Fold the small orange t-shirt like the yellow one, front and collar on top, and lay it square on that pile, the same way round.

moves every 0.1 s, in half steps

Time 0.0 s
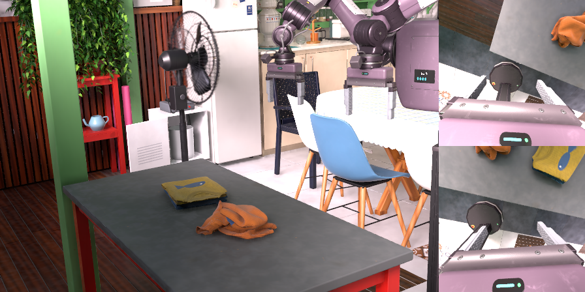C515 R553590705500600500426500567110e601501761 L599586615500600500426500567110e677487617

R504498499 L504498499
B503497497
B510490490
B519481480
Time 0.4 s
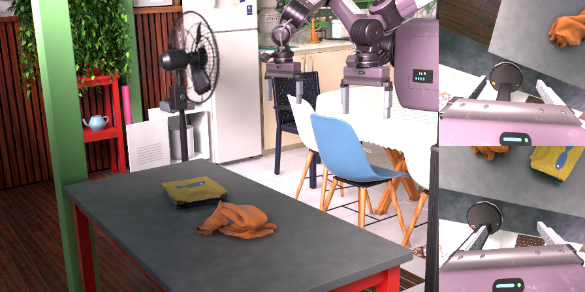C515 R551590707500600500427500568110e599501762 L595585616500600500427500569110e674487618

B528473471
L490504503 B535465464
B540460459
R499500504 B542457456
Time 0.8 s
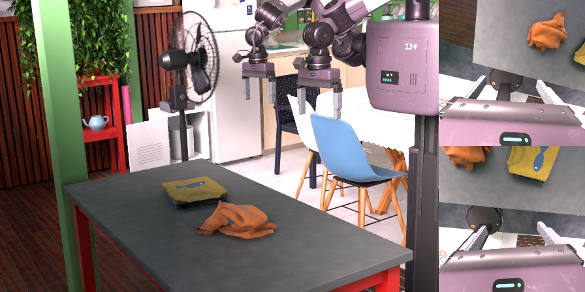C515 R530591722500600500435500576110e586501770 L563586626500600500436500577110e645487618

B542457455
B540458457
B536463461
B531469468
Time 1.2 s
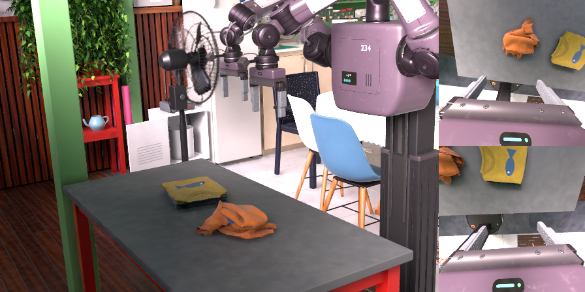C515 R511591742501600500446501584110e573501782 L531586643501600500446501584110e611487624

R508496497 B523477476
B514486485
hold
hold
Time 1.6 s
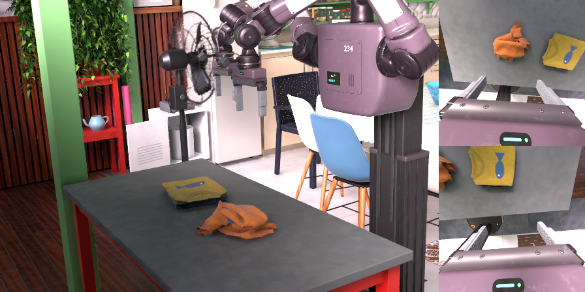C515 R506591747500600500449500586110e569501787 L523586648501600500449500586110e599486626

hold
hold
hold
hold
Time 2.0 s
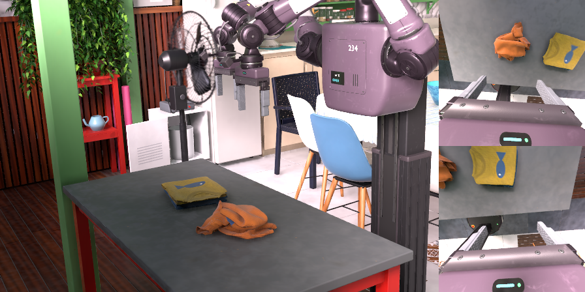C515 R506590747500600500449500586110e568501787 L523586647500600500449500586110e599487627

hold
hold
hold
hold
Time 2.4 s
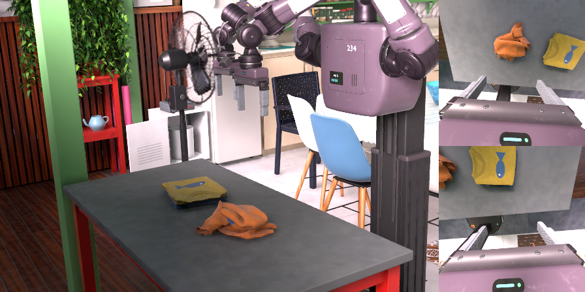C515 R506590747500600500449500586110e568501787 L524586647500600500449500586110e599487627

hold
L501502504
L503504510502498500500
L508506515506496497500
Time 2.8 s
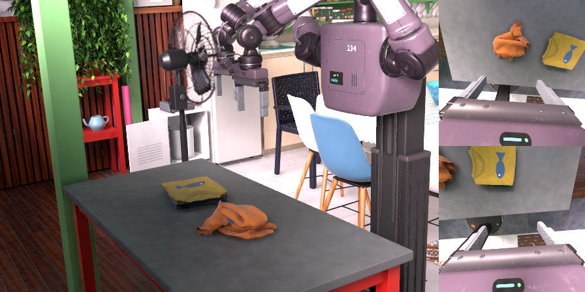C515 R506590747500600500449500586110e568501787 L524587649501600501448500586110e598487627

L513510522510494497500
L515514532512492496500
L516516540513490494500
L519516548515488494500
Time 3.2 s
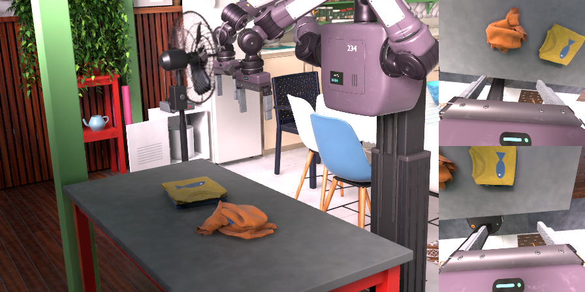C515 R506590747500600500449500586110e568501787 L526590657505599510442494582110e596489623

L522514553517486491500e477526465
L525512559519484489500e474532459
L528508565523482489500e474536459
L530504568524480486500e475538455
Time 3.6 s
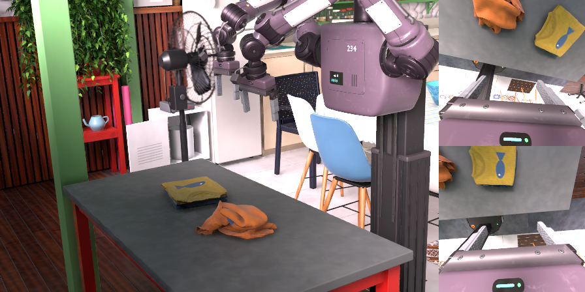C515 R506590747500600500449500586110e568501787 L532593671511596527432488572110e591495614

L530496568526476484500e475544453
L530488570528474482500e475550451
L530480570527472480500e477558451
L528472565529470476500e479564451
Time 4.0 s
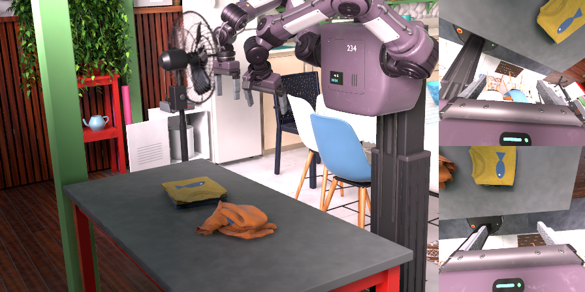C515 R506590747500600500449500586110e568501787 L538590686517586548416487553110e586506603

L524462557530468473500e483568450
L519452550530466471500e488574445
L514446540530464469500e493578449
L508440527529462465500e497584452
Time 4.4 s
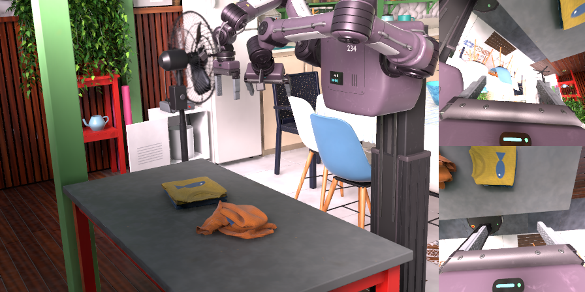C515 R506590747500600500449500586110e568501787 L541579697518568571403499526110e584522591

L500436514531460461500e505588451
L494438499530460459500e511592454
L487440482530460457500e519598461
L481442466530458453500e526596460
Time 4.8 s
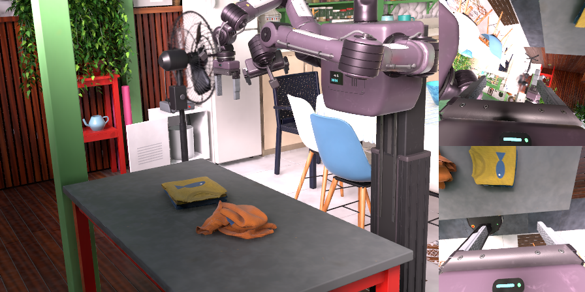C515 R506590747500600500449500586110e568501787 L538565695511545589404529497110e586542580

L477450453529458449500e538590466
L475458439527458450500e542592472
L471470425527458448500e547592477
L471482413528460445500e556586480
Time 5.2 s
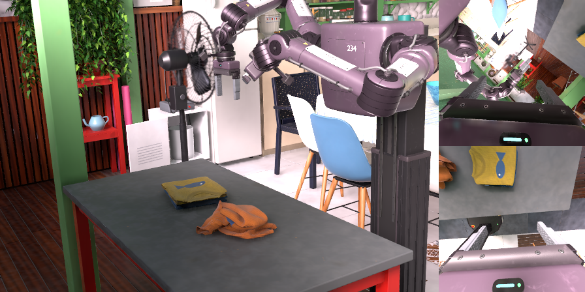C515 R506590747500600500449500586110e568501787 L531557680494524597429567479110e596563573

L474494405528460443500e564578483
L477506398526460444500e569570488
L482518393524460444500e572564492
L488530391524460442500e576556495
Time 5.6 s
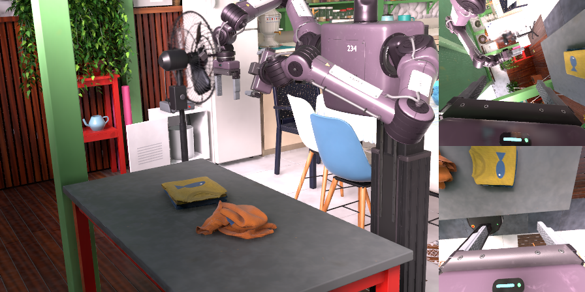C515 R506590747500600500449500586110e568501787 L526560657471512595472594479110e612579570

L496538389524462442500e579548499
L505544392524462444500e579538501
L511552395522462446500e577532503
L518554398521464446500e575522503
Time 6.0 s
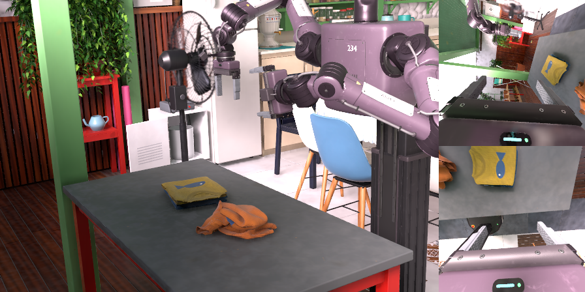C515 R506590747500600500449500586110e568501787 L526571632449514585519598496110e631588570

L524554403519466449500e571512504
L531554411517466451500e570506506
L537554418517468453500e566502507
L537552424516470455500e559496505
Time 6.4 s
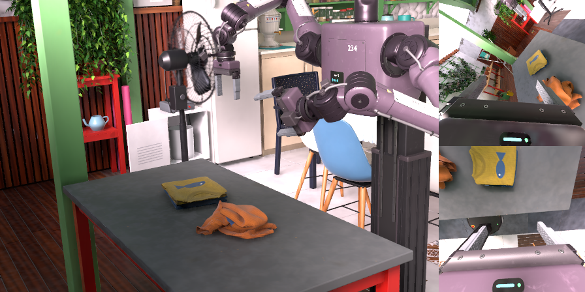C515 R506590747500600500449500586110e568501787 L533583613436525572553583518110e647590571

L541548431514470458500e553490504
L542544439513472462500e551488505
L540540444511474464500e545484504
L539534450509476466500e539482502
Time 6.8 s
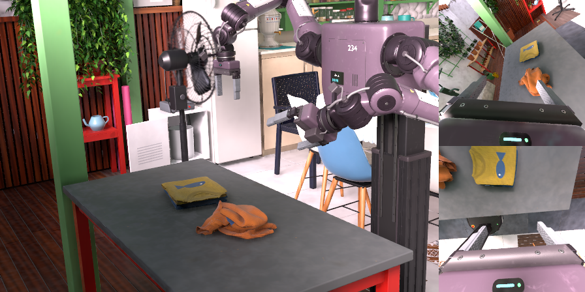C515 R506590747500600500449500586110e568501787 L542593599431539561569562539110e659587572

L538530458508478471500
L537526464506480473500
L534522467505482477500
L528518472503482479500
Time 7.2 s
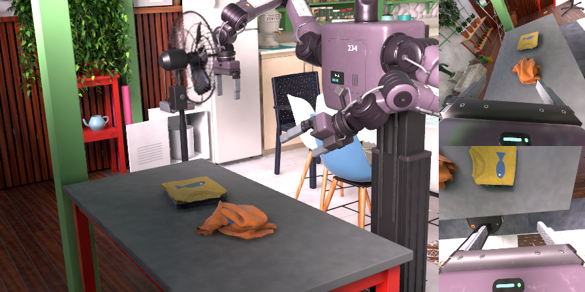C515 R506590747500600500449500586110e568501787 L549599590431550552572545552110e666583573

L525516478503484481500e518482499
L522512483504488485500e516482498
L518508485503492490500e512486498
L515506490501494492500
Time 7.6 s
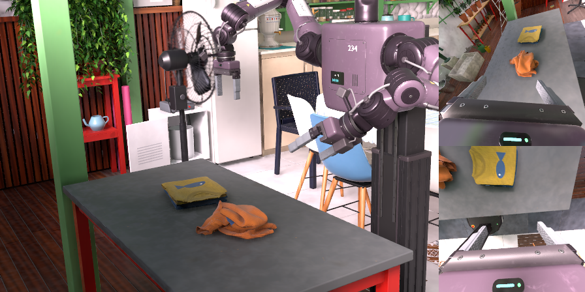C515 R506590747500600500449500586110e568501787 L553601586432556548572537560110e670580573

L511504494501496494500
hold
L504500499500498498500
hold
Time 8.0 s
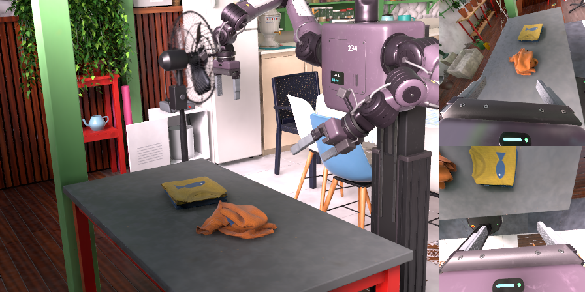C515 R506590747500600500449500586110e568501787 L554602585433557546571534561110e671580573

hold
hold
L502498502
hold
L505496503
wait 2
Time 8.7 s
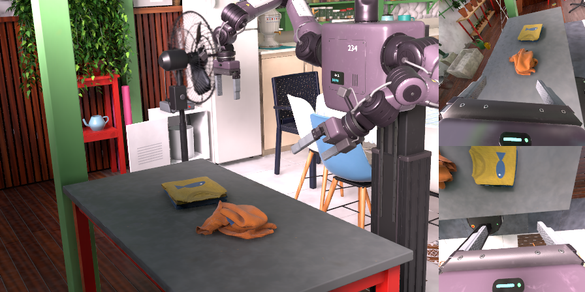C515 R506590747500600500449500586110e568501787 L555602586433558546571534561110e671580573

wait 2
R500500500
R497504496498496500500
R493508493496492503500
R488512488494488503500
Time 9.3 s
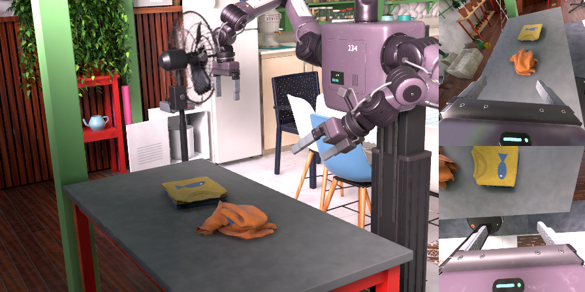C515 R505591746499600499446501584110e567502787 L555602586433557546571534561110e671580573

R483514482493484505500e481520511
R480518477491480507500e478528515
R476522473489478508500e476530516
R473524468487476508500e472534514
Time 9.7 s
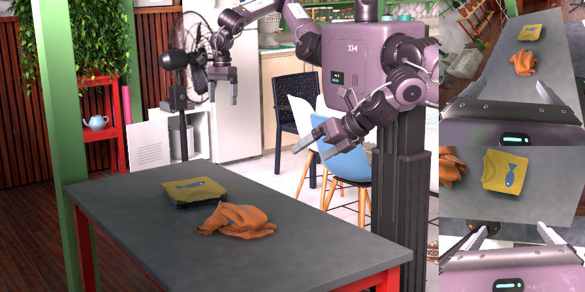C515 R500595740496600491434504575110e562507790 L555602586433557546571534561110e671580573

R470528460485472510500e470538515
R467530454484470514500e468544515
R464530449482470517500e466550515
R463532443482468517500e462556514
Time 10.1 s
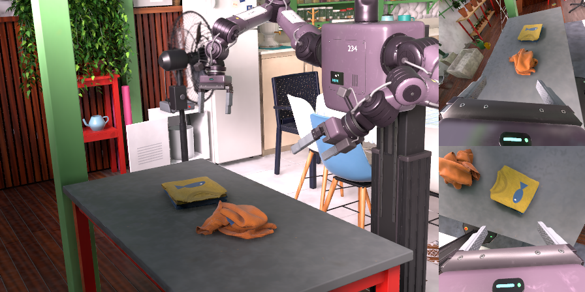C515 R492602730490597478419505558110e556517793 L554601586433558546571534561110e671580573

R462534437483468519500e459562512
R462534431481468523500e461566508
R463534427479468525500e462574503
R464534420480470527500e464580503
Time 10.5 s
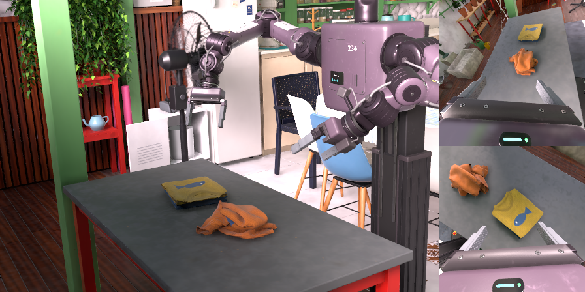C515 R483610715482590461407497535110e547532795 L554602586433558546571534561110e671580573

R466532416480472529500
R465530414482474531500
R469532412482476531500
R473530409485480533500
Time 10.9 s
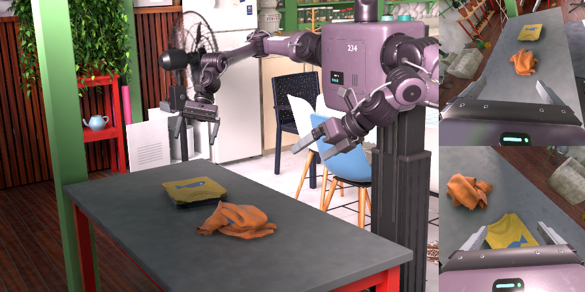C515 R475618695473578444404479517110e539551793 L554602586433558546571534561110e671580573

R477530408487484532500
R482530408487486532500
R487530409488488532500
R493530410492492529500
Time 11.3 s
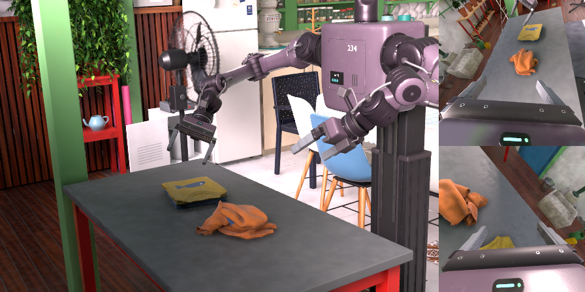C515 R470625675463565434410458509110e535572786 L554602586433558546571534561110e671580573

R499528409496494527500e494594444
R505530412500496526500e501594437
R510532416503500524500e508588432
R515534423507504521500e514584427
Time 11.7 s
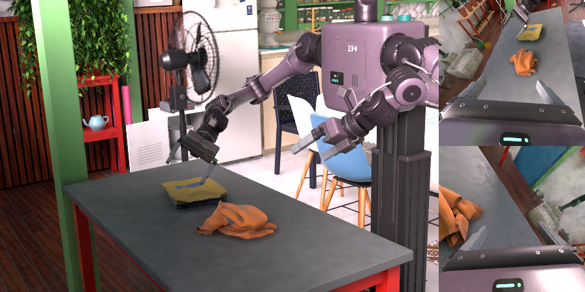C515 R470633655453557432420441506110e535592772 L554601586433558546571534561110e671580573

R512540442517512520500e520576428
R504546475526524514500e523564436
R496544517531532508500e523548450
R489536548535538501500e519534463
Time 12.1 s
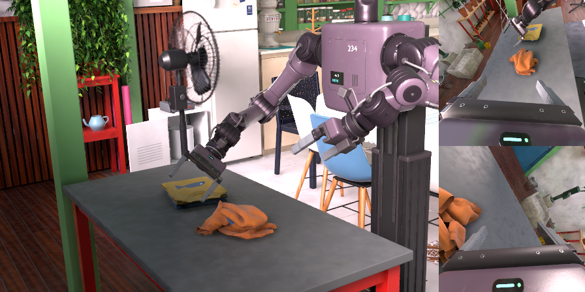C515 R471642649438562452427432506110e539605759 L555602585433557546571534561110e671580573

R485526565534540497500e515526463
R485514567531540491500e512524460
R486502557528538484500e511526448
R492494540523534478500e510528432
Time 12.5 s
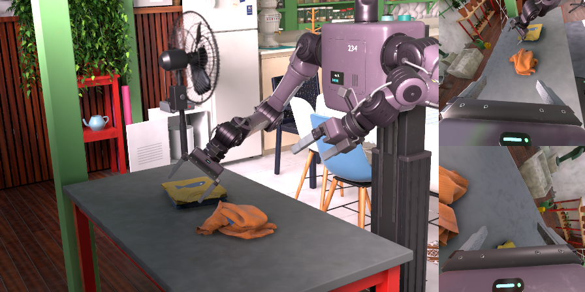C515 R468646662434574487425435512110e543611751 L555602586433557546571534561110e671580573

R501490520518526473500
R510490503512518470500
R517490491508512469500
R524494486503506467500
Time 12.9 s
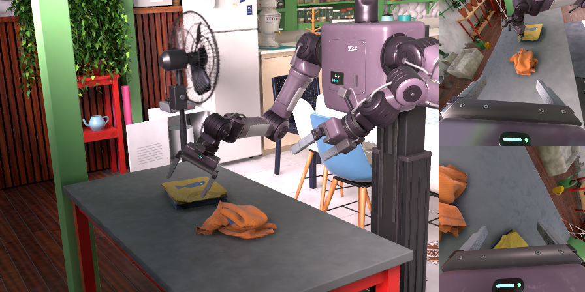C515 R470645663452588504414453518110e546616734 L555602585433557546571534561110e671580573

R530496484501504467500
R536498481500502470500e507498440
R538496480500498470500
R538498480498496472500
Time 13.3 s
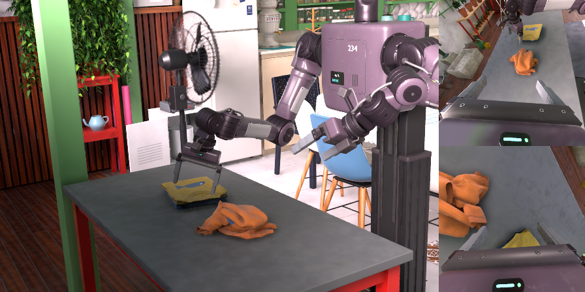C515 R477645658476597504405475518110e549617720 L555602585433557546571534561110e671580573

R536496481497496476500
R536496483497494478500
R532496485497494480500
R526496486498496484500
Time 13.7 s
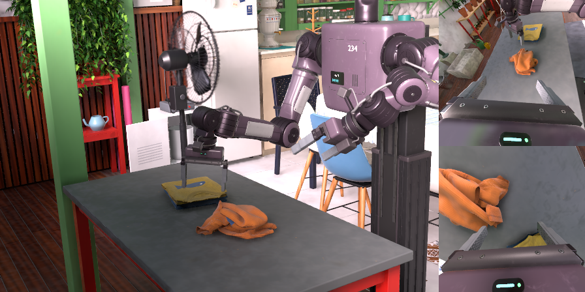C515 R485644654493600501401493515110e552616712 L555602585433557546571534561110e671580573

R519496491498498488500
R514498496499498490500
R508498497
hold
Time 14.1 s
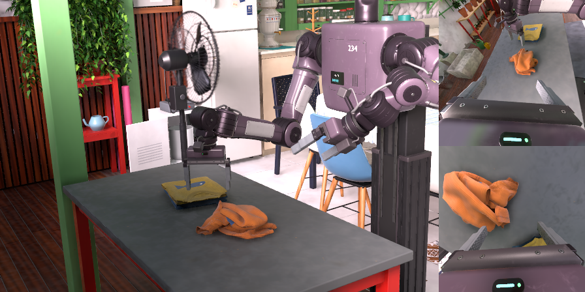C515 R488644651500600500401500513110e553616709 L555602585433557546571534561110e671580573

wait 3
R501498504
R501498506
R501498506
hold
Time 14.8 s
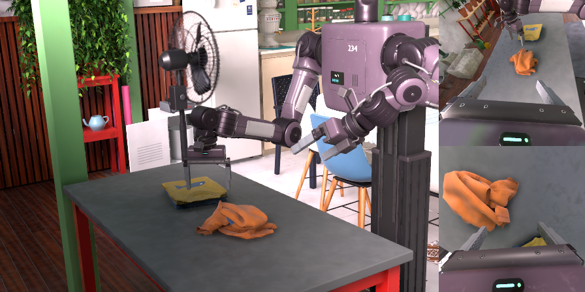C515 R488644652500600500401500513110e553616709 L555602585433557546571534561110e671580573

hold
R501500494500512500491
R502500488500524500500
R503500492500518500500e484494500
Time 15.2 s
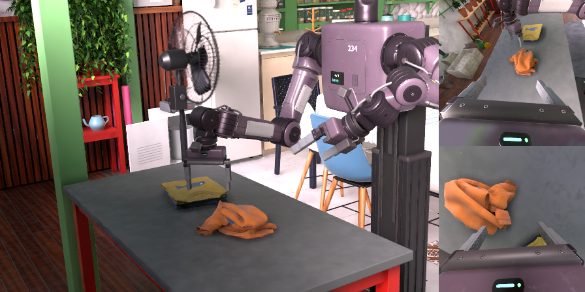C515 R488644650500600500403500524110e552615708 L555602585433557546571534561110e671580573

Re484494504
hold
R502498498500510500500e488494498
R503502490500522500500e481490495
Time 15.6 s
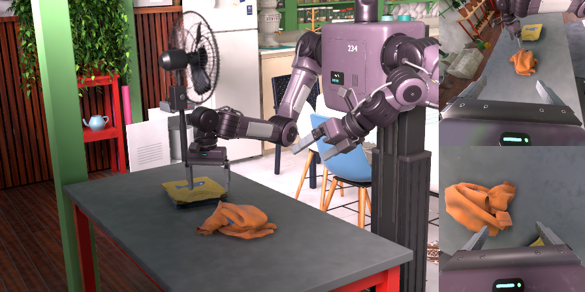C515 R488644649500600500405500530101e550615709 L555602586433557546571534561110e671580573

R501502492500518500488e481488495
R502500498e482490499
Re480490501
Re480488499
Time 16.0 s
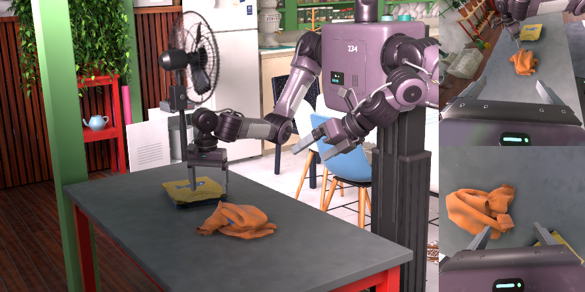C515 R488644648500600500407500535091e546613710 L555602585433557546571534561110e671580573

Re479486497
R500500500500504500491
R501502494500514500500e488490490
R503504492500522500491
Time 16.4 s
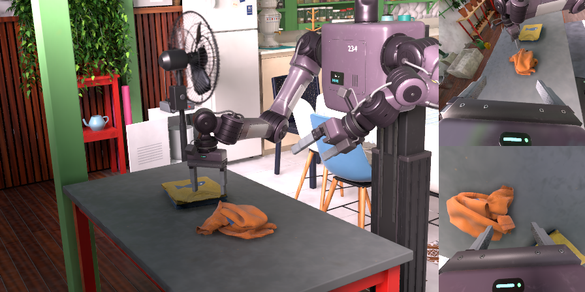C515 R489645647500600500409500542076e542610709 L555602585433557546571534561110e671580573

R501502496500516500500
hold
hold
R501498504498500500473
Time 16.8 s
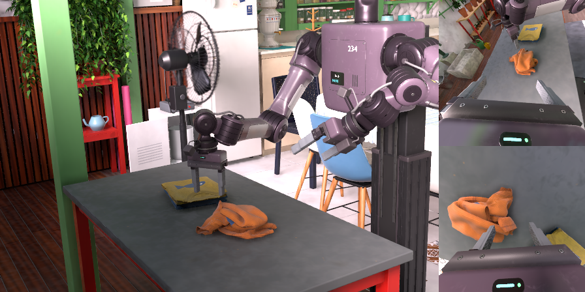C515 R489645646500600500411500546067e542610709 L555602585433557546571534561110e671580573

R500500502
R502502502500502500500
R502504502
R500506502500502500500
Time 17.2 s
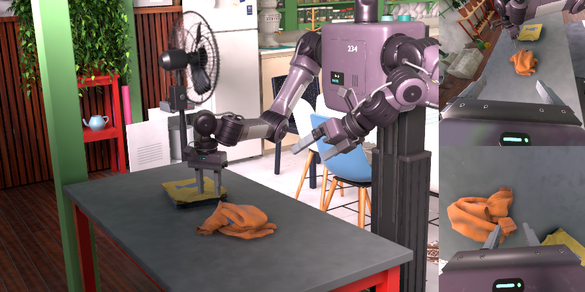C515 R489646646500600500412500547046e542610708 L555602585433557546571534561110e671580573

R500506502500504500500
R502504502500504500500e497494492
R502504502e497494492
R500504502500504500500
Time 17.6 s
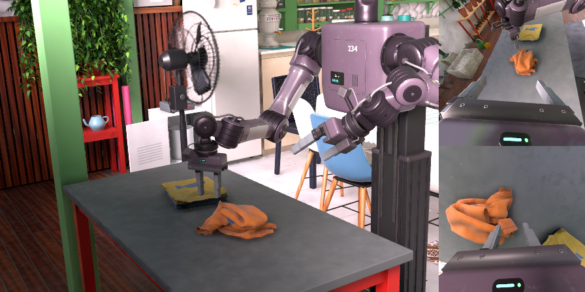C515 R489648646500600500413500550046e542610708 L555602585433557546571534561110e671580573

R502506500
R502506500498502500500
R500506502498504500500
R500504502
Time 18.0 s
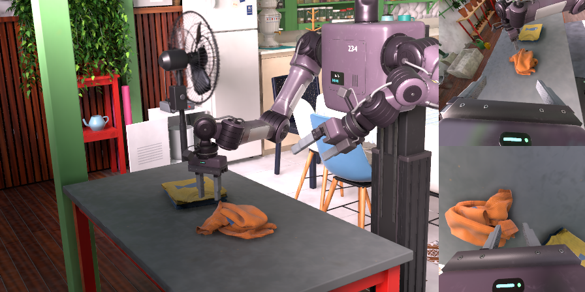C515 R489649645500600500415500552046e543610707 L555602585433557546571534561110e671580573

R500504502500502500500
R502504502500504500500
R502504502
R500506502500502500500
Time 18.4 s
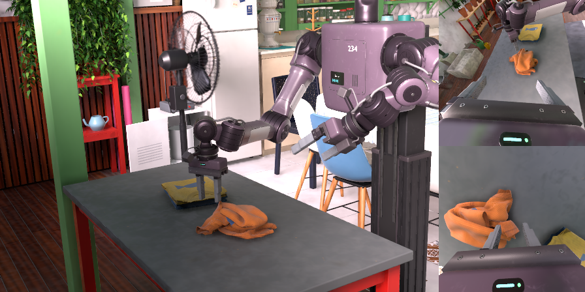C515 R489651645500600500416500554046e544610707 L555602585433557546571534561110e671580573

R500506502500504500500
R500504502
R500504502500504500500
R502504502
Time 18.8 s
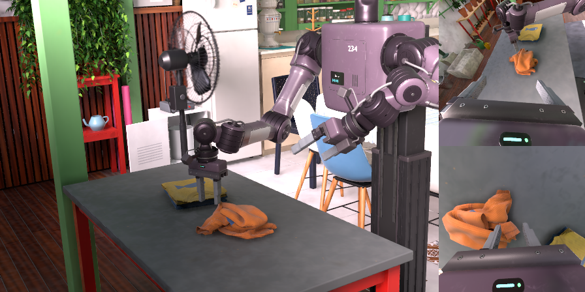C515 R489652645500600500417500556046e544610706 L555602585433557546571534561110e671580573

R502504502500502502500
R502506502500504502500
R500506502
R500504502498502500500
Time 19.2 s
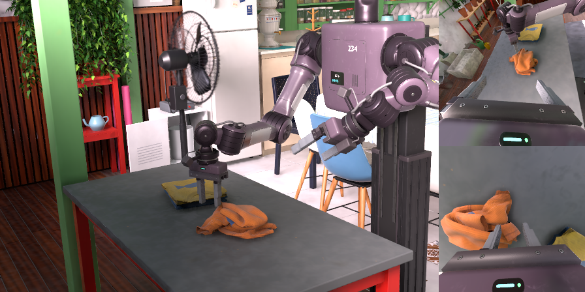C515 R489653645500600500419500558046e545610705 L555602585433557546571534561110e671580573

R500504502498504500500
R502504502
R502506502500502500500
R500506502500504500500
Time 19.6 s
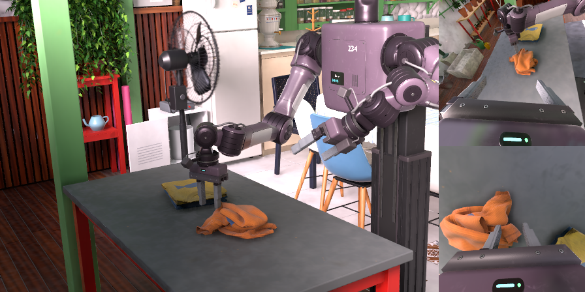C515 R489655644500600500420500560046e546611705 L555602585433557546571534561110e671580573

R500504502
R500504500500502500500
R502506500500504500500
R502504502500504500500
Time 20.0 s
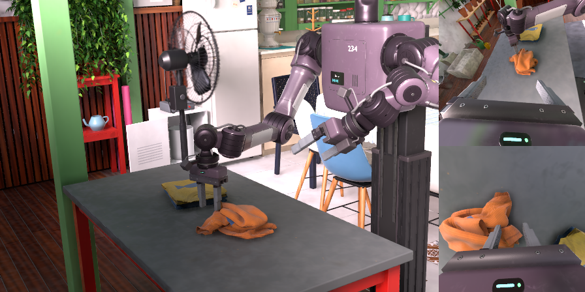C515 R489656644500600500422500562046e547611704 L555602585433557546571534561110e671580573

R501504504
R500504502500502500500
R500506502500504500500
R500504502500504500500
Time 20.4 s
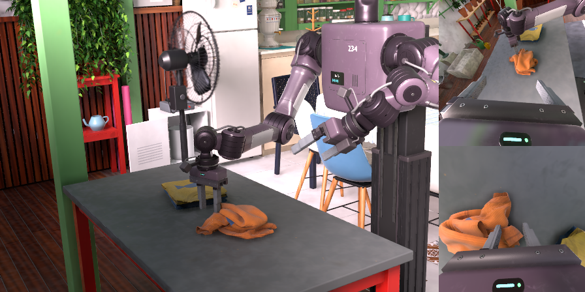C515 R489658644500600500423500564046e547611703 L555602585433557546571534561110e671580573

R502504502498504500500
R502504502
R502506502500502500500
R500504500500504500500
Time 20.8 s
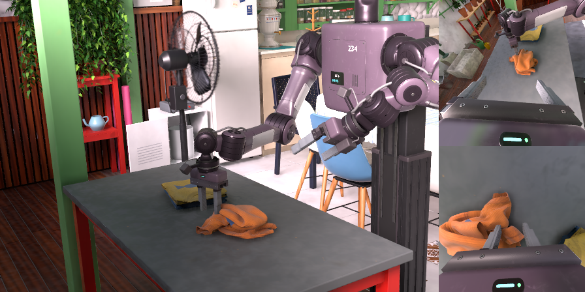C515 R489659644500600500425500566046e548611702 L555602585433557546571534561110e671580573

R500504500500504500500
R500504502
R500504502500502500500
R502506502500504500500
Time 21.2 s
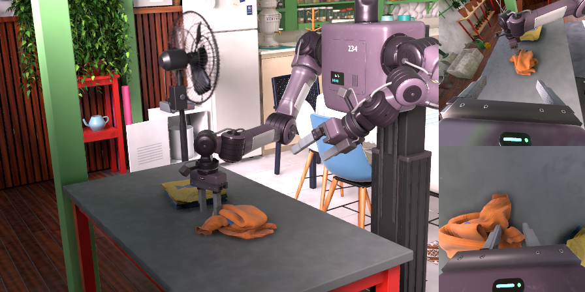C515 R489661643500600500426500567046e549611701 L555602585433557546571534561110e671580573

R502506502
R502504502500504500500
R502504502
R500504502498502500500
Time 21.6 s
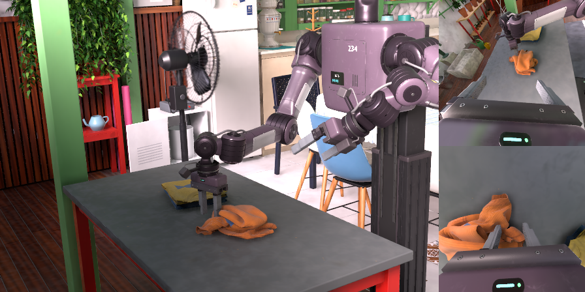C515 R489662643500600500428500569046e549610700 L555602585433557546571534561110e671580573

R500506502498504500500
R500504502
R502504502500502500500
R502506502500504500500
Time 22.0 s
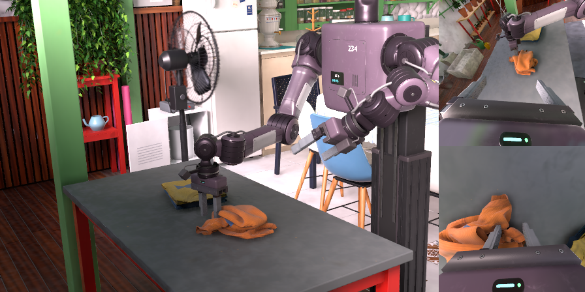C515 R489664643500600499429501571046e550611699 L555602585433557546571534561110e671580573

R500506502
R500504502500504502500
R500504500
R502504502500502500500
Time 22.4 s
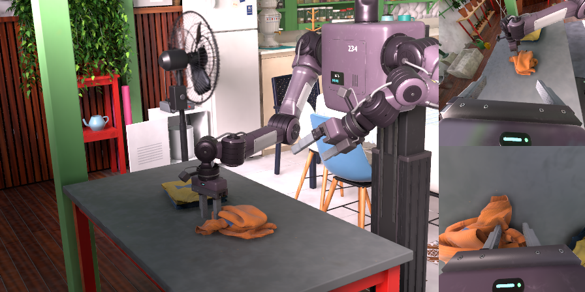C515 R489665642500600500431500573046e551610698 L555602585433557546571534561110e671580573

R500504502500504500500
R500506502
R502506502500502500500
R502506502500504500500
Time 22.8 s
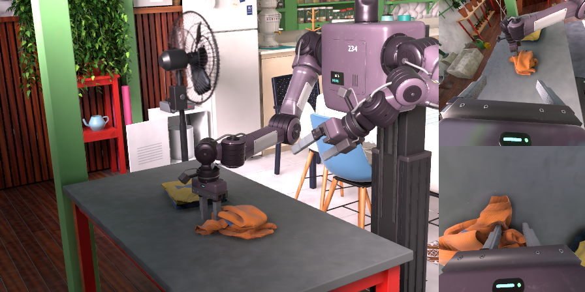C515 R489667642500600500433500574046e551610698 L555602585433557546571534561110e671580573

R500504502
R500504500500502500500
R502506502500504500500
R502506502
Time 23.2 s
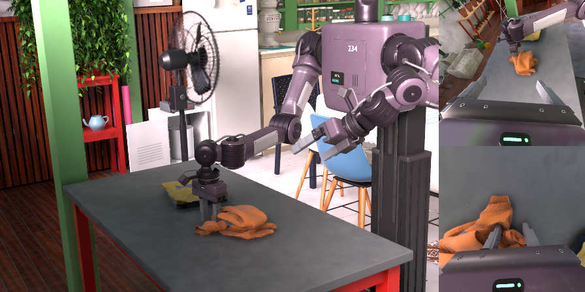C515 R489668642500600500435500576046e552610696 L555602585433557546571534561110e671580573

R500506502500504500500
R501498504500500500500
hold
hold
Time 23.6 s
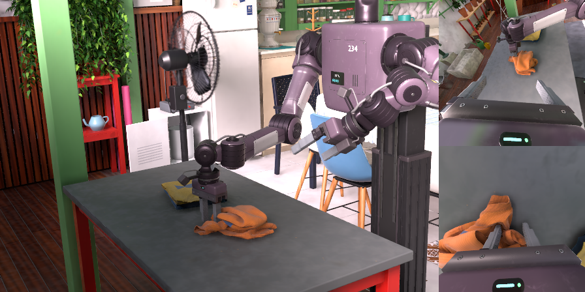C515 R489668642500600500435500576046e552610696 L555602585433557546571534561110e671580573

hold
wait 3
R501502504
R501506504500502500500
R500508502
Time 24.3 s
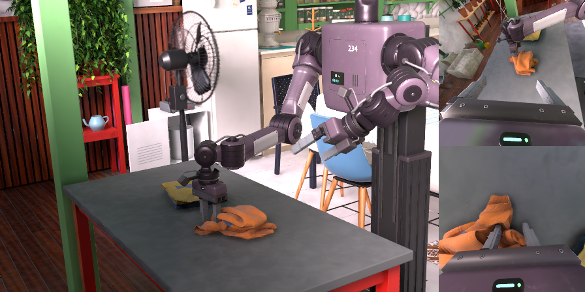C515 R489668642500600500436500577046e552610696 L555602585433557546571534561110e671580573

R500506502
R501506504500500502500
hold
R501504504
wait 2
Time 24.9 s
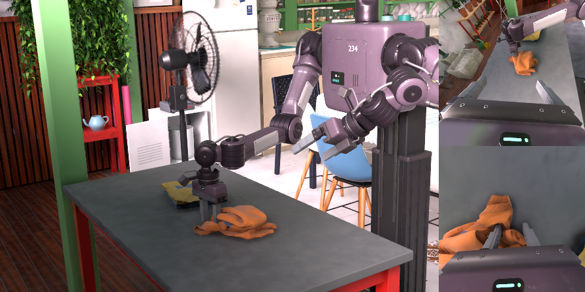C515 R489668642500600499436501577046e553610696 L555602585433557546571534561110e671580573

R500502502500500500494
hold
hold
hold
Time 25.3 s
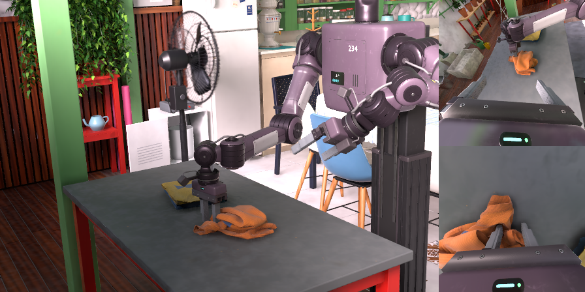C515 R489668642501600499436501577041e552610696 L555602585433557546571534561110e671580573

R501504504
hold
R501502504502500502494
hold
R499504504500500502494
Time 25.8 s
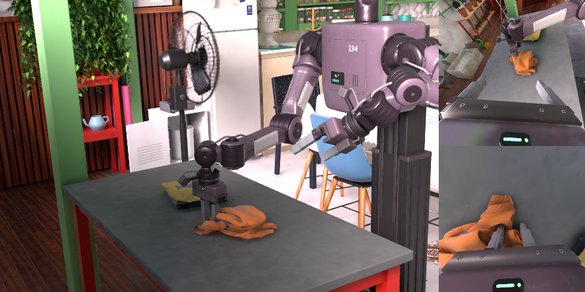C515 R489668642500600500436500577035e552610696 L555602585433557546571534561110e671580573

hold
R501502504500500500493
hold
hold
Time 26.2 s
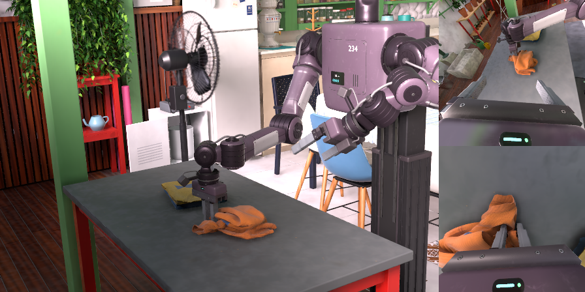C515 R489668642500600499436501577023e552610696 L555602585433557546571534561110e671580573

R501504504
R501504504500500502494
hold
hold
hold
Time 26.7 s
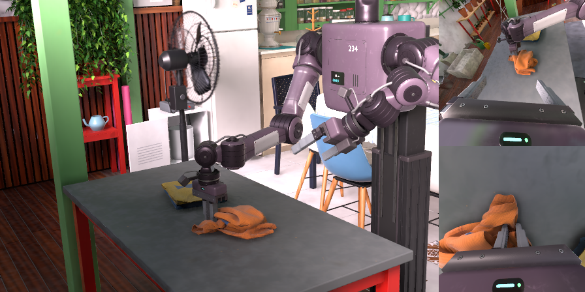C515 R489668642500600499436501577017e553610696 L555602585433557546571534561110e671580573

R501502504500500500494
hold
R499504504502500502496
hold
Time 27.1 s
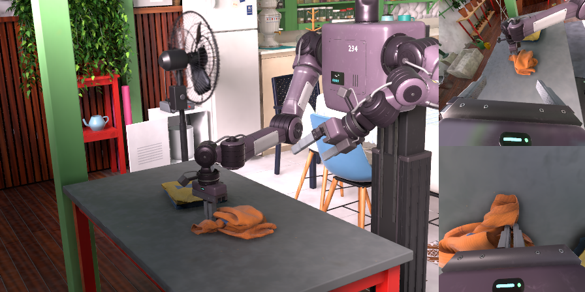C515 R489668642500600500436500577006e552610696 L555602585433557546571534561110e671580573

hold
R501504506
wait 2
R501506504
hold
R501504504500500500500
R501504504500500500495
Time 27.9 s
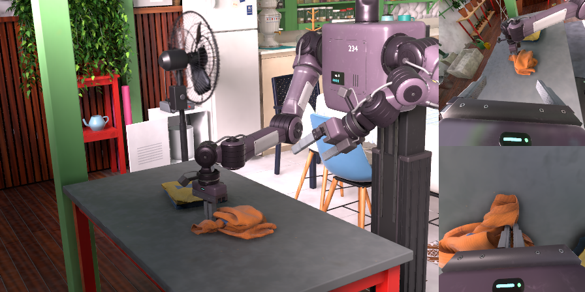C515 R489668642500600500436500577006e552610696 L555602585433557546571534561110e671580573

hold
hold
hold
hold
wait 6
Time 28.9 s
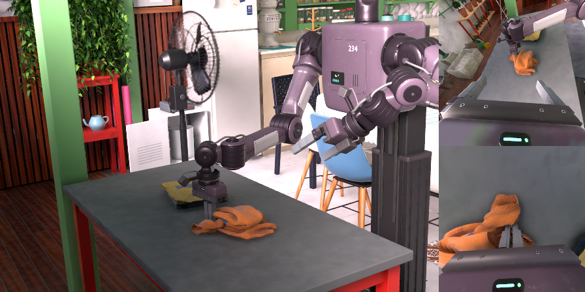C515 R489668642500600500436500577004e552610696 L555602585433557546571534561110e671580573

R498482502498488502500
R498464502499476504500
R498456502499472506500
R500452500499470506500
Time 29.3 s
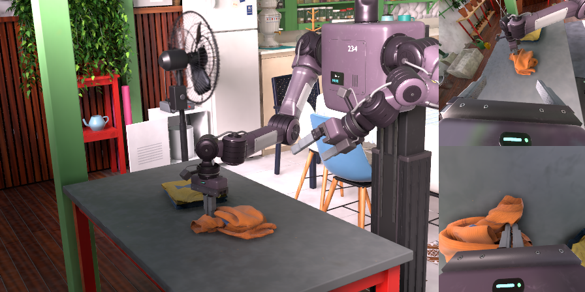C515 R488662642497600499425498567003e551611700 L554602585433557546571534561110e671580573

R500452498499470504500
R500452498499472504500
R500450500499472504500
R502448500497472507500
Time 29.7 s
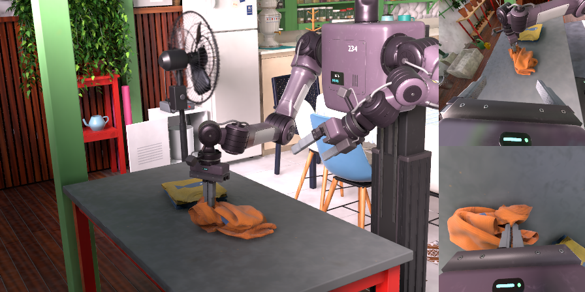C515 R488652641494600497412496548003e547611705 L555602585433557546571534561110e671580573

R500446500498474512500
R500446500499474518500
R500446498499474518500
R502446498497476519500
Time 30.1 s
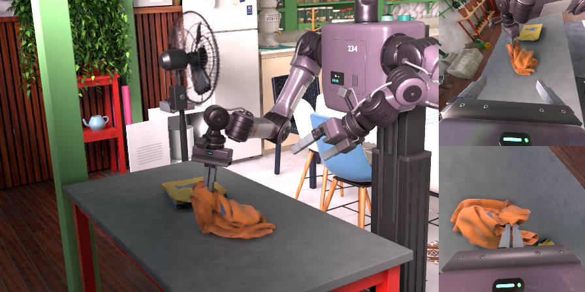C515 R488640640483598493406485529003e544612710 L555602586433557546571534561110e671580573

R502444498497476521500
R504442497499476520500e478492517
R505440495499476520500e476488516
R506440497497476521500e482490515
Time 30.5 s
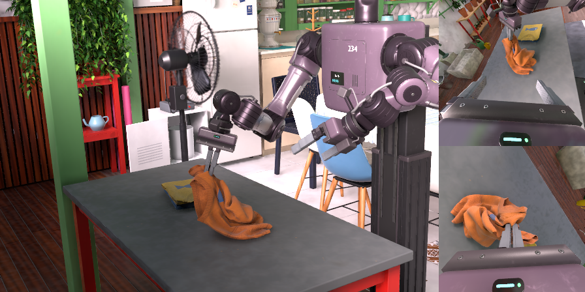C515 R489627639469594488405470512003e540610716 L555602585433557546571534561110e671580573

R506440497497476521500
R506438497499476520500
R506438497499476520500
R506438497497476519500
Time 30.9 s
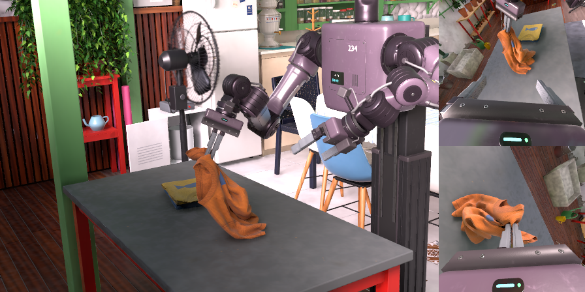C515 R490613638457588480411456495003e536608719 L555602585433557546571534561110e671580573

R508436497497474519500
R506434497499476520500
R504432497497484523500
R504432499497492521500
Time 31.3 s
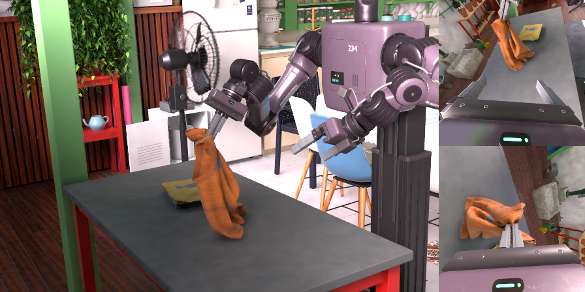C515 R491599636448580470421442482003e533606721 L555602585433557546571534561110e671580573

R506432499497494519500e466470501
R506430499495494521500e468468501
R506428499495494521500e472470500
R506426501497492521500e475470496
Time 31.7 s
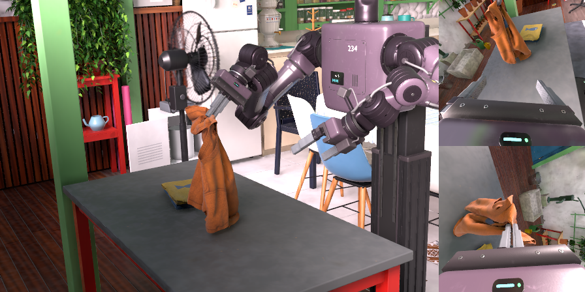C515 R492583635438570466432430480003e526599722 L555602585433557546571534561110e671580573

R506426501497492521500e477470493
R506426501497494519500
R506426501497494519500
R506424501495494521500
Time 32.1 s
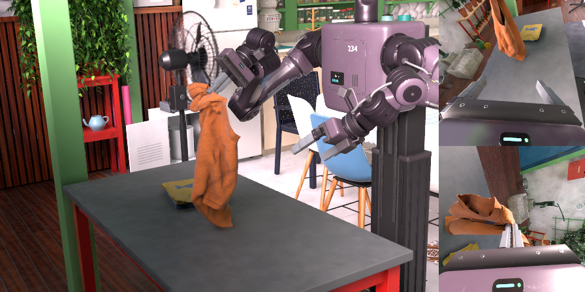C515 R493567635430560461444420478003e520592720 L555602585433557546571534561110e671580573

R506422501495494521500
R506420501495494521500
R508420501497494521500e484466486
R508424501497494519500e486468486
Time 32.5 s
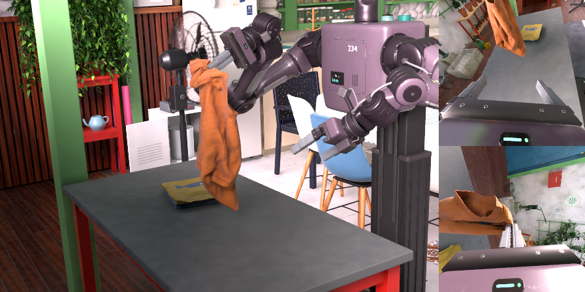C515 R495550634423547456458412478003e516585718 L555602585433557546571534561110e671580573

R505452503498496512500e493482491
hold
R501498504
hold
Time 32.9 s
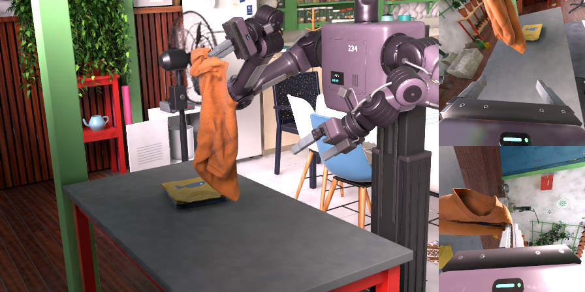C515 R495544634422542454464409478003e515582717 L555602585433557546571534561110e671580573

hold
hold
hold
hold
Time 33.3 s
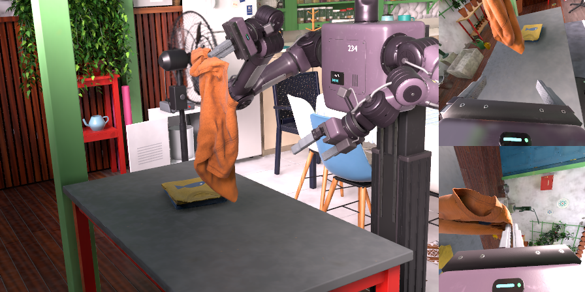C515 R495544634422542454464409478003e515582717 L555602585433557546571534561110e671580573

hold
hold
hold
hold
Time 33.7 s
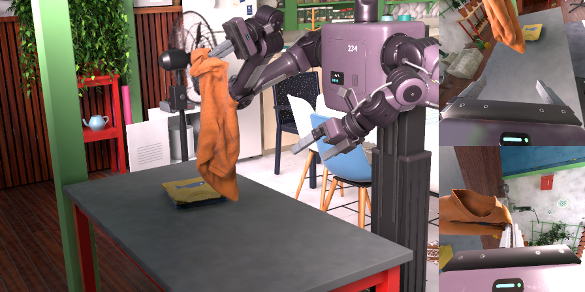C515 R495544634422542454463409478003e515582717 L555602585433557546571534561110e671580573

hold
hold
hold
hold
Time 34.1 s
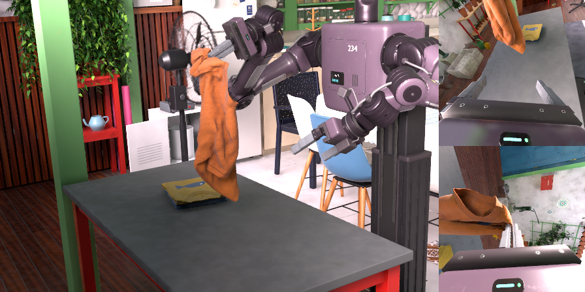C515 R495544634422542454463409478003e515582717 L555602585433557546571534561110e671580573

hold
hold
hold
hold
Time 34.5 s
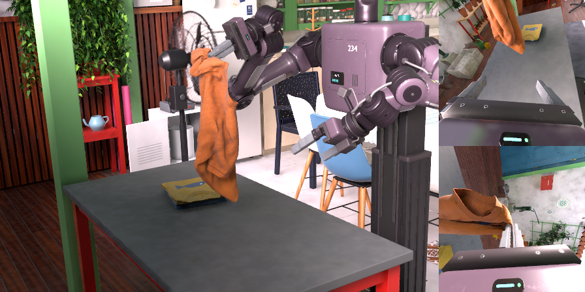C515 R495544634422542454463409478003e515582717 L555602585433557546571534561110e671580573

hold
hold
hold
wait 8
L483494521510502503493
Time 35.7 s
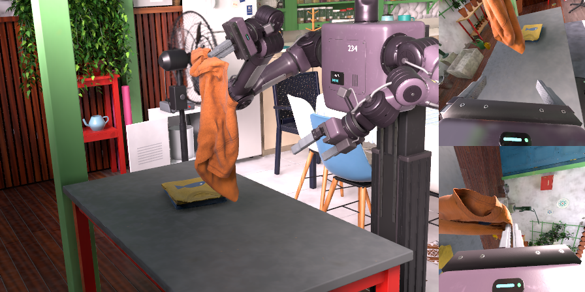C515 R495544634422542454463409478003e515582717 L555602585433557546571534561110e671580573

L461490538521504505486
L453488541525504504500
L453486541525504504479
L455486541525504506500
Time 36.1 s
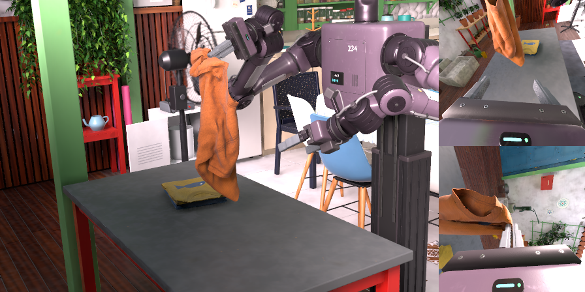C515 R495544634422543455463409478003e515582717 L545599594433546558572525564089e663584572

L457486541525502506492
L457486541523502505500
L457488541523504505493
L455488541525504506500
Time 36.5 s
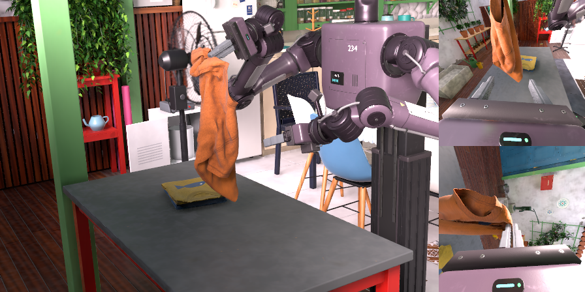C515 R495544634422542454464409478003e515582717 L535597602433531567573515566074e653592574

L455486541525504506493
L457486539525502506500
L457486539523502505493
L457486539523504505500
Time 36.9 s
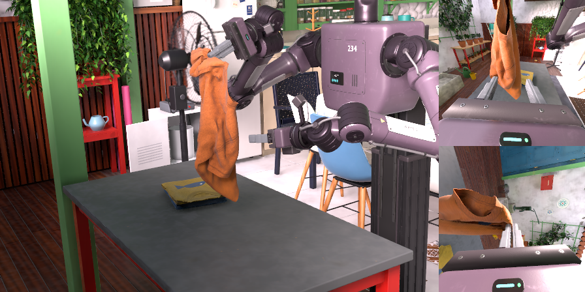C515 R495544634422542454463409478003e515582717 L525594610434515573575506566060e643600578

L459486536523504505500
L475492524515502504500
hold
hold
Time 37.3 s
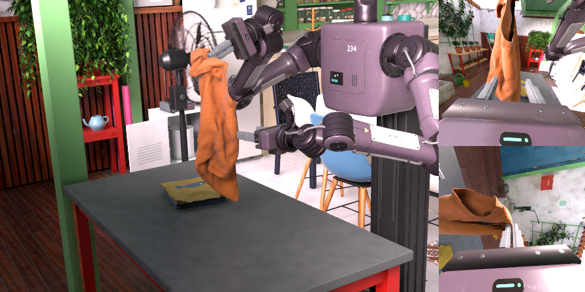C515 R495544634422542454463409478003e515582717 L518593615435505576576500565060e636603581

hold
hold
hold
hold
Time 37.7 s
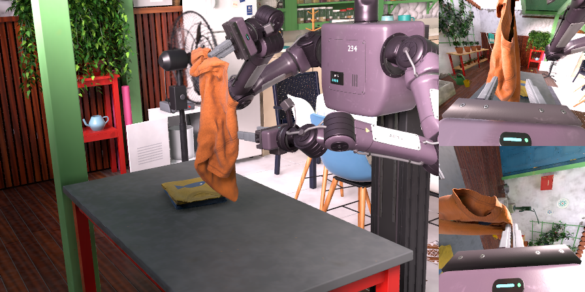C515 R495544634422542454463409478003e515582717 L519593615435505576576500565060e637603581

hold
hold
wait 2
L492500513500500500497
L481500525500500500496
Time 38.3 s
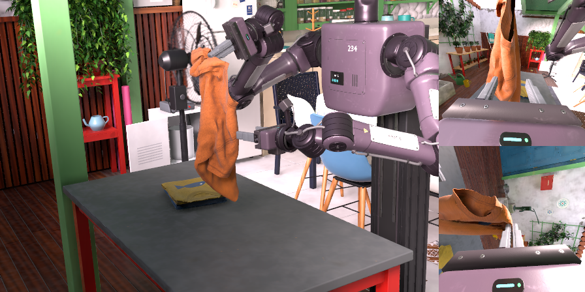C515 R495544634422542454464409478003e515582717 L517593617435505576576500565060e636603581

L478500529
L480500529
L480500527
L480500527500498498496
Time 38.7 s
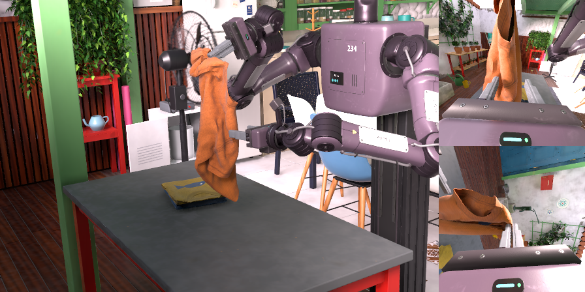C515 R495544634422542454463409478003e515582717 L512593623435505576576500565052e631605583

L480502527
L480500527
L480500527
L482500527
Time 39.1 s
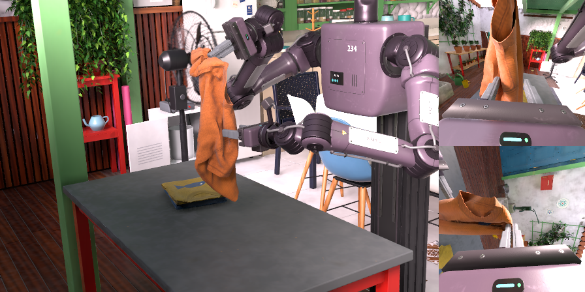C515 R495544634422542454463409478003e515582717 L507594628434505575575499566052e627606585

L490500518
L499498506498500500497
hold
hold
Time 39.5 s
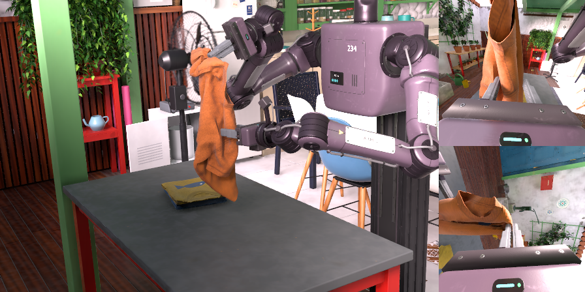C515 R495544634422542454463409478003e515582717 L506594630434506575575500566049e625606586

hold
hold
hold
L502500502500500500491
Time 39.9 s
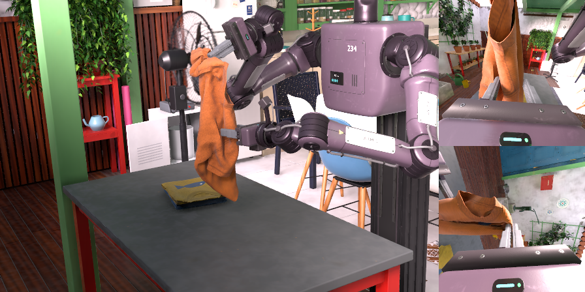C515 R495544634422542454463409478003e515582717 L506594630434506575575500566043e625606586

hold
L502498502500500500490
hold
hold
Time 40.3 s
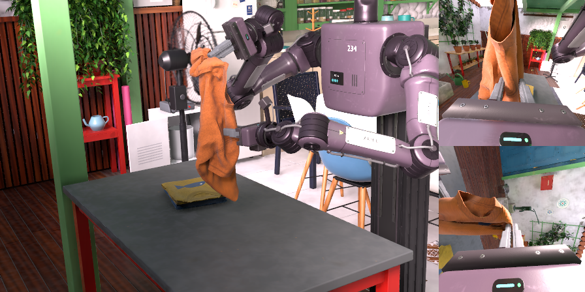C515 R495544634422542454463409478003e515582717 L507594629434506575575500566030e625606586

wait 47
L500498502500500500490
hold
hold
hold
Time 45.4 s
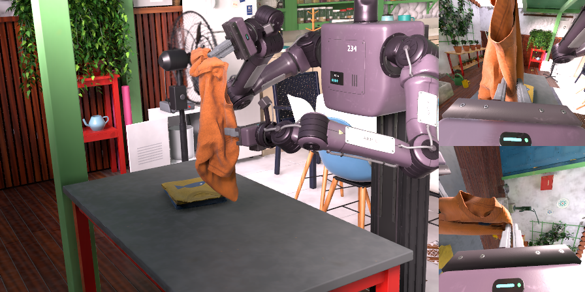C515 R495544634422542454463409478003e515582717 L506594629434506575575500566020e625606586

hold
hold
hold
hold
L502500502
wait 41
L502498502500500502490
hold
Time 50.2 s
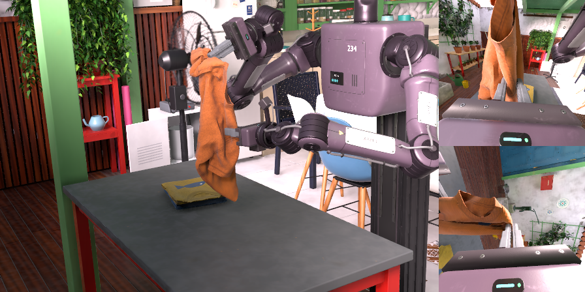C515 R495544634422542454463409478003e515582717 L506594629434505575575500566020e625606586

hold
hold
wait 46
L503498504500500500495
L503498504500500500495
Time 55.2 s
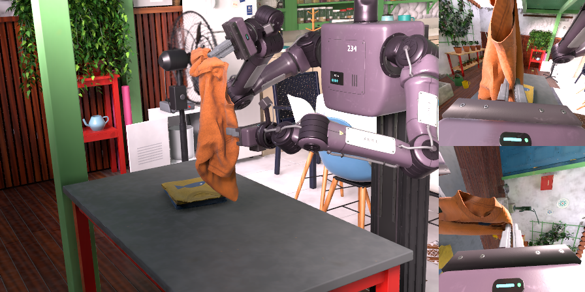C515 R495544634422542454463409478003e515582717 L507594630434505575575500566010e625606586

L502498502500500500495
hold
hold
hold
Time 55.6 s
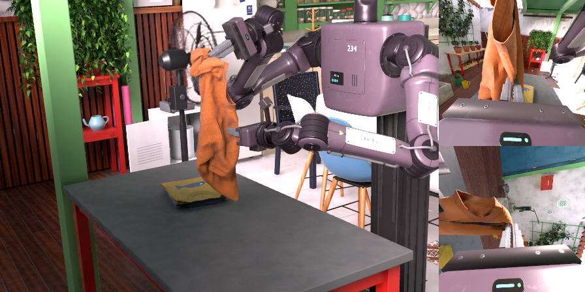C515 R495544634422542454463409478003e515582717 L507594629434505575575500566003e625606586

hold
hold
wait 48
R498498500 L506488483490490501500
R496500501 L509478466478482503500
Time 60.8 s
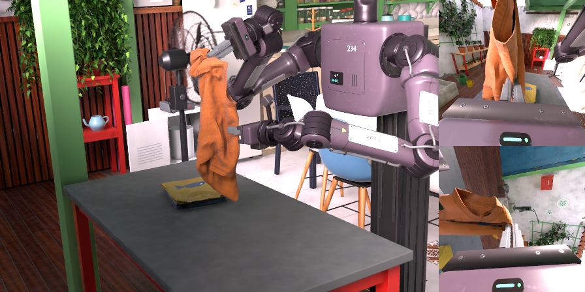C515 R494544634422542454463409478003e515582717 L507592627430509571572504569003e627606585

R496500501 L512474460477482505500
R494500501 L510474460477482505500
R492502499 L508474460477480505500
R492502499 L507472463477480505500
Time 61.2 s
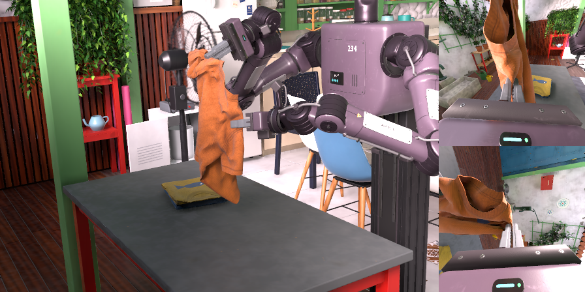C515 R493544634422542454463409478003e516583717 L509587617420518558561520577003e633603581

R492502499 L507474465477480505500
R492500499 L505472463477480505500
R492500501 L505472465477480505500
R492502501 L503470467477480505500
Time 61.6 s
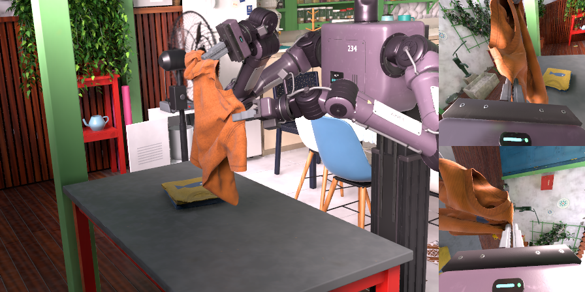C515 R490545633422543454463409478003e516585717 L510581609412523541547537580003e637600578

R490502499 L500472472477480505500
R490502499 L498472472476482503500
R490502499 L498474474474484500500
R490502499 L499476476473488494500
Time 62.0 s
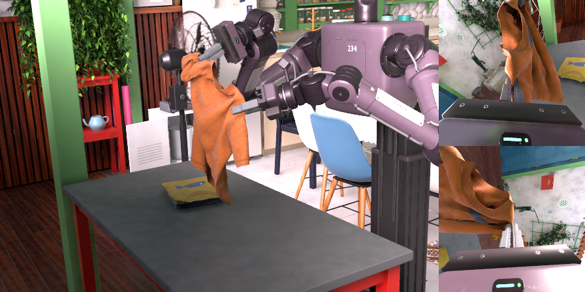C515 R488546632422543454463409478003e517586716 L509575602407529524536553577003e637596575

R490502499 L499474476473488492500
R488502498 L499474476473488492500
R488502498 L499474476473488492500
R490502499 L497474476473488492500
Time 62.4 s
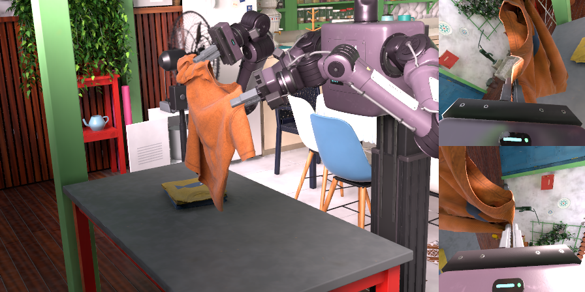C515 R485547631422542454463409478003e518587715 L508570596408538509533566567003e630588570

R488502500 L497472476473488492500
R488502498 L497472476473488492500
R488502498 L495474477473488492500
R486502498498498502500 L495474479473488492500
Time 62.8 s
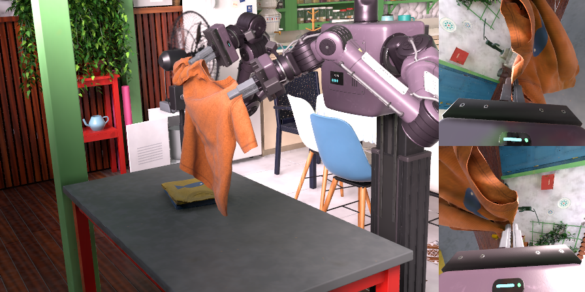C515 R481547630422542454464409478003e519589714 L507564590410543492532577555003e622580567

R486504498 L495472479473488492500e459454494
R486504498 L493470479473488492500e464444491
R485502496 L493470479473488492500e467438493
R485504496 L491470481473488492500e469438494
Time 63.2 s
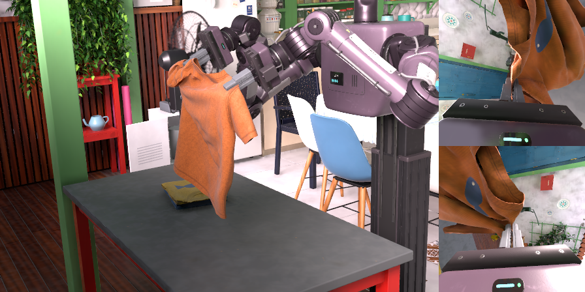C515 R478549629422542454464409478003e521591713 L505558585415545474533585540003e614568565

R485506496 L491470481472488490500e465438499
R483504496 L491470481472488490500e468440501
R483504496 L488470486473488492500e467442507
R486504498 L488472488475488494500e473438508
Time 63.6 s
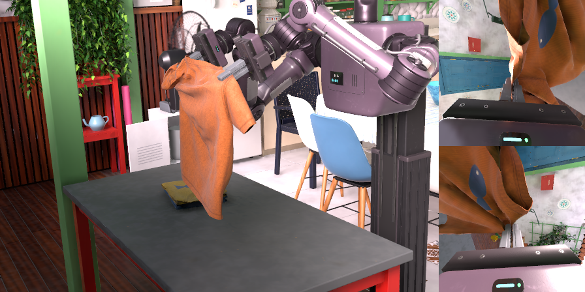C515 R474550627422542454464409478003e523593711 L502552580421543457536590525003e607554566

R492500501 L495482493483492496500e487458506
L502492500494498499500
hold
hold
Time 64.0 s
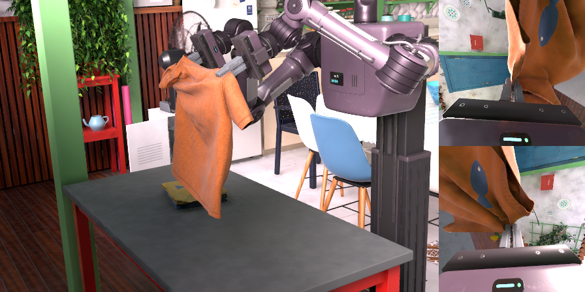C515 R473550627422542454464409479003e524594710 L501550579422542454536591521003e606549566

hold
hold
hold
hold
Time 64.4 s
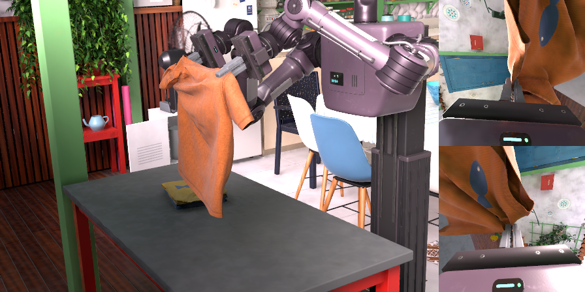C515 R473550627422542454464409479003e524594710 L501550579422542454536591521003e606549566

R502498502 L503498504
hold
hold
hold
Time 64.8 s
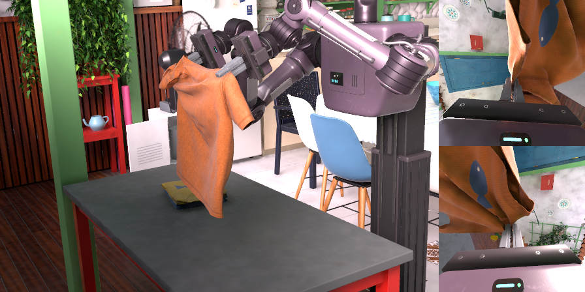C515 R473550627422542454464409479003e524594710 L501550579422542454536591521003e606549566

hold
hold
hold
hold
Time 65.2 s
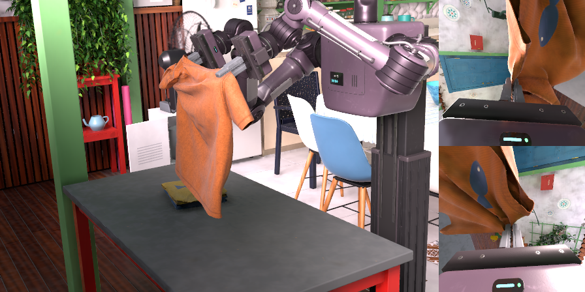C515 R473550627422542454464409479003e524594710 L501550579422542454536591521003e606549566

hold
hold
hold
hold
hold
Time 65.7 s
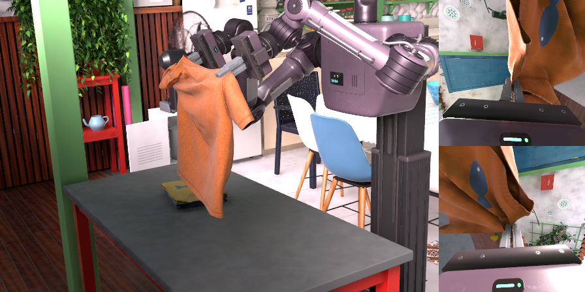C515 R473550627422542454464409479003e524594710 L501550579422542454536591521003e606549566

hold
hold
hold
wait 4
Re512512498
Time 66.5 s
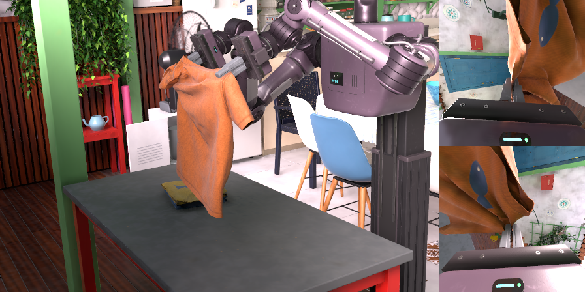C515 R473550627422542454464409478003e524594710 L501550579422542454536591521003e606549566

hold
Re513512494
hold
hold
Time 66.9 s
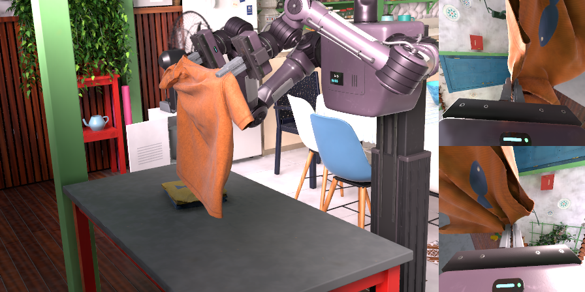C515 R473550627422542454464409478003e526596710 L501551579422542454536591521003e606549566

Re511506490
hold
hold
Re506500483
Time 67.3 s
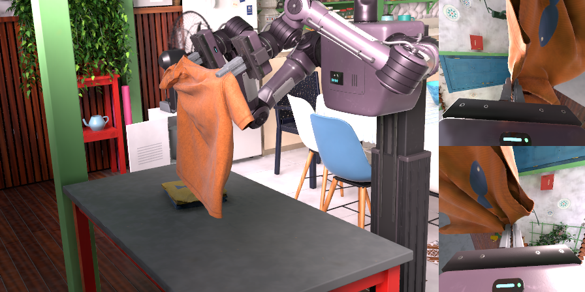C515 R473550627422542454464409478003e527597709 L501551579422542454536591521003e606549566

hold
R507504503495500497500 L501496508500504500500
R519514503484498490500 L499492520500514500500e517492491
R529522504474498486500 L498490529500524500500e532490485
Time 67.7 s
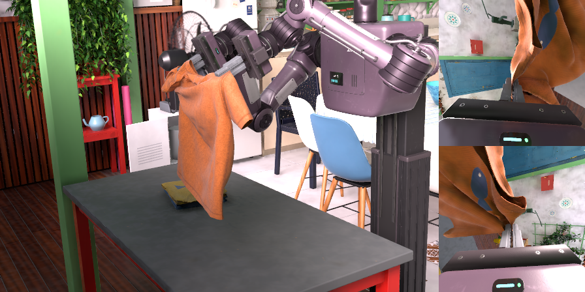C515 R475553627424542449460410486003e530599707 L500550582419542460538591519003e608548566

R533524505471498484500 L501486532500526500500
R533524505473496484500 L501488532500526500500
R529526504473496484500 L496490531500526500500
R529526504471498482500 L496490529500526500500
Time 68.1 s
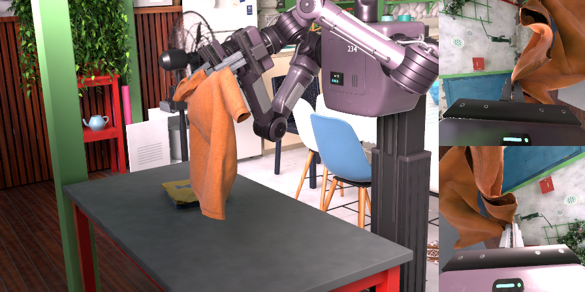C515 R482559628431539439448414504003e541609708 L500548588413543476541590511003e613549563

R529524504471498482500e548530507 L498490531500526500500
R531524506471498484500e550528509 L501490532500526502500
R531524506473496484500e558530508 L501488532500524500500
R531524506473498484500e562528507 L498490531500524500500e500516500
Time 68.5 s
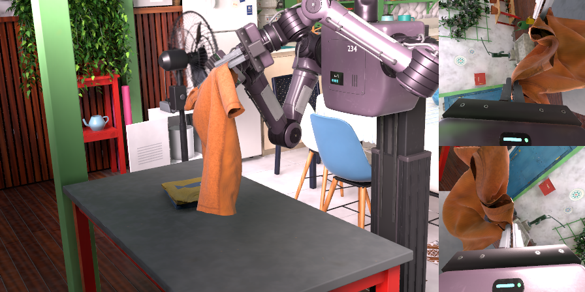C515 R489564628437533430437425520003e553616710 L500545595410543493542591503003e616550562

R529522506471498484500e561526513 L498488531500526502500
R529524504471498484500e563522513 L498492531500526500500
R531522506471496484500e568518508 L499488533500526500500
R529522508471498482500e567514513 L501490532500526500500
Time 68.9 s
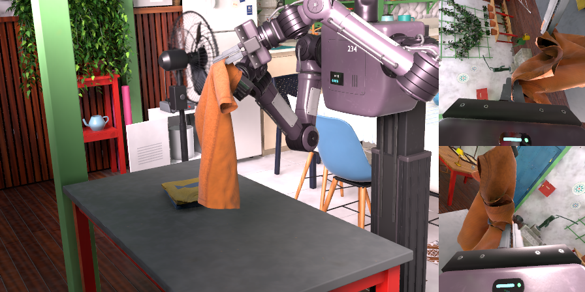C515 R495570629442525422428439534003e568622713 L499544601410542512542591495003e617552562

R529524506473498482500e554512524 L503490532500524500500
R531524506473496484500e549510531 L501488532500524500500
R529524506471496484500 L500490530500526500500
R523516505476498487500 L500492524500520500500
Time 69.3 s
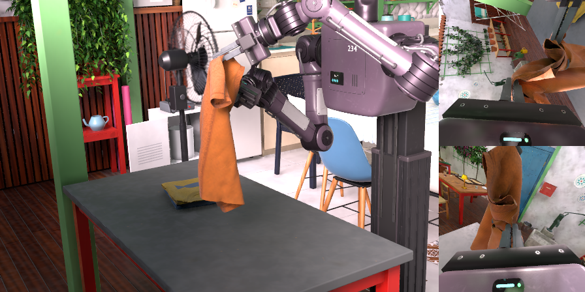C515 R501575630447515417421457543003e582624719 L499542607414543528541590487003e615553563

R513506504489500494500 L502494512500510500500
L503496506
R500500502
hold
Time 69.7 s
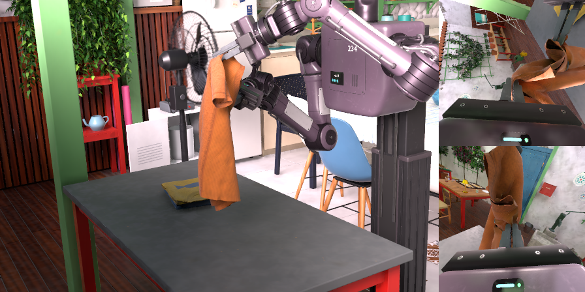C515 R502576630447514416420459544003e585624720 L499542608415543531540590486003e615552563

hold
R501500504500500500540
R503500504500500500540
R502498502500500500540
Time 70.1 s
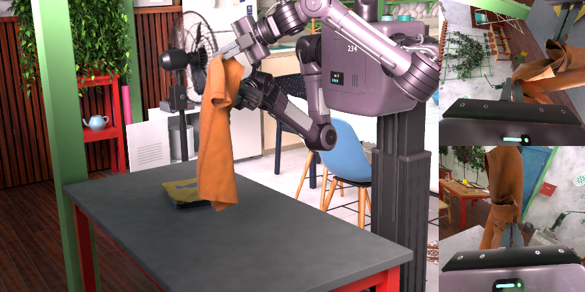C515 R502576630447514416420459544004e585624720 L499542608415543531540590486003e615552563

R500498502500500500540
R500498502500500500540
R501500504500500500535
hold
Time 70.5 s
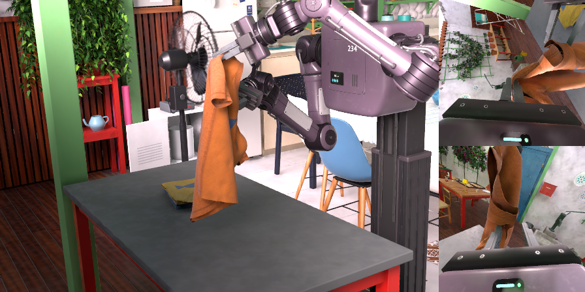C515 R502576630447514416420459544044e585624720 L499542608415543531540590486003e615552563

R503498504
hold
hold
hold
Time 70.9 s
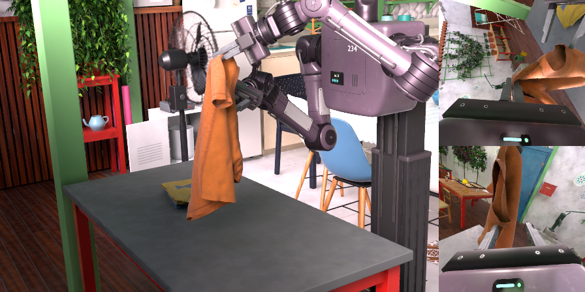C515 R502576630447514416420459544060e585624720 L499542608415543531540590486003e615552563

hold
hold
hold
hold
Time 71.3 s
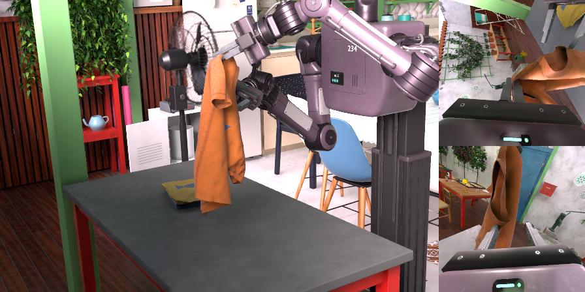C515 R502576630447514416420459544060e585624720 L499542608415543531540590486003e615552563

R516514510489498494500
R531528520480498489500
R536532525478498487500e558498550
R536532523478498487500e543496562
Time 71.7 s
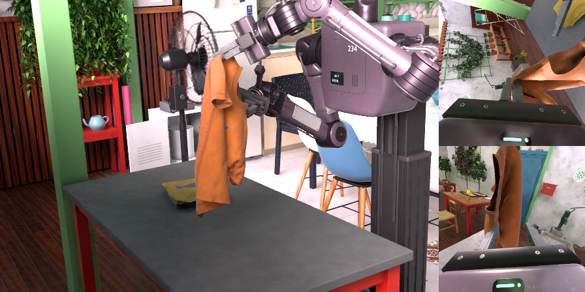C515 R508582633449507414417472548060e595624727 L499542608415543531540590486003e615553563

R535532521478498489500e547490556
R533532521478498489500e556484540
R535532521478498487500
R536532523478498487500
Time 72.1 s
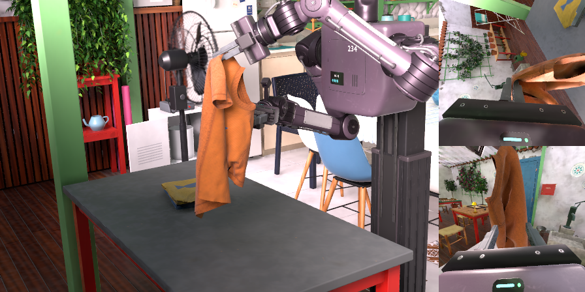C515 R516589638450497413414489550060e608620737 L499542608415543531540590486003e615553563

R536532523478496487500
R531532522480496489500
R518520514487498494500
R507504505
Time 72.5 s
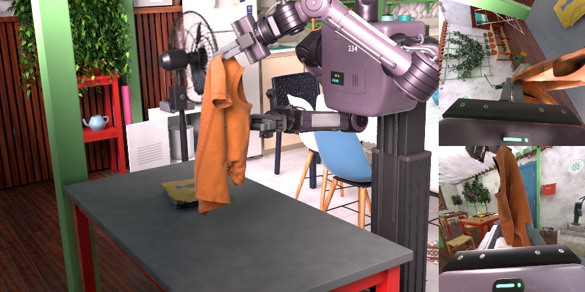C515 R521595641451489413413500549060e617615743 L499542608415543531540590486003e615553563

R502498502500500500500
hold
hold
hold
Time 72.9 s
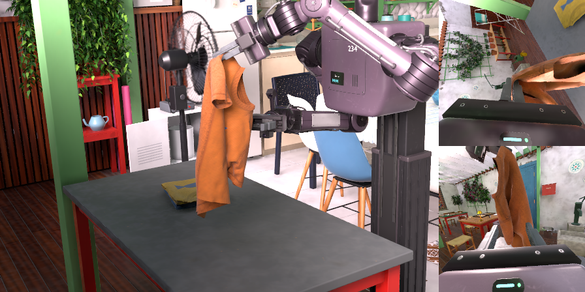C515 R521594641451490413413500549060e617615743 L499542608415543531540590486003e615553563

hold
hold
hold
hold
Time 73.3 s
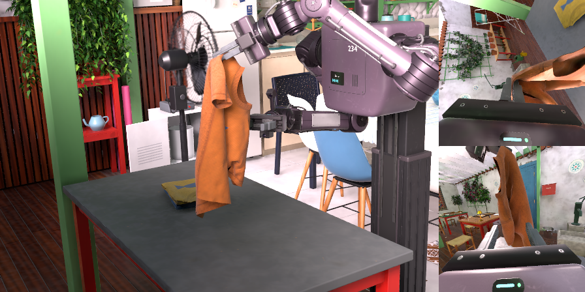C515 R521594641451490413413500549060e617615743 L499542608415543531540590486003e615553563

hold
hold
hold
hold
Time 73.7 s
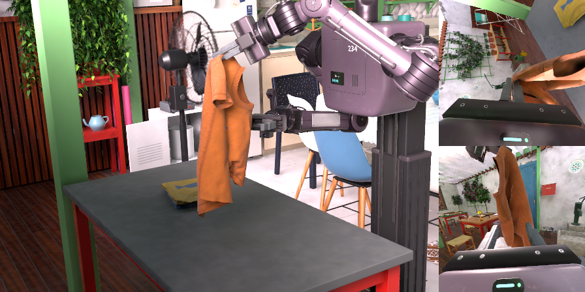C515 R521594641451490413413500549060e617615743 L499542608415543531540590486003e615553563

hold
hold
hold
hold
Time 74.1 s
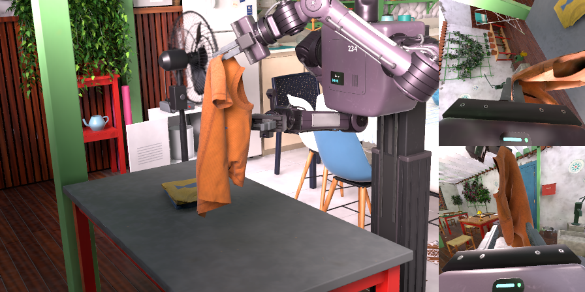C515 R521594641451490413413500549060e617615743 L499542608415543531540590486003e615553563

hold
hold
hold
hold
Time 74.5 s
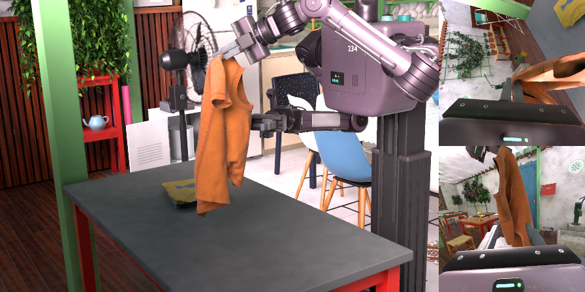C515 R521594641451490413413500549060e617615743 L499542608415543531540590486003e615553563

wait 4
R500500500
R499500482498502500500
R500500462496504503497e490510473
R501502453496504503500e486510472
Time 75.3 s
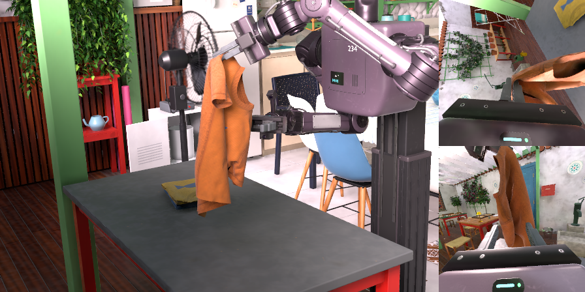C515 R521595636450488414413500550060e616616740 L499542608415543530540590486003e615553563

R502502455e480512477
R502502457498504502500e471514484
R500502460496504503500e468516488
R501502478e478510491
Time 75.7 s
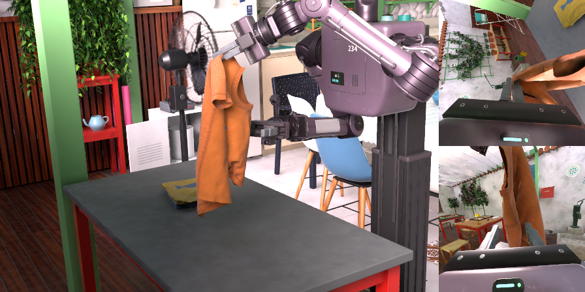C515 R521595626448486416415500552057e611619736 L499542608415543531540590486003e615553563

R501500496e492504497
hold
R503498504
hold
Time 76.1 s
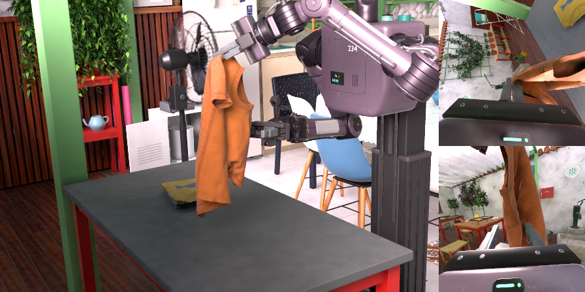C515 R521596625448485416415500552057e610619736 L499542608415543531540590486003e615553563

hold
hold
hold
hold
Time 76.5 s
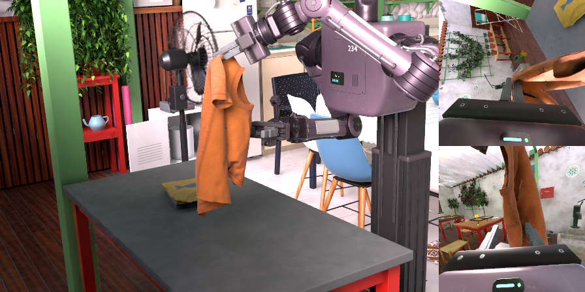C515 R521596625448485416415500552057e610619736 L499542608415543531540590486003e615553563

hold
hold
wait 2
R495496491
R487494480
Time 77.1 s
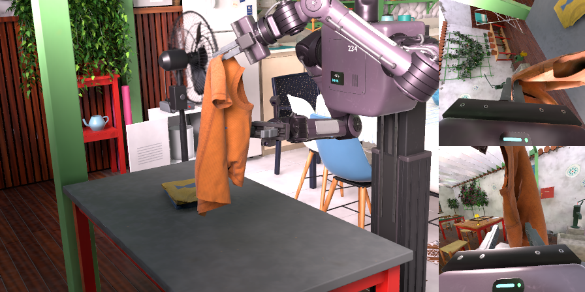C515 R520595624448485416415500552057e610620735 L499542608415543531540590486003e615553563

R484494476e467514483
R486494476e458514492
R487494478e463512485
R487494478
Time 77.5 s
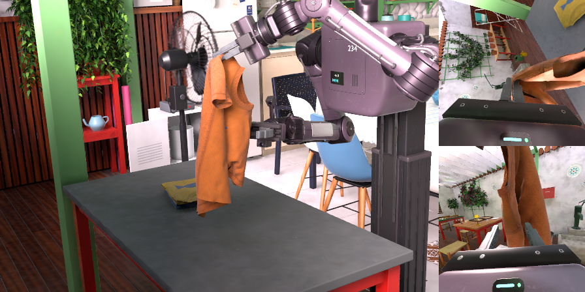C515 R517595618448485416415500552057e602622732 L499542608415543531540590486003e615552563

R487494478
R487494480
R492496489
hold
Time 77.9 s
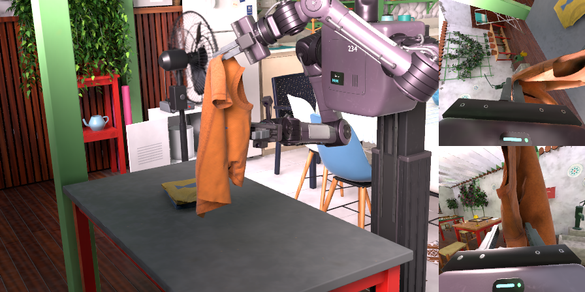C515 R514594613448485416415500552057e599623727 L499542608415543531540590486003e615553563

hold
hold
hold
hold
R500498502500500500460
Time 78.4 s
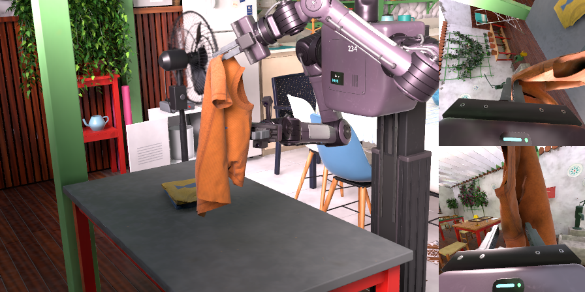C515 R514594613448486416415500552057e599623727 L499542608415543531540590486003e615553563

R500498502500500500460
R501498504498500500460
hold
hold
R502498502500500500490
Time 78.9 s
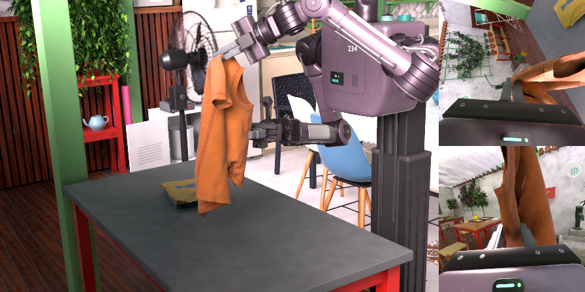C515 R514594613448485416415500552029e599623727 L499542608415543531540590486003e615553563

R502498502500500500490
R501498504500500500490
R501498504500500500490
R501498504500500500490
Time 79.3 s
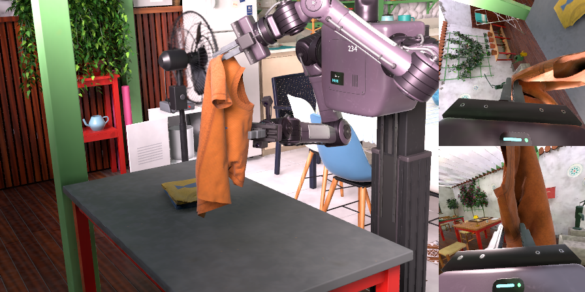C515 R514594613448485416415500552033e599623727 L499542608415543531540590486003e615553563

hold
R500500502500500500490
R500500502500500500490
R503498504500500500494
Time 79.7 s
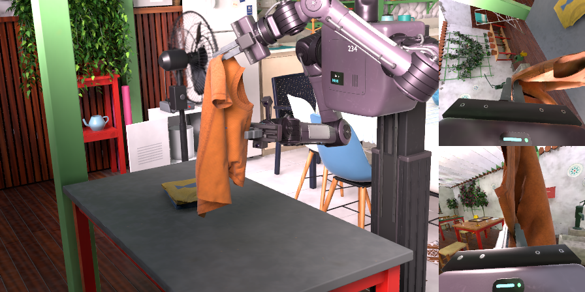C515 R514594613448485416415500552013e599623727 L499542608415543531540590486003e615553563

R503498504500500500494
R501498504500500500494
hold
R500498502498500500495
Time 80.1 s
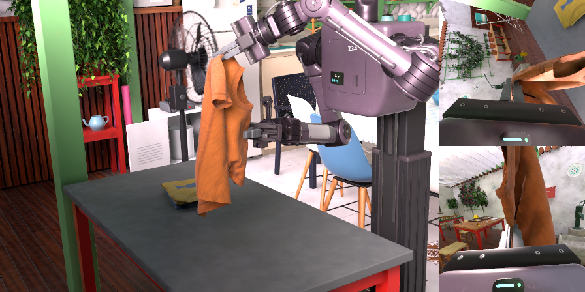C515 R514594613448485416415500552004e599623727 L499542608415543531540590486003e615553563

hold
hold
hold
hold
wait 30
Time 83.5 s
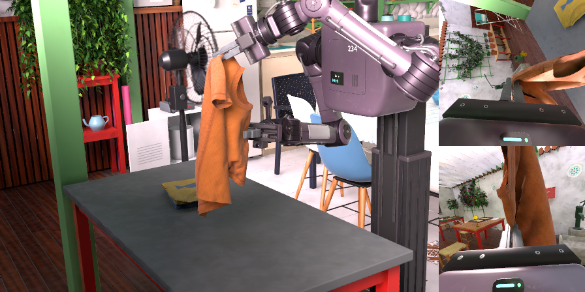C515 R514594613448485416415500552003e599623727 L499542608415543531540590486003e615553563

R490492516513502506500 L502500498500492500500
R478484527524502513500 L503500492500486502500
R472480532527502516500 L503500490498484502500
R472482528526502514500 L502500488498484500500
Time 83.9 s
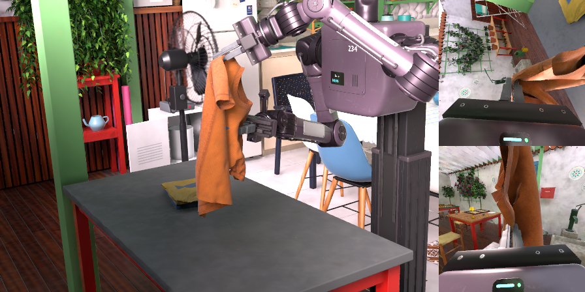C515 R510591617448493415416486552003e594624730 L499542605412542523540591489003e616553562

R472480526526504514500 L502502486500484500500
R471478524526504514500 L502502484500484500500
R473478522526502514500 L502502486500484500500
R471476522526502514500 L502500486500484500500
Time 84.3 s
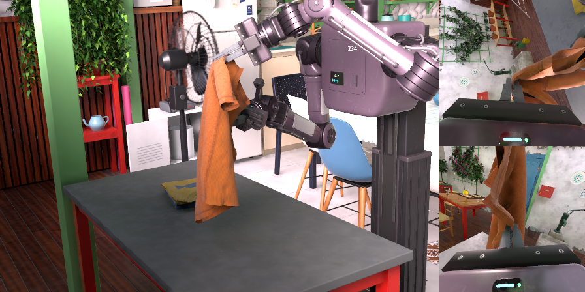C515 R504587622446505416420466549003e585625731 L499543601410542512542591495003e616552562

R471476520526502514500 L502500486500484500500
R472474518526504514500 L502502486500484500500
R472474516526504514500 L502502484498484500500
R474474514526502514500 L502502484498482500500
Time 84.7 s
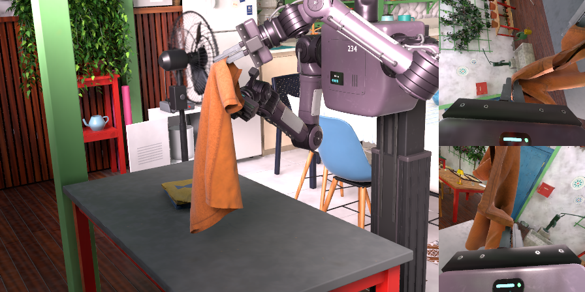C515 R497581626443516419425448542003e573625729 L499543597409542501542591499003e616551562

R473474512526502514500 L502502484500482500500
R473472510526502514500 L500502484500484500500
R473470508526502514500e447484471 L499502482500484500500
R473470506526502514500e449482469 L501502482500484500500
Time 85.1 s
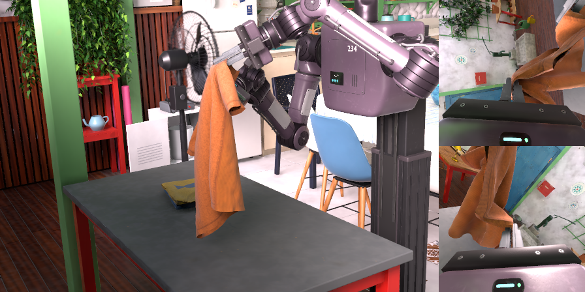C515 R490575628440526425433433531003e561622724 L499544593410542489542591505003e614550563

R475468506524502515500e449480469 L501502482500484500500
R473466506527504516500e447476469 L499502480500484500500
R470466504526504514500e448472465 L499502480500484500500
R470464500526502514500 L499502480498484500500
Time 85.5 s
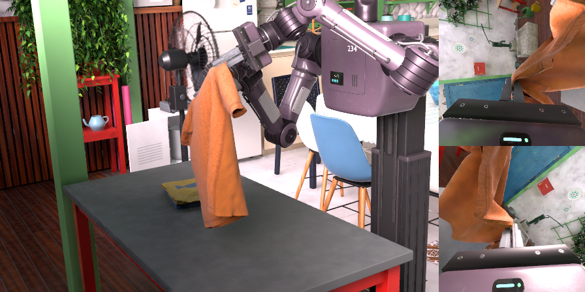C515 R484568628435533432442421518003e550617717 L498545588412542478541591510003e613549564

R468462501526502514500 L499502478498484500500
R468462501526504514500 L497502478500484500500
R467460499524504515500 L497504478500484500500
R467460497524502515500 L497504478500484500500
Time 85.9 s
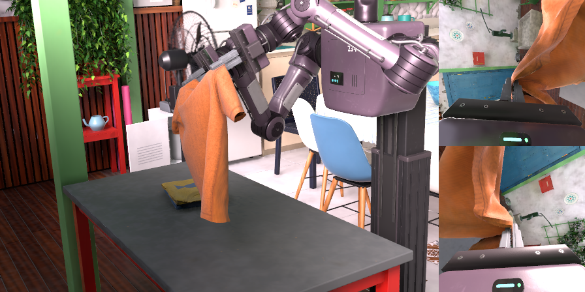C515 R476560628429539441451413502003e538608711 L497547582415542467539591515003e610548565

R467458497526502514500 L497502476500484500500
R469456494526502514500 L497502476500484500500
R469454492526504514500 L496504474500482500500
R471458492524504515500 L495504479498484500500
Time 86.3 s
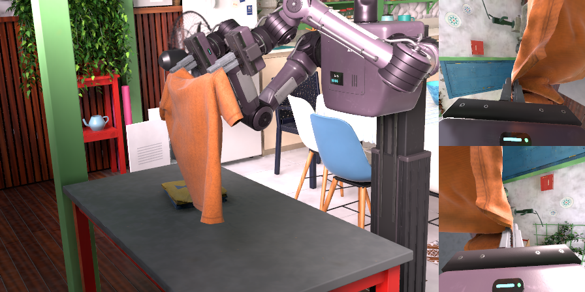C515 R468551626424542451461410484003e528596706 L496548576420542457537591520003e607547566

R481474497514502510500 L498500488
R496490501
hold
hold
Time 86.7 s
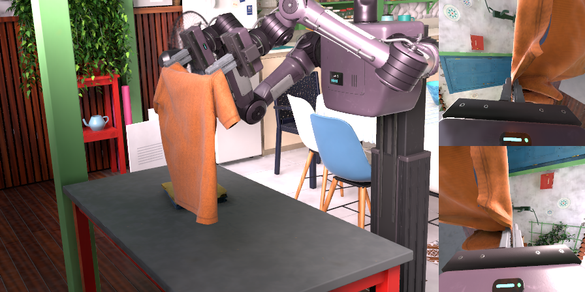C515 R466548625421542454464409479003e525592705 L495548574422542454537591521003e606547566

hold
hold
R500500502 L500500502
L500500502502498500500
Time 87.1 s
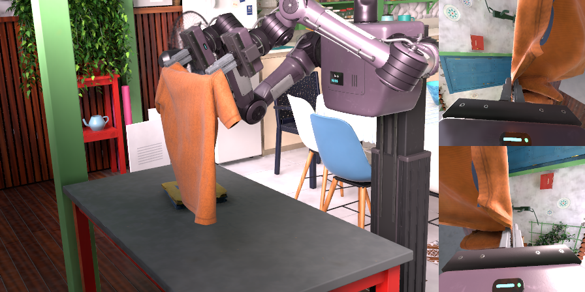C515 R466548625421542454464409479003e525592705 L495548574422542454537591521003e606547566

hold
hold
hold
hold
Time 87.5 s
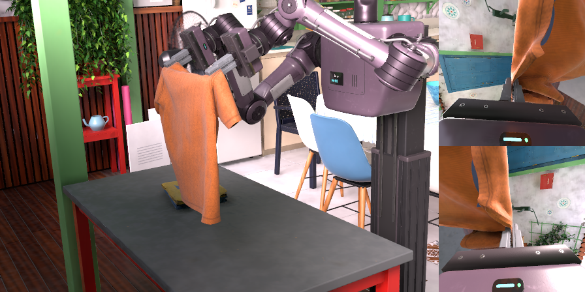C515 R466548625421542454464409479003e525592705 L495548574422543454536591522003e605547567

hold
hold
hold
hold
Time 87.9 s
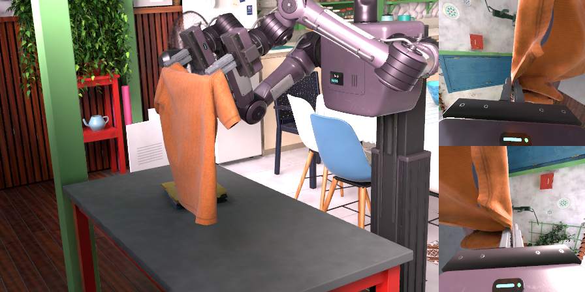C515 R466548625421542454464409479003e525592705 L495548574422543454536591522003e605547567

hold
hold
hold
hold
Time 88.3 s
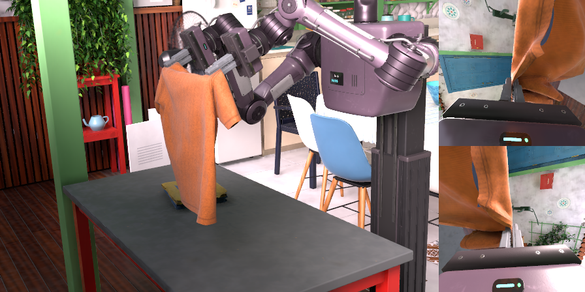C515 R466548625421542454464409479003e525592705 L495548574422543454536591522003e605547567

hold
hold
hold
hold
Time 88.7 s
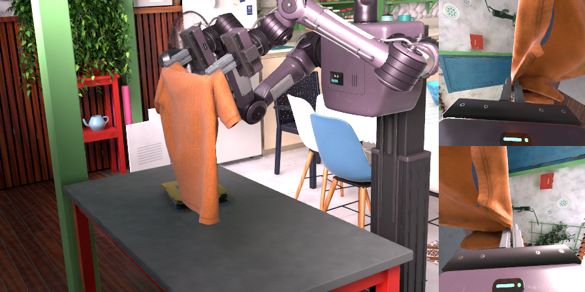C515 R466548625421542454464409479003e525592705 L495548574422543454536591522003e605547567

hold
hold
hold
hold
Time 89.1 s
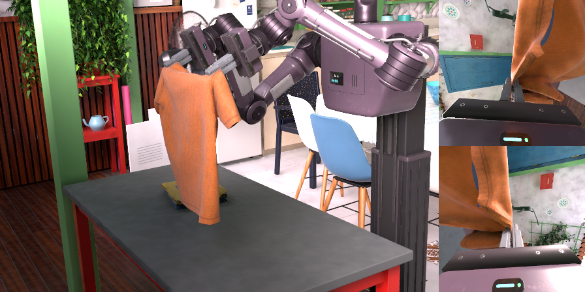C515 R466548625421542454464409479003e525592705 L495548574422543454536591522003e605547567

hold
hold
hold
hold
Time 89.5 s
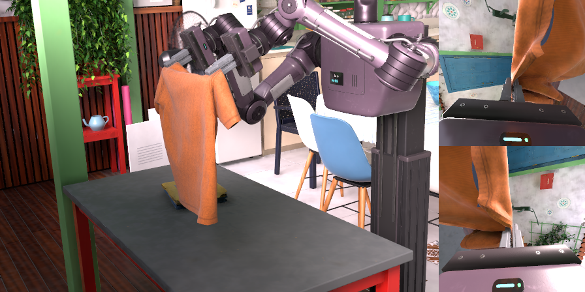C515 R466548625421542454464409479003e525592705 L495548574422543454536591522003e605547567

hold
hold
hold
hold
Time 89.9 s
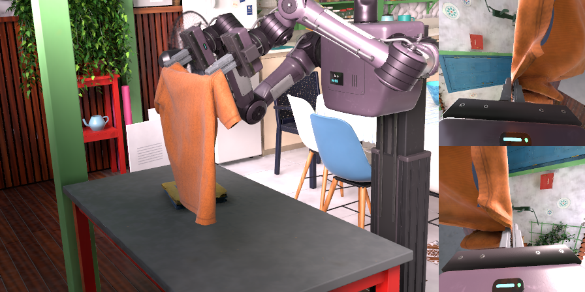C515 R466548625421542454464409479003e525592705 L495548574422543454536591522003e605547567

hold
hold
hold
hold
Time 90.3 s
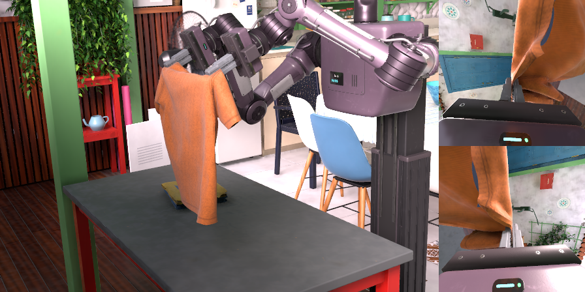C515 R466548625421542454464409479003e525592705 L495548574422543454536591522003e605547567

hold
hold
hold
hold
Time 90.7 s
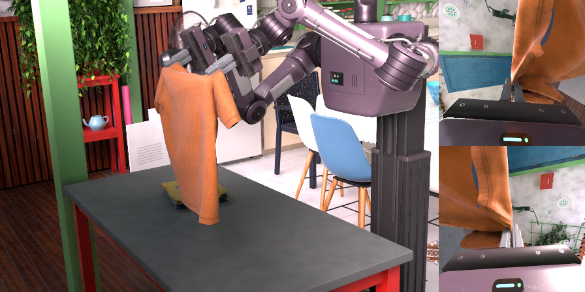C515 R466548625421542454464409479003e525592705 L495548574422543454536591522003e605547567

hold
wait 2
Le508484499
Le512466496
Le516464498
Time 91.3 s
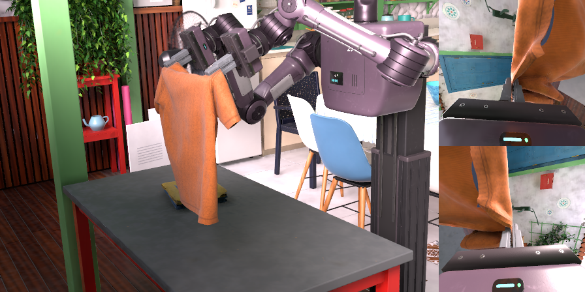C515 R466548625421542454464409479003e525592705 L495548574422542454536591522003e607543566

Le514464500
R493500497 L493500497e508474501
R460510477 L460508476498502502500e494494503
R427524460498498502500 L431520457497502505500e485508506
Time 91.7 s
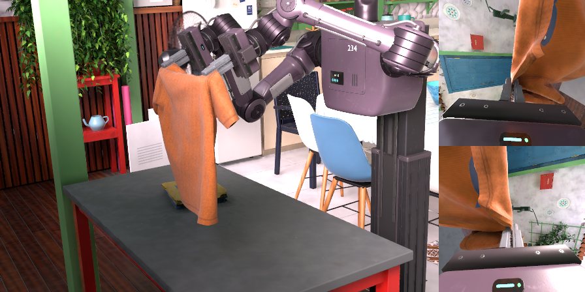C515 R462549623421542454464409479003e523590706 L492549572422542454536591521003e608538566

R421532459 L427528454497500505500
R433532469497500505500 L440530462497500505500
R459532482 L462532477497502505500
R481534493 L482534490497502505500
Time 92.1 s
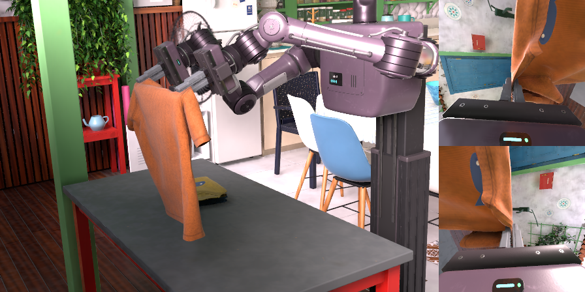C515 R447557615421539454466408480003e517584711 L477556563421539453534592519003e605541568

R500542502 L502542500500500502500
R513552508502498498500 L515550508502500498500
R525558517503498495500 L525558517503500493500
R533562521503500493500 L533564521503500493500
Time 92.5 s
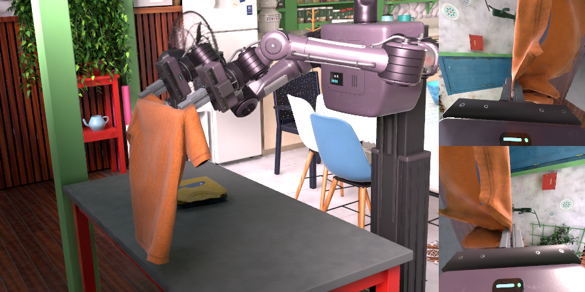C515 R449568616422541453465409479003e519589716 L480567564421540454535592520003e606546566

R540566526503500493500 L540566526503500495500
R546566528503500495500 L546566526503500495500e523518491
R546564528503500495500 L546564528503500493500
R544560528503500493500 L544562526503500493500
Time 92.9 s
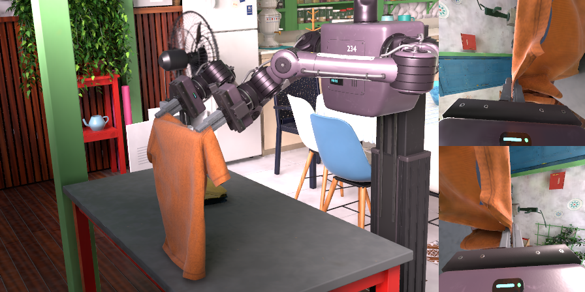C515 R459583621423545454461411477003e523596725 L489582569423545455539589522003e612550564

R543558528503500493500 L542560526503500493500
R540556526503500495500 L540556526503500495500
R542552526503500495500 L542552526503500495500
R544552528503500495500 L544552526503500495500
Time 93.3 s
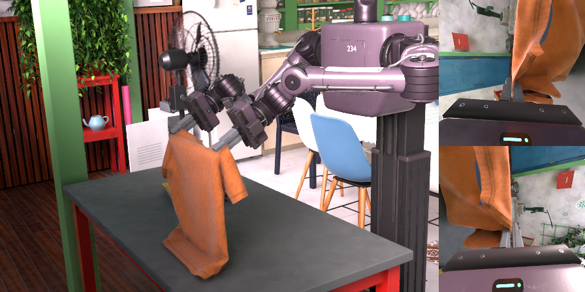C515 R468596627426549455458413475003e526601734 L498596575425549456542587525003e617555562

R545550530503500495500 L546550526501500496500e518512495
R545550530503502495500 L547548530501500496500e514510500
R547550530503500495500 L547548530503500495500e516512498
R547548530503500495500 L549550529503500493500
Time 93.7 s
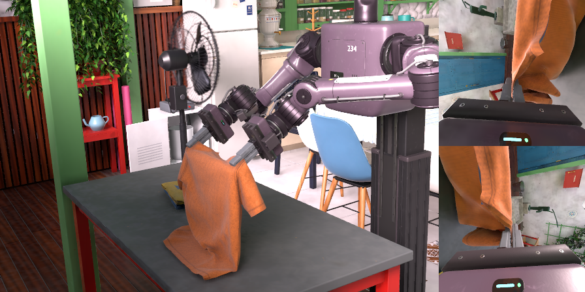C515 R478607633427553457455415473003e528601744 L508607581426552457545585526003e622558561

R549548529503500495500 L548548527503500493500
R549548529503500495500 L549548529503500495500
R549548531503500495500 L549548529501500496500
R549548531503500495500 L549548529501500496500
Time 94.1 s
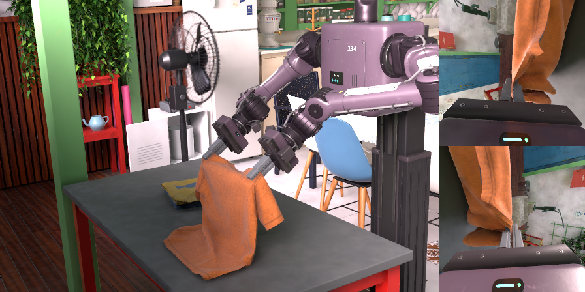C515 R489618640429557458452418471003e528598753 L519618587428556458549583528003e626561561

R549548529503500495500 L549550529503500495500
R551550529503500493500 L551550529503500493500e508502499
R551550531503500493500 L551550529503500493500
R551550531503500495500 L551550529503500495500
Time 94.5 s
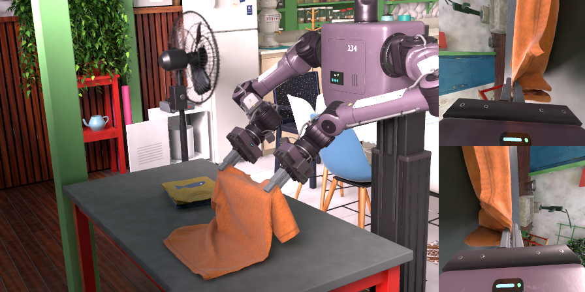C515 R500629646432561459448420469003e525591758 L530630593431560460552580530003e629562560

R553550531503500495500 L551552531503500495500
R553552531503500493500 L551550531503500495500
R555550532503500493500 L553548533503500493500
R558548534503500495500 L553546533503500493500
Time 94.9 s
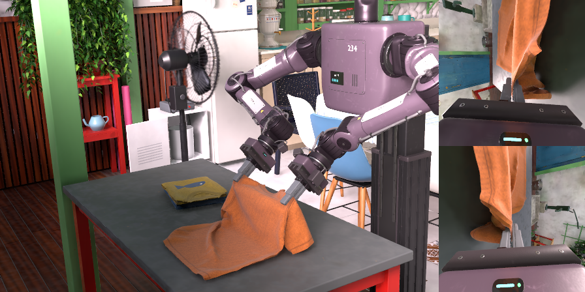C515 R511640653434564460445423468003e518582755 L541641600434564461555577532003e627560561

R558544534505500495500 L553544531503500495500
R554540535505500495500 L553538529501500496500
R544532528503500495500 L542528524501500496500
R533520521503500495500 L533520519501500496500
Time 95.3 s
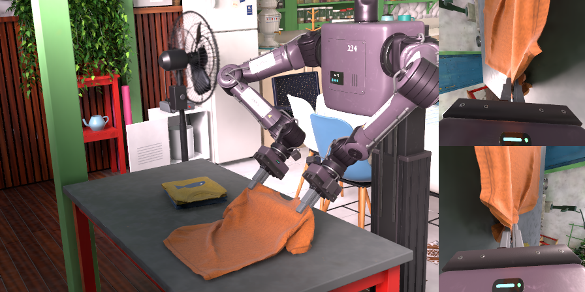C515 R521649659436567462442426466003e512574744 L551649606436567462558574533003e616556563

R531516520 L529518518503500495500e465486509
R531516520504500497500 L529516518e442474521
R538522525503500495500 L539520521501500496500e432484530
R551528533503500493500 L550526527501498494500e445514526
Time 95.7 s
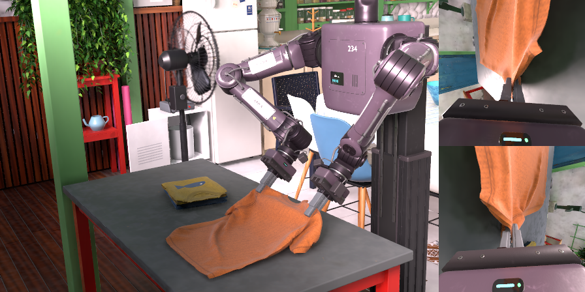C515 R528653663439570463440428464003e510572737 L558654610437569464560572534003e602551568

R558528534503500495500e494482442 L557528532503498493500e470534518
R562528535505500495500e497490464 L563530533505500493500e488544512
R562524537505502493500e500506486 L561526533503500493500e501550504
R560520538505502493500e503518493 L558524534503498493500e507552503
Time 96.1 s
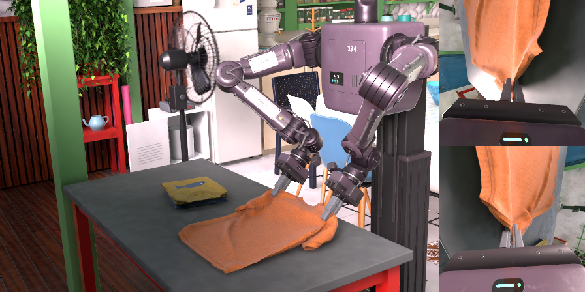C515 R541659670441573465437432462003e509569725 L571660617441573466563569536003e597560572

R538514525e504516499 L540516523e505536503
R514506510e499510510 L515504508500500498500e502512500
Re498506514 L502500502
hold
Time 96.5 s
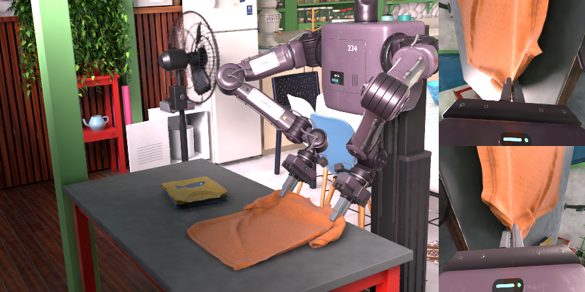C515 R545661673442574466436433462003e510571724 L576662620442574466564567537003e598565572

R502498502
hold
hold
hold
L502498500
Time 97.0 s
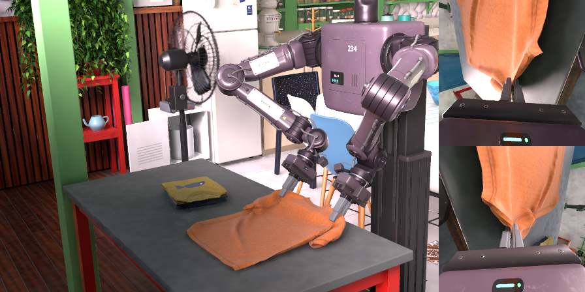C515 R546661674443575467436433462003e510571724 L576662620442574466564567537003e598565572

hold
hold
hold
B493500500
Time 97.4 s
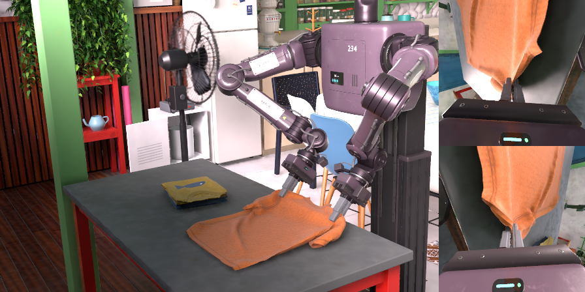C515 R546661674443575467436434462003e510571724 L576662620442574466564567537003e598565572

B480500500
L507498503 B469500501
B469500501
B480500500
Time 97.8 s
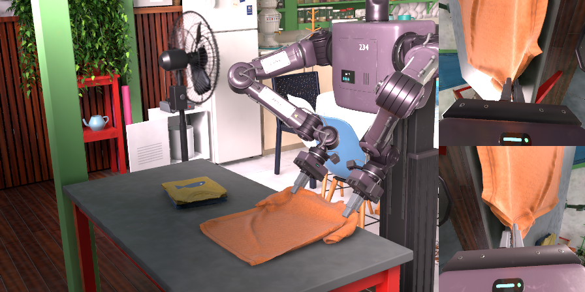C515 R557660680442574466436433462003e519571729 L588661627442574466564568537003e608565578

hold
R487506494500500498500
R489504496
hold
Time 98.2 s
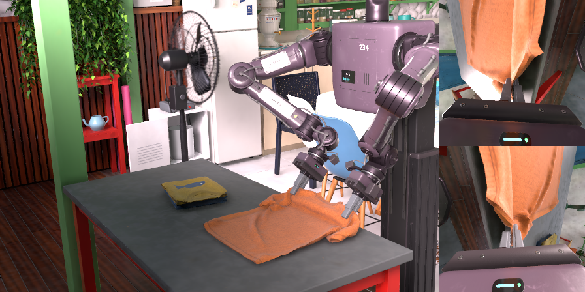C515 R555662679443575466436434462003e520571730 L586662625443574466564567537003e609565579

hold
hold
hold
hold
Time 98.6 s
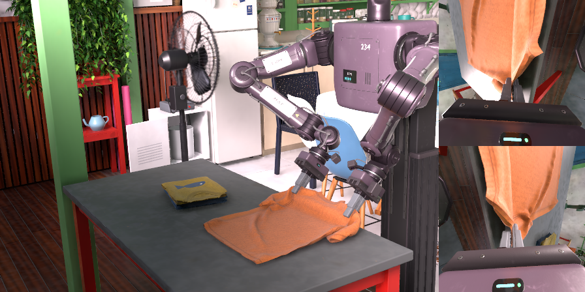C515 R557661680443574466436433462003e520571729 L587662626442574466564567537003e609565579

hold
hold
hold
L505500503
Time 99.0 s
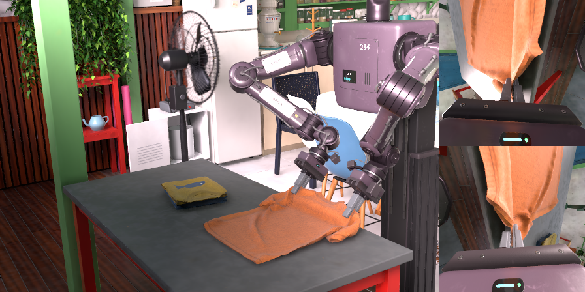C515 R556661680443575466436433462003e520571730 L587662626442574466564567537003e609565579

R507504503502500498500 L507504505502500498500
R511512506503500495500 L509508509503500495500
R513514508503500495500 L512512510503500495500
R513514506501500496500 L514512510503500495500
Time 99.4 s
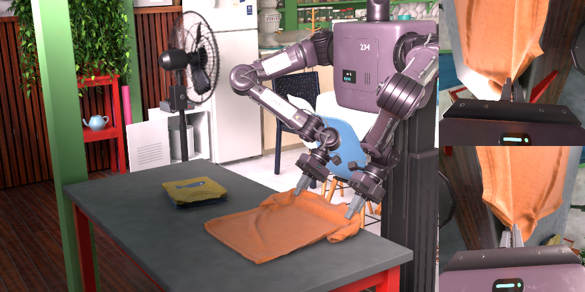C515 R558664681445577467434436461003e521573732 L589664628444577468566564539003e609566579

R513514506501502496500 L514512512503500493500
R511512506503502495500 L512510510503500493500
R509508505 L509506505
R505502503500500498500 L505502503
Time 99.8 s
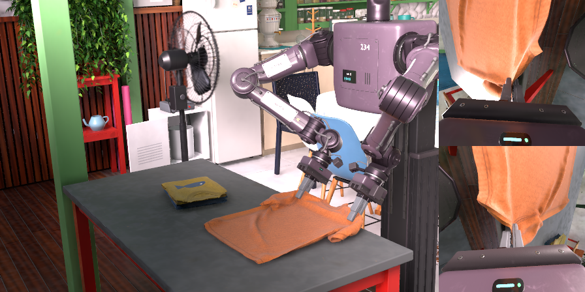C515 R560666682447579469432438460003e522576734 L591666629447579469568561540003e610568579

hold
hold
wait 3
R502498500
hold
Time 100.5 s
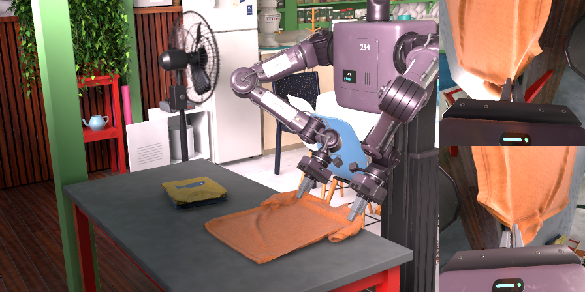C515 R560666681447579469432439460003e522576734 L591666630447579469568561540003e610568579

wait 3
R502500502500500500505 L502498502500500500504
hold
R503498504500500500507e499500510 L502498502500500500507
R505496503e499500510 L502496502
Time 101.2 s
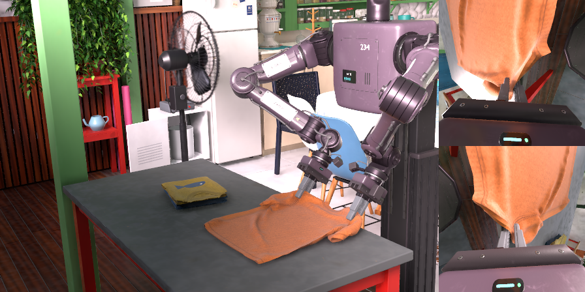C515 R561666682447579469432439460010e522576735 L591666630447579469568561540010e611568579

R505496503500500500506e499500508 L504494501500500500505e506506499
R505496503e499502508 L507494503e506508499
R505494503500500500505e499502508 L505494503500498502505e508504497
R507494505e499502508 L505494503e509502495
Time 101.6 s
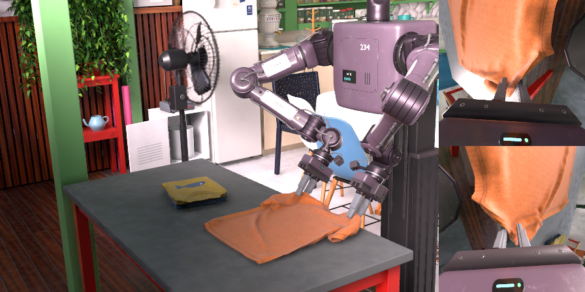C515 R561665682447579469432439460020e522576735 L592665630447579469568562540020e612569578

R509492507500500500503e500502514 L509492505500500498503e515500490
R511488508 L513486506502500498500e521500489
R514482510502500498504 L515482508504500497504e529506488
R516478512503500495500e504508544 L516478510e540512486
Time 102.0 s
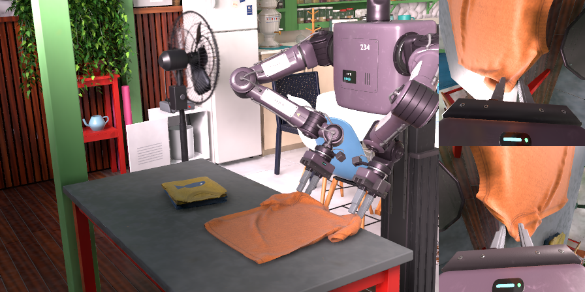C515 R564662684449580470431440460027e522576738 L595662631449580470569559541027e617571576

R516476512503500495503e507510549 L516476510502500498503e550514485
R512476510e506508544 L515476506501500496500
R509478507503500493500e513512563 L510478503505498493500
R501478504506500487500 L503480495506498489500
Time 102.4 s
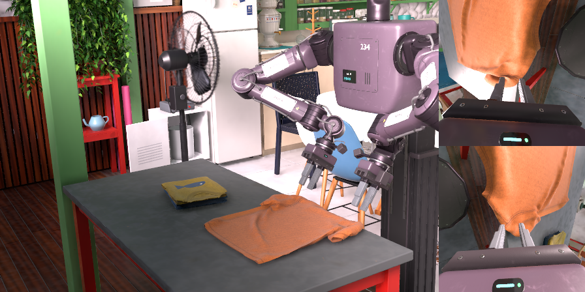C515 R566657685453584472428445458030e524579749 L597657632453584472571555543030e630573572

R490482503506500489500 L499482492506500489500
R490488503505500493500 L497486494505502493500
R490492499503500495503 L493490495504502497503
R488494500502500498500 L491492493504500497500
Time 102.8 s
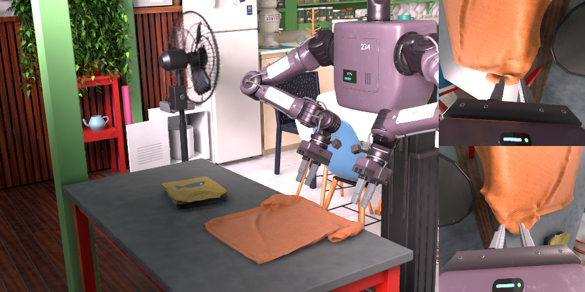C515 R563654686458587476425451456030e533584768 L596654630457587475575549545030e647574569

R490494497499498496500 L488492502506500497500e575536515
R493492497501498496500e531516536 L492492501504500497500e581546527
R492492503502500498503e533518534 L498492486499500496503e579536529
R492496503 L501494482e552516521
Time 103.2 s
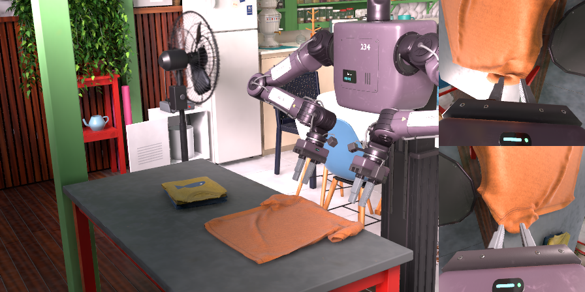C515 R561653686460589476424454455033e539587776 L595653628460589477576546546033e665582574

R496500503500500500500e525512521 Le517504506
R498500500e529516518
Re524516515 Le498500500
hold
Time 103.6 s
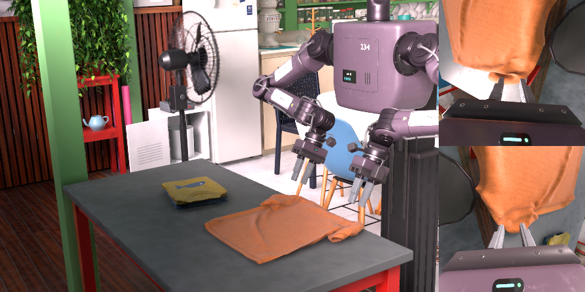C515 R560653686460589476424454455033e545590779 L594653628460589477576546546033e666582574

Re523518509
Re531524508
R502500502e531524506
Re529524502
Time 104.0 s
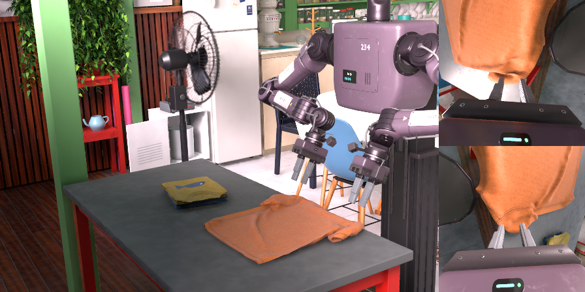C515 R560653686460589476424454455033e550594781 L594653628460589477576546546033e666581574

Re528526498
Re530528496
Re534530495
Re535532491
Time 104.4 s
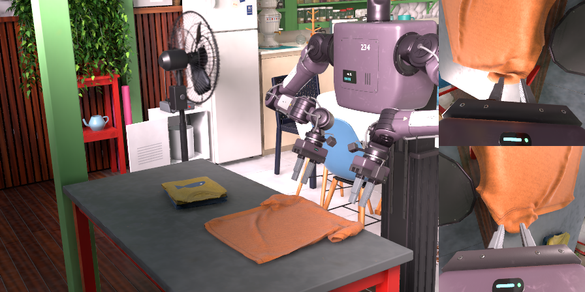C515 R560653686460589476424454455033e556600780 L594653628460589477576546546033e666582574

Re537532489
Re540534486 L502500500
R498498500e545532487 L497498505500502500500e512520514
R494496499502500498500e546522499 L489494506502502500500e534550538
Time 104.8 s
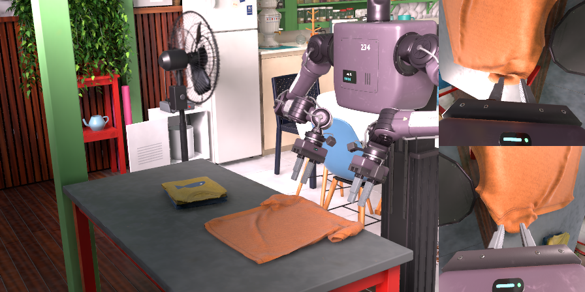C515 R560652686461589476424454454033e564607777 L593652628460589478577546545033e667583575

R490496499e547514505 L495496495504500497500e550558553
R490496499502500498500e550514507 L494494489501500496500e546564564
R490494497501500496500e553514504 L490492489e531574574
R488494500502500498500e553512502 L494494485499498496500e525576587
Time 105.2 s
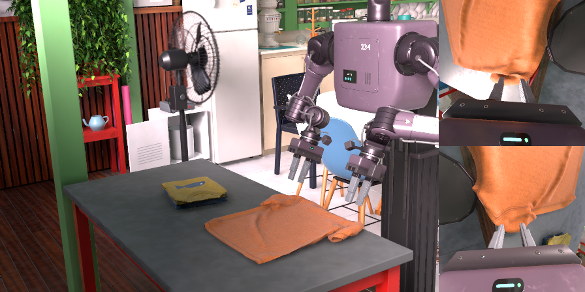C515 R557652685464590478422457454033e576611779 L592651626462590479578543545033e677598589

R486494500502500498500e552514496 L486492490502500498500e524580612
R488492500502500498500e555516490 L479488497e527580646
R488494502502500498500e555514488 L498496486499498496500e530566665
R492496503 L514504484499496494500e528528611
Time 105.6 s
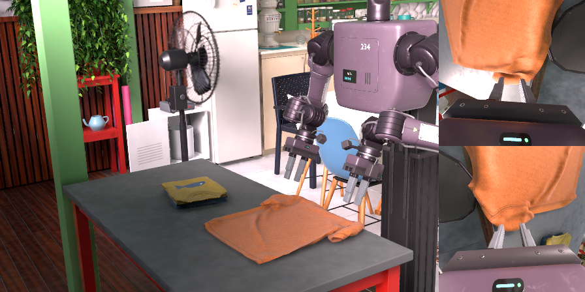C515 R554651685466592479421460453033e588614777 L591650623465592481579540547033e683613619

L509502493e525498531
Le521486491
Le520482485
Le520482487
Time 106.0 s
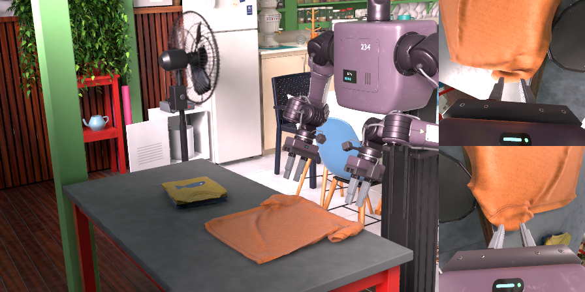C515 R554651685465591479422460453033e589614777 L591651622466592480579540547033e688612622

R500498502 L498494500e516488500
R492494497502500498500 L489490494500500500500e498516567
R481492497503500495500e577522458 L486490484502500498500e471538636
R478494499503502495500e574518455 L489494479501498496500e449536647
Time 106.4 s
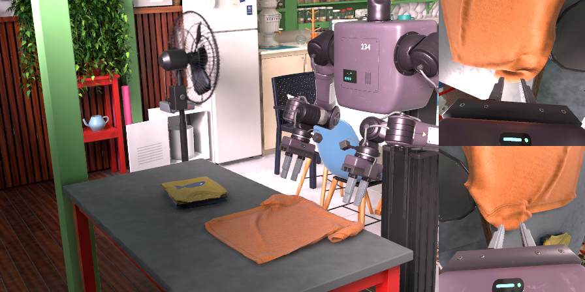C515 R551650685467593481421462452033e598616772 L589649620467592481579538548033e688615638

R474492500503500495500e563516448 L489494481501498494500e437522622
R473492498503500495500e552512444 L485492480501500494500e435512594
R479492497501500496500e535508450 L487492482501500496500e446506562
R490494499e516504473 L495494491502500498500e484500518
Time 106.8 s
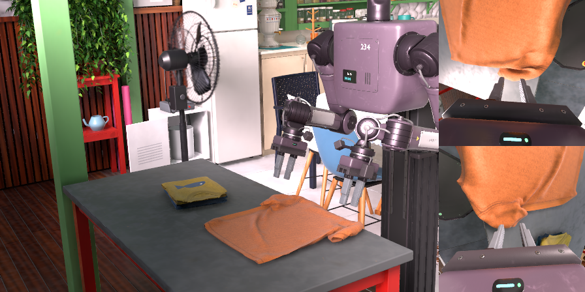C515 R546648684471594482419466452033e611619759 L586648616471594483581534549033e674618661

Re501502494 L500496498e522496485
R502498502 Le536494470
Le534496469
Le530494471
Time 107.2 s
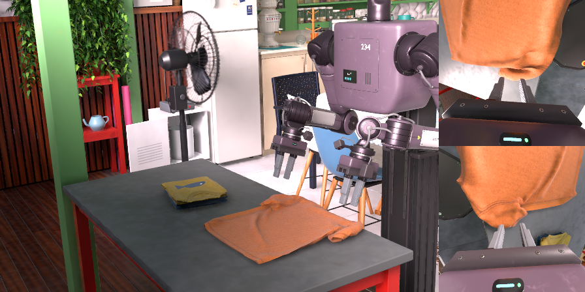C515 R546648684471594482419466452033e612620758 L586648616471594483581533548033e679617656

R488496498502500500503 L493496491500500500503e503502490
R452488493505502493500e516514415 L472488462503500493500e429522523
R436484489506500489500 L460484449506500489500e387532529
R458490492 L471490470
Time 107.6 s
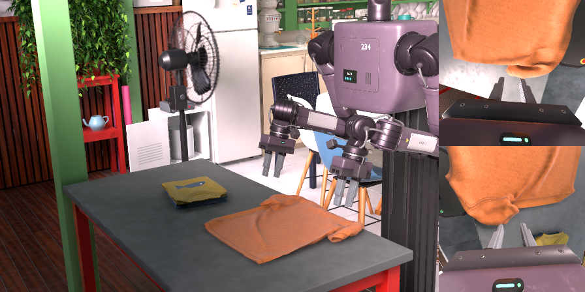C515 R536646683476596485417472451036e614622742 L580646609476596486582528549035e667621659

R488496498502500498500 L493496491502500498503
hold
hold
R502498502 L500498502
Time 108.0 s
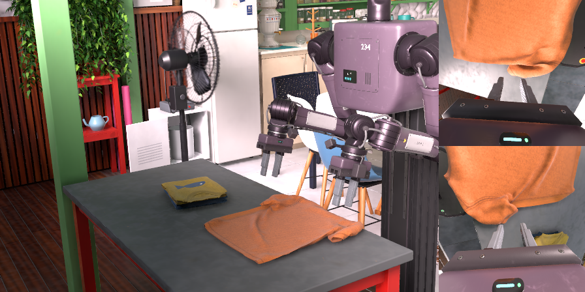C515 R536646683476596486417473451036e614622739 L580646608476596487583527549036e664621660

hold
hold
hold
hold
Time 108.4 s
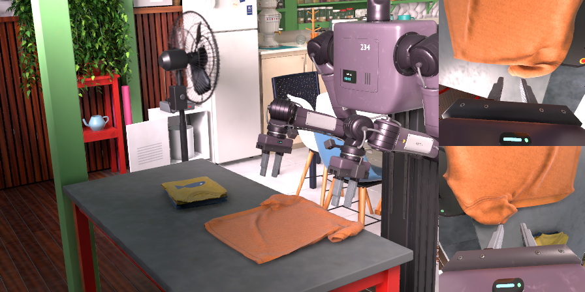C515 R536646683476596486417473451036e613622739 L579646608476596487583527549036e664621659

hold
R502506502499512496497 L502506500502496498500
R502514502501526492500 L499514496503492493497
R504516501501530490500 L499518496505490493500
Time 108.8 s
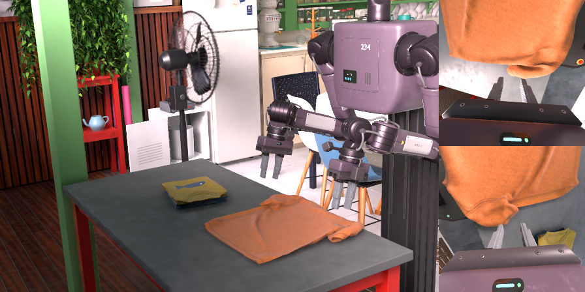C515 R536648683479597489411476462035e612623740 L579648608480597487581524553036e663622658

R505516503501530490500 L499516496505490493500
R505518503499530490500 L502516498505492493500
R505518503499530492500 L502518498505492493500
R505518503501528492500 L502520498507490493500
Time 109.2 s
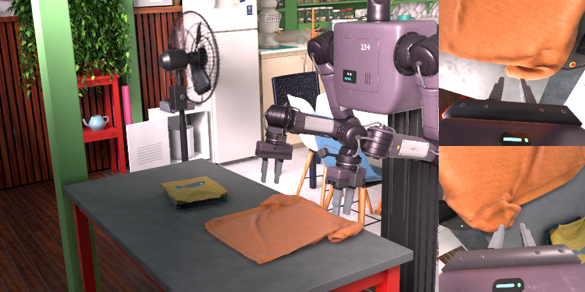C515 R537652683484598493403483484033e611623740 L579652607486599491578517560033e661623656

R504518501501526490500 L502518498505490495500
R502510502499516494500e492500503 L500510500504494497500
R502502502500506498500e490500518
R502500502500502500497e489502520 L502498502500500500497
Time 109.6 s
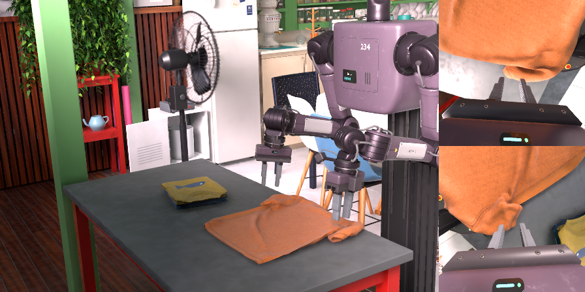C515 R537654683487599494401487494033e609623742 L579654607488599493576514563033e659623656

R502506502500508498500e488502516 L502504502500498498500
R502514502499520494500e486502512 L502514500503494495500
R504512499499518494500e486502512 L502514500503494495500
R502506502e488500514
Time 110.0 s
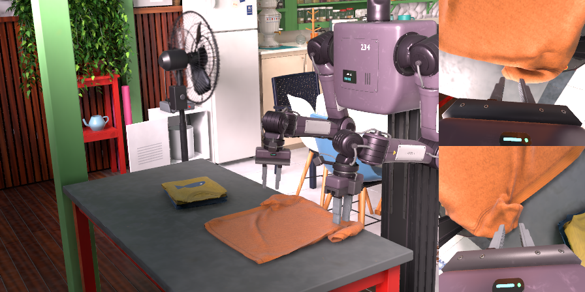C515 R537657683490599495401490505030e606624745 L579657607491599494575511566030e658623655

R502500502500502500500e488500514
R502504502500506498500e486500512 L502502502502498500500
R504512501501518494500e485500506 L502512502503494495500
R504520501501522492500e488502502 L502520502505492493500
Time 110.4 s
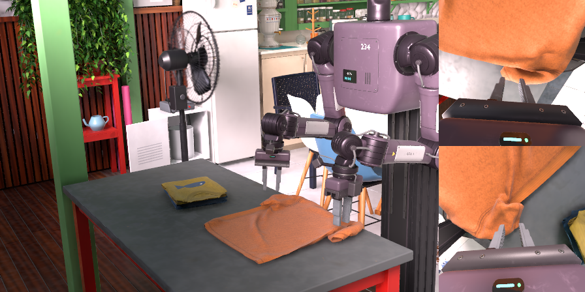C515 R538659684493600497401493514030e604623748 L579659607494600496573508568030e658623654

R502522500501516494500e490502501 L502524500503496495500
R502522502503510495500e492502499 L502524500503496495500
R503522504503508495500e495500497 L504522501503496495500
R504526501501506496500e497500494 L505524503503498495500
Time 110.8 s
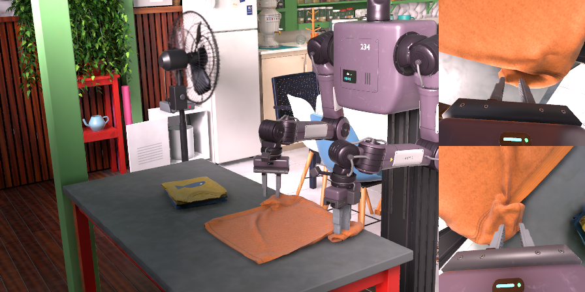C515 R538664684497600499402497522030e602624748 L580664607497600498571503570030e657624653

R502526502501506496500 L502526502503498495500
R502520502501506496500 L502522502501498496500
R502510502502504498500
hold
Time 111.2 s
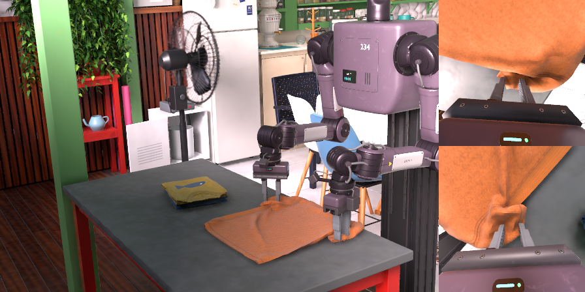C515 R538668684499600500403499525030e602624747 L580668607500600499570500571030e657624651

hold
hold
R502500500 L500500500
R502502500 L500502500
R500504500 L502504500
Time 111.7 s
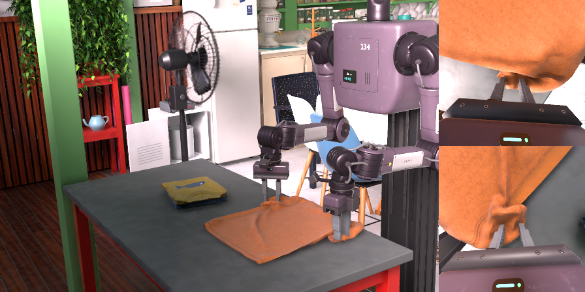C515 R538668684499600500403499525030e602624747 L580668607500600499570501571030e657624651

R500506502
R502506502
R502506502 L502502502
hold
L500504500
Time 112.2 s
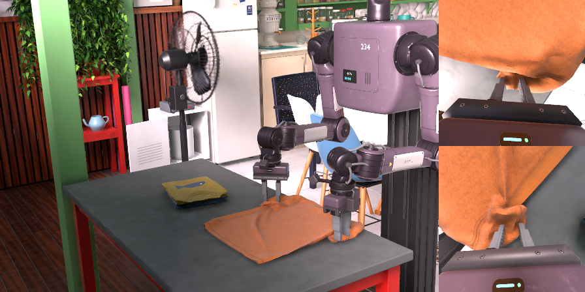C515 R538669684499600500403499525030e602624747 L580668607500600499570501571030e657624651

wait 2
L502504502
hold
R502506502500500500494 L502504500500500500494
hold
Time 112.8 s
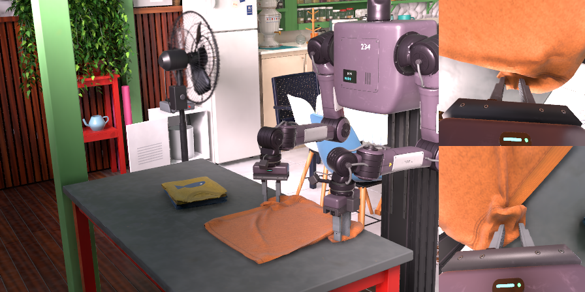C515 R538669684500600500403500525030e602624747 L580669607500600499570500571030e657624651

R502504502 L502502502
hold
L500504500
L500504500
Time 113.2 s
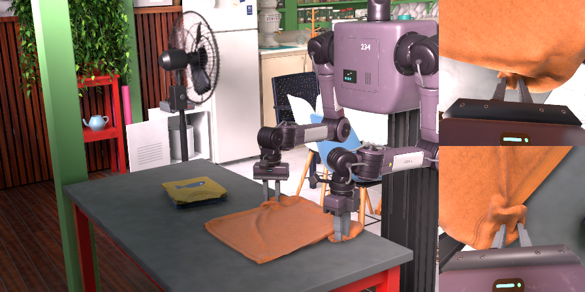C515 R538669684500600500403500525024e602624747 L580669607500600500570500571024e657624651

R500506500500500500495 L500504500500500500495
hold
hold
hold
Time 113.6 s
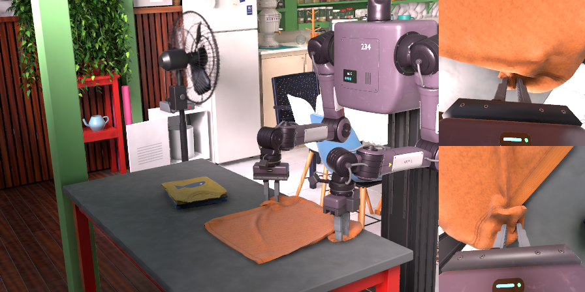C515 R538669684500600500403500525020e602624746 L580669607500600500570500571020e656624651

R500504502500500502495 L500504500500500502494
hold
R500506502
L502504502498500500500
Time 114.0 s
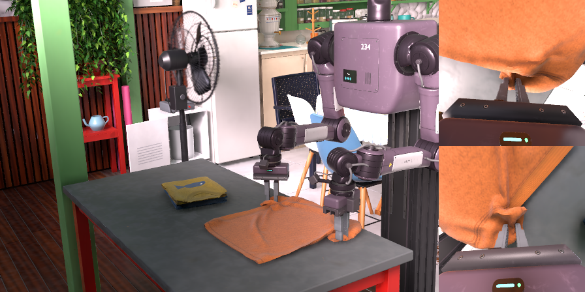C515 R538669684500600500403500525015e602624747 L580669607500600500570500571014e656624652

R500504502500500500495 L502504502498500500496
hold
hold
R500506502
R500506502500500502496 L500504500500500500496
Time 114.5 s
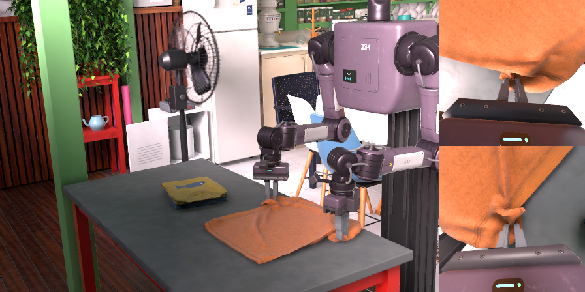C515 R538669684500600500403500525011e603624747 L580669607500600500570501571011e657624651

R500504502
hold
hold
L502502500
R500504502502500500490
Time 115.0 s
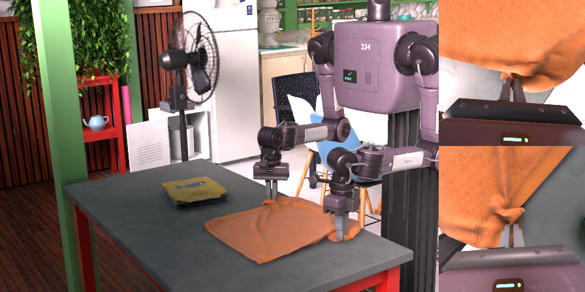C515 R538669684499600500403500525006e602624747 L580669607500600500570500571006e657624651

hold
hold
L502504502
hold
R502506502
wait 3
L500502500
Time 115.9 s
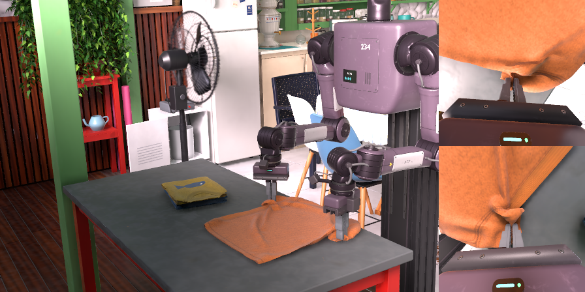C515 R538669684500600500403499525003e602624747 L580669607500600500570501571006e657624652

hold
hold
hold
L502504500
hold
hold
hold
L502502502
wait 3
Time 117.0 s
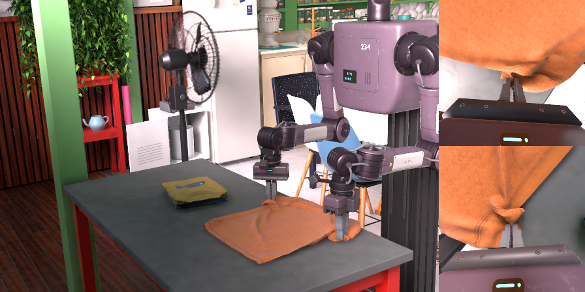C515 R538669684500600500403499525003e602624747 L580669607500600500570501571006e657624652

R502504502
hold
R500506502
hold
hold
L500504500
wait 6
L502502502
hold
R502504502
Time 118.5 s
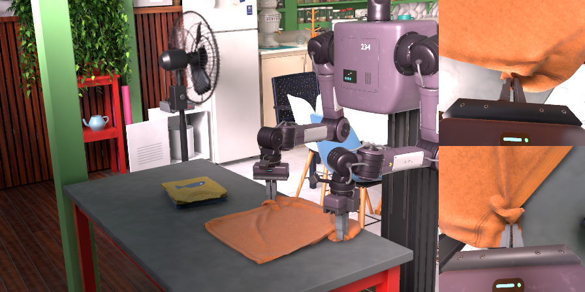C515 R538669684500600500403500525003e602624747 L580669607500600500570501571006e657624652

L502504500
hold
R502506502
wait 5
L500506502
hold
L502504500
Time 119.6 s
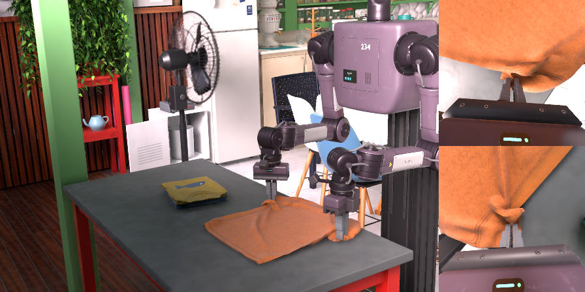C515 R538669684499600500403499525003e602624747 L580669607500600500570501571006e657624651

hold
hold
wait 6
R500494502498500502500 L502494500498494502500
R501484504 L504484499498490502500
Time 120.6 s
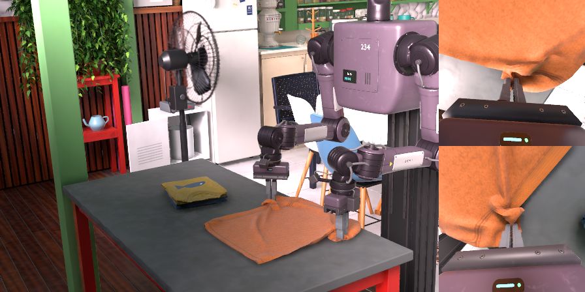C515 R538668684499600500403499525003e602624747 L580668607499600499568501573006e657624652

R501478506496498503500 L506480497498490502500
R499478506497498505500 L508478497499490504500
R499482506 L510482497499490504500
R499486508498500502500 L509486495499488504500
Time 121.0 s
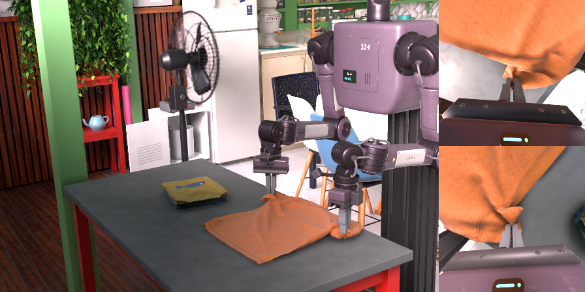C515 R537664685496600498403497525003e603623749 L582664606496600498562504578006e658624653

R498490512498498502500 L509490493499482504500
R498494514499498504500 L513494494498478502500
R499496518498498502500 L517496491500476502500
R497496521498496502500 L521496489501474504500
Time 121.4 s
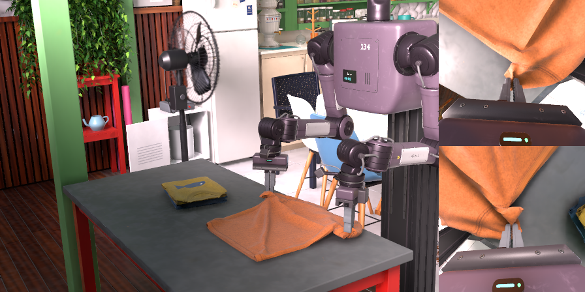C515 R537662689495600496403496523003e606623750 L584662604494600497547505588006e661623654

R495496523498496502500 L525496488501474504500
R496496527500496502500 L527496488500474502500
R496498529500496502500 L528498486498474502500
R496498529 L528500484498476502500
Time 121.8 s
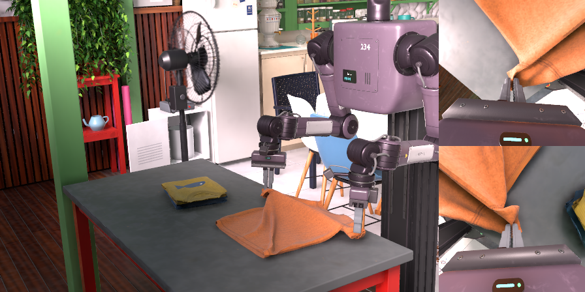C515 R535662695494600496402495520003e610622750 L590662601493600496529506596006e664622657

R497498521500500502500 L519498489500486502500
R499500508500500502500
hold
hold
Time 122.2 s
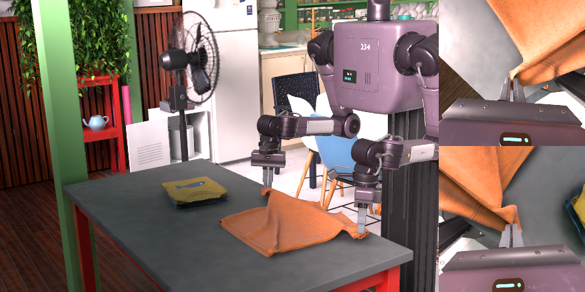C515 R535662696493600495402494520003e612621750 L591662600492600496525506597006e664621659

L504500497
R501498504 L506500499
R509498509 L513500504
R516498514 L520498509
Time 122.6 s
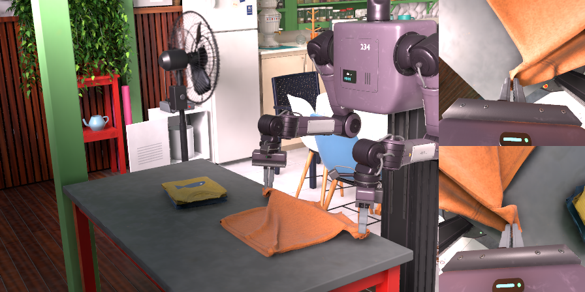C515 R537662697493600495402494520003e613621751 L593662601492600496525506597006e665621660

R518498514 L522498513
R518500514 L520500511
R518500512 L518500510
R515500508 L515500508
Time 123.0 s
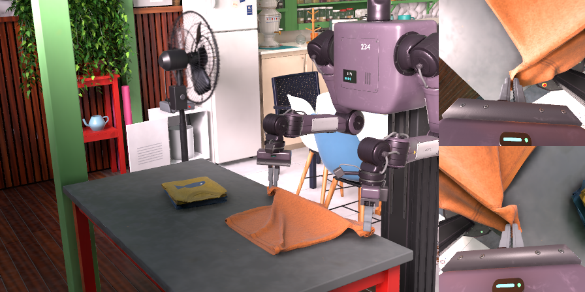C515 R541662699493600495402494520003e616619754 L596662603492600496525506597006e669619663

R511500506 L511500506
R507500505 L507500507500500498500
R507502503502500498500 L505502505499500496500
R506506501503500495500 L505506505501500494500
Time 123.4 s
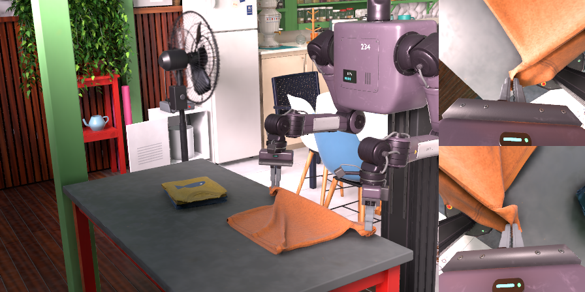C515 R542662699494600496402495520003e617618755 L598662605494600496525505597006e671619663

R506510499505500495500 L503512506503500493500
R508516497505500495500 L501516508503500492500
R508520497505500495500 L501520508503500492500
R507520495505500495500 L501520508503500493500
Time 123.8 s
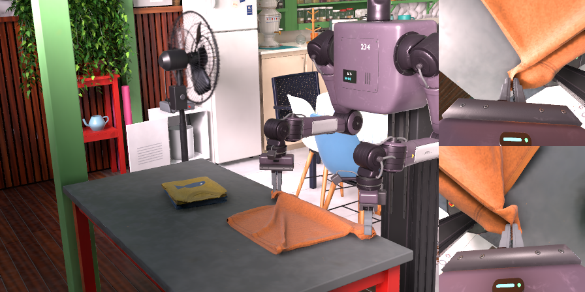C515 R544666698498600500402499520003e615619755 L598666606500600499525501597006e671619660

R506512497 L499512506
L500504502
hold
hold
hold
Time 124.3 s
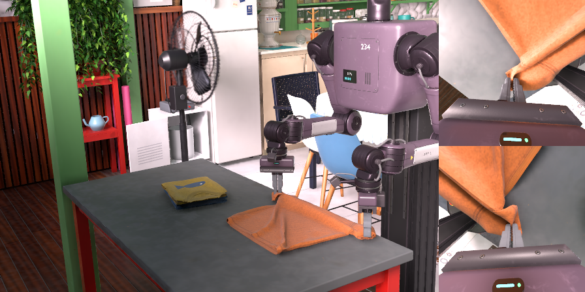C515 R544667698499600500402499520003e614620755 L597668607501600499525500597006e670620659

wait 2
R502500500500500500510 L502498502500500500503
R502500500500500500505 L500498502
R502498500500500500511 L500500502500500500508
hold
L502498500
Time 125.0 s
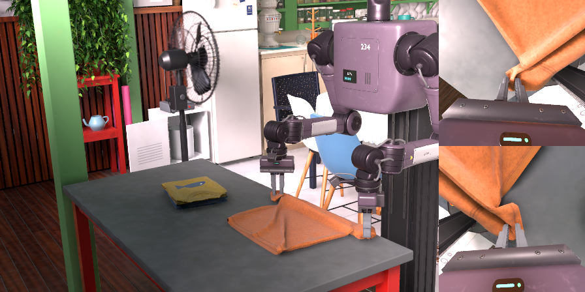C515 R544667698499600500402499520013e614620755 L597667607501600500525500597014e670620659

hold
R500498502500500500515 L500498502500500500507
L500498502
R502498500500500500507 L502496500500500500507
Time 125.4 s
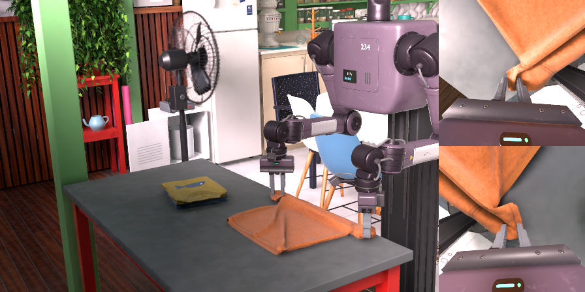C515 R544667698499600500402499520022e614620755 L597667607501600500525500597021e670620659

R502496500 L502496500
R500492502498500502500 L500492500498502502500
R498484500495498507500 L498484498497502507500
R496474499493498509500 L497474496496502511500
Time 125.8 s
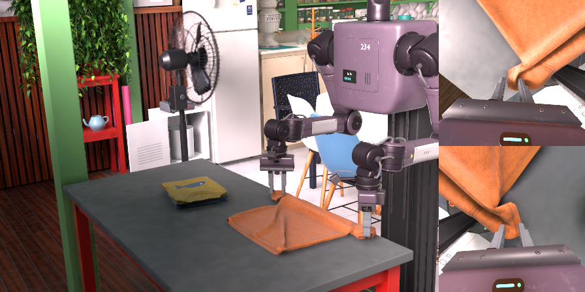C515 R544665698497600499402498519029e615619755 L597665607499600499526502597028e670620660

R494466499493498509500 L497466494494502511500
R492466499493498509500 L495464495494504511503
R490468497494498511500 L491468493494504511500
R489474494495498509500 L489476494495502509500
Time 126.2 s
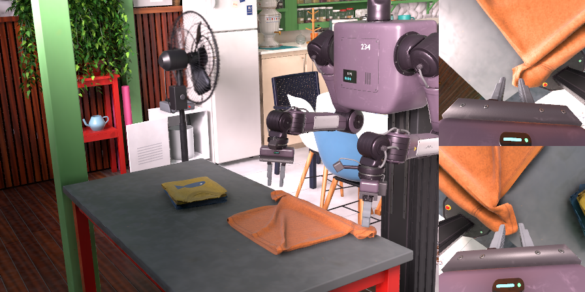C515 R542658697490599494402491518029e616618757 L595658605490599494528509596028e671618663

R486484490497498507500 L485482492497502507500
R481488483497498505500 L477486491497502505500
R476488473497498505500 L468490488497502505500
R472488464497498505500 L460490486497502505500
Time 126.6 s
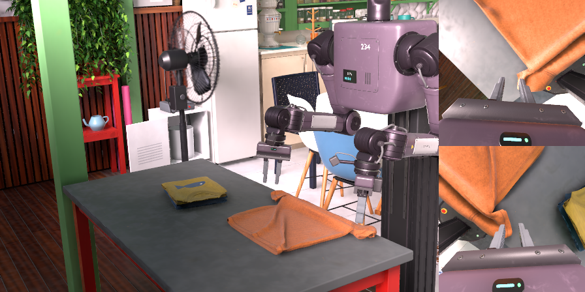C515 R537655693486599491402487517029e612620755 L590655603486599492529512595031e668620661

R468490458499498504500 L452490487497502505500
R461492453499498506500 L443492484497502505500
R456492446497498507500 L435492481497504505500
R453492438497500505500 L428492480497502505500
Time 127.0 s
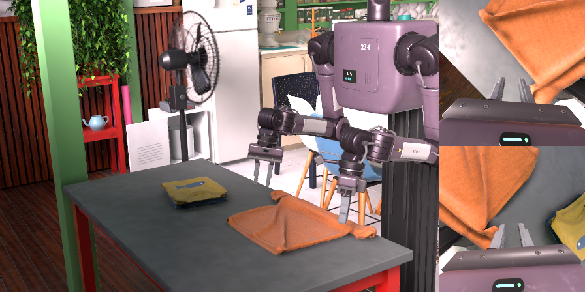C515 R528653682482598489403484515029e601624749 L577653599482598490530515594031e660624652

R449492431497500505500 L422494479497502507500
R445494427497498505500 L416494478497502507500
R442496424497498505500 L410494479497502505500
R455496440497498505500 L431496484497502505500
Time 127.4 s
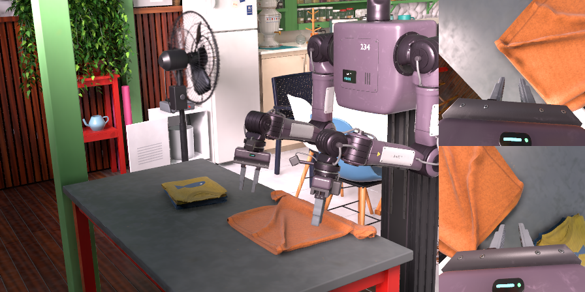C515 R516652666479597488403481515029e586625736 L558652594479597488531519593031e646625640

R480496473 L469498492
R500496498498500502500
hold
L505498503500500500500
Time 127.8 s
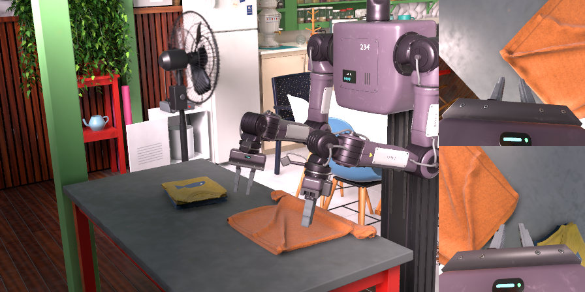C515 R513652662478597487403480515029e583625734 L554652593478597487531520593031e644625639

hold
hold
hold
R496500484501502496500 L484500500502498498500
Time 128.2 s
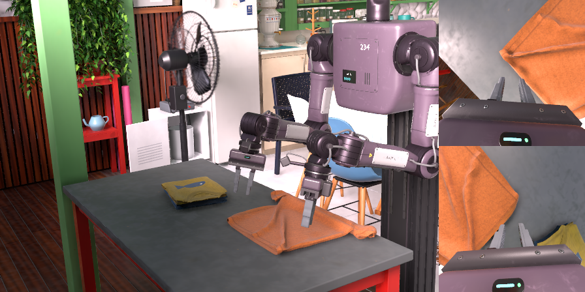C515 R513652662478597487403480515029e583625734 L554652593478597487531519593031e644625638

R491504469505504493500 L465502499505498493500
R487508464505504491500 L459506498505498491500
R487510468505504491500 L464510499505496491500
R492510473505504491500 L468510501505496493500
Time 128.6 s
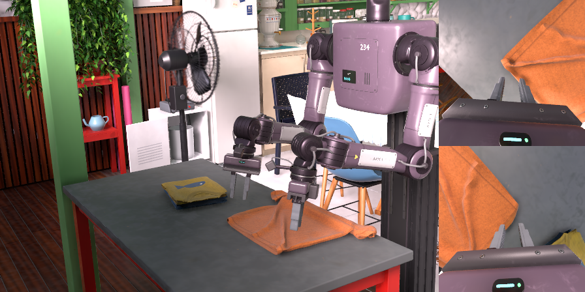C515 R510654655484598491403486517029e577623726 L545654593484598490530514594031e634623634

R495512477503504492500 L472512502505496493500
R493514479503504493500 L478514501505496493500
R493516481505504493500 L480516501505496493500
R496518486505504491500 L484518502507496493500
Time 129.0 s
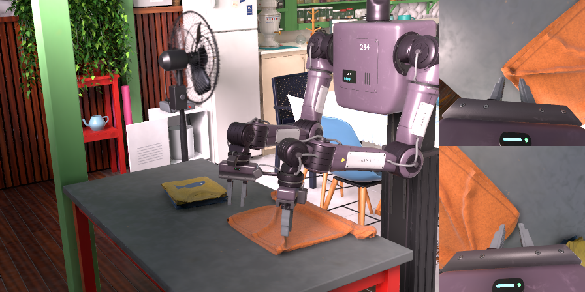C515 R508658650490599495402491520029e573620719 L540658593490599494528509596031e627621631

R499520490505504491500 L488520504507498493500
R499522492505504491500 L492522503505498493500
R499526494503504493500 L494526501503498492500
R499530496503504493500 L496530503503498492500
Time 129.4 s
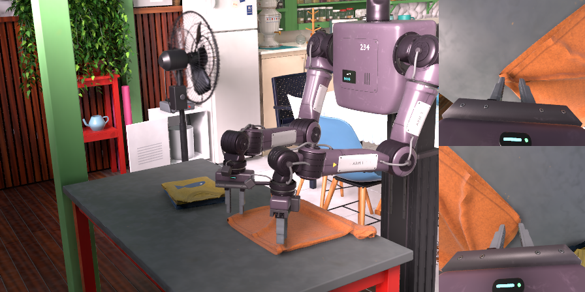C515 R507663647497600498403497523029e571618715 L537663593497600498526503596031e622619629

R502532498503504493500 L498532502503498493500
R502520500501504496500 L500520502
L502504502502500500497
L502498502500500500496
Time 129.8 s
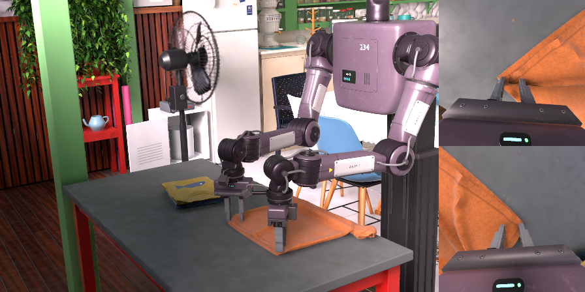C515 R507668647500600500403500525029e570617713 L537668593500600500525500597031e620618629

L502498502500500500509
hold
hold
L500498502
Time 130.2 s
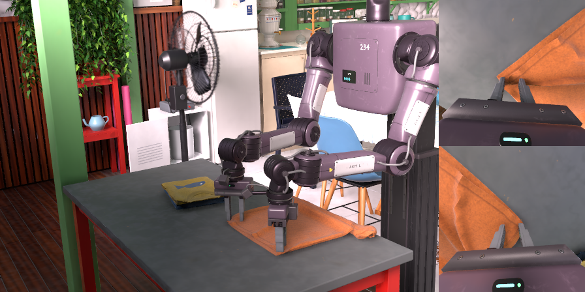C515 R507668647500600500403500525029e570617713 L537668593500600500525500597030e620618629

hold
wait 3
L502500502
R502502502 L502502502
R502506502
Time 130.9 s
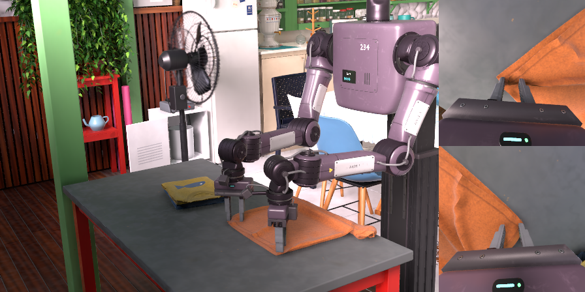C515 R507668647500600500403500525029e570618713 L537668593500600500525500597030e620618629

R500508502 L502502500
R500506502
R502506502 L500502502
R502506502 L500502502
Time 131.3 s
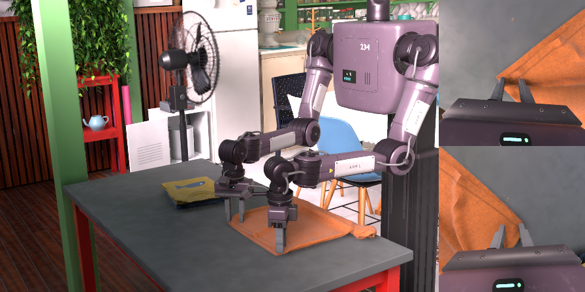C515 R507669647500600500403500525029e570617713 L537669593500600500525500597030e620618628

L500504502
L500506500
hold
L502506502
hold
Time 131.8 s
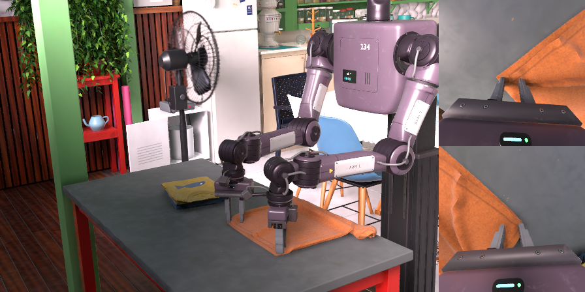C515 R507669647500600500403500525029e570617713 L537669593500600500525500597030e620618628

R502506502502500500496 L502504502500500500495
hold
L502504500500500500495
R502506502500500498500
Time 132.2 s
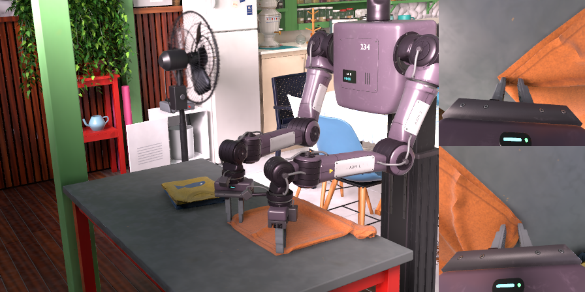C515 R507669647499600500403499525025e569617713 L537669593500600500526500597025e620618628

L502504502
hold
R502508502500500500495 L502506502500500500494
hold
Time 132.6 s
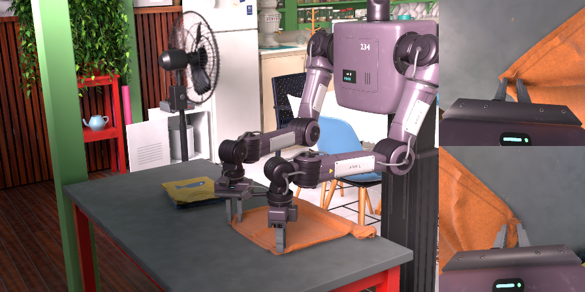C515 R507669647499600500403499525020e569617713 L537669593500600500525500597019e620618628

hold
hold
R504508501502500498494 L502504500500500500495
hold
R505508503 L502506502
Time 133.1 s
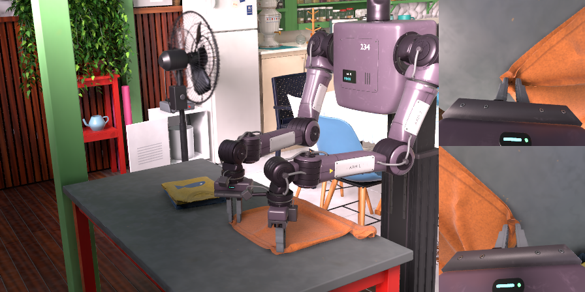C515 R507669647499600500403499525015e569617713 L537669593500600500526500597015e620618628

hold
R505506503500500498495 L502506500500500500495
hold
R504508501 L502504502
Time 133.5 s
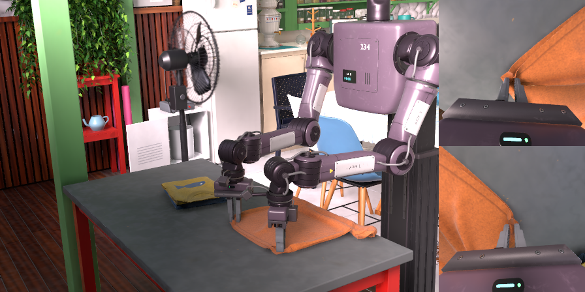C515 R507669647500600499403500525010e570617713 L537669593500600500526500597011e620618628

hold
R505508503502500500497 L502506502500500500497
L502504502500500500497
hold
L502506502
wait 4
L502508502
hold
L502506502
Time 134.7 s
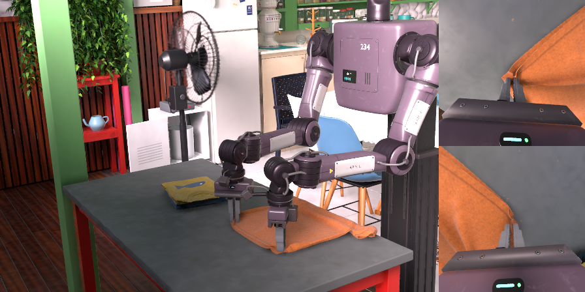C515 R507669647499600500403499525006e569617713 L537669593499600500525500597006e620618628

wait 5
L502508502
hold
L502506502
hold
hold
hold
hold
L502508502
hold
hold
L502506502
hold
hold
hold
hold
L502508502
hold
hold
L502506502
R503510504
hold
R505508503
L502508502
hold
hold
hold
L502506502
hold
hold
hold
L502508502
hold
hold
L502506502
hold
hold
hold
L502508502
hold
hold
L502506502
hold
hold
hold
R500498502500500500500 L502496500498500500500
R498486502498498502500 L500484498496500503500
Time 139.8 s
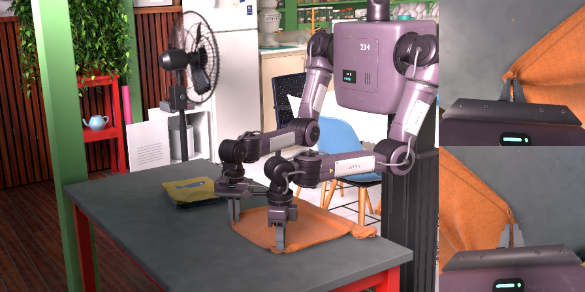C515 R507669647499600500403499525006e570617713 L536668593499600499525501597005e620618628

R494478501497500505500 L497478496497498505495
R492476501497500505500 L497476496497498507500
R492480499497500505500 L497480494497500507500
R490484497497500505500 L493484493497500505500
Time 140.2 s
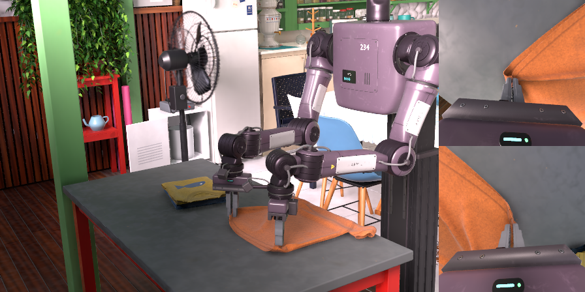C515 R505664647495600497403496525006e570618714 L535664592495600497525504597002e621619629

R486490498497500507500 L491490493495500505500
R481494497497500507500 L489494492495500507500
R481496497495500507500 L486494490495500509500
R479496497495500509500 L484494488495500509500
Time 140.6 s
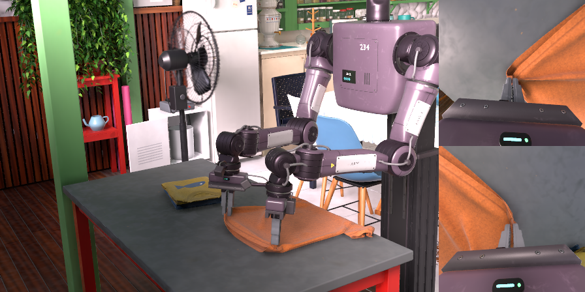C515 R500663646490599494403492525006e568617714 L532663589490599494524509597002e621618627

R475496496495500509500 L480496489495500509500
R473496494495500509500 L478496487495500509500
R471496494495500509500 L476496485495500509500
R471496494495500507500 L478498485495500507500
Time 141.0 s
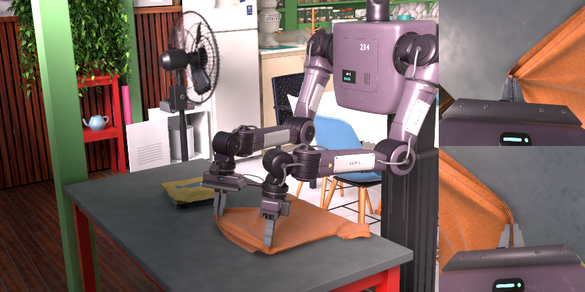C515 R494662644484598491404487525006e566617715 L527662586484598490524513596002e620617626

R483498496497500505500 L487498492497500505500
hold
R502498502
hold
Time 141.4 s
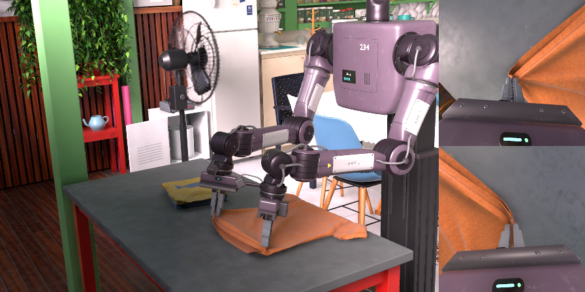C515 R492662644483598490404486525006e565616714 L526662585482598489524515596002e619617625

L502498500
hold
hold
hold
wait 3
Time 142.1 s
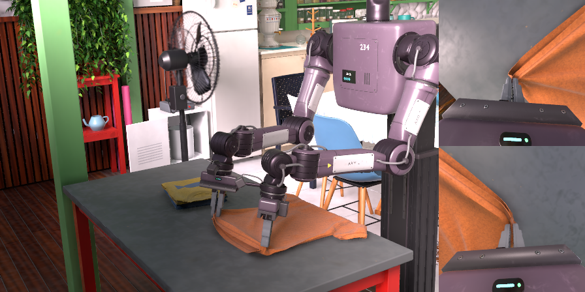C515 R492662644483598490404486525006e565616714 L526662585482598490524515596002e619617625

R493500497 L497502496
R487502494 L493504491
R487502492 L490504489
R489504494 L493504491
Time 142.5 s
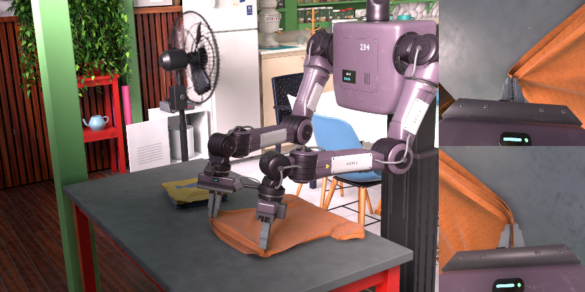C515 R490663642483598490404486525006e563615713 L524663584482598490524514596002e618616624

R489504496 L493504493
R492504497 L495506495
R493506497 L497508496
R493508497 L495506495500500498500
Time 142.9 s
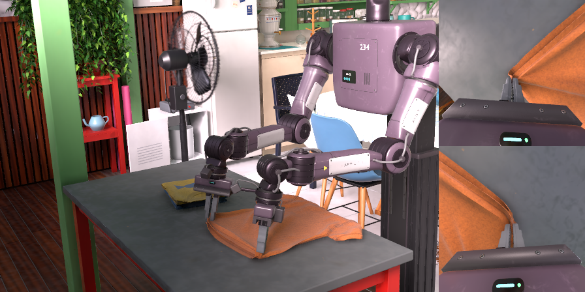C515 R488665641483598490404486525006e561613711 L522665582482598490524514596002e616615623

R496508499500500498500 L497508496
R496510499502500498500 L497510496502500498500
R498510498502500498500 L500512498502500498500
R498508500502500498500 L500508498502500498500
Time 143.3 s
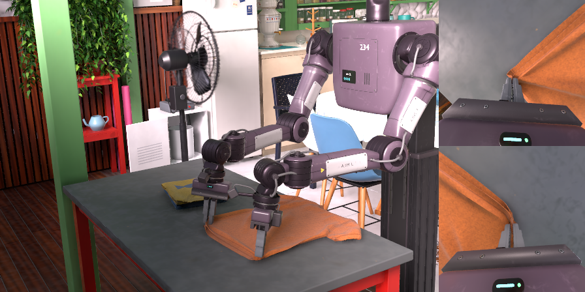C515 R486667640485598491404487525006e560612709 L521667581484598491524513596002e614613621

R500506502
L502500502
R502498502
hold
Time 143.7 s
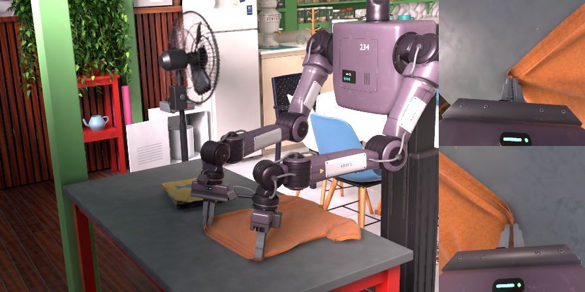C515 R486668640485598491404488525006e559611709 L521668581485598491524512596002e613613621

hold
R500498502500500500503 L502500502500500500510
L500500500500500500506
hold
hold
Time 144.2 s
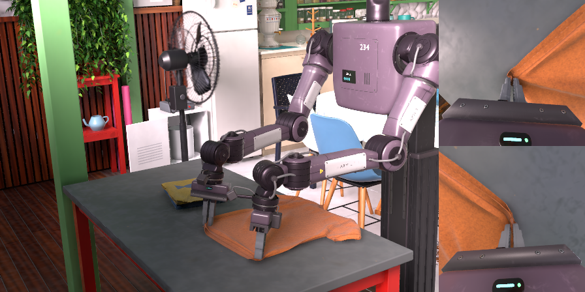C515 R486668640485599491404488525008e559611709 L521668581485599491524512596008e613613621

R500498502500500500507 L500498502500500500508
L500496500
hold
hold
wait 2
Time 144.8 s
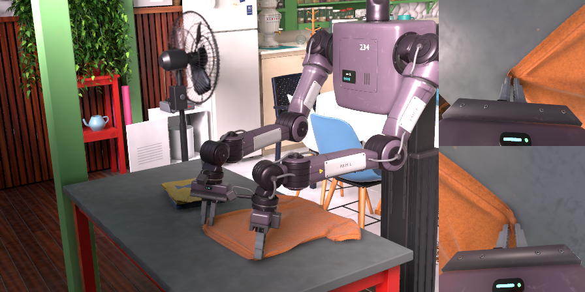C515 R486668640485599491404488525013e559611709 L521668581485599492524512596006e613613621

R500498502
hold
R500498502500500500507 L502498502498500500506
hold
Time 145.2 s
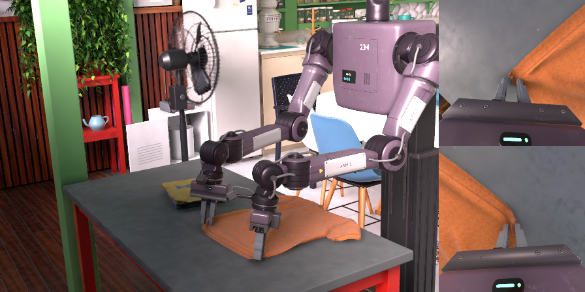C515 R486668640486599491404488525013e559611709 L521668581485598491524513596019e613613621

R502496502500500500513 L502498500500500500507
R500494502 L502496500
R500494502 L500496500
R500490502498500502500 L500492500498500502500
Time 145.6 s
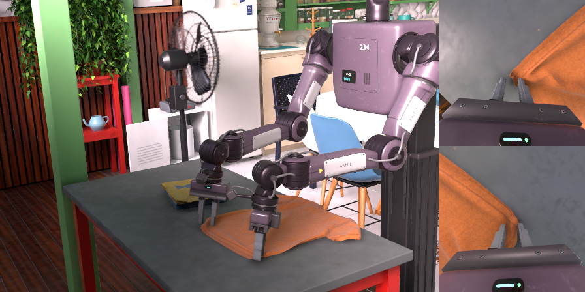C515 R486667640485599491404488525026e559611709 L521667580485598491524513596026e613613621

R500484502497502505503 L502484500
R501476504497502507500 L504476499497500505500
R499470504497500507500 L502468498497500507504
R499466504497500505500 L502464498497500505500
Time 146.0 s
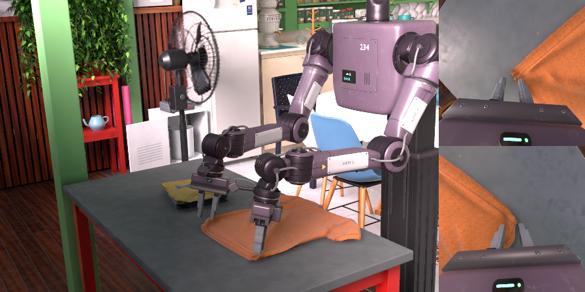C515 R485662640481598489405484526029e560612711 L521662580481598489523515596026e615614621

R499464504497500505500 L502464498497500505500
R497466510499496506500 L508466497495504505500
R501468518499492508500 L516468496495508505500
R505470534497490508500 L526470498493510507500
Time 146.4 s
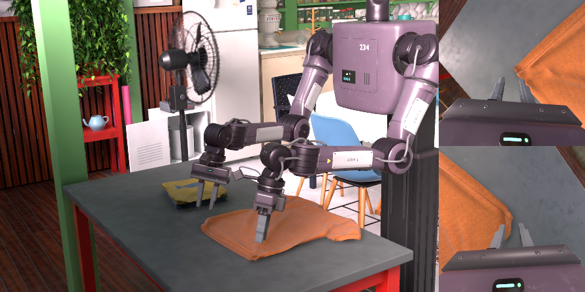C515 R485654643476596486405480522029e561614714 L523655578477596486527520594030e617615622

R507470547497490510500 L534468499493510507500
R509470561499490510500 L546468499493510505500
R511470573499490508500 L554470498493512505500
R512470581497490508500 L562470497493512505500
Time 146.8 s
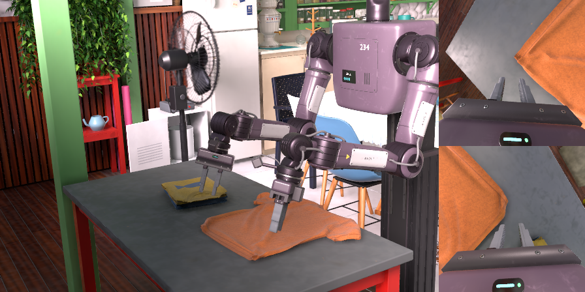C515 R487648658471594483405473515029e568620723 L534648578471594483534527590030e626620626

R514470585499490508500 L566470498493510505500
R511478563501492506500 L548480499495506505500
L520492501
R500500502500500500500
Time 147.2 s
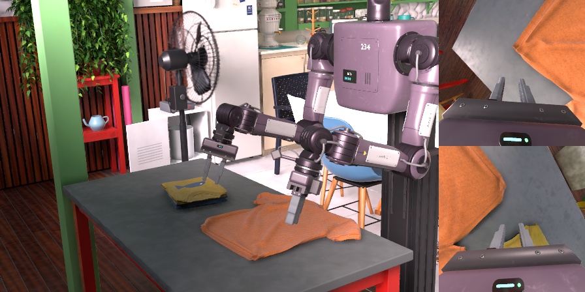C515 R489644668468593481405469511029e576623728 L542644578468593481536531588030e633623631

hold
hold
L504496501
hold
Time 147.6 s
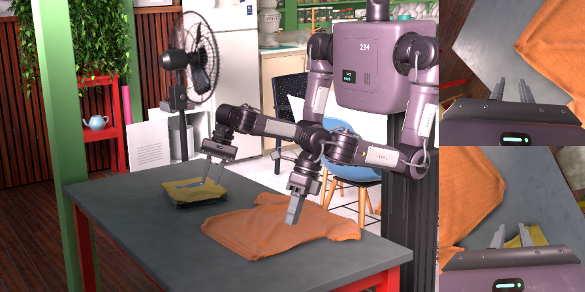C515 R488644668468593481405469511029e576623728 L542644577468593481536531588030e633623631

R504498501
hold
R502498500
hold
hold
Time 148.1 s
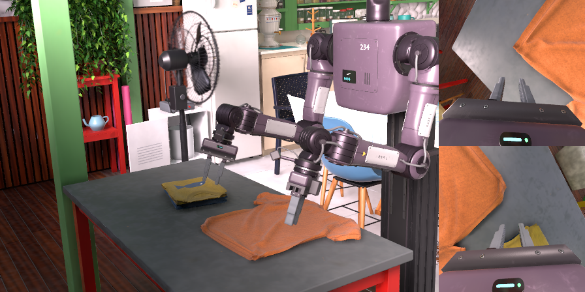C515 R489644668468593481405470511029e576623728 L542644577468593481536531588030e633623631

B500501499
B499503491
B498508478
B498513465
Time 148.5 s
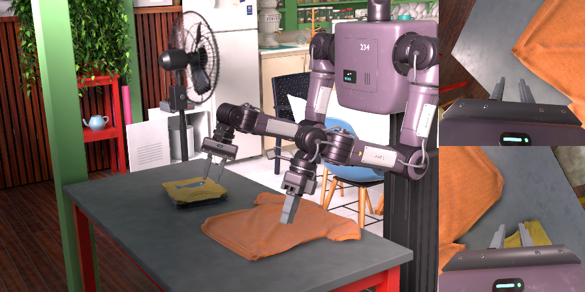C515 R489644673467593483406470516029e578623729 L538644580467593482540531586030e632623630

B497518454
B497521445
B496524437
B496526430
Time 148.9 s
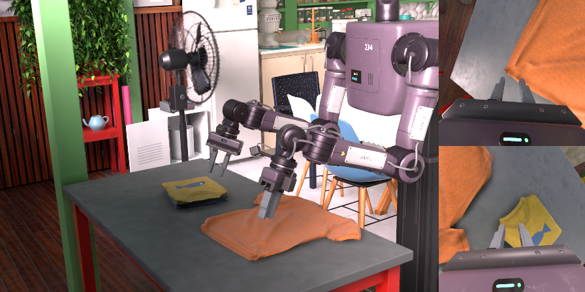C515 R493644692465593489410470532029e590623730 L524644592464593488555531578030e626623625

B496527427
B497527427
B497526430
B496525434
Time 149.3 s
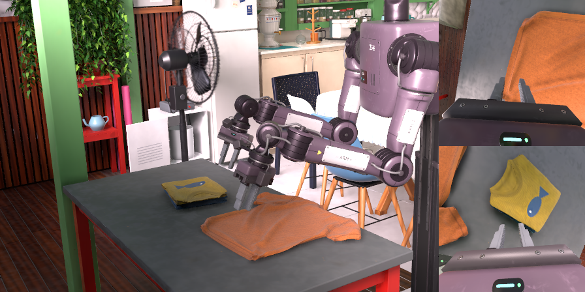C515 R502644714463593497420470551029e605623730 L511644609463593497571531564030e617623619

B496522442
B497519451
B498514461
B498510473
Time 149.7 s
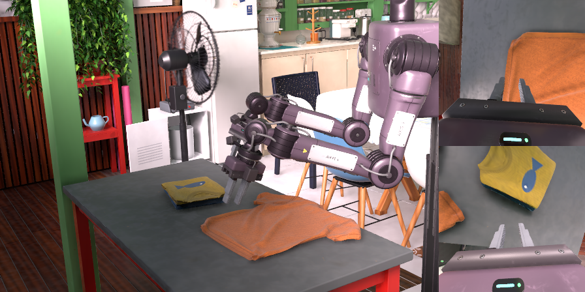C515 R511644726463593502428469562029e616623728 L504644622463593502579531553030e610623616

B499505487
L502498502
hold
hold
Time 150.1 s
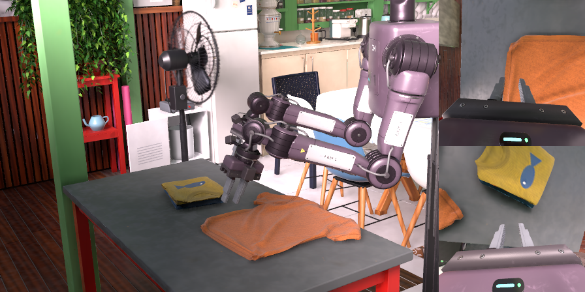C515 R512644728463593503429470563029e618623727 L504644623463593502580531552030e609623616

hold
hold
R516498482500498498500 L494500513504486499500
R529500465501498496500 L486500528510472499500
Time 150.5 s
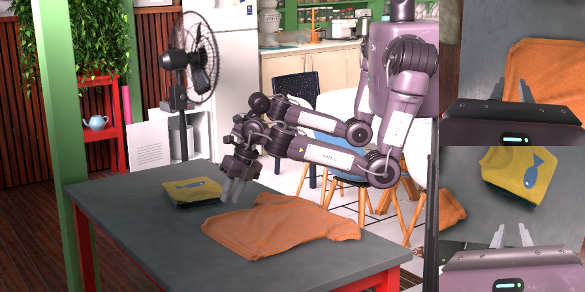C515 R514644725464593502428470562029e618623727 L503645625463593502576529558030e609622615

R533502461501498496500 L484500531510468499500
R531504463501496494500 L486502530510468497497
R529504465499496494500 L486504528510470497497
R527506466499496494500 L486506526510470499500
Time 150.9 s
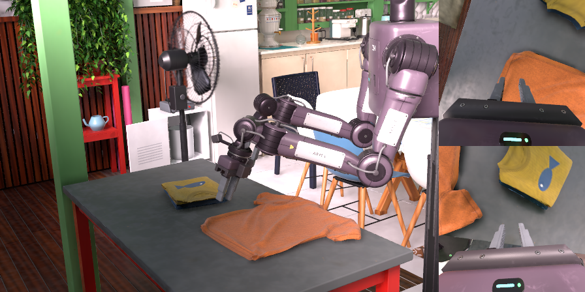C515 R520645717468595502425473560029e622624727 L499646632465594500560522577030e603621614

R525508466501496494500 L488508526512468498500
R526508468501496496500 L488508526512468498500
R524508470499496496500 L490508526510468499500
R522510473499496494500 L489508524510470499500
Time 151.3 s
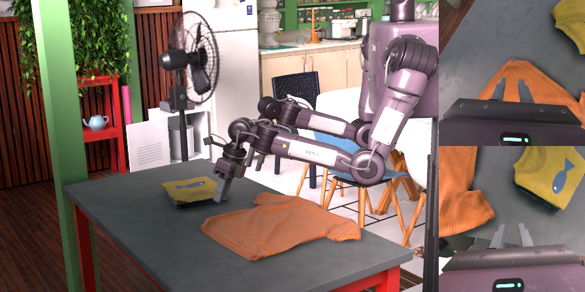C515 R525647710471596502422476558029e624624727 L496648637467594499539514591027e599619614

R522510473501496494500 L491512522510470499500
R521512475501498494500 L491512520510468497500
R519512477501498496500 L493512519510468497500
R519514477499496496500 L492512517510468499497
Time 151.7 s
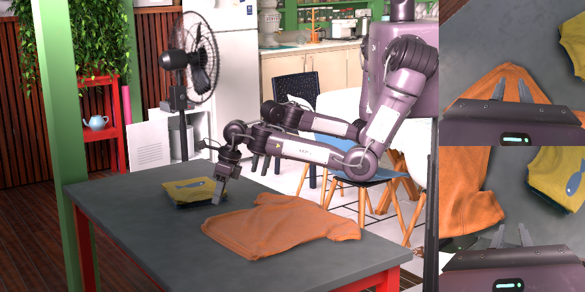C515 R529650704475597502420478556029e625624727 L493651642469595499515506599027e596618616

R517514479499496494500 L494514517510470499500
R515514480501496494500 L494514515512470498500
R514514482501496494500 L494516513512468498500
R512516486 L496516511510468499500
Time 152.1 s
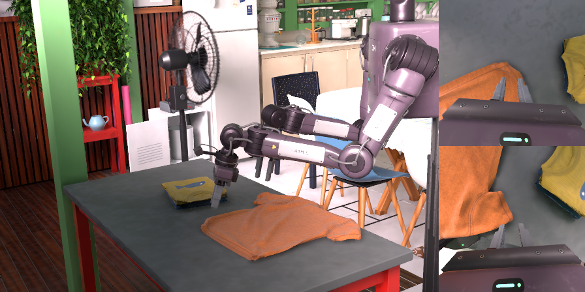C515 R532654700480598501417482554029e626624726 L492655645471596499491498600024e593616619

R512516486499498496500 L498516512510470499500
R512516488501496494500 L499516510510470497500
R511520490501496490500 L501520506506472489500
R509524491500496486500 L501522506505476481500
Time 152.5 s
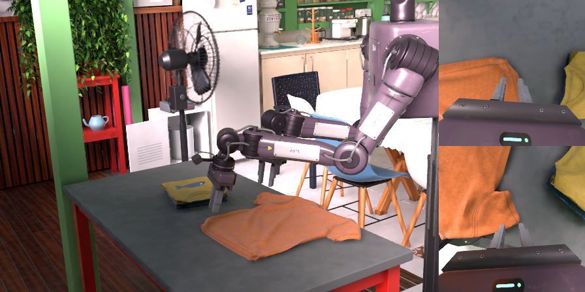C515 R534659697486599501415487552029e626624725 L491660647477597499469494595024e591614623

R508528489498496486500 L503526506505478477500
R507532491498498486500 L505530505502478475500
R507536493500498486500 L507530505502478475500
R505534495500496486500 L507526503503480479500
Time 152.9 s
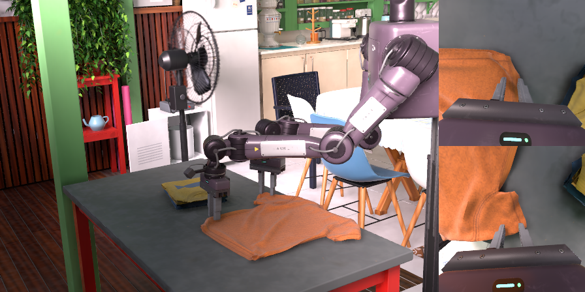C515 R535666695497600500413498550029e623624721 L492667648496600499452499588024e582608628

R504520497 L507516503502488488500
R502504498500500498497
hold
hold
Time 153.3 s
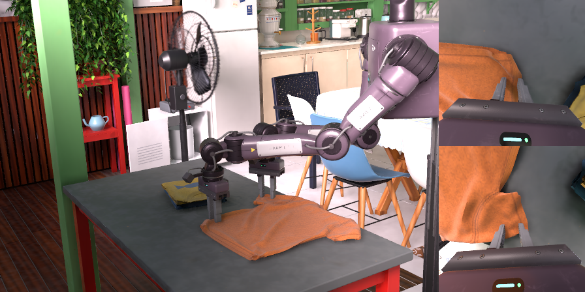C515 R535668695500600500413500549029e622624719 L492668649500600500449500586024e580605629

R502498502500500500509
hold
hold
hold
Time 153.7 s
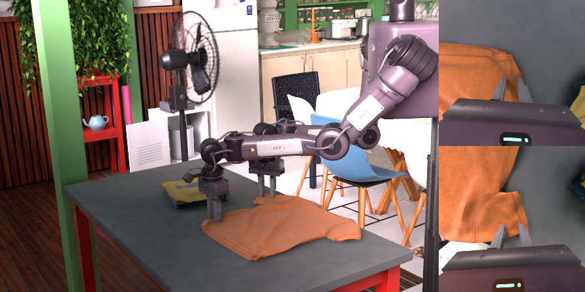C515 R535668695500600500413500549028e622624719 L492668649500600500449500586024e580605629

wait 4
R500500502
R498500502
hold
hold
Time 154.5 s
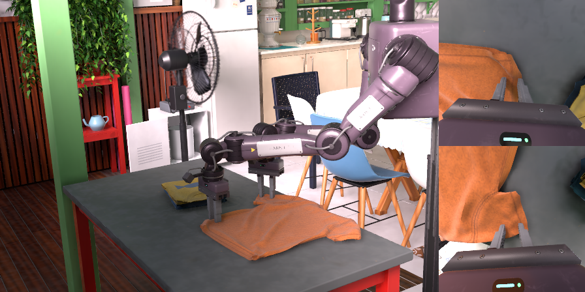C515 R535668696500600500413500549028e622623719 L492668649500600500449500586024e580605629

hold
R502502500 L502500500
R502504500
R502506500 L502502500
R502506500
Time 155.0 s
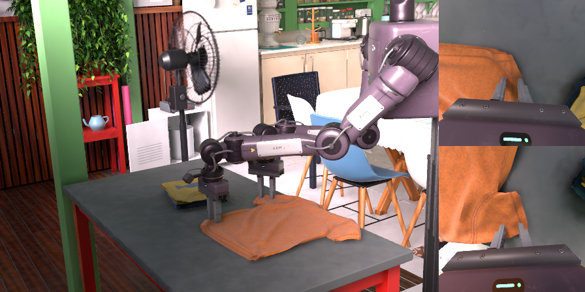C515 R535669695500600500413500549028e622623720 L492669649500600500449500586024e579605629

R502506500 L504500499
R502506500 L504502499
hold
L502502500
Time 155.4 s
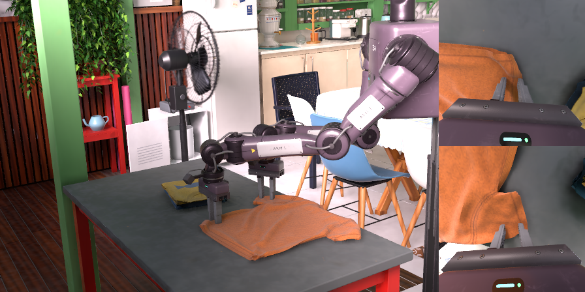C515 R535669695500600500413500549028e622623720 L492669649500600500449500586024e580605630

L502504500
hold
L502504500
R502506500
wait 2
R504508499500500500493 L502504498500500500494
R506506497 L503504495
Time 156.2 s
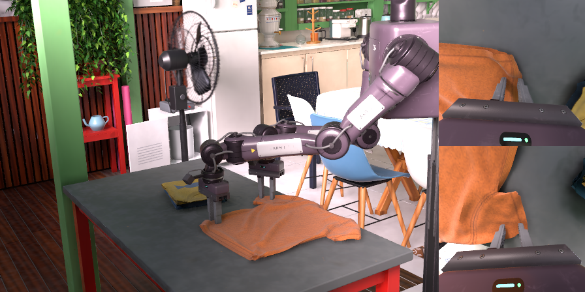C515 R535669695499600500413499549028e622623720 L492669648500600500449500586024e579604630

R510506497500500500490 L505504495500500500490
R510506497500500498490 L505504493
R510506497500500498491 L507504493500500500493
R509506495 L507504493
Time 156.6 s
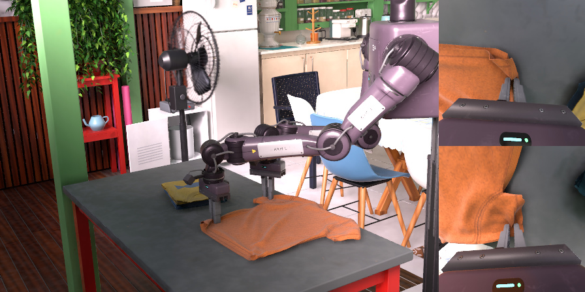C515 R536669695500600500413500549009e623624720 L493669648499600500449500586007e580605629

R511506494500500500497 L507504493500500500497
R512508496 L507506493
R510508497 L507506493
hold
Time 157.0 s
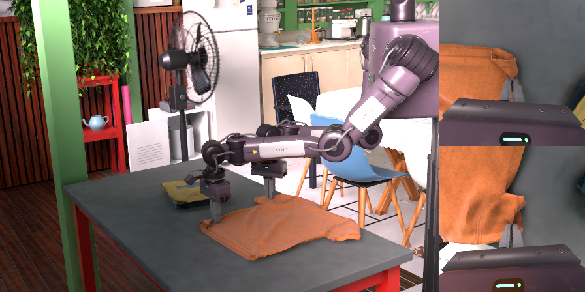C515 R537669694499600500413499549003e624624720 L493669647499600500449499586003e581606629

L505504495
hold
R506506499
L504506497
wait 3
L503504495
R504508497
hold
L504504497
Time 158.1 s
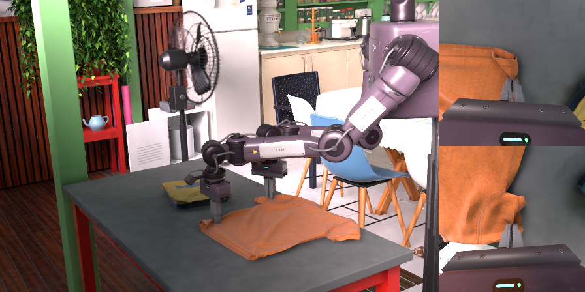C515 R537669694499600500413499549003e624624720 L493669647499600500449500586003e581606628

R504506499
hold
hold
hold
L504506497
hold
L504504497
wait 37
Le499502492
Le500504486
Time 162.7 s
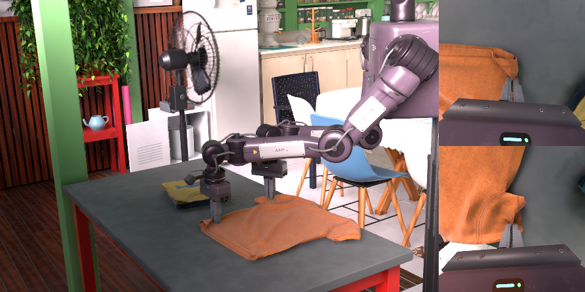C515 R537669694499600500413499549003e624624720 L493669647499600500449500586003e581607628

hold
Le496500486
hold
Le492496487
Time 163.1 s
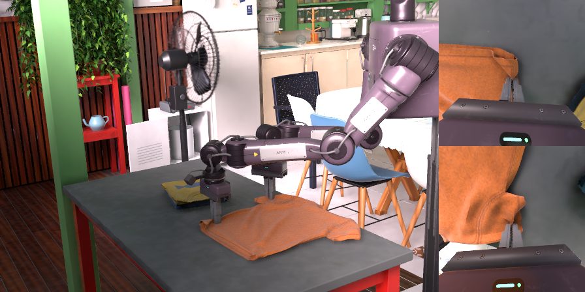C515 R537669694499600500413499549003e624624720 L493669647499600500449500586003e581607625

hold
Le486492488
R506500497498500500500 L504502497
R507486495497500505500 L503496495505500503500
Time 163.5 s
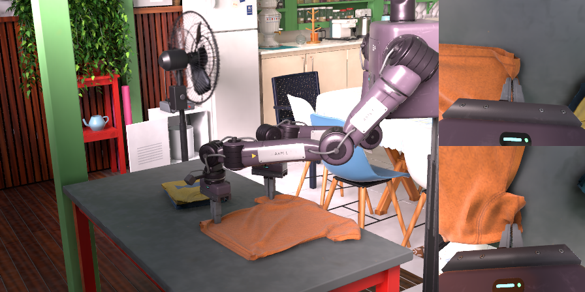C515 R538669694499600500413499549003e624624720 L493669647499600500449500586003e580607623

R507472493496500511500 L505488495507500507500
R507466493496500513500 L507482495507500509500
R511468490496500511500 L506482497505500509500
R510472488496500511500 L503484495505500509500
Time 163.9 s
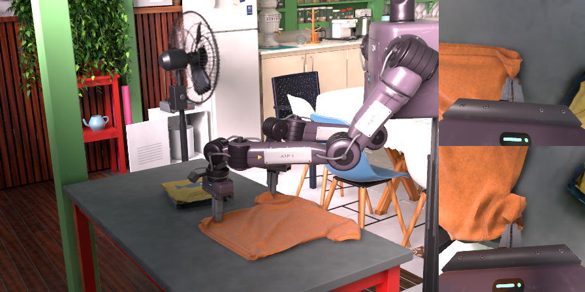C515 R539663692491600497413494549003e629625720 L494666646493600505450492586002e585611622

R510474488496500511495 L503486493505500509500
R510474486496500511500 L505488493505500509500
R514476482496500511500 L507488495505500507500
R515478480496500511500 L507488493505500507500
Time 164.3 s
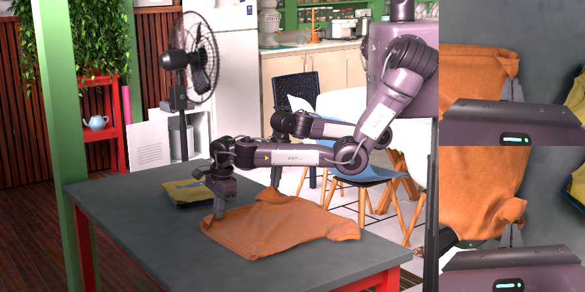C515 R541657689483598493414488550002e634625722 L495664644487599509450485586002e590614622

R517480477496500511500 L507488493505500509500
R517482477496500511500 L507490493507500509500
R519484475496500511500 L507492491507500507500
R520486473495500509500 L507492491505500507500
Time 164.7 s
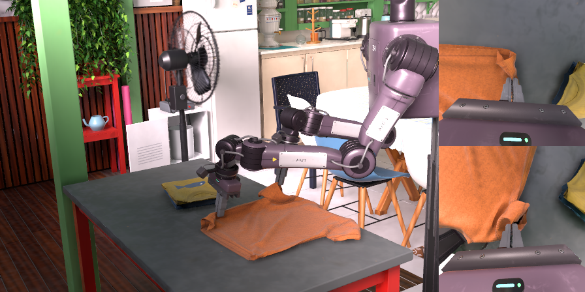C515 R545653684475596490415483550002e637625726 L496661642481597514451478585002e594616622

R520486471497500508500 L509494491505500507500
R520490471497500508500 L509494491505500507500
R520490471497500508500 L509494491503500508500
R522492469497500508500 L509494491503500508500e511506494
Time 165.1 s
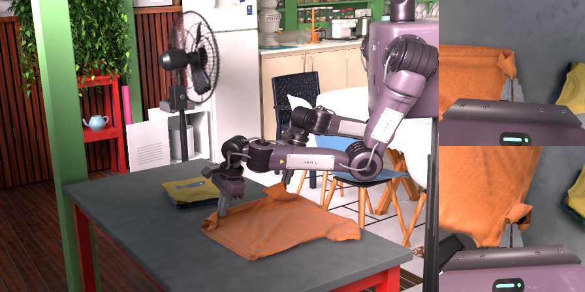C515 R549651677468594488417478551002e638625732 L497660640475595517453472584002e599619623

R522496469497500507500 L510496488505500507500
R522500471 L508498487505500507500
R522500471 L508500489505500505500
R524502468 L508500489505500505500
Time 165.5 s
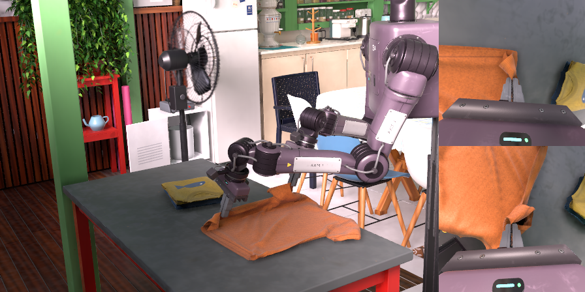C515 R553650670466593487417477551002e635624737 L499660638470593521455467583002e603620623

R522506471500500498500 L509500491503498506500
R520508471 L509500493503500506500
R520508471502500498500 L509500491505500507500
R519508475502498498500 L509502491505500505500
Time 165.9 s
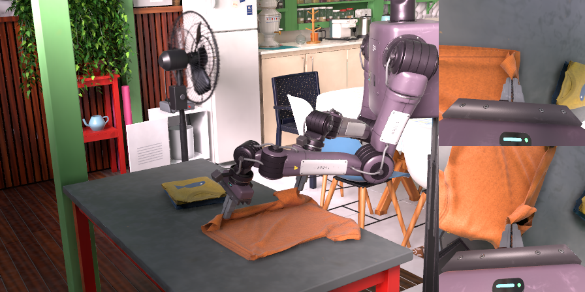C515 R558652663467594488417478551002e630624738 L500660635466591524456462581002e606621624

R519510475501498496500 L507504493503500506500e505502493
R517514477501500496500 L505504493503500506500
R515516478501500496500 L507506491503500506500
R515520480501500496500 L507506495503500506500
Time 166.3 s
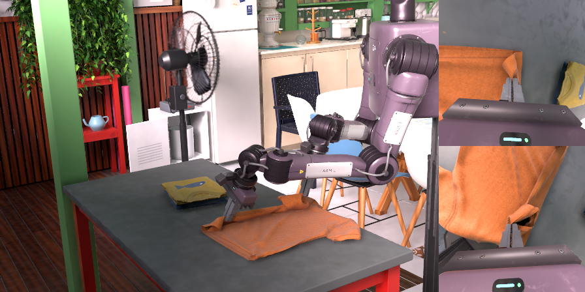C515 R561656658470595489416480550002e628624736 L501662634462589526457459581002e609622623

R514516484 L505504495503500504500
R509508493 L504502497
hold
hold
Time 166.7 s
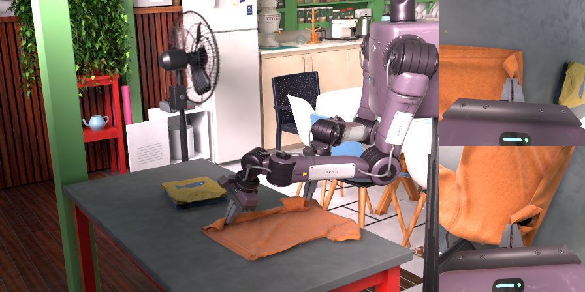C515 R563658656471595489416480550002e627624735 L502663633461588527458457580002e610622623

hold
hold
hold
R505506495502500498500 L505502495503500504500
R509514491501500496500 L507504491505500507500
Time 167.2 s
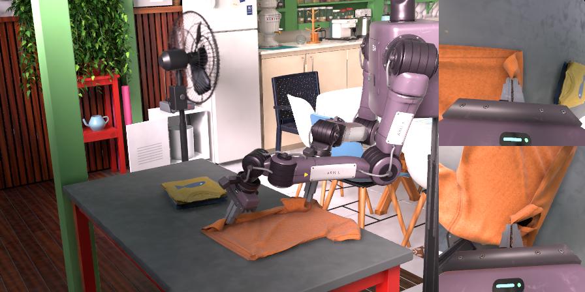C515 R563659655473596490416481550002e627624735 L502663632460587528459455579002e611622623

R510516486501500496500 L509504491505500507500
R510514486 L508504489505500507500
R508514489502500498500 L510506488505500507500
R508514489501500496500 L509504491505500507500
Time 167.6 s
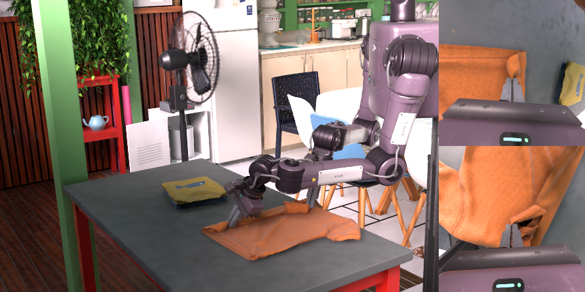C515 R565663652475596491415483550002e627624733 L504664630455583531461450577002e614623624

R510516488501500496500 L509504491505500507500
R510514488501500496500 L509504493503500508500
R507508493 L505502495
hold
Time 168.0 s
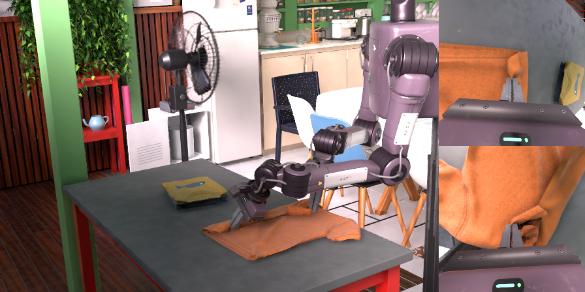C515 R566665650478597492415485550002e626624730 L505665628451581533464447576002e617623625

hold
L502498502
hold
hold
L502498502
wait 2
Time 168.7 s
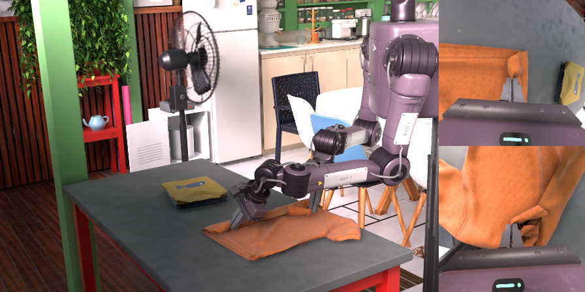C515 R566665650478597491415485550002e626624730 L505665628452581533463447576002e617623625

R502498500500500500510 L502496502502500500506
R504498497500500500512 L502496500502500500510
R504496497 L502496498
R504496499500500500520 L504496497498500502516
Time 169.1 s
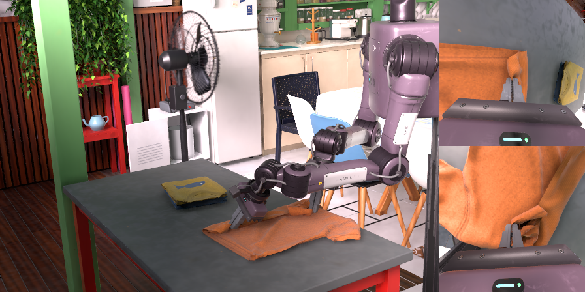C515 R566665649478597492415485550002e626624730 L505665628452581534463446576002e616623625

R502494500 L506492497
R504492497498500500508 L505490495500500500518
R504486497492498501500 L507486491495500507500
R505478495484498500500 L510480486490500514520
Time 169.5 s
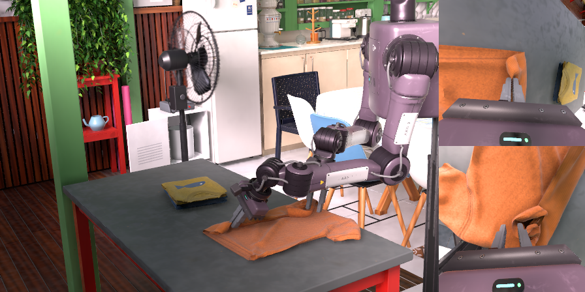C515 R567663649478597489414486550024e628625730 L506663626449580532465447577010e618624625

R507466495480498499500 L516470484488500516500
R508458497480498499504 L519462481486502516500
R506460497480498501500 L521462479486502516500
R504466497482498501500 L523466476486502516500
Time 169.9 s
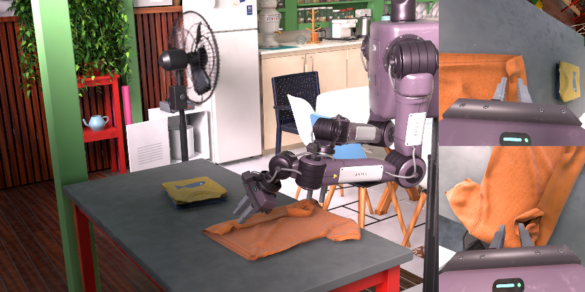C515 R568655648478594474414494550028e639625726 L510656622440576525472451582022e628625621

R498472502488498502500 L525472474481508509500
R495478507492500503500 L528476472472514502503
R490482514495500505500 L530478469467518499500
R487484520495500505500 L532480467467518499500
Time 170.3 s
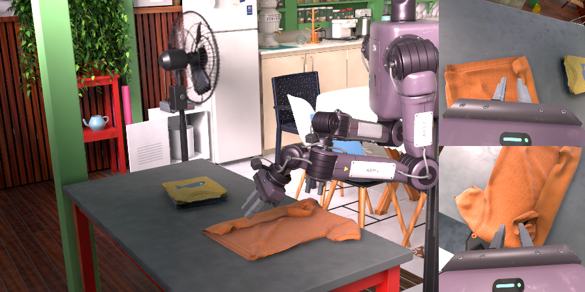C515 R566650649477591467413496550028e646624723 L515651615439578515482467593022e634625614

R482484527494500503500 L534480467469518498500
R480486531494500503500 L537482464469518496503
R477490534495500505500 L538482458467516497500
R475494534495500505500 L537484460469516498500
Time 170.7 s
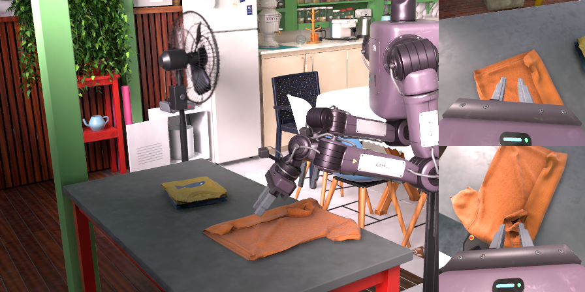C515 R562647656474589463413496550028e652623717 L523647607442581504495492599025e638624605

R485496522 L523490478482510499500
hold
hold
hold
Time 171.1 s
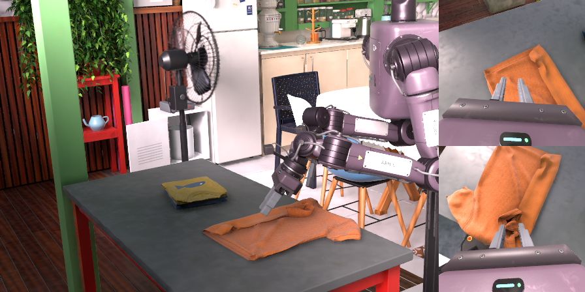C515 R559647658474588461413496550028e654622714 L526646604442582500499500600025e640623602

R500500502499514496500
R500500502499526490500
R500502502498530488500
R500502500496530486497
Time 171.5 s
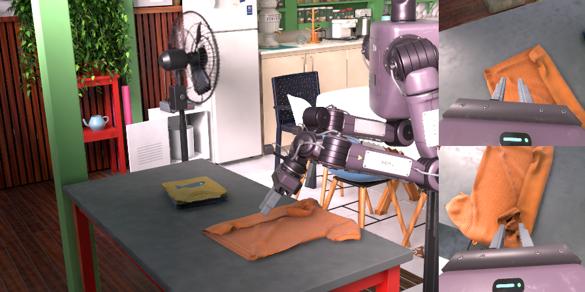C515 R559647658473590465422501563028e650623718 L526646604442582500499500600025e640623602

R500504502496528486500
R502504500498528488500
R502504500498530488500
R500506502498530488500 L502498502
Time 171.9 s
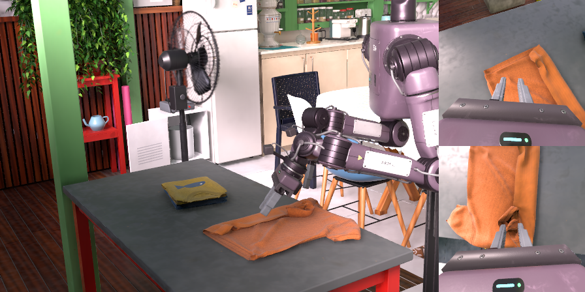C515 R559648658474592469439510579025e646624721 L526646604442582500499500600025e640623602

R500506502498528488500
R500506500498528488500
R502508500498530488500
R502508500498530488500
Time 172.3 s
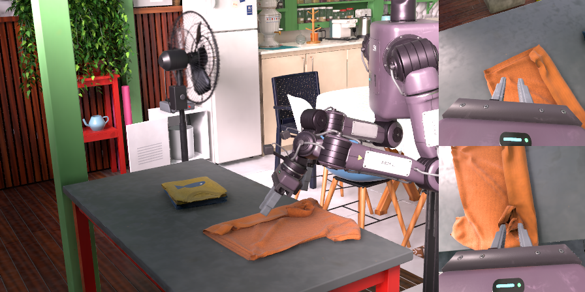C515 R559650658477594473460516590025e642625723 L526646604442582500499500600025e640623602

R502510500498528488500
R502508500498528488497
R502508500498530488500
R502510500498530488500
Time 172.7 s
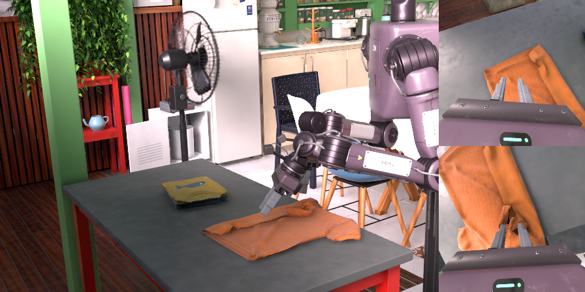C515 R559653658480595477483520597025e638625724 L526646604442582500499500600025e640623602

R500510500496528488500
R500510500496528486500
R502510500498530486500
R502510500500528488500
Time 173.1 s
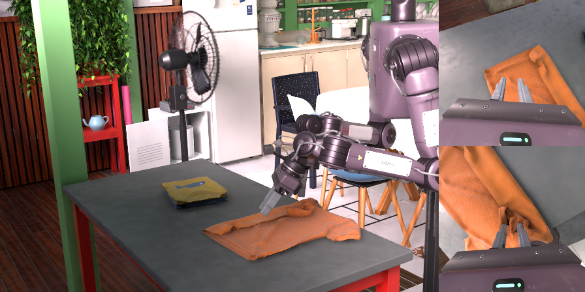C515 R558655657485597479508522597022e636625722 L526646604442582500499500600025e640623602

R502512500501520492500
R502514502503512495500
R502516502503508495500
R500520500505508495500
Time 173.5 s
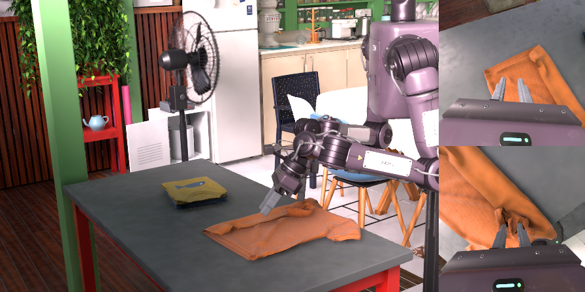C515 R558659657488598483520519596022e633625721 L526646604442582500499500600025e640623602

R500520500505508495500
R502522500503508495500
R502522500503510495500
R502520500503508495500
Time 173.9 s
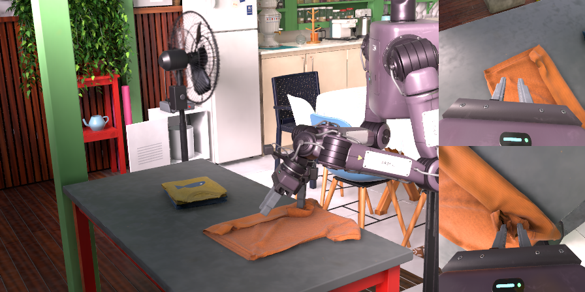C515 R558664657491599487528515595022e631625720 L526646604442582500499500600025e640623602

R502512500502504498500
hold
R502500502500500500500
hold
R502498502500500500490
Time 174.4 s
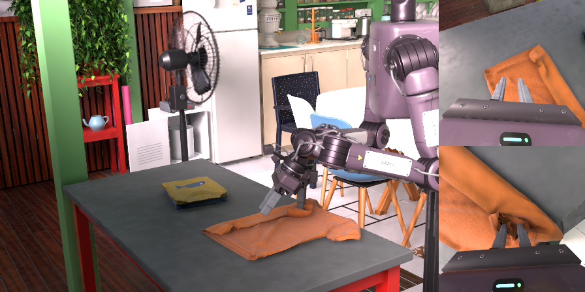C515 R558666656492599488530514594022e630625720 L526646604442582500499500600025e640623602

R502498502500500500490
R502498502500500500490
R502498502500500500491
R500498502500500500494
R500500502500500500494
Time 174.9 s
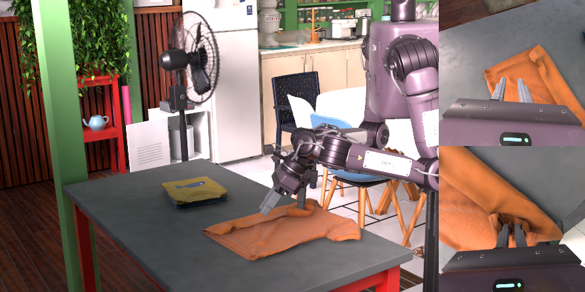C515 R558666657492599489530513594012e630625720 L526646604442582500499500600025e640623602

R502500502500500500494
hold
hold
hold
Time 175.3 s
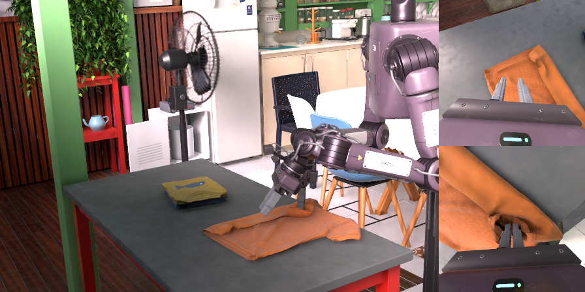C515 R558666657492599489530513595004e630625720 L526646604442582500499500600025e640623602

hold
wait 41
R503490495498498500500
R506482489496496501500
R508480489496494501500
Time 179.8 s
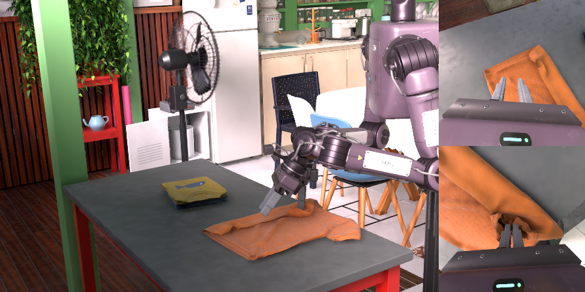C515 R559664655492599487528515595004e630625719 L526646604442582500499500600025e640623602

R508484489496494501500
R506488489496496501500
R506490489496496501500
R508494487498496500500
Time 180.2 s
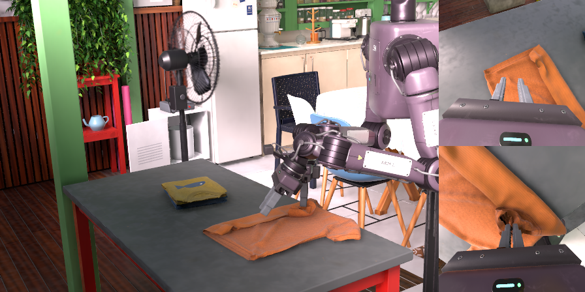C515 R560661652493598484525517595004e631625718 L526646604442582500499500600025e640623602

R508498487500496500500
R508500489500496500500
R510500488500496498500
R510500486498494498500
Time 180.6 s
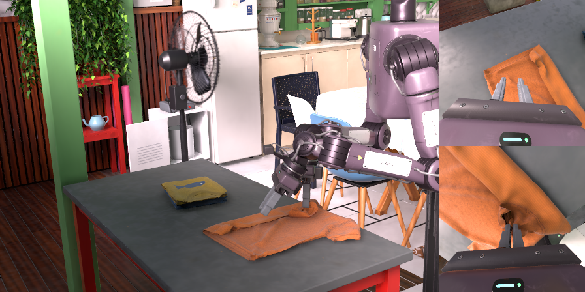C515 R562661649494599484522517596004e631624717 L526646604442582500499500600025e640623602

R510500486498494500500
R510504486500496500500
R510504486500496500500
R510506486500496500500
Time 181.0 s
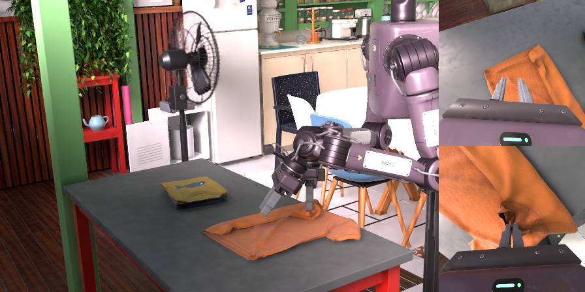C515 R563662646495598483518518597004e631624715 L526646604442582500499500600025e640623602

R510506486500496500500
R507504493
hold
hold
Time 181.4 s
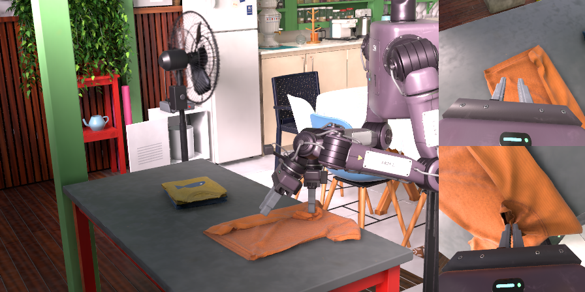C515 R565663644495598483516517597004e631624714 L526646604442582500499500600025e640623602

R502498502
hold
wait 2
R504506499498498500500
R504514499496498501500
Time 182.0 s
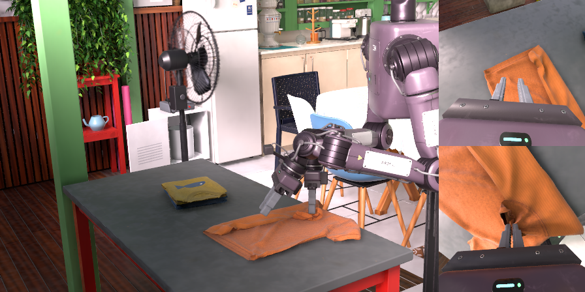C515 R565664643495598482516518597004e632624714 L526646604442582500499500600025e640623602

R504514499494500501500
R504508499494500501506
hold
R504498499
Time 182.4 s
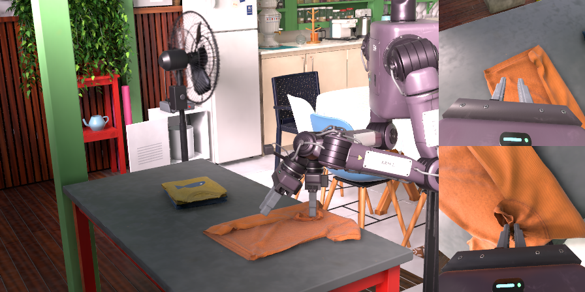C515 R565666643495598479515521597010e635624713 L526646604442582500499500600025e640623602

hold
hold
hold
R502498502500500500510
hold
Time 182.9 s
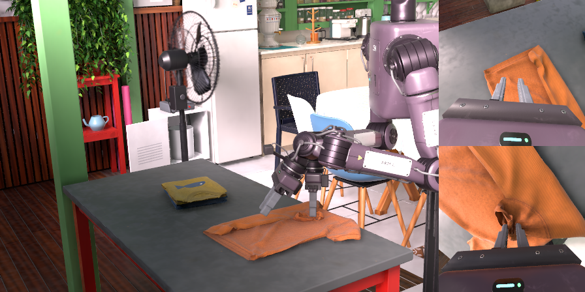C515 R565666643495598479515521597020e635624713 L526646604442582500499500600025e640623602

R502496502
R502488500498500500500
R502480500494500501503
R502472500494500501500
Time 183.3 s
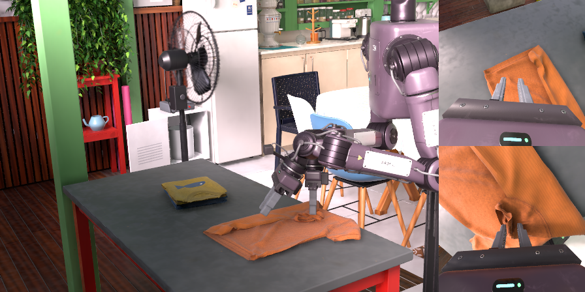C515 R565664643495597478515523596023e636624713 L526646604442582500499500600025e640623602

R502468502494500501500
R502468502494500503500
R502472502494500503500
R498480502497504505500
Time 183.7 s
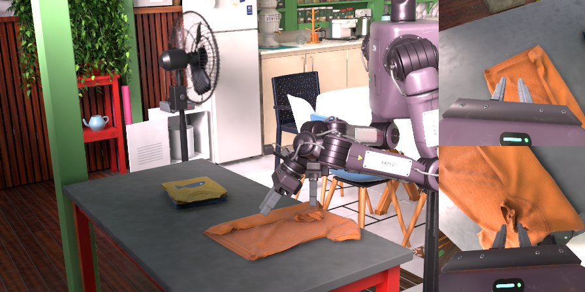C515 R565657643493596473515527595023e637624713 L526646604442582500499500600025e640623602

R495486505499506506500
R490488512501508508500
R486488516501508508500
R481488521499508508500
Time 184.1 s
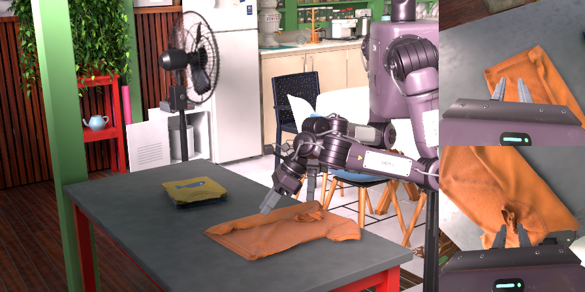C515 R563654645486596474519528594023e635625717 L526646604442582500499500600025e640623602

R475490526499508508500
R470490531501508510500
R467490535501508510500
R463490540501508508500
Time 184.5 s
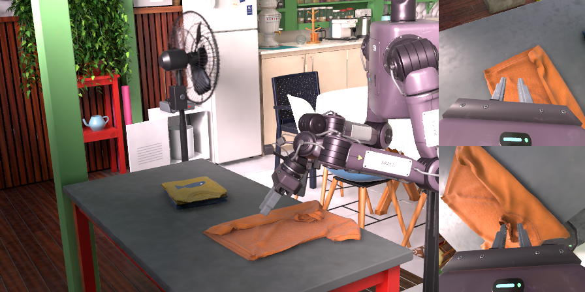C515 R556652651478594476523529593023e633625721 L526646604442582500499500600025e640623602

R460492544501508508500
R454492547499508508500
R451492550499508508500
R447492554501508510500
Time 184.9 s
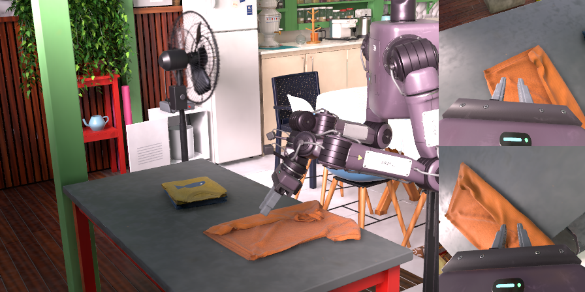C515 R546651661472593477527531591023e633625722 L526646604442582500499500600025e640623602

R444494557501508510500
R440494561501506508500
R439494564501508508500
R435496568499508510500
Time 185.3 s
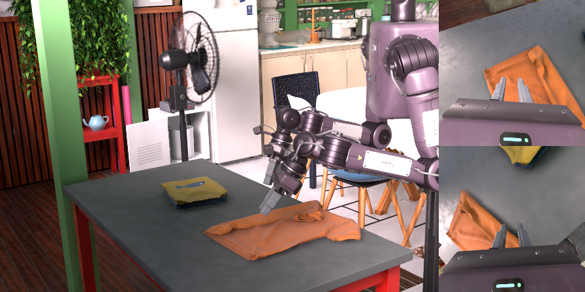C515 R532649675464591480530532590023e631625720 L526646604442582500499500600025e640623602

R431496571499508510500
R428496573501508508500
R431496569501508508500
R460498542
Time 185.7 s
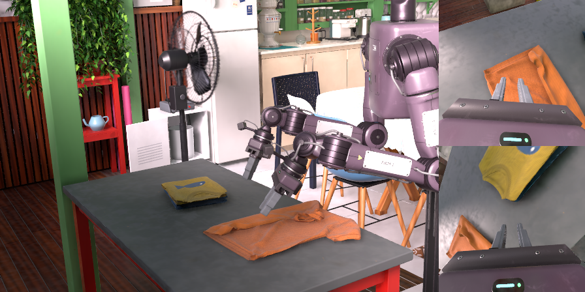C515 R516649690458589482533533588023e626623714 L526646604442582500499500600025e640623602

R490498516
hold
hold
R502500500500500502500
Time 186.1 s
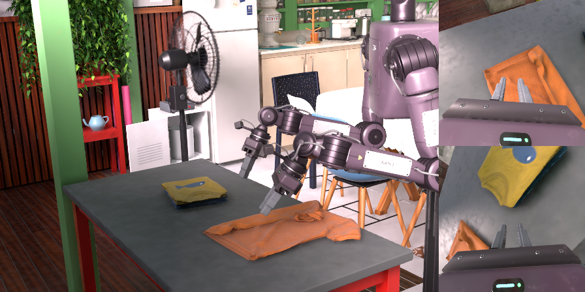C515 R515649692457589483533534588023e625623714 L526645604442582500499500600025e641623602

hold
R523500489499504496505
R558504467499510490500
R580508456500516488508
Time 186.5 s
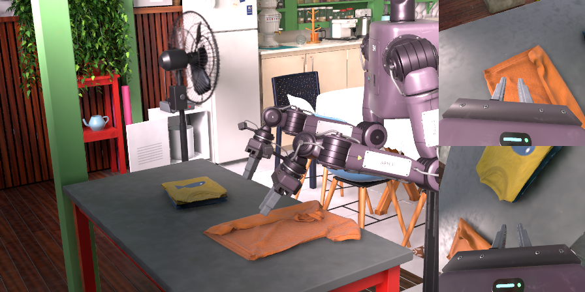C515 R520650688459590484538533587023e628624717 L526646604443582500499500600025e640623602

R586508453500516486500
R582510456498516484512
R577512457498516484500
R573512459498516484504
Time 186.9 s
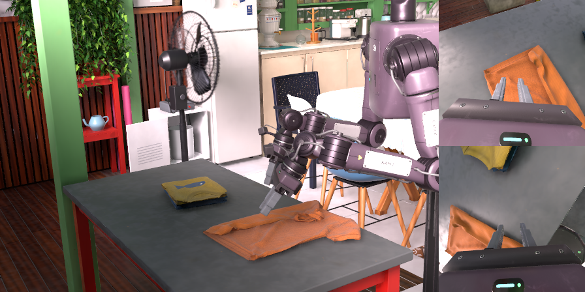C515 R538652678467594488552528581035e629625729 L526646604442582500499500600025e640623602

R568510464498516484500
R562512467498516486504
R554514470498516486500
R547512473498516484503
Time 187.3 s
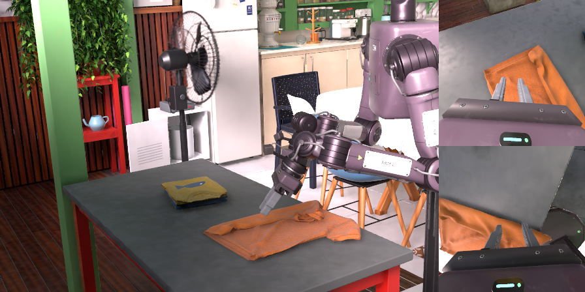C515 R552655670476597490564523573043e627624734 L526646604442582500499500600025e640623602

R541512476498516484500
R532514483498516484504
R525514488498516484500
R519516491500514488500
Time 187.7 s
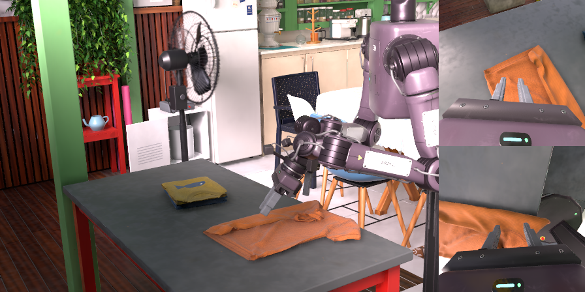C515 R559658666487599491576516564050e626624730 L526646604442582500499500600025e640623602

R511518494505510491500
R508520497505508493500
R506524499505506493500
R506526499505506493500
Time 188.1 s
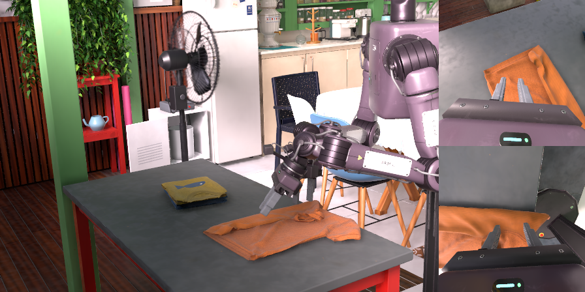C515 R561663664493600495580509559050e625624728 L526646604442582500499500600025e640623602

R506524499505506493500
R506518501505506493500
R504512501505508493500
R502508502503506495500
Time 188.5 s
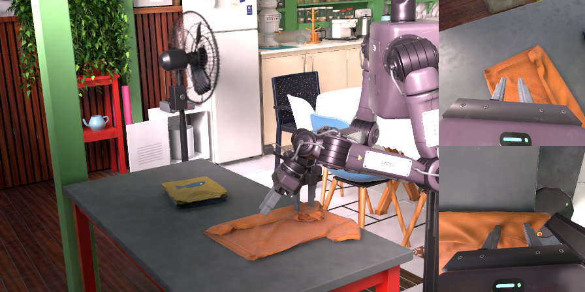C515 R562668664498600500584502554050e623624726 L526646604442582500499500600025e640623602

R503502504
R501500506
R499500506
R497500508
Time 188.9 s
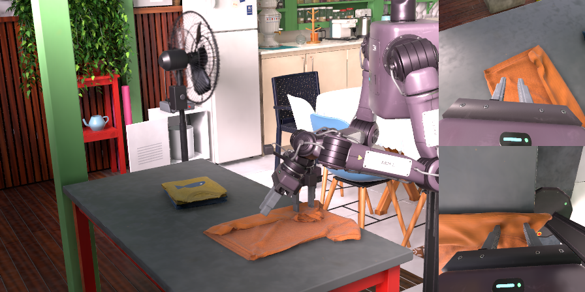C515 R561668665499600500584501554050e623624726 L526646604442582500499500600025e640623602

R496500511
R496500513
R496498513
R496498511
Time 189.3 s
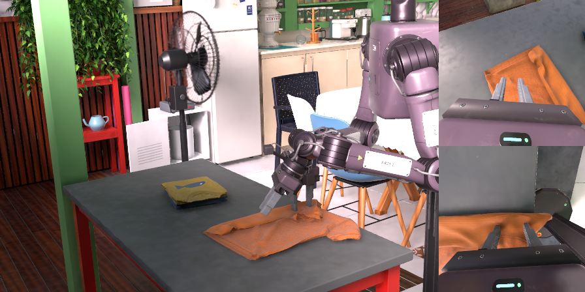C515 R560668667499600500584501554050e623624726 L526646604442582500499500600025e640623602

R499500506
hold
hold
L537500505498512498500
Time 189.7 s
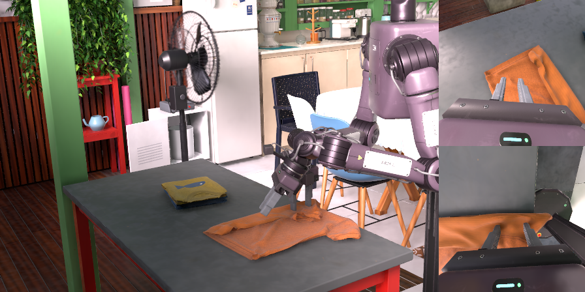C515 R560668668499600500584501554050e623624726 L527646604443582500500500600025e640623602

L572500510493524497500e538498541
L581502516493526497500
L577504517493526495500
L571506518493528495500
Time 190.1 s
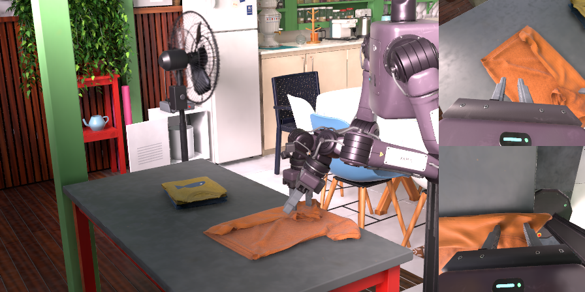C515 R560668668499600500584501554050e623624726 L544646606446584507520505598025e650622610

L567508518491528495500e547482479
L566510521491528495500e558472443
L564512521493528495503e557468447
L558512524495526495500e549472473
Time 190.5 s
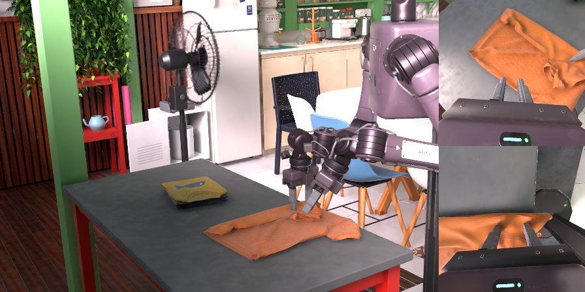C515 R560668667499600500584501554050e623624726 L558649610451586513541509591025e662616602

L554512524493526495500e545474489
L552514525493526497500e542474496
L552516525493526497504e540472498
L548516523493528495500e536476499
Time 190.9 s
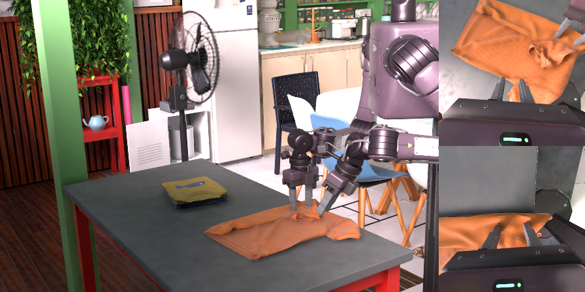C515 R560668668499600500584501554050e623624726 L569652615457588518559512580029e672610601

L546516524493528495500e530476500
L544518524493526497500e530474500
L542522524493524495500e526478496
L538530525494516487500e503496495
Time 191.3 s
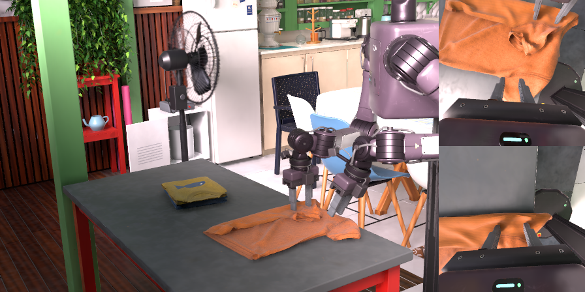C515 R560668668499600500584501554050e623624726 L578657620465591521573513567029e679604601

L534540527495506479500
L529550530495502477500
L525552531497502476500
L517532522
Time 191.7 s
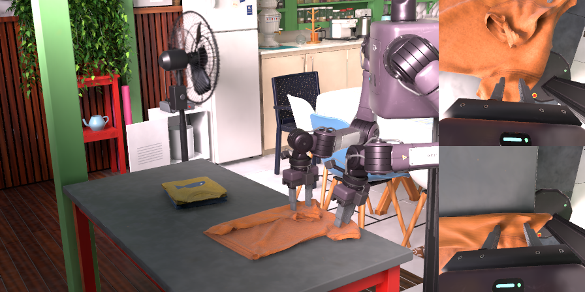C515 R560668668499600500584501554050e623624726 L584667626481596519576503565029e673609602

L505510509499500496500
L504502501
hold
hold
hold
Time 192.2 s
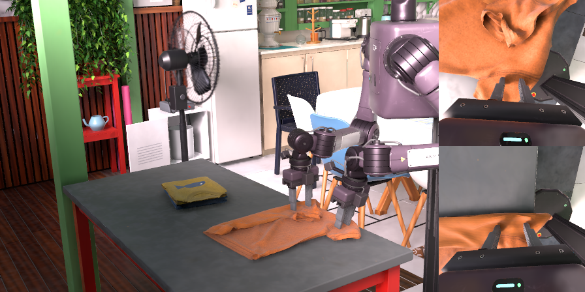C515 R560668668499600500584501554050e623624726 L584668627482596519576502565029e673609602

hold
L502500502
L502502502
L502502502
L500502502
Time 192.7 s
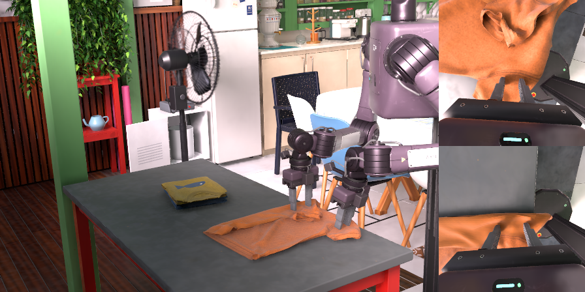C515 R560668668499600500584501554050e623624726 L584668627482596519576502565029e673609601

hold
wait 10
R501498504
R497498508 L502500502
R497500510
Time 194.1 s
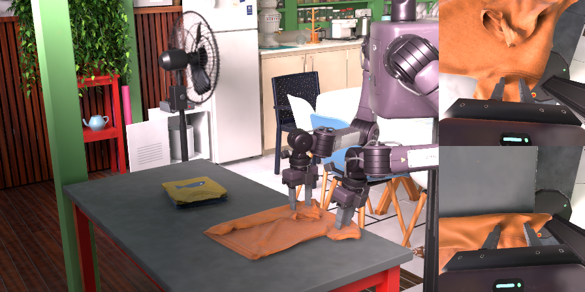C515 R559668668499600500584501554050e623624726 L584669627482596519576502565029e673609601

R497500508 L500500502
R497498508
R497498508
R497498508
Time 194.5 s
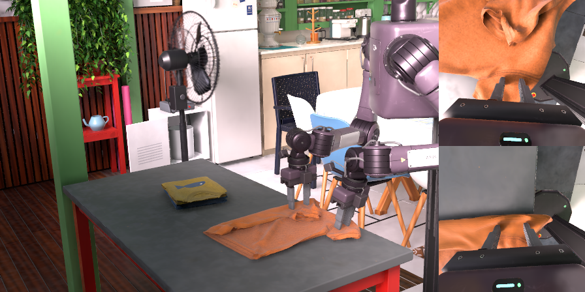C515 R558668670499600500584501554050e623624727 L584669627482596519576502565029e673609601

R497498508
R497500508
R497500507
R497498507
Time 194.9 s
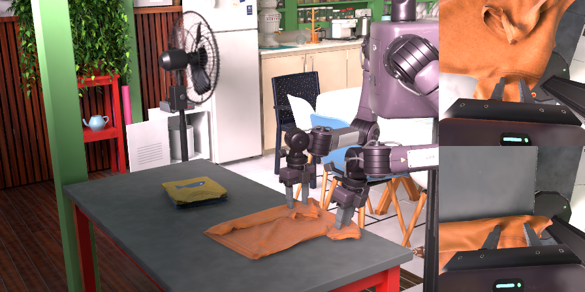C515 R557668671499600500584501554050e624624727 L584669627482596519576502565029e673609601

R497498508
hold
hold
hold
hold
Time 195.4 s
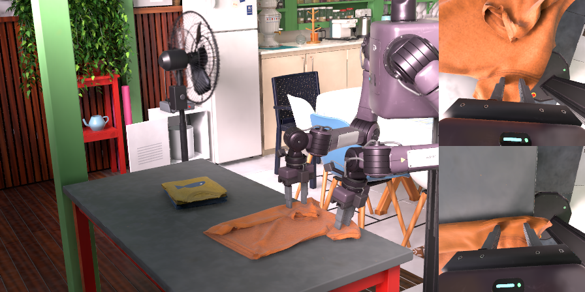C515 R557668672499600500584501554050e624624727 L584669627482596519576502565029e673609601

R500488500498498502496 L502490498498500502500
R500478500495496505492 L501480496497498507500
R500474500493496507500 L499476496495498509500
R498476498495496507490 L500474498497500508500
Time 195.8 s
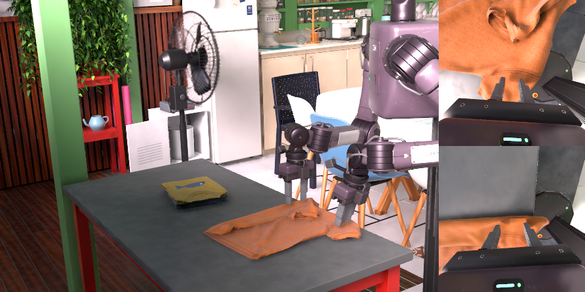C515 R557664672496600497583505556050e625624729 L584665626478596516575506565029e676606598

R496478499495496507500 L498476498497498508500
R496478499495494507494 L496478499497498507500
R492480501495490509500 L492478499495504507500
R486482504498486514500 L486478500491506509500
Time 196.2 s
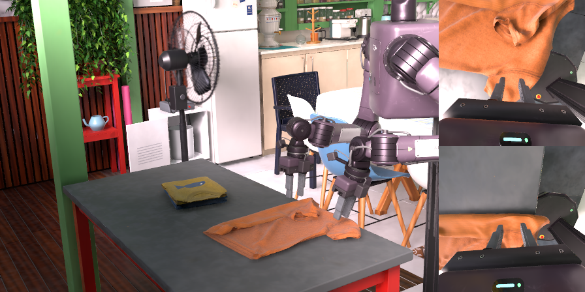C515 R555660672490599493579512560037e626624730 L582660626473595514575512565029e678603594

R481482509500486516500 L480480501491508509500
R474482514500486516496 L472482500491508509500
R464484519500486516500 L458480502491506509500
R457484524500486516500 L450480503489508510500
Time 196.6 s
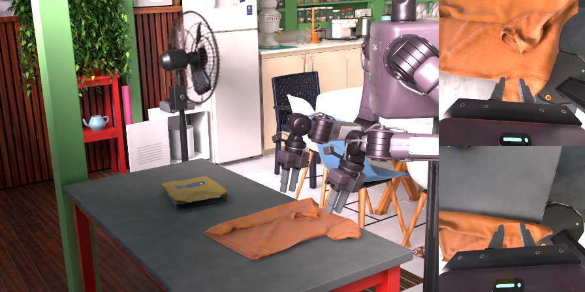C515 R549656675479597492570521568033e627624732 L575656626467594509577522559029e673605587

R452482529500484514500 L442480506489508510500
R446482532500484514495 L438482507491508507500
R440484535500486516500 L430482508491508507500
R435486540501486518500 L423482509491506509500
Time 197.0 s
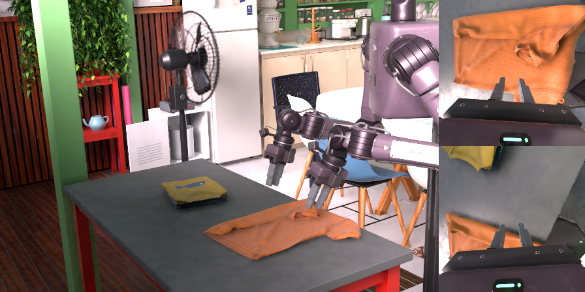C515 R536652682469595489559528576028e628625728 L561652627461592505579531552029e661615595

R429486543500484516500 L416484508491506509500
R433488540500486514500 L420484508491508507500
R459492524499492510500 L450490505495504505500
R489494510501498504497
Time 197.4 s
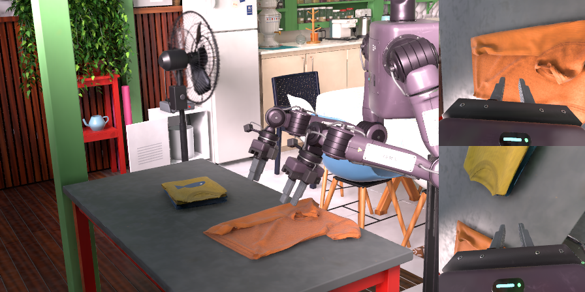C515 R523651689462591485548533581028e628624719 L545650629457590501580538547029e645621598

R501496504500500502496 L502496500498500502500
R474494518501496508500e493498491 L470492504497504505500
R440492535500490512500e478494471 L426488509493506507500
R446494532499490508500 L435492510495504505500
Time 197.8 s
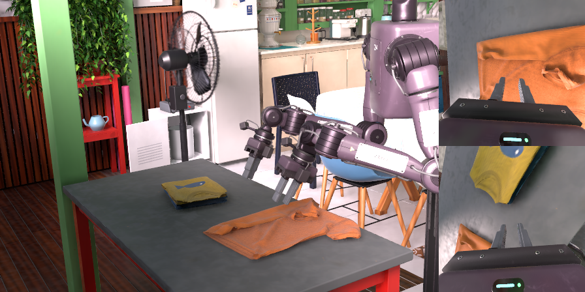C515 R516649694457589485543535583024e625624716 L537648629454589499580542544029e637622596

L474496504
R502496502
hold
R504496501500500502500
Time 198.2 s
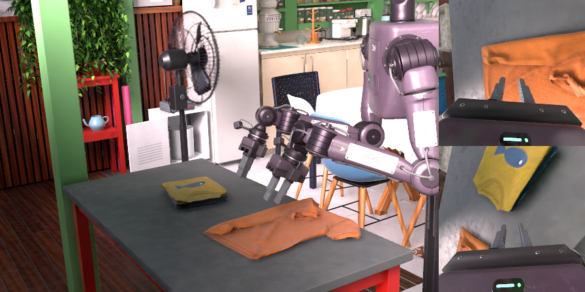C515 R514649695457589483541536584024e624623715 L534648630453588499580542543029e634623596

hold
hold
hold
L502498502
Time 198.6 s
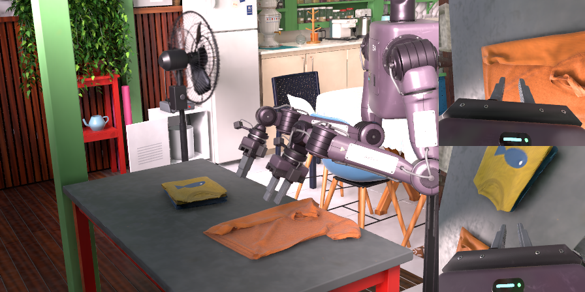C515 R513649695456588484541536584024e624623715 L534648630453588499580542543029e634623596

hold
hold
hold
hold
Re495500509
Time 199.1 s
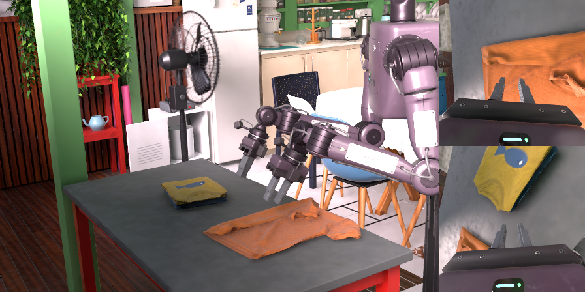C515 R513649695456588484541536584024e624623715 L534648630453588499580542543029e634623596

hold
Re494500511
hold
hold
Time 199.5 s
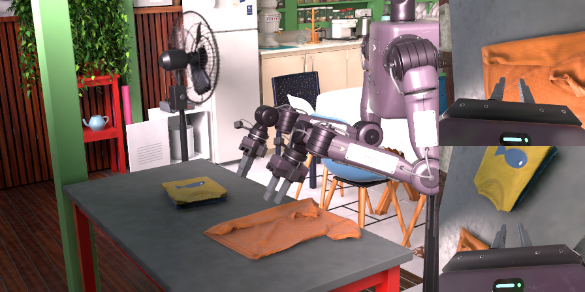C515 R513649695456588484541536584024e624624717 L534648630453588499580542543029e634623596

hold
hold
B500498504
B500496511
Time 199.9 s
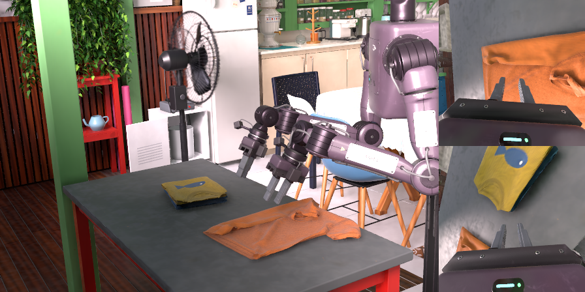C515 R513649695456588483540536584024e624624717 L534648630453588499579542544029e634623596

B501493520
B501489528
B501486535
B502484542
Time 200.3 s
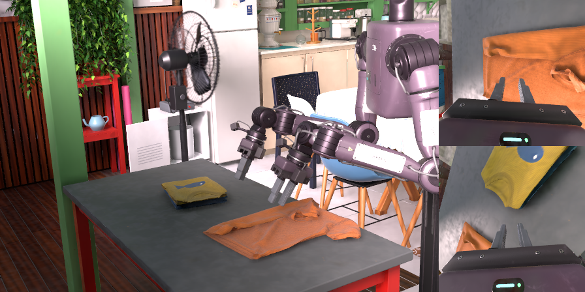C515 R511649688458588480533536587024e620624720 L537648625454588495576542550029e640623599

B503481548
B503479555
B503477560
B503475565
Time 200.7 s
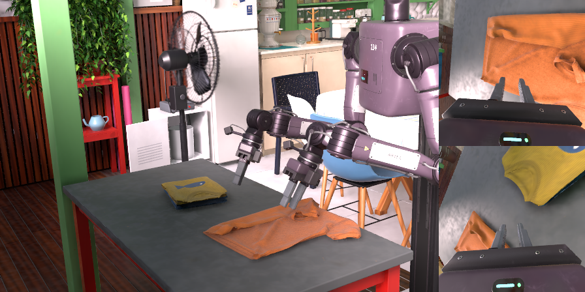C515 R509649674462588473518536592024e611624723 L545648616455588488566542562029e651623608

B503474570
B504472574
B504471577
B504470579
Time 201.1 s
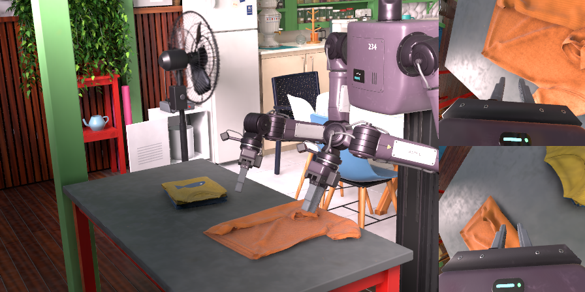C515 R510649654469588465497536593024e598624725 L559648606459588478550542575029e663623622

B505470579
B505469581
B504469581
B504470579
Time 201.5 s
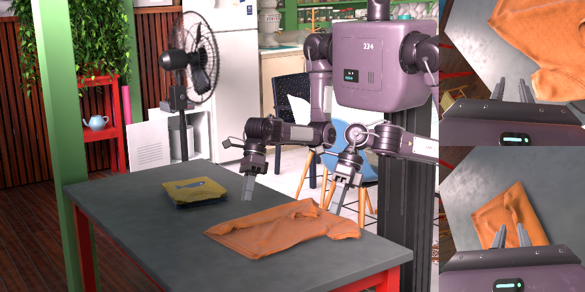C515 R516649634479588459474536590024e584624724 L575648599466588468530542585029e672623641

B504471577
B504472575
B504473571
B504474567
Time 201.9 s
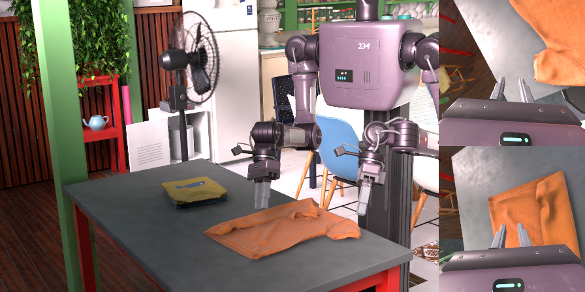C515 R527649616489588455454536581024e571624720 L592648596474588461509542590029e677623660

B503476562
B502479557
B502481550
B502483544
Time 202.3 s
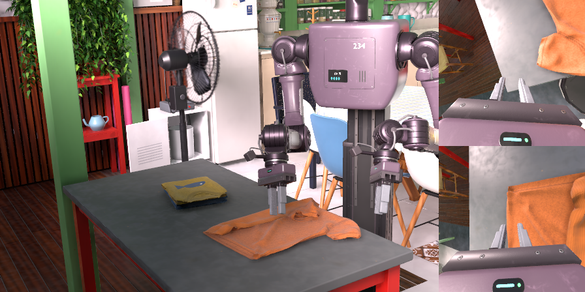C515 R537649605497588453440536572024e562624715 L605648597482588457493542590029e677623675

B502486537
B501489530
B501491522
B501494514
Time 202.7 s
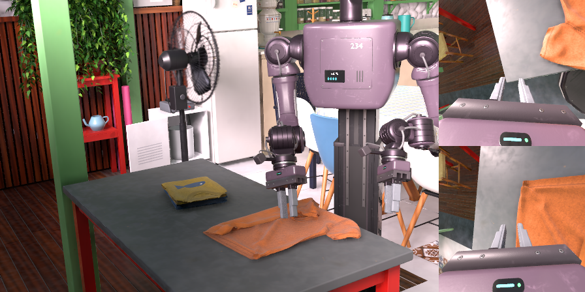C515 R543649600502588453433536565024e558624712 L611648598486588455484542589029e676623682

B500498507
hold
hold
hold
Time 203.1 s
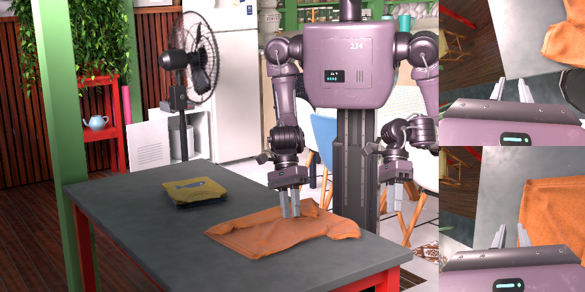C515 R544649599502588453433536565024e557624711 L613648598486588455483542589029e676623683

hold
R476508487508508501500 L474508514508498501500
R456518472516518502500 L449516526518494501500
R449522469518520501500 L441520527520492501500
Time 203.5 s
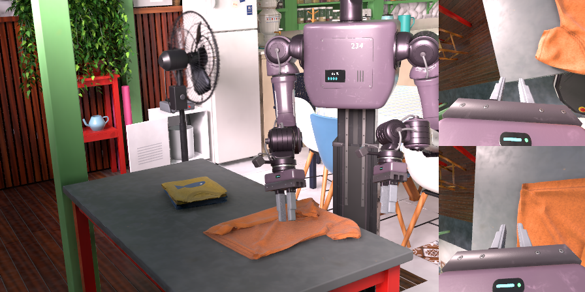C515 R540651596499591459437531571024e553622705 L608650601487591461481536591029e668624684

R452522473518520501503 L447520524520494501503
R460520477518520501500 L457522524521494503500
R469518480516518502500 L465520521519492503500
R482510490508510503500 L480512513510496501500e484500498
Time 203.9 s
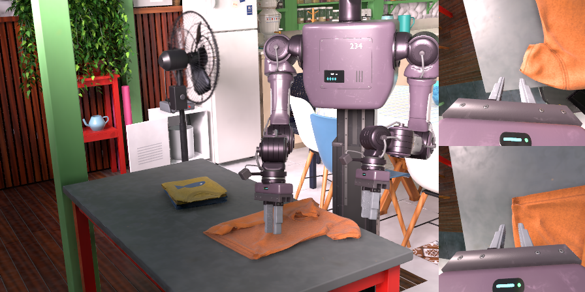C515 R530656590493596473448520583027e546618694 L597655606487596475475521595032e655625685

R496502499502504502500 Le514500496
L503498504500500500500e522500497
R502496502 Le520500497
Le517500493
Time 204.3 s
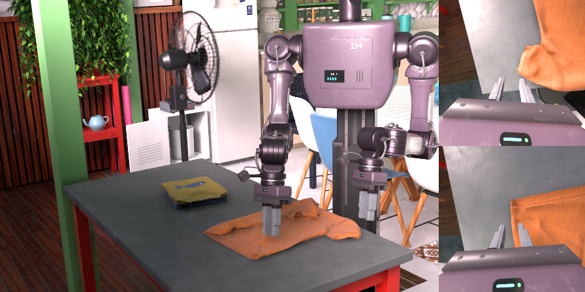C515 R530657590492596474450518585027e546617693 L596655606487596477475520595032e659625685

Le517500491
Le517500489
Le515498490
R496504499504506499500 L494506503504498501500
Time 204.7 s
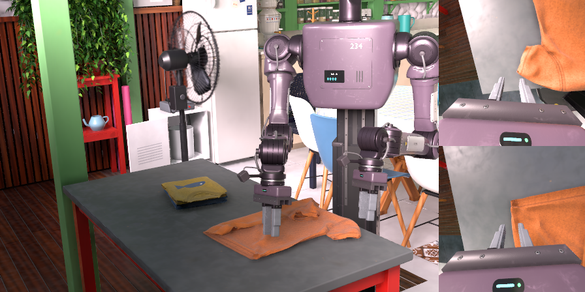C515 R530657590492596474450518584027e546617693 L596655606487596477475520595032e663625684

R487516492512514500500 L485516508514496502500
R482522488518510501500 L479522509520492499500
R482524490522498499500 L483526507521490495500
R489524494524490497500 L489526506521490493500
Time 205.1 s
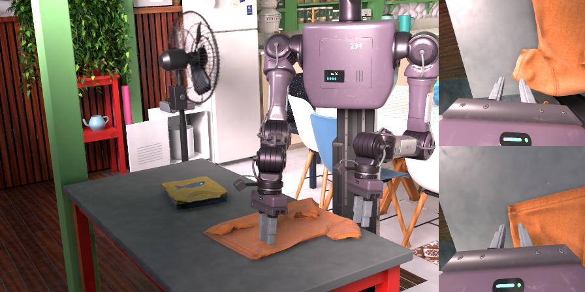C515 R526662587491599487454507589027e543612684 L593660607489599489470507595032e654625683

R495522495522488497500 L493526507521490491500
R495522497522488497500 L497528508521490491500e472496472
R498522498522488497500 L499530506521490493500e476496471
R500516500516492496500 L499520504516494496500
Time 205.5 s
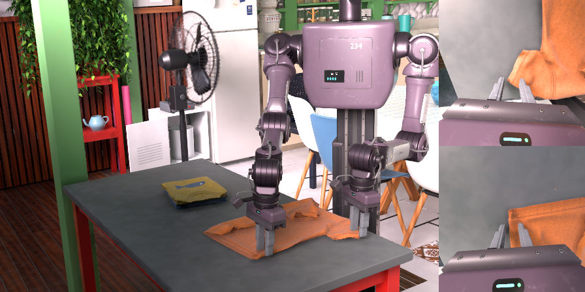C515 R525667586495600504446493584027e542602673 L591667608496600505463493593032e648624678

L499508504
R501498504500500500500 L501500504
R503496506
hold
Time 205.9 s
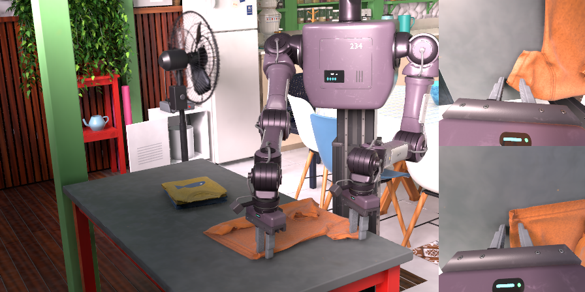C515 R525668586495600507445492583027e542600671 L591668609497600508462491592032e647624677

hold
hold
hold
L502500500
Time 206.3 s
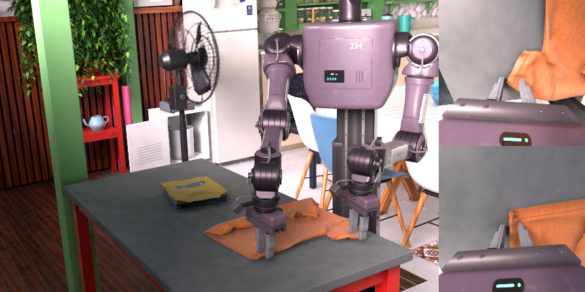C515 R525668586495600507445492583027e542600671 L591668609497600508462491592032e647624677

hold
L502498500
hold
hold
L500500502
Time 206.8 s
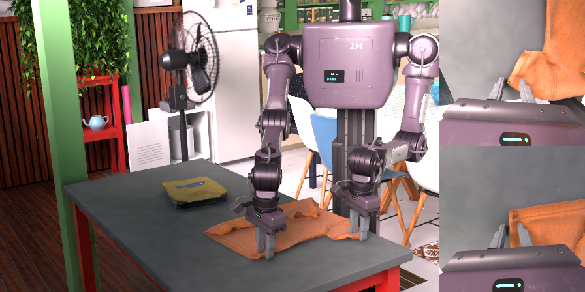C515 R525668586495600507445492583027e542600671 L591668608497600508462491592032e647624677

R500500502 L500502502
R501504504 L500504502
R501506504 L500506502
R501506504 L501506504
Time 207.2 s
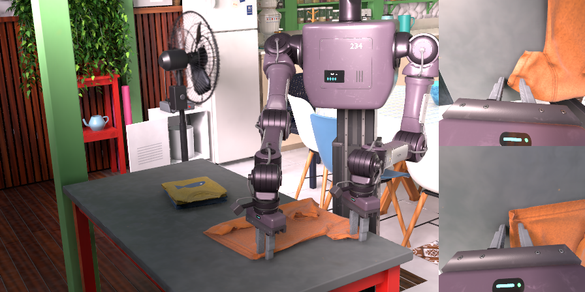C515 R525669586495600507445492583027e542600671 L591669608497600508462491592032e647624677

R501506504 L501504504
hold
L502506502
hold
hold
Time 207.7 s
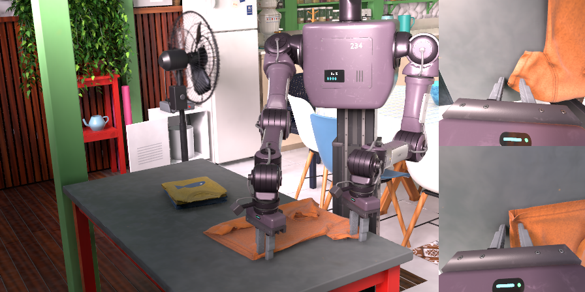C515 R525669586496600506445492583027e542600671 L591669608497600507462492592032e647624677

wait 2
L501504504
hold
R499506504502500500495 L501504504502500500492
R499504506 L499504506
R497504508500500502488 L499504510502500500485
R496504511 L498504512
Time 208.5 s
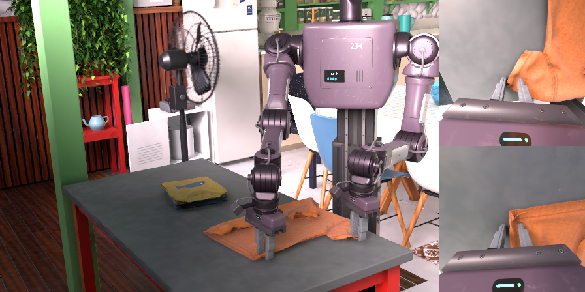C515 R525669586495600506445492583021e542600671 L591669609497600508462492592019e647624677

R494504513502500500489 L496502515502500500491
R494504513 L496502515
R496504511500500500496 L497504510500500500497
R496504511 L497502508
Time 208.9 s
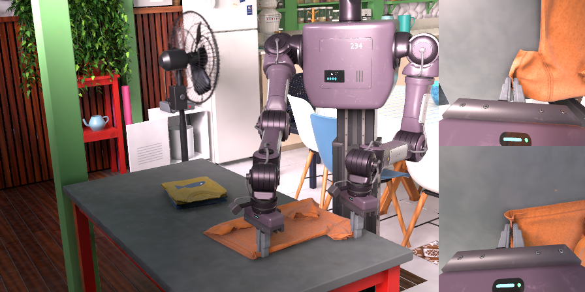C515 R524669587496600507445492583005e541602672 L590669611497600508462491592004e647624678

R496506511 L499502508
L499504506
R499508506
hold
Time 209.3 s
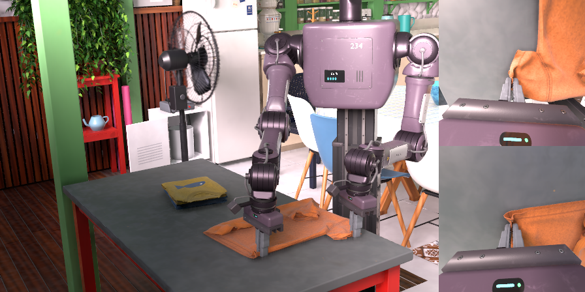C515 R523669588495600506445492583005e541602673 L590669612497600508462491592004e648624678

R499510506
L500502502
hold
hold
R499508506 L500504502
hold
L500502502
hold
hold
R499510506
hold
hold
R499508506
L500504502
hold
hold
R499510506 L500502502
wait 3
R499508506
L500504502
hold
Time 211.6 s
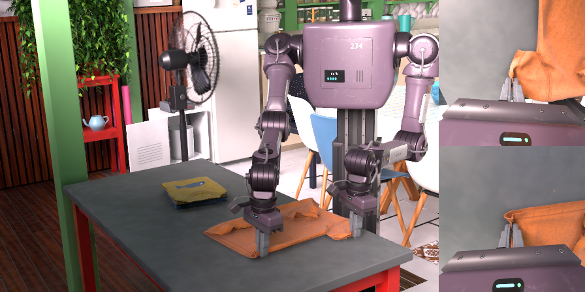C515 R523669588495600507445492583005e541602673 L590669612497600508462491592004e647624678

R499510506 L500502502
hold
hold
R499508506
hold
hold
R499510506 L500504502
hold
L500502502
R499508506
hold
hold
R499510506
L500504502
hold
R499508506
L500502502
R499510506
hold
hold
R499508506
hold
hold
R499510506
hold
hold
L500504502
R499508506
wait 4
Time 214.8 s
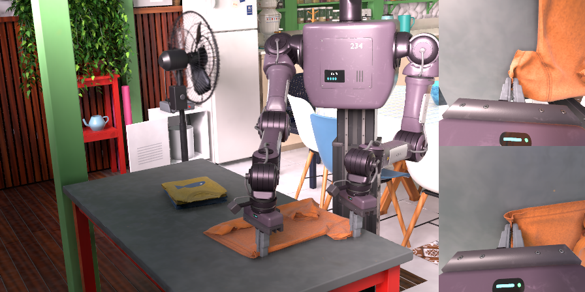C515 R523669588495600507445492583005e541602673 L590669612497600508462491592004e647624678

Re491494495
hold
Re487492494 L500502502
R499502508496502499500 L501490504496500503500
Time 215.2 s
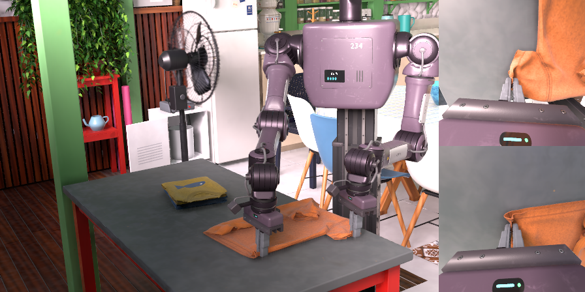C515 R523669588495600507445492583005e539602673 L590669612497600508462491592004e647624678

R499492508489504496500 L499472506493502507500
R497482510483504494500 L495460509490502512495
R497476510481504495495 L494458511490502512500
R497476510483504494500 L492462515489502510500
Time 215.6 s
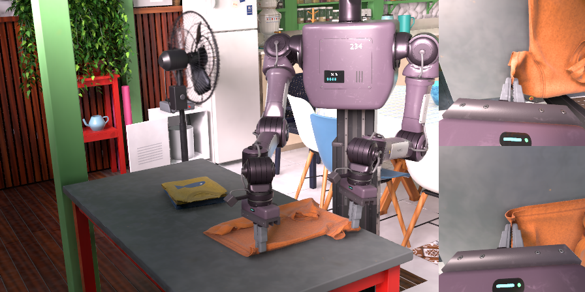C515 R523666589499600495447503585003e541609680 L589662613490599502464495593003e650625683

R499478506483504494500 L492464513489502510500
R497482507485504496500 L490466516494502511500
R495482509488502498500 L487468520496504513500
R494482511488500498500 L483470525496504513500
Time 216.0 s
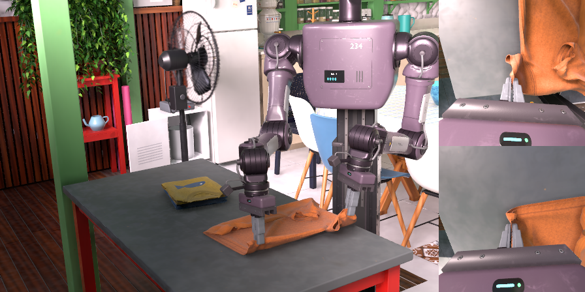C515 R522662591501599484450514585003e544613686 L586654617481598496466497594003e651625688

R492484513488500498500 L482470529498502512500
R492486515488500500500 L480472531498502512500
R492486515490500499500 L479478533498504512500
R492488515490500499500 L479480535497504510500
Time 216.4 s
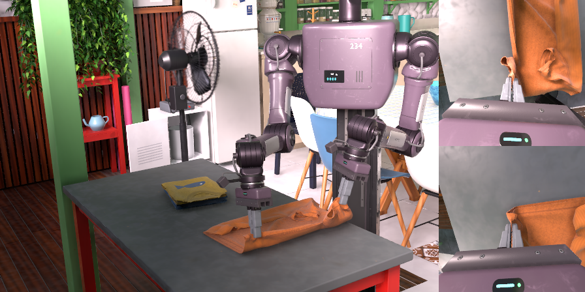C515 R520659594502597475450523583003e547617692 L582649623472596495468496595003e650624695

R492490515490500499500 L477482536496502511500
R492492515490500499500 L475484538497502510500
R490492516490500499500 L475486538497504508500
R488494518490500497500 L474490540497504508500
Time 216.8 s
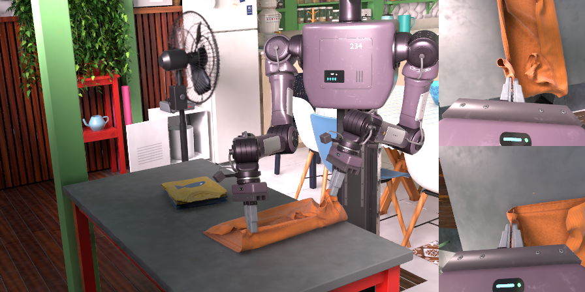C515 R518657597503595468450529581003e550619696 L576645632465593493471496596003e653623699

R488494518492500497500 L474492540497504510500
R490496518492500499500 L476496540
R490498518492500501500e504504516 L476500540498502502500
R490502518492500499500e504504514 L476502540498504498500
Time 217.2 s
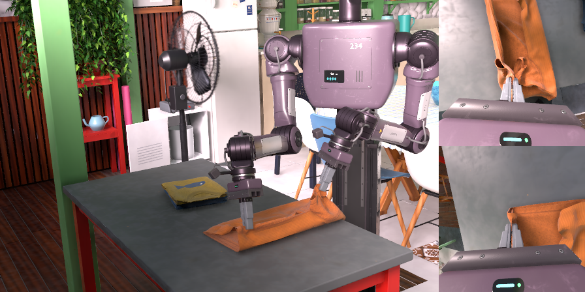C515 R515656601504592462450535579003e553620700 L570644640460592493473496596003e658623700

R488502518492500499500 L474504540
R490504518492500499500 L473508538500502498500
R492502515490500499500 L475508536500504498500
R492504515492500499500 L479508535
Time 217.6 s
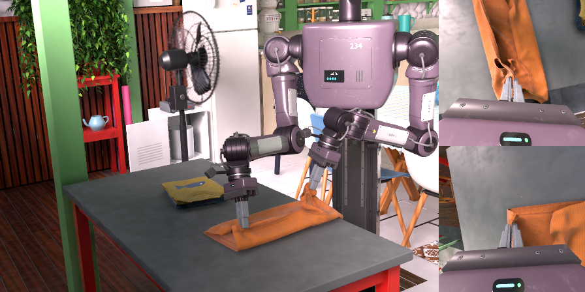C515 R512657604504589455450541577003e556621703 L564646649462592493475497597003e661624693

R492506515494500499500 L481512535500504498500
R492508515494500499500e499504510 L480516531499504496500
R494510513492500499500e496504513 L482518529499504496500
R494510513492500499500 L482522529499502496500
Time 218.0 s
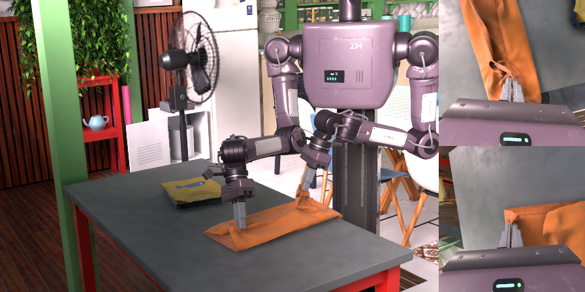C515 R510659607505587451450545574003e557622706 L560650655465593493477498597003e661625688

R494510513494500499500 L484524527499502496500
R497508508496500501500 L490516518
R501502504498500500500 L497506508500502500500
hold
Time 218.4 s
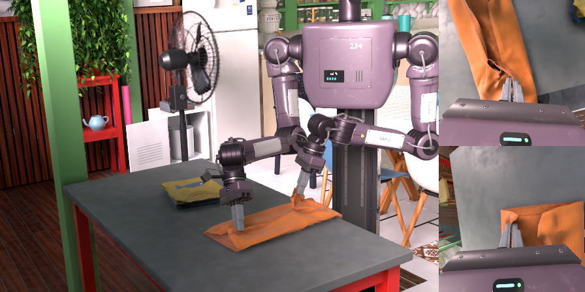C515 R509661609505585448451547573003e558623707 L557653659466594493478499598003e660625685

hold
hold
R500498500
hold
L502498502
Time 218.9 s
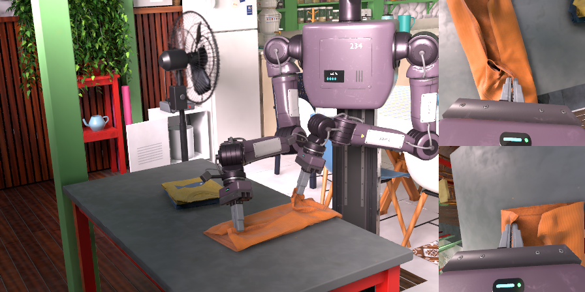C515 R509661609505585448451547573003e558623707 L557653659466594494479499598003e660625685

hold
hold
R502502502496500501500 L501506504500500498500
R502506502492500499500 L499516506499502496500
R500506502492500499500 L499518506499502496500
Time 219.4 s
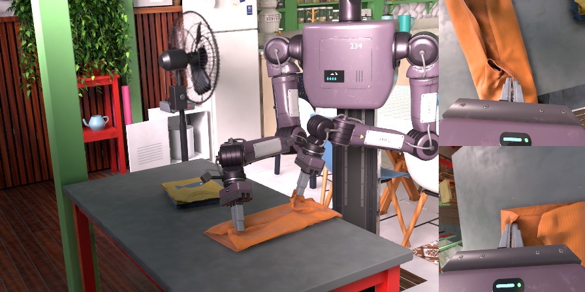C515 R509662609505584446451550572003e558623708 L557655660468594494479500598003e660625684

R502506502492500499500 L499518506502502498500
R502508502492500499500 L499518506502502498500
R502506502492500499500 L499518508499502496500
R500506502492500499500 L497518507499502496500
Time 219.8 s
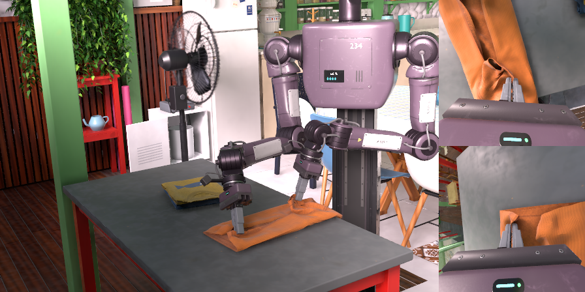C515 R509664609506580441451554568003e559623710 L556659661470595494480500598003e659625684

R500506502492500499500 L499518506499502496500
R502506502492500499500 L499518506
R502506502494500499500 L499516506500502498500
hold
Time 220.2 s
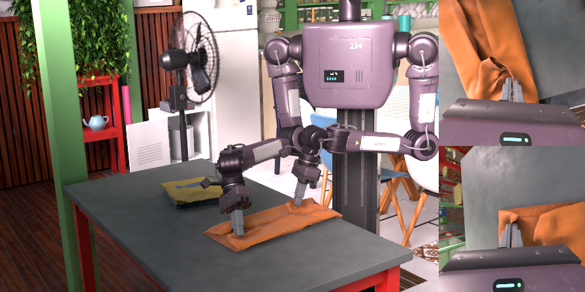C515 R509666609506577436451558565003e560623711 L556664662473596495482500598003e658625684

R502500502498500500500 L500502502
R502498500 L502500500500500500500
hold
L502498502
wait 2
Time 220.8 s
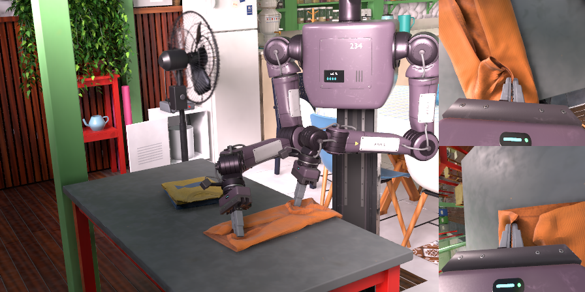C515 R509666609506576436451559565003e560623712 L556664662473596495482500598003e658625684

R504496501
hold
hold
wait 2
R500498502500500500510 L500498502500500500510
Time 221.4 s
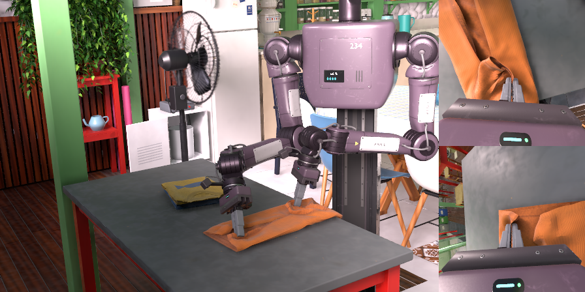C515 R509665609506576436451558565003e560623712 L556664662473596495482500598003e658625684

R500498502500500500508 L501498504
R501496504 L499498504
R499494506500500500514 L499496504500500500515
R499494506e492502503 L501496504
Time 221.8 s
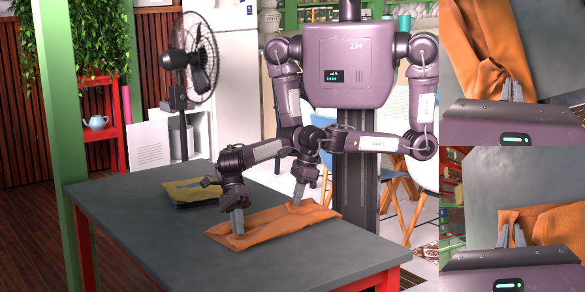C515 R509665610506576436452558565012e560623711 L555664663473596495482500598003e657625684

R499492506500500502508e487502508 L501494504500500500517
R496486513497500507500e494504517 L499486506499504504500
R494480517494500511511 L497476508499506508514
R495474521494500513500 L499468508499508510500
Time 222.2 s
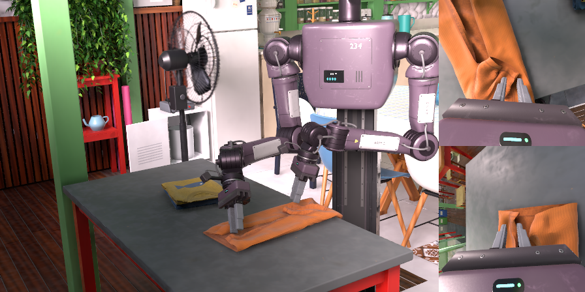C515 R507662613502575434448557564022e560624716 L554660664469595496485500599022e658625684

R494468525494500513500 L499460508497508510500
R492466527494500513500 L499464508497508508500
R492470529496500513503 L501470504499508508503
R492476529502494516500 L502476498497506507500
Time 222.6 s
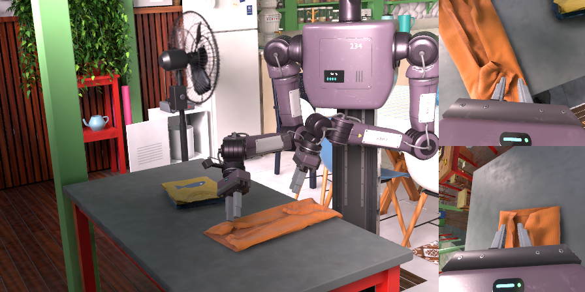C515 R505655619494573432442553562025e562625722 L554653665463593496491500600025e659625687

R492480531507490519500 L505482491492504503500
R490480532511488521500 L508486483490504503500
R488482532513486520500 L512488474490504503500
R488480532511486521500 L517488465490504503500
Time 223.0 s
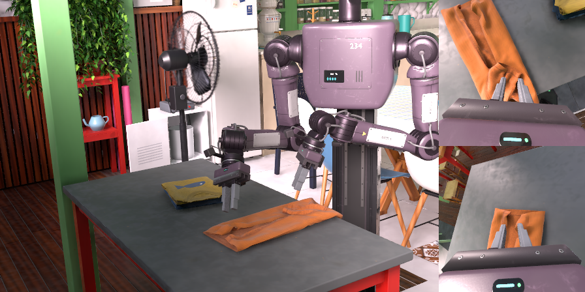C515 R503651626489577437429538559025e559625727 L556650660460591491494507600025e662625684

R489482534511488521503 L520490459490504501503
R489484536511488521500 L526490454490504501500
R489484536511488519504 L528490445490506503500
R487484536511488519500 L530492439490506503500
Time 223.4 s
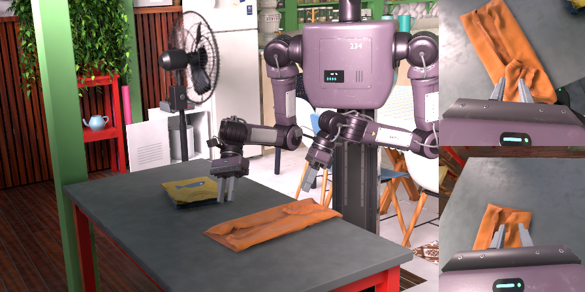C515 R500647634483580442419522554029e556625732 L561648649458590486498514599028e665625687

R485484537511486521500 L531492433490504503500
R485486537511486521500 L534494426490504501500
R485486539513488520500 L537494420490504501500
R485488539513488520500 L538494414490504503500
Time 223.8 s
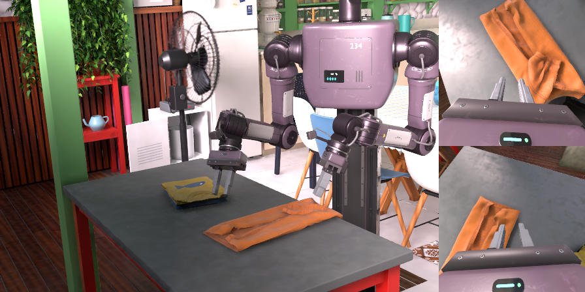C515 R496644642475582448412503547029e553624736 L568646631456588481501521598028e660624696

R485490537511488519500 L539496418490502503503
R491494523506492511500 L525500452
L510500484496500501500
hold
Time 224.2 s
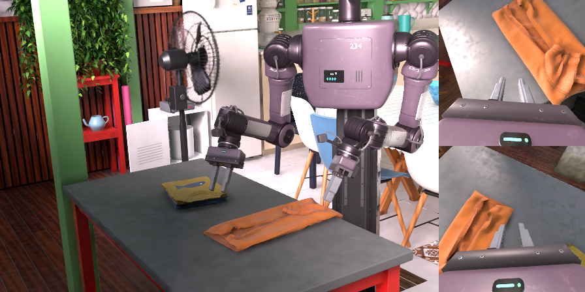C515 R494644646472582450409495542029e551624741 L572647622455586478502525597031e653623701

L502498502500500500503
hold
hold
hold
B502502493
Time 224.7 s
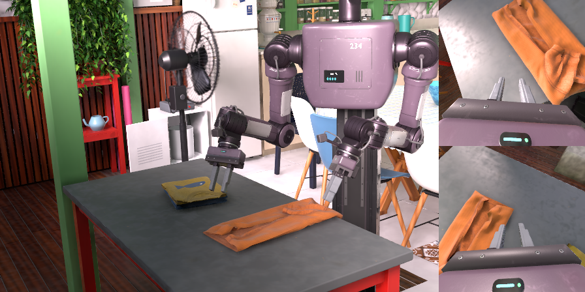C515 R494644646472582450410495542029e551624741 L572646622455587479502525597031e653623701

B505505482
B509509469
B512512457
B515515446
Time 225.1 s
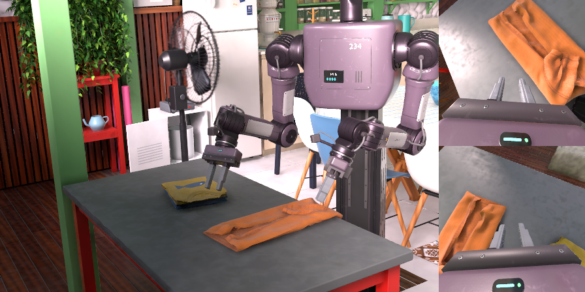C515 R490644652468582453414495550029e555624742 L565646622453587483510525596031e652623693

L502498500 B518517438
B520518432
B521519428
B522520427
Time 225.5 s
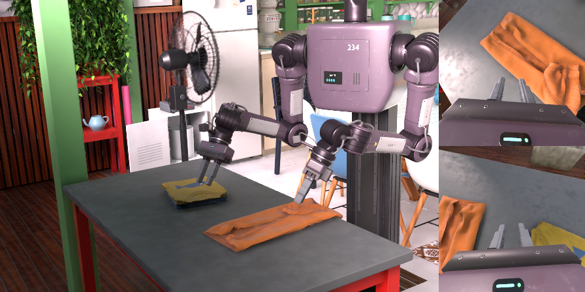C515 R482644667459582460426495567029e564624742 L550646622450587493530525592031e649623674

B522519427
B520518430
B518517435
B517516442
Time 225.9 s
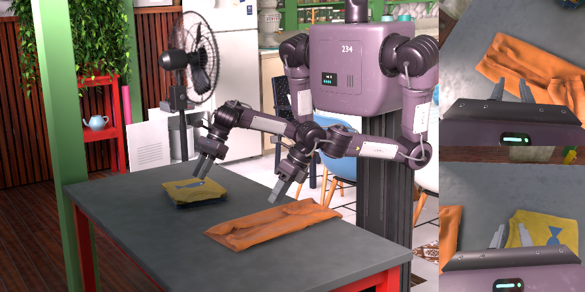C515 R478644685451582470442495581029e574624740 L533646626450587504549525583031e642623655

B514513451
B510510463
B507507475
B504504487
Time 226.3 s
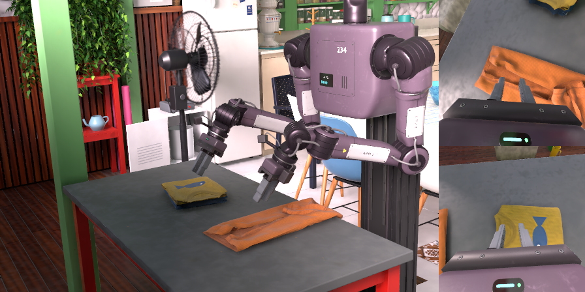C515 R477644695448582476453495588029e579624738 L525646630451587510559525577031e636623645

hold
hold
hold
hold
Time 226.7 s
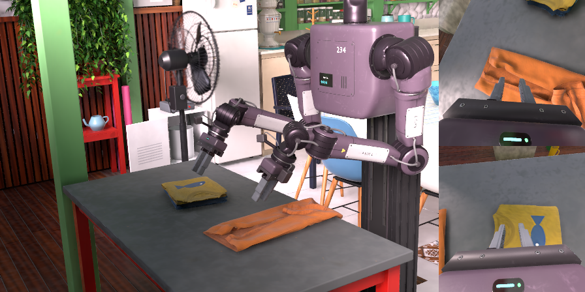C515 R477644696448582476453495588029e579624738 L525646630451587510559525576031e636623644

hold
hold
hold
hold
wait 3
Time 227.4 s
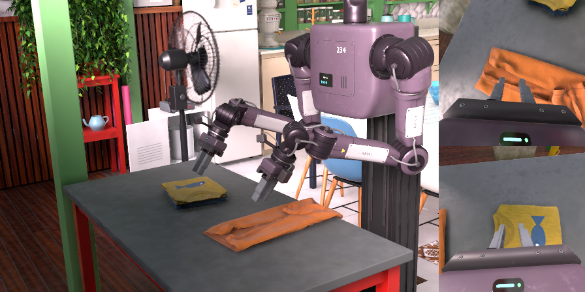C515 R477644695448582477453495588029e579624738 L525646630451587510559525577031e636623645

Le495498509
Re495500507 Le494498511
Re483494533 Le493498509
Re472488555 Le493498509
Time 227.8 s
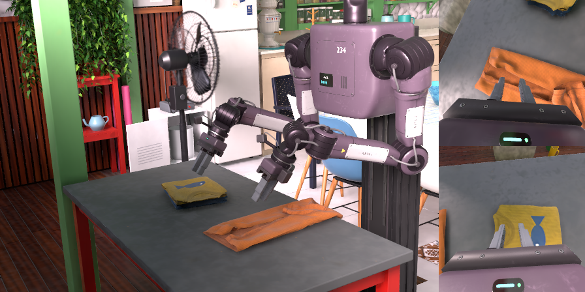C515 R477644695448582477453495588029e577623741 L525646630451587510560525576031e636623645

Re465484564 Le493498509
Re463478566 Le493498509
Re461474566 Le493498509
Re459468565 Le493498509
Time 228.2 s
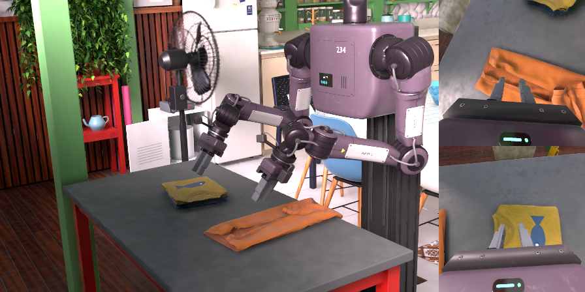C515 R477644695448582477453495588029e570618756 L524646630451587510560525576031e636623645

Re457462563 Le493498509
R502498500e456458561 Le493498509
Re454452557 Le493498509
Re453448553 Le493498509
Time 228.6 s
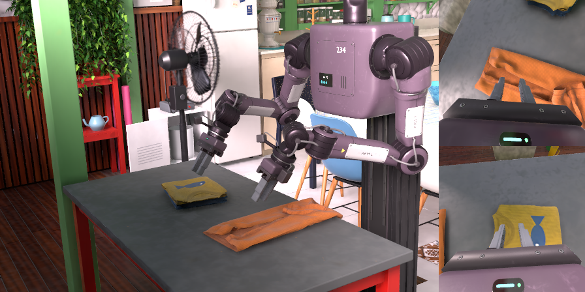C515 R476644695448582477453495588029e560609770 L524646630451587510560525576031e636623645

Re453444549 Le493498509
Re452440545 Le493498507
Re451436539 Le493498507
R502498502e450434534 Le493498507
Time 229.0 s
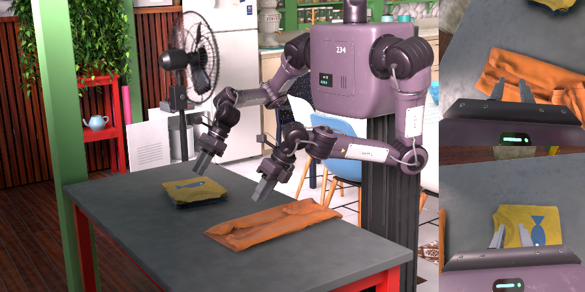C515 R477644695448582476453495588029e549595780 L524646630451587510560525576031e636623645

Re451432527 Le493498507
Re452432519 Le493498507
Re453434513 Le493498507
Re457436508 Le493498507
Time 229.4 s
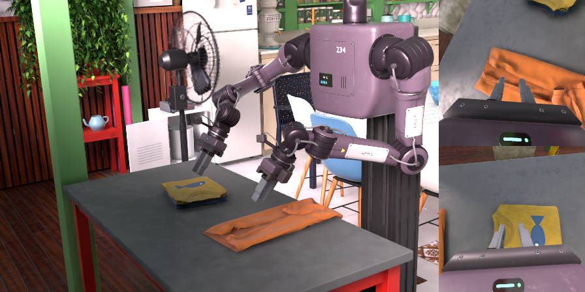C515 R476644695448582476453495588029e539580785 L524646630451587510559525576031e636623645

Re462442503 Le493498507
Re467450499 Le493498507
Re473458498 Le493498507
Re477466495 Le493498507
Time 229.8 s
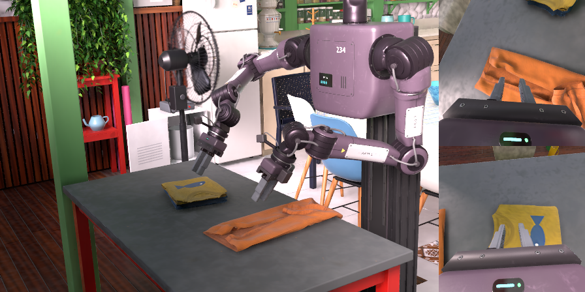C515 R477644695448582476453495588029e532569785 L524646630451587510559525576031e636623645

Re481472495 Le493498507
Re485478496 Le493498507
Re487482496 Le493498507
Re489486496 Le493498507
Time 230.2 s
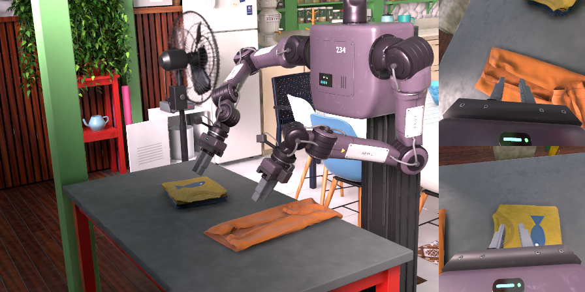C515 R477644695448582476453495588029e528563784 L524646630451587510560525576031e636623645

Re491488495 Le493498507
Le493498507
Re493492495 Le493498507
R506498485504492497500 L499500494499502496500
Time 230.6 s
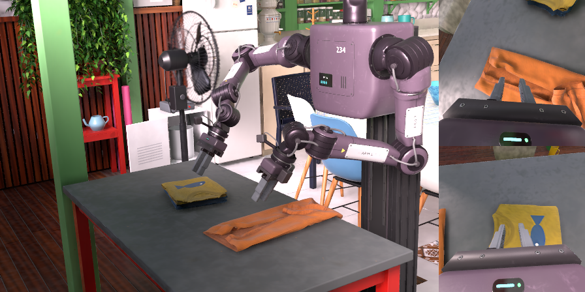C515 R477644695448582476452495588029e527560784 L525646630451587510560524576031e636623645

R507498467508480497500 L496500486499504492500e469502494
R510502458511472494500 L491502481499504490500e463504485
R508502456511470494500 L491502479499504490500e462506477
R509500454511470494500e475536465 L495504480500506488500e460506474
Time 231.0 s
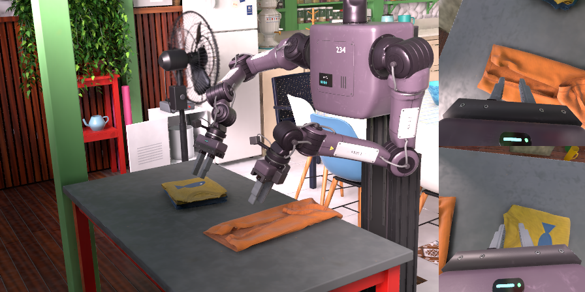C515 R478644686457586473435491575029e523568779 L522647626458590511564520574031e629624643

R510500456511472494500 L493502481499506490500
R510500456511472492500 L493504479499504490500
R512502456511470492500 L493504479498504488500
R511502454511470494500 L491504481498504488500
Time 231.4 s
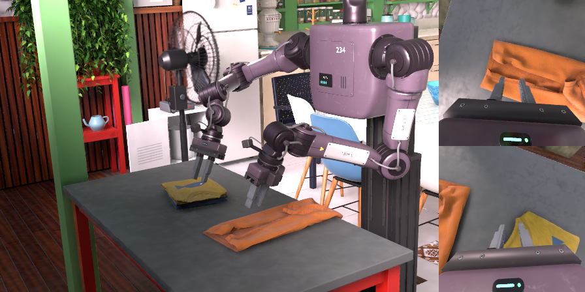C515 R480645676468591472419489557029e517575770 L520648621467594512568515571031e622624639

R510502456511472494500e470522446 L491504479499504490500
R510502456511472494500 L493504479499504490500
R510502456511470494500 L493504481499506490500e468496472
R512504456511470494500 L493504479499506490500
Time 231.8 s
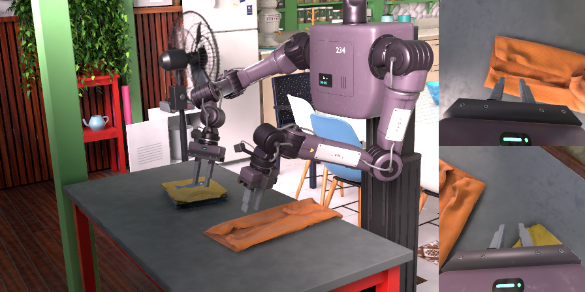C515 R481646666479594474408490537029e511580758 L517649617475596512572511568031e615624634

R510502456511472494500e471500438 L491504479499504490500
R510502456511472494500e468488436 L491506479499504490500
R510502456511472494500e470484436 L491506479499504490500
R512504456511470494500e472480433 L491506479499506490500
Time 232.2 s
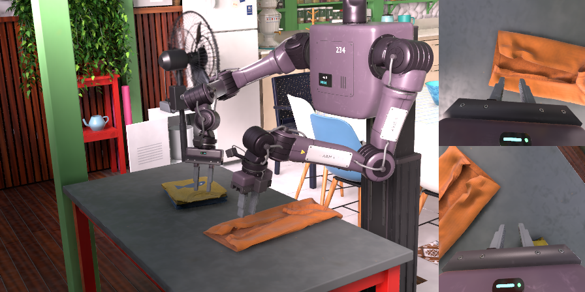C515 R483647656489597479401492514029e505579744 L515651612483598511575505566031e608622629

R510506456511470494500e475480429 L493506479498506488500
R510508456511470492500e479478426 L493508479498504488500
R510512456513468492500e485478421 L493510477499504490500
R510514456513468494500e488474417 L491510477499506490500
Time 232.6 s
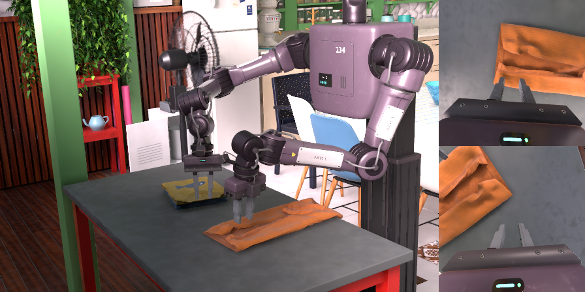C515 R485650646499599487401498489029e500574729 L512653607493599511578499563031e602620625

R509516454511470494500e494476414 L491510479498506488500
R509518454511470494500e501478411 L491512479498504488500
R510520456511468494500e509480406 L491514477499504490500
R510522456511468494500e516476399 L491516479499506490500
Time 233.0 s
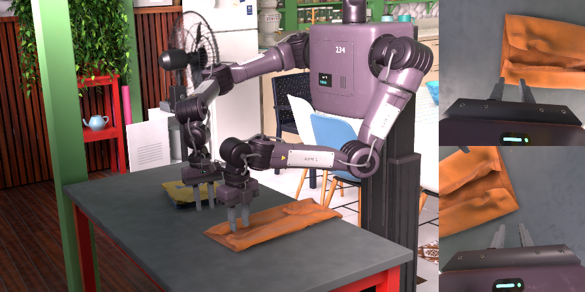C515 R486655636507600496406505465029e500568710 L509657603502600510580493559031e595617622

R510524456513468492500e531480390 L493516479498506488500
R508522456513470494500e545486382 L493514477498504488500
R510524456511470494500e563488376 L491516477499504490500
R506512469508478497500 L494510485499504494500
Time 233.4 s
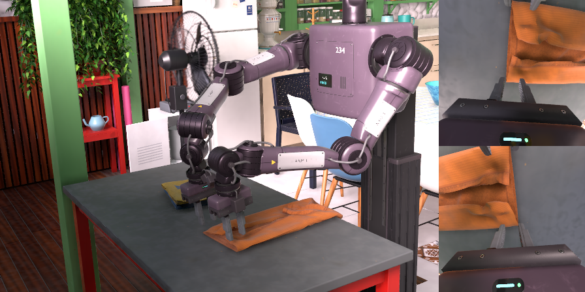C515 R488661626512599508418514445029e509564685 L507661598511599508581486557031e589612618

hold
R503498504
hold
R503498504
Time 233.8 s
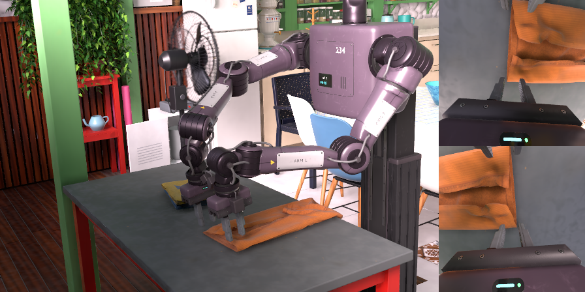C515 R487661626511599508418514444029e512564680 L507660598511599508582486556031e588612618

L502500500
hold
L502500500
hold
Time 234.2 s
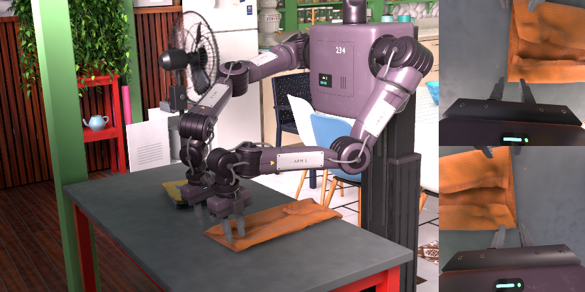C515 R487661625511599508418514444029e512564680 L507661597511599508581486556031e588612618

hold
R505506505 L502506502
R505516509498500500500 L504516501
R505518509 L506518501
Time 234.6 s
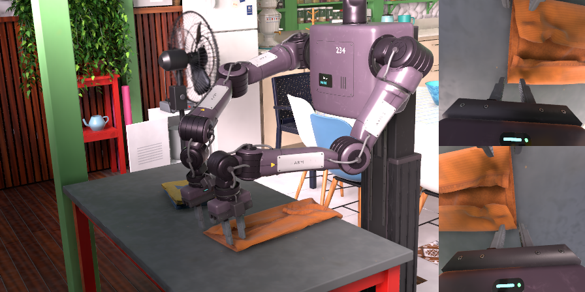C515 R487663626511599508418514444029e512565681 L507663597511599508581486556031e588612618

R505518509 L507516503
R505518509 L507516503498500500500
R505516507 L504516501
R503508506
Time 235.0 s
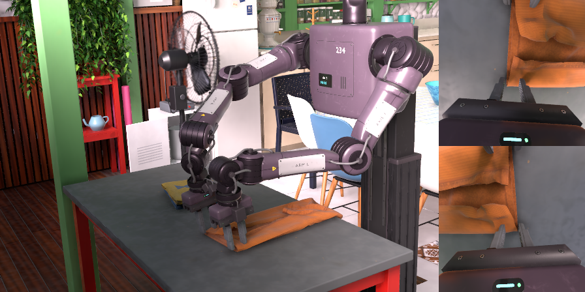C515 R488667627511599508418514444029e512568682 L508667598511599507581486556031e589613618

L502502502
hold
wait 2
L502498500
R505498505 L502496500
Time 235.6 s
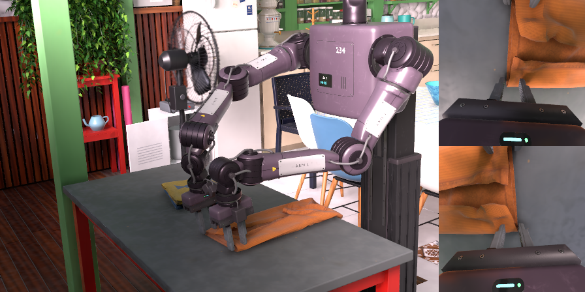C515 R488667627511599508418514444029e512568681 L508667598511599507581486556031e589613619

R505498507
hold
hold
hold
R505498503
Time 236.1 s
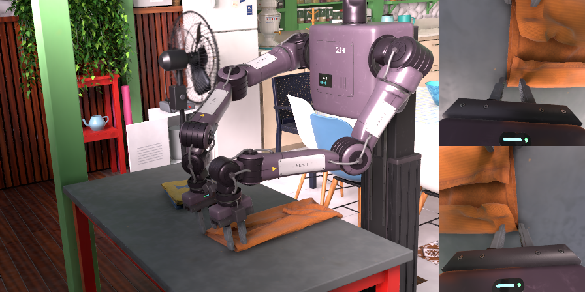C515 R488667628511599508418514444029e511568682 L508667598511599507582486556031e589613618

R505502503 L502502502
R505504503 L502504502
R505504503 L502504502
R505504503 L504504501
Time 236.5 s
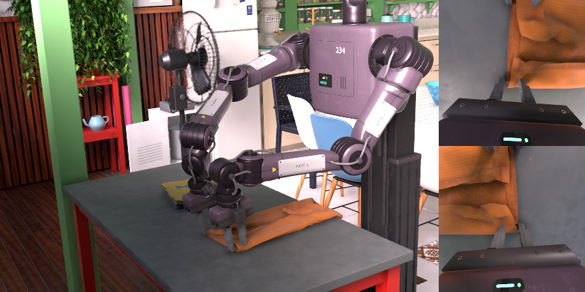C515 R488668628511599508418514444029e512568682 L508668598511599507581486556031e589613619

R505506503 L504506501
R503506504 L502506502
R505504505 L502504502
R505506505 L502506502
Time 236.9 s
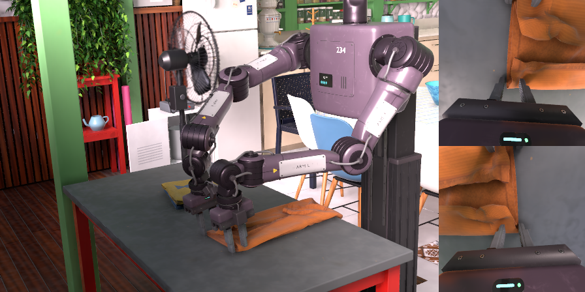C515 R488669628511599507418513444029e512569682 L508669598511599507582487556031e589613619

hold
R503504504
hold
hold
hold
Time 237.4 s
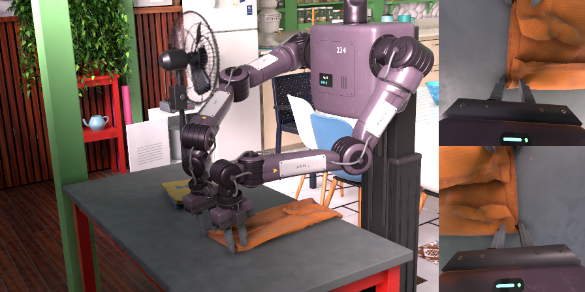C515 R488669628511599507418513444028e512569682 L508669598511599507582487556031e589613619

R505504505500500500493 L504506501502500498493
R507504507 L507506503
R507504507500500498490 L509504505500502500486
R509502509502498498491 L511504506
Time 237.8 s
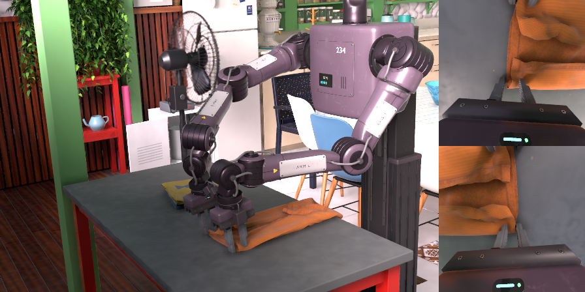C515 R489669628511599507418513444019e511569683 L508669598511599507582487556025e590613619

R512502510502500500491 L511504508502500498490
R511500508500500500500 L511502506500500498491
R509502507500500500496 L511504506500500498492
R507502507 L509506505500500500497
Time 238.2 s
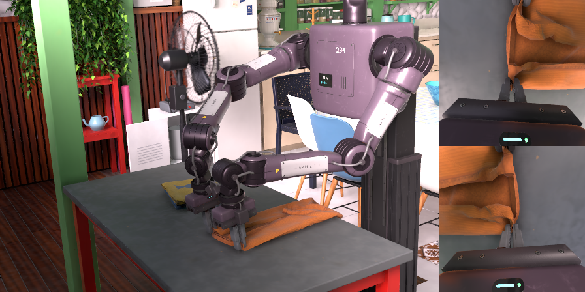C515 R490669629511599507418514444004e510569685 L510669599512599507582486556007e591614619

R507504507 L508506503
hold
R505504505
hold
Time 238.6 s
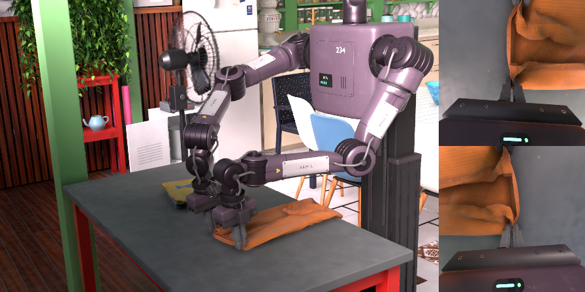C515 R491669629511599507418513444004e510569686 L510669599511599507582487556005e592615620

R505506505 L506506501500500498490
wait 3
L506508501
hold
hold
L506506501
hold
hold
L504508501
hold
hold
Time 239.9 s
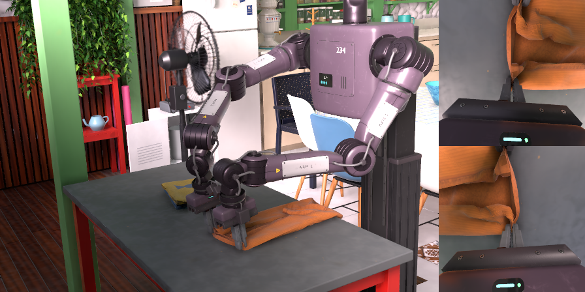C515 R491669629511599507418513444004e510569686 L511669600511599507582487556004e592614619

hold
hold
R505508505 L506506501
hold
R505506505
hold
hold
hold
hold
L504508501
hold
hold
L504506501
R505508505
hold
hold
R505506505
hold
hold
hold
R505508505
hold
hold
L504508501
R505506505
hold
L504506501
R505508505
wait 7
L504508501
R505506505
hold
hold
R507492509498500502500 L511492504499498504500
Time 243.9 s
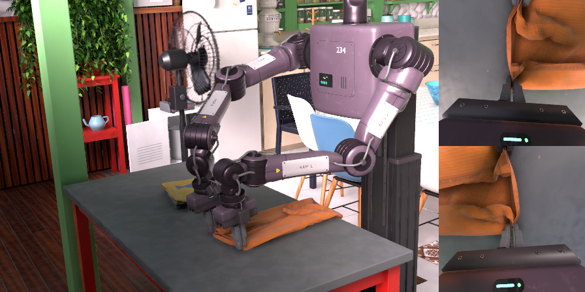C515 R491669629511599507418513444004e510569686 L511669600512599507582486556004e592614619

R514476512495500507500 L515476508497498508500
R516464512494500511500e471476539 L518466512495500509500
R518460514494500511500e475466536 L520462513493500509500
R520460513492500513500e477470538 L522462513492500513500
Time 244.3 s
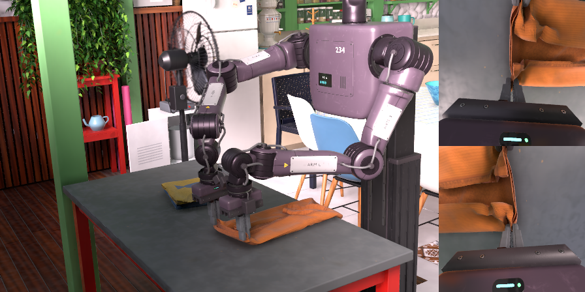C515 R494663632504600503418505444003e503563696 L514662602505600503582494556004e599618620

R520462515490500514500e478476546 L522462511490500516500
R522460515490500516500 L522460513488500516500
R525460517488500518500 L525460517488500516500
R527458516486500516500 L525460519488500518500
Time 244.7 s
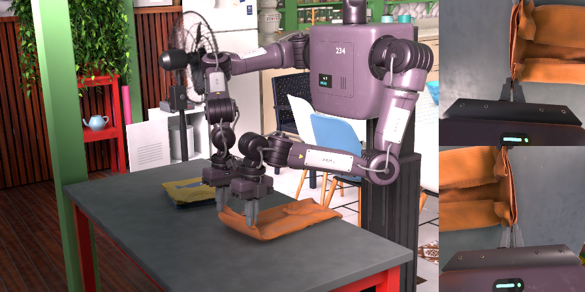C515 R498654635492600495418490444003e499558707 L519654605492600495582509556004e610622618

R527460518488500516500 L527462518488500518500
R527462518488500518500 L529462518488498518500
R527464518488500518500 L529462516488498518500
R529464520488500518500 L527464518486500516500
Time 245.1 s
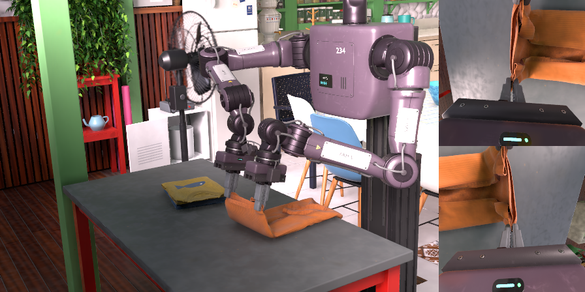C515 R504645639479597485420474446003e497555715 L525645609478596486579526555004e621623612

R529464520488500518500 L529466520488500516500
R529466522488500516500 L531464520488500518500
R531466522488500516500e499472504 L531464522488500518500
R533466521488500518500e502456488 L532466524488500518500
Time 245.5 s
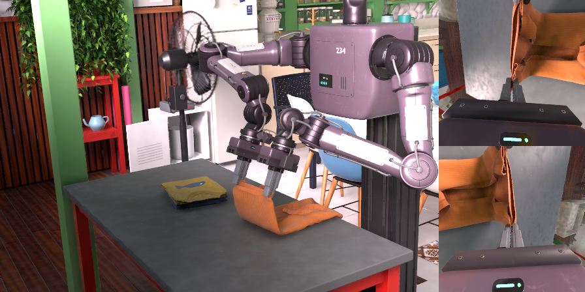C515 R511637644466591476425459449003e496550718 L531637613466591476575542552004e629620598

R533468519490500518500e504458475 L531470522490502516500
R520482513494500511500e503474481 L520482513493502509500
R507494505e501490496
Re500500500 L500500502
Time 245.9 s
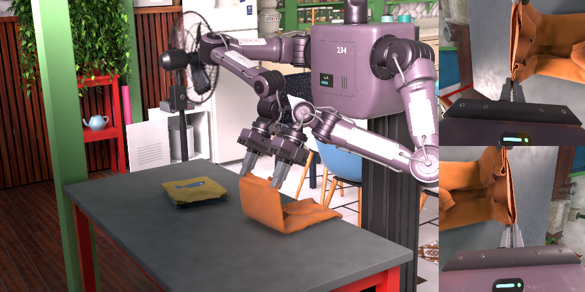C515 R515633646459586471429450451003e497544715 L535633616459587472572550549004e631614589

L500500502e498498498
Le497496496
hold
hold
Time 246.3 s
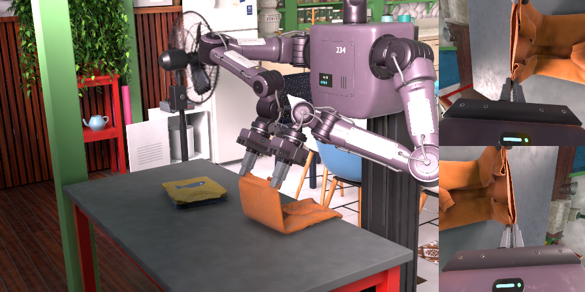C515 R515633646459587471428450451003e497544715 L535633616459587472572550549004e631614588

hold
R500500500
L501500504
R502500500
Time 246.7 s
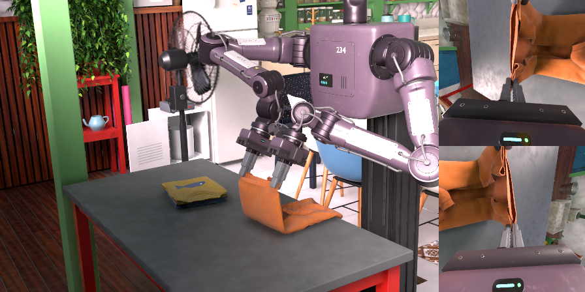C515 R515633646459587472429450451003e497544715 L535633616459587472572550549004e631614588

hold
hold
hold
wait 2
R500498500 L500498500 B499500500
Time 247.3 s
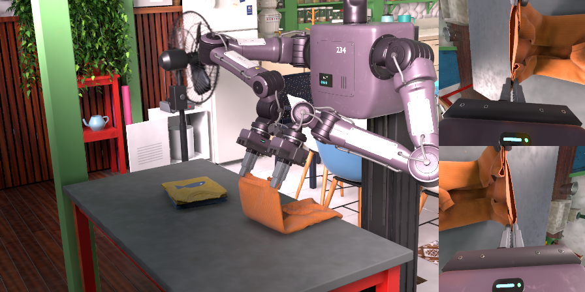C515 R515633646459587472428450451003e497544715 L535633616459587472572550549004e631614588

R498498498 L498498498 B498500500
R498498498 L498498498 B497500500
R495498497 L495498497 B496500500
R493500495 L493498495 B495500500
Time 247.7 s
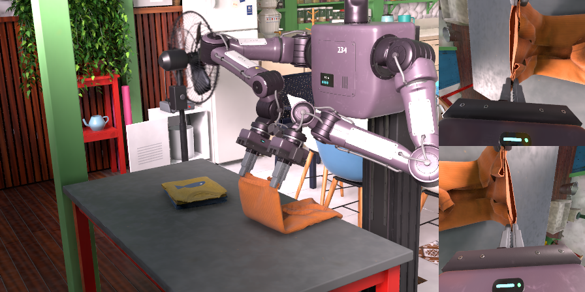C515 R515633646459587472429450451003e498544716 L535633616459587472572550549004e632614590

R491500495 L491500495 B494499500
R489498496 L489500494 B493499501
R489498494 L487498494 B492500501
R489498492500502500500 L487498492 B491500500
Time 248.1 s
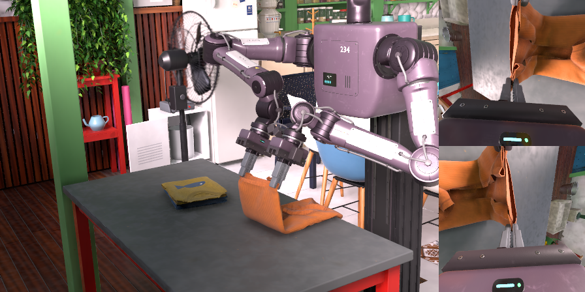C515 R515634646459587472428450451003e500544718 L535633616459587472572549549004e633616593

R486498490 L486498490 B490499500
R484498490 L484498490 B489499501
R482498490 L482498490 B489500501
R482498488 L480498489 B488500500
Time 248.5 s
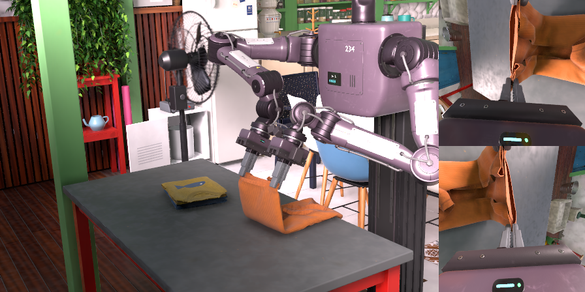C515 R514633646459587472428450452003e504545721 L535633617459587472572549549004e635617599

R482500486 L480498487 B487499500
R480500487 L480500487 B487499501
R478498489 L478498487 B487499501
R478498487 L476498485 B486499501
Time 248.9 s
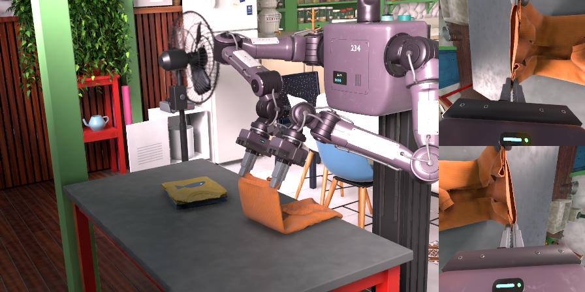C515 R514633646459587472428450451003e509545725 L535633616459587472572549549004e637618605

R478498485 L476498485 B485500501
R478498485 L478498485 B484500500
R476498485 L477498483 B484499500
R475498483 L476498485500502502500 B484499501
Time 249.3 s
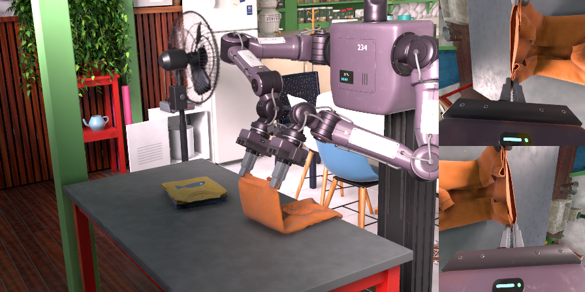C515 R514633646459587472428450451003e515545728 L535633616459587472572550549004e639619612

R474498486500502500500 L473498484 B484499501
R473498484 L473500484 B483499501
R475498481e503494492 L473498484 B483499501
R475498483 L473496484 B483499501
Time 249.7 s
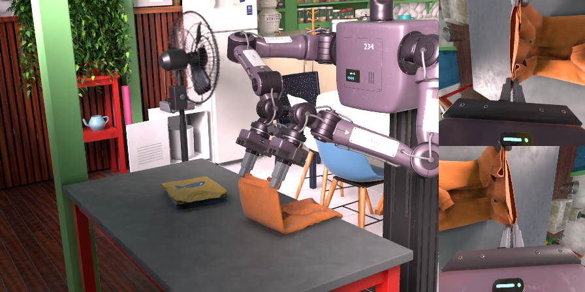C515 R515633646459587472428450451003e521545731 L535633617459587472572550549004e640620620

R473498484 L473498484 B484499501
R474500486 L473500484 B484500501
R473498484 L473498482 B483500500
R475498483 L475498483 B483499500
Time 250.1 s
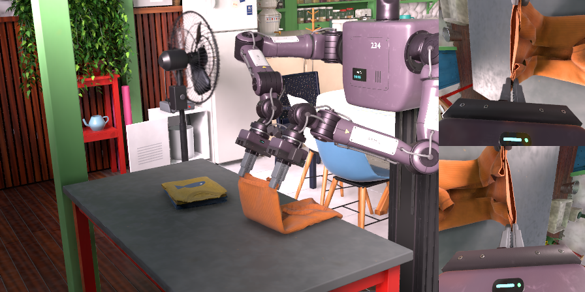C515 R514634646459587472428450451003e527545733 L535634617459587473572550549004e641619626

R478496485 L476496485 B484499501
R476496485 L476496485 B485499501
R475498483 L475498483 B485499501
R478500485500502500500 L475498483 B485499501
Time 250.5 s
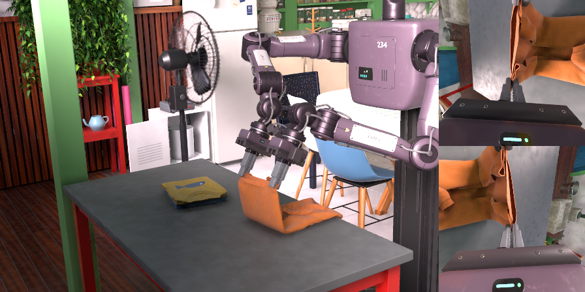C515 R514634646459587472428450451003e533546734 L534633617459587472571550550004e642618632

R478498487 L478498485498502500500 B485499500
R480496487 L480498487 B486500500
R480496487 L480498487 B487500501
R482498486 L482498486 B487499501
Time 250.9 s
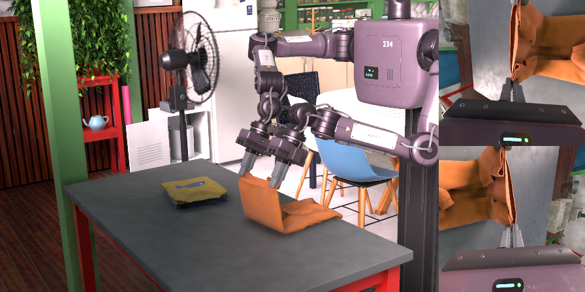C515 R514633646459587472428450452003e539546735 L535633617459587472572550549004e643616636

R482500488 L482498488 B488499501
R482498490 L482498490 B489500500
R484498490e503498481 L484498490500500502500 B489500500
R486498490 L486498490 B490499500
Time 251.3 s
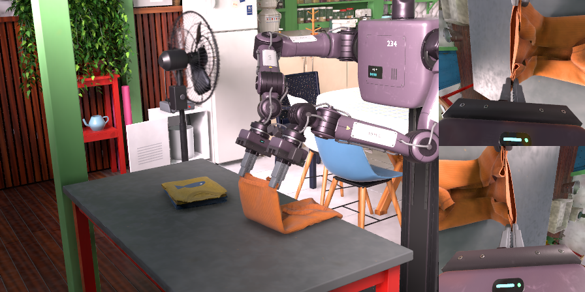C515 R514634646459587472428451451003e544546736 L535634617458587472572550549004e643614639

R489496492 L489498492 B491499501
R489498496 L489498494 B492500501
R489500496 L489498494 B493500500
R493498493 L491498493 B494500500
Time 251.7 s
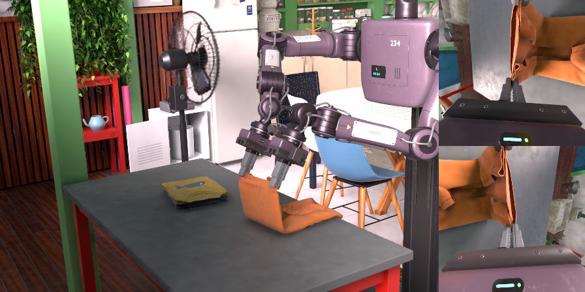C515 R514634647459587472428450451003e547547736 L535633617458587472571550549004e644613641

R495498495 L493498495 B495500500
R495498497 L497498496 B496500500
L498498498 B497499500
R500498500
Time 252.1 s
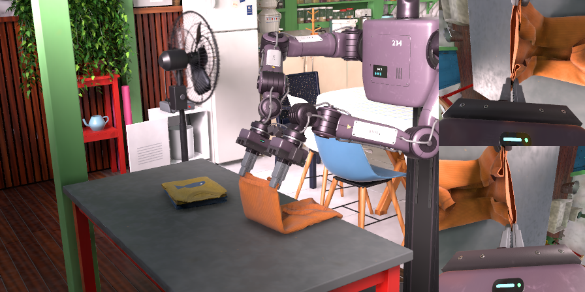C515 R515633647459587472428450451003e549547736 L535634617458587472571550549004e644612642

R500498500 L500498500
hold
hold
hold
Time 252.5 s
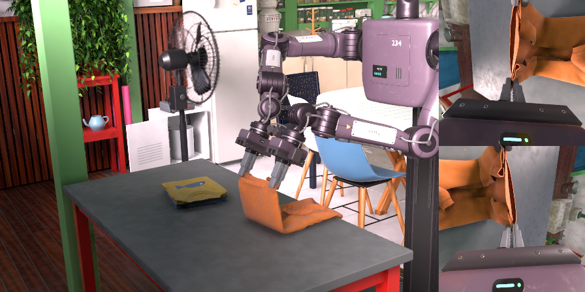C515 R514634647459587472428450451003e549547736 L534634617458587472571550549004e644612643

hold
hold
hold
R516488510498500502500 L516488510498500502500
R531478518497500505500 L531478518497500505500
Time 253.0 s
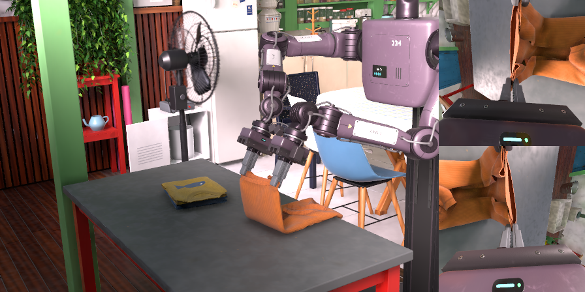C515 R516632648458586471429449452003e548546737 L536632618457586471571551548004e645613642

R535474521495500507500 L535476521495500507500
R535478521495500507500 L535480519495500507500
R533486519497500507500 L533486519497500505500
R531490518497500507500 L531490518497500505500
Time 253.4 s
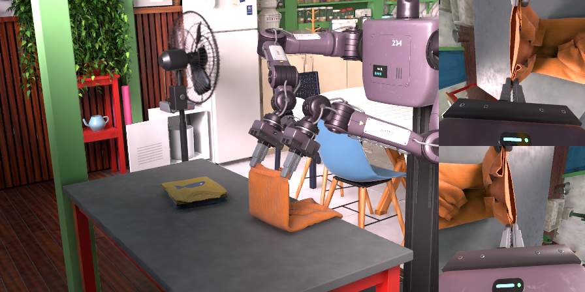C515 R524628652454583469431444453003e547544743 L544628623454583469568556547004e653616640

R531492518497500507500 L531492518497500505500
R533494519497500507500 L531494518497500505500
R531498520495500507500e497498510 L531498520495500507500
R531502520495500507500e499496508 L531502520495500507500
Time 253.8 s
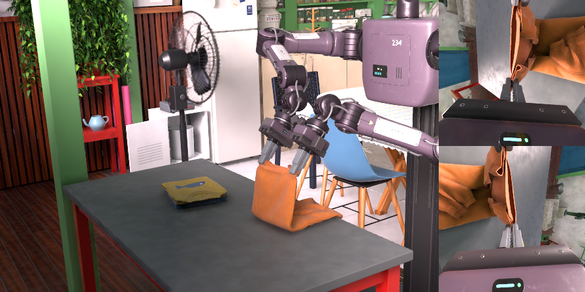C515 R530627656450579466434439456003e547544747 L550628627450580466566561545004e660617635

R531508520495500507500 L531508518495500507500
R529514520495500507500 L529512518495500509500
R527516520495500507500 L527516520495500509500
R529520520495500507500 L527520520495500507500
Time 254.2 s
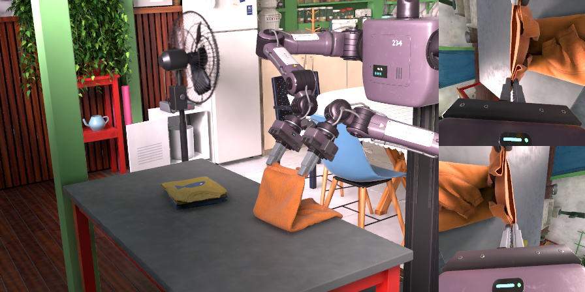C515 R536631661446575463438434458003e546545749 L557631631446575463562566543004e669616628

R529522520495500509500 L527520520495500507500
R529522520495500509500 L527522520495500507500
R529524520495500507500 L529522520495502507500
R529522520495500507500 L529522520495502509500
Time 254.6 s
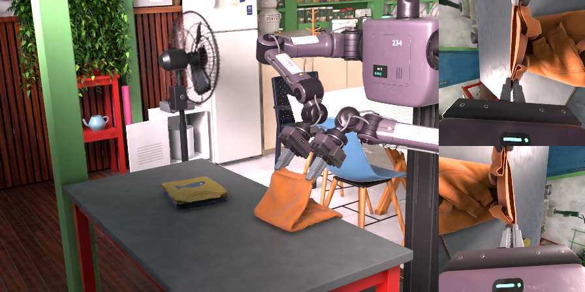C515 R543636665441570460442429461003e546549750 L563636635441571461559571539004e673610618

R529522520495500509500 L527522522496502511500
R531524520494500511500e502518488 L529524522494502511500
R529526522494500511500e502514486 L529526522494504511500
R531526522493500509500e504516483 L529528522496504511500e466460473
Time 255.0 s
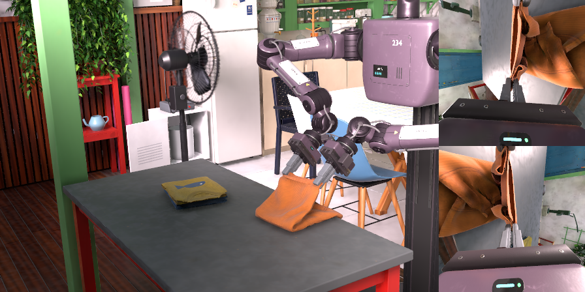C515 R549642669436564457447423464003e546553748 L569642639434563459553577535004e670598606

R529526522491502509500 L532530526496504511500e455466484
R529528520492500511500 L532530524496502511500e442468492
R529528520494500511500 L529530520496502511500
R529526518494500511500 L529530518493504509500
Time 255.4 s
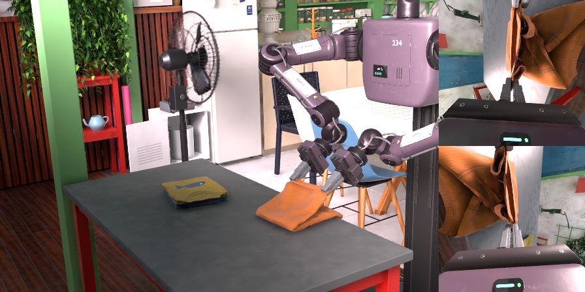C515 R555649674431556454453417469003e547558743 L575649644428556459547583531004e658591604

R527526518493500509500 L527526518494504511500e468518527
R525524517493502509500 L525524519494502511500e523558535
R525524517494502511500 L525524517494502511500e562572537
R525524517494500511500 L526524514494502511500e565558533
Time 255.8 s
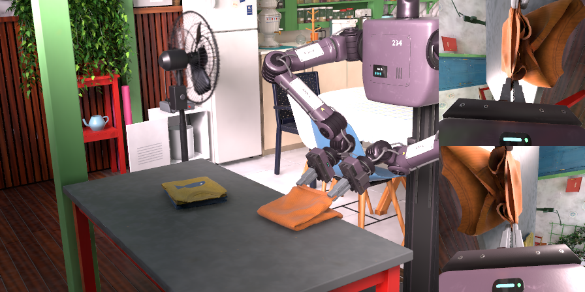C515 R561654677426548452460412474003e550564736 L580654647423548458541587527004e661600610

R524524515493500509500 L524524515494504513500e552542527
R520522513493502509500 L520522513494504511500e540530523
R511512508 L511512508497502507500e522516513
R505502503498500502500
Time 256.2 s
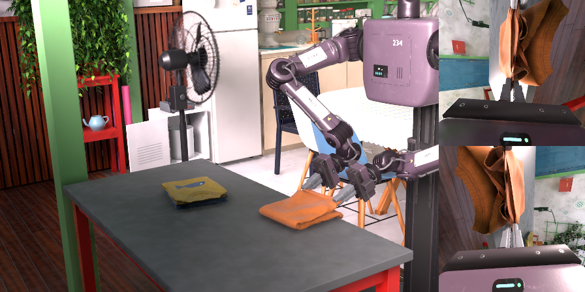C515 R564658679424542451464409477003e553570732 L583658649419542459536591523004e670607615

hold
hold
hold
R505504505498502502500 L505504503497502505500
R509510507497502507500 L507510507495504507500e511508508
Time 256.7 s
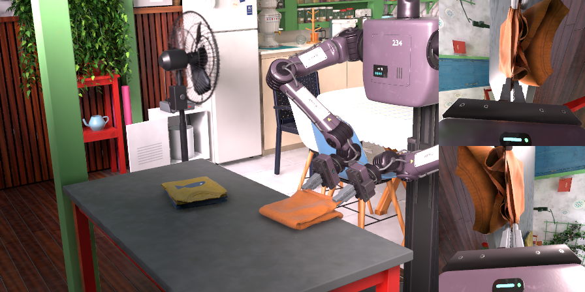C515 R564659680423541451465409478003e554571731 L584659649419541459535591522004e670608616

R511512508497502507500 L509512509495502507500e516512512
R513510508497502507500 L509510507497502507500e514510510
R511510508495502507500 L509510507497504507500e511510508
R511512506495502507500 L509512507495504507500e512510510
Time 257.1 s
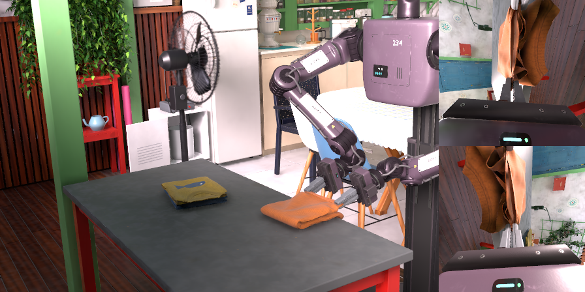C515 R566661681420536451470407481003e556576730 L585661651416536460531593519004e673610618

R511512506497502507500 L509512507495502509500e512510512
R509510509497502507500 L509510507497502507500e510508513
R507506507 L507504505497502505500
L503500504
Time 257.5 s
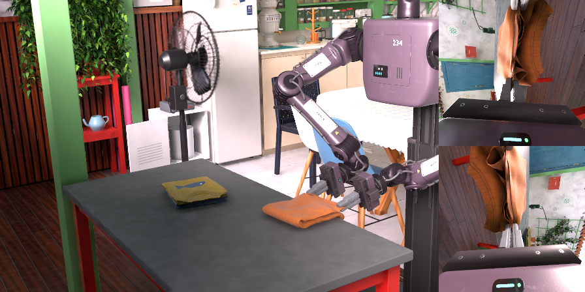C515 R568664683418531451473405483003e559581729 L587664652414531460527595516004e676612621

hold
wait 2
L500498502500500500500
R502498500498500500513 L500498502500500500512
R502496500 L500496500e508500499
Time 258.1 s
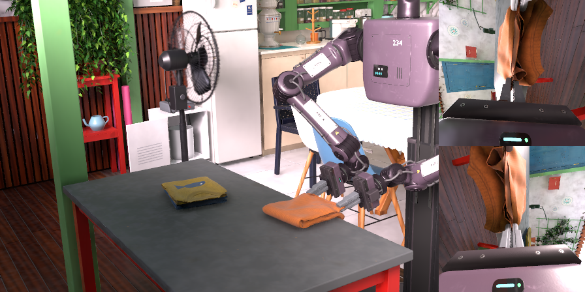C515 R568664682418531451473405484003e559581728 L587664652414531460527595516004e676612621

Le512502500
hold
L502498502
hold
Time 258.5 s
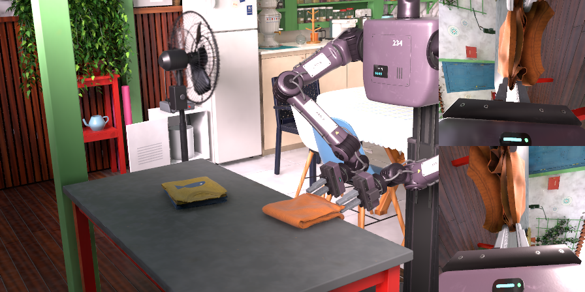C515 R568663682418531451473405484016e559581729 L586663652413531460527595516016e677612621

R500498502
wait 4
L502498500502500500500
R502498500500498502500 Le510500501
hold
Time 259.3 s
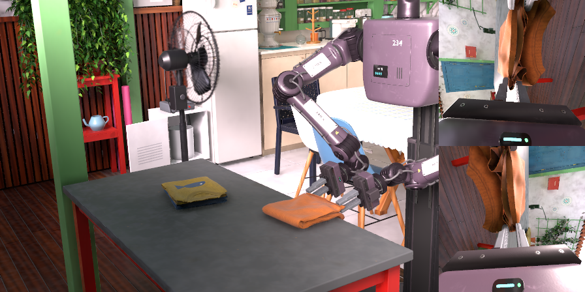C515 R568663682419531451474405484016e559580728 L586663651414531460527595516016e678612621

R502500502 L505500503e515504506
R503500506 L505500505e519504505
R507500507 L509500507500502500500e517502504
R511500508 L512500510500504500500e518502501
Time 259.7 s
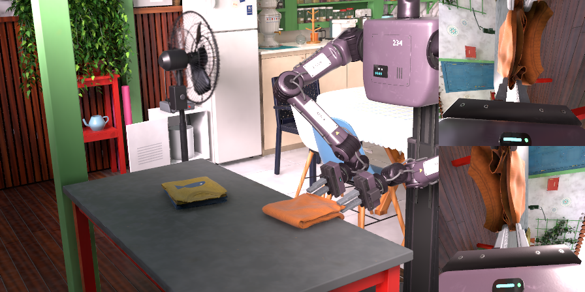C515 R569663683419530451474405484016e559581728 L588663652413531461527595516016e682613622

R516502510500500500503 L516500512e519502503
R518502512500500500503 L518500510500502502500e519502505
R516502512500500500506 L516502512500504502506e519500505
R516502512498500502500 L516502512500504502500e519500505
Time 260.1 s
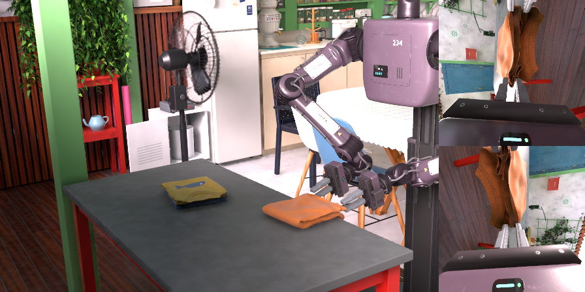C515 R572664685419531451474405484016e560583729 L591664654412531463527595516016e686614623

R516500512496500503510 L514500512501504504510e519502503
R514500512496500503500 L516502512499506506500e519502503
R514502510499498504504 L516500512499506506514e519500505
R516502510499498504500 L516500512499504504500e519500505
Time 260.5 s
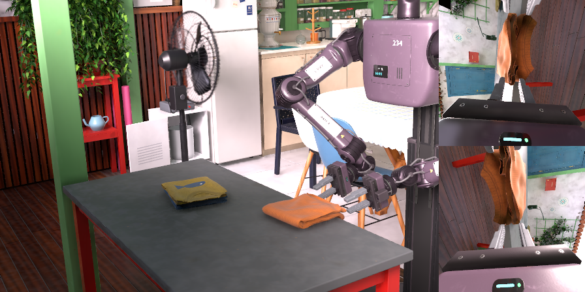C515 R575665687418528450477404485030e561586728 L594664657410528467524596515030e691614624

R516502510497500505500 L516500510499504504500e517500506
R509500507 L509502507
hold
hold
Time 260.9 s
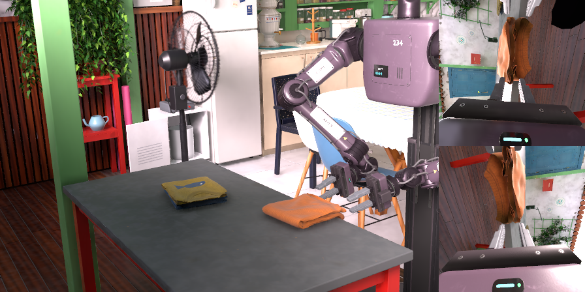C515 R577665688418525449479403487030e563588728 L596665658409526468522596514030e693614625

hold
L502498502
hold
R500498502
R498500502
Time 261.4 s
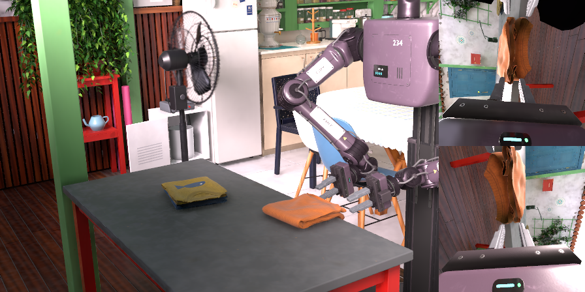C515 R577665688418525449479403487030e563588728 L596665658409526468522596514030e693614625

hold
hold
R502498502
R502498502500500500511 L500500502500500500511
R502504500502500498500 L500504502
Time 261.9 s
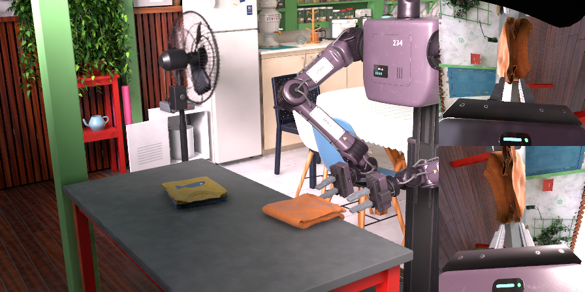C515 R577665689418526449478403486030e563587728 L596665658409526468522596514030e693614625

R504508497502498498523 L500508502502502500523e510500503
R503510495 L500510502e515500504
R503510495502500498531 L500510500502502498532e510500503
R502508498 L500510500502502498500e506498499
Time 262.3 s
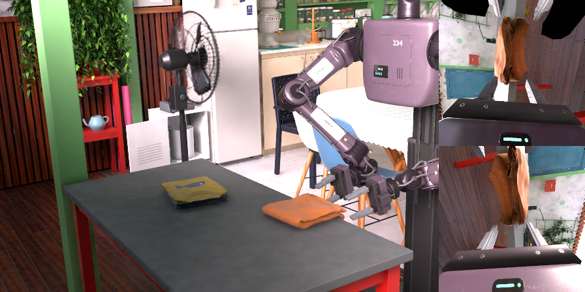C515 R578667687419528449477404485065e563588727 L596667658409527470524596515064e695614626

R502508498502500498514 L500508502502502498515
R502508498501498496500 L500506500502502498500
R500504498501498496511 L498506500502502500511
R500504498 L498504500502502500500
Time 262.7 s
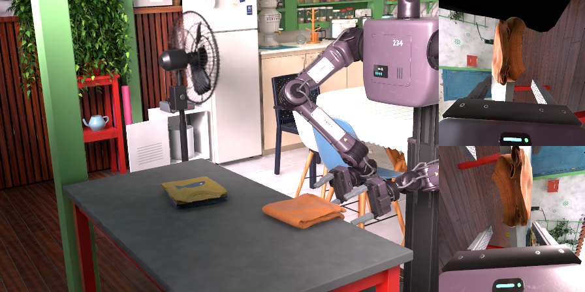C515 R577669687420530449474405484088e563588727 L595669658408529472525595516088e695614625

R500504498 L498502500502502498500
R495502497 L496502499
R491502495 L492502497
R487502494 L487500494
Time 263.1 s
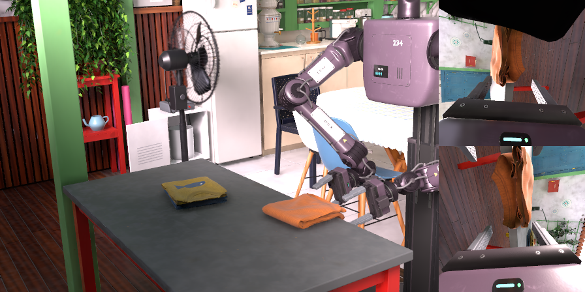C515 R576670685420530449474405484088e564587726 L594670657409530473526595517088e695613625

R485500492500500498503 L485500492500500500503
R483498492 L482500490
R482498490 L482500490
R482500490 L482498490
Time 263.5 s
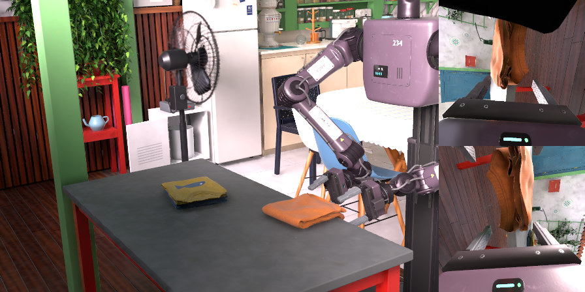C515 R572670683420531449474405484091e563585725 L590670655409530473526595517091e693613624

R482498490 L484498490
R482498490 L482498490
R482498490 L482498490
R480498489 L480496491
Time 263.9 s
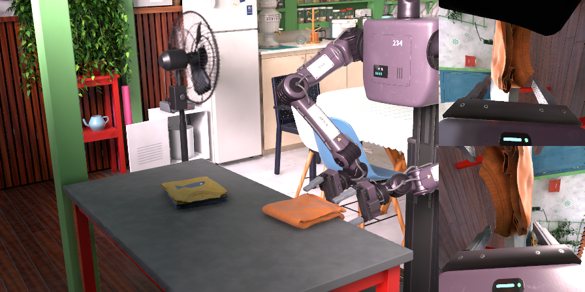C515 R568670681420531449474405484091e562582724 L585670652409530473526595517091e692613623

R480496489 L482496490
L489498494
R498498500
hold
hold
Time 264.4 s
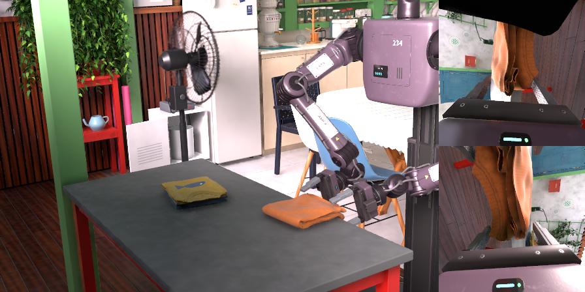C515 R565670679420531449474405484091e561581723 L583670651409530473526595517091e690613622

R502494502500500500489 L502492502500500500490
R502488502500500502480 L502488502500500500480
R500486502 L502486502
R500488502500500500475 L500486502500500500471
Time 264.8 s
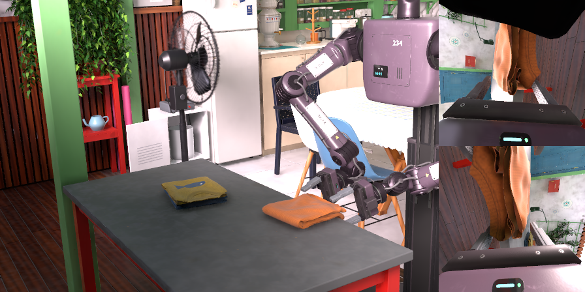C515 R565668679420531449474405483072e561580724 L584668651409530473526595517091e691612622

R502488502 L500488502
R502490502500500500491 L502490502498500500471
R502492502 L502492502
R502494502500500500490 L503494504500500500490
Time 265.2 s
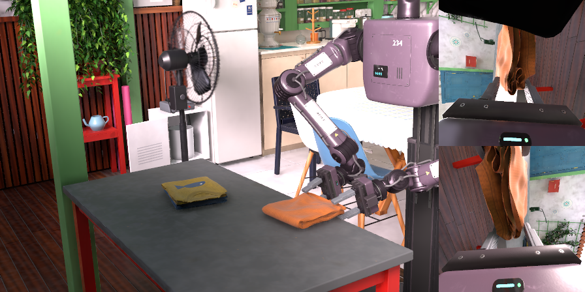C515 R566666679420531449474405483052e560579725 L584666651409530473526595516052e691612621

R502496502 L502494502
R500496502500500500493 L502496502500500502493
R500498502500500502500
R503500504500500502493 L503500504498500500492
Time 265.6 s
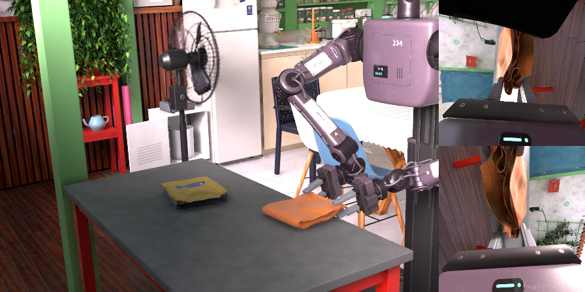C515 R566665679420531449474405483035e559579725 L584665651408529473526595517035e692612621

R503502504498500502500
R502502502498500502493 L503502504500500502493
R502502502 L502504502
R505504503498500500493 L502504502498500502493
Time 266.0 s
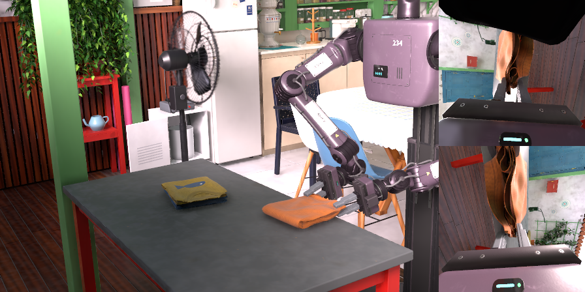C515 R566666680419529449476404483021e560580725 L584666651408529473525595516021e692612622

R505504503498500502500 L502504502
R502502502498500502495 L503502504498500502494
R500502502 L503502504
hold
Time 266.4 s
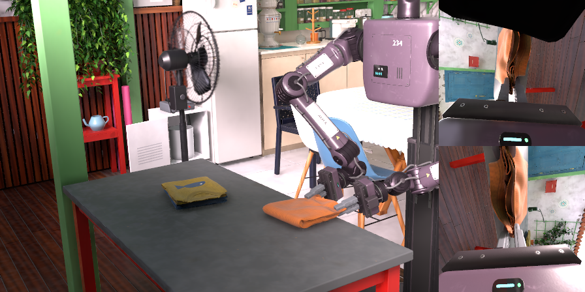C515 R566667680419528448477404485010e561581724 L584667652408527472523596515010e691613623

hold
R502500502500500502495 L500498500500500500495
R502500502500500502495 L502498500500500500495
L502500502
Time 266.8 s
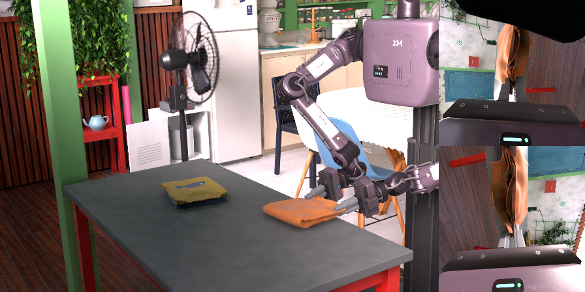C515 R566667680419527448477404484007e561581724 L584667651408527472523596515008e691613623

Le492500497
R500498502
hold
hold
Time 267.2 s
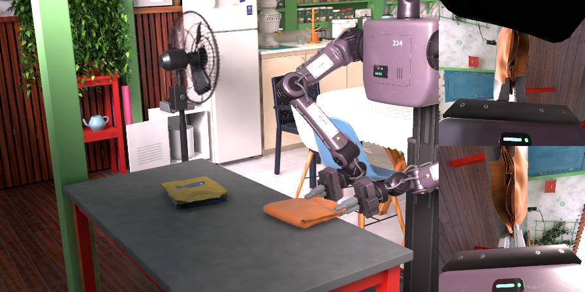C515 R566667680419527448477404484007e561581724 L585667652408527472523596515008e691613622

hold
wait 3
R496480499503500492500 L495480497503500493500
R489462496508500485500 L489460494506500489500
R487456492510502484500 L487456494510500486500
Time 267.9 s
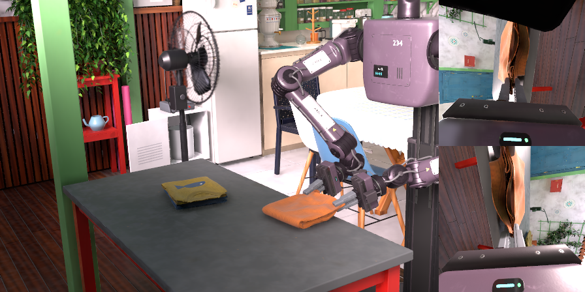C515 R565662679421535450470406481007e557576727 L583662650410533473529594518008e691610619

R485458492508502485500 L485458494510500484500
R483458492510500484500 L483456492510500484500
R480460489510500482500 L480458491512500484500
R478460487510500482500 L478458487512500482500
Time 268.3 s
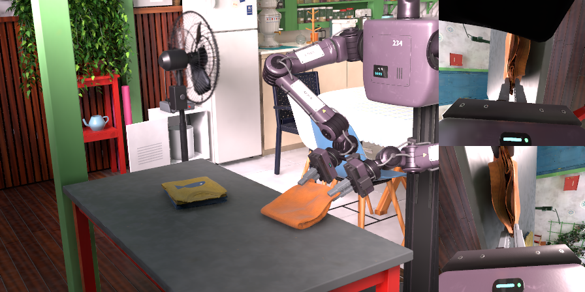C515 R560653676426549453458413475007e550566737 L579652648415546476540588526008e691605613

R476460485512500484500 L476460485512500482500
R473460484512500484500e487490561 L474460486512500484500
R473460484510500482500e492498556 L474458486512500484500
R475460483510500482500e498514553 L474460486510502482500
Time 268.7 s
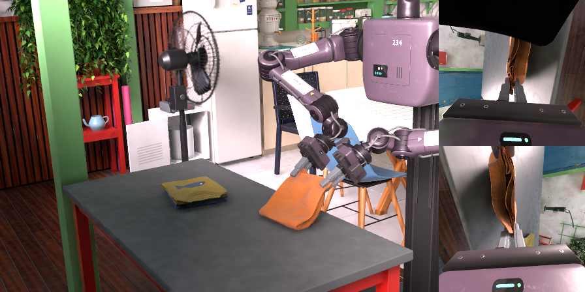C515 R554644672434562458448421468007e547564751 L572644644421559480551579533008e689600607

R476462485510500484500 L476462485510502482500
R474462486510500484500 L476462485510500484500e491524522
R473462484510500484500 L476464487510500484500e478546542
R473462484508500487500 L476464485510500484500e455556555
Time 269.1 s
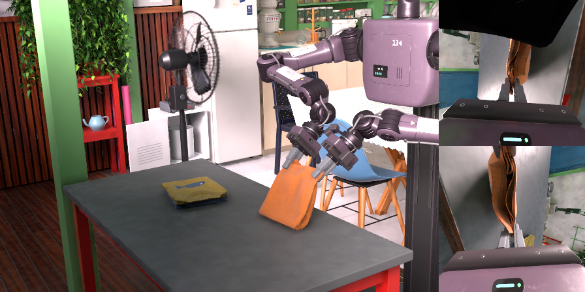C515 R548636669442572462439431462007e547566757 L566635641429568485559571538008e687603610

R473462482508500487500 L475464481510500484500e433558566
R471462482510500486500 L475466481510500482500e408552574
R473462484510500486500e495466480 L475464483510502482500e387534569
R480466489508502487500e495462482 L472458500508504489500e396476493
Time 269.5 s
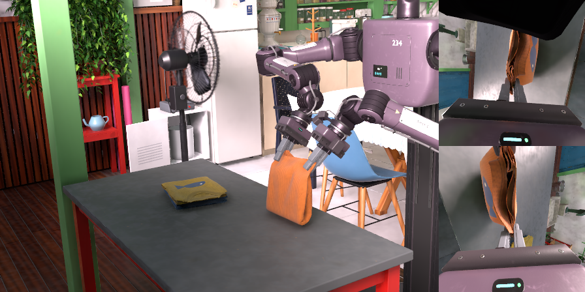C515 R542628665450580468432441457007e546560754 L560627637436577491567561543008e670614624

R489470494506502489500e498466486 L484470502506502489500e429404399
R495474495505500491500e498470488 L500482488504500487500e457396397
R495476495505500493500e499470490 L504482483506500489500e466428444
R495466495505500493500e501462490 L497468494507500491500e463428457
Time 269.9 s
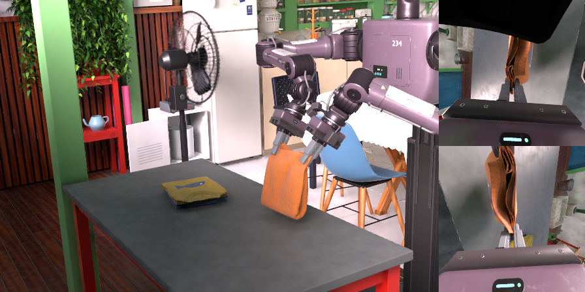C515 R540622663456585471428447455007e546553752 L558622635442581494571554545008e658596608

R492456497505500491500e501454490 L493458497505500491500e463408453
R492452499505500491500e503448492 L493452497505500491500e466402459
R494452499505500493500e504448489 L495452497505500491500e471406468
R496448499505500493500e506448489 L497448496505500491500e476410475
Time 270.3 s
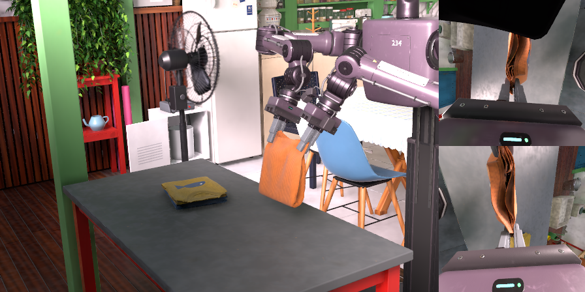C515 R538612663461588474425453453007e546542750 L556611634447585497574548547008e651576598

R500450500505500493500e509452491 L500450498505500491500e481418483
R502468500503500495500e507470493 L502468502e489450492
R500488502 L502488502502500498500
R500498502
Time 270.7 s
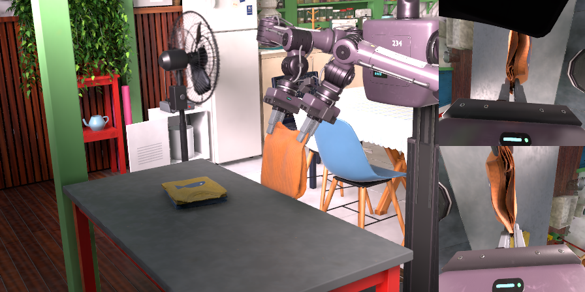C515 R538606662463590476424456452007e548534749 L556606634450587498575544548008e649564596

hold
hold
hold
hold
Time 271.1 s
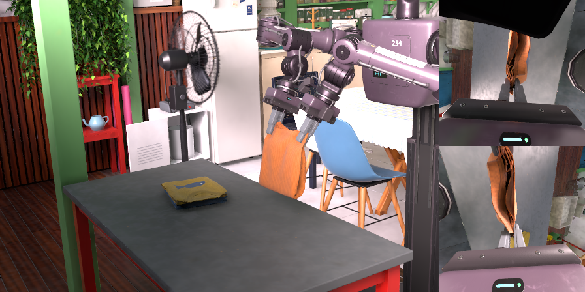C515 R537606662463590476424456452007e548534749 L556606634450587498575544548008e649564596

hold
L502498502
hold
B501498502
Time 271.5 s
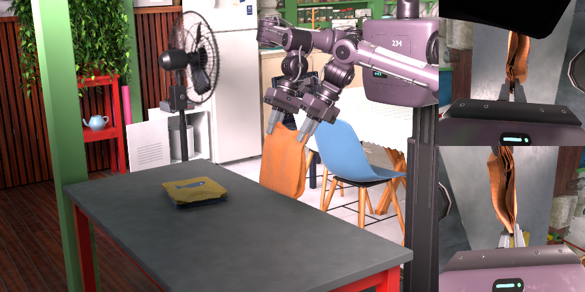C515 R537606662463590476424456452007e548534749 L556606634450587498575544548008e649564596

B504492507
B509484514
B513475521
B517467528
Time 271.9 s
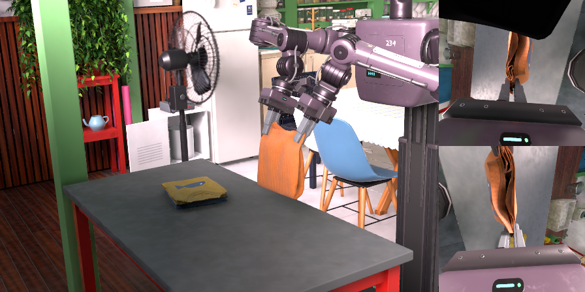C515 R533606660464590474427456448007e540535748 L553606633450587496573544552008e647564599

B522460534
B525455539
B528450543
B530446547
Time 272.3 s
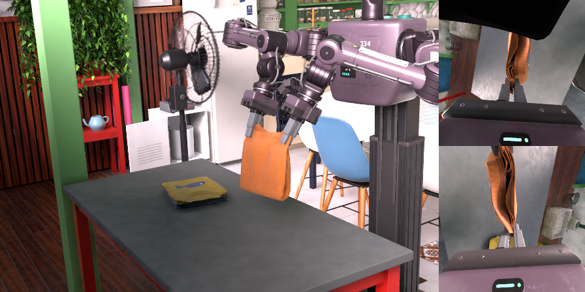C515 R520606655468590470434456439007e517535744 L543606630451587490566544561008e642564608

B532444549
B533443550
B533442550
B532443550
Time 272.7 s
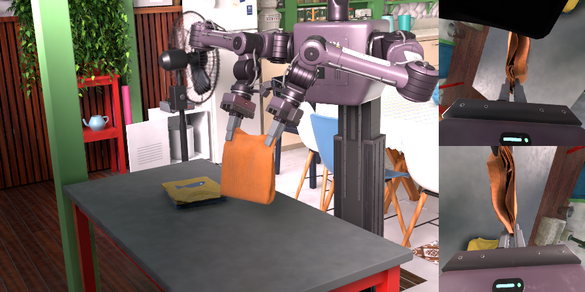C515 R504606646473590466444456430007e489534733 L531606626454587482556544570008e633564619

B531446548
B529450544
B526454540
B522459535
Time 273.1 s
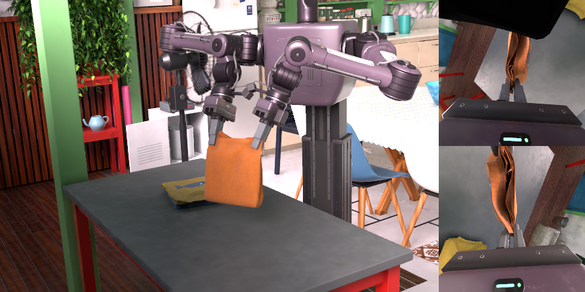C515 R493606637478590462454456423007e465534720 L522606620456587476546544577008e624564627

B518466529
B514474523
B510482516
B505490509
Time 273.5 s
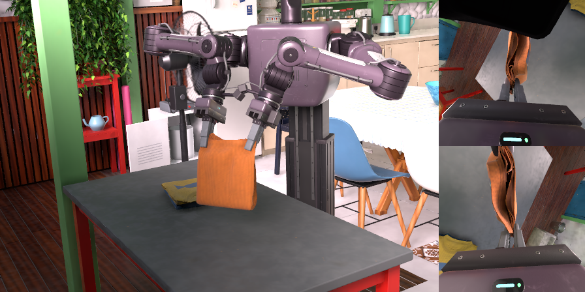C515 R488606632481590461459456420007e454534712 L518606617458587473541544580008e619564631

hold
hold
hold
hold
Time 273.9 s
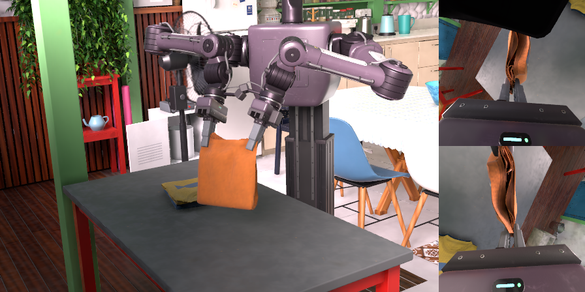C515 R489606632480590461459456420007e453534712 L520606617458587473540544580008e618564631

hold
hold
hold
hold
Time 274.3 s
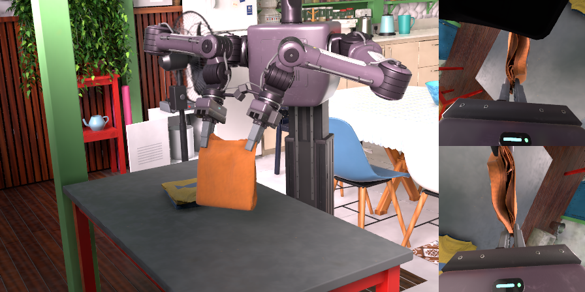C515 R488606632481590461459456420007e453534712 L519606617458587473541544580008e618564631

hold
hold
hold
hold
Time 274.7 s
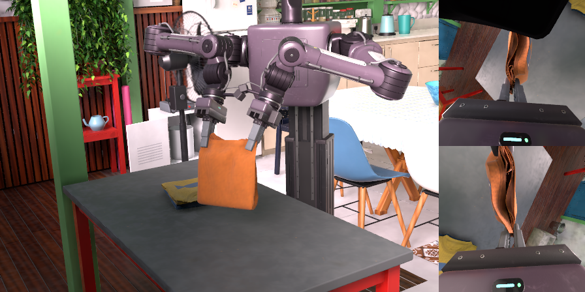C515 R489606632480590461459456420007e453534712 L519606617458587473541544580008e618564631

hold
hold
hold
hold
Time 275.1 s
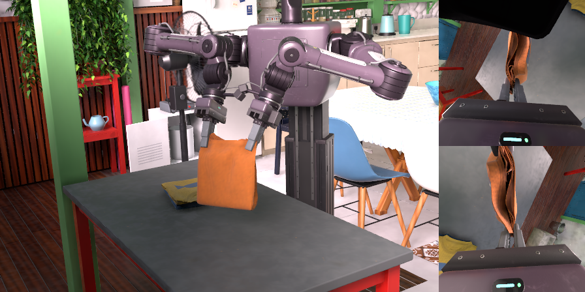C515 R489606632480590461459456420007e453534712 L519606617458587473541544580008e618564631

hold
hold
hold
hold
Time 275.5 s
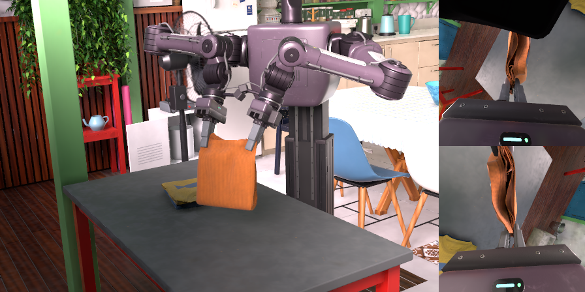C515 R489606632480590461459456420007e453534712 L519606617458587473541544580008e618564631

hold
R500492502 L500492502
R500480502e502484498 L500480502e496482501
R500464502e502466498 L500462502e498464500
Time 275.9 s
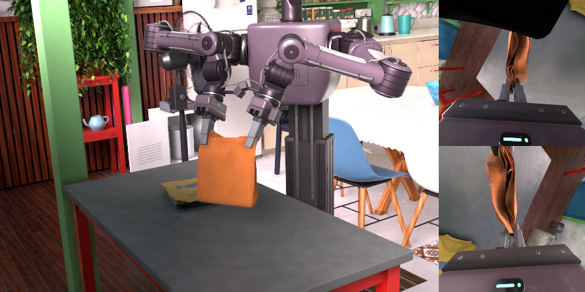C515 R488603632481590461459456420007e453533712 L519603616458587473541544580008e618562631

R501452504e502458498 L503452504e498456500
R503448504e502456498 L503448504e496456499
R503452504e502460498 L501452504e496458499
R500460502e502464498 L500460502e496462501
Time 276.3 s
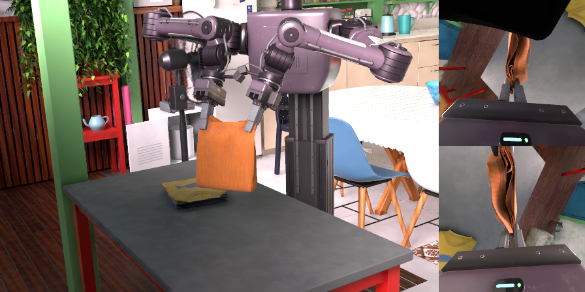C515 R489592632480590461459456420007e453523712 L519592617458587473540544580008e618552631

R500462502e502464498 L500462502e498464500
R500464502e502466498 L500464502e498466500
R501474504e501470496 L503474504e500470502
hold
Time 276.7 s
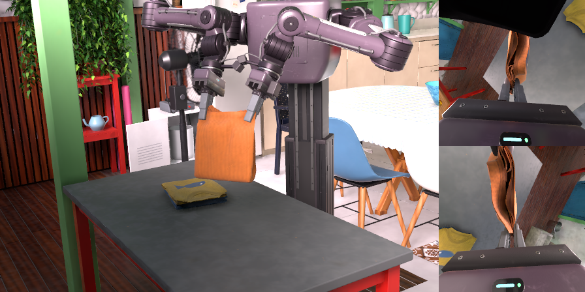C515 R488586632480590461459456420007e453515712 L519586617458587473541544580008e618545631

L500498502
hold
hold
hold
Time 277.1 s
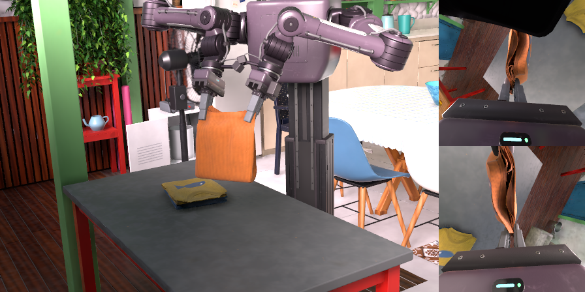C515 R488586632481590461459456420007e453515712 L519586616458587473541544580008e618544631

hold
hold
R502498502
hold
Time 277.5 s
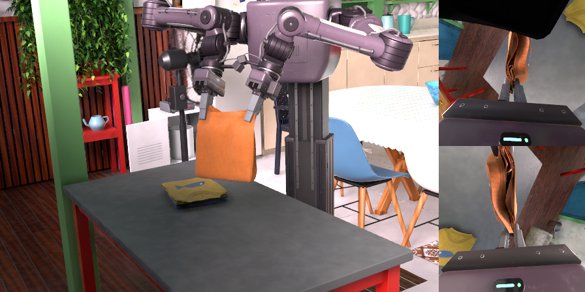C515 R489586632480590461459456420007e453515712 L519586617458587473541544580008e618544631

hold
hold
hold
hold
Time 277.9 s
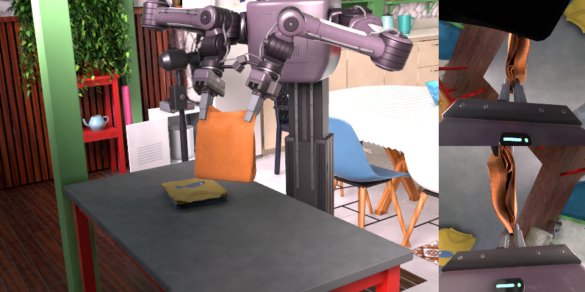C515 R489586632480590461459456420007e453515712 L519586617458587473541544580008e618544631

hold
hold
hold
R489506524506494497500e490492516 L494506529506494497500e483482494
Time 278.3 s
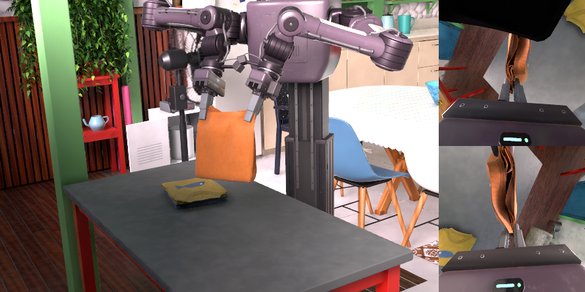C515 R489587632481590461459457419007e453515712 L519586617458587474540544581008e618544631

R480514543512488496500e481484533 L486514557514488496500e469470492
R475514552514486496500e479484537 L480516568516486496500e461470496
R473516552515484494500e481486535 L480516568515486494500e457470494
R477516548515484494500e481494535 L481516565515486494500e455466496
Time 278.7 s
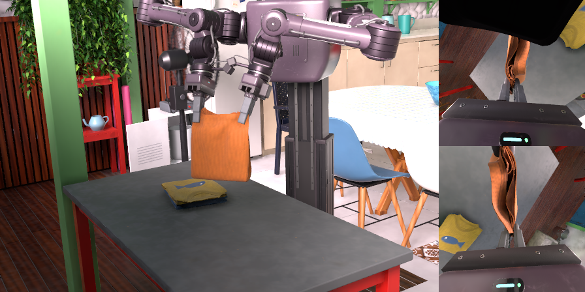C515 R483590643489595470467468411007e448511720 L514590631464591480533533589008e611537630

R479516548516486496500e482504531 L483518563515486494500e456464500
R479516548516486496500e486498528 L485516563516486496500e458464500
R479516548516486496500e490490528 L485514563516486496500e458464504
R481514547514486496500e492494525 L483514563516486496500e458466506
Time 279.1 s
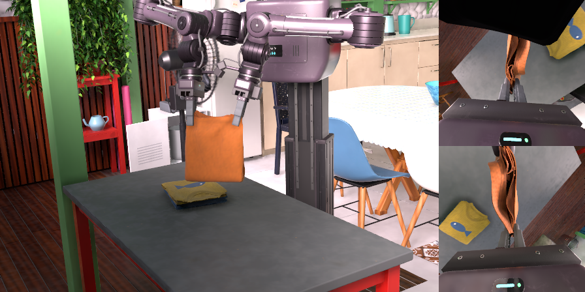C515 R478594653495598480477479405007e445510728 L510594645470594486524521595008e601529631

R481514547514486498500e491500522 L483516565516486498500e461468508
R479514548516486498500e496494517 L483514565516486498500e461468508
R479514548516486498500e500486514 L483514563516486500500e461468512
R481514547516486498500e498492512 L483514561516486500500e462470514
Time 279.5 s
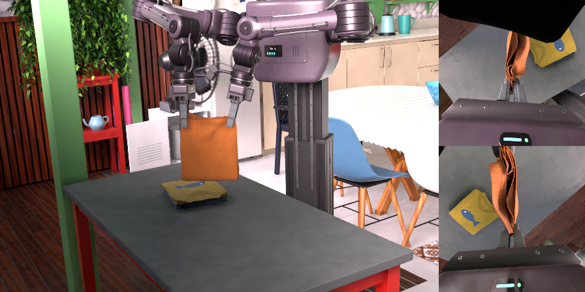C515 R473598663498600490487490401007e443508734 L506598659473596494513509599008e592521633

R483514547516488500500 L483514563516488498500e460488514
R483514547516488500500 L483514563516488498500e463508511
R481514547516486498500 L483514563516486500500
R481512547516486500500 L483512563516486500500
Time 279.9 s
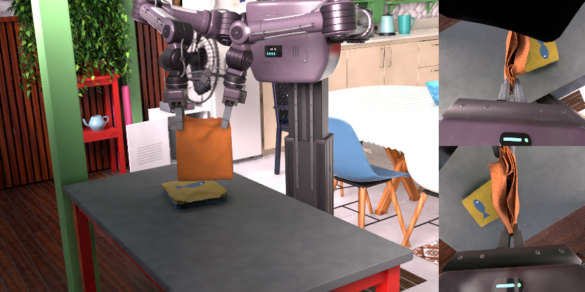C515 R468602674500600502497502400007e442509737 L501602673474597503503497600008e584521636

R483512547516486502500 L483512563514486502500
R483512547514486502500 L483512563514486502500
R483512547514486502500 L483514563516486502500
R483512547516486502500e501498496 L481512563516486502500
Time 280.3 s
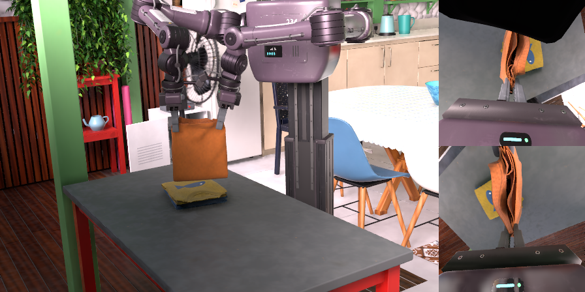C515 R463605684499599514508514401007e441510739 L497605687473596511492486599008e577527638

R483512547516486502500e505486493 L481512561514486502500
R482510545514486502500e507482495 L481512561514486502500
R485510547516486502500e505488495 L481510563517486504500e480540517
R485508549517488504500 L481508563517486504500e478542517
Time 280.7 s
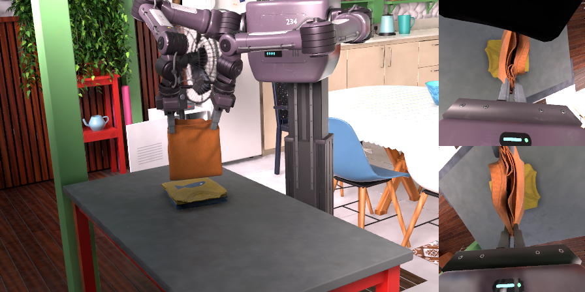C515 R459608695495597525518526405007e442507739 L492608701470593520482474595008e571534642

R483508547515488506500 L481510561515486504500
R483510547515486506500 L481508563515488506500
R485508549515486504500 L481508563515488506500
R485506547515486504500 L481508561515486506500
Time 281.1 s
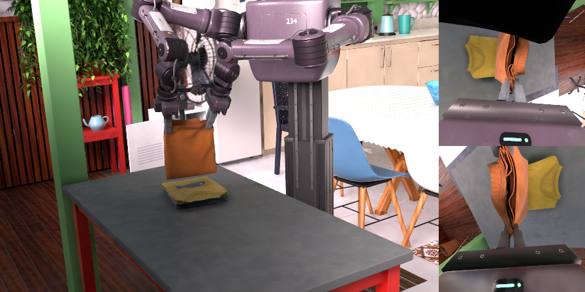C515 R455610705489593535526536411007e442508740 L487610715465590527474463589008e566542646

R485506547515486506500e505492491 L481508561515486504500
R485506549515486506500e510482486 L479506564515486504500
R486504542515486504500e506488489 L482504557513486506500
R494502525508492503500e503498492 L491502536509492505500
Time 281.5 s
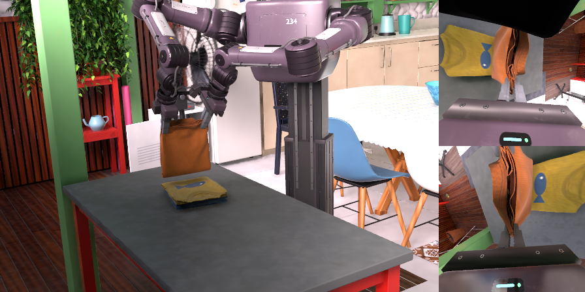C515 R451612714482589543534546418007e443505739 L482612728459586532466454582008e562548652

R501500510
hold
hold
hold
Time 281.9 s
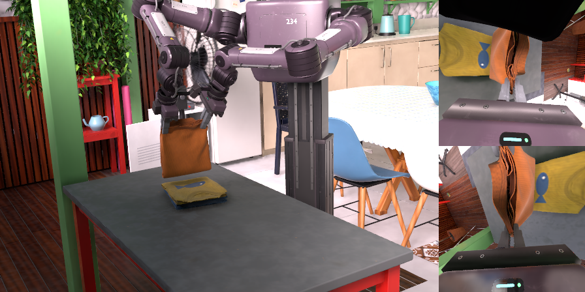C515 R451612715482588543534547418007e443505738 L482612728459585532466453582008e562549652

L502498502
R504498501
L504498501
hold
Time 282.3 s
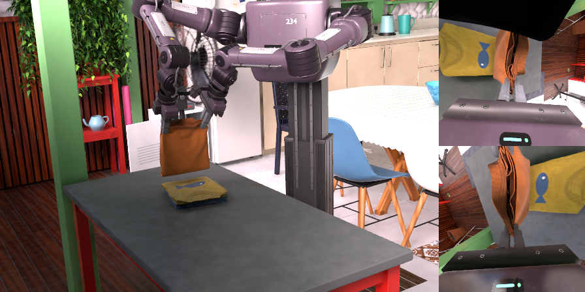C515 R451612715482588543534547418007e443505738 L482612728459585532466453582008e562549652

R504498501
hold
hold
hold
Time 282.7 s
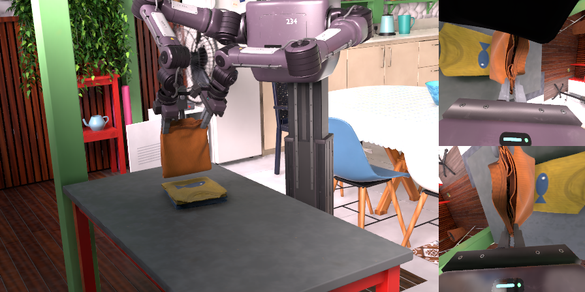C515 R451612715482588543534547418007e443505738 L482612728459585532466453582008e562549652

hold
hold
hold
hold
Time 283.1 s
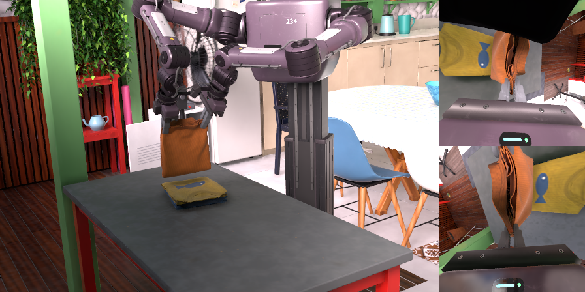C515 R451612715482588543534547418007e443505738 L482612728459585532466453582008e562549652

hold
hold
hold
hold
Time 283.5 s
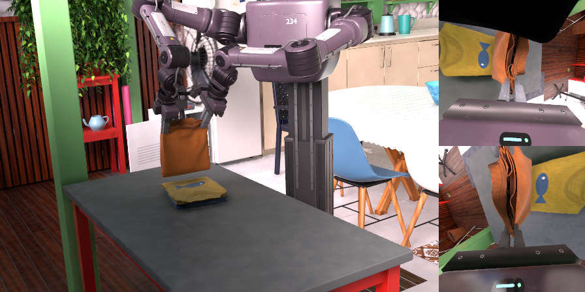C515 R451612715482588543534547418007e443505738 L482612728459585532466453582008e562549652

hold
hold
hold
hold
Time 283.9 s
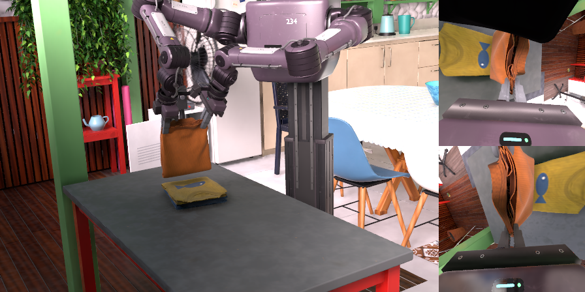C515 R451612715482588543534547418007e443505738 L482612728459585532466453582008e562549652

R497500508498500498500 L499502506498498498500
R492504515496500499500 L494506513496498499500
R492508517496500499500 L490510518494500499500
R494510513496498499500 L494510515494500499500e483506521
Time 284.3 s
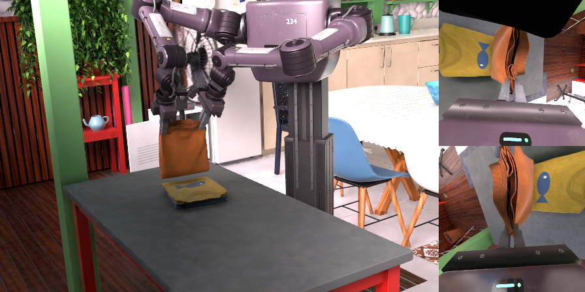C515 R449613718483590540534544417007e441506743 L480614731460587529466457583008e559549655

R497510508496498499500 L497510508496500499500e488514518
R501512504495500497500 L500512502496500499500e492516515
R502512500 L502514500e496516513
R502514500 L504516499e499510506
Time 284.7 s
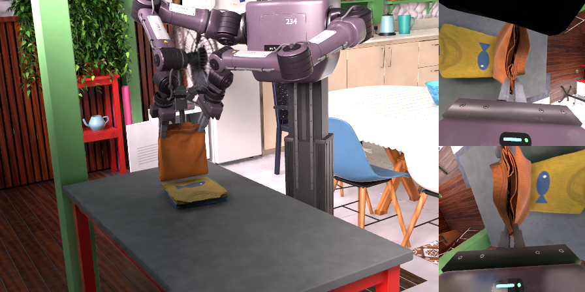C515 R449617718485591538535541416007e440508746 L480617731461588526465459584008e557552658

R504516499 L504516501
R504516499 L504514499
R506512497 L505512495
R507510493 L507510491
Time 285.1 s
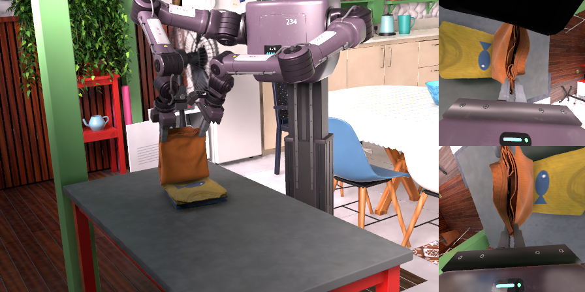C515 R449620718485591538535541416007e440510744 L480620730461588526465459584008e558553658

R510508484 L510508486502500500500
R513506478500500502500 L513506480
R515504476 L515506476
R514504474 L516506473
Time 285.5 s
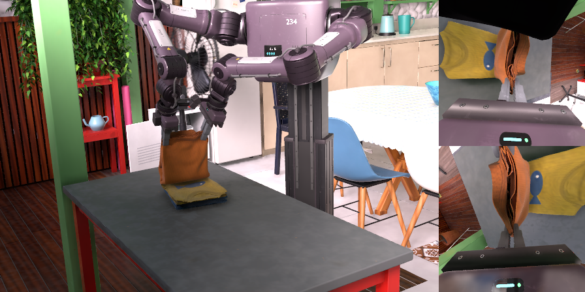C515 R451622712484591538535542416007e442510738 L482622725461588527465459584008e561554655

R515506476 L516508473502498500500
R515508476502500500500 L515508476
R515510476504500501500 L513510478502500502500
R513512478505498503500 L513512478505500503500
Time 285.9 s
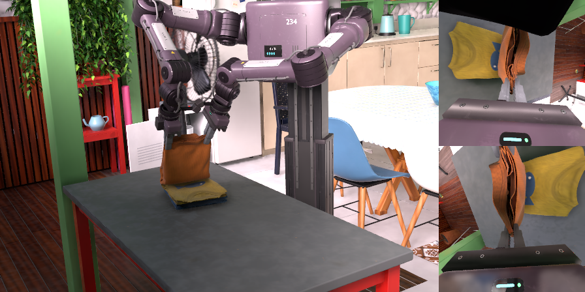C515 R454624707483590540534544417007e444512729 L485624720460587528465457583008e567556650

R513512478505498503500 L515514478507500503500
R515512478504500501500 L513512478507500503500
R515514478504500501500 L513514478507500503500
R513516478505500503500 L513516478e526502484
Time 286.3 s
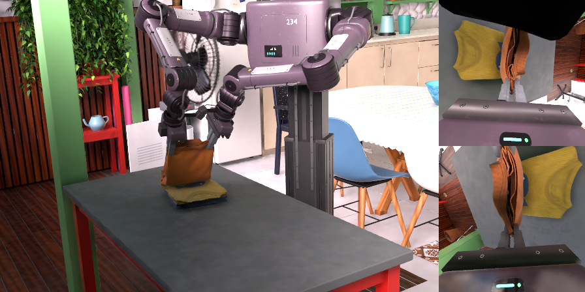C515 R456628701482588544534547419007e447515721 L487628714459585532466453581008e574558646

R513518476505500503500 L513518476505500503500
R513516478504500501500 L513516478507500503500
R508508487 L510510486
R504502497
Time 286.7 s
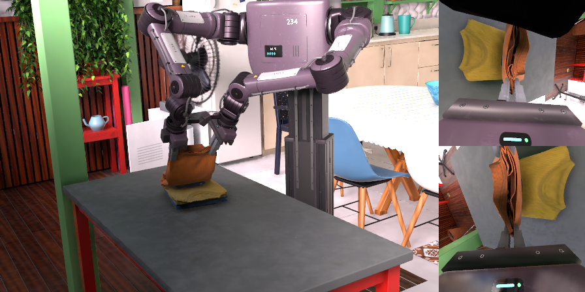C515 R458631697481587546533550420007e451518713 L489631710457583535467450580008e579559644

hold
hold
hold
hold
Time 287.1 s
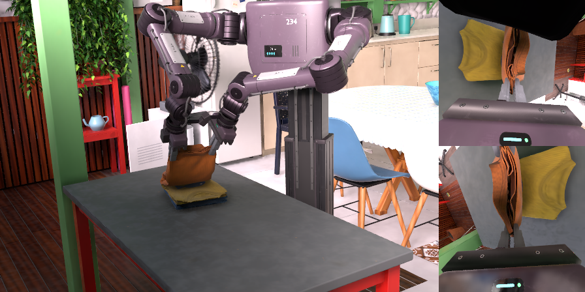C515 R458631698481587546533549420007e451518714 L489631710458584535467450580008e579559644

R504496499502500502500
R502496500 L504498499
R502498500 L504498499
hold
hold
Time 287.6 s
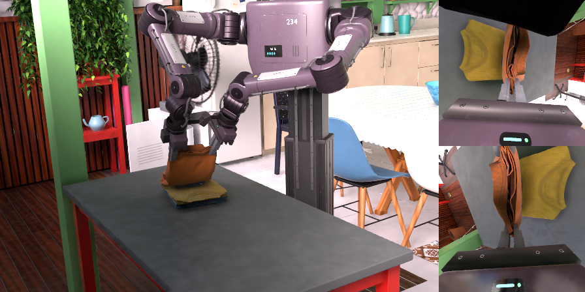C515 R458631697481586546533550420007e451519713 L489631710458584535467450580008e579559644

R507508493502500502500 L505508493502500502500
R510516484507500503500 L510518484507500503500
R512520482508500503500 L511520480508500503500
R514520482507500503500 L512520482508500503500
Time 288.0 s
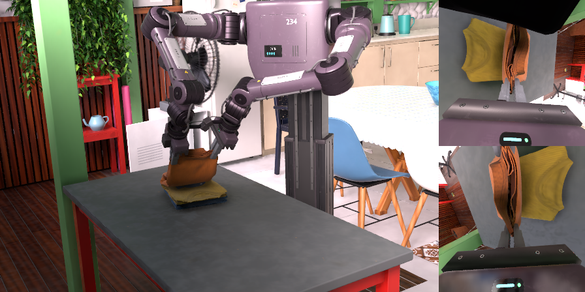C515 R459634694480584550532554422007e455522707 L490634707457582538468447578008e583561643

R510520484507498503500 L510522484509498505500
R508520487507498503500 L510522486507498505500
R510522488507500503500 L510522488507500503500
R510522488507500503500 L508520489508500503500
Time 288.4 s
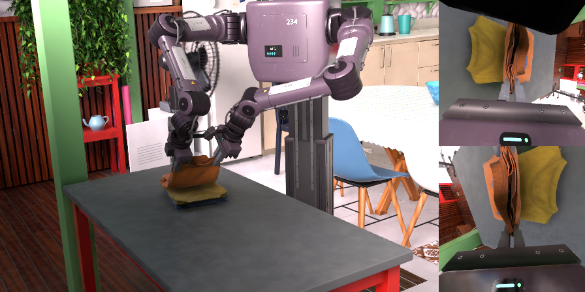C515 R461639691478581554531558425007e461528701 L492639704454578542469442575008e588565642

R508522487505500503500 L508522487507500503500
R508522487505500503500 L508524487504500501500e508502499
R508522489504500501500 L508524489504500501500
R509522491504500501500 L509522491505500503500
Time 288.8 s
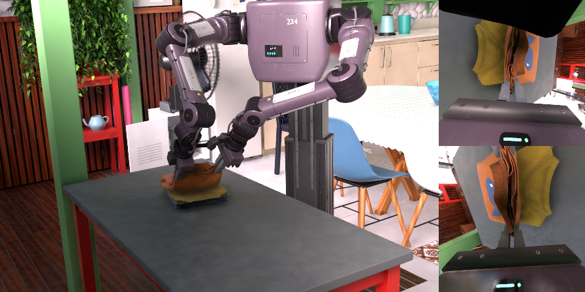C515 R462645688477579557530562427007e467535696 L493645701453576545470438572008e591566642

R507522493505500503500 L507522493505500503500
R505522495 L507522493504500501500
R505520495502500502500 L505520495504500501500
R503518495502500502500 L505520495
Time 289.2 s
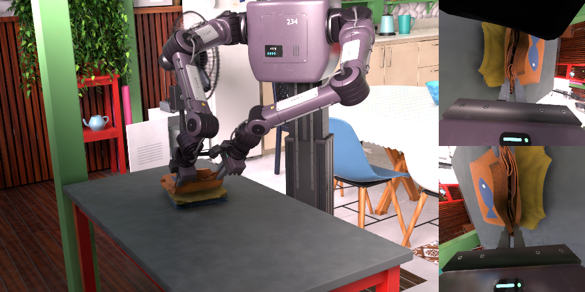C515 R463650686476577559529564429007e473541693 L494650699452574548471435570008e593569643

R504516497502498502500 L504518497502500502500
R504516499502500502500 L504516497
R504516499504500501500 L502514500504500501500
R502512500 L502514500
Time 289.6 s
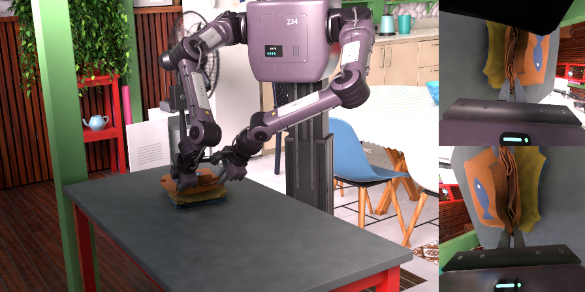C515 R463654685475575561529566431007e478546691 L495654698452572549471434569008e593571644

R502508502
hold
hold
hold
hold
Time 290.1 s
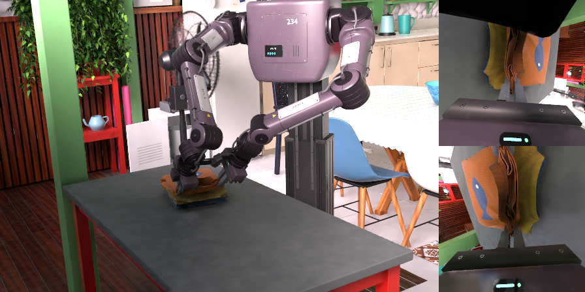C515 R464655685474575562529567431007e479548691 L495655698451572550472433569008e593571645

R500498502500500500515 L500502500500500500514
hold
R501498504500500502500
hold
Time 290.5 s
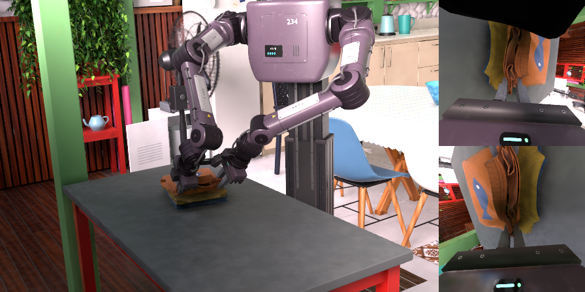C515 R463655685474574562528567432007e479548691 L495655698451572550472433569022e593571645

hold
R500500502500500500516
R502500498498500498500 L504498497498500498500
R505498495496500499506 L505498493496500499500
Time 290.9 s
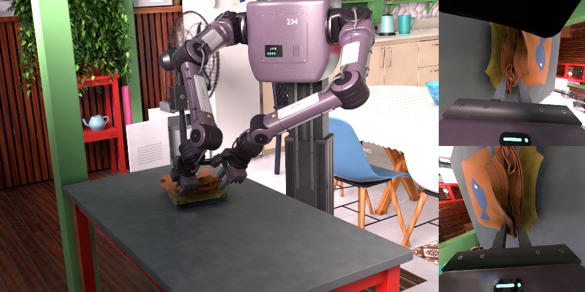C515 R464655684475575561529566431023e479548691 L495655697452573549471434569022e593571645

R506496489496500499500 L506498489496500499500
R510496486496500499500 L510498484496500499503
R512496484496500499500 L509498480496500499500
R510496482496500499500 L510498482496500499500
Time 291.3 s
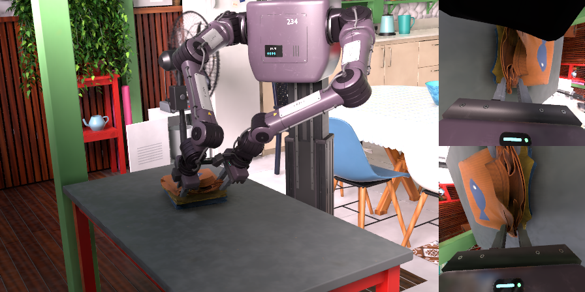C515 R465655681475577559530564429023e479547690 L496655693453575547470437571022e594570643

R508498483494500499500 L510496482494500499500
R508498487493500497503 L508496483493500497500
R508496487493500497500 L508498487493500497500
R508496487492500497500 L508498487493500497500e497486492
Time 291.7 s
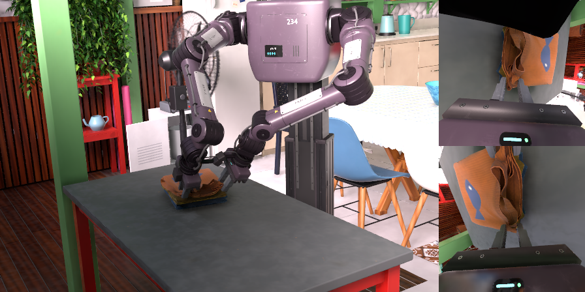C515 R467655676477580555531559426023e479546690 L498655690454578543469441574025e595568642

R508496487492500497500 L508496485493500497500e497484492
R508494487493500497500 L508494485492500497500e497486494
R508492487492500497500 L510494486492500497500
R508490487489500496500 L508492485489500496500
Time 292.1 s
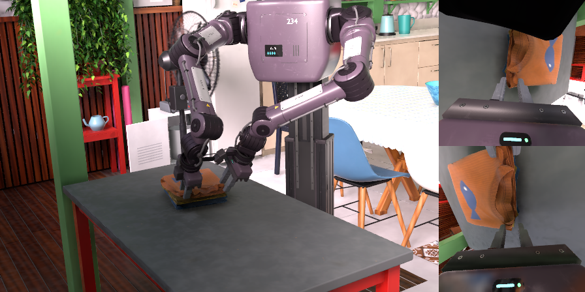C515 R468654673479584549532554422026e477543691 L500654686456581538468446578025e595565640

R508488487489500496500 L508488485487500496500
R508484487489500496500 L508484487489500496500
R508482487489500496500 L508482485489500496500
R506482487489500496500 L508482485489500496500
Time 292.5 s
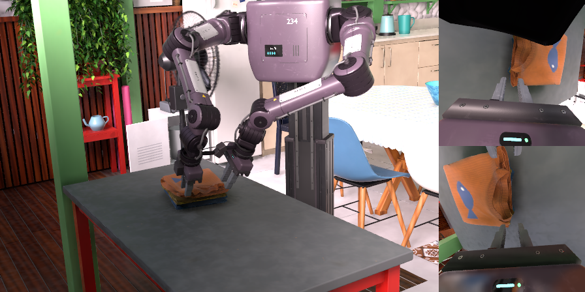C515 R470650669482589542534546418026e472538693 L501650682459586531466454582025e595561639

R505488493 L507488493493500497500
R502494500
hold
hold
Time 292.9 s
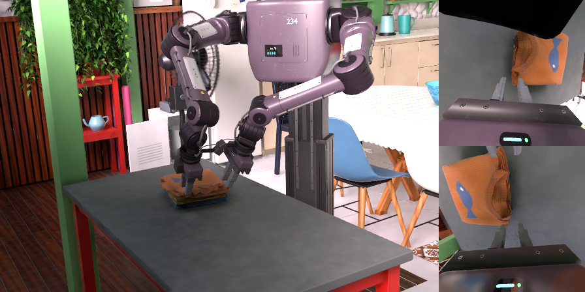C515 R470649668483590541534544417026e470537694 L501650681460587529465456583025e595560638

hold
hold
R501498506 L501500504
L499500506
hold
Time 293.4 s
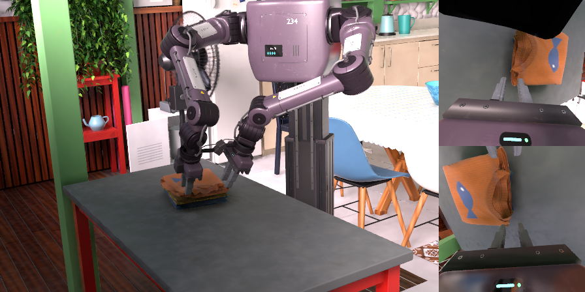C515 R470649669483590541535544417026e470536694 L501650682460587529466456583025e594560638

hold
hold
R500468512496502499515 L519470491494504499516
R497436523493504497529e458444528 L536444481487510496531e519450475
R496428529493506497500e455438535 L541436476485512496500
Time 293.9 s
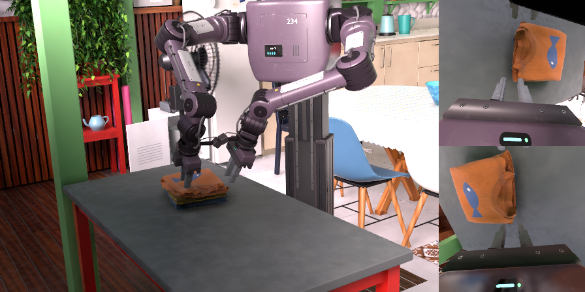C515 R469643671484591539534542416026e465530698 L505644679462589526468461586025e596555636

R495434533496506499540 L543442478487512496540
R493444533496504499540 L541450476487512496540
R495454533493504497528 L541458476487512496530
R493464537491508495500 L541466476485512496500
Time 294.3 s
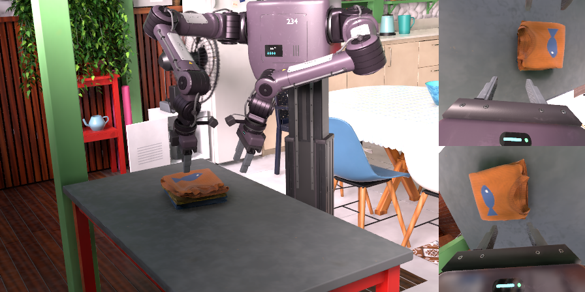C515 R468630678487593535531537413070e455520708 L514632674466592520475471592069e602545632

R492472542487510494500 L541474476485512494500
R492476544487510492500 L539476478487512494500
R491478548487510492500 L539476478487510496500
R489478552485510494500 L541478478485510496500e520468495
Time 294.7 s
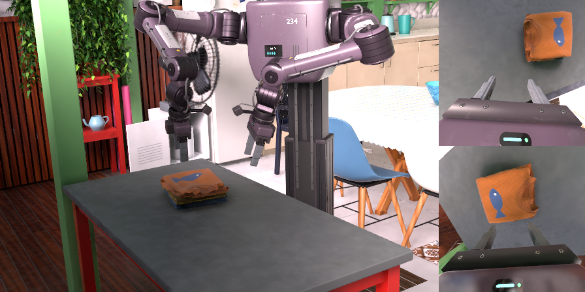C515 R466625687495597525526526407070e445516725 L522627668471595513483482597070e607539630

R490478554485510494500 L543480476485512496500
R490480558487510494500 L541480476487512496500
R489482562487510494500 L541482476487512496500
R487482565487510494500 L541482476485512496500
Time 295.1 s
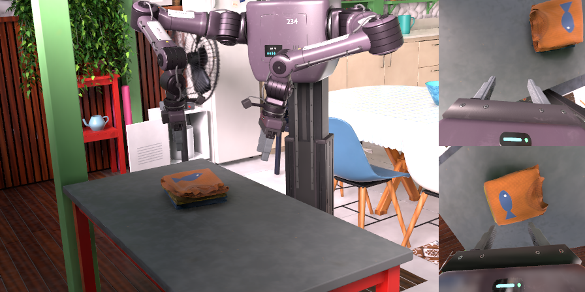C515 R463620700501599514520514403070e438516750 L531622663474597505491492599070e613533630

R487484567487510494500 L541484476485510496500
R488486570485510492500e513564644 L541484476487510496500
R487488575485510492500 L541486476487512496500
R486490581487510494500e553570642 L541488476485512496500
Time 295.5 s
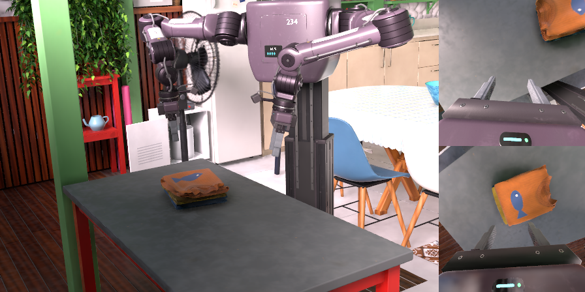C515 R459617715507600502512501401070e442530783 L540619657477597497500503600070e620529630

R486490581487510494500e569550629 L541490476485512496500
R482492585487510494500e584522621 L541492474485512496500
R479494590487512494500e595498609 L543494476487510496500e527484506
R479494590485512494500e598474593 L543494474487510496500
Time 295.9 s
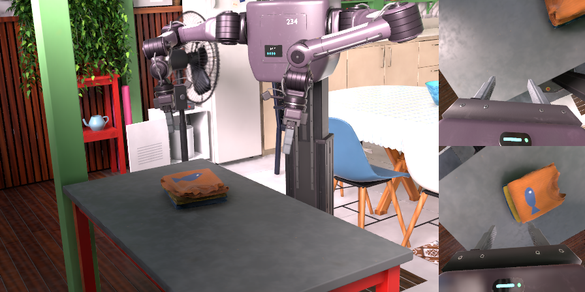C515 R455616734512599490504490401070e461536812 L548617651480597488509514599070e626525631

R480496588487510494500e594460573 L539496476487510496500
R488496554e552470535 L525498488492506497500
R496498517498502500500
hold
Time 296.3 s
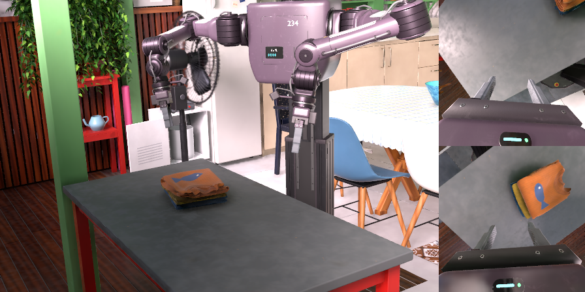C515 R452615747513598484499483401070e474531822 L554617648481597483514520597070e631525633

R502500498
L502500502
hold
R507498503 L507498503
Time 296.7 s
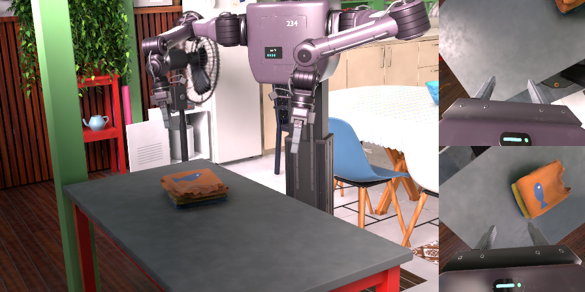C515 R452615746513598484499484401070e475530822 L553617648481597483514520597070e630525632

R506498501
L504500499
hold
hold
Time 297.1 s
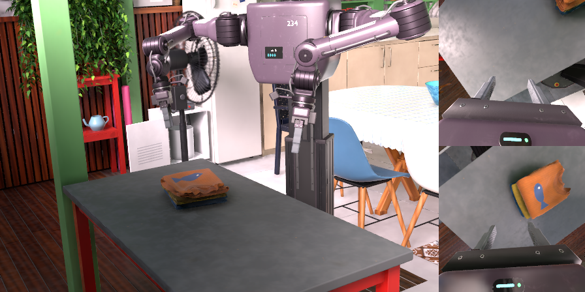C515 R452615746513598484499484401070e475530822 L554617648481597483514520597070e631525633

hold
hold
hold
hold
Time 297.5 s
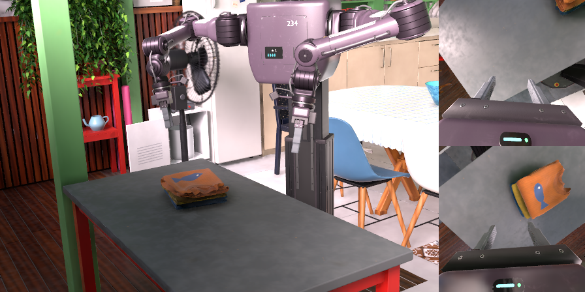C515 R452615747513598484499484401070e475530822 L554617648481597483514520597070e631525633

hold
hold
hold
hold
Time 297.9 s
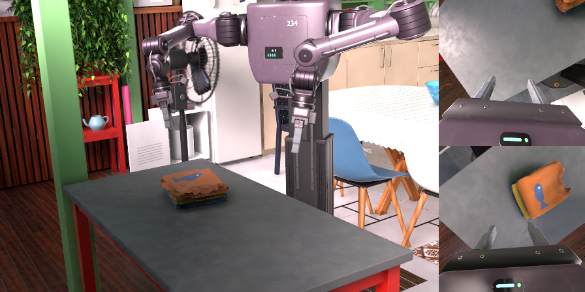C515 R452615746513598484499484401070e475530822 L554617648481597483514520597070e631525633

done
